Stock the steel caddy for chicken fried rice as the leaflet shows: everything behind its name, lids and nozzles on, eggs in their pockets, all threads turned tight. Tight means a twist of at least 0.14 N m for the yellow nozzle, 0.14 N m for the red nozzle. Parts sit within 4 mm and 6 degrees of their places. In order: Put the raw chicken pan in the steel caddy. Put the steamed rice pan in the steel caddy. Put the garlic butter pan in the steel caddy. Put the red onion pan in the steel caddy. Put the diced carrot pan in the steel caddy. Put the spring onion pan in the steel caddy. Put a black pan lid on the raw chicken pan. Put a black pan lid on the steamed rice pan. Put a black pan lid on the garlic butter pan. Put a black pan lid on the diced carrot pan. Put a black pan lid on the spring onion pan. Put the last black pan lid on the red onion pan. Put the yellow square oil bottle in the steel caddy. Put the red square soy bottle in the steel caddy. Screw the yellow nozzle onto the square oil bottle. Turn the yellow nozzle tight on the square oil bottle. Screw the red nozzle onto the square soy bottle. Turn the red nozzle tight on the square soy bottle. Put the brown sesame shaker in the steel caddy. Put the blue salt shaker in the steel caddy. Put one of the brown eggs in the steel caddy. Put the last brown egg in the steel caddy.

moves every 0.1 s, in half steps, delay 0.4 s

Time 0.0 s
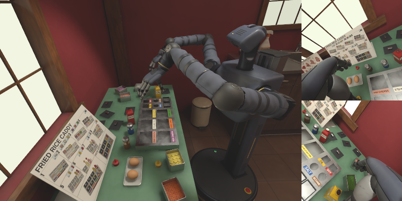C532 R506612541500600500404500471096t515488623i521606624m504606625r487607622l472604602e605567573 L495594421500600500596500529096t515512623i521394624m504394625r487393622l472396602e559569361

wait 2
Li501500500r500511501l500502501
Li502500500m501500500r500542494l502524507
Li502500500m502500500r502564467l506554496
Lr503552448l507562468
Lr502524453l504539454
Li501500500
Lr500500493l500499484
Lr500500498l501500495
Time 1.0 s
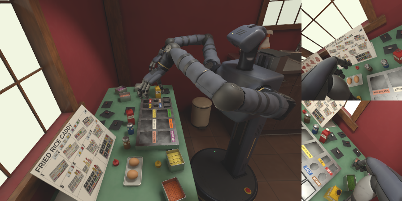C532 R506612541500600500404500471096t515488623i521606624m504606625r487607622l472604602e605567573 L495594421500600500596500529096t515512623i523394624m505394625r488449604l476436606e559569361

Lr500500498l501501497
Ri501500500r500489501l500498501 Ll501500498
Ri502500500m501500500r500458494l502476507
Rm502500500r502436467l506446496
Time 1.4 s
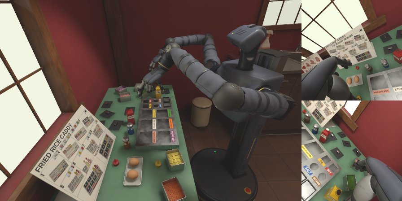C532 R506612541500600500404500471096t515488623i521606624m504606625r487607622l472604602e605567573 L495594421500600500596500529096t515512623i524395624m506394625r490460568l478461562e559569361

Rm502500500r503448447l507438468
Ri501500500r502475456l504461454
Rl502488462
Rl500500484
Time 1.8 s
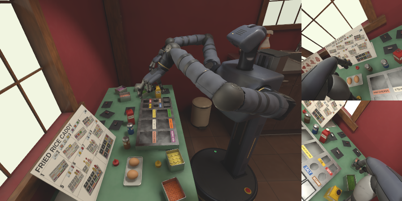C532 R506612541500600500404500471096t515488623i522605624m504606625r487579620l473590608e605567573 L495594421500600500596500529096t515512623i524395624m506394625r490460566l479461560e559569361

Rr500501495l501500495 Lt500499500i500501500m500501500
L504508493500504500500t500495501i500508501m500505500
L510522484500510500500
Rl500501499 L516542473500516500500t500493501m500505500
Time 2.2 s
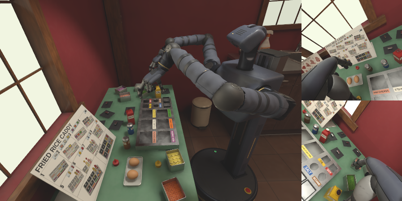C532 R506612541500600500404500471096t515488623i524605624m506606625r490539571l478539563e605567573 L495594421500600500596500529096t515512623i524395624m506394625r490460566l479461560e559569361

L518560465500522500500m500505500
L524580456500526500500t500492502i500504501l500500499
L530594451500530500500t500499500i499500500
L531604446501534499500i500499500e544570414
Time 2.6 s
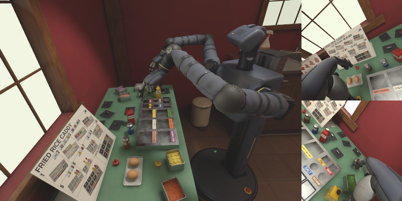C532 R506613541500600500404500471096t515488623i524605624m506606625r490540567l479538560e605567573 L496598419500600500597500524092t515508624i524402625m506398625r490460566l479461560e560572355

L531606446501534499500e549568422
L533606448500534500500i500499500e555570428
L530606451500532500500l500500501e559568435
L527596456500528500500e554558449
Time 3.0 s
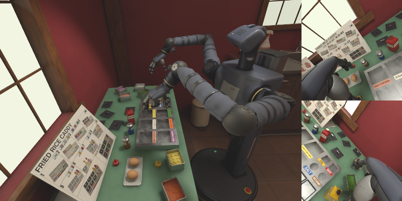C532 R506613541500600500404500471096t515488623i524605624m506606625r490540566l479539560e605567573 L502616410500600500600500503084t515502625i523404626m506402625r490460566l479461559e567586338

L523584463500524500500e547544462
L517564472500518500500
L511546480501512499500
L506526489500506500500
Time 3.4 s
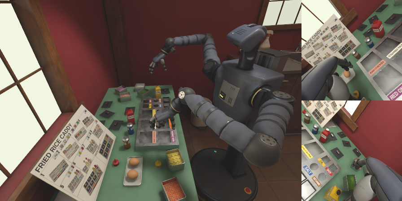C532 R506613541500600500404500471096t515488623i524605624m506606625r490540566l479539560e605567573 L508639398500600500598500479086t515504624i524402626m506402625r490460566l478461560e579600325

L503512494500502500500
hold
hold
hold
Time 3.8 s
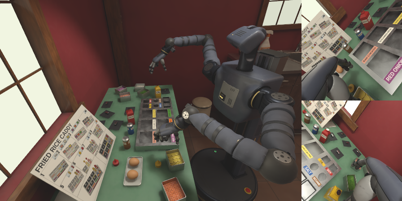C532 R506612541500600500404500471096t515488623i524605624m506606625r490540566l479539560e605568573 L512652393500600500594500467086t515504624i523402626m506402625r490460566l478461560e585605321

R500496500 L500498500
R500490500e500492500 L500492500e500492500
R501482499e500482500 L500482500e500482500
R501474499e500472500 L500472500e500472500
R500468500e500464500 L500466500e500466500
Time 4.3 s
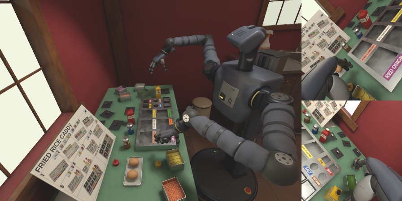C532 R506612541500600500404500471096t515488623i524605624m506606625r490540566l479539560e605568573 L512652393500600500594500466086t515504624i523402626m506402625r490460566l478461560e585606321

R500460500e500460500 L500460500e500460500
R500452500e500458500 L500452500e500456500
R500446500e500458500 L500448500e500454500
R500450500e500458500 L500450500e500456500
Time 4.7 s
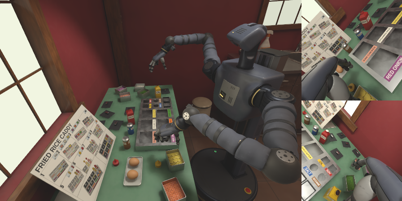C532 R506608541500600500404500471096t515488623i524605624m506606625r490540566l479539560e605563573 L512648393500600500594500466086t515504624i523402626m506402625r490460566l478461560e585600321

R500458500e500460500 L501458499e500458500
R500464500e500460500 L501464499e500460500
R500462500e500460500 L500462500e500460500
R500458500e500460500 L500458500e500460500
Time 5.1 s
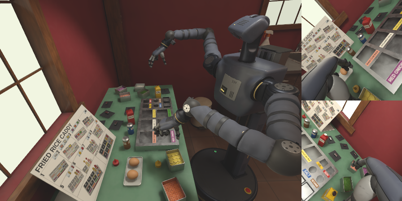C532 R506597541500600500404500471096t515488623i524605624m506606625r490540566l479539560e605554573 L512637393500600500594500466086t515504624i523402626m506402625r490460566l478461560e585590321

R500460500e500460500 L500460500e500460500
R501462499e500460500 L500462500e500460500
R501460499e500460500 L500460500e500460500
R500460500e500460500 L500458500e500460500
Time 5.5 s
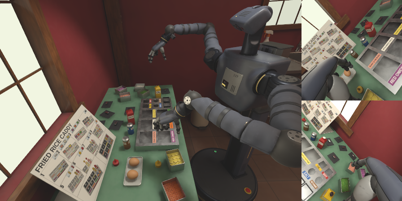C532 R506588541500600500404500471096t515488623i524605624m506606625r490540566l479539560e605545573 L512629393500600500594500466086t515504624i523402626m506402625r490460566l478461560e585582321

R500460500e500460500 L500460500e500460500
R501458501e500460500 L500458500e500460500
R500458500e500460500 L500460500e500460500
R500462500e500460500 L503462500e500462500
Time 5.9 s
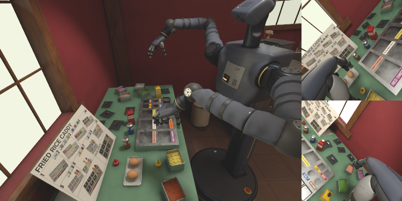C532 R506580541500600500404500471096t515488623i524605624m506606625r490540566l479539560e605536573 L512620393500600500594500466086t515504624i523402626m506402625r490460566l478461560e585573321

R500460500e500460500 L501460499e500460500
R500460500e500460500 L500460500e500460500
R500460500e500460500 L500460500e500460500
R501462499e500460500 L500462500e500460500
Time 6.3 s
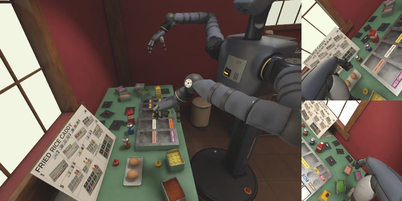C532 R506571541500600500404500471096t515488623i524605624m506606625r490540566l479539560e605527573 L512611393500600500594500466086t515504624i523402626m506402625r490460566l478461560e585564321

R500458500e500460500 L500458500e500458500
R500460500e500460500 L500460500e500460500
R500462500e500460500 L500462500e500462500
R500462500e500460500 L500462500e500462500
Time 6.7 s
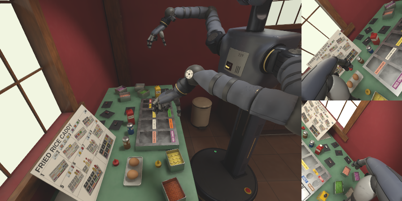C532 R506562541500600500404500471096t515488623i524605624m506606625r490540566l479539560e605519573 L512602393500600500594500466086t515504624i523402626m506402625r490460566l478461560e585555321

R500460500e500460500 L500460500e500460500
R501458499e500460500 L500460500e500460500
R501460499e500460500 L500460500e500460500
R500464500e500460500 L500464500e500462500
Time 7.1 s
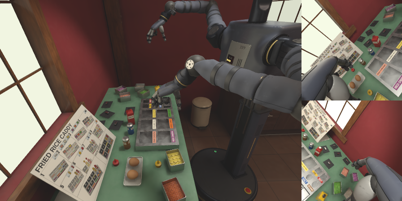C532 R506554541500600500404500471096t515488623i524605624m506606625r490540566l479539560e605510573 L512594393500600500594500466086t515504624i523402626m506402625r490460566l478461560e585547321

R500472500e501462501 L501472499e500464500
R500482500e501472501 L501482499e500476500
R500490500e500486500 L500490500e500488500
hold
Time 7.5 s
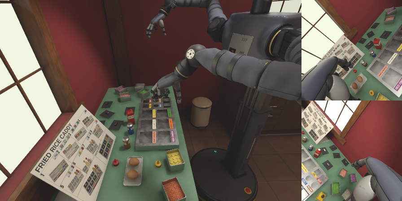C532 R506545541500600500404500471096t515488623i524605624m506606625r490540566l479539560e605501573 L512585393500600500594500466086t515504624i523402626m506402625r490460566l478461560e585538321

hold
B500500496
B500500485
B500500469
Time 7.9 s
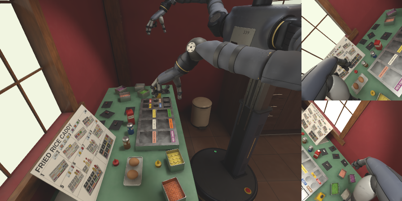C532 R506542541500600500404500471096t515488623i524605624m506606625r490540566l479539560e605497573 L512582393500600500594500466086t515504624i523402626m506402625r490460566l478461560e585535321

R501500504 L501498504 B500500454
R503500506 L500498506 B500500442
R503500506 L500498506 B500500434
L500498503500502500500 B500500431
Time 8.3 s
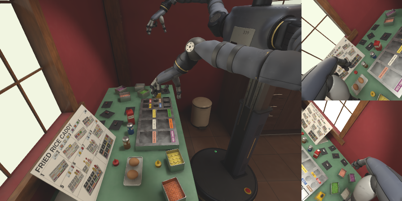C532 R509541544500600500403500474096t515488623i524605624m506606625r490540566l479539560e610497574 L510582396500600500593500464086t515504624i523402626m506402625r490460566l478461560e579535323

R503498500 B500500432
B500500436
B500500444
R499500499 B500500457
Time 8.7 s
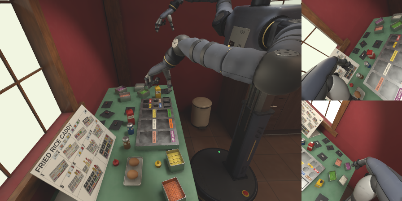C532 R528542564500600500400500492096t515488623i524605624m506606625r490540566l479539560e635497575 L502582419500600500585500447086t515504624i523402626m506402625r490460566l478461560e556535335

B500500472
R497500497 L500500497 B500500487
R496498496 L500500494500498500500 B506500492
R497498494 B516500485
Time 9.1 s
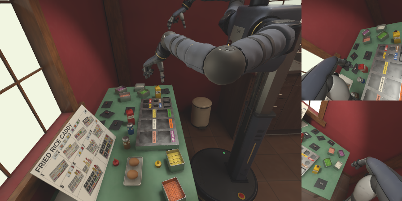C532 R549541580500600500400500508096t515488623i524605624m506606625r490540566l479539560e652497573 L499581440500600500575500433086t515504624i523402626m506402625r490460566l478461560e541535346

B528499472
B539499460
R490506510 L490506510 B549498452
B557497443
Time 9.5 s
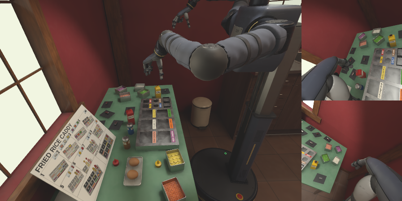C532 R556541584500600500401500514096t515488623i524605624m506606625r490540566l479539560e658497572 L498581448500600500571500430086t515504624i523402626m506402625r490460566l478461560e531535353

B562496437
R501500501 L500500503500502500500 B564496436
L501498501 B564496437
B563496438
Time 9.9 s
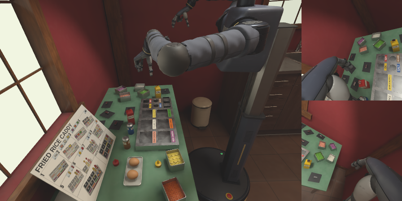C532 R555541596500600500404500527096t515488623i524605624m506606625r490540566l479539560e655497570 L480581468500600500561500421086t515504624i523402626m506402625r490460566l478461560e498535372

B558497443
B551498450
B542498458
L506496494 B531499468
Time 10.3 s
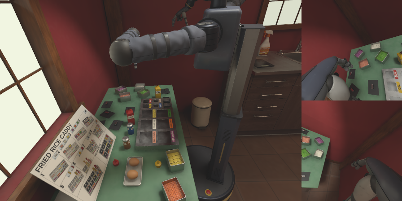C532 R558541614500600500411500545096t515488623i524605624m506606625r490540566l479539560e651497569 L460582504500600500544500410086t515504624i523402626m506402625r490460566l478461560e458535406

R507496493 B519499482
L506496492 B507499493
R503496492 L504496490
hold
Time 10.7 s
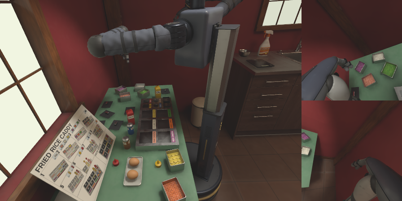C532 R562542628500600500418500558096t515488623i524605624m506606625r490540566l479539560e648497569 L448582533500600500530500405086t515504624i523402626m506402625r490460566l478461560e435535432

L501498499500498500500
hold
R497502506
hold
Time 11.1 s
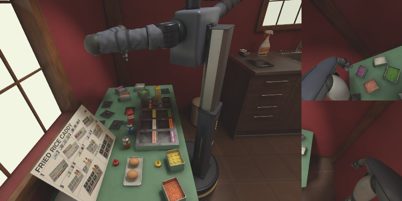C532 R563541629500600500420500559096t515488623i524605624m506606625r490540566l479539560e648497569 L448581536500600500529500404086t515504624i523402626m506402625r490460566l478461560e434535434

hold
hold
L500500497
L499504501
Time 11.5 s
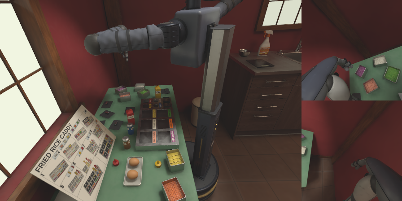C532 R563542629500600500420500559096t515488623i524605624m506606625r490540566l479539560e648497569 L447582536500600500529500404086t515504624i523402626m506402625r490460566l478461560e434535434

L494518506
L487536510
L482560513
L477582514
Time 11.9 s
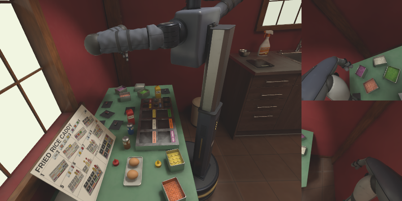C532 R563541629500600500420500559096t515488623i524605624m506606625r490540566l479539560e648497569 L448581536500600500529500404086t515504624i523402626m506402625r490460566l478461560e434535434

L475602517
L472614520e507550521
L470622521e510552527
L469622523e513554530
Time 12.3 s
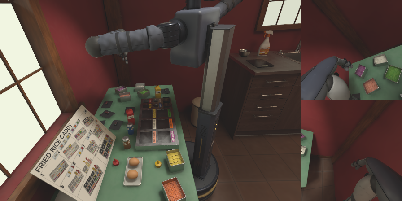C532 R563542629500600500420500560096t515488623i524605624m506606625r490540566l479539560e648497569 L445589538500600500529500404086t515504624i523402626m506402625r490460566l478461560e434539436

L470622521e517560534
L472622520e520558537
L473622518e523556540
L473616518e527554544
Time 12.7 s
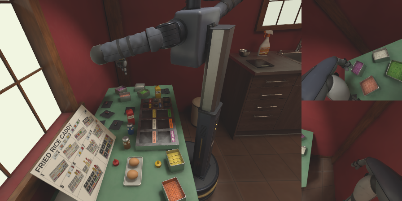C532 R563541629500600500420500560096t515488623i524605624m506606625r490540566l479539560e648497569 L439613542501600499529499404086t515504624i523402626m506402625r490460566l478461560e435549440

L476602516e528548542
L482586513e527540541
L489564508501500501500
L494542503
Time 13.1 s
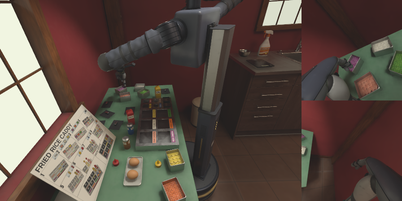C532 R563541629500600500420500560096t515488623i524605624m506606625r490540566l479539560e648497569 L432643547501600499529499404086t515504624i523402626m506403625r490460566l478461560e441564451

L497520500
hold
hold
hold
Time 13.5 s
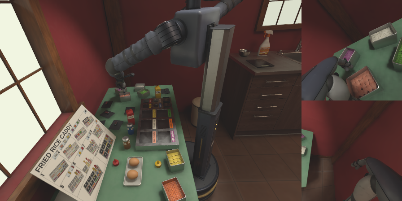C532 R563542629500600500420500559096t515488623i524605624m506606625r490540566l479539560e648497569 L429660549500600500529500404086t515504624i523402626m506403625r490460566l478461560e445571458

L503502503500502500500
L508506506500504500500
L507512504
L503518500
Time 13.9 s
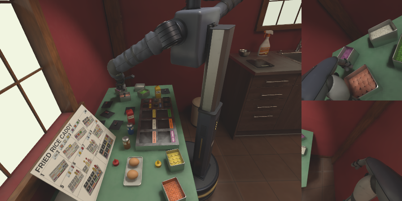C532 R563541629500600500420500560096t515488623i524605624m506606625r490540566l479539560e648497569 L429661549500600500529500404086t515504624i523402626m506403625r490460566l478461560e446572458

L500518500
L500518500
L500516500
L500512500
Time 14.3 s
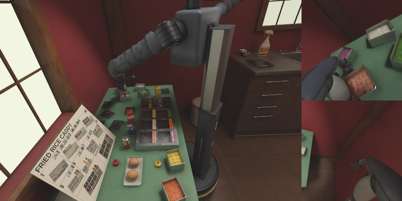C532 R563542629500600500420500559096t515488623i524605624m506606625r490540566l479539560e648497569 L430664550500600500527500404086t515504624i523402626m506403625r490460566l478461560e447573460

L500506500
hold
hold
hold
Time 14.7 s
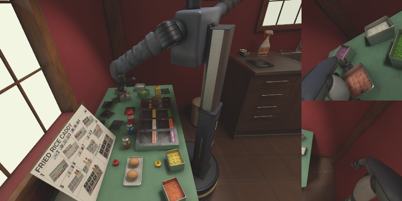C532 R563541629500600500420500559096t515488623i524605624m506606625r490540566l479539560e648497569 L430667550500600500527500404086t515504624i523402626m506403625r490460566l478461560e448575462

Lt500495500i500504500m500505500
hold
Lt500495500i500504500m500505500
Lt500495500i500504500m500505500
Lt500495500i500504500m500505500
Lt500495500i500504500m501505500
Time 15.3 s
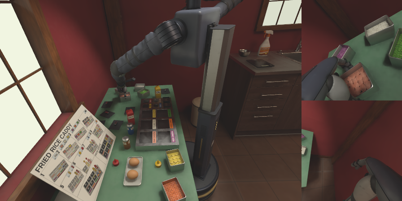C532 R563541629500600500420500559096t515488623i524605624m506606625r490540566l479539560e648497569 L430668550500600500527500404081t515501624i523405626m506405625r490460566l478461560e449575462

Lt500501500i500504500m501500500
Lt500495500i500501500m500502500
L500500500t500485500i500505500m500507499r500499498l501500498
Lt501474498i499510500m499512498r500500497
Lt501472497i499512500m500513498l501500497
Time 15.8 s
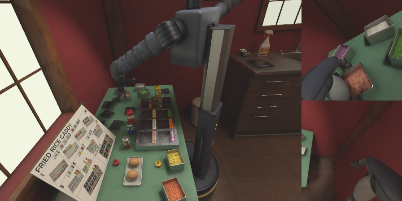C532 R563541629500600500420500560096t515488623i524605624m506606625r490540566l479539560e648497569 L430668550500600500527500404071t515496624i524410626m506410625r490460566l478461560e449575462

L500496500t502472497i499514500m500515498r500500497l501500497
L500480500r500500497
L504462496l501500498
L524450476500498500500t501472497r500500497l500500498
L547446456500496500500
L565446438500494500500r500499497l500500498
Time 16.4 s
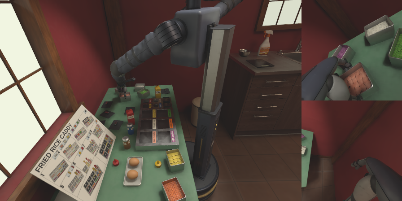C532 R563542629500600500420500559096t515488623i524605624m506606625r490540566l479539560e648497569 L430667550500600500527500404068t515494624i523411625m506411625r490460562l479461556e448575462

L578448425500494500500e493498405
L588456418500492500500r500499498l500499498e501500408
L592466417499492499500
L595482414499492499500
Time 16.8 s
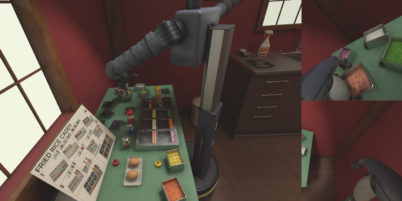C532 R563542629500600500420500559096t515488623i524605624m506606625r490540566l479539560e648497569 L439655542500600500530500405068t515494624i523411626m506411625r490460559l479461554e444573446

L596494412499492499500m499515498r500499499l500499499
L596502412499492499500e530518434
L591506415499494499500e531516441
L581510425499494499500r499498499l500499499e531516449
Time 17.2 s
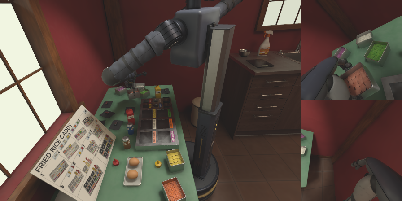C532 R563541629500600500420500559096t515488623i524605624m506606625r490540566l479539560e648497569 L456648526499600500535501406068t515494624i523411626m506411625r490459557l478460552e445573431

L568510438500494500500e530516459
L551508455500496500500e523512472
L535506467
L517504483
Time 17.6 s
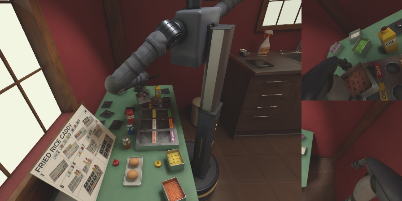C532 R563541629500600500420500559096t515488623i524605624m506606625r490540566l479539560e648497569 L478648506500600500541500409068t515494624i523411625m506411625r490458556l478459551e454578413

L506502494
hold
hold
hold
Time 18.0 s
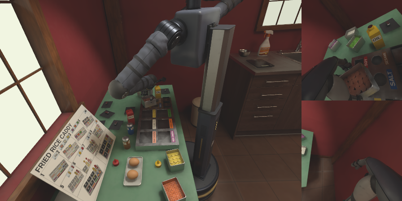C532 R563541629500600500420500559096t515488623i524605624m506606625r490540566l479539560e648497569 L486650499500600501543501410068t515494624i523411625m506411625r490457556l478458551e457580408

B500500505
B500500514
B501500525
R496500499 B501500535
L499500499500498500500 B500500545
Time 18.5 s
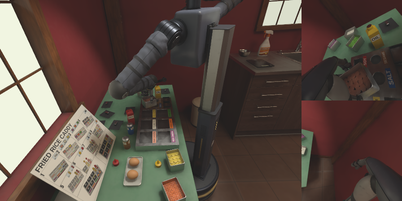C532 R563542629500600500419500559096t515488623i524605624m506606625r490540566l479539560e648497570 L486650498500600500543500410068t515494624i523411625m506411625r490457556l478458551e458580408

B500500552
B501500558
R501498499 B501500565
L499498499 B500500572
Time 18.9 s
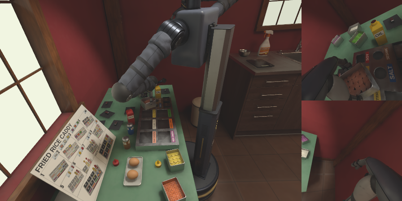C532 R550542628500600500415500553096t515488623i524605624m506606625r490540566l479539560e642497575 L484650492500600500550500414068t515494624i523411625m506411625r490457556l478458551e462580401

R497500500 L499498499 B500500576
B501500578
B501500579
B501500580
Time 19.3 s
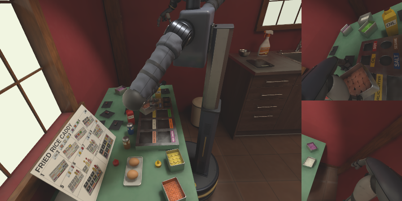C532 R518542622500600500406500533096t515488623i524605624m506606625r490540566l479539560e617497590 L483650475500600500568500427068t515494624i523411625m506411625r490457556l478458551e483580380

B501500580
B501500578
B501499574
B501499568
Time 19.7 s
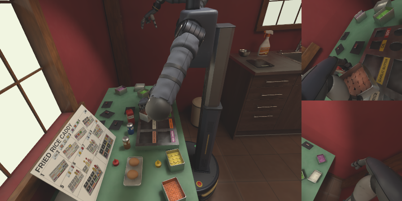C532 R485542607500600500400500510096t515488623i524605624m506606625r490540566l479539560e588497600 L486650456500600500583500445068t515494624i523411625m506411625r490457556l478458551e508580363

B501499562
B501499555
B501499548
B501499539
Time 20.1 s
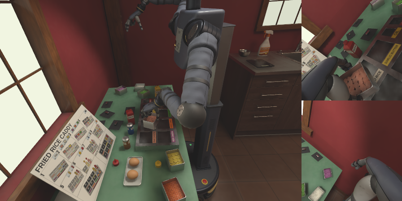C532 R457542586500600500401500487096t515488623i524605624m506606625r490540566l479539560e560497602 L492650439500600500594500465068t515494624i523411625m506411625r490457556l478458551e535580354

R503500503 B501499530
B501499519
L500498503 B501499509
R503500503
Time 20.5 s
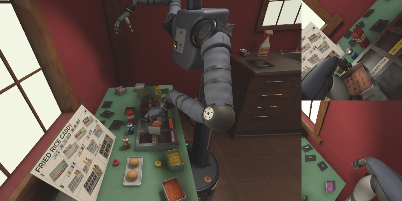C532 R442542569500600500404500473096t515488623i524605624m506606625r490540566l479539560e541497600 L498650428500600500598500479068t515494624i523411625m506411625r490457556l478458551e553580351

hold
hold
hold
L487492496500498500500 B500500500
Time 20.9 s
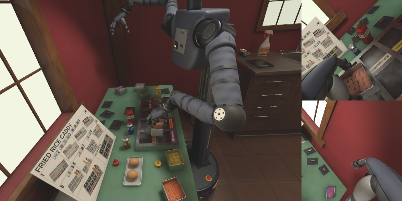C532 R439542564500600500405500469096t515488623i524605624m506606625r490540566l479539560e537497599 L500650426500600500599500483068t515494624i523411625m506411625r490457556l478458551e557580350

L472486492500494500500
L449488486500488500500
L434496482500484500500
L429508480500482500500
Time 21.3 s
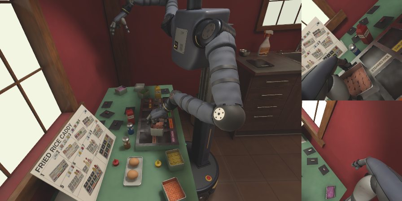C532 R439542565500600500405500469096t515488623i524605624m506606625r490540566l479539560e537498599 L499649426500600500599500483068t515494624i523411625m506411625r490457556l478458551e557580350

L435518483500484500500e465510516
L459526490500490500500
L483528494
L499518499t500472497i500513500
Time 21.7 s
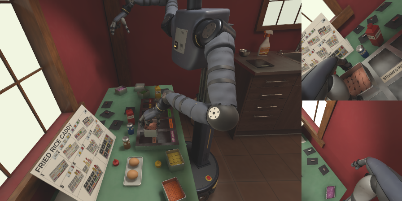C532 R439542565500600500405500469096t515488623i524605624m506606625r490540566l479539560e537498599 L486649422500600500600500494068t515494624i523411625m506411625r490457556l478458550e551581352

hold
hold
hold
L500504497516498499500
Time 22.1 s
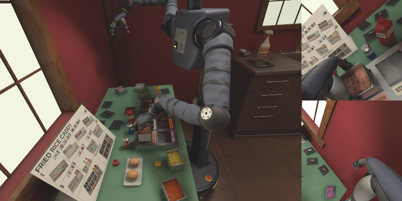C532 R439542565500600500405500469096t515488623i524605624m506606625r490540566l479539560e537498599 L480654421500600500600500499068t515494624i523411626m506411625r490457556l478458550e548583355

L500508497528498500500
L501514496523498500500
L501516496
L500512492
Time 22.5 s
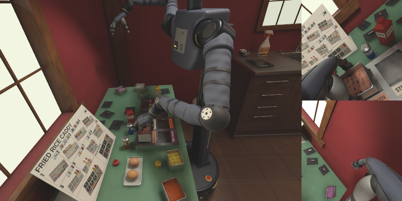C532 R439542565500600500405500469096t515488623i524605624m506606625r490540566l479539560e537498599 L481655421500600504600500499068t515494624i524411626m506411625r490457556l478458550e549583354

L499510487496500501500
L500518500483500500500
L500530514475500500500
L501530513480500500500e479526530
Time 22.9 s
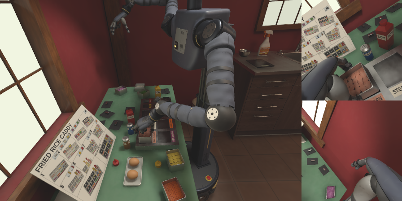C532 R439542564500600500405500469096t515488623i524605624m506606625r490540566l479539560e537498599 L481658420500599514600500500068t514494624i524411626m506411625r490457556l478458550e552582353

L500522506
L499514501497500500500
L501510501
Lt502472497
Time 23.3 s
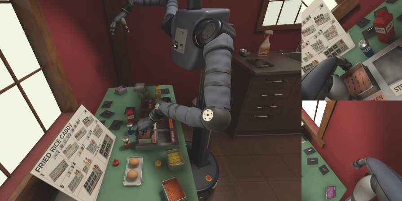C532 R439542565500600500405500469096t515488623i524605624m506606625r490540566l479539560e537497599 L481663421500600501600500500068t515494624i524411626m506411625r490457556l478458550e549587357

hold
hold
R501504501500508500500t500504501i500493501m500496500 Lt502479498i499510500m500511499
R504510504500518500500i500492501m500495500 Lt501493500i500503500m500504500
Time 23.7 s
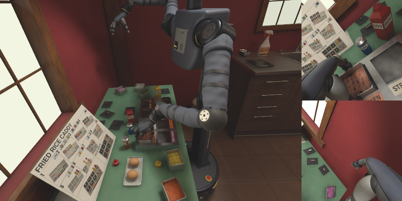C532 R439542565500600500405500469096t515488623i524605624m506606625r490540566l479539560e537497599 L480666421500600500600500500068t515494624i524411626m506411625r490457556l478458550e548588359

R507524507500530500500t500504501m500495500 Lt500501500i500499500m500499500
R510538510500538500500t500505501m500495500 Lt500502500i500498500m500498500
R511548511500546500500i500499500m500499500 Lt500503500i500497500m500497500
R513556513500554500500t500513502i500495501m500495500r500500498l500500498e497464477 L500498500t500504500i500496500m500496500
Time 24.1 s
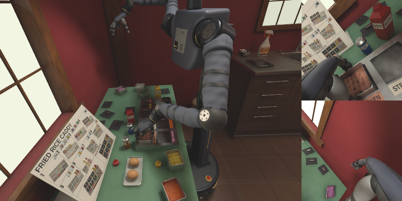C532 R440543565500600500403500476095t515491624i524599625m506603625r490540566l479539560e538496598 L480666421500600500600500500069t515495624i524411625m506411625r490457556l478458550e548588359

R513560513500558500500t500502500i500498500m500498500r500500499l501500500e483476486 L500482500t500505500i500495500m500495500r500502504l501502504
R511562514500560500500t500509501i500496501m500494500r500500498l500500499e469478489 L503462497t500504500l500501503
R513564516500560500500t500495499i500503500m501500500r500500501l500500501e458486494 L514446486500498500500t500504500i500497500m500497500r500502507l501502506
R511562514501560501500t500496499m500501500 L531442466500496500500r500500504l500501503
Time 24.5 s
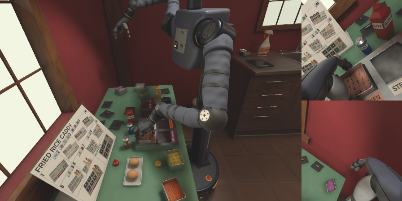C532 R442553568500600500400500510086t515497625i524596626m506599625r490540566l478539559e540487593 L481666421500600500600500500076t515498624i524407625m506407625r490457556l478458550e548588359

R511562514501560501500i500503499m500502500 L555452439500492500500r500500504l500500502
R513562513500558500500 L575468419500488500500l500500502
R514562514500558500500 L585486409500486500500r500500502e585428449
R513562516500560500500 L588502407500488500500r500500502e582422458
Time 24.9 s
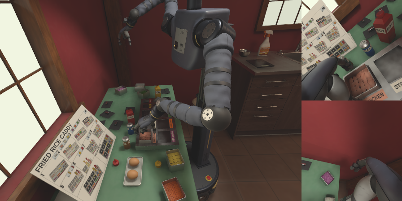C532 R444565571501600500411501547080t515500625i524595626m506596625r490540565l478539559e535484591 L483657419500600500600500501085t515503624i524403625m506403625r490459561l478460555e549585355

R513566516500560500500 L586514408500488500500l501500502e576426469
R513568516500560500500 L582522412500488500500r500501501
R513572516501560499500 L571528424500490500500
R513578518501558499500 L557532438500492500500r500501501
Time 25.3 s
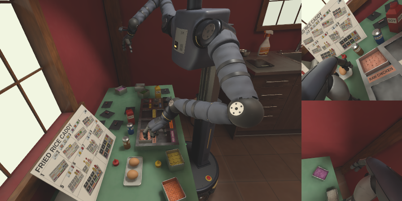C532 R447578574500600500440500580086t515496624i524597625m506597625r490540566l478539559e521489595 L499651401500600500600500510087t515504624i524402625m506403625r490459564l478461558e565572345

R517594523500550500500 L535536462501494499500
R520610525500542500500 L517534483
R521618524500528500500 L504520496
R521618524500516500500 L501508499
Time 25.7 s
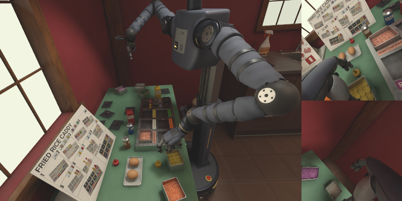C532 R450596578500600500486500599086t515496624i524597625m506597625r490540566l478539559e506509600 L517657383499600500598501518087t515504624i524402625m506403625r490460566l479461559e581556340

R523618525
R523618525
R521616524501500501500
R520612523
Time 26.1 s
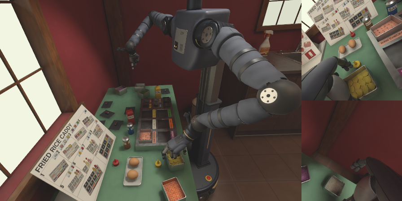C532 R454621583500600499509500600086t515496624i524597625m506597625r490540566l478539559e501527601 L519662380500600501598500519087t515504624i524402625m506403625r490460566l479461560e581557340

R517598520
R514582517
R507560510
R504542504
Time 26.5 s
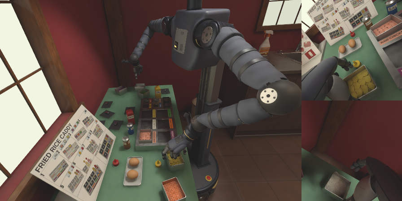C532 R459646589500600500510500600086t515496624i524597625m506597625r490540566l478539559e501544601 L519662380500600501598500519087t515504624i524402625m506403625r490460566l479461560e581558340

R501522501
hold
hold
hold
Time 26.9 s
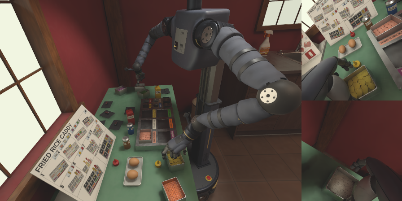C532 R461661591500600500510500600086t515496624i524597625m506597625r490540566l478539559e503555599 L519662380500600500598500519087t515504624i524402625m506403625r490460566l479461560e581558340

R500506500500502500500
R500514500
R499518499500502500500
R500520500500502500500
R500520500
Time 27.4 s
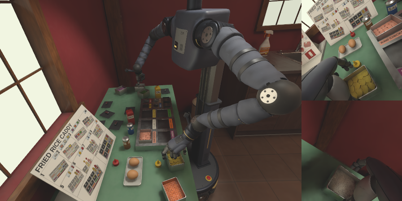C532 R461662591500600500510500599086t515496624i524597625m506597625r490540566l478539559e503556598 L519662380500600500598500519087t515504624i524402625m506403625r490460566l479461560e581558340

R500516500
hold
hold
R500500500
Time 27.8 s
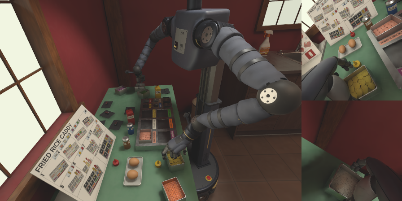C532 R461667591500600500511500599086t515496624i524597625m506597625r490540566l478539559e503560597 L519662380500600500598500519087t515504624i524402625m506403625r490460566l479461560e581558340

hold
Rt500504500i500495500m500496500
Rt500505500i500494500m500495500
R500500500500502500500t500505500m500495500
Rt500505500i500494500m500495500
R500500500500500500500t500505500i500494500m500495500
Rt500505500i500499500m500495500
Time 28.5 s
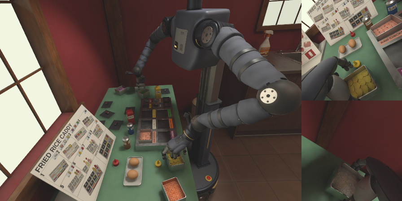C532 R461667591500600500511500599082t515498624i524594625m506595625r490540566l478539559e503561597 L519662380500600500598500519087t515504624i524402625m506403625r490460566l479461560e581558340

Rt500501500i500499500m501500500
Rt500510500i500494500m500496499r500500499l501500499
Rt500520499i499488500m500491499r500500497l501500497
Rt501528498i499485500m499487498
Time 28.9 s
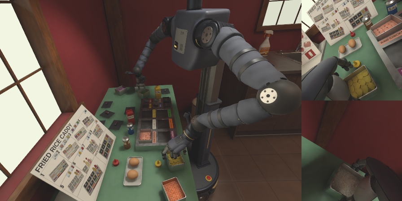C532 R461668591500600500512500599072t515503624i524590625m506589625r490540566l478539559e503561597 L519662380500600500598500519087t515504624i524402625m506403625r490460566l479461560e581558340

Rr500500497
Rt502529497i499484499m500486498r500500497l501500498
R500496500l501501498
R497480497500498500500r500500497l500501498
R494460492500494500500r500500497l500500498
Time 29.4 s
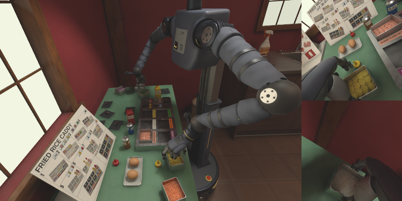C532 R461668591500600500512500599069t515505624i524588625m506589625r490540563l479539557e503561597 L519662380500600500598500519087t515504624i524402625m506403625r490460566l479461560e581558340

R482444479500482500500
R470432465500470500500r500501497l500501498
R458430449500456500500
R449438435500446500500
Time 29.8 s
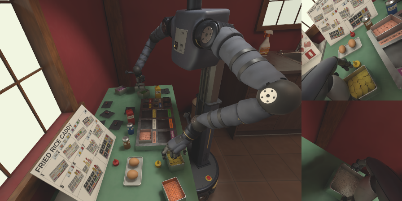C532 R460663590500600500510500600068t515505624i524588625m507588625r490540560l479540554e503558598 L519662380500600500598500519087t515504624i524402625m506403625r490460566l479461560e581558340

R448450431500440500500r500501499l500501498
R449460432500440500500
R455470432500440500500
R459474431499440501500r499502499
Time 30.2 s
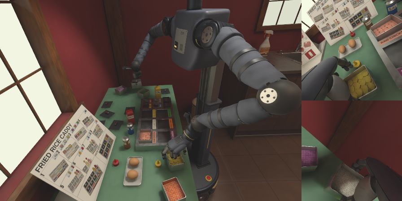C532 R453651582500600500484500599068t515505624i524588625m507588625r490541557l478541552e502552599 L519662380500600500598500519087t515504624i524402625m506403625r490460566l479461560e581558340

R460476432499440501500
R463478432500440500500
R467478434500440500500
R472480435499440501500
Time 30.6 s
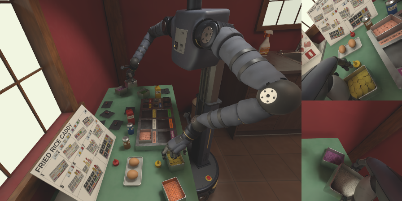C532 R442642565500600500438500578068t515505624i524588625m507588625r490542556l478542551e500551599 L519662380500600500598500519087t515504624i524402625m506403625r490460566l479461560e581558340

R475480435499440501500
R480480435497440500500
R483480435497440500500
R486484435500440500500
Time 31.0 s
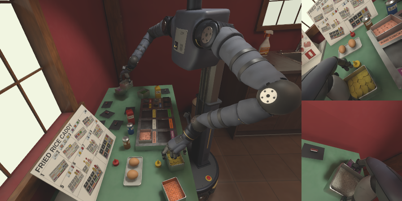C532 R434638550500600501410500543068t515505624i524588625m507588625r489543556l478542550e499552598 L519662380500600500598500519087t515504624i524402625m506403625r490460566l479461560e581558340

R489484435500440500500
R492484438499440501500
R494484438499440501500
R499486439500440500500e480504489
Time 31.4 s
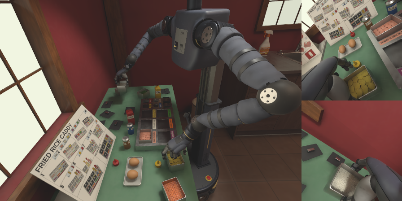C532 R431634536500600501400500499068t515505624i524588625m507588625r489543556l478542550e497552597 L519662380500600500598500519087t515504624i524402625m506403625r490460566l479461560e581558340

R501488439500440500500e476502487
R504488439499440501500
R507488439500440500500
R513488439500438500500
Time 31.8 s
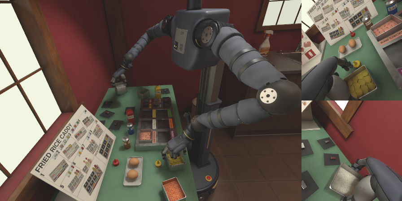C532 R430631522500600501411500455068t515505624i524588625m507588625r489543556l478542550e494553595 L519662380500600500598500519087t515504624i524402625m506403625r490460566l479461560e581558340

R516490439500438500500
R518490439499440499500t503528497m499486498
R523490441499440499500
R525492441500438500500
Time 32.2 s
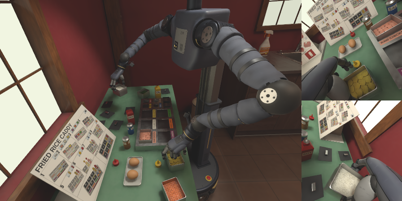C532 R431629510500600501435501424068t515505624i524588625m507588625r489543556l478542550e489555592 L519662380500600500598500519087t515504624i524402625m506403625r490460566l479461560e581558340

R528492441499438501500
R530492442499440501500
R534494443500440500500
R540496443500440500500
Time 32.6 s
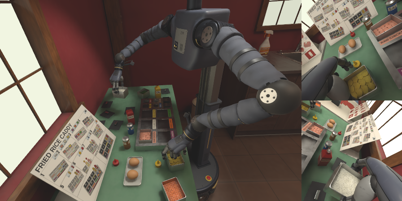C532 R436627496500600501481501402068t516504624i524588625m506588625r489543556l478542550e480560584 L519662380500600500598500519087t515504624i524402625m506403625r490460566l479461560e581558340

R542498443500440500500
R545500443500440500500
R548500443500440500500e463516435
R552502445500440500500t500529497e465514431
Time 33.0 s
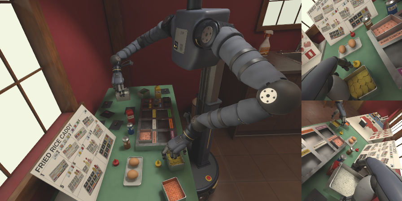C532 R443626483500600500526500404068t517504624i524588625m506588625r489543556l478542550e473566573 L519662380500600500598500519087t515504624i524402625m506403625r490460566l479461560e581558340

R555508445500440500500e470516425
R559512446501440499500
R562524446500442500500
R565538446500442500500
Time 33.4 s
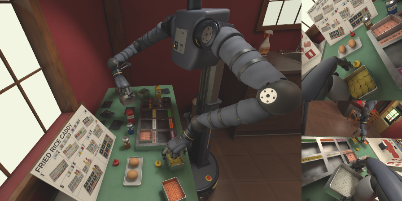C532 R454627471500600500566500425068t516504624i524588625m506588625r489543556l478542550e465570559 L519662380500600500598500519087t515504624i524402625m506403625r490460566l479461560e581558340

R565558449500442500500
R564574453500446500500
R554578463500458500500
R541572473500470500500
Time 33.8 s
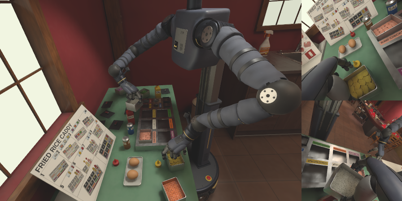C532 R466631461500600500590500456068t516504624i524587625m506588625r489543556l478542550e462574546 L519662380500600500598500519087t515504624i524402625m506403625r490460566l479461560e581557340

R525558483500480500500
R514540492500490500500
R506520497499496501500
hold
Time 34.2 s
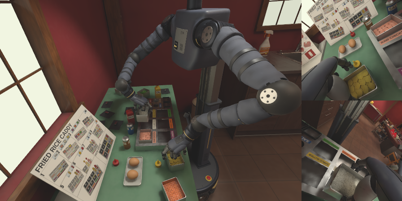C532 R479649451500600500600500494068t515504624i524587625m506588625r489543556l478542550e465583524 L519662380500600501598500519087t515504624i524402625m506403625r490460566l479461560e581557340

hold
hold
R499502499516500499500 L500506500
R500508497530500499500 L500514503499500501500
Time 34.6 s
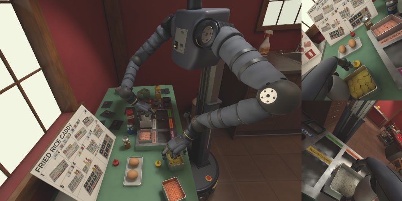C532 R481654450500600500600500499068t515505624i524587625m506588625r489543556l478542550e467585520 L519662380500600500598500519087t515504624i524402625m506403625r490460566l479461560e581557340

R501514496523500500500 L500520503
R501516496e501498479 L500520500
R501514493 L500518500
R500510489496500501500 L500514503
R499518501483500500500
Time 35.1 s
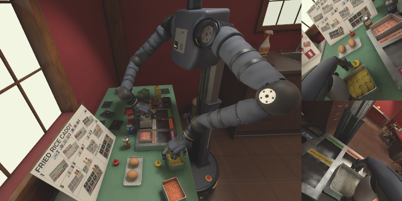C532 R481656450500599513600500499068t515505624i524587625m506588625r489543556l478542550e467585513 L519664381500600500598500519087t515504624i524402625m506403625r490460566l479461560e581560341

R499528516473500501500
R501528516480500500500
R501522507492500500500 L501500501
R500516503
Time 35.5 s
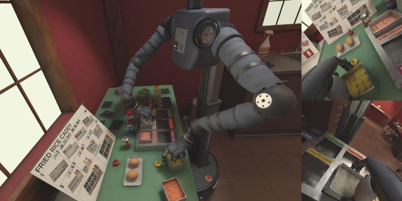C532 R481659448500599512600500499068t516504624i524588625m506588625r489543556l478542550e468585513 L519667381500600500598500519087t515504624i524402625m506403625r490460566l479461560e580562342

R500508500
hold
R500500500
hold
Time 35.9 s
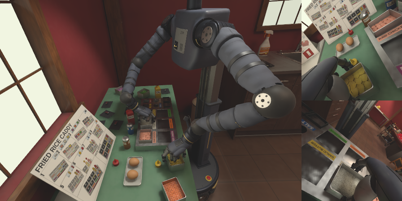C532 R481665450500600500600500499068t516504624i524587625m506588625r489543556l478542550e470588518 L519667381500600500598500519087t515504624i524402625m506403625r490460566l479461560e580562342

hold
R500500500t500522499i500489500m500490499 Lt500495500i500504500m500504500
Rt500507500i500496500m500497500 Li500505500m500505500
Rt500499500i500501500m500501500 Lt500495500m500505500
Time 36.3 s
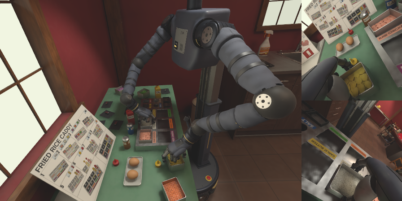C532 R481666450500600500600500499068t516504624i524587625m506588625r489543556l478542550e470588518 L519668380500600500598500519087t515504624i524402625m506403625r490460566l479461560e580562342

Rt500498500i500502500m500502500 Lt500495500i500504500m500505500
Rt500497500i500503500m500503500 Lt500495500i500505500m500505500
R500496500t500497500i500504500m500504500 Lt500495500m500505500
R500482500t500496500i500506500m500505500r500498504l500498504 Lt501500500i500505500m500501500
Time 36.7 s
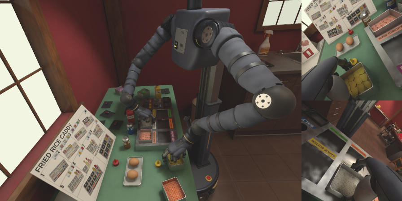C532 R481666450500600500600500499069t515504624i524588625m506588625r489543556l478542550e470588518 L519668380500600500598500519080t515500624i524406626m506406625r490460566l479461560e580562342

R499462501r500499503l500499503 Lt500490500i500504500m500504499r500500499l500500499
R493438507500504500500t500491499i500511500m500511500r500498507l501498506 Lt501480499i499508500m500509499r500500497l500500497
R483422514501510499500t500490499i500510499m500512500r500500504l501499502 L500496500t501470498i499512500m500513499l501500497
R466410528501518499500i500508499r500500504l501498503e469462554 L499480501t501472498r500500497
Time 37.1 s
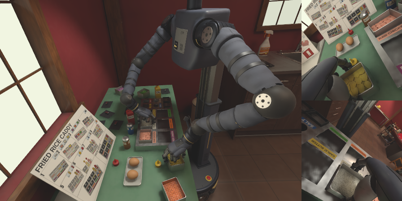C532 R481665450500600500600500499078t515500624i524592625m506592625r489543556l478542550e469588518 L519668380500600500598500519071t515497624i524410625m506410625r490460566l479461560e580562342

R448406541500526500500r500500502l501499503e469456571 L492462503t501471497i499515500m500515498r500500497l501499498
R432420557499536499500r500500502e480458585 L472448508l501500498
R421440571500544497500r500500502 L448440513r500500497l500500498
R415464582501548499500l500500501 L422438521499502499500r500500497l500500498
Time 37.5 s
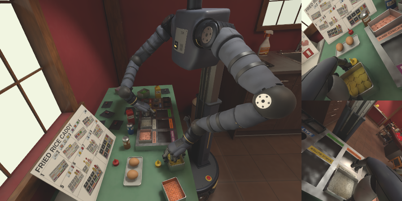C532 R478651452500600500600500494096t515490623i524603625m506604625r490541562l478539556e464582526 L519667380500600500598500519069t515494624i524411625m506411625r490460564l479460557e581561341

R414484589500552500500r500499501 L404440528499504499500
R415498593500554500500 L395444537500504500500r500499497l500499498e439524501
R419504598500554500500l500501501 L393450542501504501500e426530506
R425508600500554500500 L394454550500506500500
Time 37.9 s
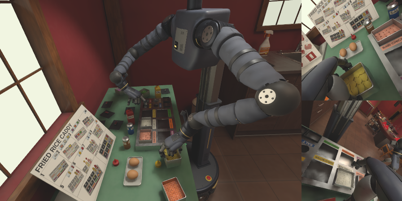C532 R463635465500600500594500466096t515488623i524606624m506606625r490541565l479539559e462574546 L511656382500600500598500519068t515494624i524411626m506411625r490460561l479460555e578558340

R429512605500556500500 L398456557500506500500t502472497r500499499l500499498
R435514607500556500500e535474566 L405456569
R439518609501554501500e537474559 L414458581499504501500
R445520612501554501500e538478552 L425460592499508501500r500499499
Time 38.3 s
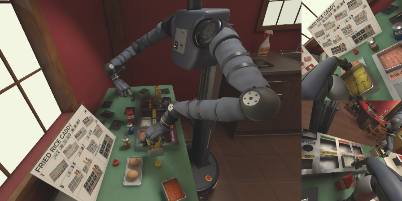C532 R445634486500600500573500431096t515488623i524606624m506606625r490540566l479539560e468569565 L488645390500600500599500516068t515494625i524411626m506411625r490459557l478459552e563565341

R451522615500556500500e538478549 L439462600500508500500
R458524616500556500500 L459466609501506501500
R463526616500554500500 L476472617501506501500e419532566
R467526617501552501500 L497478622500506500500e426530574
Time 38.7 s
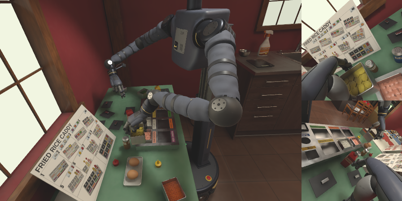C532 R430637509500600500539500408096t515488623i524606624m506606625r490540566l478539560e476564578 L468636406500600499599500512068t515494625i524411626m506411625r490459557l478458551e542573349

R473528620501552501500 L513484623499506501500e438534579
R479532620500552503500 L527496620500506500500e453538583
R484536617501552501500 L540508616500506500500e466540585
R489538616500550500500 L550526609e480542582
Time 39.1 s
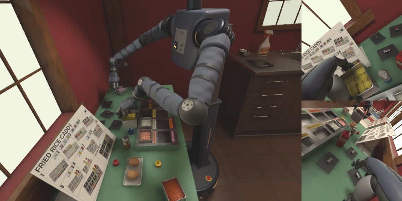C532 R421643534501600500498500400096t515488623i524606624m506606625r490540566l478539560e484561586 L460629430500600500600500507068t515494625i524411626m506411625r490458556l478458551e524580363

R493538612500546500500 L552544600500504500500e494544579
R499536598501540501500 L551564588e508544571
R501534578501532501500 L550574575500504500500e517540562
R501536549500520500500 L542572559e521534549
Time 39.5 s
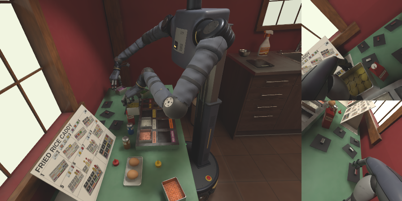C532 R416650560501600500459500409096t515488623i524606624m506606625r490540566l478539560e489561590 L466629456500600499600500503068t515494625i524411626m506411625r490458556l478458550e516589382

R500532525501510501500 L533564544503502500500e520526540
R500520508503504500500 L521554527e517518525
L511540511
R501498499500500500500 L506520503
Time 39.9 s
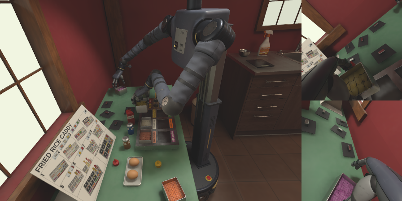C532 R416658580500600499436500423096t515488623i524606624m506606625r490540566l478539560e491565589 L477644474500600499600500500068t515495625i524411626m506411625r490458556l478458550e519597396

R501498499
L500498500
hold
hold
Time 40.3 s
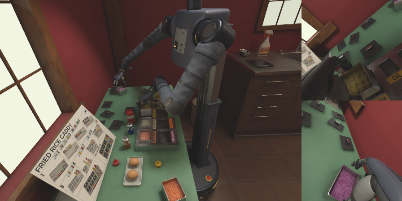C532 R415662582500600500434500425096t515488623i524606624m506606625r490540566l478539560e491567588 L481654480500600500600500500068t515495625i524411626m506411625r490458556l478458550e522600400

hold
R499506499 L499504496514500500500
R499514499 L499508493528502500500
R499520499 L500514492
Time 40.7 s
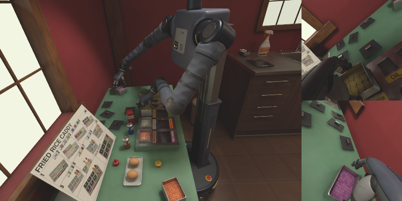C532 R416662582500600500434500425096t515488623i524606624m506606625r490540566l478539560e491567588 L481654480500600500600500500068t515495625i524411626m506411625r490458556l478458550e522600400

R499520496 L500514494508500500500
R499520499 L500512492
R501516501 L500510489497500500500
R501508501 L500520500483500500500
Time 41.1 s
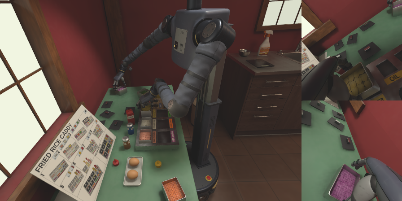C532 R415664582500600500434500425096t515488623i524606624m506606625r490540566l478539560e490570585 L481656479500599512600500499068t515495625i524411626m506411625r490458556l478458550e525601394

L500530514473500501500e482504555
L500530514479500501500e486504545
L500522506e496504521
R500500500 L500514500
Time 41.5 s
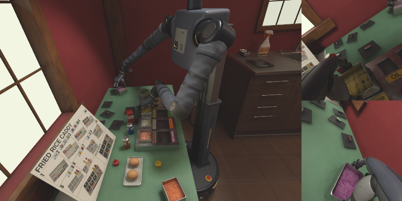C532 R415668582500600500434500425096t515488623i524606624m506606625r490540566l478539560e488573583 L481660478500600509600500499068t516495625i524412626m507411625r490458556l478458550e525601395

L500508500
hold
hold
hold
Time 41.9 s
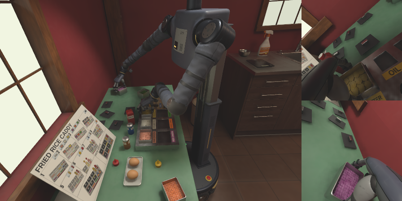C532 R415668582500600500434500425096t515488623i524606624m506606625r490540566l478539560e488573583 L481665480500600499600500499068t515495625i524412626m507412625r490458556l478458550e524602401

hold
Rt500504501i500493501m500496500 Lt501478498i500510500m499511499r500499500
Ri500492501m500495500 Lt500493500i500503500m500504500
Ri500493501m500495500 L500502500t500501500i500499500m500499500r500501500
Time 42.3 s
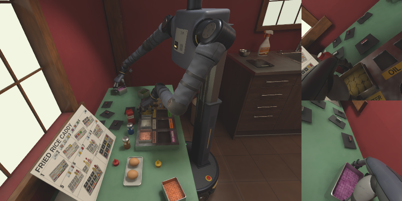C532 R415668582500600500434500425096t515488623i524606624m506606625r490540566l478539560e488573583 L481665480500600499600500499068t515495625i524412626m506412625r490458556l478458550e524602401

Rt500498499i499500500m500495500 Lt500502500i500498500m500498500r500501500
Rm500495500 Lt500503500i500497500m500496500
Rm500495500 L501498499t500503500i500496500m500496500
Rt500499500m500499500 L501482499t500504500i500495500m500495500r500500503l500501503
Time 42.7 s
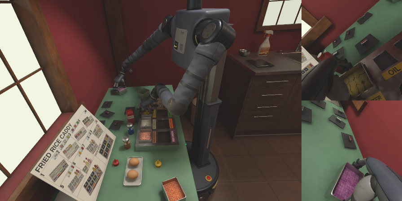C532 R415668582500600500434500425095t515490624i524600625m506601625r490540566l478539560e488573583 L481666480500600499600500499072t515497624i524411626m506411625r490458556l478458551e524602402

Rt500515503i500494501m500496500r500500499l501500499 L501464496r500501503
Rt500526504i500489502m500491500r500500497l501500497 L503450480t500503500i500496500m500496500r500501507l501502506
R500496500t500533503i500485502m500486500 L508446460500498500500t500502500l500501503e496486456
R501482496500498500500m500485500r500500497l501500497 L516454428500494500500e507482431
R504466490i499484502m500484500r500500497l501500497 L520462401500492500500r500500502l500500502e523478409
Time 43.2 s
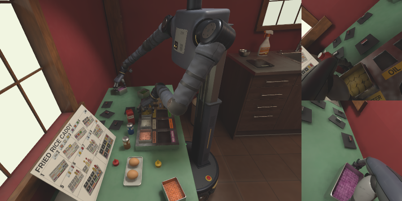C532 R415668582500600500434500425096t515488623i523600625m506598625r490540566l478539560e488573583 L481663480500600500600500499081t515501624i524406626m506406625r490458558l478459552e523602400

R517456469501492501500t501528502 L525472387500492500500r500500502e537472398
R533456445501488501500r500500497l500500498 L527480383500492500500e544464397
R547460422500482500500r500501497l500500498 L527486383499492499500r500500502l500500502e551458398
R552464408499478499500 L527488383499492499500e557452404
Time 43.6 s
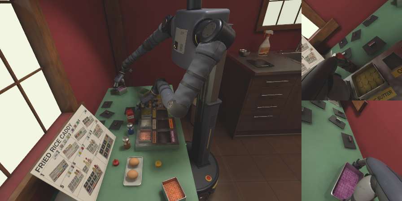C532 R415666581500600500434500425090t515494624i524599625m506598625r490540562l479539557e490570586 L483653468499600499600501502086t515504624i524402626m506403625r490459563l478460556e526598386

R555466400499478499500r500501498l500501498 L525492381500492500500e564444408
R558466397500478500500 L525496381500492500500l501500501e569438414
R559468395497476500500 L525498381500492500500e572432422
R559468395497476500500r500501499l500501499 L525498381500492500500e574428432
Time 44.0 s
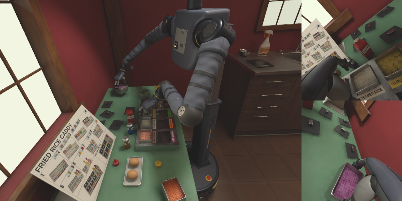C532 R423657569500600501443501418089t515494624i523598625m507598625r490540559l479539554e495558595 L489648443500600499600500508086t515504624i524402626m506403625r490460566l478460558e537589364

R558470397499476499500 L527500383500492500500e575424442
R558472397499476499500 L527504383500492500500
R558474394500476500500t502527502r500501499l500501499 L527508383499492499500
R559476395500476500500 L525510381499492499500
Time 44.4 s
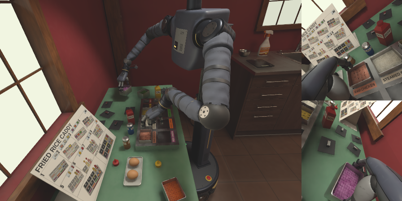C532 R436650546500600500457500409089t515494624i523598625m507598625r490541557l478540552e496550597 L495647417499600500599501514086t515504624i524402626m506403625r490460566l479461560e553574347

R559478395499476499500 L524512383500492500500
R559482395499478499500 L525514384500492500500
R559488395500480500500 L525516384500492500500
R558490394500482500500 L524520383500492500500
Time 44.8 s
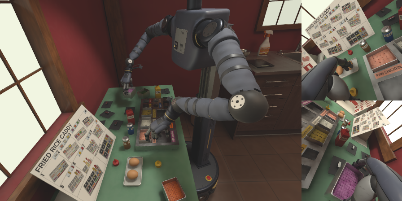C532 R448644524500600501475500403089t516494624i523598625m506598625r490542556l478542551e494551596 L501648392500600499598500520086t515504624i524402626m506403625r490460566l479460560e568559339

R559494393499486499500 L524522385500492500500
R561496394499488499500 L523524393500492500500
R561498394499492501500e479572439 L521524408500492500500
R559500395499494501500 L518526425500494500500
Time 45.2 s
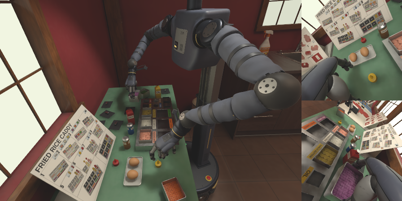C532 R462641501500600501491501400089t516494624i523598625m506598625r490542556l478542551e490561590 L506652366500600499597500525086t515504624i524402626m506403625r490460566l479460560e578548337

R559504395 L511528452
R559506395 L504528476
R559508395t499527502r499501500 L501518490
R559508395
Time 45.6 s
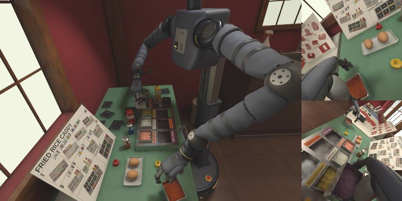C532 R475641478500600500498500400089t516494624i523598625m506598625r490542556l478542551e485577577 L511657345500600500595500531086t515504624i524402626m506403625r490460566l479460560e581545337

R559510395
R559512395
R559516398
R557520404
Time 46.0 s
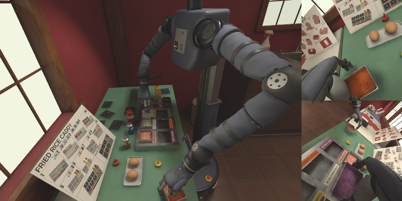C532 R488643455500600500499500400089t516494624i523598625m506598625r490543556l478542551e486594556 L512662339500600500595500531086t515504624i524402626m506403625r490460566l479460560e580548337

R548526418
R537530435
R523532460
R513530482
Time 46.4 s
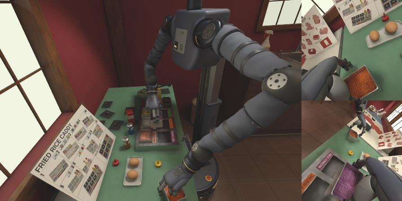C532 R501646433500600500499500400089t515494624i523598625m506598625r490543556l478542551e493605534 L512662339500600500595500531086t515504624i524402626m506403625r490460566l479460560e580548337

R506518494
R500506500
R499500501
hold
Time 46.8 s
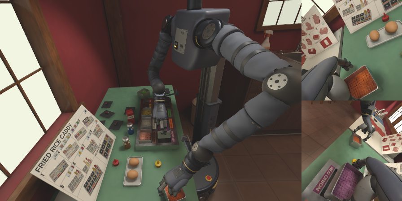C532 R508653421500600500499500400089t515494624i523598625m506598625r490543556l478542551e498608524 L512662339500600500595500531086t515504624i524402626m506403625r490460566l479460560e580548337

R500500500500500497500t501526502i499483502
R497504503501500484500 L500506503e490502499
R494510503500498472500 L501514504501498501500
R493514501499498479500 L499520504
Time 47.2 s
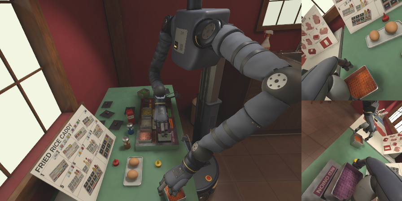C532 R508655420500600500499500400089t515494624i523598625m506598625r490543556l478542551e498608524 L512662339500600499595500531086t515504624i524402626m506403625r490460566l479460560e580548337

R494514500 L501524504
R492510500 L500518500
R489508500500500503500 L503514500
R500518500501500516500
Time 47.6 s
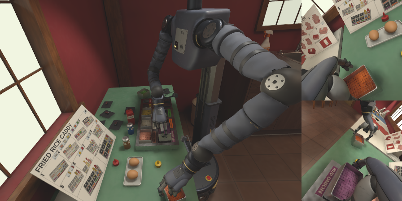C532 R508656420513599500500500400089t515494624i523598626m506598626r490543556l478542551e495607524 L513664340500600500595500532086t515504624i524402626m506402625r490460566l479460560e579549338

R514530500501500527500 L499502501
R516530501500500520500e524510499
R507522501500502508500e508504500
R501514501e503500500
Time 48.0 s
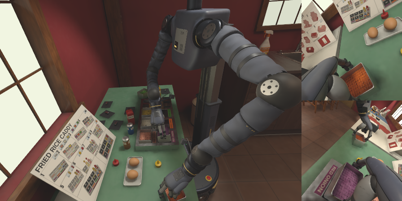C532 R506659420512599500500500400089t516494624i523598626m506598626r490543556l478542551e496607524 L513668340500600500595500532086t515504624i524402626m506402625r490460566l479460560e578552338

R501508501500500500500e503500500
R500504500
hold
hold
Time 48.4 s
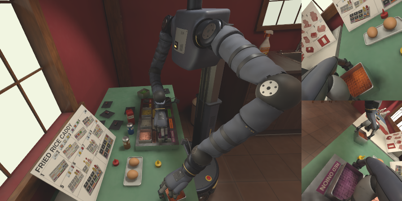C532 R508665420500600501499501400089t516493624i523598626m506597626r490543556l478542551e499609523 L513668340500600500595500532086t515504624i524402626m506402625r490460566l479460560e577552338

Rt500520502i499488502m499488500 Lt500495500i500503500m500504500
Rt500507501i500496501m500496500 Lt500494500i500504500m500505500
Rt500499500i500501500m500501500 Li500504500m500505500
Rt500498500i500502500m500502500 Lt500495500i500504500m500505500
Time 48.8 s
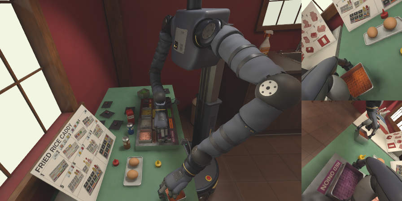C532 R508666420500600500500500400089t516493624i523598626m506597626r490543556l478542551e499608523 L512668340500600500595500532086t515504624i524402626m506402625r490460566l479460560e577552338

Rt500498500i500503500m500503500 Lt500495500i500504500m500505500
R501498501t500498500i500504500m500504500 Lt500499500i500504500m500505500
R500482500t500498499i500504499m500505500r500498503l501498502 Li500504500m500501500
R500464503t499507501i500496500m500497500r501497510l501497509 Lt500499500i500499500
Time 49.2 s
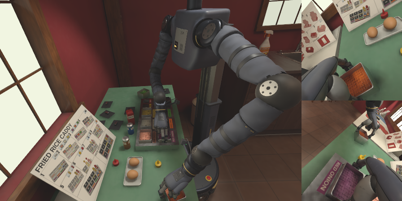C532 R508666420500600500500500400093t516491624i523599626m506599625r490543556l478542551e499608523 L512668340500600500595500532076t515498624i524407626m506407625r490460566l479460560e577552338

R494450520500496500500t499506501i500496500 Lt500488500i499503500m500504499r500500499l500500499
R489446542500492500500t500508502i500497500m500496500 Lt501477499i499508500m500509499r500500497l500500497
R480452574500488500500t500504501i501502499m500498500 Lt501471498i499513500m500513499
R475462599500482500500i501504498 L499496501r500500497
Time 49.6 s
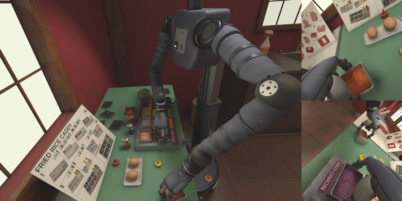C532 R508663420500600500500500400096t516488623i523603625m506603626r490542558l478541552e499608524 L512668340500600500595500532072t515498624i524411626m506410625r490460566l479460560e577552338

R472472613501480499500i501504498 L499482501t501472497i499514500m500515498r499500497l501500498
R470480617501480499500t499500500i500506499m500497500 L496464507l501499498
R472486619500478500500t500512502i499500500m500492500r500500498l500500498 L482452524500502500500r500500497l501499498
R470490620500478500500t500500499i500503498m500500499r499500500l501500500 L469448545500504500500r500500497l500500498
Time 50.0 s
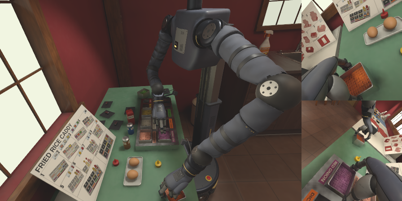C532 R506653429500600500505500400086t515496625i523595627m506599626r491540566l479539560e494605533 L513668340500600500595500532069t515494624i524410625m506410625r491460564l479460557e577552338

R469494619501478499500m500503500l501500500 L456448569500506500500
R469496619501478499500t500493498i501501498r500500501l500500501 L449450585499508499500r500499497l500500498
R469498619501480499500 L448452598500510500500
R469500619501480499500i500499500 L453454603500510500500
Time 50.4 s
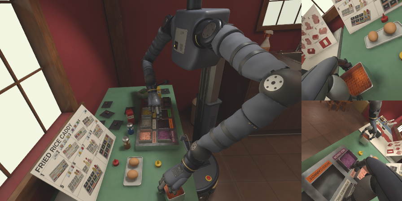C532 R499648457499600500522500403078t515502626i523597627m506593625r491540565l479539559e484589562 L510660344500600500595500531068t515494625i524411625m507411625r490460560l479460555e579547337

R469500619501478499500 L459460609500510500500m499515498r500499499l500499499e458522500
R469502619500478500500 L465466612500510500500
R469506619500480500500 L472474616500510500500
R470510617501480499500 L482480620500510500500i500514500r499499499l500499499
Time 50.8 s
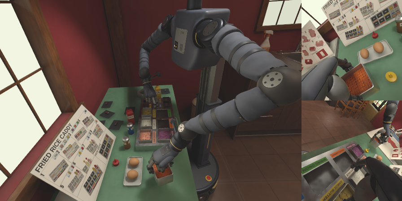C532 R492647483499600500537500407086t515497624i524597625m506598625r490540566l479539560e483570581 L499649362500600500597500525068t515494625i523411625m507411625r490459557l479460552e574549337

R470512617501478499500 L493486620500510500500
R470514617500478500500 L503494622500510500500e435560528
R469516616500478500500 L513502620501510501500e435564537
R472518616500478500500 L521504620501512501500
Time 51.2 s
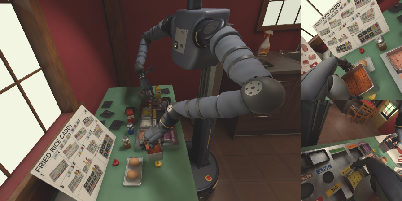C532 R485648509499600500551501414086t515496624i524597625m506598625r490540566l479539560e489555592 L492643387500600499598500518068t515494625i523411625m506411625r490458557l478459552e562558339

R472522613500478500500 L531510619501512499500
R472524607500480500500 L538514615501510499500
R477528593500484500500 L545518607500508500500e466574571
R482530575503486500500 L550522600500508500500e473568572
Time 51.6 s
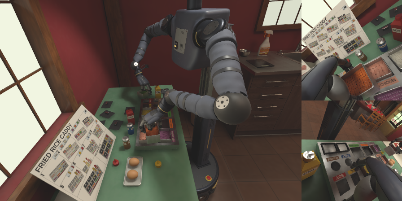C532 R478651534500600500564500423086t515496624i524597625m506598625r490540566l479539560e494548597 L493642413499600500599501511068t515494625i524411626m506411625r490458556l478458551e549572346

R489532545503490500500 L547530583500508500500e487558564
R494532523 L538536564500506500500e499546552
R500520508 L524536535500504500500e503528534
L513532516e506514517
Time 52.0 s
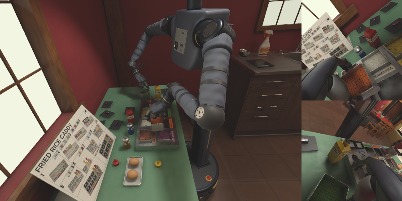C532 R472656556500600499574500432086t515496624i524597625m506598625r490540566l479539560e494549596 L501645438500600500600500503068t515494625i524411626m506411625r490458556l478458551e542588361

L506520506
hold
hold
hold
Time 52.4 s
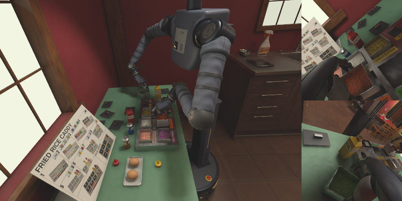C532 R471662561500600500576500435086t515496624i524597625m506598625r490540566l479539560e493552595 L508652449500600500600500500068t515494625i524411626m506411625r490458556l478458551e542595368

R499506499500498500500 L499502504486500500500
R499514499 L499506507472500500500
R500520500499498501500 L501512507477500500500
R500522500 L500516506
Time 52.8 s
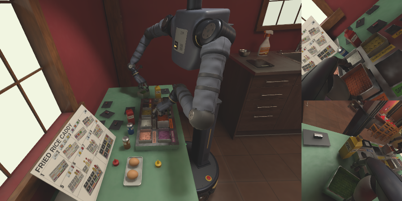C532 R471662561500600500576500435086t515496624i524597625m506598625r490540566l479539560e493552595 L509655450500600500600500499068t515494625i524411626m506411625r490458556l478458551e542596369

R500520500 L500514508
R501514499 L500510511504500501500
R500508500 L499518499517500500500e507490479
L499528484527500499500e517476455
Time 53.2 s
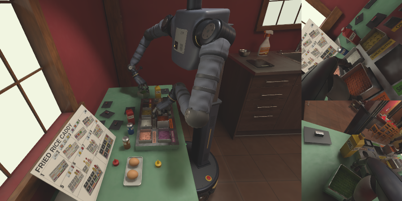C532 R471665561500600500577500436086t515496624i524597625m506598625r490540566l479539560e492554594 L509657451500599486600500499068t515494625i524411626m506411625r490458556l478458551e540599376

L500528486520500500500e516482465
L500522492508500500500
L500516497
R500500500 L500510500
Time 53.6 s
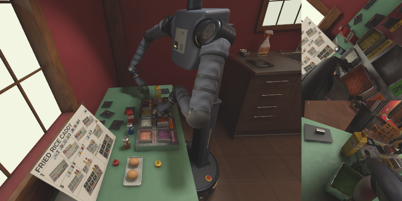C532 R471668561499600500577500436086t515496624i524597625m506598625r490540566l479539560e492557593 L508661451500600497600500499068t515494624i524411626m506411625r490458556l478458551e542598373

hold
hold
hold
hold
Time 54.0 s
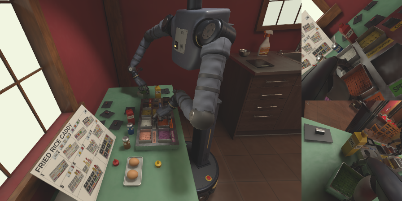C532 R471668561499600500577500436086t515496624i524597625m506598625r490540566l479539560e492557593 L508664450500600501600500499068t514495624i524412626m506412625r490458556l478458551e543597371

L500494497
L500480497
L500462500
L500454500
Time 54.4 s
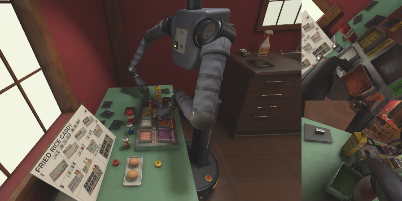C532 R471668561499600500577500436086t515496624i524597625m506598625r490540566l479539560e492557593 L508664450500600501600500499068t514495624i524412626m506412625r490458556l478458551e543597371

L500458500t503471497m499513499e490494496
L501468501e490494496
L501484501
L500494500
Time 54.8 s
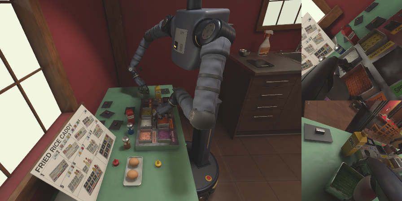C532 R471668561499600500577500436086t515496624i524597625m506598625r490540566l479539560e492557593 L508658450500600500600500499068t514495624i524412626m506412625r490458556l478458551e543596370

hold
hold
L500504497516500501500
L500508494528502500500
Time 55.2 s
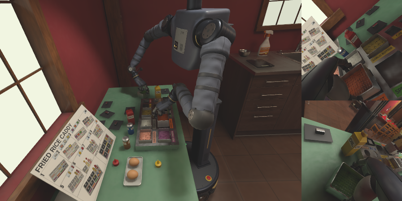C532 R471668561499600500577500436086t515496624i524597625m506598625r490540566l479539560e492557593 L508653450500600500600500499068t515495624i524411626m506411625r490458556l478458551e542595369

L500512492521502499500
L501514493
L501512490501500501500
L500510489499500501500
L500520500484500501500e486514523
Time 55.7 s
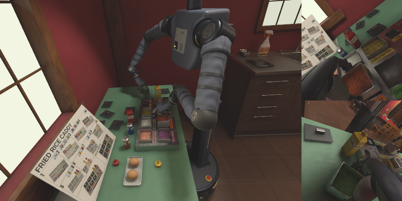C532 R471668561499600500577500436086t515496624i524597625m506598625r490540566l479539560e492557593 L508655450500599512600500498068t516495624i524411626m506411625r490458556l478458551e545592364

L501530516473500501500e473534552
L499528516480500500500
L500522508492500500500
L501516501
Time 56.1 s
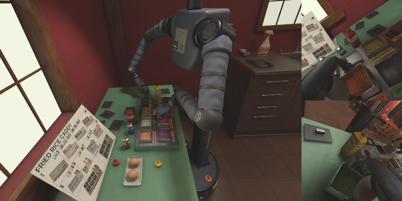C532 R471668561499600500577500436086t515496624i524597625m506598625r490540566l479539560e492557593 L508657448500599513600500498068t516495624i524411626m506412625r490458556l478458551e547592363

L500510500
hold
hold
hold
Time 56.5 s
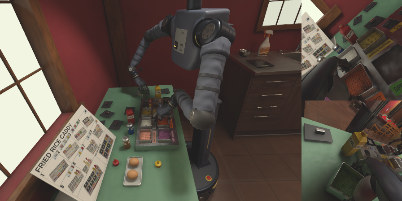C532 R471668561499600500577500436086t515496624i524597625m506598625r490540566l479539560e492557593 L509664451500600500600500498068t516495624i524411626m506412625r490458556l478458551e543597371

Rt500506500i500495500m500495500 Lt500485499i500507500m500507499
Lt501500500i501500500m500500501
Ri500495500 Lt500501500i500498500m500498500
Rt500505500i500495500m500495500 Lt500502500i500497500m500497500
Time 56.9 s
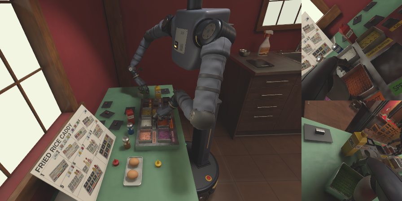C532 R471668561499600500577500436086t515496624i524597625m506598625r490540566l479539560e492557593 L508664450499600500600501498068t515495624i524412626m506412625r490458556l478458551e543597371

Rt500505500i500495500m500495500 Lt500503500i500496500m500496499
Rt500505500i500499500m500495500 L500498500t500505500i500495500m500495500r500501502l500501501
Rt500502500i500499500m500500499 L500484500i500497500r501503503l501502505
Rt500511500i500494500m500496499r500500499l500500499 L497466497t499494500i499504500m500505500r500502510l501503508
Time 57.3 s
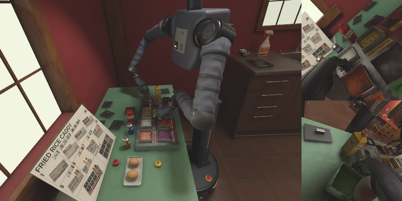C532 R471668561499600500577500436074t515503624i524591625m506592625r490540566l479539560e492557593 L508664450499600500600501498073t516498624i524409626m506410626r490458556l478458551e543597371

Rt501521499i499489500m500491499r500500497l501500497 L486452489t499487500i500511500m500512500l501502507
R500496500t502528498i499486500m500487499 L469448480i500511500m500512500e477472475
R500482500m500487499r500500497 L441454466499504499500t500488500i500510500m500512500e466460466
R497466494500498500500t502528497i499484500m500486499r500500497l501500497 L414464453499506499500t500489500i500511500m500512500e462450462
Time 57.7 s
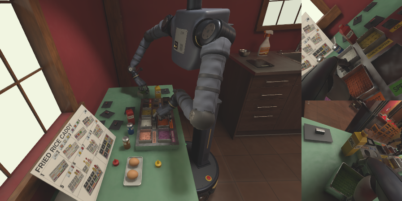C532 R471668561499600500577500436072t515504624i524590625m506590625r490540566l479539560e492557593 L508662450499600500600501498082t516502624i524405626m506405625r490460559l478460554e543597371

R494452477500496500500 L398470455500506500500t500490500i500512500m500512500e459448465
R490442456501492499500r500500497 L391474462501506501500t500491500i500507500m500505500e456452476
R486440432501488499500r500500497l500500498 L388476473500506500500t500498500i500506500m500504500e451458490
R483442412500484500500 L387480486500506500500t500498500e445464504
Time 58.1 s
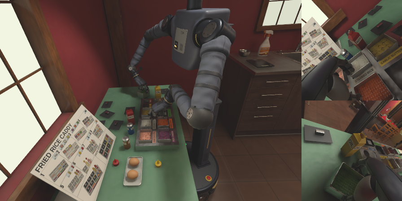C532 R471664561499600500577500436068t515506624i524589625m506589625r490540562l479539556e492554594 L496651443500600499600500496049t515485624i524420626m506422625r490460566l479461559e537589364

R487452397499480499500 L384486503500508500500e439474521
R493462388499478499500r499501498l500501499e458524469 L384492517500508500500t501491498i499505498m500505498r500500498l500500499e435482534
R504470385500478500500e453528462 L388500533501506501500t500498500i500502500m500502500r501500500l501500500e432490551
R514472387500476500500 L393508545501506501500t501493499i500504499m500504499r500500499l500500499
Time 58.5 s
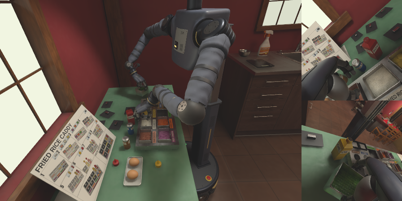C532 R468652547499600500582501443068t515506625i524589625m506589625r491540559l479539553e490551594 L472646437500600500600500491034t515479624i524430626m506430626r490460566l479461559e526579361

R530478388499476499500r500501499l500501499 L402520555500506500500t500502501i500498501m500498501r500500501l500500501
R542484390499476499500 L412536562500506500500
R555492397500474500500 L428554564500506503500
R566498402500474500500r500502499l500501499 L441568559500504503500e472522599
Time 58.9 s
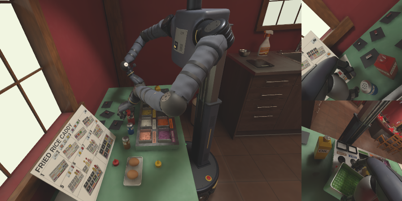C532 R469645522500600500591500458068t515506625i524589625m506589625r490540557l479540552e481557586 L447646443500600500599500486026t515474624i524433625m506433625r490460566l479461559e511577372

R578504411500476500500 L456568550e480520593
R586510419497476500500 L470562538500502503500
R592516431499478499500e484546431 L484552524e507526561
R589520439500480500500e490544431 L496540510e516526541
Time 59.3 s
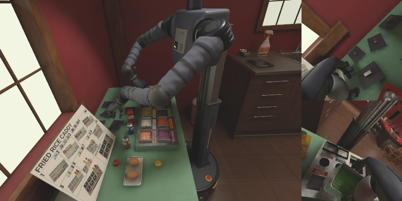C532 R480643500500600500597500477068t515506625i524589625m506589625r490542556l478541551e473567573 L430657456500600500598500482029t515475624i523431626m506431625r490460566l478461560e502580392

R576528452499484501500e500542441 L503524503500500500500e513518518
R562534466499488499500 Le506508506
R538534482499494499500
R518530493
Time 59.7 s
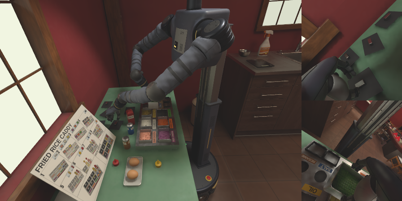C532 R499646484500600500600500493068t515506625i524589625m506589625r490543556l478542551e469577557 L425668462500600500598500481029t515475624i523431626m506431625r490460566l478461560e502584406

R507518499
R500506500500500500500
R500500500
hold
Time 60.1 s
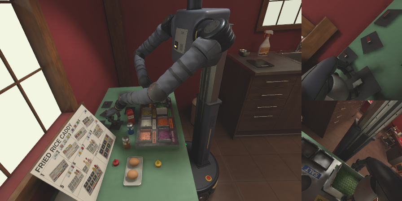C532 R509654479500600500600500499068t515506625i524589625m506589625r490543556l478542551e471584550 L426669462500600500598500481029t515475624i523431626m506431625r490460566l478461560e502585407

R500498500497500500500
R501502501484498501500 L500506500
R503506506473498501500 L499512501
R501512507480498500500 L500516503500502500500
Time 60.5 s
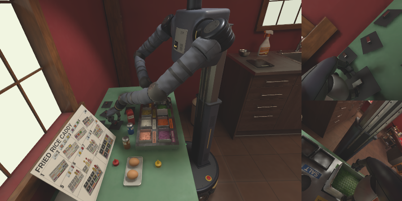C532 R509655479500600500600500499068t515506625i524589625m506589625r490543556l478542551e472584550 L426669462500600500598500481029t515475624i523431626m506431625r490460566l478461560e502585407

R500516506 L501518501
R500514508 L500518500
R501510510503500500500 L500514497
R500518500517500500500
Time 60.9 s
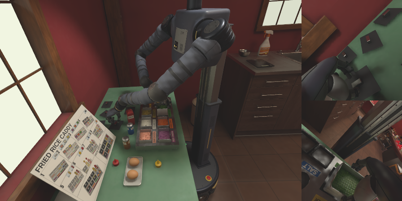C532 R509656480500599486600500500068t515506625i524589625m506589625r490543556l478542551e474584556 L426671462500600500598500480029t515475624i523431626m506431625r490460566l478461560e503586409

R500530486527500499500
R500530486520500500500 L500500500
R499522493
R500514497501500501500
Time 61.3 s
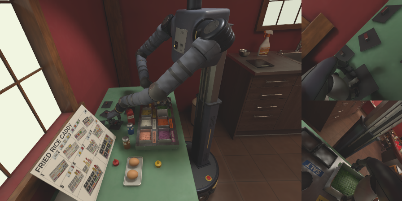C532 R509659481500599488600500500068t515506625i524589625m506589625r490543556l478542551e475584557 L426674462500600500598500480029t515475624i523431626m506431625r490460566l478461560e503587411

R503508500
R501504501
hold
hold
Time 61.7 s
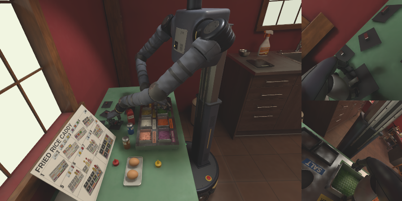C532 R509665479500600500600500500068t515506625i524589625m506589625r490543556l478542551e474588548 L425674462500600500598500480029t515475624i523431626m506431625r490460566l478461560e503587411

hold
Rt501521499i499489500m499489499 Lt500496500i500505500m500504500
Rt500507500i500496500m500496500 Lt500495500i500506500m500505500
Rt500499500i500501500m500501500 L500500500t500495500i500506500m500505500
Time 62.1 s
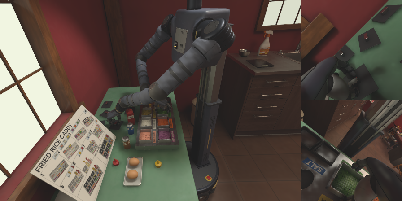C532 R509666479500600500600500500068t515506625i524589625m506589625r490543556l478542551e474588547 L426674462500600500598500480029t515475624i523431626m506431625r490460566l478461560e503587411

Rt500498500i500502500m500502500 Lt500495500i500506500m500505500
Rt500497500i500504500m500504500 Li500506500m500505500
R500496500t500497500i500504500m500504500 Lt500496500i500506500m500505500
R500480500t500495500i500504500m500504500r500498504l500498504 Lt500496500i500507500m500505500
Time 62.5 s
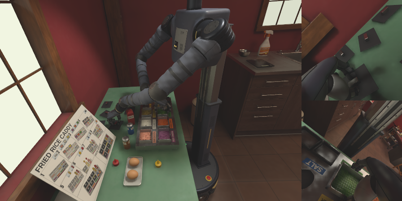C532 R509666480500600500600500500071t515504624i524590625m506590626r490543556l478542551e474588547 L426674462500600500598500480020t515471624i523437626m506435625r490460566l478461560e503587411

R497462503500502500500t500504500i500496500m500496500r500497510l501497509 Lt499500500i500501499m500505500
R483448514500512500500t500512500i500488500m500488500 Lt500498500i500503499m500501500
R465444533500524500500t500511500 Lt500491497i499506498m500502498r500500499l500500499
R436452555500538500500t500511500i500489500m500488500 Lt501484495i499509498m500505497r500500497l501500497
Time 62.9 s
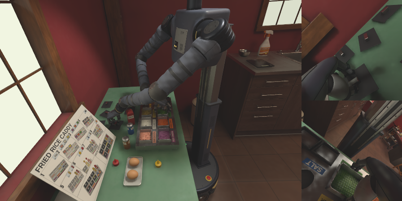C532 R509664480500600500600500500079t515500624i524594625m506594626r490542557l478541551e474588548 L426674462500600500598500480012t515468625i524442627m506441626r490460566l478461560e503587411

R415464571501552499500t500510500i500488500m500488500 L500498500t502480493i498510496m500508496
R404476571500558497500t500510500i500488500m500488500 L500482500i498510496r500500497l501499497
R401486565500560500500t500509500i500495500m500494500 L501462499i497510496r500500497l501499497
R397494555500560500500t500502500i500495500m500496500 L506442494
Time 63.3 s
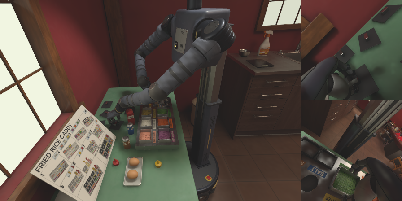C532 R501653486499600500599501483056t515511625i524582626m506582626r490540566l479539560e473579561 L426674462500600500598500480010t515467625i524443626m506442625r490460565l478461559e503587411

R397498547500560500500t500503500 L513424487500498500500r500500497l500500498
R395502537501560501500i500498499m500498499e511470528 L520408483t503482494i498511496r500500497l500500498e494470426
R394508530501562501500t500508498i500496499m500495498r500501499l500500499 L527396479500498500500e494464424
R391512521499562501500t500502500i500499500m500499500r500500501l500501500 L538394470500496500500r500499497l500499498e503464421
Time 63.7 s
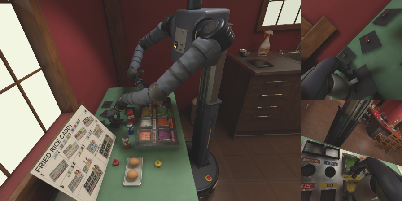C532 R482649499500600500585500447036t515521625i524572626m506571626r490540566l479539560e478570576 L426669462500600500598500480009t515467624i524444626m506442625r490460562l479460555e503586408

R393516514499560501500i500500501r500500501l500501500 L549402462500494497500e511468421
R393520503501560501500m500502501r500500501l500500501 L568426449500494497500e527478419
R391526496501560501500i500501500 L583456436500492497500r500499499l500499499e545488415
R388528484501560501500 L591490429500492497500e561500419
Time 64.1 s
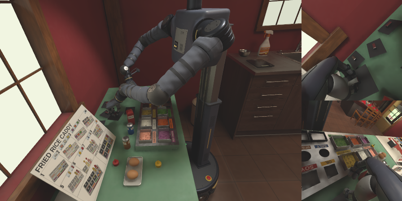C532 R456650507501600500547500412026t515526624i524568625m506567624r490540565l479539559e481564582 L432645457499600500598501482009t515467624i524444626m506442625r490460558l479460553e503579388

R387532477501560501500 L593516426500492497500e574506426
R387534469500560503500 L592532428500490500500r499499499e581508434
R391536462500558503500 L591542429500490500500e582508441
R405534459500550503500 L588550435500492497500
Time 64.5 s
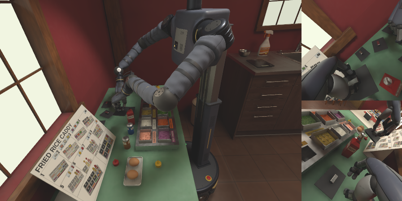C532 R435655507501600500509500400030t515524625i524569626m506569625r490540566l478539560e479566579 L446634447499600500599501487009t515467624i524444626m506442625r490459557l478459552e509576375

R424530463501538501500 L579556441500494497500
R449532475501524501500 L565554449500494500500
R476534484500514503500 L552548459500494500500
R493522493 L533542476
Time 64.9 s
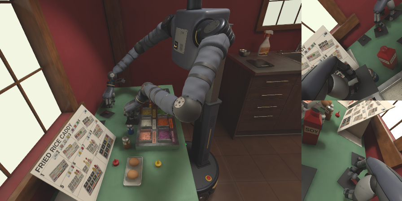C532 R408663499501600500461500408030t515524625i524569625m506569625r490540566l478539560e470575562 L468643430500600500600500495009t515467624i524444626m506442625r490458556l478458551e530578357

R500508497 L516536490
L504520499499500499500t504481494m499509496r500499500
L500506500
Le494496500
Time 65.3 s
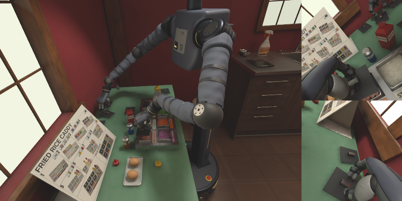C532 R401669496500600500450500413030t515524625i524569625m506569625r490540566l478539560e468579553 L480654421500600500600500498009t515467624i524444626m506442625r490458556l478458551e543580353

hold
hold
R501506501 L497496506510498513500
R501512501 L494496508518498521500
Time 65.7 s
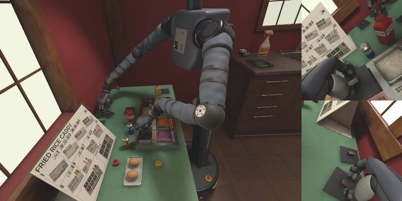C532 R401669496500600500450500413030t515524625i524569625m506569625r490540566l478539560e468579553 L480657421500600500600500498009t516467625i524443626m506443625r490457556l478458551e543580354

R501518501 L497504506513500516500
R500518500 L501510499
R500518500501500499500 L507508490
R500514500 L511506486499500499500
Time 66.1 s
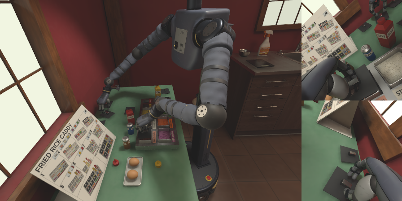C532 R401670496500600500450500413030t515524625i524569625m506569625r490540566l478539560e469580552 L479656422492600506600508499009t516467625i524443626m506443625r490457556l478458551e546581353

R500508500 L506508494492500489500
L499512504484500482500e455502514
L493508507489500486500
L493504507
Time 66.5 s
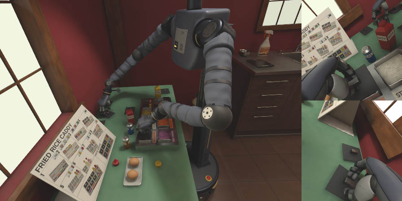C532 R401674496500600500450501413030t515524625i524569625m506569625r490540566l478539560e469582549 L480658421490599508599510499009t516467625i524443626m506443625r490457556l478458551e549581353

L497500503499500499500
Lm500507497
hold
hold
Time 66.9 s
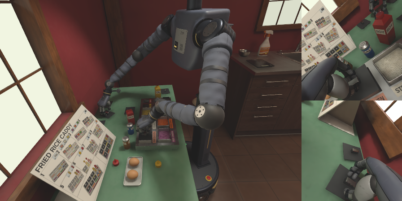C532 R401674496500600500450501413030t515524625i524569625m506569625r490540566l478539560e469582549 L480660421500600501600501499009t516467625i524443626m506443625r490457556l478458551e543582355

Rt500505500i500496500m500496500 L499500501t502486495i498508497m499506497
Rt500506500i500495500m500495500 Lt501495499i499503499m500502499
Rt500506500i500495500m500495500 Lt500501500i500499500m500499500
Rt500505500i500495500m500495500 Lt500502500i500498500m500498500
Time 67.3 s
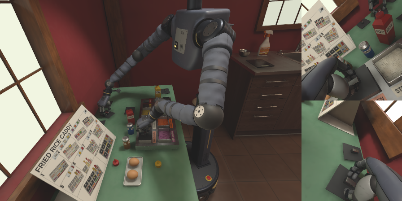C532 R401674496500600500450501413030t515524625i524569625m506569625r490540566l478539560e469582549 L480660421500600500600500499009t516467625i524443626m507443625r490457556l478458551e542582355

Rt500505500i500495500m500495500 Lt500503500i500497500m500497500
Rt500505500i500495500m500495500 L500498500t500504500i500496500m500496500
Rt500505500i500495500m500494500 L500482500t500505500i500493500m500494500r500501502l501502502
Rt500501500m500499500 L501464496t500501500r500502506l500501503
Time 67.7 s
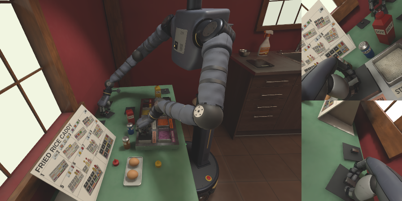C532 R401674496500600500450501413018t515530625i524564625m506564625r490540566l478539560e469582549 L480660421500600500600501499013t516469625i524442626m506441625r490457556l478458551e542582355

Rt500507498i499497499m500497498r500500499l500500499 L501448479500498500500r500501504l501502506
Rt501514495i499495498m500495497r500500497l501500497 L503442458i500499499r500501503
Rt502519493i498493497m499492496 L504442428500496500500t499499500r500500502l500500503e533438451
R500496500i498492497r500500497 L506446404500494500500l500500502e548424446
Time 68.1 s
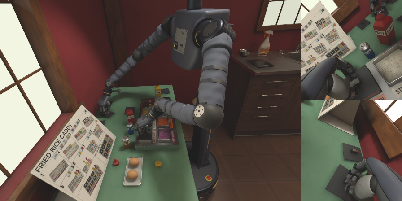C532 R401674496500600500450500413011t515533625i524559626m506559626r490540566l478539560e469582549 L480656421499600500600501499023t516473625i524435626m506436625r490458558l478460553e543580354

R501480499i498491497m499491496r500500497l501500497 L507452388500492500500r500500502l500500502e561420450
R504460496500502500500 L508458384500492500500r500500502e565422458
R517442489500508500500r500500497e490452555 L508464384500492500500r500500502
R534432480500514500500r500500497l500500498 L507468391500494500500r500500502
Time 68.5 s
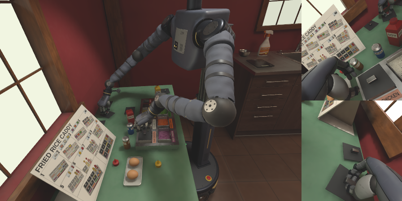C532 R401674496500600500450501413009t515535624i523560626m506559625r490540563l479539557e469582549 L481644406499600500600501502022t515472625i524434625m506435625r490459562l478460558e550568344

R548432475499516499500e501452558 L504476411500494500500
R555436470499518499500t501517494r500501497l500500498e514476548 L506486432
R555436467499520499500 L504490445500496500500r500501501
R562426460499526499500 L503494452
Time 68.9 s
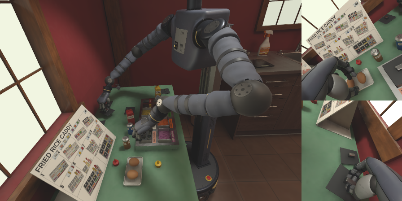C532 R405663494500600501446501416009t515535624i523559626m506559625r491540560l479539554e467573559 L482635381499600500600501508022t515472625i524434625m506435625r490459565l478461559e564552337

R575420456500530500500r499501499l500501499 L503496463500498500500
R582420452500532500500 L503496480
R589432448500536500500 L501498493
R596452441501538499500r500501499l500501499
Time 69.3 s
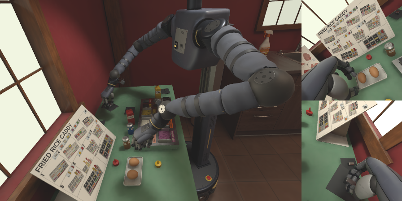C532 R418648486501600500433501425009t515535624i523559626m506559625r491541557l479539553e471569568 L483633368499600500599501511022t515472625i524434625m506435625r490460566l478461559e570546336

R603472436501540499500
R607488435500542500500e508570426
R609502434500542500500
R610516435501540499500
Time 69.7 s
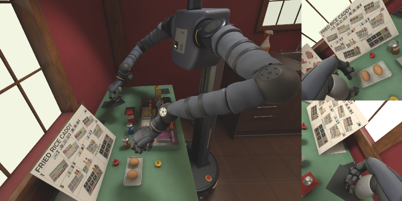C532 R437634476500600500416500445009t515535624i523559626m506559625r490541557l479540552e475575568 L484633366499600500599501511022t515472625i524434625m506435625r490460566l478461559e571545336

R607530438501540499500
R596554443501536499500e551568404
R581574453501528499500e554554421
R559578466501520499500e551540446
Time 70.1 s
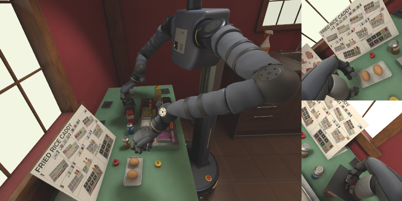C532 R460633462500600499404499474009t515535624i523559626m506559625r490542556l478541551e479592550 L483633366499600500599501511022t515472625i524434625m506435625r490460566l478461559e571545336

R541572476501514499500e542528463
R524558487500508500500e527516479
R511542494500504500500
R504522499
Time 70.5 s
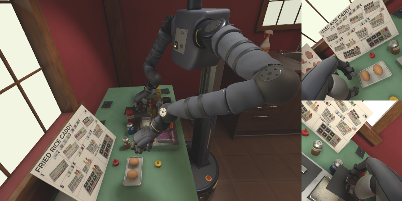C532 R477647452500600500400500496009t515535624i523559626m506559625r490542556l478541551e491604534 L484633366499600500599501511022t515472625i524434625m506435625r490460566l478461559e571545336

hold
hold
hold
R499496501507500510500
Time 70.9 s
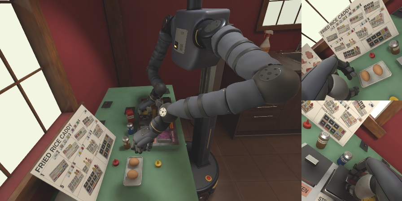C532 R480656450500600500400500500009t515535624i523559626m506559625r490542556l478541551e495606531 L484633366499600500599501511022t515472625i524434625m506435625r490460566l478461559e571545336

R497496503516500518500
R499502501513500516500
R503510497
R508510492
R513506487497500497500
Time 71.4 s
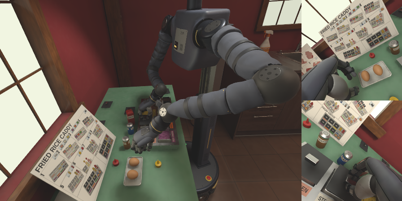C532 R480656451495600504400495500009t515535624i523559626m506559625r490542556l478541551e495607528 L484633366499600500599501511022t515472625i524434625m506435625r490460566l478461559e571545336

R507508493490500487500
R497512503484500482500
R493508507489500486500
R494504506
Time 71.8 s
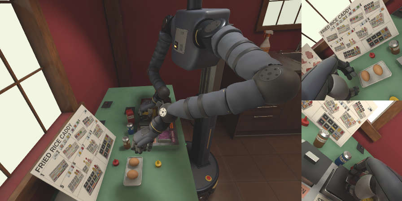C532 R481658450490599508400490500009t515535624i523559626m506559625r490542556l478541551e497608526 L484633366499600500599501511022t515472625i524434625m506435625r490460566l478461559e571545336

hold
R497500500
hold
hold
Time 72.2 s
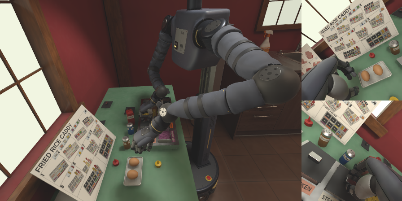C532 R481660450501600500400501500009t515535624i523559626m506559625r490542556l478541551e496607530 L483633366499600500599501511022t515472625i524434625m506435625r490460566l478461559e571545336

Rt501512496i499492497m500493497r500501500l500501500
R501500501500502500500t500504499i500497499m500498499l500501500
Rt500499500i500501500m500501500r500499500l500499500
R500500500500500500500t500498500i500503500m500502500r500499500l500499500
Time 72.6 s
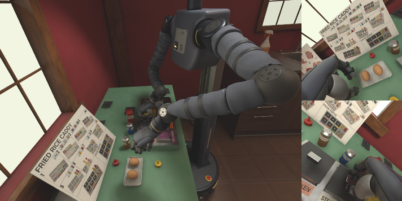C532 R481660450500600500400500500009t515535624i523559626m506559625r490542556l478541551e496607531 L484633366499600500599501511022t515472625i524434625m506435625r490460566l478461559e571545336

Rt500497500i500504500m500503500
R500496500t500497500i500505500m500504500
R500482500t500496500m500504500r500499502l501499503e490494501
R497464503r500499506e486492503
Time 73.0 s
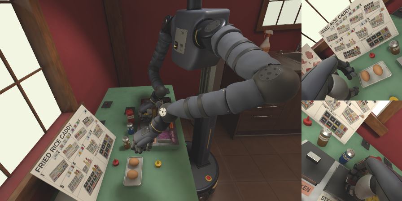C532 R481660450500600500400500501012t514533625i523560626m506560626r490542556l478541551e497607530 L484633366499600500599501511022t515472625i524434625m506435625r490460566l478461559e571545336

R489446511t501494500i500505500m500505500r500499505l501499506e480490511
R476436524i500504500
R456430541r500500502
R441430557r500500502l500500502
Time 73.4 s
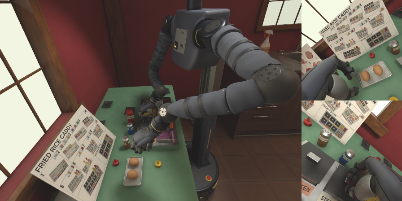C532 R481657450500600500400500501020t514530625i523565626m506565625r490541557l478540552e495606531 L484633366499600500599501511022t515472625i524434625m506435625r490460566l478461559e571545336

R428438566500502500500l500500502e460462565
R422450572r500500502e462454572
R418470576r500500502e473452581
R415488579r500500502e484452583
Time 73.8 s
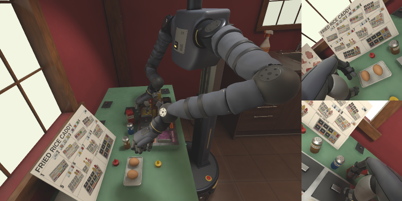C532 R474643456500600500400500501030t515525625i523569626m506569626r490540562l479539557e489602539 L484633366499600500599501511022t515472625i524434625m506435625r490460566l478461559e571545336

R412506582500502500500e492452579
R412520582e499454572
R417528581500502500500e503458562
R418532579e504462552
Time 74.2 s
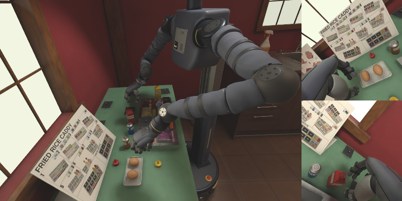C532 R456634472501600500400501501030t515524625i523569626m506569626r490540565l479539559e482592555 L483633366499600500599501511022t515472625i524434625m506435625r490460566l478461559e571545336

R417534578e506466542
R417536578499502501500e504470533
R418540579e501476524
R417542578e497482514
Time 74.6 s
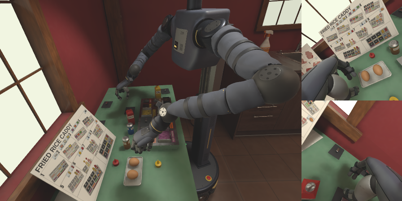C532 R437639490501600500400501503030t515524625i523569626m506569626r490540566l479539559e482582569 L484633366499600500599501511022t515472625i524434625m506435625r490460566l478461559e571545336

R418544576501502501500e494490506
R419546575e492496494
R424552571500502500500e489502486
R428552566499502501500
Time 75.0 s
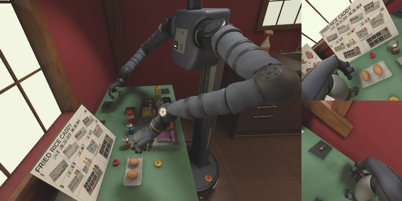C532 R419647507501600500400501504030t515524625i523569626m506569626r490540566l479539559e482577574 L484633366499600500599501511022t515472625i524434625m506435625r490460566l478461559e571545336

R441550557
R453546544
R470540527
R486534511
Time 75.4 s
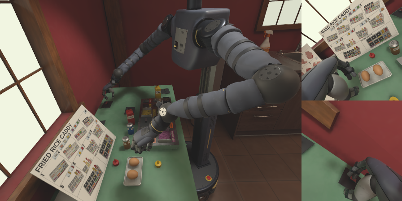C532 R402658523501600500400501505030t515524625i523569626m506569626r490540566l479539559e480577572 L484633366499600500599501511022t515472625i524434625m506435625r490460566l478461559e571545336

R496522501
R500508500
hold
hold
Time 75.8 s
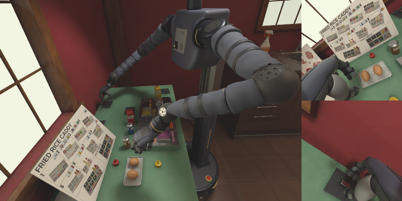C532 R392667531501600499400501505030t515524625i523569626m506569626r490540566l479539559e477580566 L483633366499600500599501511022t515472625i524434625m506435625r490460566l478461559e571545336

R501506499
R501512499501500501500
R504518499
R503520500
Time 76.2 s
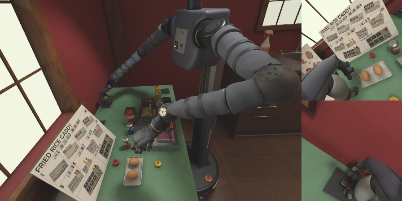C532 R392669531500600500400500505030t515524625i523569626m506569626r490540566l479539559e477580565 L484633366499600500599501511022t515472625i524434625m506435625r490460566l478461559e571545336

R501518501
R500514500
hold
hold
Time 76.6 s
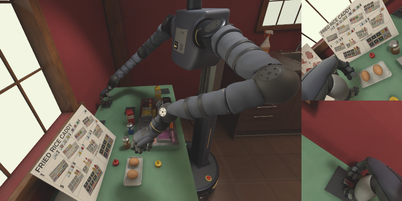C532 R393672531500600500400500505030t515524625i523569626m506569626r490540566l479539559e478582564 L484633366499600500599501511022t515472625i524434625m506435625r490460566l478461559e571545336

hold
hold
Rt500505500i500495500m500495500
Rt500506500i500494500
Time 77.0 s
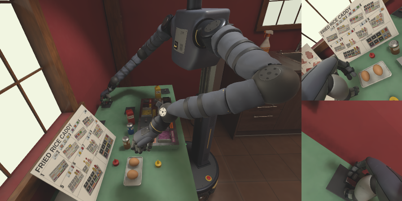C532 R393674531500600500400500505030t515524625i523569626m506569626r490540566l479539559e478583562 L484633366499600500599501511022t515472625i524434625m506435625r490460566l478461559e571545336

Ri500494500m500495500
Rt500505500i500494500m500494500
Rt500504500i500494500m500495500
Rt500505500i500494500m500494500
Rt500505500i500494500m500494500
Rt500501499i500498499m500499499
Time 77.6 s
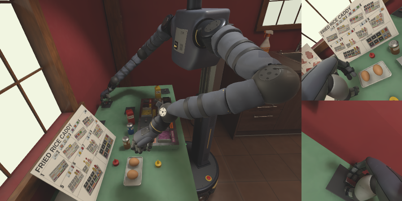C532 R393674531500600500400500505020t515529625i523564626m506564626r490540566l479539559e478583562 L484633366499600500599501511022t515472625i524434625m506435625r490460566l478461559e571545336

Rt500508497i499496498m500497498
Rt501515495i499493497m500495497r500500497l500500498
Rt502519494i498491497m500492497l501500497
R500498500m500492496
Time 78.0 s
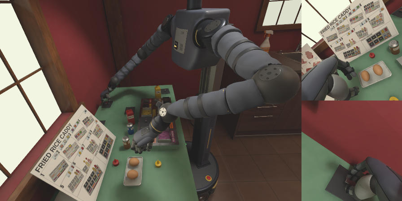C532 R393674531500600500400500505011t515532625i524558626m506558626r490540566l479539559e478583562 L484633366499600500599501511022t515472625i524434625m506435625r490460566l478461559e571545336

R500484500r500500497l501501498
R503466497l500500498
R516454484500498500500r500500497l500500498
R531448469500494500500r500500497l500500498e508474540
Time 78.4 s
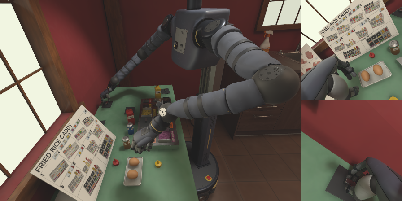C532 R393674531500600500400500505009t515534624i524558626m506558626r490540563l479539557e478583562 L483633366499600500599501511022t515472625i524434625m506435625r490460566l478461559e571545336

R548442452500490500500
R559440441500488500500r499501497l500501498
R568442432499486499500
R572444428500486497500
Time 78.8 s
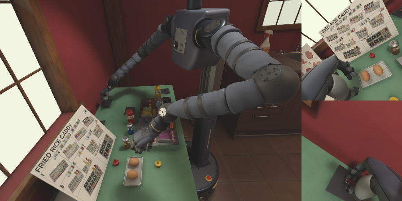C532 R395667529499600500400499504009t515534624i523558626m507558625r491540560l479540555e479579569 L483633366499600500599501511022t515472625i524434625m506435625r490460566l478461559e571545336

R572448425500486497500r500501499l500501498
R572452425500486500500
R574454424500486500500e497500497
R575456422500486497500r500502499
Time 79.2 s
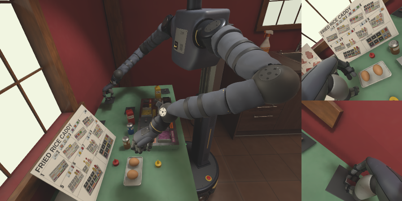C532 R408654516499600500400499495009t515534624i523558626m507558625r490541557l478541552e482576575 L484633366499600500599501511022t515472625i524434625m506435625r490460566l478461559e571545336

R572460425500486497500
R571464429500486500500
R562470438500488500500
R552478448499490499500
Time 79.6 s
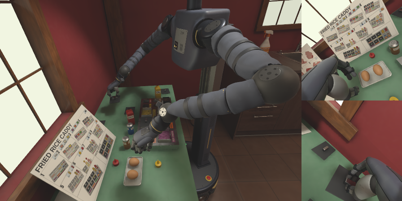C532 R424643500499600500401499485009t515534624i523558626m507558625r490542556l478542551e482576575 L484633366499600500599501511022t515472625i524434625m506435625r490460566l478461559e571545336

R538486462499492499500
R527490473501494499500
R514494486
hold
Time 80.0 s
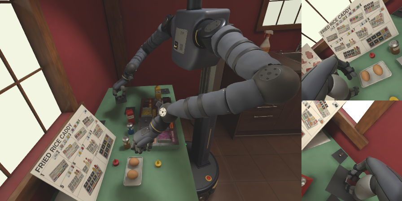C532 R439636485499600500403499476009t515534624i523558626m507558625r490543556l478542551e481581570 L484633366499600500599501511022t515472625i524434625m506435625r490460566l478461559e571545336

hold
hold
B500500497
B500500488
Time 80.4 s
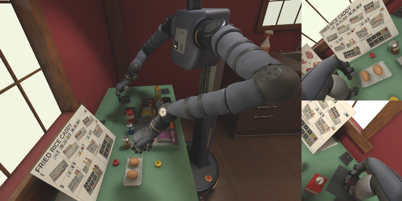C532 R444634480500600501404500472009t515534624i523558626m507558625r490543556l478542551e481582568 L484633366499600500599501511022t515472625i524434625m506435625r490460566l478461559e571545336

B500500475
L497500503 B500500461
R499500504 B500500450
B500500440
R500500503 B500500433
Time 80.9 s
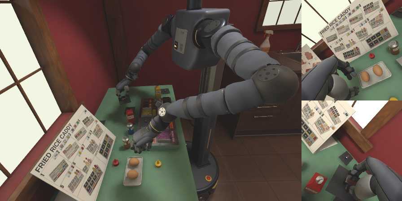C532 R444634483500600501403500474009t515534624i523558626m507558625r490543556l478542551e484582570 L481633367499600500600501509022t515472625i524434625m506435625r490460566l478461559e566545336

B500500428
L500498500 B500500425
B500500424
R501500501 L500500503 B500500426
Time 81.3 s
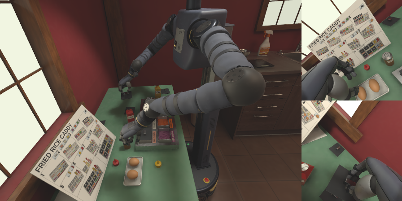C532 R446634502500600501401500490009t515534624i523558626m507558625r490543556l478542551e502582583 L465633382499600501600501493022t515472625i524434625m506435625r490460566l478461559e541546337

B500500430
B500500437
B500500445
R500498497t503517494m499492497 L501500496 B500500456
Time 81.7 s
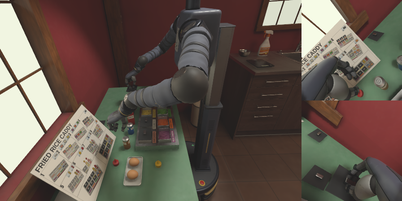C532 R455634528500600501401500513009t515534624i523558626m507558625r490543556l478542551e528582594 L446633407499600501596501471022t515472625i524434625m506435625r490460566l478461559e511546346

B500500468
B500500481
L500500497
R499498496 L501500496
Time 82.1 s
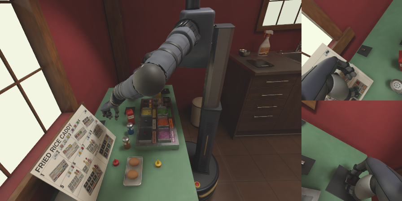C532 R466634546500600500404500529009t515534624i523558626m507558625r490543556l478542551e545582598 L436633428500600501589501455022t515472625i524434625m506435625r490460566l478461559e493546354

hold
hold
hold
hold
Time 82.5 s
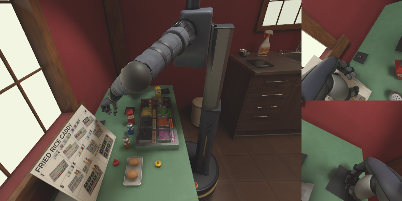C532 R470634552500600500406500535009t516534624i523558626m506558625r490543556l478542551e552582599 L433633436500600501586501449022t515472625i524434625m506435625r490460566l478461559e486545359

R501496484500498500500
R504492465500496500500
R508496441500492500500
R511506421500488500500
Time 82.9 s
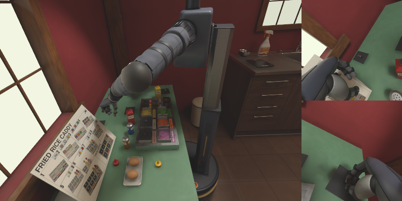C532 R470634551500600500406500535009t516534624i523558626m506558625r490543556l478542551e552582599 L434633435500600501586501450022t515472625i524434625m506435625r490460566l478461559e486545359

R514512404500486500500
R516516391500486500500e465542445
R517522384500484500500e463542438
R516528383500484500500e467542431
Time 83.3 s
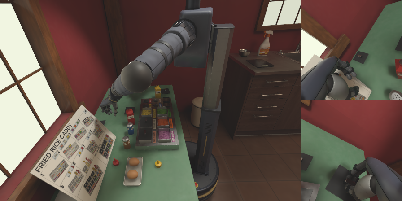C532 R471633542500600500405500531009t516534624i523558626m506558625r490543556l478542551e549587594 L434633435500600501586501450022t515472625i524434625m506435625r490460566l478461559e486545359

R517534384497484500500e473540428
R516538385499484501500e476538425
R517540390500484500500e480534424
R517542395500484500500e484528425
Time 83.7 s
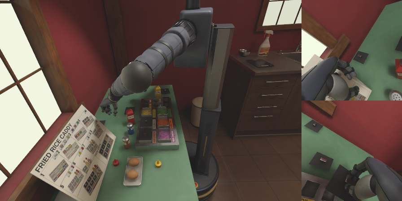C532 R475638518500600501402500520009t516534624i523558626m506558625r490543556l478542551e541597580 L434633435500600501586501450022t515472625i524434625m506435625r490460566l478461559e486545359

R514542409500486500500e489520435
R510538428499490501500e492516446
R507536456e499510467
R503532480499498499500
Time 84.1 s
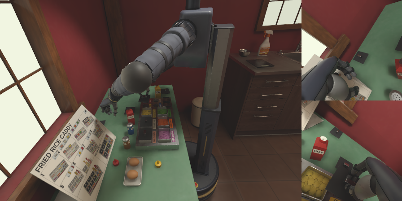C532 R479646493500600500400500508009t516534624i523558626m506558625r490543556l478542551e537604563 L434633435500600501586501450022t515472625i524434625m506435625r490460566l478461559e486545359

R500518494
R500506500t501517494
hold
hold
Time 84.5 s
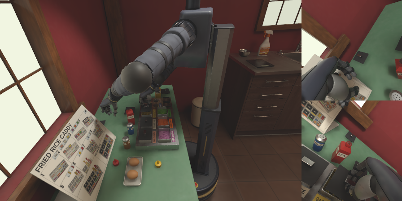C532 R481655480500600500400500502009t516534624i523558626m506558625r490543556l478542551e536606555 L434633435500600501586501450022t515472625i524434625m506435625r490460566l478461559e486545359

R503496497490498490500
R504496493483498483500
R501502496487500487500
R499510501494500494500
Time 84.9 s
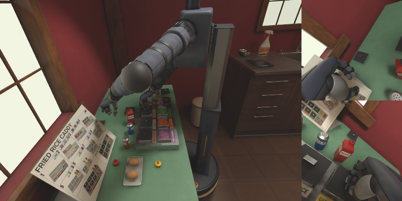C532 R480656480500600500400500501009t516534624i523558626m506558625r490543556l478542551e536606555 L434633435500600501586501450022t515472625i524434625m506435625r490460566l478461559e486545359

R493510510
R487506516503500503500
R493506507510500513500
R504510496516500518500
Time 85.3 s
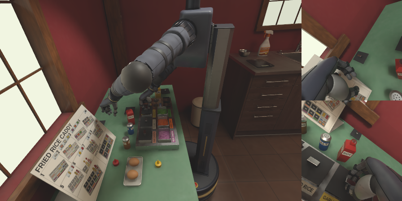C532 R481657479509599492400509500009t516534624i523558626m506558626r490543556l478542551e536606556 L434633435500600501586501450022t515472625i524434625m506435625r490460566l478461559e486545359

R510508493511500514500
R508504494
hold
R501500499
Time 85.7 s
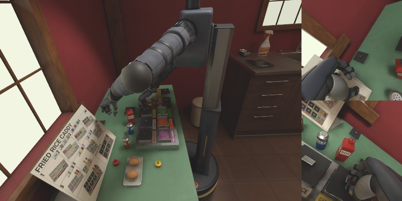C532 R480659480504600496400504500009t516534624i523558626m506558626r490543556l478542551e537607556 L434633435500600501586501450022t515472625i524434625m506435625r490460566l478461559e486545359

hold
hold
Rt501513496i499493497m499494497
R500500500t500504499i500498499m500498499
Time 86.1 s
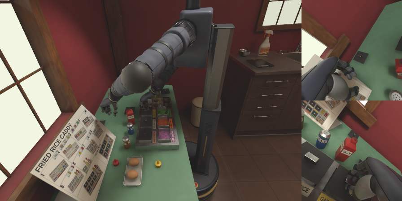C532 R481660480499600500400499501009t516534624i523558626m506558626r490543556l478542551e538607555 L434633435500600501586501450022t515472625i524434625m506435625r490460566l478461559e486545359

Rt500499500i500501500m500501500
Rt500498500i500502500m500502500 L500498503t500504500i500497500m500497500
Rt500497500i500503500m500503500 L503492514500498500500i500496500m500496500
R500496500t500496500i500504500m500504500 L507486530500494500500
R500480500t500495500i500506500m500505500r500498504l500499504 L508490551500488500500
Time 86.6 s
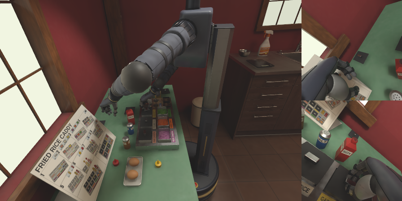C532 R481660480499600500400499500011t515533625i524559626m506559626r490543556l478542551e538607555 L434633435500600501586501450022t515472625i524434625m506435625r490460566l478461559e486545359

R500464506t500498500i500504500l500499503e489494508 L511496571500484500500
R496452527t500496500i500506500m500506500r500498507l501498506e489488528 L516502589500482500500
R490446552500498500500r500500504l500499503e493482549 L518508603497478500500
R486450585t500497500r500500504e503472576 L518518612497476500500
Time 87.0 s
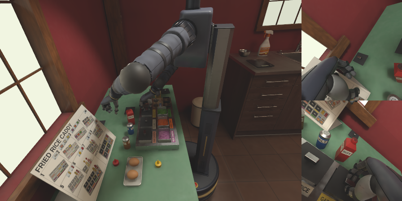C532 R481658479499600500400499500020t515529625i524563626m506563626r490543556l478541551e538607555 L435631441500600501589501454030t515475625i524431625m506431625r490460566l478461559e483548361

R487458609500498500500l500500502e516462595 L518528612500476500500
R493464620500498500500r500500502e527452603 L517544605500478500500
R503466622500496500500r500500502e537444605 L517560596499480501500
R511466622l501500502e547438603 L518570589499482501500
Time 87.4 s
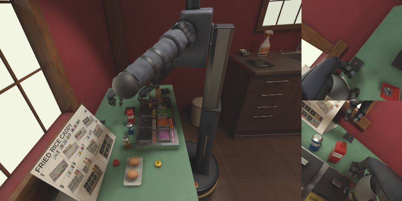C532 R479647490499600500400499500029t515525624i524569626m506569626r490541563l478540556e537603565 L438633462500600500595500468030t515476625i524430625m506431625r490460566l478461559e471562377

R518466620501496499500r500499501e558430598 L517576585500482500500
R530470617r500499501e571422591 L514576579500482500500
R542476616500498500500e582412582 L514574574500484500500
R554488613500498500500 L513566564501488501500
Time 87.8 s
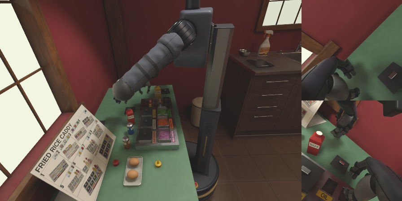C532 R479639517499600500400499497030t515525624i524569626m506569626r490541565l478539558e544591588 L442645484500600500599500484030t515476625i524430625m506431625r490460566l478461559e466578401

R562502607500496500500 L510556549501490501500
R568524596 L507544527
R571544588499498499500 L503534511500496500500
R572562578499496499500 L500520503
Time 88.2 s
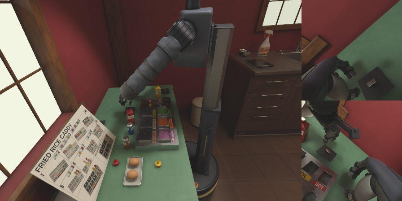C532 R487634542499600500400499495030t515525624i524569626m506569626r490540566l479539559e562573606 L444661500500600500600500495030t515476625i524430625m506431625r490460566l478461559e470589421

R575574569 L499506499501500501500e497498503
R575580561500498500500
R574578554
R564572544
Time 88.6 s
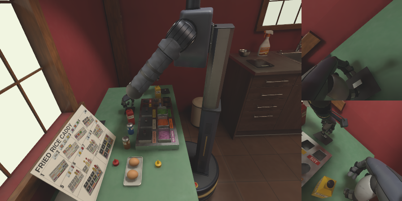C532 R502643562499600499400499493030t515525624i524569626m506569626r490540566l479539559e579556612 L445669504500600500600500499030t515476625i524430625m506431625r490460566l478461559e473593428

R551564531500498500500
R533554518
R516540510e499522493
R506522503
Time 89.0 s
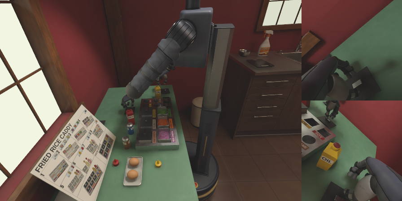C532 R517660574499600499400499492030t515525624i524569626m506569626r490540566l479539559e586554611 L445669504500600500600500499030t515476625i524430625m506431625r490460566l478461559e473592427

hold
hold
hold
L500506500
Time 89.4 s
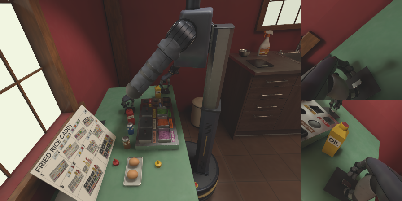C532 R522669577499600499400499491030t515525624i524569626m506569626r490540566l479539559e587558610 L445669504500600500600500499030t515476625i524430625m506431625r490460566l478461559e473592427

L500514500
L501518501
L500518500
L500516500
L500514500
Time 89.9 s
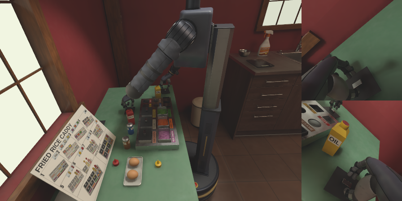C532 R522669577499600499400499491030t515525624i524569626m506569626r490540566l479539559e587558610 L445670504500600500600500499030t515476625i524430625m506431625r490460566l478461559e473593428

hold
hold
hold
Lt500492500i500504500m500505500
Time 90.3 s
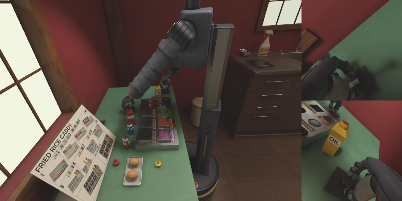C532 R522669577499600499400499491030t515525624i524569626m506569626r490540566l479539559e587558610 L445673504500600500600500499030t515476625i524430625m506431625r490460566l478461559e474594429

hold
Li500504500m500505500
L500500500499500499500t500494499i500505500m500505500
Lt500494499m500505500
L500500500i500505500m500505500
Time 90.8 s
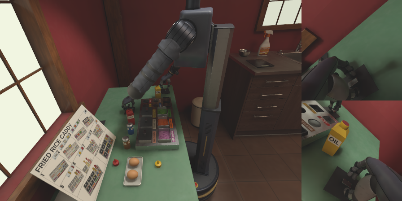C532 R522669577499600499400499491030t515525624i524569626m506569626r490540566l479539559e587558610 L445674504500600500600500499025t515472625i524432625m506433625r490460566l478461559e474594429

Lt500501500i500505500
Li500505500m500500499
Lt501495498i499501499m500503498
Lt501486496i499502499m500505498r500499498l501500498
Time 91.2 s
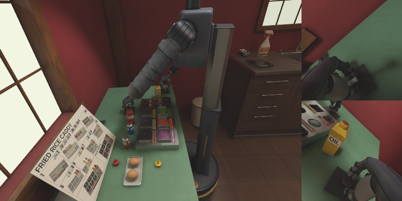C532 R522669577499600499400499491030t515525624i524569626m506569626r490540566l479539559e587558610 L445674504500600500600500499012t515465624i524438625m506438626r490460566l478461559e474594429

Lt502481494i498504498m499508497r500500497
L499496499i499507498m499508497l501500497
L499482499i499508497m499509496r500500497
L503462497r500500497l500500498
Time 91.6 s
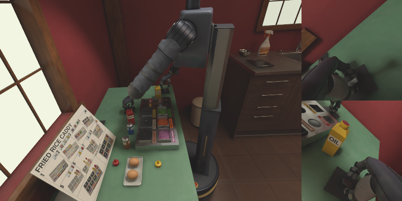C532 R522669577499600499400499491030t515525624i524569626m506569626r490540566l479539559e587558610 L445674504500600500600500499011t515466624i524440625m506440625r490460566l478461559e474594429

L514442489r500500497l500500498e482484473
L525426477r500500497l500500498e480480460
L538412467e483478452
L548404458t501484494r500499497l500499498e486478446
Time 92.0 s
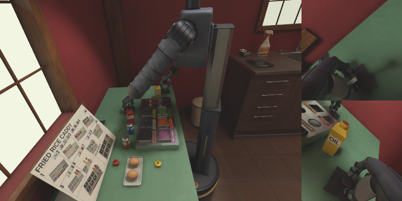C532 R522669577499600499400499491030t515525624i524569626m506569626r490540566l479539559e587558610 L445671504500600500600500499009t515464624i524439625m506440625r490460562l479460556e473593428

L558406448e490482445
L568418441e499486445
R500500500 L581442431r500499498l500499498e510494445
L591468424e521502442
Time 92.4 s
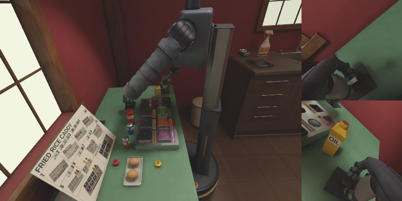C532 R522668577499600499400499491030t515525624i524569626m506569626r490540566l479539559e587558610 L452654499500600500600500499009t515464624i524440625m506440625r490460559l479460554e470588418

L595492419e533508442
L595510417r499498499e538510442
L595524417e544510442
L592532419e547510445
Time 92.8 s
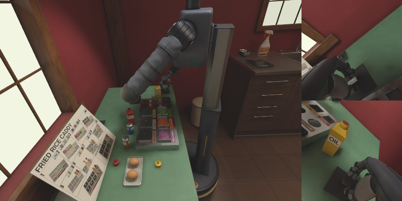C532 R522669577499600499400499491030t515525624i524569626m506569626r490540566l479539559e587559610 L467639485500600500600500499009t515464624i524440625m506440625r490459557l478459552e472587405

L589538422e548506449
L585540426e547504453
L574542438e542504463
L558542450e534504475
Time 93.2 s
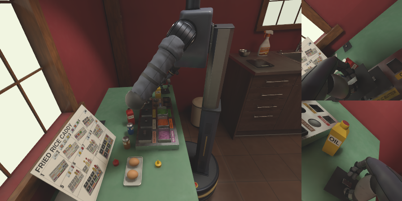C532 R522669576499600499400499491030t515525624i524569626m506569626r490540566l479539559e587559610 L488641468500600500600500499009t515464624i524440625m506440625r490457556l478459551e481589392

L535538470t500485495m500509496
L516534484
L506522494
hold
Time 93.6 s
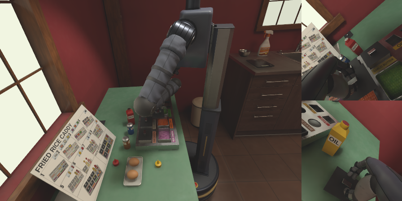C532 R522669576499600499400499491030t515525624i524569626m506569626r490540566l479539559e587558610 L503649454500600500600500499009t515464624i524440625m506440625r490457556l478459551e488590385

hold
hold
R499506499501500499500 L496496504508500511500
R497512500 L493494507517500523500
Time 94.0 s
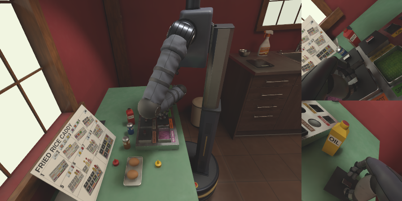C532 R522669577499600499400499491030t515525624i524569626m506569626r490540566l479539559e587558610 L509656450500600500600500499009t514464624i524440625m506440625r490457556l478459551e492590383

R497518500503500500500 L499502504513500516500
R499520499 L503512500506500506500
R500516500 L508510492
R500512500 L514506486497500497500e500498497
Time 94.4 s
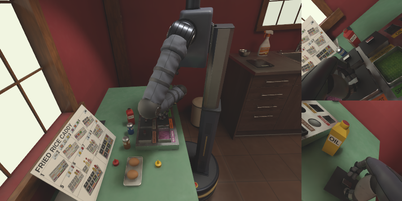C532 R522670576500600500400500491030t515525624i524569626m506569626r490540566l479539559e587560609 L508656451495600504600505499009t514464624i524440625m506440625r490457556l478459551e493591383

R500508500 L507512490490500487500t502484494i499506498e490498504
L494514503484500482500
L492508506489500486500
L494504506
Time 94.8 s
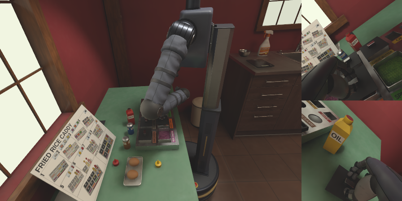C532 R522673577500600501400500491030t515525624i524569626m506569626r490540566l479539559e586563608 L509657450490599508599510499009t514464624i524440625m506440625r490457556l478459551e494591383

hold
hold
hold
L499500501
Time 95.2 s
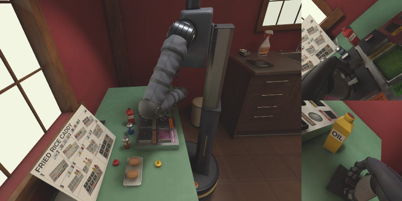C532 R522674577500600501400500491030t515525624i524569626m506569626r490540566l479539559e586563608 L509659450499600500600501499009t514465624i524440625m506441625r490457556l478459551e492591384

L499494501
L499490501
L500484500
L500484500
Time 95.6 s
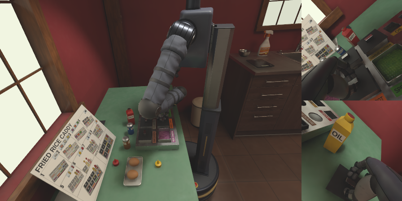C532 R522674576500600501400500491030t515525624i524569626m506569626r490540566l479539559e586563608 L508659450500600500600500499009t514465624i524441625m506441625r490457556l478459551e492591384

L500488500
Lt503484494
hold
hold
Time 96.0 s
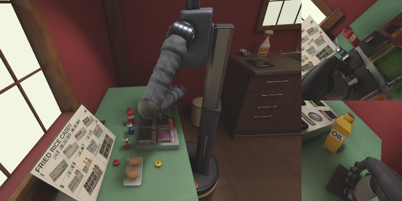C532 R522674576500600501400500491030t515525624i524569626m506569626r490540566l479539559e586563608 L508656451500600500600500499009t514464624i524440625m506441625r490457556l478459551e492591383

L501500501507500510500
L501502504516500518500
L503510503513500516500
L503514497
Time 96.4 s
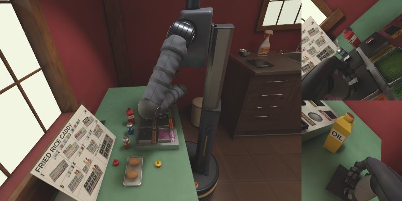C532 R522674577500600501400500491030t515525624i524569626m506569626r490540566l479539559e586563608 L508655451500600500600500499009t515464624i524440625m506441625r490457556l478459551e492590383

L508510492500500500500e500500500
L514506486497500497500e499498499
L506510492492500489500
L496512501484500482500
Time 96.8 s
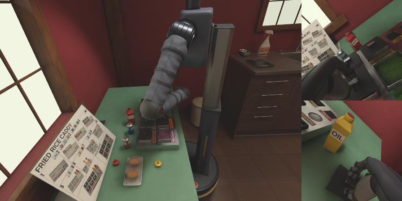C532 R522674576500600501400500491030t515525624i524569626m506569626r490540566l479539559e586563608 L508657451490599508599510499009t515464624i524440625m506441625r490457556l478459551e494592383

L492508506487500484500
L493506504
L494506503
hold
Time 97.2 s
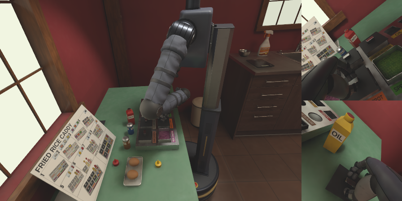C532 R522674576500600501400500491030t515525624i524569626m506569626r490540566l479539559e586563608 L510659450497600502600503499009t515464624i524440625m506441625r490457556l478459551e493591384

hold
L499498501
L499492501
L497486500
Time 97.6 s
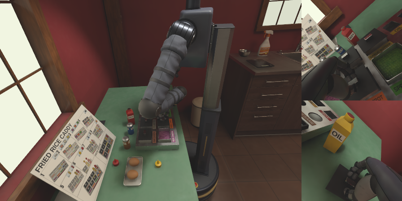C532 R522674576500600501400500491030t515525624i524569626m506569626r490540566l479539559e586563608 L509659450500600499600500499009t514465624i524441624m506441624r490457556l478459551e492591384

L500480500
L500480500
L500486500
hold
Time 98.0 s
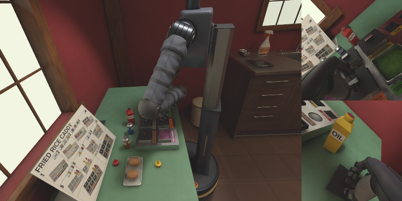C532 R522674576500600501400500491030t515525624i524569626m506569626r490540566l479539559e586563608 L509657450501600500600499499009t514465624i524440625m506441625r490457556l478459551e492591384

L500498500
L500498500
hold
L500500500501500501500
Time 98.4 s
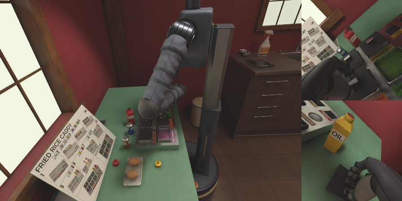C532 R522674576500600501400500491030t515525624i524569626m506569626r490540566l479539559e586563608 L509654450500600500600500499009t515465624i524440625m506441625r490457556l478459551e492590383

L500504503510500513500e501504501
L499510504517502520500
L500514503513502516500
L503516500
L508510492500500500500
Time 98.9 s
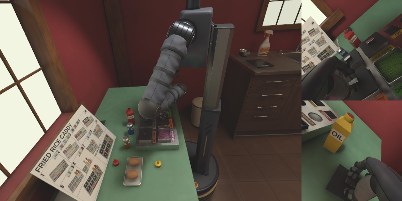C532 R522674576500600501400500491030t515525624i524569626m506569626r490540566l479539559e586563608 L508654450499600501600501499009t515465624i524440625m506441625r490457556l478459551e492591383

L513506487497500497500
L506512492490500487500
L500516497483500480500t502485495m499510495
L497516500487500484500
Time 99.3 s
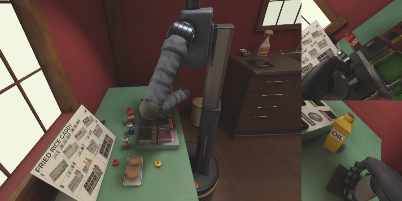C532 R522674576500600501400500491030t515525624i524569626m506569626r490540566l479539559e586563608 L508657451489599508599511498009t515465624i524440625m506441625r490457556l478459551e494591383

L497514500
L499512499
hold
hold
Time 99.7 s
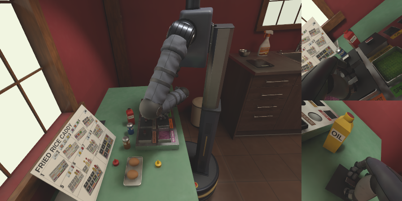C532 R522674577500600501400500491030t515525624i524569626m506569626r490540566l479539559e586563608 L509658451498600501600502498009t515464623i524439625m506440624r490457556l478459551e493591384

L500506497t501484495m500508498
L500500497
L501494499e494498503
L501488499e493498504
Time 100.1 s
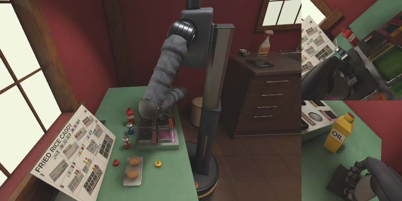C532 R522674576500600501400500491030t515525624i524569626m506569626r490540566l479539559e586563608 L509658451499600501600501498009t515464624i524440624m506441623r490457556l478459551e493591384

L500486500
L500488500
hold
hold
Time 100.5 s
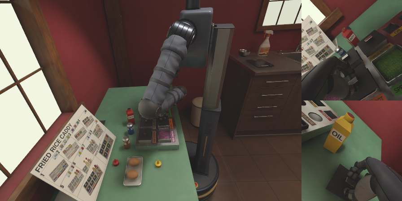C532 R522674576500600501400500491030t515525624i524569626m506569626r490540566l479539559e586563608 L509657451499600500600501498009t515464624i524440625m506441624r490457556l478459551e492591384

hold
L504500501494502486500
L508500503492504475500
L506506503494502483500
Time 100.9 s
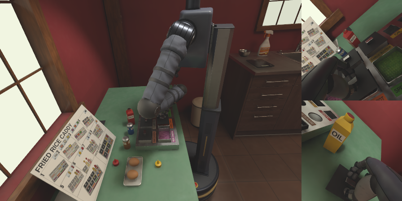C532 R522674576500600501400500491030t515525624i524569626m506569626r490540566l479539559e586563608 L509655451500600500600500498009t515464624i524440625m507441625r490457556l478459551e491590384

L499512499
L492510492
L486506486499500501500
L493508493492500511500
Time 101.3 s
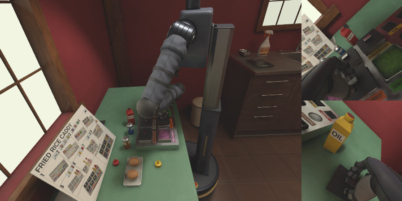C532 R522674576500600501400500491030t515525624i524569626m506569626r490540566l479539559e586563608 L510655451511599496599489496009t515464624i524440625m507441625r490457556l478459551e490589383

L504512504484500518500
L508510508489500514500
L506506506t499484494i499505498m499509496e500514520
Le496504510
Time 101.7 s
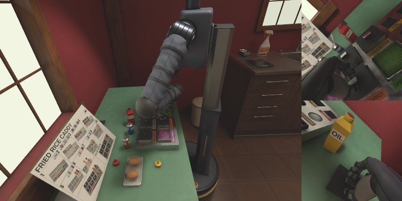C532 R522674576500600501400500491030t515525624i524569626m506569626r490540566l479539559e586563608 L508658449510599495599490497009t516464624i524440625m507441625r490457556l478459551e490589383

L500500500
hold
hold
Rt500505500i500494500m500495500 Lt500488496i499504499m500507497
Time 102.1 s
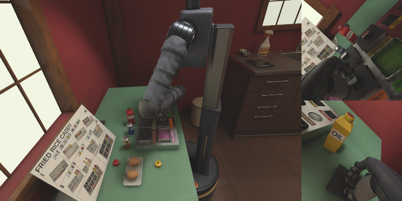C532 R522674577500600501400500491030t515525624i524569626m506569626r490540566l479539559e586563608 L509659450502599488600498497009t515464624i524440625m506441625r490457556l478459551e491594388

R500500500500502500500m500494500 Lt500496499i500502500m500502499
Rt500505500i500494500m500494500 Lt500501500i500499500m500499500
Rt500505500i500493500m500494500 Lt500502500i500498500m500498500
Rt500504500i500494500m500494500 Lt500503500i500496500m500497500
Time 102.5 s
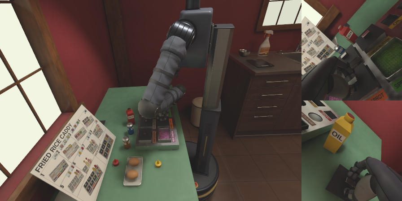C532 R522674576500600501400500491030t515525624i524569626m506569626r490540566l479539559e586563608 L509659450502599489600498497009t515464624i524440625m506440625r490457556l478459551e491594388

Rt500504500i500493500m500494500 L500496500t500503500i500496500m500497500
Rt500505500i500493499m500494499 L500482500i500499500
Rt500504499i500497499m500498499 L496464501t500505500i500499500m500497500r500502504l500501504
Rt501511496i499495497m500496497r500500498l500500498 L480454517t500513500i500490500m500489500r500501504l500501503
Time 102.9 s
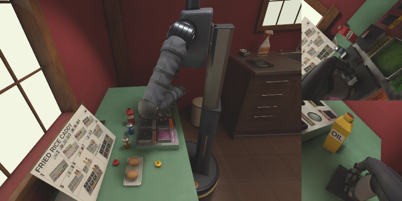C532 R522674576500600501400500492015t515531625i524561626m506561626r490540566l479539559e586563608 L509659450502599489600498497013t515466624i524438625m506438625r490457556l478459551e491594388

Rt502518494i498493497m500494496r500500497 L460452534503500500500t500514500i500488500m500487500r500502507l501502506
Rt502518494i498492497m500492496l501500497 L435458554507500501500l500500503e460486523
R499496501i498491497r500500497 L415464565511500500500i500495500r500500504l500500503e452478525
R499482499r500500497l501500498 L405464566513500499500r500500502l500500502e452474520
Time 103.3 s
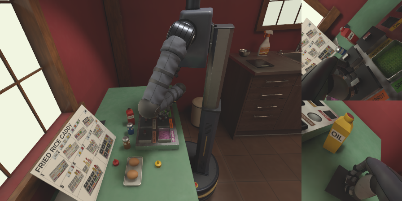C532 R522674576500600501400500492011t515532625i524557626m506558626r490540566l479539559e586563608 L509655450502599489600498497019t515470624i524435625m506436625r490458556l478459551e491593388

R494464497r500500497l500500498 L401460559513498499500r500500502e455470514
R482446493r500500497l500500498 L397456550508498500500e453466513
R466432486 L391456538r500500502l501500501e455462511
R451420479r500501497l500501498 L385460524501498501500e460456500
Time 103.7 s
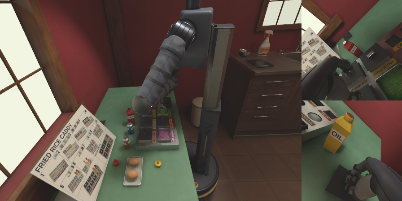C532 R522673577500600501400500492009t515534624i524557626m507558625r490540563l479540556e587562608 L493645463502600495600498497045t515483624i524423625m506423625r490459564l478460557e481589393

R439412470 L381468508e467450487
R434408465 L380482487e477450475
R431410462499502499500r499501498l500501498 L381496475500498503500l500501501e486456466
R425420453 L384516469e494468472
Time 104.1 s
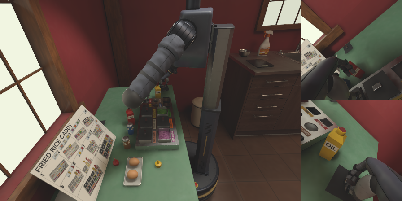C532 R518663575500600501400500492009t515534624i524557626m507558625r491540560l479540554e585556611 L473637472502600499600498498046t515484624i524423625m506423625r490459565l478460558e473583395

R418436443500502500500 L387534469501498501500e499480482
R412460432500502500500t502517494r500502499 L393554472501498501500e497492494
R414480419500502500500 L395564477e494502511
R424496409500504500500 L398572486
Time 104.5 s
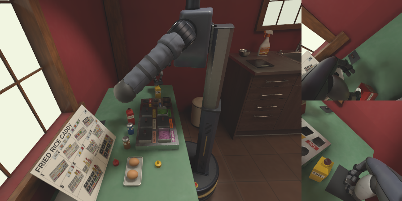C532 R502641567500600501400500493009t515534624i524557626m507558625r490541557l479541552e578553613 L444633470501600499600499499046t515484624i524423625m506423625r490459566l479461559e468571389

R435506401 L400572493
R455514393 L402570501500498503500
R476518385500504503500e428576431 L405566507
R500524384e445572425 L418558511
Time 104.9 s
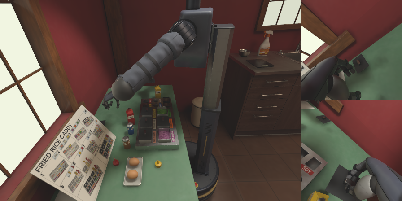C532 R484634551501600501400501494009t516534624i524557626m507558625r490543556l478541551e560569608 L421645464501600500600499500046t515484624i524423625m506423625r490459566l478461560e466571391

R518526385500504500500e460568421 L434550513
R540526390e480564421 L458544511
R554526395500502500500e494558424 L480538506
R566528402e507554425 L496524501
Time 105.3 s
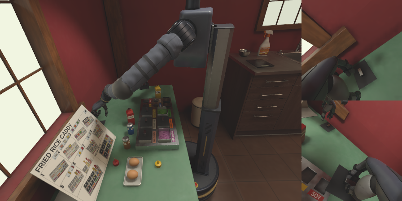C532 R475637527500600500400500497009t516534624i524557626m507558625r490543556l478541551e544586593 L399660464501600500600499501046t515484624i524423625m506423625r490459566l478461560e463577405

R574528407500502500500e516550428
R578528414500504500500e524544431
R578530422e530538436
R571530435e530530448
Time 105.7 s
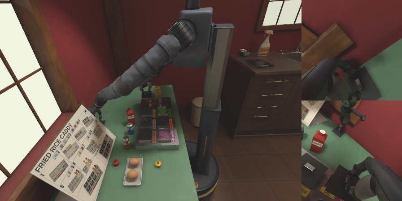C532 R485643503500600501400500499009t516534624i524557626m507558625r490543556l478541551e542599576 L391668466501600500600499501046t515484624i524423625m506423625r490459566l478461560e463579415

R558528450e527522459
R538530470e520512475
R521530484e513506487
R508518494
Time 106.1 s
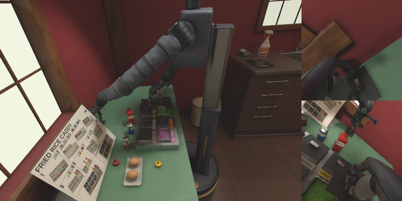C532 R501650485500600501400500501009t516534624i524557626m507558625r490543556l478541551e548608562 L391669466500600500600500501046t515484624i524423625m506423625r490459566l478461560e463580415

L501500501
hold
hold
R497498503508504511500 L500506500
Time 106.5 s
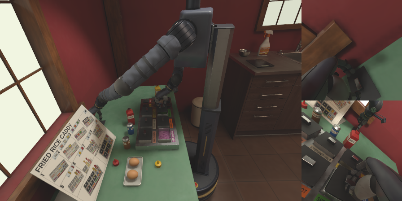C532 R509656480500600501400500501009t516534624i524557626m507558625r490543556l478541551e551610559 L391669466500600500600500501046t515484624i524423625m506423625r490459566l478461560e463580415

R496498504514508523500 L500512500
R500504500511506517500 L500518503
R504512499 L501518501
R508510492500500500500 L501518501
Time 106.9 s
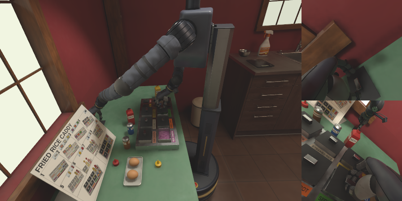C532 R508656480499600501400499501009t516534624i524557626m507558625r490543556l478541551e552610558 L391669466500600500600500501046t515484624i524423625m506423625r490459566l478461560e463580415

R513506487497500497500 L500514500
R507508493492500489500 L500508500
R497512503484500482500e492492523
R493508507489500486500
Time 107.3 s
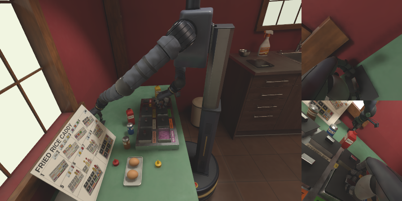C532 R508657480490599508401489504009t516534624i524557626m507558625r490543556l478541551e553611555 L391672466500600500600500501046t515484624i524423625m506423625r490459566l478461560e464582418

R494502506494500494500
R497500503
hold
hold
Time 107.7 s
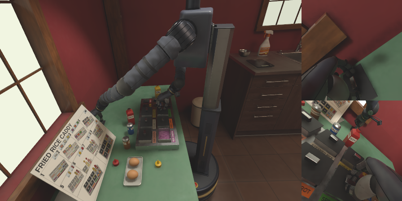C532 R509660479499600501400499504009t515534624i524557626m507558625r490543556l478541551e552610557 L391674466500600500600500501046t515484624i524423625m506423625r490459566l478461560e464582419

Rt502509497i499495498m499496498 Lt500495500i500504500m500504500
Rt499500500i500499500m500499500
Rt500499500i500502500m500502500 Lt500495500i500504500m500504500
Rt500498500i500503500m500503500 Lt500496500i500504500m500504500
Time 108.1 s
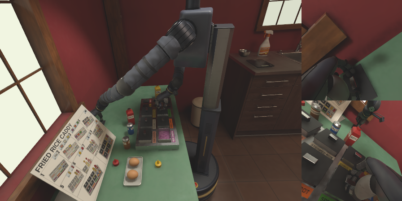C532 R509660479500600500400500504009t515534624i524557626m507558625r490543556l478541551e552610558 L391674467500600500600500501046t515484624i524423625m506423625r490459566l478461560e464582419

Rt500497500i500504500m500504500 Lt500496500i500504500m500504500
R500496500t500495500i500507500m500506500r500499502l500499501 Lt500496500i500504500m500504500
R500482500t500497500i500505500r500497503l501497503 Lt500496500i500504500m500504500
R499464504i500504500r500498506l500498505 Lt500495500i500504500m500504500
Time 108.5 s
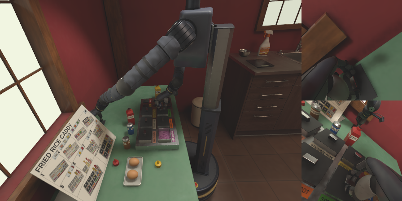C532 R509660479500600500400500504013t515532625i524559626m507559626r490543556l478541551e552610558 L391674467500600500600500501037t515479624i524427625m506427625r490459566l478461560e464582419

R499454524500496500500t500492500i500510500m499510500r500499504 Lt500501500i500501500m500499500
R499450549500494500500t500483500i500517500m499517500r500500503l500500502 Lt500493498i499502499m500502499r500500499l501499499
R494456582500492500500i500516500m499516500r500500502l500501503e500466585 Lt501487496i499504499m500505498r500500497l501500497
R490462606500490500500t500489500m500510500r500500502e503446610 L501496501t501481495i499507498m500508497
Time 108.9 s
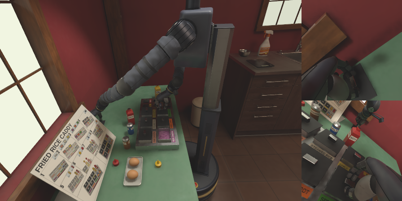C532 R509657479500600499400500504023t515528624i524565626m507565625r490541558l479539553e552610558 L391674467500600500600500501030t515476625i524431625m506431625r490459566l478461560e464582419

R492468619500488500500r500500502e516430620 L503482500t501484496r500500497l501500497
R493472620500488500500r500500502l501500501e527416620 L506464497i499509498m499509497r500500497l501499497
R493476620500488500500r500500502e535402615 L523448492e493474445
R490480620500488500500r500500502e544390603 L542438483i499508498r500500497l500500498e499468425
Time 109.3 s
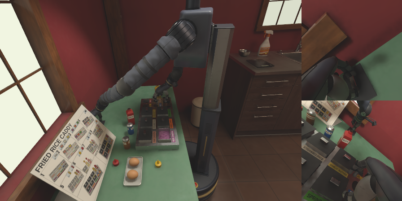C532 R508647493500600500400500499054t515513625i524582626m506582626r490540562l478539557e552602576 L391674466500600500600500501028t515474624i524431625m506431625r490459565l479461558e464582419

R492486619500488500500l500499501e551386588 L564430473m500508498r500500497l500500498e507466411
R492490616500488500500 L578426467e516466405
R493494603500490500500 L586424465r500499497l500499498e520464409
R494500585500492500500 L591426466t501484496i499506499m500510497e524462417
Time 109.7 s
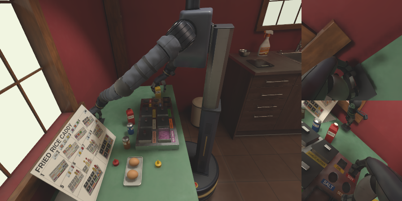C532 R505641519500600499400500490058t515510625i524583626m506583626r490540565l479540559e560582600 L394665465500600499600500501027t515473624i524432625m506432625r490460561l479460555e463577407

R497514554500494500500 L593430463e528464424
R499524527 L596436460t500485496m500511496r500499498l500499499e531464429
R500518508 L603450459e535466434
R501506501 L607462458e538470439
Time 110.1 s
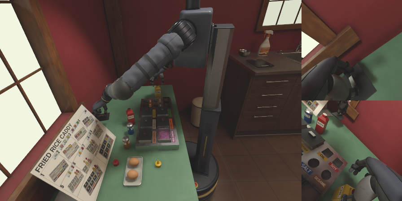C532 R503639543500600499402500482059t515510625i524583626m506584626r490540566l478539560e570561612 L411649459499600500600501501024t516472624i524435624m506431625r490459558l479460552e468570388

L609474456e541474445
L612488456e544480450
L615502456t498486496i499503499m501512496r500499500e544484456
L613512455e542488463
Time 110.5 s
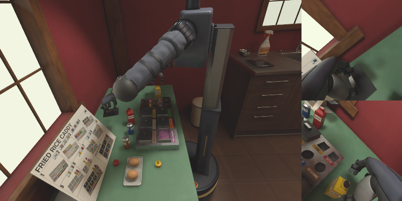C532 R503643548500600499402500480059t515510625i524583626m506584626r490540566l478539560e571560612 L433637450499600500600501501023t516471624i524436624m505431626r490458556l478459551e475562373

L613520455500498500500
L612526456500494500500
L609530456500490497500t498488497i499501500m500511496
L607532458500484497500t498491497i499500500m500510496
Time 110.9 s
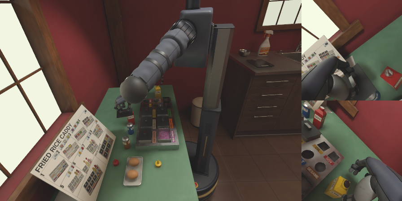C532 R503643548500600499402500480059t515510625i524583626m506584626r490540566l478539560e571560612 L457635441499600500600501501023t516471624i524436624m506431626r490458556l478459551e485559364

L598532462500470500500
L583530467500456500500e521556518
L561524476499446499500t499489497e514558525
L538518484499442499500m500509497e514556525
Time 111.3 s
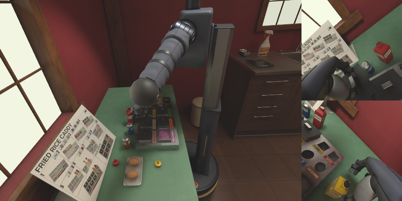C532 R503643548500600499402500480059t515510625i524583626m506584626r490540566l478539560e571560612 L481640431500600500600500507023t515472624i523436624m506431626r490457556l478459551e493561360

L527514490499442499500t499487497i500501500m500510497e514552525
L521510493499442499500t500486496i500502499m500511496
L518508493500442500500t500485496
R500500500 L517510494500446500500t500485496i500503499m500513495e541538513
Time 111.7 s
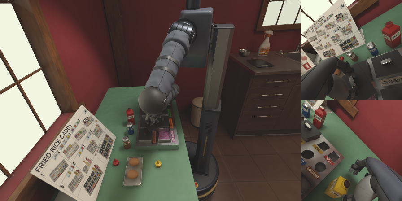C532 R503643548500600500402500480059t515510625i524583626m506584626r490540566l478539560e571560612 L497646425500600500592500540024t515472624i523436624m506431625r490457556l478459551e498573364

L514508497500456500500t499487497i500502500m500512496e575536501
L511506500499468499500t500485496m500513495e612536496
L508506497499474499500i499502500e627530500
L508506494500474500500e623526510
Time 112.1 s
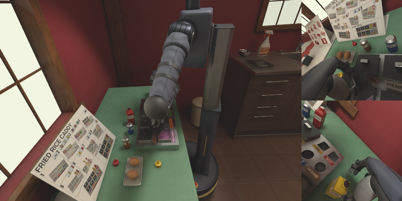C532 R503643548500600499402500480059t515510625i524583626m506584626r490540566l478539560e571560612 L502648423500600501566500575023t515472624i524436624m506431625r490457556l478459551e503582368

L508506494500468503500e630528528
L511508494500456503500e647532554
L516510493499452501500e634528569
L514512494499456501500e599522568
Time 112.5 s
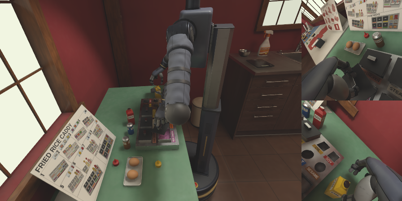C532 R503643548500600499402500480059t515510625i524583626m506584626r490540566l478539560e571560612 L504650423501600500548499588023t515472624i524437624m507431625r490457556l478459551e522587368

L508518497499468501500e566516558
L504526499499480501500t500487497i500501500m499512496e548512548
L501522499500488500500t499490497i500499500m499510496e530508533
hold
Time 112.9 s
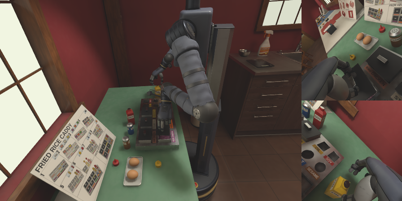C532 R503643548500600499402500480059t515510625i524583626m506584626r490540566l478539560e571560612 L507652421501600500515500599023t515472624i524437625m507431625r490457556l478459551e555594381

hold
hold
R500502500 L500500503503502503500
R501514501501498499500 L497498506511504511500e524482493
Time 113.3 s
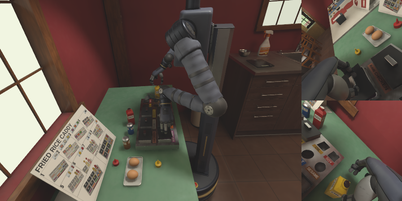C532 R503643548500600499402500480059t515510625i524583626m506584626r490540566l478539560e571560612 L508656420501600500500500600024t515472624i524436625m506431625r490457556l478459551e562596388

R503530500 L497498506520506517500e542470492
R504544499 L499504504516504513500t500489497i500501500m501511496
R501550499 L503510500t500487497i499502500
R500544500 L507508490t500486497m500512496
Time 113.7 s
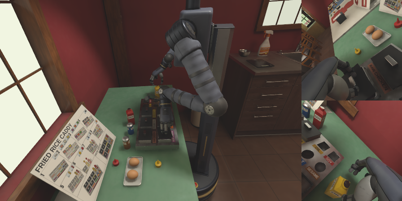C532 R503643548500600500402500480059t515510625i524583626m506584626r490540566l478539560e571560612 L508656421499600502502498600024t515472624i524436625m505431625r490457556l478459551e564594388

R497534500 L511506486496500499500
R500518500 L507508493489500492500t499490498i500499500m500510497
L501514504482500484500t500487497i500500499m500511496e487534544
L497512508484500487500t501485496e496530547
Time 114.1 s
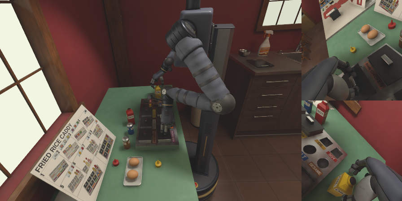C532 R504653548500600500402500479059t515510625i524583626m506584626r490540566l478539560e570566610 L508657422492599510504490599024t515472624i524436625m507431625r490457556l478459551e569591386

L497506506t501483495i499501500m499512496e506516531
R500500500 L499502501m499513495e507506513
hold
hold
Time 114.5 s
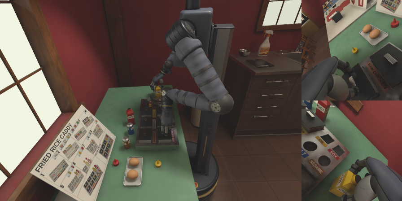C532 R504656548500600500402500479059t515510625i524583626m506584626r490540566l478539560e569567609 L509659421498600501504499600024t514473624i524437624m507431625r490457556l478459551e567595392

hold
Rt500504500i500496500m500496500 Lt501488497m500510497e507498507
Rt500505500m500495500 Lt500496499i500501500m500504499e513498513
Ri500495500m500495500 L501502501t500501500i500499500m500499500e514500517
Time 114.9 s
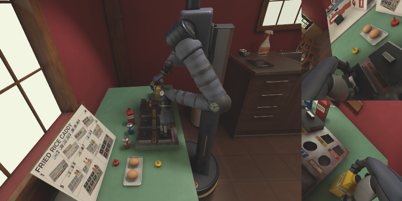C532 R504656548500600500402500479059t515510625i524583626m506584626r490540566l478539560e569567609 L508660421499600500504500600023t514472624i523437625m506431625r490457556l478459551e568596394

Rt500504500i500494500m500495500 Lt500502500i500498500m500498500e513500516
Rt500504500i500494500m500495500 Lt500503500i500496500m500497500
Rt500504500i500494500m500495500 L500498500t500504500i500495500m500497500
Rt500504500i500499500m500494500 L501482499t501506500i500491501m500495500r500501502l500500503
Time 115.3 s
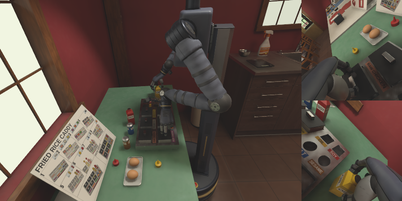C532 R503656548500600500402500479051t515513625i524580626m506580626r490540566l478539560e569567609 L508660421499600500504500600024t514473624i523437625m506430625r490457556l478459551e570596396

Rt500499500m500494500 L501464496i500490501m500497500r500502506l500501503
Rt500507499i499495499m500497499l500500499 L500454477i500492501m501500500r500501505l501502506
Rt501516497i499490498m500494497r500500497l501500498 L496452453i500498500m500502500r500501503e521474479
Rt501524494i499488497m500491496l501501497 L494460421i500501500m500502500r500500502l500500503e533458470
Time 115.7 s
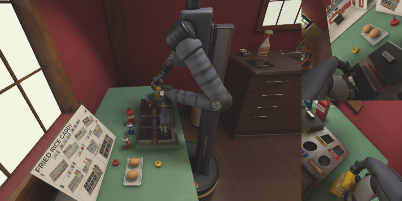C532 R503656548500600500402500479043t515517625i524574626m506575626r490540566l478539560e569567609 L508660421499600500504500600030t513475624i524434625m506427625r490457556l478459551e571596397

R500496500t501522495r500500497 L494470395i500502500r500500502l500500502e527444451
R500482500t501523495i499488498m499489497r500500497l501500497 L493482380r500500502l500500502e518436436
R499462496t502522495r500500497l500500498 L492490378i500501500r500500502e513434436
R490444484l500500498 L492498378r500500502e508436443
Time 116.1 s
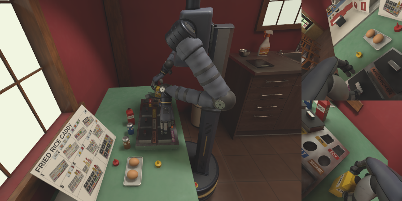C532 R504656548500600500402500479040t515518624i524573625m506573625r490540564l479539558e569567609 L508650414499600500504500600040t514480624i524424626m506425625r490459562l479461557e576590392

R480434469501504501500i498488497r500500497l500500498 L492502378e510442459
R465436445501508501500 L492506378r500501502e523470497
R452446421500512500500r500501497l500501498 L492510378e530504535
R442462408500514500500 L494516381e523530551
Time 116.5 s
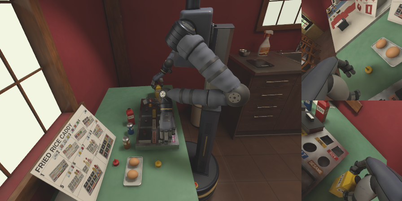C532 R503651548500600500402500479039t515519624i524572626m506573625r490540561l479539555e569564611 L507646389499600500504500600039t514480624i524426626m506426625r490459564l479461559e579576379

R438480401500514500500 L494520387e506546551
R436496400500514500500m500490497r499501499l500501499 L496524402e493548541
R441506401500514500500 L496524419e483536520
R450512417500512500500 L497520441e483528511
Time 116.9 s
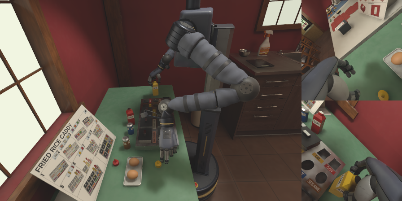C532 R495638534500600500401500486039t515519624i523572625m506572625r491541558l479540553e556574605 L505648362499600501504500600039t514480624i524426626m506426625r490460566l479461559e583574383

R462516434500510500500r500501499l500501499 L500514460e486526514
R477524460 L501508482e492518511
R489528483 Le497506506
R497518497
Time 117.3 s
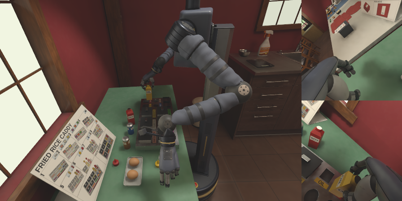C532 R482639513500600500400500496039t515519624i523572625m506572625r490542557l478541552e538590587 L504652342499600500504500600039t514480624i524426626m506426625r490460566l479461559e580582388

R500504500499502501500
hold
hold
R500500497
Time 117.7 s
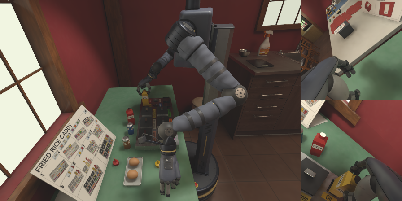C532 R478644505501600501400501500039t515519624i523572625m506572625r490542556l478542551e534593580 L504654338499600500504500600039t514480624i524426626m506426625r490460566l479461559e579584389

R501504496
R503508497
R501514499
R500522500
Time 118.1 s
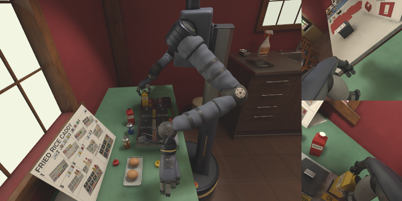C532 R478644505500600500400500501039t515519624i523572625m506572625r490542556l478542551e535594580 L504654338499600500504500600039t514480624i524426626m506426625r490460566l479461559e579584389

R500526500
R500526500
R500526500e500502497
R500520500
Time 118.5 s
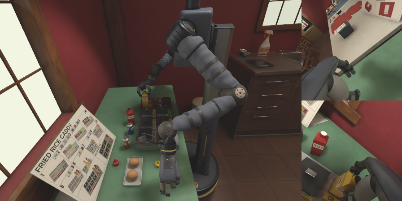C532 R478647505500600500400500501039t515519624i523572625m506572625r490542556l478542551e535595579 L504654338499600500504500600039t514480624i524426626m506426625r490460566l479461559e579584389

R500512503
R501506501
hold
hold
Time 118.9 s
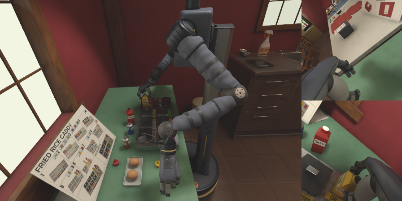C532 R478653505500600500400500501039t515519624i523572625m506572625r490542556l478542551e536596578 L504654338499600500504500600039t514480624i524426626m506426625r490460566l479461559e579584389

hold
R500500500t501512498i500494499m500495499 L487494510t501504500i500497500m500497500
Rt500501500i500499500m500499500 L476490524
Rt500498500i500501500m500501500 L472492548500498500500i500497500m500497500
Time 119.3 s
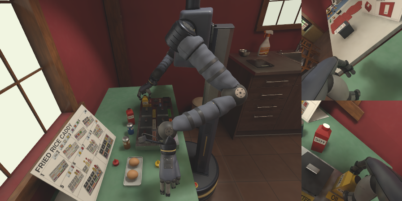C532 R478654505500600500400500501039t515519624i523572625m506572625r490542556l478542551e536596578 L504654338499600500504500600039t514480624i524426626m506426625r490460566l479461559e579584389

Rt500497500i500503500m500503500 L480498568t500501500
Rt500497500i500504500m500504500 L518504578501498499500e523506542
R501496501t500495500i500507500m500507500r500499502l500499501 L559508582501498499500e554484559
R503482500t500497500i500505500m500505500r500497503l501498505 L582516582500498500500e568472571
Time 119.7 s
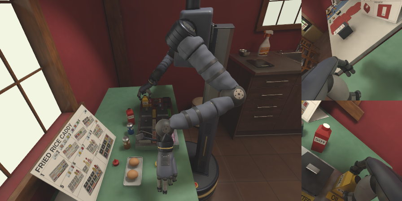C532 R478654505500600500400500501041t515517624i524573626m506573626r490542556l478542551e536596578 L501653342499600500504500600045t515483624i524424626m506423625r490460566l479461559e578585389

R503462500t500499500r500498506l500498503 L574524582500498500500e557464548
R500440500r500499504l501498506 L516530578e511496520
R493426493500498500500t500498500i500503500m500503500r500500503 L453530572e462532484
R472434463501490499500r500500502l501499504 L422526555501498499500e435546455
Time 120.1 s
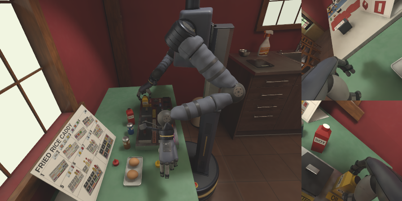C532 R478653505500600500400500501051t515513624i524579626m506579626r490542557l478542551e536596578 L507654359500600500502500600046t515484624i524423626m506423625r490460566l479461559e583586399

R450450428501480499500r500500502 L425520535e429538443
R438470407500476500500r500500502 L451524518e445522451
R436486400500474500500r500500502l500500501 L476526507e465508462
R436500400500474500500r500500502 L494518503e483500480
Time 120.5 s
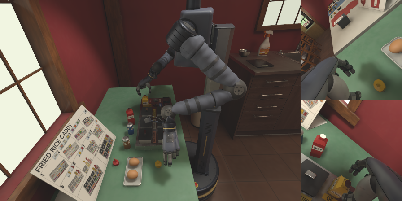C532 R476639502500600500400500498056t515511624i524582626m506582626r490540562l479539558e530593578 L505660376500600500501500600046t515484624i524423626m506423625r490460566l479461559e582588401

R439510405499476501500 Le496498493
R446518418499478501500
R456526434499482501500
R472532460499490501500
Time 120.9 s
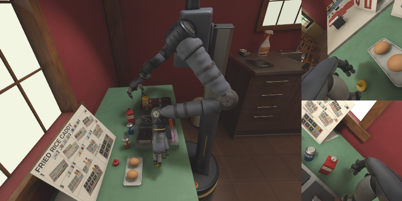C532 R462635481501600501402501479058t515511624i524583626m506583626r490540565l479539559e514591562 L498665379500600500501500600046t515484624i524423626m506423625r490460566l479461559e574591393

R489532483499496501500
R500522497
R501508501
hold
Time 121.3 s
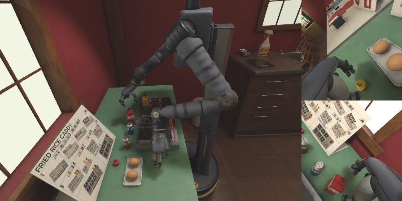C532 R453640466500600500406501467058t515511624i524583626m506583626r490540566l479539560e508590549 L497665379500600500501500600046t515484624i524423626m506423625r490460566l479461559e574591393

hold
R500514500
R501530501
R503544500e507508493
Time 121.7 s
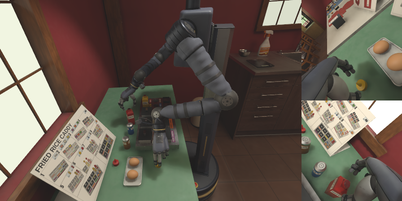C532 R453643466500600500406500466058t515511624i524583626m506583626r490540566l479539560e509591548 L498665379500600500501500600046t515484624i524423626m506423625r490460566l479461559e574591393

R503550500
R500546500
R500534500500500500500
R500518500
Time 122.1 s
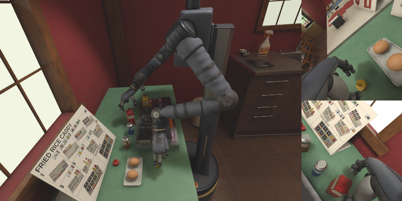C532 R453649466500600500406500466058t515511624i524583626m506583626r490540566l479539560e510592548 L498665379500600500501500600046t515484624i524423626m506423625r490460566l479461559e574591393

hold
hold
hold
Rt500505500i500495500m500495500
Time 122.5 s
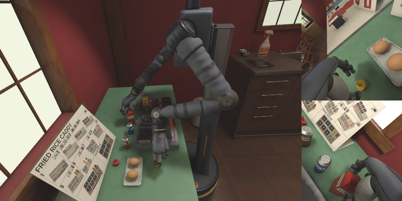C532 R453656466500600500406500466058t515511624i524583626m506583626r490540566l479539560e512594546 L498665379500600500501500600046t515484624i524423626m506423625r490460566l479461559e574591393

hold
Rt500505500m500494500
Rt500504500i500495500m500494500
Rt500504500i500494500m500494500
Rt500504500m500494500
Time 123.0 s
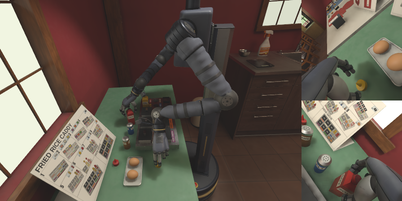C532 R453656466500600500406500466051t515514624i524579626m506580626r490540566l479539560e512594546 L498665379500600500501500600046t515484624i524423626m506423625r490460566l479461559e574591393

Rt500504500i500494500m500500499
Ri500497499m500497499
Rt501513498i499494499m500494498r500501498l500501498
Rt502521496i499491498m500489497r500500497l501500497
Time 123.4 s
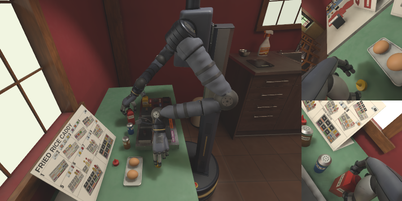C532 R453656466500600500406500466042t515517625i524574626m506574626r490540566l479539560e512594546 L498665379500600500501500600046t515484624i524423626m506423625r490460566l479461559e574591393

Rt502522495i499490498l501501497
R500496500t502523495i499488498m500488497r500500497l501501497
R500482500r500500497
R500464503l500500498
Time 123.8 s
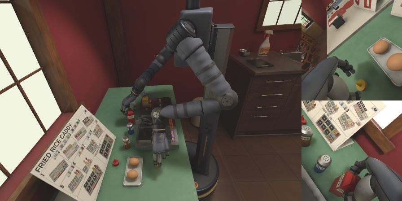C532 R453656466500600500406500466039t515519625i524573626m506573625r490540564l479539558e512594546 L498665379500600500501500600046t515484624i524423626m506423625r490460566l479461559e574591393

R507444516500502500500r500500497l500500498
R514430531500506500500e493484541
R523418548500508500500r500501497l500501498e497482557
R528412562500510500500e503480565
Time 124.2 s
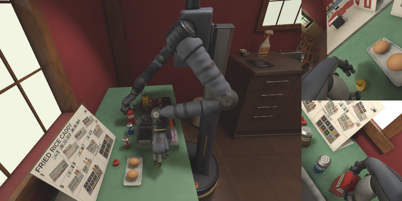C532 R453653466500600500406500466039t515519625i524572626m507573626r490540561l479540555e511593547 L498665379500600500501500600046t515484624i524423626m506423625r490460566l479461559e574591393

R533412572501512499500e508480568
R534412576501514499500r499501499l500501498e513478566
R535418581501514499500e517476568
R538426586500516500500e524476569
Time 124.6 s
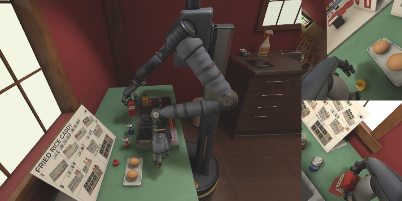C532 R457636476499600500404499472039t515519625i524572626m507573626r490541558l479541553e511590559 L498665379500600500501500600046t515484624i524423626m506423625r490460566l479461559e574591393

R544448595501518499500r500502499e538480575
R547472600501518499500e555484578
R545510602501518499500e576490576
R541544595499516499500e589496569
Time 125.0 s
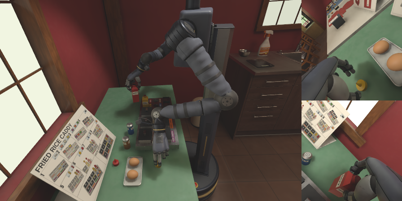C532 R465619493499600500402499482039t515519625i524572626m507573626r490542557l478542551e515585574 L498665379500600500501500600046t515484624i524423626m506423625r490460566l479461559e574591393

R534574574500512500500e583502549
R524590549501510499500e568510525
R514590531501506499500e549512510 L499500499
R508578520500504500500e534512503
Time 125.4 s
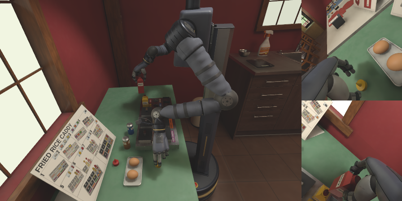C532 R474620514500600500400500495039t515519625i524572626m507573626r490543556l478542551e531583590 L498665379500600500501500600046t515484624i524423626m506423625r490460566l479461559e574591393

R504558510
R503540503
R500520500
hold
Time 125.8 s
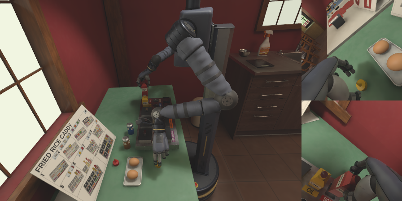C532 R478639523500600500400500500039t515519625i524572626m507573626r490543556l478542551e542585593 L497665379500600500501500600046t515484624i524423626m506423625r490460566l479461559e574591393

hold
R501498499
L500502500
R503500500500504500500 L500512500
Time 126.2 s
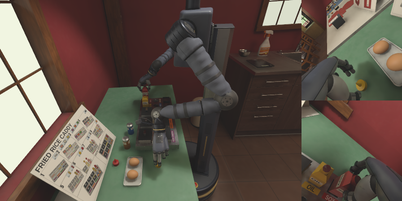C532 R478644523500600500400500500039t515519625i524572626m507573626r490543556l478542551e544587593 L497665379500600500501500600046t515484624i524423626m506423625r490460566l479461559e574591393

R501502499500506500500 L500526500499500501500
R501508499 L500538500
R500514500 L500542500
R500522500 L500538500
R500526500 L500528500
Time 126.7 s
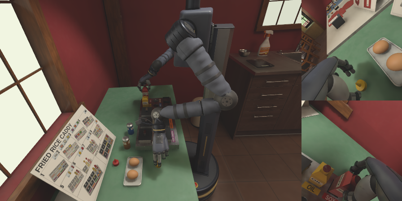C532 R478644523500600500400500502039t515519625i524572626m507573626r490543556l478542551e544587592 L497667379500600500501500600046t515484624i524423626m506423625r490460566l479461559e573592394

R501528499 L500514500
R501526499 L501504501
R500520500
R501512501
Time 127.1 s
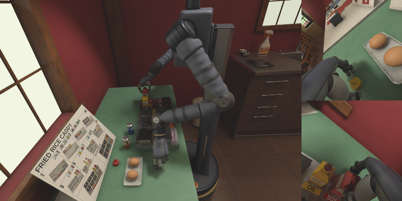C532 R478648523500600500400500503039t515519625i524572626m507573626r490543556l478542551e545589591 L497675379500600500501500600046t515484624i524423626m506423625r490460566l479461559e571595396

R503506500
hold
hold
R500500500t501512498i499494499m499494499 Lt500495500i500505500m500505500
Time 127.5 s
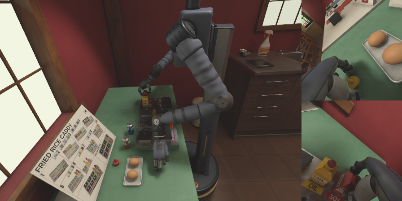C532 R478653523500600500400500503039t515519625i524572626m507573626r490543556l478542551e546590590 L497676379500600500501500600046t515484624i524423626m506423625r490460566l479461559e571595396

Rt501500500i500499500m500499500
Rt500498500i500502500m500501500 Lt500495500i500506500m500505500
Rt500497500i500503500m500503500 Lt500496500i500506500m500505500
Rt500497500i500504500m500504500 Lt500496500i500506500m500505500
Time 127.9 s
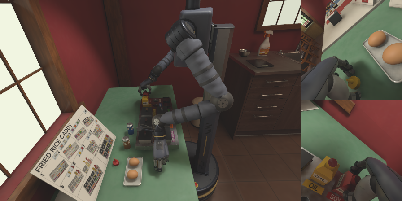C532 R478654523500600500400500503039t515519625i524573626m507573626r490543556l478542551e546590590 L497676379500600500501500600045t515483624i524424626m506423625r490460566l479461559e571595396

R500498500t500494500i500507500m500507500r500499502l500499501 Li500506500m500505500
R500484500t500497500i500505500r500500504l501498505e493492507 Lt500496500i500506500m500505500
R500466500m500503499r500499504l500499504e492486511 L499500499t500501500i500501500m500505500
R500444500r500497504l501498504e492484514 Lt500499500i500502500m500501500
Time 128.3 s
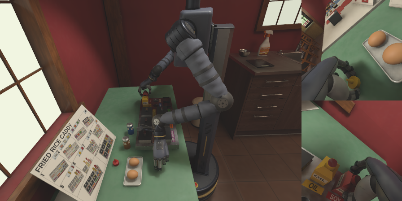C532 R478654523500600500400500503045t515516625i524576626m507576626r490543556l478542551e546590590 L497676379500600500501500600031t515477624i524432626m506430625r490460566l479461559e571595396

R500432506t500501500r500497504l500499504e493478518 Lt500491498i499504498m500502498r500499499l500500499
R504438535500502500500r500499504l501499504e507464535 Lt501484497i499508498m500504498r500500497l500500497
R508452571r500501503 L500498500t501486497i499506498l501500497
R511474596500504500500r500500502 L500482503i499507498m500506498r500500497e503494489
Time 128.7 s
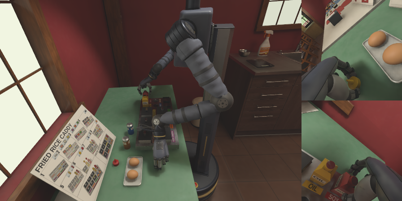C532 R478647523500600500400500503053t515513625i524581626m507581625r490542560l478540555e545588591 L497676379500600500501500600029t515478625i524434626m506434626r490460566l479461559e571595396

R514494610500506500500r500500502l500500501 L494464506500502500500r500500497l501499498
R514508613 L476454516500510500500i499508498l500500498
R513516606499504499500 L453450527500516500500t501487497r500500497l500500498
R510518592500504500500 L431448541500524500500r500500497l500500498
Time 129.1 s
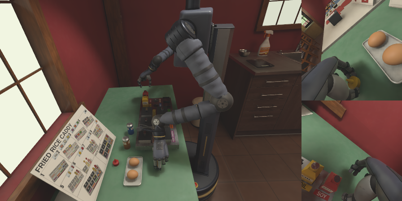C532 R479637536500600500400500505053t515513625i524581626m507581625r490541565l479539559e550578601 L497675379500600500501500600026t515475624i524435625m506434625r491460563l479461556e571594395

R507516575500504500500 L418446551500530500500t501486497l500499498e448518479
R504514555 L414444558500534500500m500507498r500499497l500499498e436518476
R504510538500502500500 L414442564501536499500l500499498e431520482
R503506520 L418444571501538499500t501485496r499499498e428522487
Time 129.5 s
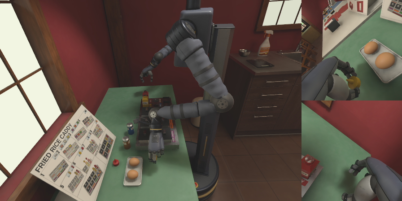C532 R482639557500600500400500508053t515513625i524581626m507581625r490540566l479539559e561569609 L490666383499600500509500600026t515475624i524435625m506434625r491460560l479460554e570594393

L421448576500542500500r499499499l500499499e426522492
L425454581500544500500e425520496
L429460588500546500500e424516500
L438466596501550501500r500498499e426514506
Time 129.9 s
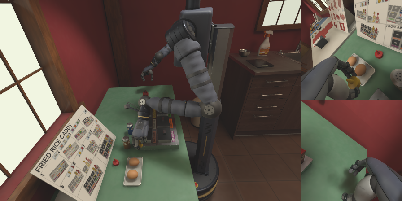C532 R483642568500600500400500510053t515513625i524581626m507581625r490540566l479539559e567562611 L469652398500600500538500592025t515475624i524436625m506434625r490459557l479459551e553600388

L446470605501552501500t502485496i498509497e431512510
L459474612503554500500t502483496m500508497
L470476615501556499500
L487480617500558500500
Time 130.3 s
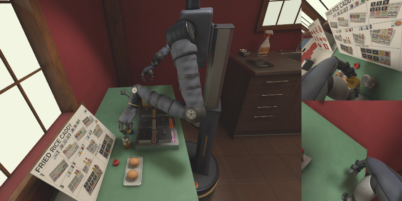C532 R483642568500600500400500510053t515513625i524581626m507581625r490540566l479539559e567562611 L454643417500600499568501574025t515475624i524435626m506434625r490458556l478458551e536604388

L500484619501556501500
L514486619503554500500e462508524
L527488617503554500500e465508527
L540492616503552500500e476508533
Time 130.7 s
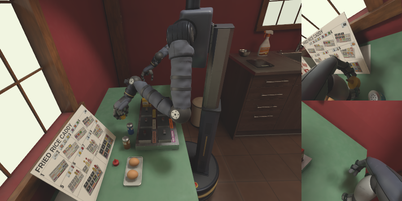C532 R483642568500600500400500510053t515513625i524581626m507581625r490540566l479539559e567562611 L447638442500600499592500540025t516475624i524435625m507434625r490457556l478458551e523606393

L550496612501548499500e484510538
L558500606501546499500e490510538
L566504603501544499500e494512540
L569504598503540500500
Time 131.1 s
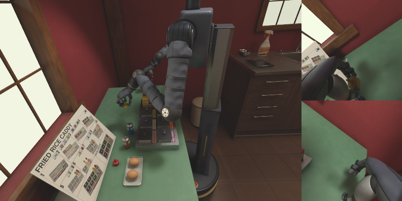C532 R483642568500600500400500510053t515513625i524581626m507581625r490540566l479539559e567563611 L452635468500600500600500500025t516475624i524435625m507434625r490457556l478458551e516608400

L569506589503538500500
L565508576501532499500
L555510561501524499500
L537518540500516500500
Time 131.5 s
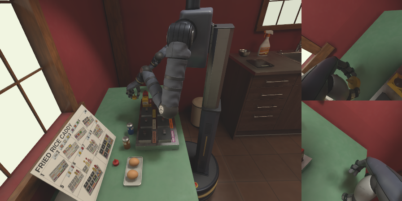C532 R483642568500600500400500510053t515513625i524581626m507581625r490540566l479539559e567563611 L465636490500600500595500468025t516475624i524435625m507434625r490457556l478458551e514611409

L520524520500510500500
L507518507
L503506500
hold
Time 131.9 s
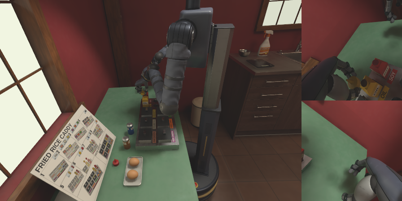C532 R483642568500600500400500510053t515513625i524581626m507581625r490540566l479539559e567562611 L477638504500600500587500450025t516475624i524435625m507434625r490457556l478458551e516612416

hold
L500502503
L501506504
L501510501
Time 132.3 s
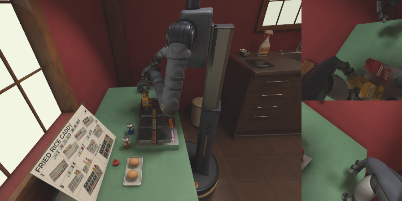C532 R483642568500600500400500510053t515513625i524581626m507581625r490540566l479539559e567562611 L478640505500600500586500449025t516475624i524435625m507434625r490457556l478458551e516612415

L500514500
L500514500
L500510500e494498494
hold
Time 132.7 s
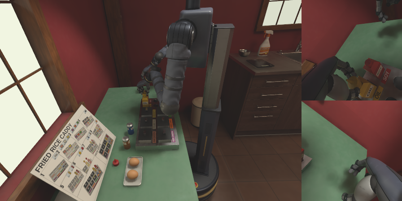C532 R483642568500600500400500510053t515513625i524581626m507581625r490540566l479539559e567562611 L478642505500600500586500449025t516475624i524435625m507434625r490457556l478458551e517612416

hold
hold
Lt500484496i499508498m499507498
L499502499501506499500t500485497i499507499m499506498
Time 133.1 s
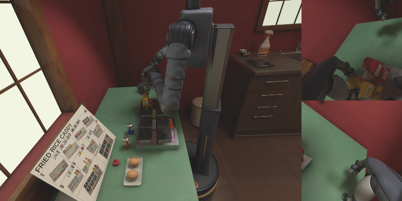C532 R483642568500600500400500510053t515513625i524581626m507581625r490540566l479539559e567562611 L478644505500600500586500449025t516475624i524436625m507435625r490457556l478458551e516612415

L499502499501534499500t500486497
L499502499500564500500t500487497i499506498m500505498
L499502499500586500500t500489497
L499502499500598500500t500490498i500505499m500504499
L497502497501602499500
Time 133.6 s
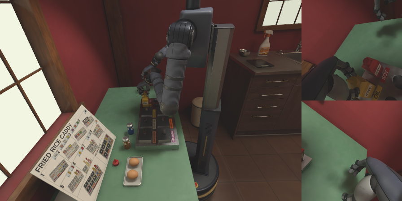C532 R483642568500600500400500510053t515513625i524581626m507581625r490540566l479539559e567562611 L478643505500600501580500440025t515475624i524435626m506435625r490457556l478458551e513611412

L497502497500602497500t500487497i499506499m500505499
L497502500499600499500
L497502500501600499500t499489497
L497502497501602499500t499490497m501504498
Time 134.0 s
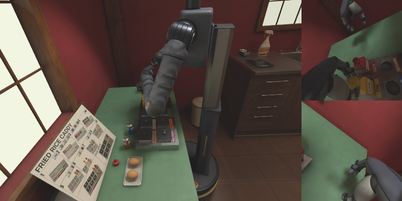C532 R483642568500600500400500510053t515513625i524581626m507581625r490540566l479539559e567562611 L478644505500600500523500403026t516475624i524435626m505434625r490457556l478458551e492601402

L496502499500602497500t499491498i499505498e448470564
L499500501499602499500
L500500500499604499500t499487497i499507498m500506498
L500500500499604499500t499483496i499508498m500507498
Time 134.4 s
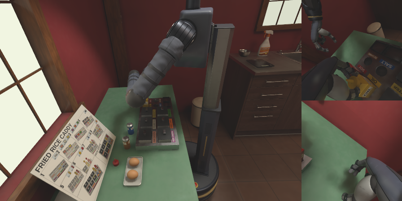C532 R483642568500600500400500510053t515513625i524581626m507581625r490540566l479539559e567562611 L478644505499600500451500413025t516475624i524435626m506434625r490457556l478458551e472588407

L500500500500602497500t500481495i499509498m499508498
L501500501500602500500t500482495
L500500503500604500500t500484495
L499498501500604500500t499486496m500507497
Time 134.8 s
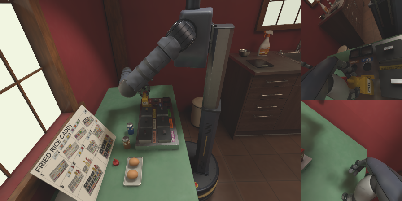C532 R483642568500600500400500510053t515513625i524581626m507581625r490540566l479539559e567562611 L478644505500600500404500470025t516475624i524435625m506434625r490457556l478458551e465584425

L500498500499602501500t499487497i498508498m501507498e499470581
L501498501499602501500t499488497i498507498m501506498e496458575
L500498503499602501500e496454569
L500498500499594499500
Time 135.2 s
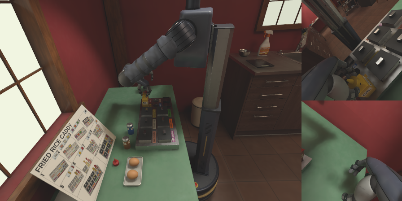C532 R483642568500600500400500510053t515513625i524581626m507581625r490540566l479539559e567562611 L478644505500600501410500544025t516474624i524435626m505434625r490457556l478458551e463579444

L500498500499580499500t500491498i499505499m500504499e508494528
L501498501500550500500t500497500i500502500m500501500
Lt500501500i500499500m500499500
Lt500502500i500498500m500498500
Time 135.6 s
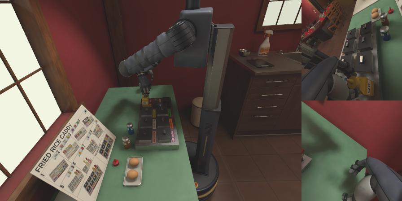C532 R483642568500600500400500510053t515513625i524581626m507581625r490540566l479539559e567563611 L478644505500600500463500593025t515475624i524435626m506434625r490457556l478458551e462571457

L500500500499494501500t499503500i500497500m500497500
L500500500499466501500t500504500i500496500m500496500e496496496
L501500499500436500500t500506500i500490500m500492500r500502504l501502502e492498483
L499500499501414499500t500503500i500492499r500501503l501503503
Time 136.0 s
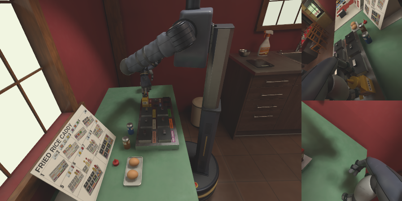C532 R483642568500600500400500510053t515513625i524581626m507581625r490540566l479539559e567562611 L478644505500600500484500599029t516477624i524434626m506433626r490457556l478458551e463572459

L499502499501404499500r500502507l500501504
L500502497500400500500r500500504l500501503e492522438
L501500499500400500500i499500500r500501503
L500498500500400500500i500501500r500500502l500500502
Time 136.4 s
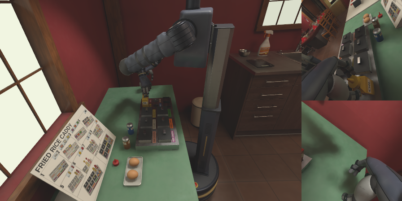C532 R483642568500600500400500510053t515513625i524581626m507581625r490540566l479539559e567562611 L478644505500600500445500584042t515482624i524425626m506425626r490459559l479460553e462572455

L500500500501400499500r500500502l500500502
L500500497503400500500r500500502
L500500497501400501500r500500502l501500502
L500500497501400501500
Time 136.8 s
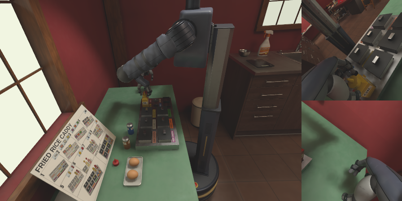C532 R483642568500600500400500510053t515513625i524581626m507581625r490540566l479539559e567562611 L478644505500600499403500523043t515482624i524424625m506424626r490459563l478461556e461577440

L501500499501400501500l501500502
L501500501501400501500l500500501
L501500501501402501500
L503500500503402500500e552532439
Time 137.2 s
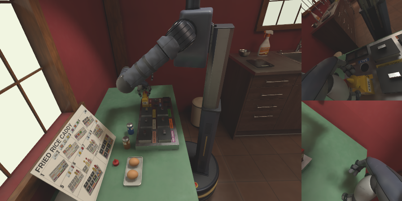C532 R483642568500600500400500510053t515513625i524581626m507581625r490540566l479539559e567562611 L478644505500600499413500450043t515482624i524424625m506424626r490459565l479461558e464583420

L503500500501400501500
L503500500501400501500
L501498501501402504500
L501498501500408503500
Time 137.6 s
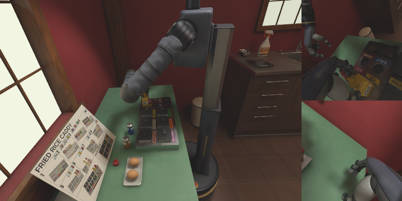C532 R483642568500600500400500510053t515513625i524581626m507581625r490540566l479539559e567562611 L478644505501600499470500405043t515482624i524424625m506424626r490459566l479461559e473588405

L501498501500420503500t500496500i500504500m500505500
L500498500500452503500t500493500i500507500m500508500
L500500500t500489498i499505499m500505498r500500499l500500499
Lt500498500i500502500m500503500r500501500l501500500
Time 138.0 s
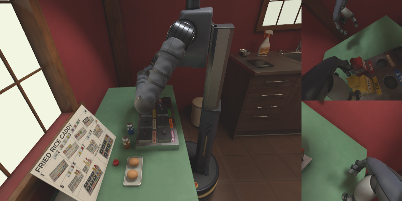C532 R483642568500600500400500510053t515513625i524581626m507581625r490540566l479539559e567562611 L478644505502600500541500409043t515482624i524424625m506424626r490459566l479461559e491600402

L500500500499500501500i500504500m500504500
L500500500t500503501i500498501l500500501
L501502501500506500500t500493499i499502500m500503499
L501502501500536500500t502476493i498510497m500509496r500499498l500500498
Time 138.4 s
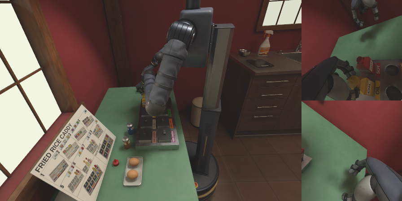C532 R483642568500600500400500510053t515513625i524581626m507581625r490540566l479539559e567562611 L478644505501600501559500420029t515474624i524430625m506430625r490459565l478461559e498604405

L500502500500570500500t502472491i499513496m500511495r500500497
L499500499500592500500t501481494i499509497m500509496
L499500499500602500500t501480494i499510497m500510496r500500497l501499497
L499500499501606499500t501478493i498511497m499511496r500500497
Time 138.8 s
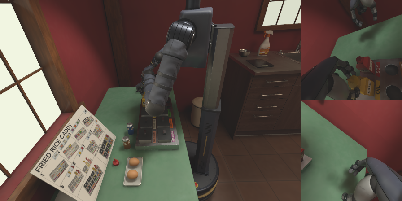C532 R483642568500600500400500510053t515513625i524581626m507581625r490540566l479539559e567562611 L478644505500600500550500413026t516473624i523432625m506433625r490460565l479461559e495603404

L500498500500604497500t502475491i498512497m499513495e424444540
L499498501500604497500t502474491r500500497l500500498
L501498501500608497500t501475491m500512495l500500498
L500498500501610499500t501477492r500499497l500500498
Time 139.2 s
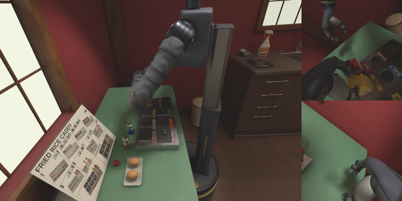C532 R483642568500600500400500510053t515513625i524581626m507581625r490540566l479539559e567562611 L478644505499600500480500402025t516473624i524432625m506434624r490460561l479460556e474588403

L500498500500610500500t500478492i499512497m501511496l500499498
L501498501499608499500t500479493i499511497
L501498501499608499500t500480493m500510496r499499499
L500498500500608500500t500481494r499499499l500499499
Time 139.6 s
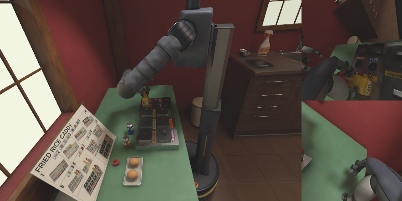C532 R483642568500600500400500510053t515513625i524581626m507581625r490540566l479539559e567562611 L478645505500600500416500445024t516472624i523432625m505434624r491460559l479460553e464582418

L500498500499608501500i499510497m500510496
L500498500499608501500m500509497r500499499e503470591
L500498500499608501500t500482495i499509498
L500496500499600501500r500499499
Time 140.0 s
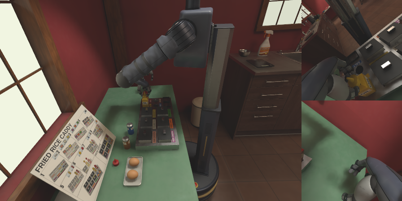C532 R483642568500600500400500510053t515513625i524581626m507581625r490540566l479539559e567562611 L478645505500600501403500522024t516472624i524432625m506434624r490459557l478459552e461578439

L501496499499588501500
L500498500499556501500
Lt499489497i499506499m500506498
Lt499490497i499505498m500505498r500499500
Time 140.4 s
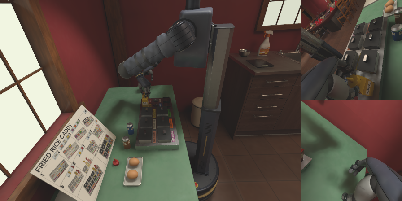C532 R483642568500600500400500510053t515513625i524581626m507581625r490540566l479539559e567562611 L478645505500600500447500585025t516472624i524432625m506433625r490458556l478458551e462572455

hold
Lt499492498i499504499m500504499
Lt500497499i500501500m500502499r500501500
Lt500501500i500499501m500499500
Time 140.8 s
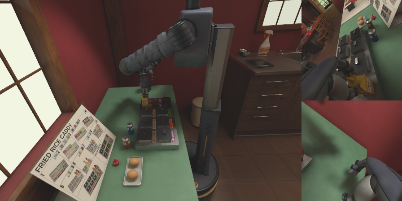C532 R483642568500600500400500510053t515513625i524581626m507581625r490540566l479539559e567562611 L478644505500600500469500595025t516473624i524432625m506433625r490457556l478458551e463571458

Lt500502500i500498500m500498500
L501498499500498500500t500503500i500497500m500497500
L501498499500470500500t500504500i500496500m500496500
L500500500500438500500t500506500i500495500m500494500r500502502l500500502e494510475
L499502499500416500500t500505500r500502506l501502505
L499502499500406500500r500501505l500501503
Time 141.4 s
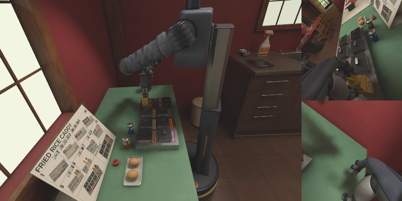C532 R483642568500600500400500510053t515513625i524581626m507581625r490540566l479539559e567562611 L478644505500600500469500595029t516475624i524430625m506432625r490458556l478458551e463571458

L500500497501402499500i500499500r500500504l501502505
L500500497501400499500m500499500r500500502l500501504e493520419
L499500499500400500500r500500502
L500500500501400501500r500500502
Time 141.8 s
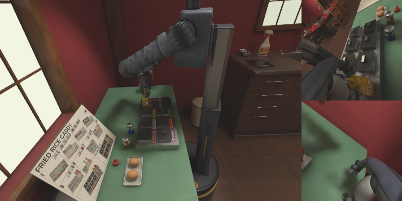C532 R483642568500600500400500510053t515513625i524581626m507581625r490540566l479539559e567562611 L478644505499600499428500569041t515481624i524425625m506425625r490460560l479459554e462575450

L500500500501400501500r500500502l500500501
L501500499503400500500r500500502
L501500499503402500500r500500502
L501500499501402501500e523510415
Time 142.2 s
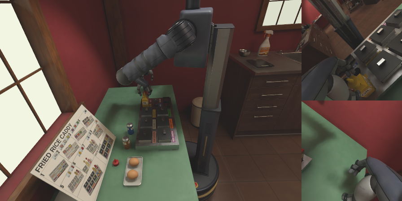C532 R483642568500600500400500510053t515513625i524581626m507581625r490540566l479539559e567562611 L478644505500600499400500502042t515482624i524425625m506424625r490460563l478461559e461579432

L500500500501402501500
L503500500501404501500
L503500500501406501500
L501498501501406501500e571554463
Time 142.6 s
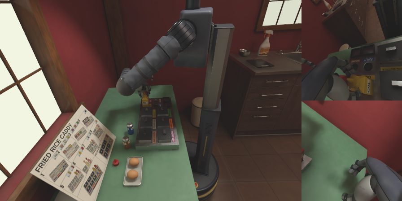C532 R483642568500600500400500510053t515513625i524581626m507581625r490540566l479539559e567562611 L478644505500600499426500433043t515482624i524424625m506424625r490460565l478461559e466583413

L501500501501404501500
L503500500501402501500
L501498501500406503500
L501498501499414504500t500499500i500501500m501501500
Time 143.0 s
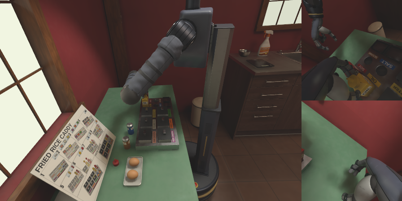C532 R483642568500600500400500510053t515513625i524581626m507581625r490540566l479539559e567562611 L478644505501600499488499401043t515482624i524424625m506424625r490460566l478461559e477590402

L501500501500442503500t500491500i500510500m501510500
L500500500500476503500t500494500i500503500m500503500
Lt499500500
L500500500499500501500t500497500i500504500m500504500
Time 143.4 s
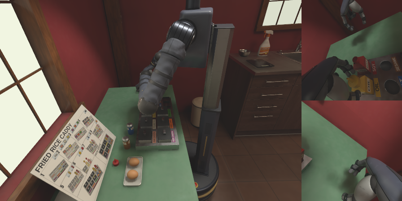C532 R483642568500600500400500510053t515513625i524581626m507581625r490540566l479539559e567562611 L478644505502600501555500417043t515482624i524424625m506424625r490460566l478461559e497604405

Lt500497500i500505500m500504500
L501502501m500505500
L501502501500524500500t500496499
L500502500500558500500t501481495i499509497m500508497r500500498l501500498
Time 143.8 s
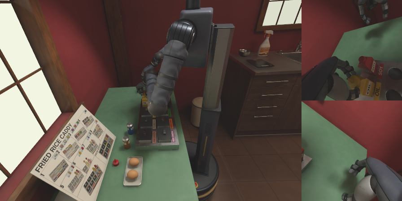C532 R483642568500600500400500510053t515513625i524581626m507581625r490540566l479539559e567562611 L478644505500600501570500428034t515477624i524428625m506428625r490460566l478461559e500606407

L499502499500582500500t503469489i498516495m499514494r500500497
L499500499500594500500t503468489m499515494l501500497
L499500499501598499500t503470489r500500497
L497500500500598497500t502473491r500500497l501500498
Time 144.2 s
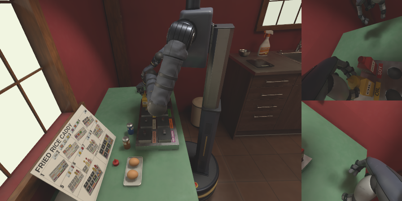C532 R483642568500600500400500510053t515513625i524581626m507581625r490540566l479539559e567562611 L478645505500600500560500420028t515475624i524432626m506432625r490460566l478461559e495603404

L497500500499596499500t501476491i498513496m500513495l500500498
L497500500501596499500t500479493i498512497m501511496r500500497l500500498
L497500500501598499500t500483495i498509498m501508497l500500498
L500498500499600499500t499484496r500499497l500499498
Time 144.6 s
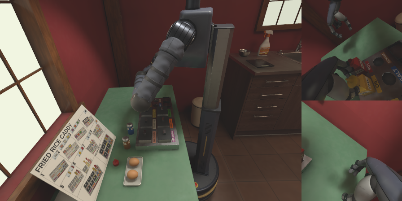C532 R483642568500600500400500510053t515513625i524581626m507581625r490540566l479539559e567562611 L478645505500600500495500400024t516473624i524434625m505433625r490460562l479461556e474588403

L500498500499602499500t499486496i498508498m500508498l500499498
L501500501500602497500m500507498l500499498
L501500501499602499500t500486496i499507498r499499498
L501498501500602500500l500499499
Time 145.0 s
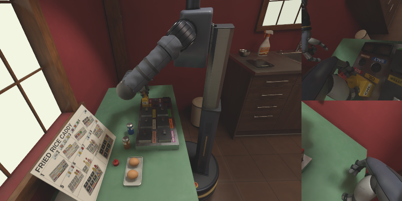C532 R483642568500600500400500510053t515513625i524581626m507581625r490540566l479539559e567562611 L478645505500600500437500422025t516473624i524433625m506433625r491460559l479461554e465581411

L500498500500602500500t500484496i499508498m500508497r499499499
L500498500499602501500t500483496i499509498m499509497r500498499
L501498501499602501500t501482495e504472586
L501498501497602500500
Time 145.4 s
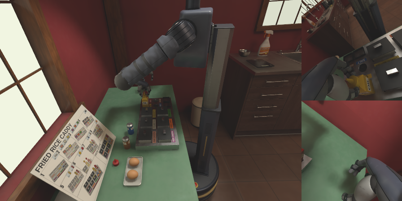C532 R483642568500600500400500510053t515513625i524581626m507581625r490540566l479539559e567562611 L478645505500600500400500496026t515474624i524433625m507433625r490459557l478459552e460577435

L500498500499598501500t501483496
L500498500499590501500t500484496i499508498m500508497
L500498500499566501500
L501498501499532501500t500486496i499507498m500507497
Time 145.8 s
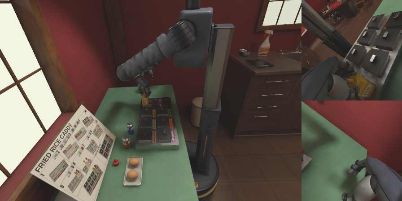C532 R483642568500600500400500510053t515513625i524581626m507581625r490540566l479539559e567562611 L478645505500600501424500565025t515474624i524434625m506433625r490457556l478459551e461572452

Lt500487496
L501498499500500500500t500487497i499506498
Lm501506498
Lt500484496i499507498m500507498
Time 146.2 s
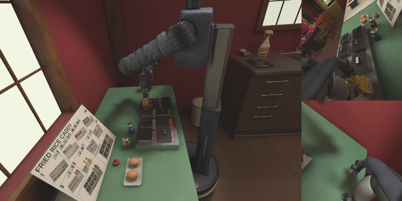C532 R483642568500600500400500510053t515513625i524581626m507581625r490540566l479539559e567562611 L478645505500600500471500596026t515474624i524434626m506433625r490457556l478459551e462570459

L500498500t500483495i499508498m500508497
hold
L500496500
hold
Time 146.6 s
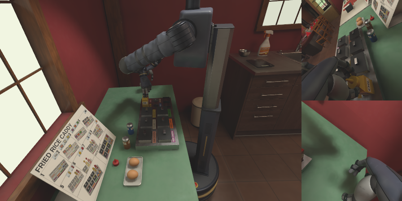C532 R483642568500600500400500510053t515513625i524581626m507581625r490540566l479539559e567562611 L478645505500600500472500596026t515474624i524434625m506433625r490457556l478459551e462570459

hold
hold
Lt500492498i499504499m500504498e504510496
Lt500501500i500501500m500501500
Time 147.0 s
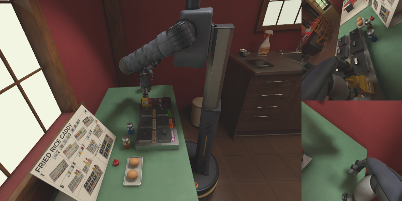C532 R483642568500600500400500510053t515513625i524581626m507581625r490540566l479539559e567562611 L478645505500600500472500596025t515474624i524434625m506433625r490457556l478459551e462570459

Lt500501500i500498500m500498500
L500500500500496500500t500502500i500497500m500497500
L500500500500470500500t500503500i500496500m500496500
L501500499500440500500t500507500i500493500m500493500r500501502l500501501e494510475
L500500497500422500500t500505500r500503503l500501504
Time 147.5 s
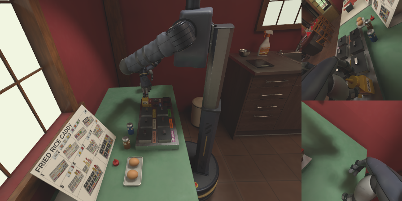C532 R483642568500600500400500510053t515513625i524581626m507581625r490540566l479539559e567562611 L478645505500600500472500596028t515476624i524433625m506432625r490457556l478459551e463571458

L499500499500412500500r500501505l500501503
L499500499501408499500t500501500m500499500r500501503l501501505
L500500500501410499500r500499505l500500503e493518431
L501500499500410500500r500501505l500500503
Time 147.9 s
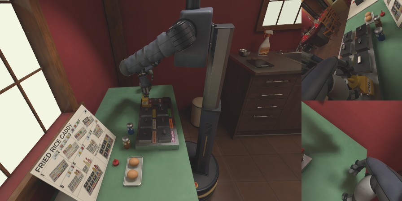C532 R483642568500600500400500510053t515513625i524581626m507581625r490540566l479539559e567563611 L478645505499600500444500583038t515480624i524427625m506426625r490458557l478459552e462573454

L501500499500410500500i499499500r500501505l500500502
L500500497501408501500
L499500499501410501500
L500500500503416500500l501500501e511512421
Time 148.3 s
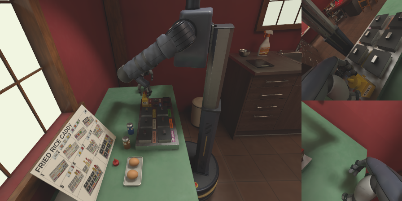C532 R483642568500600500400500510053t515513625i524581626m507581625r490540566l479539559e567562611 L478644505500600499404500530043t515482624i524425625m506424625r490459562l478460557e461578440

L500500500503428500500t500496500i500504500m500504500l501501501
L501500499501458499500t500488500i500512500m500512500
L503500500i500512500m500512500
Lt500498500i500502500m500501500
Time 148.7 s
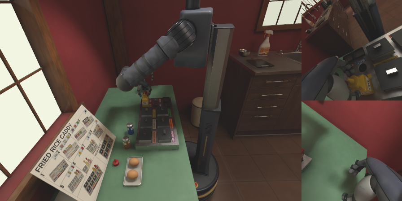C532 R483642568500600500400500510053t515513625i524581626m507581625r490540566l479539559e567562611 L478645505500600499407500463043t515482624i523424625m506424625r490460566l478460558e463582422

Lt501489497i499504498m500504497r500500499l500500499
Lt503473490i498511496m500511494r500500497l500500498
L500502500499504501500t505461482i498519493m499519491l501500497
L500500500500532500500t504463483i498519493r500500497
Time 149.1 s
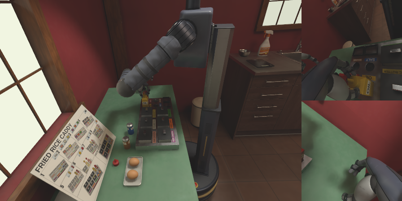C532 R483642568500600500400500510053t515513625i524581626m507581625r490540566l479539559e567562611 L478644505501600500420501440028t515475625i524432626m506432626r490460566l479461559e465582417

L500500500500564500500t504464484i498521493m499520492r500500497l501499497
L500500500500584500500i497521493r500500497
L501500501500594500500t503464484r500500497l500500498
L501500501499598501500t502465484i497520493m500518492r500500497l500500498
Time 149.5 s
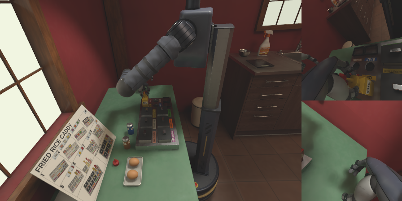C532 R483642568500600500400500510053t515513625i524581626m507581625r490540566l479539559e567562611 L478645505501600499418500443024t516471623i524433625m506432624r490460564l479461557e464582419

L500498500499598501500t502466485i497519494m501517493l500500498
L500498500500598500500t501467486i498518494m501516493r500499497l500499498e500472585
L500498500500596500500t501468486
L500498500499586501500t501469487i498517494m499516493l500499499
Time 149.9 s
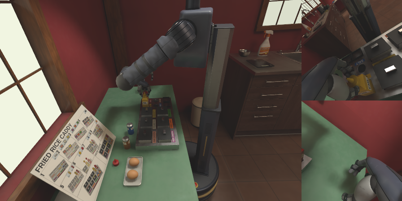C532 R483642568500600500400500510053t515513625i524581626m507581625r490540566l479539559e567562611 L478645505501600500400501494023t517472624i524433625m505434624r490460561l479460554e462580432

L500498500499574501500i497517495m499516494r499499499l500499499
L500498500499562501500t500470488i497516495m499515494
L501498499499552501500r499499499l500499499
L500498497500542500500t497471489m500513495r500498499
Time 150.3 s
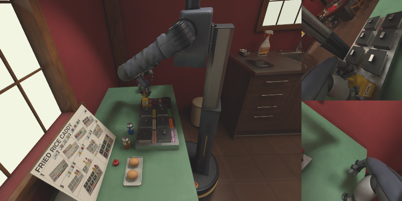C532 R483642568500600500400500510053t515513625i524581626m507581625r490540566l479539559e567562611 L478645505501600500427500568024t517472624i525433625m507433625r491459557l479460552e462574452

L499498499500532500500t496471489
L500498500500518500500
Lt494472489
hold
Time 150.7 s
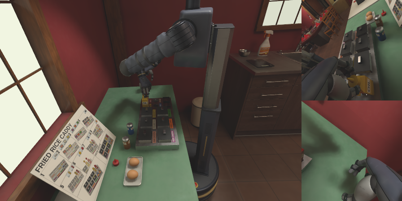C532 R483642568500600500400500510053t515513625i524581626m507581625r490540566l479539559e567562611 L478645505500600500463500593023t520472624i524433625m505435625r490459556l478458551e463572458

hold
Lt496486496i499508498m501506498
Lt501500500i500501500m500501500
Lt500501500i500499500m500499500
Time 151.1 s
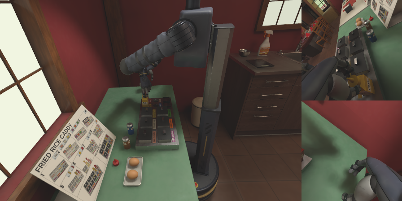C532 R483642568500600500400500510053t515513625i524581626m507581625r490540566l479539559e567562611 L478645505500600500473500596023t519472624i524433625m505434625r490457556l478458551e463571459

Lt500502500i500497500m500497500
Lt499503500i500496500m500496500
L500496500t498508500i500492500m500492500r500501502l500501501
L499482499t496507500i500495500m501492500r500503503l501502505
L499462499t496504500i500498500m501496500r500502506l500501504e484476496
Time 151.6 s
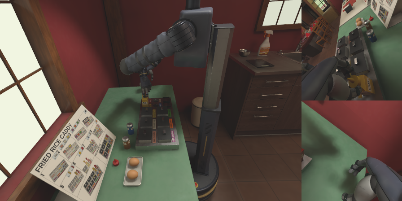C532 R483642568500600500400500510053t515513625i524581626m507581625r490540566l479539559e567562611 L478645505500600500473500596028t521475624i524431625m505433625r490457556l478458551e463571459

L490442499501496501500r500501504l501502504e472450497
L475434497500488500500t498502500i500498500m501498500l500501504e466434497
L436450490499470499500r500499504l501501504e469448480
L401474486499454499500t499502500e477474469
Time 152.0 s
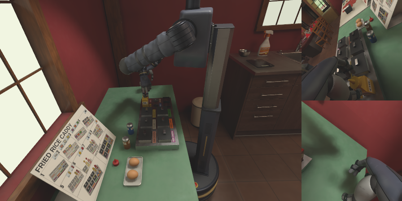C532 R483642568500600500400500510053t515513625i524581626m507581625r490540566l479539559e567562611 L478641505500600500474500596042t517481624i524425625m505424625r490460559l478460554e461569458

L388490482500444500500r500500502e483488463
L393496477500440500500r500500502l500500501e487494467
L402500473500440500500r500501501e492498472
L414500470501440501500e492502472
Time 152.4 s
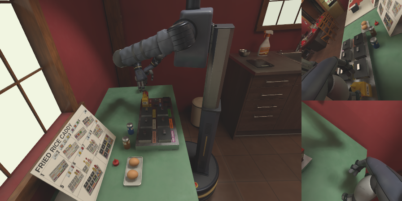C532 R483642568500600500400500510053t515513625i524581626m507581625r490540566l479539559e567562611 L465630503500600499454500589045t515483624i524423625m506423625r490459564l479461559e455558454

L424500469501442501500e492500475
L432502466500442500500
L438502463500440500500
L446502460500440503500
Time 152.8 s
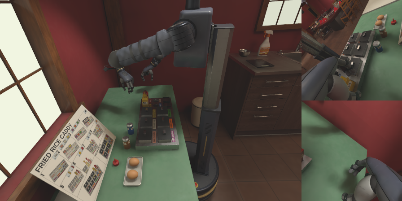C532 R483642568500600500400500510053t515513625i524581626m507581625r490540566l479539559e567562611 L444630498500600500420501560046t515483624i524423625m506423625r490460566l479461559e453558448

L455502458500442503500
L462502456500442500500
L467502453500440500500
L473502453501440501500e496502422
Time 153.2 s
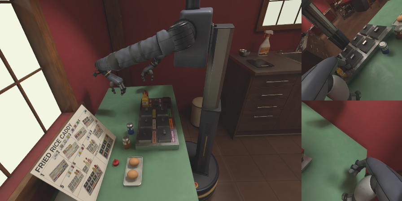C532 R483642568500600500400500510053t515513625i524581626m507581625r490540566l479539559e567562611 L430630490500600499402500519046t515483624i524423625m506423625r490460566l479461560e452558441

L479504451501442501500e501498414
L486504449500442500500e508502409
L492506446500442500500e517506404
L496504445501440501500e521502400
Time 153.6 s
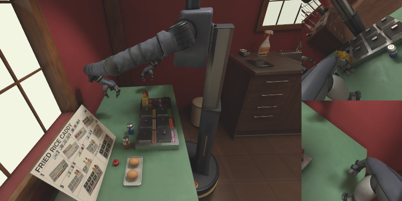C532 R483642568500600500400500510053t515513625i524581626m507581625r490540566l479539559e567562611 L423631480500600499403500474046t515483624i524423625m506423625r490460566l479461560e451560427

L500506443503440500500e530500400
L506506443501442499500e535494402
L508506441500442500500
L510506442500440500500
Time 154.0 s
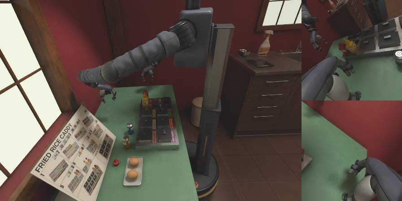C532 R483642568500600500400500510053t515513625i524581626m507581625r490540566l479539559e567562611 L420632469500600499424499435046t515483624i524423625m506422625r490460566l479461560e454560406

L513508442500440500500
L516510439500442500500
L520510438501442501500
L521510436501440501500
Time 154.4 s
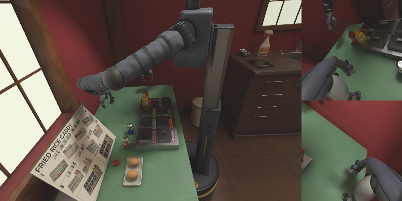C532 R483642568500600500400500510053t515513625i524581626m507581625r490540566l479539559e567563611 L422633456500600500460500408046t515483624i524423625m506422625r490460566l479461560e463558386

L523512438501440499500
L523514438501440499500
L524516436500440500500
L524518436499442501500
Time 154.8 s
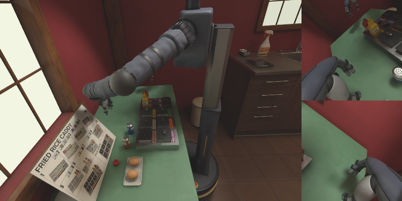C532 R483642568500600500400500510053t515513625i524581626m507581625r490540566l479539559e567562611 L426635443500600500504500400046t515483624i524423625m506422625r490460566l479461560e475554369

L521516445500448500500
L518514453501454499500
L518516456500458500500
L516516456500458500500
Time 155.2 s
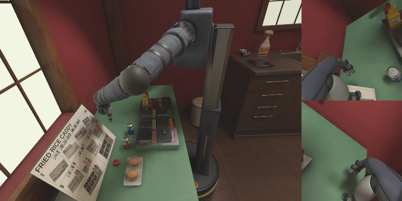C532 R483642568500600500400500510053t515513625i524581626m507581625r490540566l479539559e567562611 L431639429500600500547500412046t515483624i524423625m506422625r490460566l479461560e486547359

L516516456500456500500e533502484
L517518452500454500500e530504487
L518522445500448500500e525500489
L514524443500444500500
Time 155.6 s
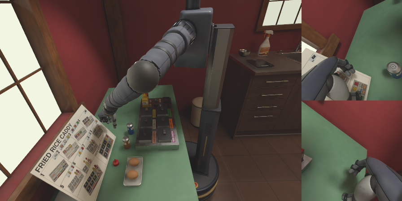C532 R483642568500600500400500510053t515513625i524581626m507581625r490540566l479539559e567562611 L435642419500600500573500432046t515483624i524423625m506422625r490460566l479461560e492544355

L513526442499442501500
L513528442499440501500
L513532442500440500500
L508534443500440500500
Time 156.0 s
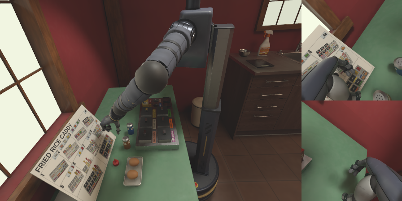C532 R483642568500600500400500510053t515513625i524581626m507581625r490540566l479539559e567563611 L439646408501600501593500463046t515483624i524423625m506422625r490460566l479461560e498544352

L503534443500442500500
L501536448500444500500
L497534455500450500500
L497534466499460499500
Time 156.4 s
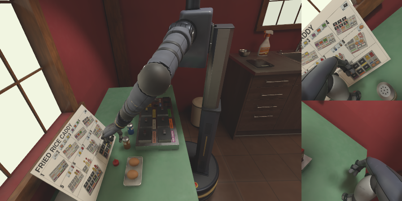C532 R483642568500600500400500510053t515513625i524581626m507581625r490540566l479539559e567563611 L441653395500600501600500507046t515483624i524423625m506422625r490460566l479461560e499546352

L496534476497472500500
L497530486499484501500
L500516494500494500500
hold
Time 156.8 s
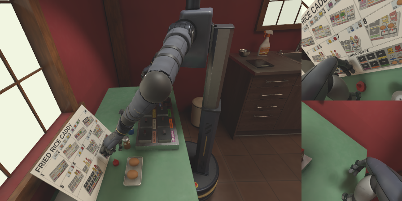C532 R483642568500600500400500510053t515513625i524581626m507581625r490540566l479539559e567563611 L441661385500600501591500542046t515483624i524423625m506422625r490460566l479461560e500554354

L500500500
hold
L500504500
L500516503
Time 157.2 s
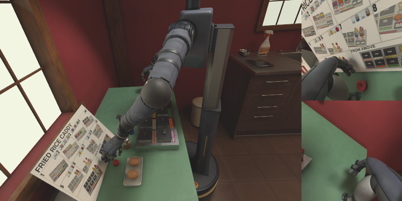C532 R483642568500600500400500510053t515513625i524581626m507581625r490540566l479539559e567563611 L441665383500600500587500549046t515483624i524423625m506422625r490460566l479461560e500558355

L500528503499500499500
L500540503
L500544500
L500538500
L500526500
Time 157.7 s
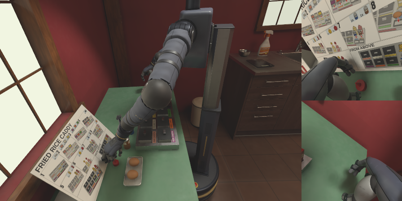C532 R483642568500600500400500510053t515513625i524581626m507581625r490540566l479539559e567563611 L441667384500600500587500549046t515483624i524423625m506422625r490460566l479461560e500559356

L500514500
hold
hold
Lt500498500i500502500m500502500
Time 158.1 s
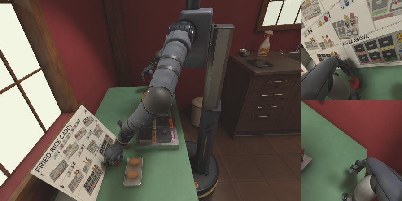C532 R483642568500600500400500510053t515513625i524581626m507581625r490540566l479539559e567563611 L440676384501600500587500549046t515483624i524423625m506422625r490460566l479461560e501568359

Lt500495500i500505500m500505500
hold
Lt500496500i500505500m500505500
Lt500496500i500505500m500505500
Li500505500m500505500
Lt500496500i500505500m500505500
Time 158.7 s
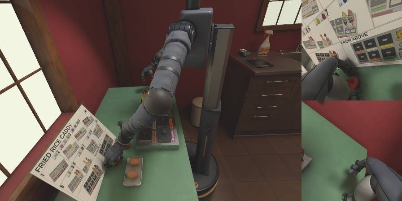C532 R483642568500600500400500510053t515513625i524581626m507581625r490540566l479539559e567563611 L440677384500600500587500549040t515481624i524426625m506426625r490460566l479461560e501568359

Lt500496500i500505500m500505500
Lt500501500i500506500m500502500
Lt500497499i499502499
Lt500489497i499503498m500504498r500500499l500500498
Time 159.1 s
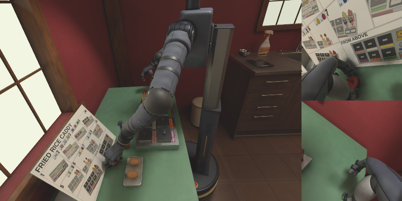C532 R483642568500600500400500510053t515513625i524581626m507581625r490540566l479539559e567563611 L440677384500600500587500549030t515477624i524432625m506431625r490460566l479461560e501568359

L500496500t501482496i499505498m500506497r500500497l501500497
L501482501t501487497i499505499m500505498
L501464504r500500497l501499497
L506446517500506500500i499506499m499506498r500500497
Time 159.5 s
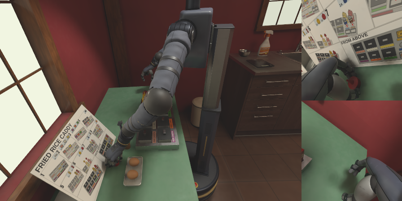C532 R483642568500600500400500510053t515513625i524581626m507581625r490540566l479539559e567563611 L440677384500600500587500549028t515477624i524435625m506433625r490460566l479461559e501568359

L510432533500512500500l500500498
L514420551500516500500t501488497i499507498m500507498r500500497l500500498
L517414568500520500500t501486497i499508498l500500498
L521418581500526500500t501484496i499509497m500508497r500499497l500499498
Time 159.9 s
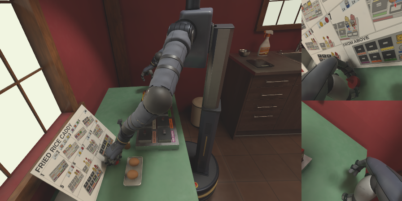C532 R483642568500600500400500510053t515513625i524581626m507581625r490540566l479539559e567563611 L441671385500600500587500548026t515474624i524434625m507433625r490460562l479460556e501563357

L525428591500530500500l500499498
L528440602500532500500i498508498
L530452606501534499500r499499499l500499499
L530460609501536499500e487530516
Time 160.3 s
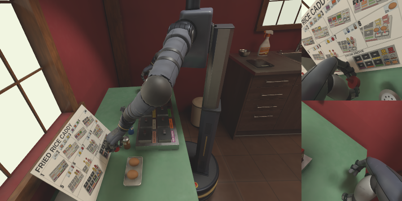C532 R483642568500600500400500510053t515513625i524581626m507581625r490540566l479539559e567563611 L444654397500600499593500536026t515474624i524434625m506433625r490460559l479460553e500552354

L530464612500538500500e483542523
L531468613500538500500r500499499l500499499
L531470613501536499500
L531472613501536499500
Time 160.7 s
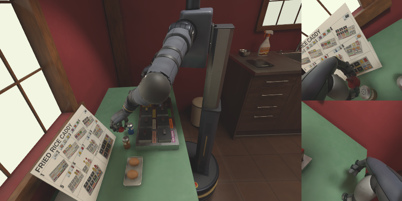C532 R483642568500600500400500510053t515513625i524581626m507581625r490540566l479539559e567562611 L450641419500600500599500512025t515474624i524434625m506434625r490459557l478459552e498555355

L533474615500538500500
L533478615500538500500e469566565
L533480615500538500500e463562574
L531480616501536499500e463558582
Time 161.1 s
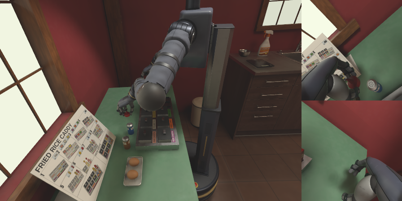C532 R483642568500600500400500510053t515513625i524581626m507581625r490540566l479539559e567562611 L456634443500600500599500484025t515474624i523434625m506434625r490458556l478458551e494569363

L531482616501536499500e465552589
L533484615501538501500e463544593
L533486615501538501500e465538598
L531490616501538499500e469530602
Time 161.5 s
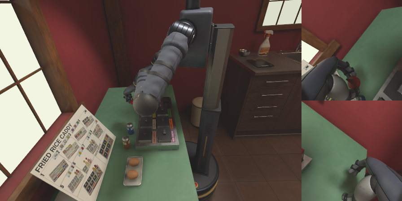C532 R483642568500600500400500510053t515513625i524581626m507581625r490540566l479539559e567563611 L463629469500600499590500457025t515474624i523434625m506434625r490458556l478458551e487583379

L531496616501538499500e472520602
L531514610500536500500e482516595
L530532600500532500500e492514582
L524548578503526500500e501512561
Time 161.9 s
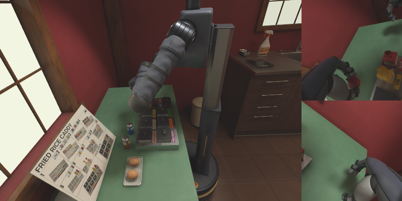C532 R483642568500600500400500510053t515513625i524581626m507581625r490540566l479539559e567563611 L470626494499600500575500434025t515474624i523434625m506434625r490458556l478458551e479591401

L517554554503518500500
L508550528503510500500t500485496r500499500
L503540511
L500524503
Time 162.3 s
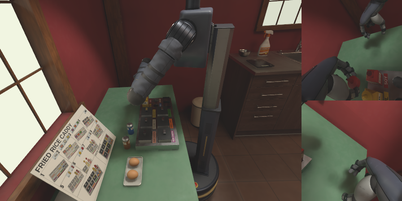C532 R483642568500600500400500510053t515513625i524581626m507581625r490540566l479539559e567562611 L476630517500600499555499417025t515474624i523434625m506434625r490458556l478458551e476594419

L500508500500500500500
hold
hold
hold
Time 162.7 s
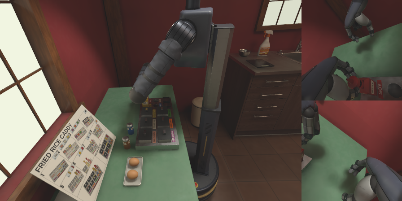C532 R483642568500600500400500510053t515513625i524581626m507581625r490540566l479539559e567562611 L478640523500600500549500413025t515474624i523434625m506434625r490457556l478458551e478597422

hold
L500500497
hold
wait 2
L501504501
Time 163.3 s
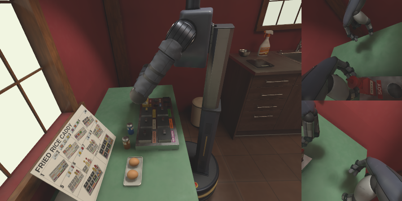C532 R483642568500600500400500510053t515513625i524581626m507581625r490540566l479539559e567562611 L478640523499600500549500413025t515474624i523434625m506434625r490457556l478458551e478596421

L504506501
L504510501
L500514500
L500514500
L499512499
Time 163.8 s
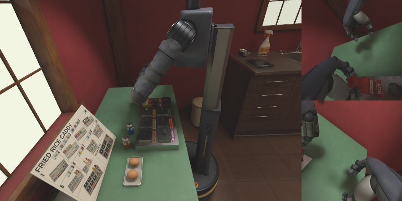C532 R483642568500600500400500510053t515513625i524581626m507581625r490540566l479539559e567562611 L478641523499600500549500413025t515474624i523434625m506434625r490457556l478458551e478597421

L500506500501500499500
hold
L499504499
hold
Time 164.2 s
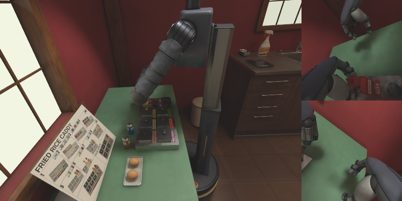C532 R483642568500600500400500510053t515513625i524581626m507581625r490540566l479539559e567562611 L479644523500600500549500413025t515474624i523435625m506434625r490457556l478458551e479597421

Lt500483496
L499502499i499509497
L496502499497506500500t501482495
L497502500497534500500
L497502500500566500500i499508498
L499502499500586500500
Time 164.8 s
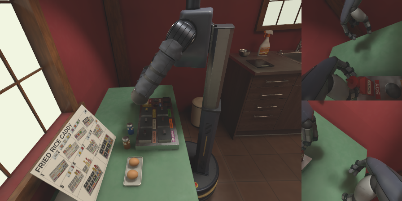C532 R483642568500600500400500510053t515513625i524581626m507581625r490540566l479539559e567562611 L479644523500600501549501413025t515474624i523435625m506434625r490457556l478458551e479597421

L497502497499592499500
L497502500500590497500
L497502500501584499500
L497502500500582500500
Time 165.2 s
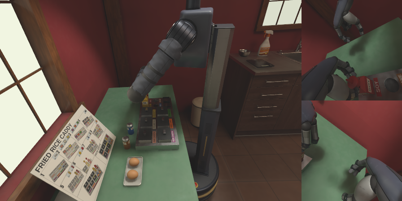C532 R483642568500600500400500510053t515513625i524581626m507581625r490540566l479539559e567562611 L479644523500600500518500402025t515474624i524435625m506434625r490457556l478458551e469588420

L499502499499586499500
L500502500500592497500
L499500501500598497500
L499500501500602500500
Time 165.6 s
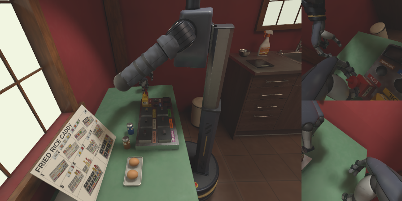C532 R483642568500600500400500510053t515513625i524581626m507581625r490540566l479539559e567562611 L478644523499600500455499411025t515474624i524435625m506434625r490457556l478458551e458575428

L500500503500604500500
L501500501500606500500
L500500500499606501500t499483495
L500500500499606501500
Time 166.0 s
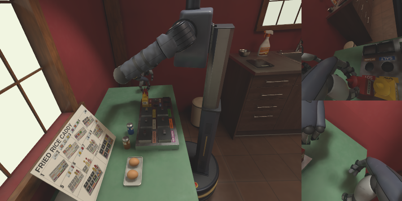C532 R483642568500600500400500510053t515513625i524581626m507581625r490540566l479539559e567562611 L478644523500600500412500452025t515474624i524435625m506434625r490457556l478458551e459574439

L500500500499598501500e541494575
L501500501499586501500t500487497i499507498m500506498
L501500501497554500500t500495499i500503499m500503499
L500500500499522501500t500501500i500499500m500499500
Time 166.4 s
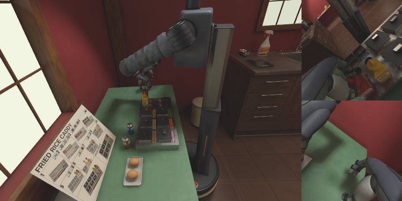C532 R483642568500600500400500510053t515513625i524581626m507581625r490540566l479539559e567562611 L478644523500600501404500527025t515474624i524435625m506434625r490457556l478458551e463571460

Lt500502500i500498500m500498500
L500500500500496500500t500503500i500497500m500497500
L500500500500468500500t500504500i500496500m500496500
L501500499500436500500t500506500i499491500m500493500r500500503l500501501
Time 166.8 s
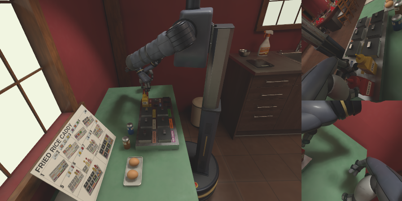C532 R483642568500600500400500510053t515513625i524581626m507581625r490540566l479539559e567562611 L478644523500600500436500577026t515475624i524434625m506433625r490457556l478458551e470569473

L501500499500414500500t500504500i499493500r500500504l501503503
L499500499500404500500r500504505l500501504
L499500499501398499500t500501500i500499500r500502506l500501503
L499500499503398500500r500500504l500501502e477528398
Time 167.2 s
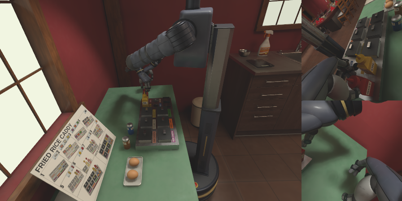C532 R483642568500600500400500510053t515513625i524581626m507581625r490540566l479539559e567562611 L478644523499600500425500566034t515479624i524430625m506429625r490457556l478458551e469571468

L501500499501398501500r500499503l501501505
L501498499500396500500r500500502
L500498500501396499500
L500500500503398500500r500501501
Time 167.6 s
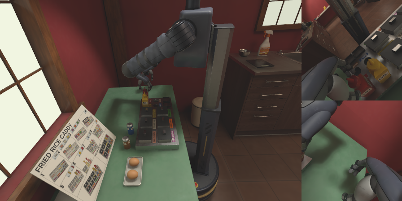C532 R483642568500600500400500510053t515513625i524581626m507581625r490540566l479539559e567562611 L478644523500600499400500509042t515482624i524424625m506424625r490460562l478460554e465576455

L503500500503400500500e527536422
L503500500501402501500e545550435
L503500500501402501500
L503498500501402501500
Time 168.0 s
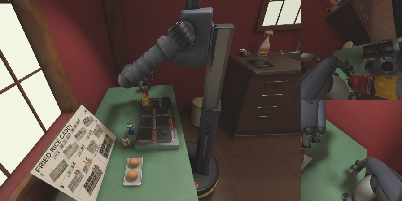C532 R483642568500600500400500510053t515513625i524581626m507581625r490540566l479539559e567562611 L478644523500600499423499437043t515482624i524424625m506424625r490459565l479461559e463582434

L501500501501406501500
L500500503500414503500t500499500i500501500m500501500
L500500500500440503500t500490500i500510500m500509500
L500498500t500494500i500503500m500502500
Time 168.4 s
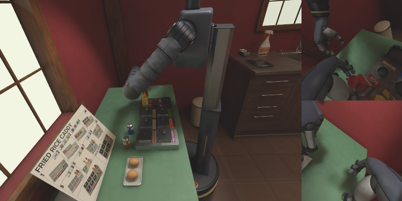C532 R483642568500600500400500510053t515513625i524581626m507581625r490540566l479539559e567562611 L478644523501600499495499400043t515482624i524424625m506424625r490460566l479461559e475594419

Lt500500501
L500500500499500501500t500497500i500505500m500504500
Lt500501500i500505500m500504500
L500502500i500505500m500504500
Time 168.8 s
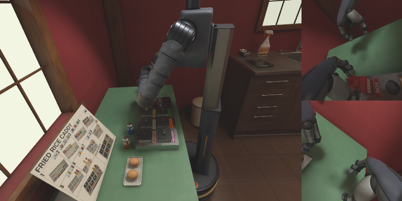C532 R483642568500600500400500510053t515513625i524581626m507581625r490540566l479539559e567562611 L478644523501600500546500411034t515477624i524429625m506429625r490460566l479461559e487603421

L500502500500524500500t500494498i500503499m500502499
L500502500500556500500t501482496i499508498m500507498r500500498l500500498
L499500499500578500500t502472491i498513496m500511495r500500497
L499500499500592500500t503468488i498516495m500514494l501500497
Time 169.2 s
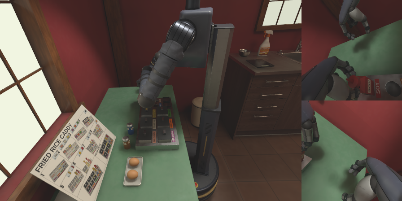C532 R483642568500600500400500510053t515513625i524581626m507581625r490540566l479539559e567562611 L478644523500600500546500411029t515476625i524432626m506432625r490460566l479461559e487603421

L497500500501596499500t503470489r500500497
L497498500500598497500t502472490m499513495r500500497l501499498e441442540
L499498501500598500500t501474492i498514496m499512496l500500498
L499498501501598499500t501477492i498512496m499511496r500500497l500500498
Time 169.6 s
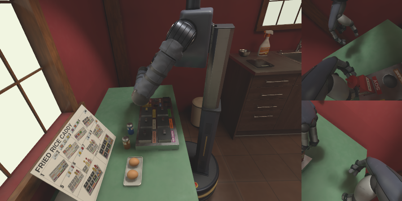C532 R483642568500600500400500510053t515513625i524581626m507581625r490540566l479539559e567562611 L479644523500600499504499400025t516473624i524434625m506433624r490460563l479461558e473592420

L500498500500598497500t501480494i498510497m500509497l500500498
L500500500499600499500t500483495i498508498m500507498r500499497l500499498
L501498501500600500500t500485496l500499498
L501498501500600500500t500486497m500507498l500499498
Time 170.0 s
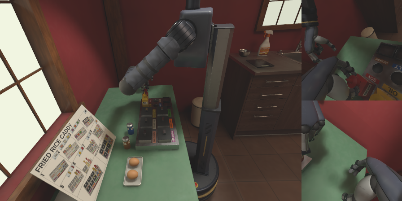C532 R483642568500600500400500510053t515513625i524581626m507581625r490540566l479539559e567562611 L478644523499600499437499423025t516473624i524434625m506433624r490460561l479460555e464583431

L501498501499598499500r499499499
L501498501499598499500t500485496r499499499l500499499
L500498500500594500500t500485496
L500498500499584501500t500486496i499508498m500506498r500499499e523472571
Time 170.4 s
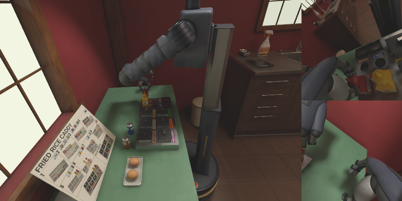C532 R483642568500600500400500510053t515513625i524581626m507581625r490540566l479539559e567562611 L478644523499600500401499485026t516473624i524433625m506432625r490459558l479459552e464578450

L501498499499558501500
hold
L500498500
Lt499484496r500499500
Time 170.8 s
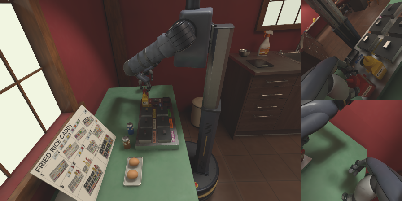C532 R483642568500600500400500510053t515513625i524581626m507581625r490540566l479539559e567562611 L478644523500600501411500545026t516474624i523434625m506433625r490458557l478458551e468574464

L500498500500502500500t499486496
Lt500494499i500503499m500503499
Lt501500500i500499500m500499500r500501500
Lt501502500i500498500m500498500
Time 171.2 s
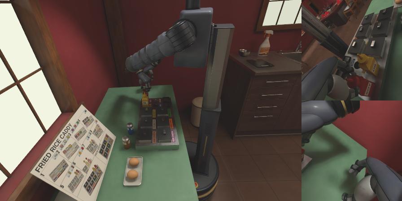C532 R483642568500600500400500510053t515513625i524581626m507581625r490540566l479539559e567562611 L478644523500600500425500566026t516474624i524433625m506433625r490458556l478458551e470572470

L501498499500498500500t500503500i500497500m500497500
L501498499500476500500t500504500i500496500m500496500
L500500500500442500500t500506500i500493500m500494500r500501502l500501501
L499502499500418500500t500505500r500501506l500501503
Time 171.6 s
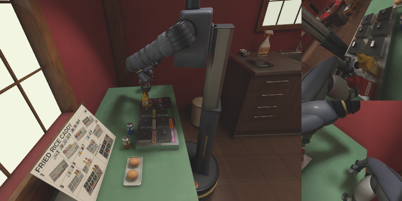C532 R483642568500600500400500510053t515513625i524581626m507581625r490540566l479539559e567562611 L478644523500600500426500567028t515475625i524432625m506431625r490458556l478458551e470571470

L500502497500404500500r500501506l500501503e473524417
L500500497500398500500r500501504l501502506
L499500499501398499500r500500502
L499500499503398500500r500500502l500500503
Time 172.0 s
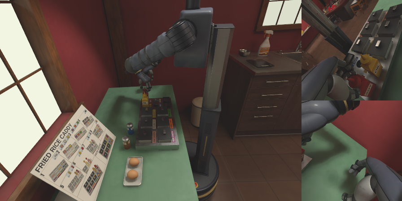C532 R483642568500600500400500510053t515513625i524581626m507581625r490540566l479539559e567562611 L478644524500600500410500543039t515480624i524426625m506426625r490459557l478459552e467575462

L501500499501396501500r500500502l500500502e496522400
L501500499501398499500r500500502
L501500499501402499500r500500502
L501500499503402500500e538544431
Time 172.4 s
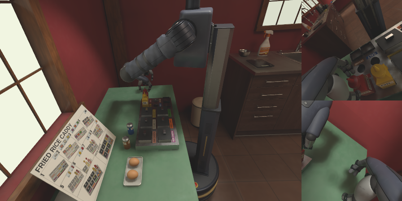C532 R483642568500600500400500510053t515513625i524581626m507581625r490540566l479539559e567562611 L478644523500600499405499470043t515482624i524424625m506424625r490460563l479461558e464581441

L503500500501402501500e557560443
L503500500501402501500
L501500501501400501500
L499500501500402503500
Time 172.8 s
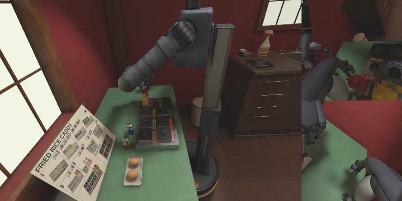C532 R483642568500600500400500510053t515513625i524581626m507581625r490540566l479539559e567562611 L478644523500600499451499413043t515482624i524424625m506424625r490460565l478461559e467586424

L499500501500410503500
L501500501500434503500t500491500i500509500m500508500
L503500500500468503500t500495500i500502500m500502500
L500500500t501482496i499509498m500508498r500500498l500500499
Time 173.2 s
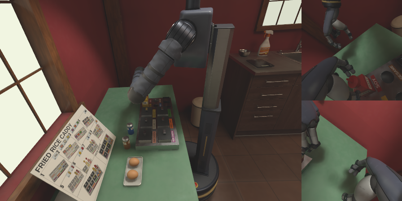C532 R483642568500600500400500510053t515513625i524581626m507581625r490540566l479539559e567562611 L478644523501600500522500402043t515482624i524424625m506424625r490460566l478461559e483600420

Lt499496500i500505500m501505500r500500501l500500501
Lt499502500i500504500m501504500r500500501
L500502500t500492498i500504499m500504499r499500500l501500500
L500504500499516499500t503473491i498509497m499509496r500500497l501500497
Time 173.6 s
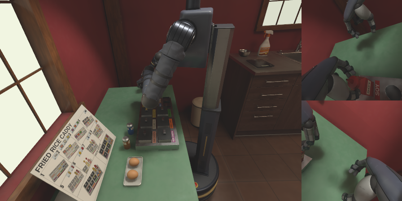C532 R483642568500600500400500510053t515513625i524581626m507581625r490540566l479539559e567562611 L478644523500600501558500418033t516476624i524429625m506429625r490460566l478461559e492606422

L500502500499548499500t504463485i498513495m499513494
L499502499500574500500t504467487i498514496r500500497
L499502499500590500500t502468487i498517495m500515494r500500497l501500497
L499500499500596500500t502470488
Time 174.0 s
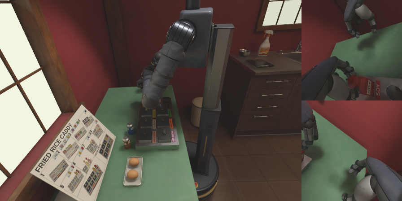C532 R483642568500600500400500510053t515513625i524581626m507581625r490540566l479539559e567563611 L478644523500600500556500417027t515474624i524433625m506432625r490460566l479461559e491605422

L499500499500598497500t501472489i498515496m500514495r500500497
L500500500500598497500t501475491i498513497m500512496r500500497l500500498
L499500501501598499500t500477492i499512497m500510497l500500498e463460557
L500500500500598500500t500479493i499511497m500509497r500499497l500499498
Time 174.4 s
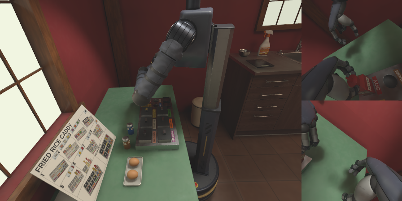C532 R483642568500600500400500510053t515513625i524581626m507581625r490540566l479539559e567563611 L478645523499600499503499400024t517471624i524432625m506432624r490460562l479461556e474593420

L501500501499598499500t499481494i499510497m500508497
L501500501499598499500t499483495i499509498l500499499
L501500501499598499500t499483495i499508498m500507498r499499499l500499499
L501500501499598499500
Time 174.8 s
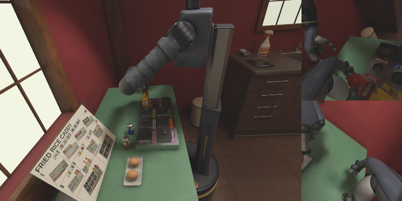C532 R483642568500600500400500510053t515513625i524581626m507581625r490540566l479539559e567562611 L478645523499600500436500423024t517471624i524432625m506432625r490460559l479461553e464583431

L501498501500598500500t500482494r499499499l500499499
L503498500500594500500t500480494i498509498m500508497r500498499
L501500499499586501500m500509497
L500498500499564501500t501479493i498510497e516476555
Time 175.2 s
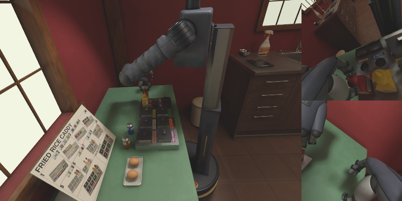C532 R483642568500600500400500510053t515513625i524581626m507581625r490540566l479539559e567562611 L478645523500600500401500485025t516472624i524432625m505432625r490459557l479459551e464578451

L500498500499530501500
hold
hold
L500498500500500500500
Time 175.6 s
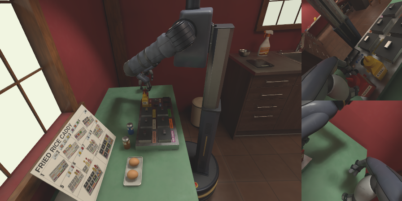C532 R483642568500600500400500510053t515513625i524581626m507581625r490540566l479539559e567562611 L478645523500600501413500549025t516471624i523432625m505432625r490457556l478459551e468573466

hold
hold
hold
hold
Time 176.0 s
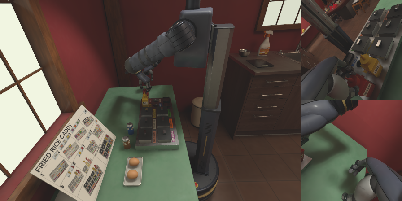C532 R483642568500600500400500510053t515513625i524581626m507581625r490540566l479539559e567562611 L478645523500600500416500555024t516471624i523432625m505432625r490457556l478459551e469573467

L501498499
hold
hold
Lt500484495i499508498m501508497
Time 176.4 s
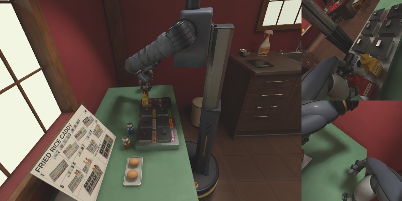C532 R483642568500600500400500510053t515513625i524581626m507581625r490540566l479539559e567562611 L478645523500600500416500555024t516471624i523432625m505432625r490457556l478459551e469573467

Lt500495498i500503499m500503499
L500498500t500501500i500499500m500499500
L500498500500496500500t500502500i500498500m499498500
L500498500500468500500t500502500i500496500m500496500
L500500500500438500500t500503500i500496500m500496500
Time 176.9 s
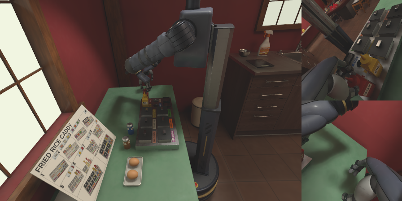C532 R483642568500600500400500510053t515513625i524581626m507581625r490540566l479539559e567562611 L478645523500600500416500555025t516471624i523432625m505432625r490457556l478459551e469573467

L500500497500418500500t500508500i500493500m501495500r500502504l500500503
L500500497500408500500t499508500i500497500r500501503l500501503e477524412
L500500497501404499500r500502507l501502506
L501500499501404499500t499502500r500500504l500501503
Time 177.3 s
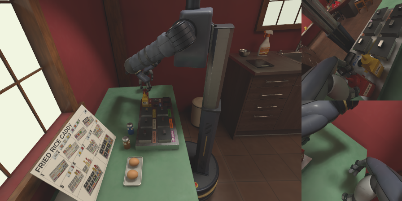C532 R483642568500600500400500510053t515513625i524581626m507581625r490540566l479539559e567562611 L478644524500600500408500540031t516475624i524428625m505429625r490457556l478459551e467575462

L500500500500404500500r500500504
L500500500501404501500r500500502l500500502
L501500499501404501500r500500502
L501500499503404500500r500500502
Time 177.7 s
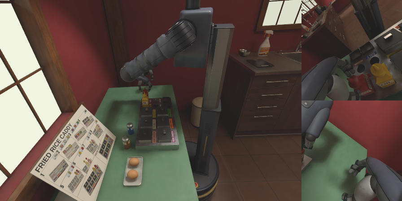C532 R483642568500600500400500510053t515513625i524581626m507581625r490540566l479539559e567562611 L478644523500600499402500482043t515482624i524424625m506425625r490458560l478460554e464579448

L501500499503406500500r500500502l500500502
L503500500501408501500r500501501
L504500501501408501500r500501501l501500501
L501502501501406501500
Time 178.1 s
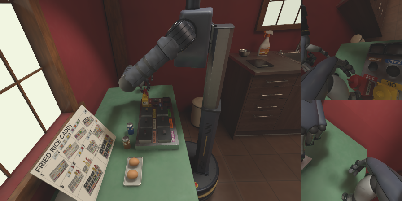C532 R483642568500600500400500510053t515513625i524581626m507581625r490540566l479539559e567562611 L478644523500600499445499416043t515482624i524425625m506425625r490459564l478460558e466585425

L501500501500410500500
L500500500499420501500t500497500i500503500m500503500l500501500
L500500500500450503500t500489500i500510500m500510500
Lt501491499i500503500m500503499r500500499
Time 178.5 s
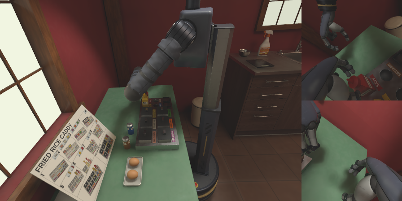C532 R483642568500600500400500510053t515513625i524581626m507581625r490540566l479539559e567562611 L478644523501600500512500401043t515482624i524425625m506425625r490460566l479460559e478597419

L500502500499498501500t500500501m500501500r499500500
Lt500501500i500502500m500501500
Lt501485496i499509498m500509498r500500499l500499499
L500502500499504501500t503468489i498517496m500516495r501500497l501500497
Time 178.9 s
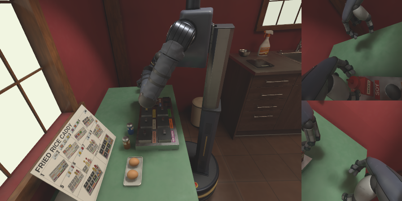C532 R483642568500600500400500510053t515513625i524581626m507581625r490540566l479539559e567562611 L478644523501600501556500417031t515477624i524430625m506430625r490460566l479461559e489604422

L501502501499528501500t504461483i498519493m499518492l501499497
L500500500500560500500t504465485i498519494m499517493r500500497
L499500499500582500500t504466486m499518493r500500497l501499498
L499500499500592497500t503469488i497518495m500516494l500500498
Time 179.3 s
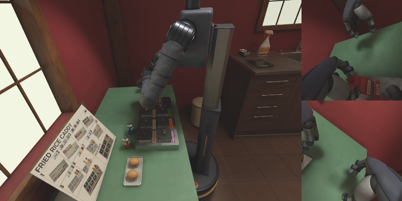C532 R483642568500600500400500510053t515513625i524581626m507581625r490540566l479539559e567562611 L478645523500600500555500417026t515474624i524433625m506433624r490460565l478461559e489604422

L499500499500594497500t502473490i497516496m500514495r500500497l500500498
L499500499501594499500t501477492i498512497m501511496r500500497l500500498
L500500500500594500500t500483495i499509497m501508497l500499498
L500500500499594499500t500487497i499507498m501506498r500499497l500499498
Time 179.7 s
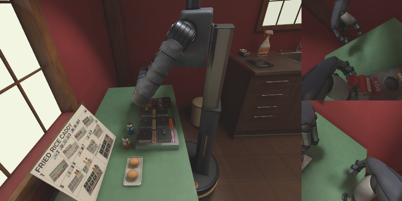C532 R483642568500600500400500510053t515513625i524581626m507581625r490540566l479539559e567562611 L478645523499600500512500401023t516472624i524433625m505434624r490460561l479460555e474593420

L500500500499594499500t499490498i499505499m500504499l500499498
L500500500500596497500t499490498
L500500500499598499500t499488497i499506499r499499499l500499499
L501500501500598500500t500486496i499508498m500506498
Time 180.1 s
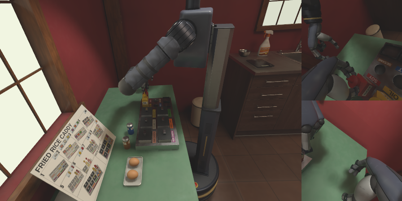C532 R483642568500600500400500510053t515513625i524581626m507581625r490540566l479539559e567562611 L478645523499600500445499417025t516473624i524433625m506434625r491460558l479460553e463581429

L501500501500598500500r499498499
L500500500499598499500t500483495i499510497m500509497
L501498499497592500500t500482495
L503498500499584501500t500484496i499509498
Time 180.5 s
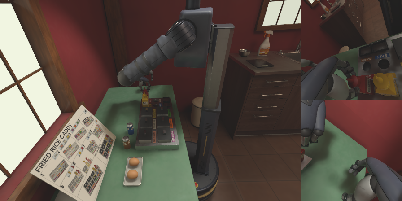C532 R483642568500600500400500510053t515513625i524581626m507581625r490540566l479539559e567562611 L478645523500600500404500473026t516474624i524433625m506433625r490459556l478458551e463578447

L501498501499558501500t500493498i499504499m500504499e517480551
L500498500499526501500t500501500i500499500m500499500
Lt500502500i500498500m500498500
L499500499500500500500t500502500i500497500m500496500
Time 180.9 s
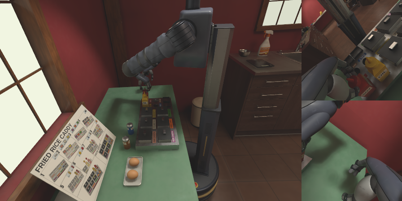C532 R483642568500600500400500510053t515513625i524581626m507581625r490540566l479539559e567562611 L478645523500600500409500541025t516473624i524434625m506434625r490457556l478458551e468573465

L499500499500474500500t500503500i500496500m500496500
L501500499500440500500t499506500i500493500m500493500r500501502l500501501
L501500499500416500500r500502506l501502505
L500500497500404500500r500501505l500501504e473522411
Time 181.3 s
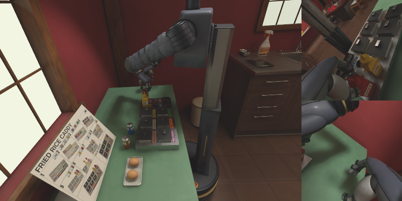C532 R483642568500600500400500510053t515513625i524581626m507581625r490540566l479539559e567563611 L478645523500600500418500557029t516476624i524431625m506432625r490457556l478458551e468572468

L499500499500398500500i499499500r500501503l501502506
L500500497500396500500r500500502
L501500499503394500500r500500502
L500500500503396500500r500500502l500500502e499518402
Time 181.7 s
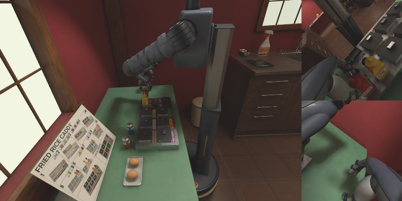C532 R483642568500600500400500510053t515513625i524581626m507581625r490540566l479539559e567562611 L478645524500600500401500514041t515481624i524425625m506425625r490459559l478460554e464576454

L501500499501402499500r500500502
L503500500501412499500t500498500i500501500m500501500r500501503
L501498501503440500500t500490500i500510500m500510500
Lt500488500i500512500m500512500
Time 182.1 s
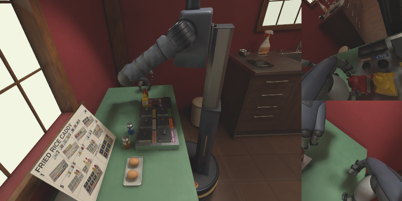C532 R483642568500600500400500510053t515513625i524581626m507581625r490540566l479539559e567563611 L478645523500600499420499440043t515482624i523424625m506425625r490459563l479461558e462581433

L501500501500494500500t500489500i500511500m500511500
Lt501495498i500501499m500500499
L501502499t502478493i499506497m500506496r500499498l501500498
L501504499t504464485i498513495m499513493r500500497
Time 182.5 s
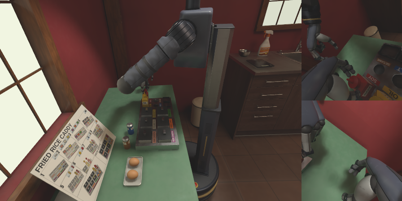C532 R483642568500600500400500510053t515513625i524581626m507581625r490540566l479539559e567563611 L478644523500600500462500408033t515477624i523429625m506430625r490460566l478461559e464583424

L500502500501522501500t504463484i498518494m499516492l501499497
L500502500500552500500m499517493r500500497
L500502500499574501500t505464484i497521493m500519492r500500497l501500498
L501502501500584500500l500500498
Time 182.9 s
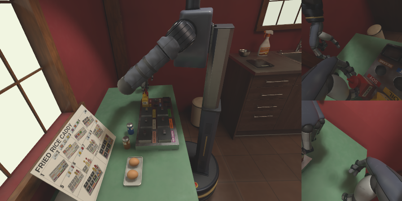C532 R483642568500600500400500510053t515513625i524581626m507581625r490540566l479539559e567563611 L478645523501600500463500407026t515473624i524432625m506433625r490460565l479461558e464583424

L501500501500590500500t504463483i497521493m500518493r500500497l500500498
L500500500500592500500
L500500500499590499500t503464483i498520493m500516493r500499497l500499498
L500500500499590501500t502465485i498520494l500499498
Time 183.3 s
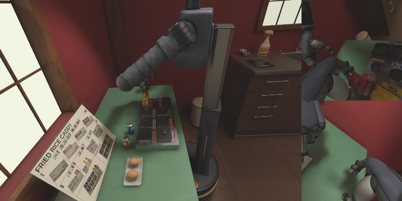C532 R483642568500600500400500510053t515513625i524581626m507581625r490540566l479539559e567563611 L478645523500600500429500430024t516472624i524432625m506434624r490460561l479460556e462580434

L500500500499582501500
L500500500500570500500t502466486i497519494m499515494r500499498l500499498e517476571
L500500500500560500500t501467486i497518494
L499500499500550500500t500468487m499514494r500499499
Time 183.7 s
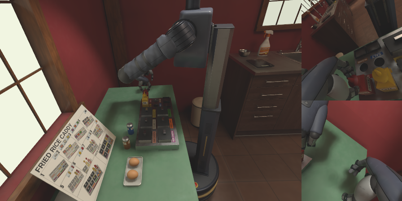C532 R483642568500600500400500510053t515513625i524581626m507581625r490540566l479539559e567563611 L478645523500600500402500481024t516472624i524432625m506434624r490460559l479460554e462577447

L501500499499540501500
L500500500499532501500t498469487i498518494m501512495r499498500
L500500500500522500500
Lt495470488
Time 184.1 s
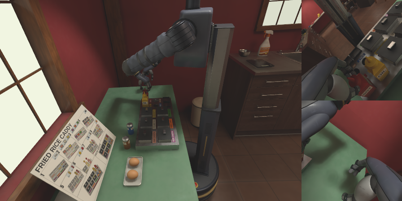C532 R483642568500600500400500510053t515513625i524581626m507581625r490540566l479539559e567562611 L478645523500600500406500535024t518472624i523432625m505435624r490459556l478459551e466573463

hold
hold
hold
Lt497473490i499516495m500510496
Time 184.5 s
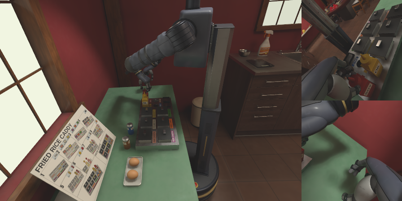C532 R483642568500600500400500510053t515513625i524581626m507581625r490540566l479539559e567562611 L478645523501600500418501557024t520472624i523432625m506435624r490457556l478458551e469571468

Lt497487496i499508498m500505498
Lt500501500i500499500m500499500
Lt500502500i499498500m500498500
Lt499503500i500497500m500497500
L499498499t499503500i500497500m500496500
L500482500t498508500i500494500m500492500r500501502l500501501
L500462500t497506500i500496500r500502506l501502505
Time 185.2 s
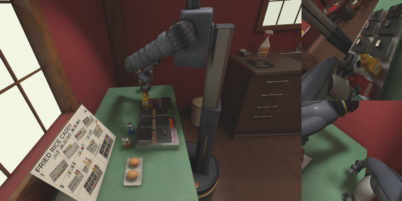C532 R483642568500600500400500510053t515513625i524581626m507581625r490540566l479539559e567562611 L478645523500600500417500556026t521474624i523430625m505434624r489457556l478458551e469571468

L494440497500496500500t496504501i500499500m501496501r500501504l500501504
L483430492500490500500t497504501i500498500m501495501r500502506l501501503e466468475
L452448480500472500500t498506500i500495500m501494500r500501505l501502503e462474456
L424474466500452500500r501502503e462488439
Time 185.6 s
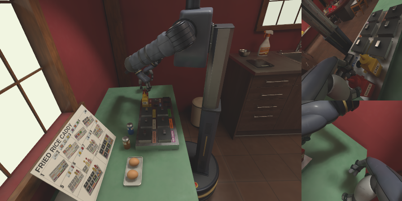C532 R483642568500600500400500510053t515513625i524581626m507581625r490540566l479539559e567562611 L478642523500600500418500557038t519479624i523425625m506428624r490457557l478459551e467570467

L411492456500444500500m500497500r500500502l501501502e467496428
L412498455500442500500r500500501l500500501e473498428
L418502455501442499500e479500428
L424502455500442500500l500499501
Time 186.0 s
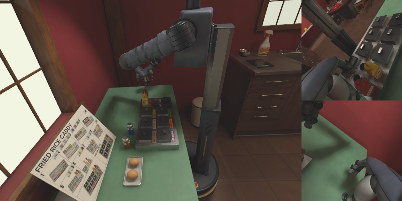C532 R483642568500600500400500510053t515513625i524581626m507581625r490540566l479539559e567563611 L471630520499600500410500544049t516485625i523421625m507421625r490460564l479461557e459565458

L431502453500442500500
L435504452500442500500l500499501
L441506449500442500500
L446506449501442501500
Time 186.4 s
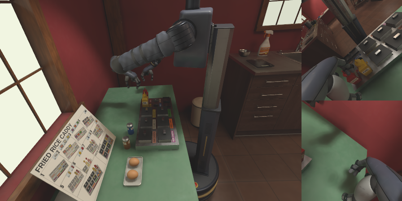C532 R483642568500600500400500510053t515513625i524581626m507581625r490540566l479539559e567562611 L455630512500600500400500507053t516487624i523419625m506419625r490460566l479462558e455565446

L450506448501442501500e503500418
L455506446500442500500e507496417
L460508446500442500500
L467510445500442500500
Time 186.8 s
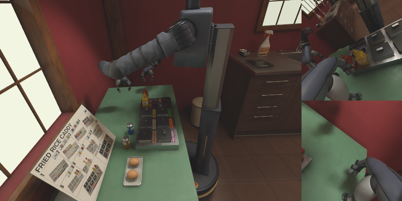C532 R483642568500600500400500510053t515513625i524581626m507581625r490540566l479539559e567562611 L439631500500600499409500458053t515487624i523419625m506419625r490460566l478461559e454566426

L473510442500442500500
L475510441501442501500
L480510441501442501500
L487512439500442500500e530486422
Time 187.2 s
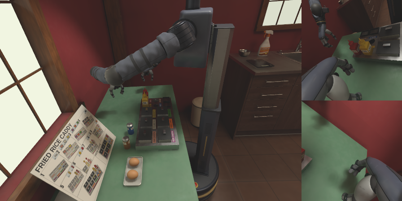C532 R483642568500600500400500510053t515513625i524581626m507581625r490540566l479539559e567562611 L429633488500600500436500423053t515487624i523419625m506419625r490460566l478461559e456566409

L493512439500442500500
L497512438500442500500
L503514435500442500500
L507514434500442500500
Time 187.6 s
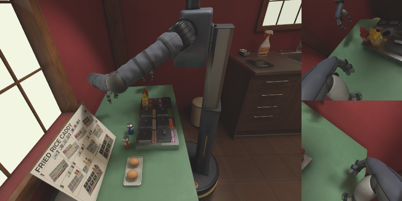C532 R483642568500600500400500510053t515513625i524581626m507581625r490540566l479539559e567563611 L425635475500600500475500403053t515487624i523419625m506419625r490460566l478461559e463565391

L511516432500442500500
L517516432500442500500
L523518432500442500500
L528518432500442500500
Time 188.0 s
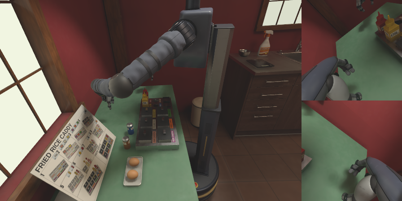C532 R483642568500600500400500510053t515513625i524581626m507581625r490540566l479539559e567563611 L424638461500600500519500402053t515487624i523419625m506419625r490460566l478461559e471561376

L534518429500440500500
L537520426500440500500
L541520425500442500500
L545522424500442500500
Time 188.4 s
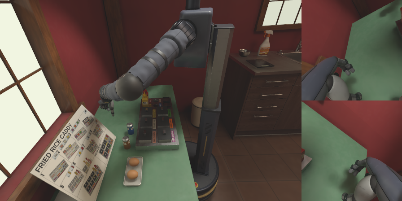C532 R483642568500600500400500510053t515513625i524581626m507581625r490540566l479539559e567563611 L429641447500600500558500419053t515487624i523419625m506419625r490460566l478461559e482558365

L549522425499442501500
L552522428499444501500
L549524436500450500500
L544526445500458500500
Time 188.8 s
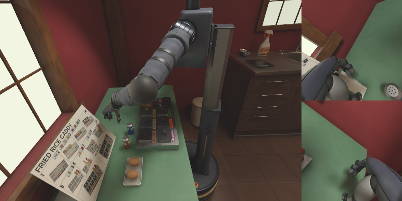C532 R483642568500600500400500510053t515513625i524581626m507581625r490540566l479539559e567563611 L438646431501600500587499451053t515487624i523419625m506419625r490460566l478461559e493555357

L531528463500472500500
L518528479500484500500
L508520492
hold
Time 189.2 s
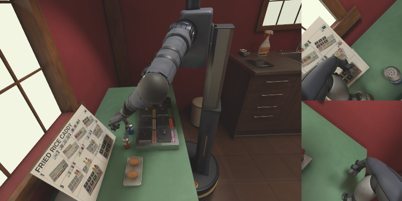C532 R483642568500600500400500510053t515513625i524581626m507581625r490540566l479539559e567563611 L449651416500600500599500488053t515487624i523419625m506419625r490460566l478461559e499553354

hold
hold
hold
hold
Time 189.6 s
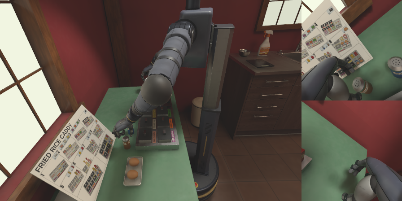C532 R483642568500600500400500510053t515513625i524581626m507581625r490540566l479539559e567563611 L452655412500600501600500499053t515487624i523419625m506419625r490460566l478461559e500555354

L499500499
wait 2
L500500500
hold
L500502500
L501510501
L503520503499500501500
L501528501
L500532500
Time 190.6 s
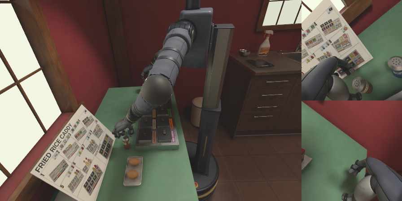C532 R483642568500600500400500510053t515513625i524581626m507581625r490540566l479539559e567563611 L452655412500600500600500499053t515487624i523419625m506419625r490460566l478461559e500555354

L500528500
L501522501
L501512501
hold
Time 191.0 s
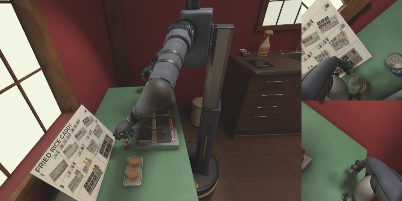C532 R483642568500600500400500510053t515513625i524581626m507581625r490540566l479539559e567563611 L452661412500600500600500499053t515487624i523419625m506419625r490460566l478461559e501560356

hold
Lt500495500i500504500m500504500
Li500505500m500505500
Lm500505500
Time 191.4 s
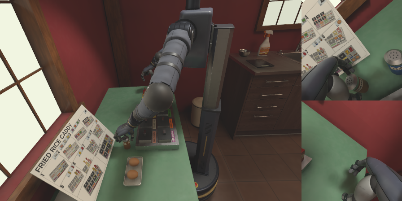C532 R483642568500600500400500510053t515513625i524581626m507581625r490540566l479539559e567563611 L452664412499600500600501499053t515487624i523419625m506419625r490460566l478461559e501562356

Lt499496500i500505500m500505500
Lt499496500i500505500m500505500
Li500505500m500505500
Lt500497500i500505500m500505500
Lt500501500i500505500m500505500
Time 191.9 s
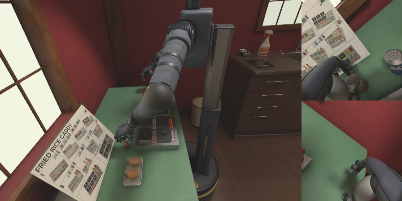C532 R483642568500600500400500510053t515513625i524581626m507581625r490540566l479539559e567563611 L452664412499600500600501499043t515482624i523425625m506425625r490460566l478461559e501562356

Li500501500m500501500
Lt501491499i500503499m500503499r500500499
Lt502481496i500505498m500505497r500500497l501500497
L500498500t502476495i499509498m499509497
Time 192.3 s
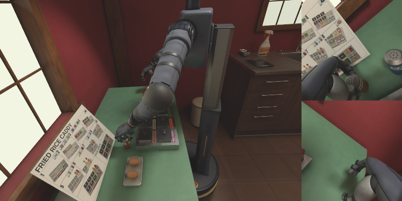C532 R483642568500600500400500510053t515513625i524581626m507581625r490540566l479539559e567563611 L452664412499600500600501499036t515481624i523430626m506430626r490460566l478461559e501562356

L500482500t502479495m499510497r500500497
L499464504t501479495i498511498m499511497r500500497l501499498
L496446518500508500500i499512497m500512496l501499498
L494432537500516500500r500500497l500499498
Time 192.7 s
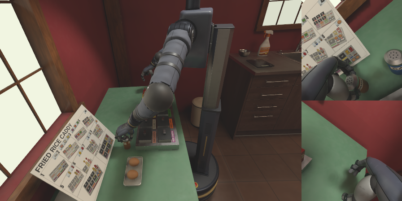C532 R483642568500600500400500510053t515513625i524581626m507581625r490540566l479539559e567563611 L452664412500600500600500499033t515478624i524430625m506430625r490460563l479461557e501562356

L492420557500524500500
L492416571499530499500m500511496r500499497l500500498
L493420583499538499500
L497426593500544500500r500499498l500499498e475498511
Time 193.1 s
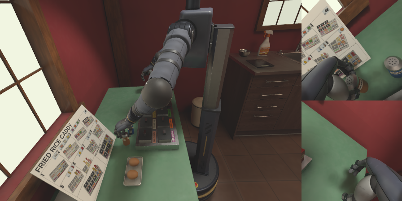C532 R483642568500600500400500510053t515513625i524581626m507581625r490540566l479539559e567563611 L452653416499600500600501493033t515478624i524431625m506430625r490460561l479460555e500556355

L501434603503546500500
L506444607501550499500
L513452609500552500500r500499499l500499499
L517454610500554500500
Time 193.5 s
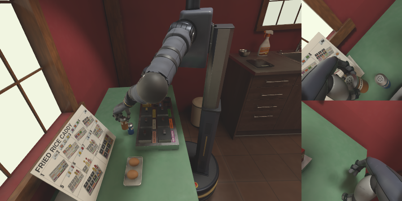C532 R483642568500600500400500510053t515513625i524581626m507581625r490540566l479539559e567562611 L450636433500600499594500466033t515478624i524431625m507430625r490459558l479460553e496553356

L525458610500556500500
L533462609500558500500r499499499
L541466606501558499500
L547468603501556499500e442526575
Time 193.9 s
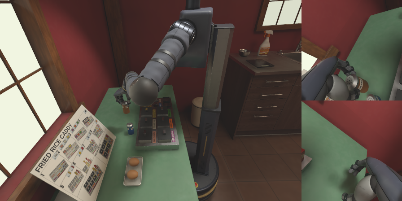C532 R483642568500600500400500510053t515513625i524581626m507581625r490540566l479539559e567562611 L452625457500600499575500433033t515478624i524431625m507430625r490458557l478458551e487561363

L552472600501556501500e442522581
L559478599501558501500
L568488596501558499500
L572498592501556499500
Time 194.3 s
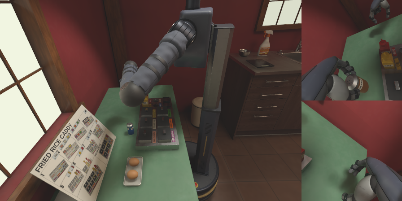C532 R483642568500600500400500510053t515513625i524581626m507581625r490540566l479539559e567562611 L461617481500600499540499408033t515478624i524431625m507430625r490457556l478458551e475569378

L575516586500554500500
L576536579500550500500
L571560565501544499500t503479494i498511497r500499500
L561580552501536499500
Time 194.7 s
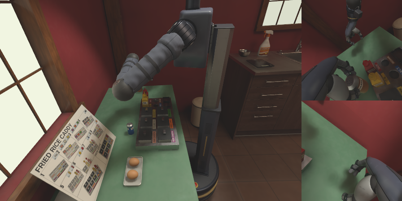C532 R483642568500600500400500510053t515513625i524581626m507581625r490540566l479539559e567562611 L475615502500600500497500400033t515478624i524431625m507430625r489457556l478458551e465574399

L551596540501528501500
L544600530501522501500
L535590521501518499500
L525574517501514499500
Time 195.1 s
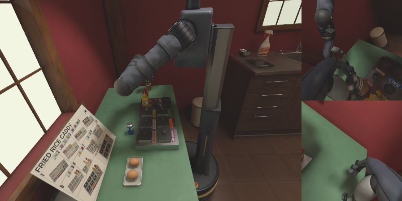C532 R483642568500600500400500510053t515513625i524581626m507581625r490540566l479539559e567562611 L490627517500600500464500407033t515478624i524431625m506430625r490457556l478458551e464582417

L516556510
L507540504501502501500
L503522500
L500506497500500500500
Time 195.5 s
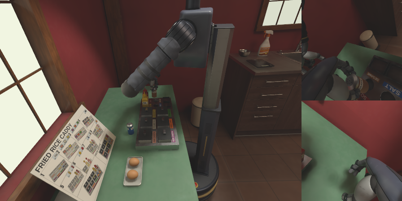C532 R483642568500600500400500510053t515513625i524581626m507581625r490540566l479539559e567562611 L498646522500600500451500413033t516478624i524431625m506431625r490457556l478458551e469589425

hold
hold
L499506501
L500514500
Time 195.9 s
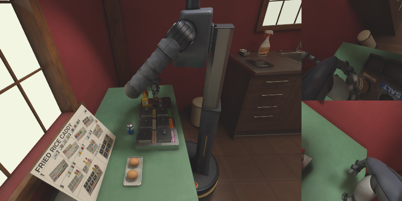C532 R483642568500600500400500510053t515513625i524581626m507581625r490540566l479539559e567562611 L498652523500600500450500414033t516478624i524431625m506431625r490457556l478458551e471591426

L503524500
L500530500
L499532499t501479495e504504507
L500530500
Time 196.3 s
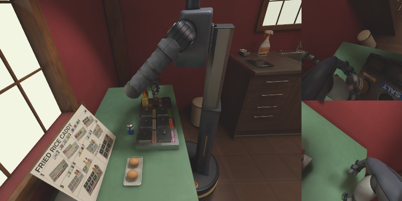C532 R483642568500600500400500510053t515513625i524581626m507581625r490540566l479539559e567562611 L498654523500600500450500414033t516478624i524431625m506431625r490457556l478458551e471591426

L500522500
L500514500
hold
hold
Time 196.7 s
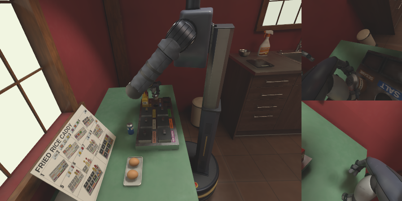C532 R483642568500600500400500510053t515513625i524581626m507581625r490540566l479539559e567562611 L499660523500600500450500414033t516478624i524431625m506431625r490457556l478458551e473592428

hold
Lt501484496i499508498m500507497
Lt500494499i500503499m500503499
L499502499t500501500i500499500m500499500
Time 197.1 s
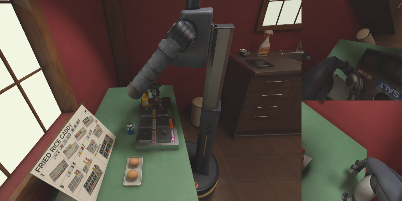C532 R483642568500600500400500510053t515513625i524581626m507581625r490540566l479539559e567562611 L499662523500600500450500414033t515479624i524431625m506431625r490457556l478458551e473593428

Lt500502500i500498500m500498500
Lt500503500i500497500m500497500
L500498500t500504500i500496500m500496500
L500482500t500505500i500493500m500493500r500502503l501502503
L500462500t500503500r500501503l500501503
L497440494m500497500r500502507l500501504
L492424486500498500500t500502500i500496500m500497500r500500504l500501502
L479416462499492499500r500501503l501502504
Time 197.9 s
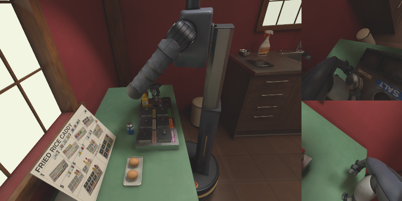C532 R483642568500600500400500510053t515513625i524581626m507581625r490540566l479539559e567562611 L499662523500600500450500413042t515483624i524426625m507426625r490457556l478458551e473593427

L466414438499488499500t500502500r500500502
L456420419500486500500r500500502l501501503
L450430411500484500500r500500502
L449446404499482499500r500500502l500500502
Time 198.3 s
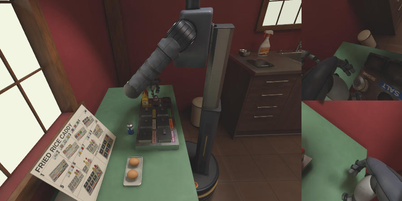C532 R483642568500600500400500510053t515513625i524581626m507581625r490540566l479539559e567562611 L497648521500600501451500413050t515486624i524420625m507421625r490459562l478460555e468588421

L445462400499482499500
L442488397499482499500r500501501
L443514395500482500500
L443532395500482500500e540450409
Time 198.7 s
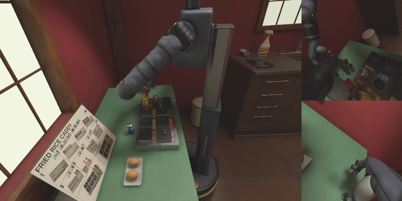C532 R483642568500600500400500510053t515513625i524581626m507581625r490540566l479539559e567562611 L487631503500600501461500408053t515487624i524419625m507420625r490459565l479461559e466578400

L443544398499482499500
L443550401499482499500
L446552404500482500500
L448554405500482500500
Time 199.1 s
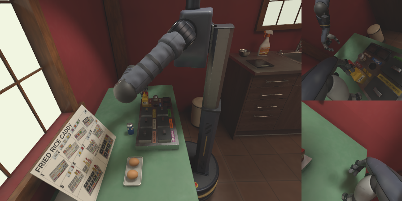C532 R483642568500600500400500510053t515513625i524581626m507581625r490540566l479539559e567562611 L477629483500600501473500404053t515487624i524419625m507420625r490460566l478461560e471569382

L450554408499482501500
L456550419499486501500
L465546436500488500500
L479542462
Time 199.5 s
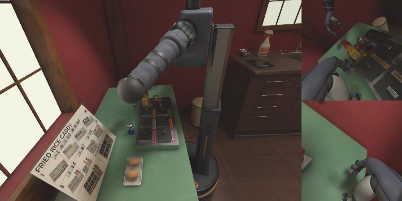C532 R483642568500600500400500510053t515513625i524581626m507581625r490540566l479539559e567562611 L464641459500600501488501401053t515487624i524419625m507420625r490460566l478461560e482559366

L490536482499496501500
L497520494
hold
hold
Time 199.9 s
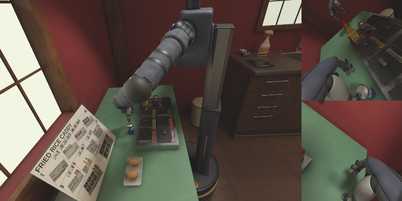C532 R483642568500600500400500510053t515513625i524581626m507581625r490540566l479539559e567562611 L456651444500600501498501400053t515487624i524419625m507420625r490460566l478461560e485558363

hold
hold
L500510503
L501520504
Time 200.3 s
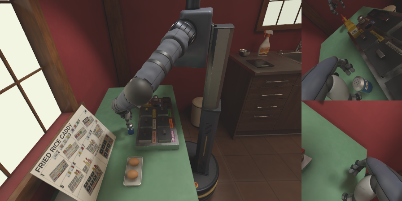C532 R483642568500600500400500510053t515513625i524581626m507581625r490540566l479539559e567562611 L455655442500600500499500400053t515487624i524419625m507420625r490460566l478461560e485560364

L503528503
L500532500
L500530500
L500522500
L500512500
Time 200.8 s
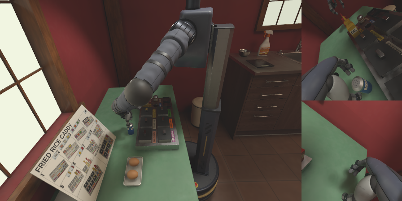C532 R483642568500600500400500510053t515513625i524581626m507581625r490540566l479539559e567562611 L455658442500600500499500400053t515487624i524419625m507420625r490460566l478461560e485563365

hold
hold
hold
Lt500495500i500505500m500505500
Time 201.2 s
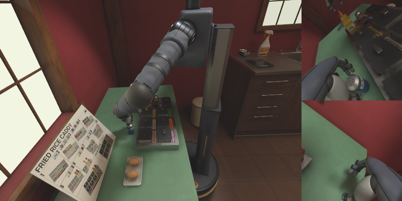C532 R483642568500600500400500510053t515513625i524581626m507581625r490540566l479539559e567562611 L455664442500600500499500400053t515487624i524419625m507420625r490460566l478461560e485566367

hold
Lt500495500i500505500m500505500
Lt500496500i500505500m500505500
Lt500496500i500505500m500505500
Li500505500m500505500
Lt500496500i500505500m500505500
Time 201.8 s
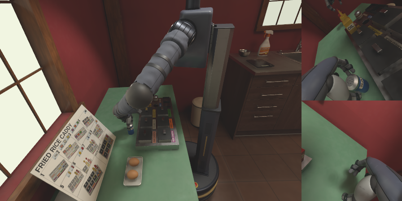C532 R483642568500600500400500510053t515513625i524581626m507581625r490540566l479539559e567562611 L455664442500600500499500400045t515483624i524423625m507424625r490460566l478461560e485566367

Lt500501500i500505500m499500500
Lt500495499i499501499m500502499l501500499
Lt501487497i499504499m500505498r500499498l501499498
Lt501480495i499507498m500508497r500500497l501500497
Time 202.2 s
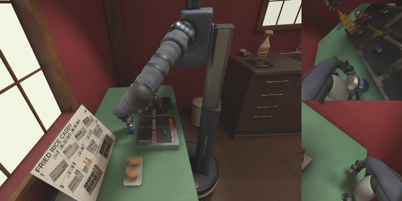C532 R483642568500600500400500510053t515513625i524581626m507581625r490540566l479539559e567562611 L455664442500600500499500400036t515480624i524429625m507429625r490460566l478461560e485566367

L500496500t501485497i499506499m500506498r500500497l501500497
L501482501i499508499m499508498r500500497l501500497e494482494
L503462503t501486498r500500497
L508444514t501485497i499509498r500500497l500500498
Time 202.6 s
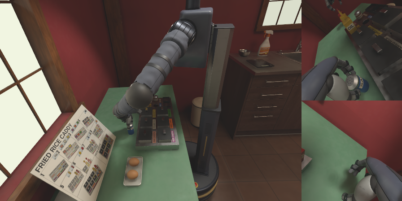C532 R483642568500600500400500510053t515513625i524581626m507581625r490540566l479539559e567562611 L455664442500600500499500400034t515479624i524429625m506430625r490460565l479461559e485566367

L520430528t501484497r500500497l500500498
L534420545t501482496i499509498m500508497l500500498
L544418561t501479495i499510498m500509497r500499497l500499498
L554426576l500499498
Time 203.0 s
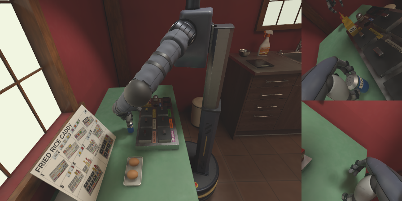C532 R483642568500600500400500510053t515513625i524581626m507581625r490540566l479539559e567562611 L455657443500600500499500400033t515478624i524430625m506431625r490460561l479461555e484561365

L559438588501500499500
L565452593i498510497m500510497r500499499l500499499
L566460595
L568466596
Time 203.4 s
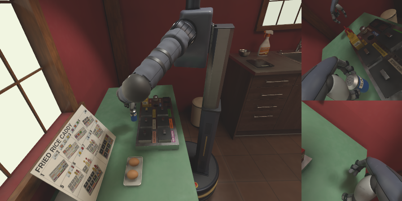C532 R483642568500600500400500510053t515513625i524581626m507581625r490540566l479539559e567562611 L464640456499600500499500400033t515478624i524430625m506431625r490459558l479460552e483557364

L568472596r499499499l500499499
L571490596
L566512595
L558546583
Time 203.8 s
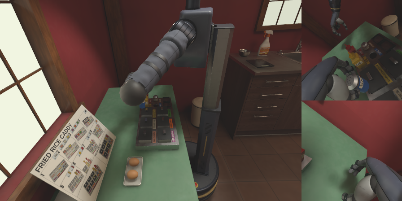C532 R483642568500600500400500510053t515513625i524581626m507581625r490540566l479539559e567562611 L478631477500600500499500400033t515478624i524430625m506431625r490459557l478459551e478568374

L550572566e520564571
L537578545
L525572531
L514558517
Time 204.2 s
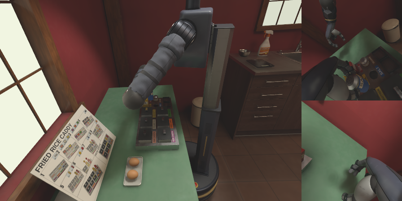C532 R483642568500600500400500510053t515513625i524581626m507581625r490540566l479539559e567562611 L492634497500600500499500400033t515478624i524430625m506431625r490458556l478458551e477586394

L504542507
L501522501
hold
hold
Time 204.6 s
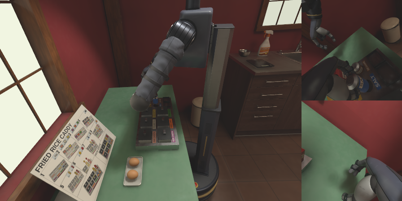C532 R483642568500600500400500510053t515513625i524581626m507581625r490540566l479539559e567563611 L498649505500600500499500400033t515478624i524430625m506431625r490458556l478458551e482595402

hold
L500506497
L500514497
L501526499
L500532500
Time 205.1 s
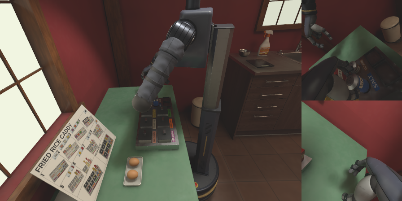C532 R483642568500600500400500510053t515513625i524581626m507581625r490540566l479539559e567562611 L498652505500600500499500400033t515478624i524430625m506431625r490458556l478458551e483595402

L500532500
L500528500
L500522500
L500514500
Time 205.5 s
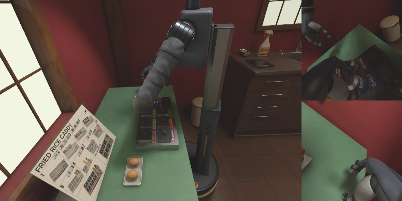C532 R483642568500600500400500510053t515513625i524581626m507581625r490540566l479539559e567562611 L498657505500600500499500400033t515478624i524430625m506431625r490458556l478458551e484596402

hold
L500500500499500501500
hold
hold
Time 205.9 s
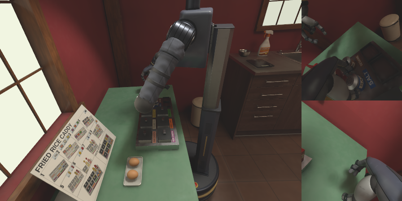C532 R483642568500600500400500510053t515513625i524581626m507581625r490540566l479539559e567562611 L498662505500600500499500400033t515478624i524430625m506431625r490458556l478458551e486598403

R501496513 Lt501484497i499508499m500507498r500499500
R503492525500502500500 Lt500495499i500503499m500503499
R504498533 Lt500501500i500499500m500499500r500501500
R503504528 L500502500t500502500i500498500m500498500r500501500
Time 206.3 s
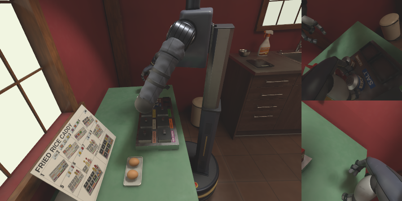C532 R483642568500600500400500510053t515513625i524581626m507581625r490540566l479539559e567562611 L498662505500600500499500400033t515478624i524430625m506431625r490458556l478458551e486598403

R501504518 Lt500503500i500497500m500497500
R500502506 L501498499t500504500i500496500m500496500
L501480499t500505500i500494500m500493500r500500503l500502504
L499460499t500503500r500501503l500501503
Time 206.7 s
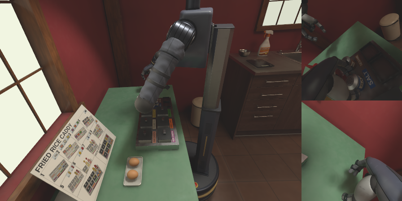C532 R484641574500600500401500511053t515513625i524581626m507581625r490540566l479539559e569559612 L498662505500600500499500400036t515480624i524428625m506429625r490458556l478458551e486598403

L493436496500496500500r500501507l501502506
L486418489500490500500t500502500i500497500m501497500l501501502
L473406470499476499500t500503500i500496500m501496500l500500502
L458404455499462499500t500503500r500500502l500500502e493472453
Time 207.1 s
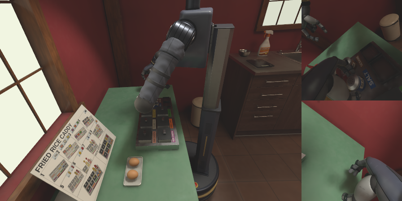C532 R484642574500600500401500511053t515513625i524581626m507581625r490540566l479539559e569559613 L498658505500600500499500400047t515485624i524423625m506423625r490459558l478460553e485597402

L446418441500452500500m500498500r500500502
L441438432500444500500r500500502
L443466426500440500500r500500502l501500502
L445490425500438500500
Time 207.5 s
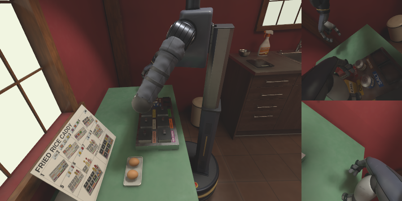C532 R484642575500600500401500511053t515513625i524581626m507581625r490540566l479539559e569559613 L494641500500600500512500401052t515487624i524419625m507419625r490459563l478460556e483594398

L448506425499438501500
L452512424499438501500
L455516421499438501500e531482458
L458516421500440500500
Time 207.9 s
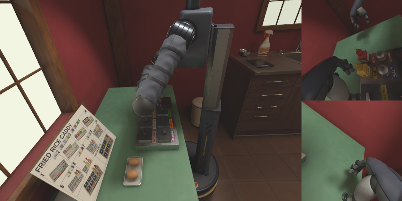C532 R484642574500600500401500511053t515513625i524581626m507581625r490540566l479539559e569559612 L480630483500600501557500418055t515488624i524418625m506418625r490460566l479461559e489587382

L462518422500440500500
L466520421497440500500
L470520417497438500500
L473522417499438501500
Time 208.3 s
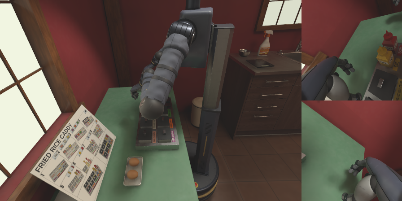C532 R484642574500600500401500511053t515513625i524581626m507581625r490540566l479539559e569559612 L470632466500600501587500451055t515488624i524418625m506418625r490460566l479460559e496583373

L479524417499440501500
L482524417500440500500e517488483
L484524414499440499500e514488486
L487524414499440499500e518490487
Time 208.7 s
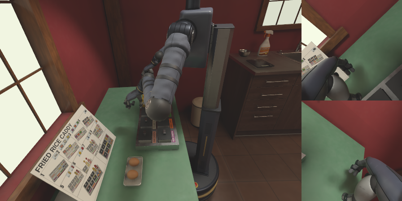C532 R484642574500600500401500511053t515513625i524581626m507581625r490540566l479539559e569559612 L464637449500600500600500495055t515488624i524418625m506418625r490460566l479460559e503581367

L493526414499438501500e520492489
L496528414499438501500
L499528411499440499500
L503530409499440499500
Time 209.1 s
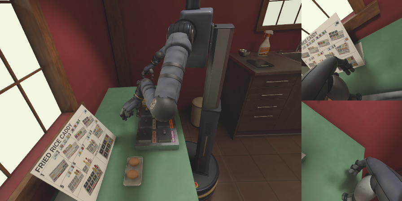C532 R484642574500600500401500511053t515513625i524581626m507581625r490540566l479539559e569559613 L460642430501600501592499540055t515488624i524418625m506418625r490460566l479460559e507578363

L507530408500440500500
L511532409500440500500
L514532409497440500500e516492490
L517534412497442500500
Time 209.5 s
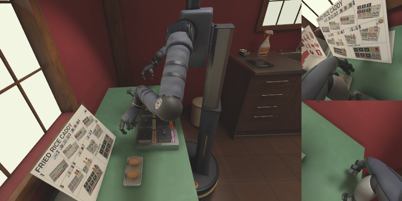C532 R484642574500600500401500511053t515513625i524581626m507581625r490540566l479539559e569559612 L460648411500600500564500576055t515488624i524418625m506418625r490460566l479460559e511576361

L517534421500450500500
L516536434500458500500
L511536455500472500500
L507532476499484499500
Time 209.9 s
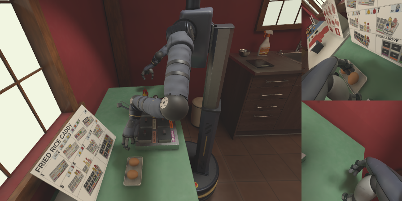C532 R484642574500600500401500511053t515513625i524581626m507581625r490540566l479539559e569559612 L463654393500600500530500595055t515488624i524418625m506418625r490460566l479460559e514574359

L501518490
L501506499
hold
hold
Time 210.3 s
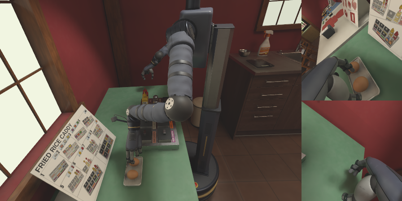C532 R484642574500600500401500511053t515513625i524581626m507581625r490540566l479539559e569559612 L466663380500600500502500600055t515488624i524418625m506418625r490460566l479460559e519576359

L499510501
L499520501
L499528501
L500532503500500503500
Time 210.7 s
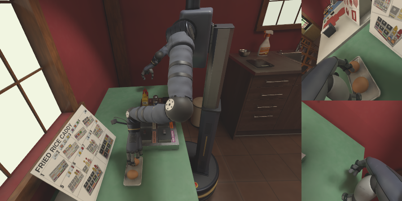C532 R484642574500600500401500511053t515513625i524581626m507581625r490540566l479539559e569559612 L466664380500600500501500600055t515488624i524418625m506418625r490460566l479460559e519576359

L501530501
L501522499500500500500
L500512500
hold
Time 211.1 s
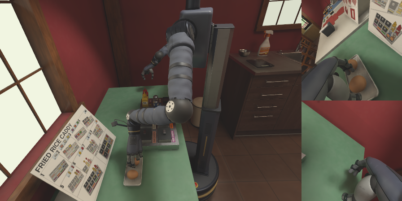C532 R484642574500600500401500511053t515513625i524581626m507581625r490540566l479539559e569559612 L466669381500600500501500600055t515488624i524418625m506418625r490460566l479460559e519580362

hold
hold
Lt500495500i500505500m500505500
hold
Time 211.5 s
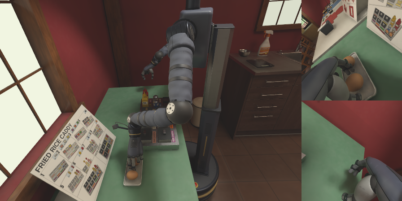C532 R484642574500600500401500511053t515513625i524581626m507581625r490540566l479539559e569559612 L466673381500600500501500600055t515488624i524418625m506418625r490460566l479460559e520582364

Lt500495500i500505500m500505500
Lt500496500i500505500m500505500
Lt500496500i500505500m500505500
Lt500496500i500505500m500505500
Lt500501500i499500500m500505500
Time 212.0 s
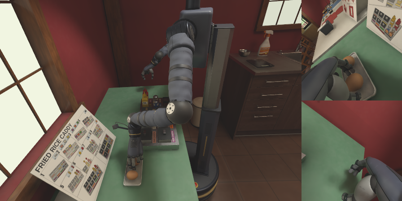C532 R484642574500600500401500511053t515513625i524581626m507581625r490540566l479539559e569559612 L466672381500600500501500600046t515484624i524423625m506423625r490460566l479460559e520582363

Lt500498500i500501500m500501500
Lt501493499i499503499m500502499r500500498l500500499
L500498500t501488498i500505499m500503498r500500497l500500497
L499482501t501491499i500503500m500503499e493486490
L494464508500502500500t500491499i500504500m500504499r500500497
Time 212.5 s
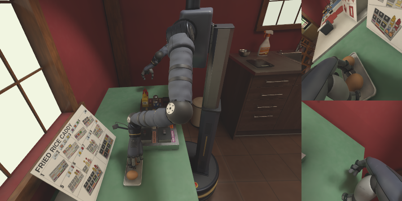C532 R484642574500600500401500511053t515513625i524581626m507581625r490540566l479539559e569559612 L466672381500600500501500600040t515483625i524426625m506428626r490460566l479460559e520582363

L484456533500506500500i499505499r500500497l501499498
L473454558500512500500l501499498
L463456582500520500500i499506499m500505499r500500497l501499498
L456458600500526500500t501489498l500500498
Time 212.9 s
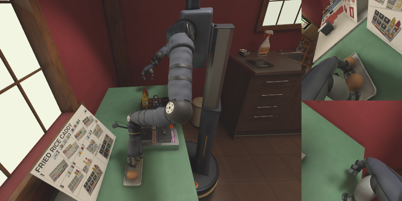C532 R484642574500600500401500511053t515513625i524581626m507581625r490540566l479539559e569559612 L466669381500600500502500600038t515480624i524427626m506427625r490460563l478460557e519580362

L455462610500528500500t501488498m500505499r500499497l500500498
L458466613500530500500l500500498e452538554
L463470616500536500500r500499498l500499498
L469472619500540500500m500506498r500499498
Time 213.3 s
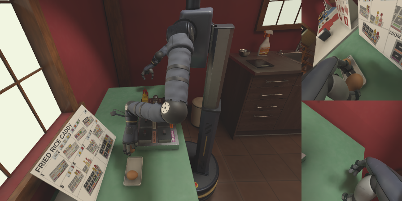C532 R484642574500600500401500511053t515513625i524581626m507581625r490540566l479539559e569559612 L458659398500600500516500599038t515481625i524427625m506428625r490460560l479459554e513585367

L479472620500542500500
L489472622500546500500e458522557
L503476622503552500500r499499499e463516551
L518478620503556500500e472514548
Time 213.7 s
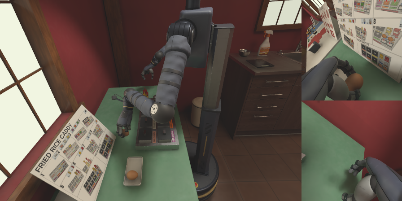C532 R484642574500600500401500511053t515513625i524581626m507581625r490540566l479539559e569559612 L450652423500600500541500591038t515480624i524427625m506428625r490459557l478459552e503593379

L540480613500558500500e480514542
L555480606500558500500e486512537
L572484598501558499500e493512533
L585490591503556500500e500514531
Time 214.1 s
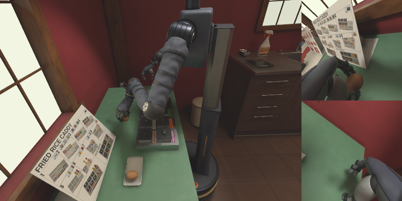C532 R484642574500600500401500511053t515513625i524581626m507581625r490540566l479539559e569559612 L450647450500600500572500569038t515480624i524427625m506428625r490458556l478458551e495597391

L595494581501552501500e507518533
L600496572500546500500e513520538
L606500566501536499500e520524545
L609504564501528499500e530528552
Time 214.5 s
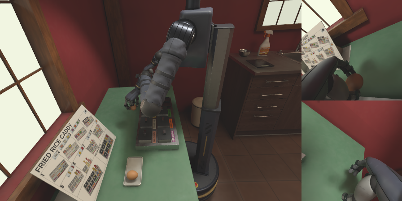C532 R484642574500600500401500511053t515513625i524581626m507581625r490540566l479539559e569559612 L464643472500600500595500532038t515480624i524427625m506428625r489457556l478458551e493600399

L610510562501518499500e541532561
L610516559500510500500e557534565
L606530555500506500500e585534557
L599540551e612532544
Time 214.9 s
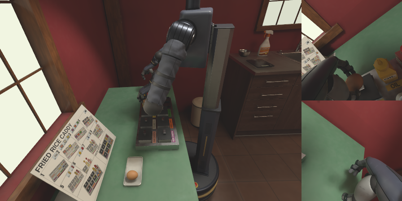C532 R484642574500600500401500511053t515513625i524581626m507581625r490540566l479539559e569559613 L487643487500600500600500504038t515480624i524427625m506428625r489457556l478458551e497606409

L583548541e612522530
L564548533e582510523
L540544520501500499500
L520536511
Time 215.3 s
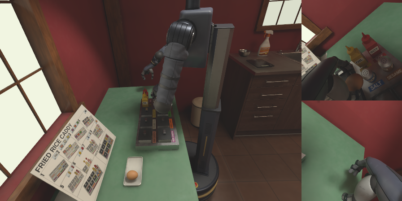C532 R484642575500600500401500511053t515513625i524581626m507581625r490540566l479539559e569559612 L509649499500600500600500499038t515480624i524427625m506428625r489457556l478458551e515613421

L506522503
hold
L501500499
hold
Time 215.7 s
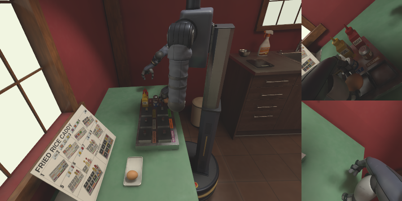C532 R484642575500600500401500511053t515513625i524581626m507581625r490540566l479539559e569559612 L519659505500600500600500499038t515480624i524427625m506428625r489457556l478458551e527614425

hold
hold
L497502500500498500500
L496506501499496501500
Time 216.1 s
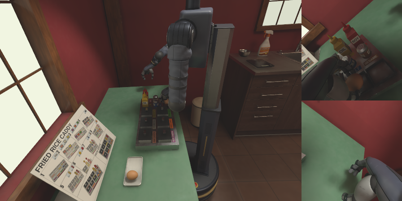C532 R484642574500600500401500511053t515513625i524581626m507581625r490540566l479539559e569559612 L520660505500600501600500499038t515480624i524427625m506428625r489457556l478458551e527614425

L499512501
L501516501
L500516500
L500510500
hold
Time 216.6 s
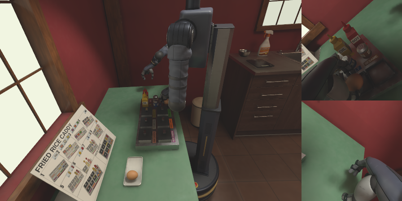C532 R484642574500600500401500511053t515513625i524581626m507581625r490540566l479539559e569559612 L519660505500600500600500500038t515480624i524427625m506428625r489457556l478458551e527614425

L500502500
hold
hold
Lt501494499i500503499m500503499
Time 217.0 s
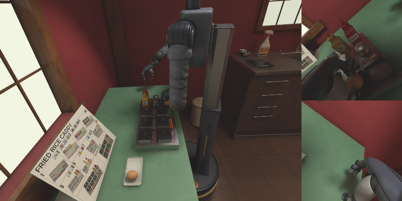C532 R484642574500600500401500511053t515513625i524581626m507581625r490540566l479539559e569559612 L519663505500600500600500501038t515480624i524427625m506428625r489457556l478458551e528614426

Lt501500500i500500501m500501500
Lt500502500i500498500m500498500
Lt500503500i500497500m500497500
Lt500503500i500496500m500496500
L500498500t500505500i500495500m500494500r500501502l500501502
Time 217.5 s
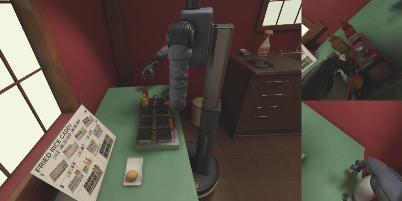C532 R484642574500600500401500511053t515513625i524581626m507581625r490540566l479539559e569559612 L519663505500600500600500501038t515481624i524427625m506428625r489457556l478458551e528614426

L500482500t500503500r501503503l500501504
L499462499500498500500r500502506l500501503
L492442492500496500500r500501504l501502503
L479432482500494500500t500502500i500498500m500498500r500500503l501502503e517500486
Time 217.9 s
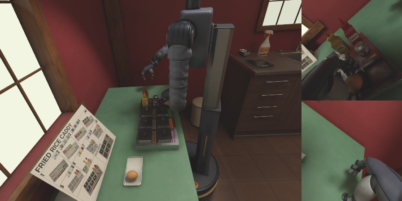C532 R484642574500600500401500511053t515513625i524581626m507581625r490540566l479539559e569559612 L519664505500600500600500501044t515483624i524424626m506425625r489457556l478458551e528614426

L453440456500484500500r500500502l501501503e534498466
L431454431500476500500i500498500r500500502e535494450
L418470412499472501500r500500502l501500502e523492443
L418478407499468501500r500500502l500500502e521490445
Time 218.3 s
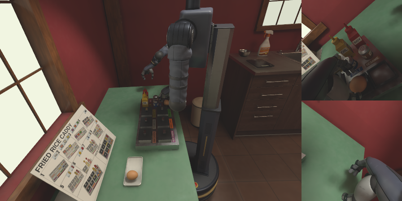C532 R484642575500600500401500511053t515513625i524581626m507581625r490540566l479539559e569559612 L518654504500600500600500502051t515486624i524420626m506420625r490460562l478461555e529614424

L421484404500468500500r500500502e545486452
L425488402500468500500e565484463
L429490398499466501500e555484470
L434492394499466501500e540484475
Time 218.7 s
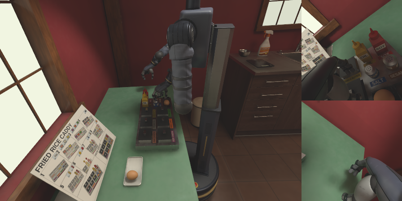C532 R484642574500600500401500511053t515513625i524581626m507581625r490540566l479539559e569559612 L503645488500600500598500520055t515488624i524419626m507418625r490460564l479461558e535613413

L436496391499466501500
L439500388499466501500
L445504385499466501500
L452506384499466501500e500484458
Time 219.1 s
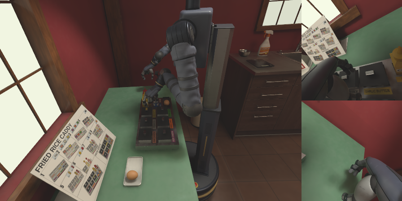C532 R484642575500600500401500511053t515513625i524581626m507581625r490540566l479539559e569559612 L487642467501600500590499544055t515488624i524418626m507418625r490460566l478461559e546609406

L459508383499466501500e500482458
L463512381499466501500e501482462
L469516381499466501500e506482466
L472518381499466501500e508482472
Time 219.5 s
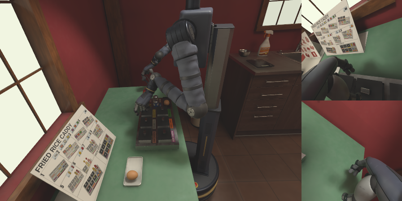C532 R484642574500600500401500511053t515513625i524581626m507581625r490540566l479539559e569559612 L475642442501600500576499565055t515488624i524418626m507418625r490460566l478461560e547606397

L479522380500468500500e508482475
L484524380500468500500e507486479
L490528380497468500500e507488482
L492530381497470500500e503488483
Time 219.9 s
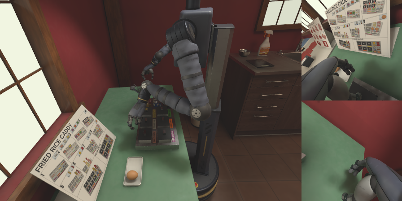C532 R484642574500600500401500511053t515513625i524581626m507581625r490540566l479539559e569559613 L468645420500600500560500580055t515488624i524418626m507418625r490460566l478461560e548603391

L497532384499470501500e501490487
L503534387499472501500e500492489
L506534401500476500500e496496490
L506532421500480500500e492498494
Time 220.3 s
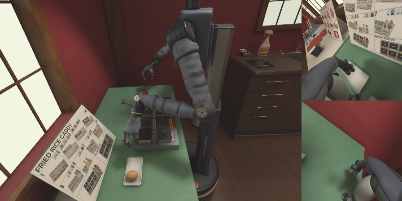C532 R484642574500600500401500511053t515513625i524581626m507581625r490540566l479539559e569559613 L465651390500600500536500593055t515488624i524418626m507418625r490460566l478461560e550599385

L504532451497486500500
L501530476
L501520493500498500500
hold
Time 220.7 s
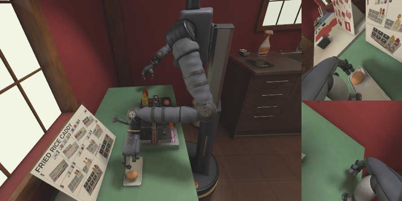C532 R484642574500600500401500511053t515513625i524581626m507581625r490540566l479539559e569559613 L465659367500600501517499599055t515488624i524418626m507418625r490460566l478461560e549598383

hold
hold
L500506500499494501500
L499514501499490501500
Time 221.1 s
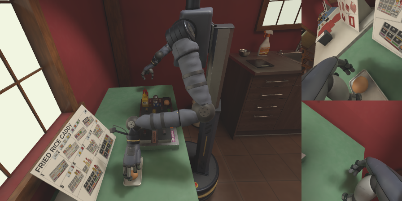C532 R484642574500600500401500511053t515513625i524581626m507581625r490540566l479539559e569559612 L466664362500600500512500599055t515488624i524418626m507418625r490460566l478461560e548598384

L499526501500490500500
L500534500500490500500
L500532500
L500526500
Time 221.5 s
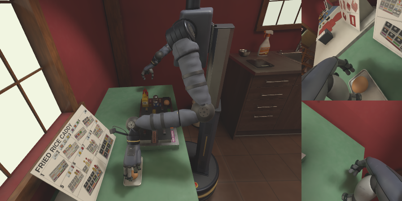C532 R484642574500600500401500511053t515513625i524581626m507581625r490540566l479539559e569559612 L466665362500600500508500600055t515488624i524418626m507418625r490460566l478461560e547600385

L501514501
hold
hold
hold
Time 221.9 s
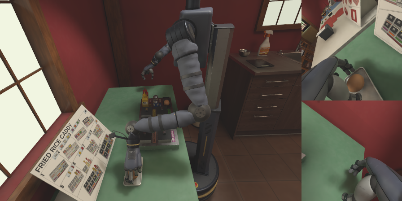C532 R484642574500600500401500511053t515513625i524581626m507581625r490540566l479539559e569559612 L466671362500600500504500600055t515488624i524418626m507418625r490460566l478461560e545602388

Lt500495500i500505500m500505500
L499500499
Li500505500m500505500
Lt500496500i500506500m500505500
Lt500496500i500506500m500505500
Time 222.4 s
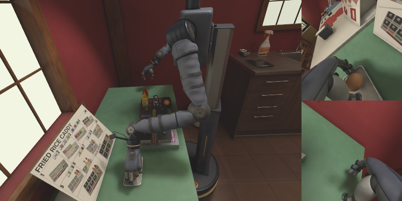C532 R484642574500600500401500511053t515513625i524581626m507581625r490540566l479539559e569559612 L466672362500600500504500600053t515487624i524419626m507419625r490460566l478461560e545602388

Lt500496500i500506500m500505500
Lt500501500i500501500m500505500
Lt501497500i500502500m500501500
Lt501492499i499504499m500502499r500500499l501500499
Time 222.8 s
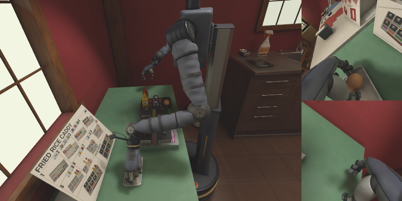C532 R484642574500600500401500511053t515513625i524581626m507581625r490540566l479539559e569559612 L466672362500600500504500600042t515482625i524426626m506425625r490460566l478461560e545602388

Lt501486498i499506499m500503499r500500497l501500497
hold
L501498501t501487498i499508499m500506499r500500497
L501482504500502500500i499508498r500500497l501499497
L499464510500508500500e510488484
L497454528500522500500r500500497e518482476
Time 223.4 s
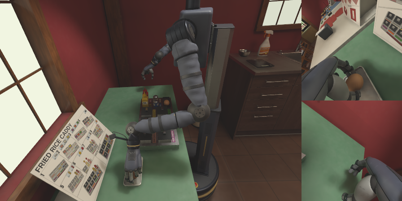C532 R484642574500600500401500511053t515513625i524581626m507581625r490540566l479539559e569559612 L465672362500600500504500600038t515481625i524428626m506428625r490460564l479461558e545602388

L497454548500536500500r500499497l500500498e525478475
L497456565500548500500e528474475
L496460575500556500500e525468469
L497462579500558500500r500499498l500499498e520466466
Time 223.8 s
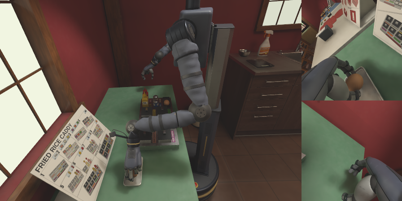C532 R484642574500600500401500511053t515513625i524581626m507581625r490540566l479539559e569559612 L465667364500600499509501600038t515481625i524429625m507428626r490460561l479460555e548600385

L499464581500560500500e514466463
L500466579500560500500e507464462
L503470579501560499500r499499499l500499499e499462459
L504472578501560499500e493462459
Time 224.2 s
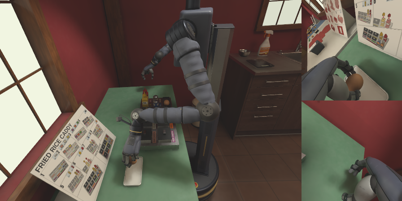C532 R484642574500600500401500511053t515513625i524581626m507581625r490540566l479539559e569559612 L464658379499600499545501590038t515481625i524429625m507428626r490459558l479460553e553593379

L504474578503560500500e484462459
L507476578503560500500e476462459
L508480576500560500500e469464460
L510482575500560500500
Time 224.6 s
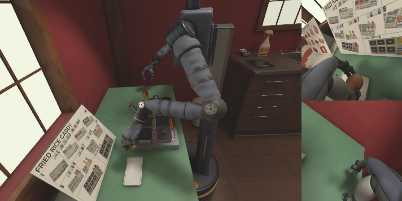C532 R484642574500600500401500511053t515513625i524581626m507581625r490540566l479539559e569559612 L464651396500600499579501561038t515481625i524429625m507428626r490458556l478459551e553586371

L510484575503560500500
L511486576503560500500
L513488575500560500500
L517490574500560500500
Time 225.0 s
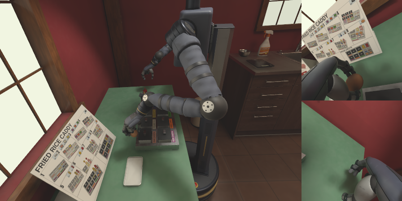C532 R484642574500600500401500511053t515513625i524581626m507581625r490540566l479539559e569559612 L466646413500600499598501520038t515481625i524429625m507428626r490458556l478458551e547578363

L517490571501560499500
L518492572501560499500
L518494572503560500500
L521494572503560500500
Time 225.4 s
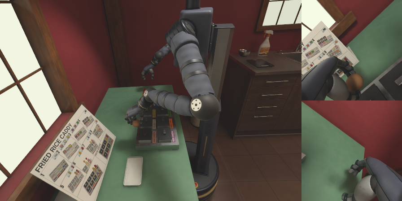C532 R484642574500600500401500511053t515513625i524581626m507581625r490540566l479539559e569559612 L468643428499600500598501480038t515481625i524429625m507428626r490458556l478458551e538575358

L523494571500560500500
L523496571500560500500
L523498571501560499500
L525498571501560499500
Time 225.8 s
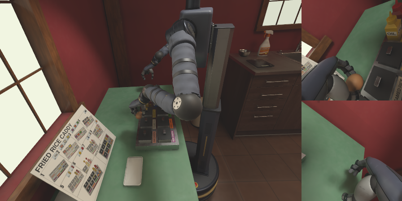C532 R484642574500600500401500511053t515513625i524581626m507581625r490540566l479539559e569559612 L473642445500600500576500435038t515481625i524429625m507428626r490458556l478458551e519573357

L528498571501560499500
L531500571501560499500
L533500569501560499500
L534500571501562499500
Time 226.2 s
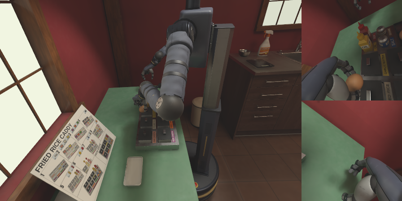C532 R484642574500600500401500511053t515513625i524581626m507581625r490540566l479539559e569559612 L479641461500600500540500408038t515481625i524429625m507428626r490458556l478458551e506577363

L535502569501562499500
L537502568500560500500
L540502568500560500500
L542504568500560500500
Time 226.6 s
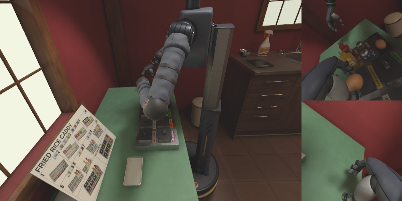C532 R484642574500600500401500511053t515513625i524581626m507581625r490540566l479539559e569559612 L486641476500600500495500400038t515481625i524429625m507428626r490458556l478458551e494585376

L542506565500560500500t500487498i500506499m499506498r500499500
L544506564500560497500
L547506564500560497500
L550510564500560500500
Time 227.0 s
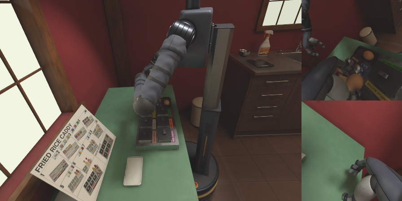C532 R484642574500600500401500511053t515513625i524581626m507581625r490540566l479539559e569559612 L493642489500600500456500410038t515481625i524429625m507428626r490458556l478458551e486590389

L551514562500558500500
L551522562500558500500
L550532558500556500500
L544542549500550500500
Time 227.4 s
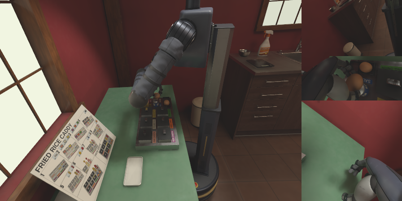C532 R484642574500600500401500511053t515513625i524581626m507581625r490540566l479539559e569559612 L504644504501600500418501443037t514481625i525429625m506429625r490457556l478459551e477595418

L537550540501540499500
L525548525503526500500
L516538513501514501500
L507520504500506500500
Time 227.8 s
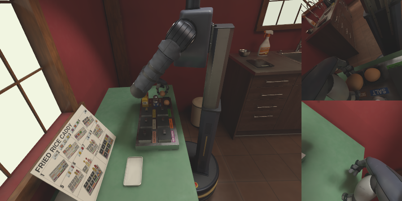C532 R484642575500600500401500511053t515513625i524581626m507581625r490540566l479539559e569559612 L515650517501600499401500483037t514481625i525429625m506429625r490457556l478459551e479596443

L501506501
Lt502487498i499507499
hold
hold
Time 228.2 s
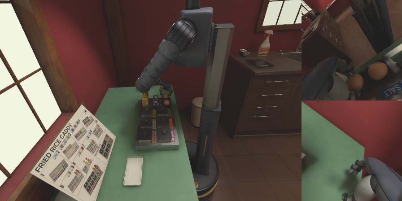C532 R484642575500600500401500511053t515513625i524581626m507581625r490540566l479539559e569559612 L520659523500600500400500501037t514481625i525429625m506429625r490457556l478459551e483597451

L501500499501498501500
L504504499501496501500
L504512499501496501500
L501518499
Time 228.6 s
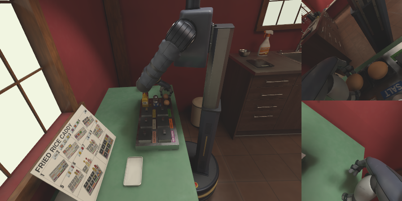C532 R484642574500600500401500511053t515513625i524581626m507581625r490540566l479539559e569559612 L520660523501600500400501501037t514481625i525429626m506429625r490457556l478459551e484597451

L501516499
L500510500
L500504500
hold
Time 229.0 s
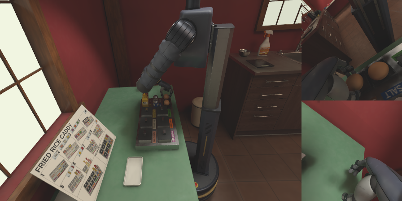C532 R484642574500600500401500511053t515513625i524581626m507581625r490540566l479539559e569559612 L520661523500600501400500499037t515481625i525429626m506429625r490457556l478459551e484598450

hold
Lt501490498i499505499m500504498
Lt500497500i500502500m500501500
Lt500501500i500499500m500499500
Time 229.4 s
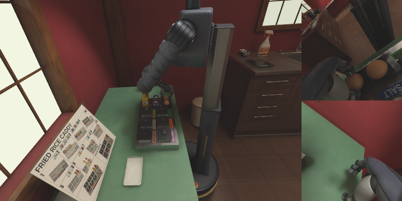C532 R484642574500600500401500511053t515513625i524581626m507581625r490540566l479539559e569559612 L520663523500600501400500499037t515481625i524429626m506429625r490457556l478459551e485598450

Lt500502500i500498500m500498500
Lt500503500i500496500m500497500
L500498500t500504500i500495500m500496500
L500484500t500505500i500493500m500494500r500501502l500501504
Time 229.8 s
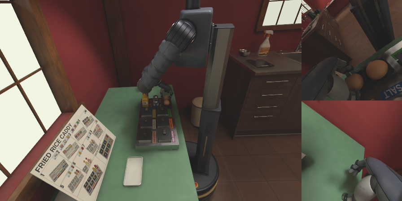C532 R484642574500600500401500511053t515513625i524581626m507581625r490540566l479539559e569559612 L520663523500600501400500499040t514483625i525428626m506428625r490457556l478459551e485598450

L500466500t501502500r500502506l500501503
L503446497i499497500r500501504l501502506
L511436494l500501503
L540442486t500499500i499500500r500500502l500500503
L572456476l500500502
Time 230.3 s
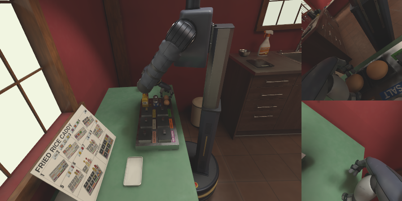C532 R484642574500600500401500511053t515513625i524581626m507581625r490540566l479539559e569559612 L520661523500600501400500499050t514487625i525421626m506422625r490458557l478459553e484597450

L579472472r500500502
L569484476r500500502l501500502
L554494480r500500502
L538498487r500500502l501500501
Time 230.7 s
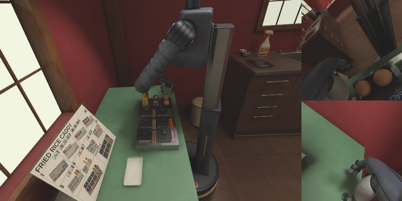C532 R483642574500600500401500511053t515513625i524581626m507581625r490540566l479539559e569559612 L526649521500600501400500499052t515487625i524420626m506421625r490459562l478460557e483597448

L518500493
L506498497r500501501
Lr500501501
L500500500
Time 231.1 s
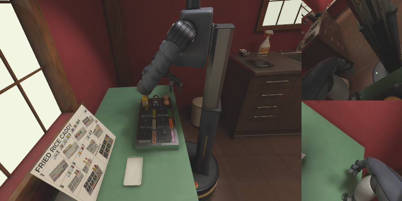C532 R484642574500600500401500511053t515513625i524581626m507581625r490540566l479539559e569559612 L540646516500600501400500499051t515486625i523420626m506421625r490459564l479460559e486600447

hold
hold
hold
hold
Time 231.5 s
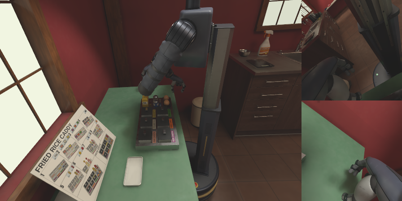C532 R484642574500600500401500511053t515513625i524581626m507581625r490540566l479539559e569559612 L542645515500600501400500499051t515486625i523420626m506421625r490460566l479461559e486600446

hold
hold
hold
hold
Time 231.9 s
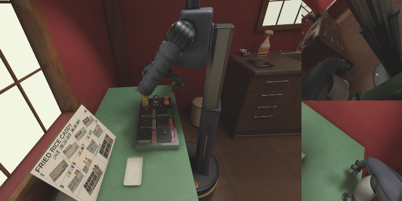C532 R484642574500600500401500511053t515513625i524581626m507581625r490540566l479539559e569559612 L542645515500600501400500499051t515486625i523420626m506421625r490460566l479461559e486600446

hold
hold
hold
hold
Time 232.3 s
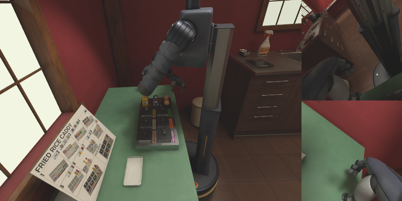C532 R484642574500600500401500511053t515513625i524581626m507581625r490540566l479539559e569559612 L542645515500600501400500499051t515486625i523420626m506421625r490460566l479461559e486600446

done
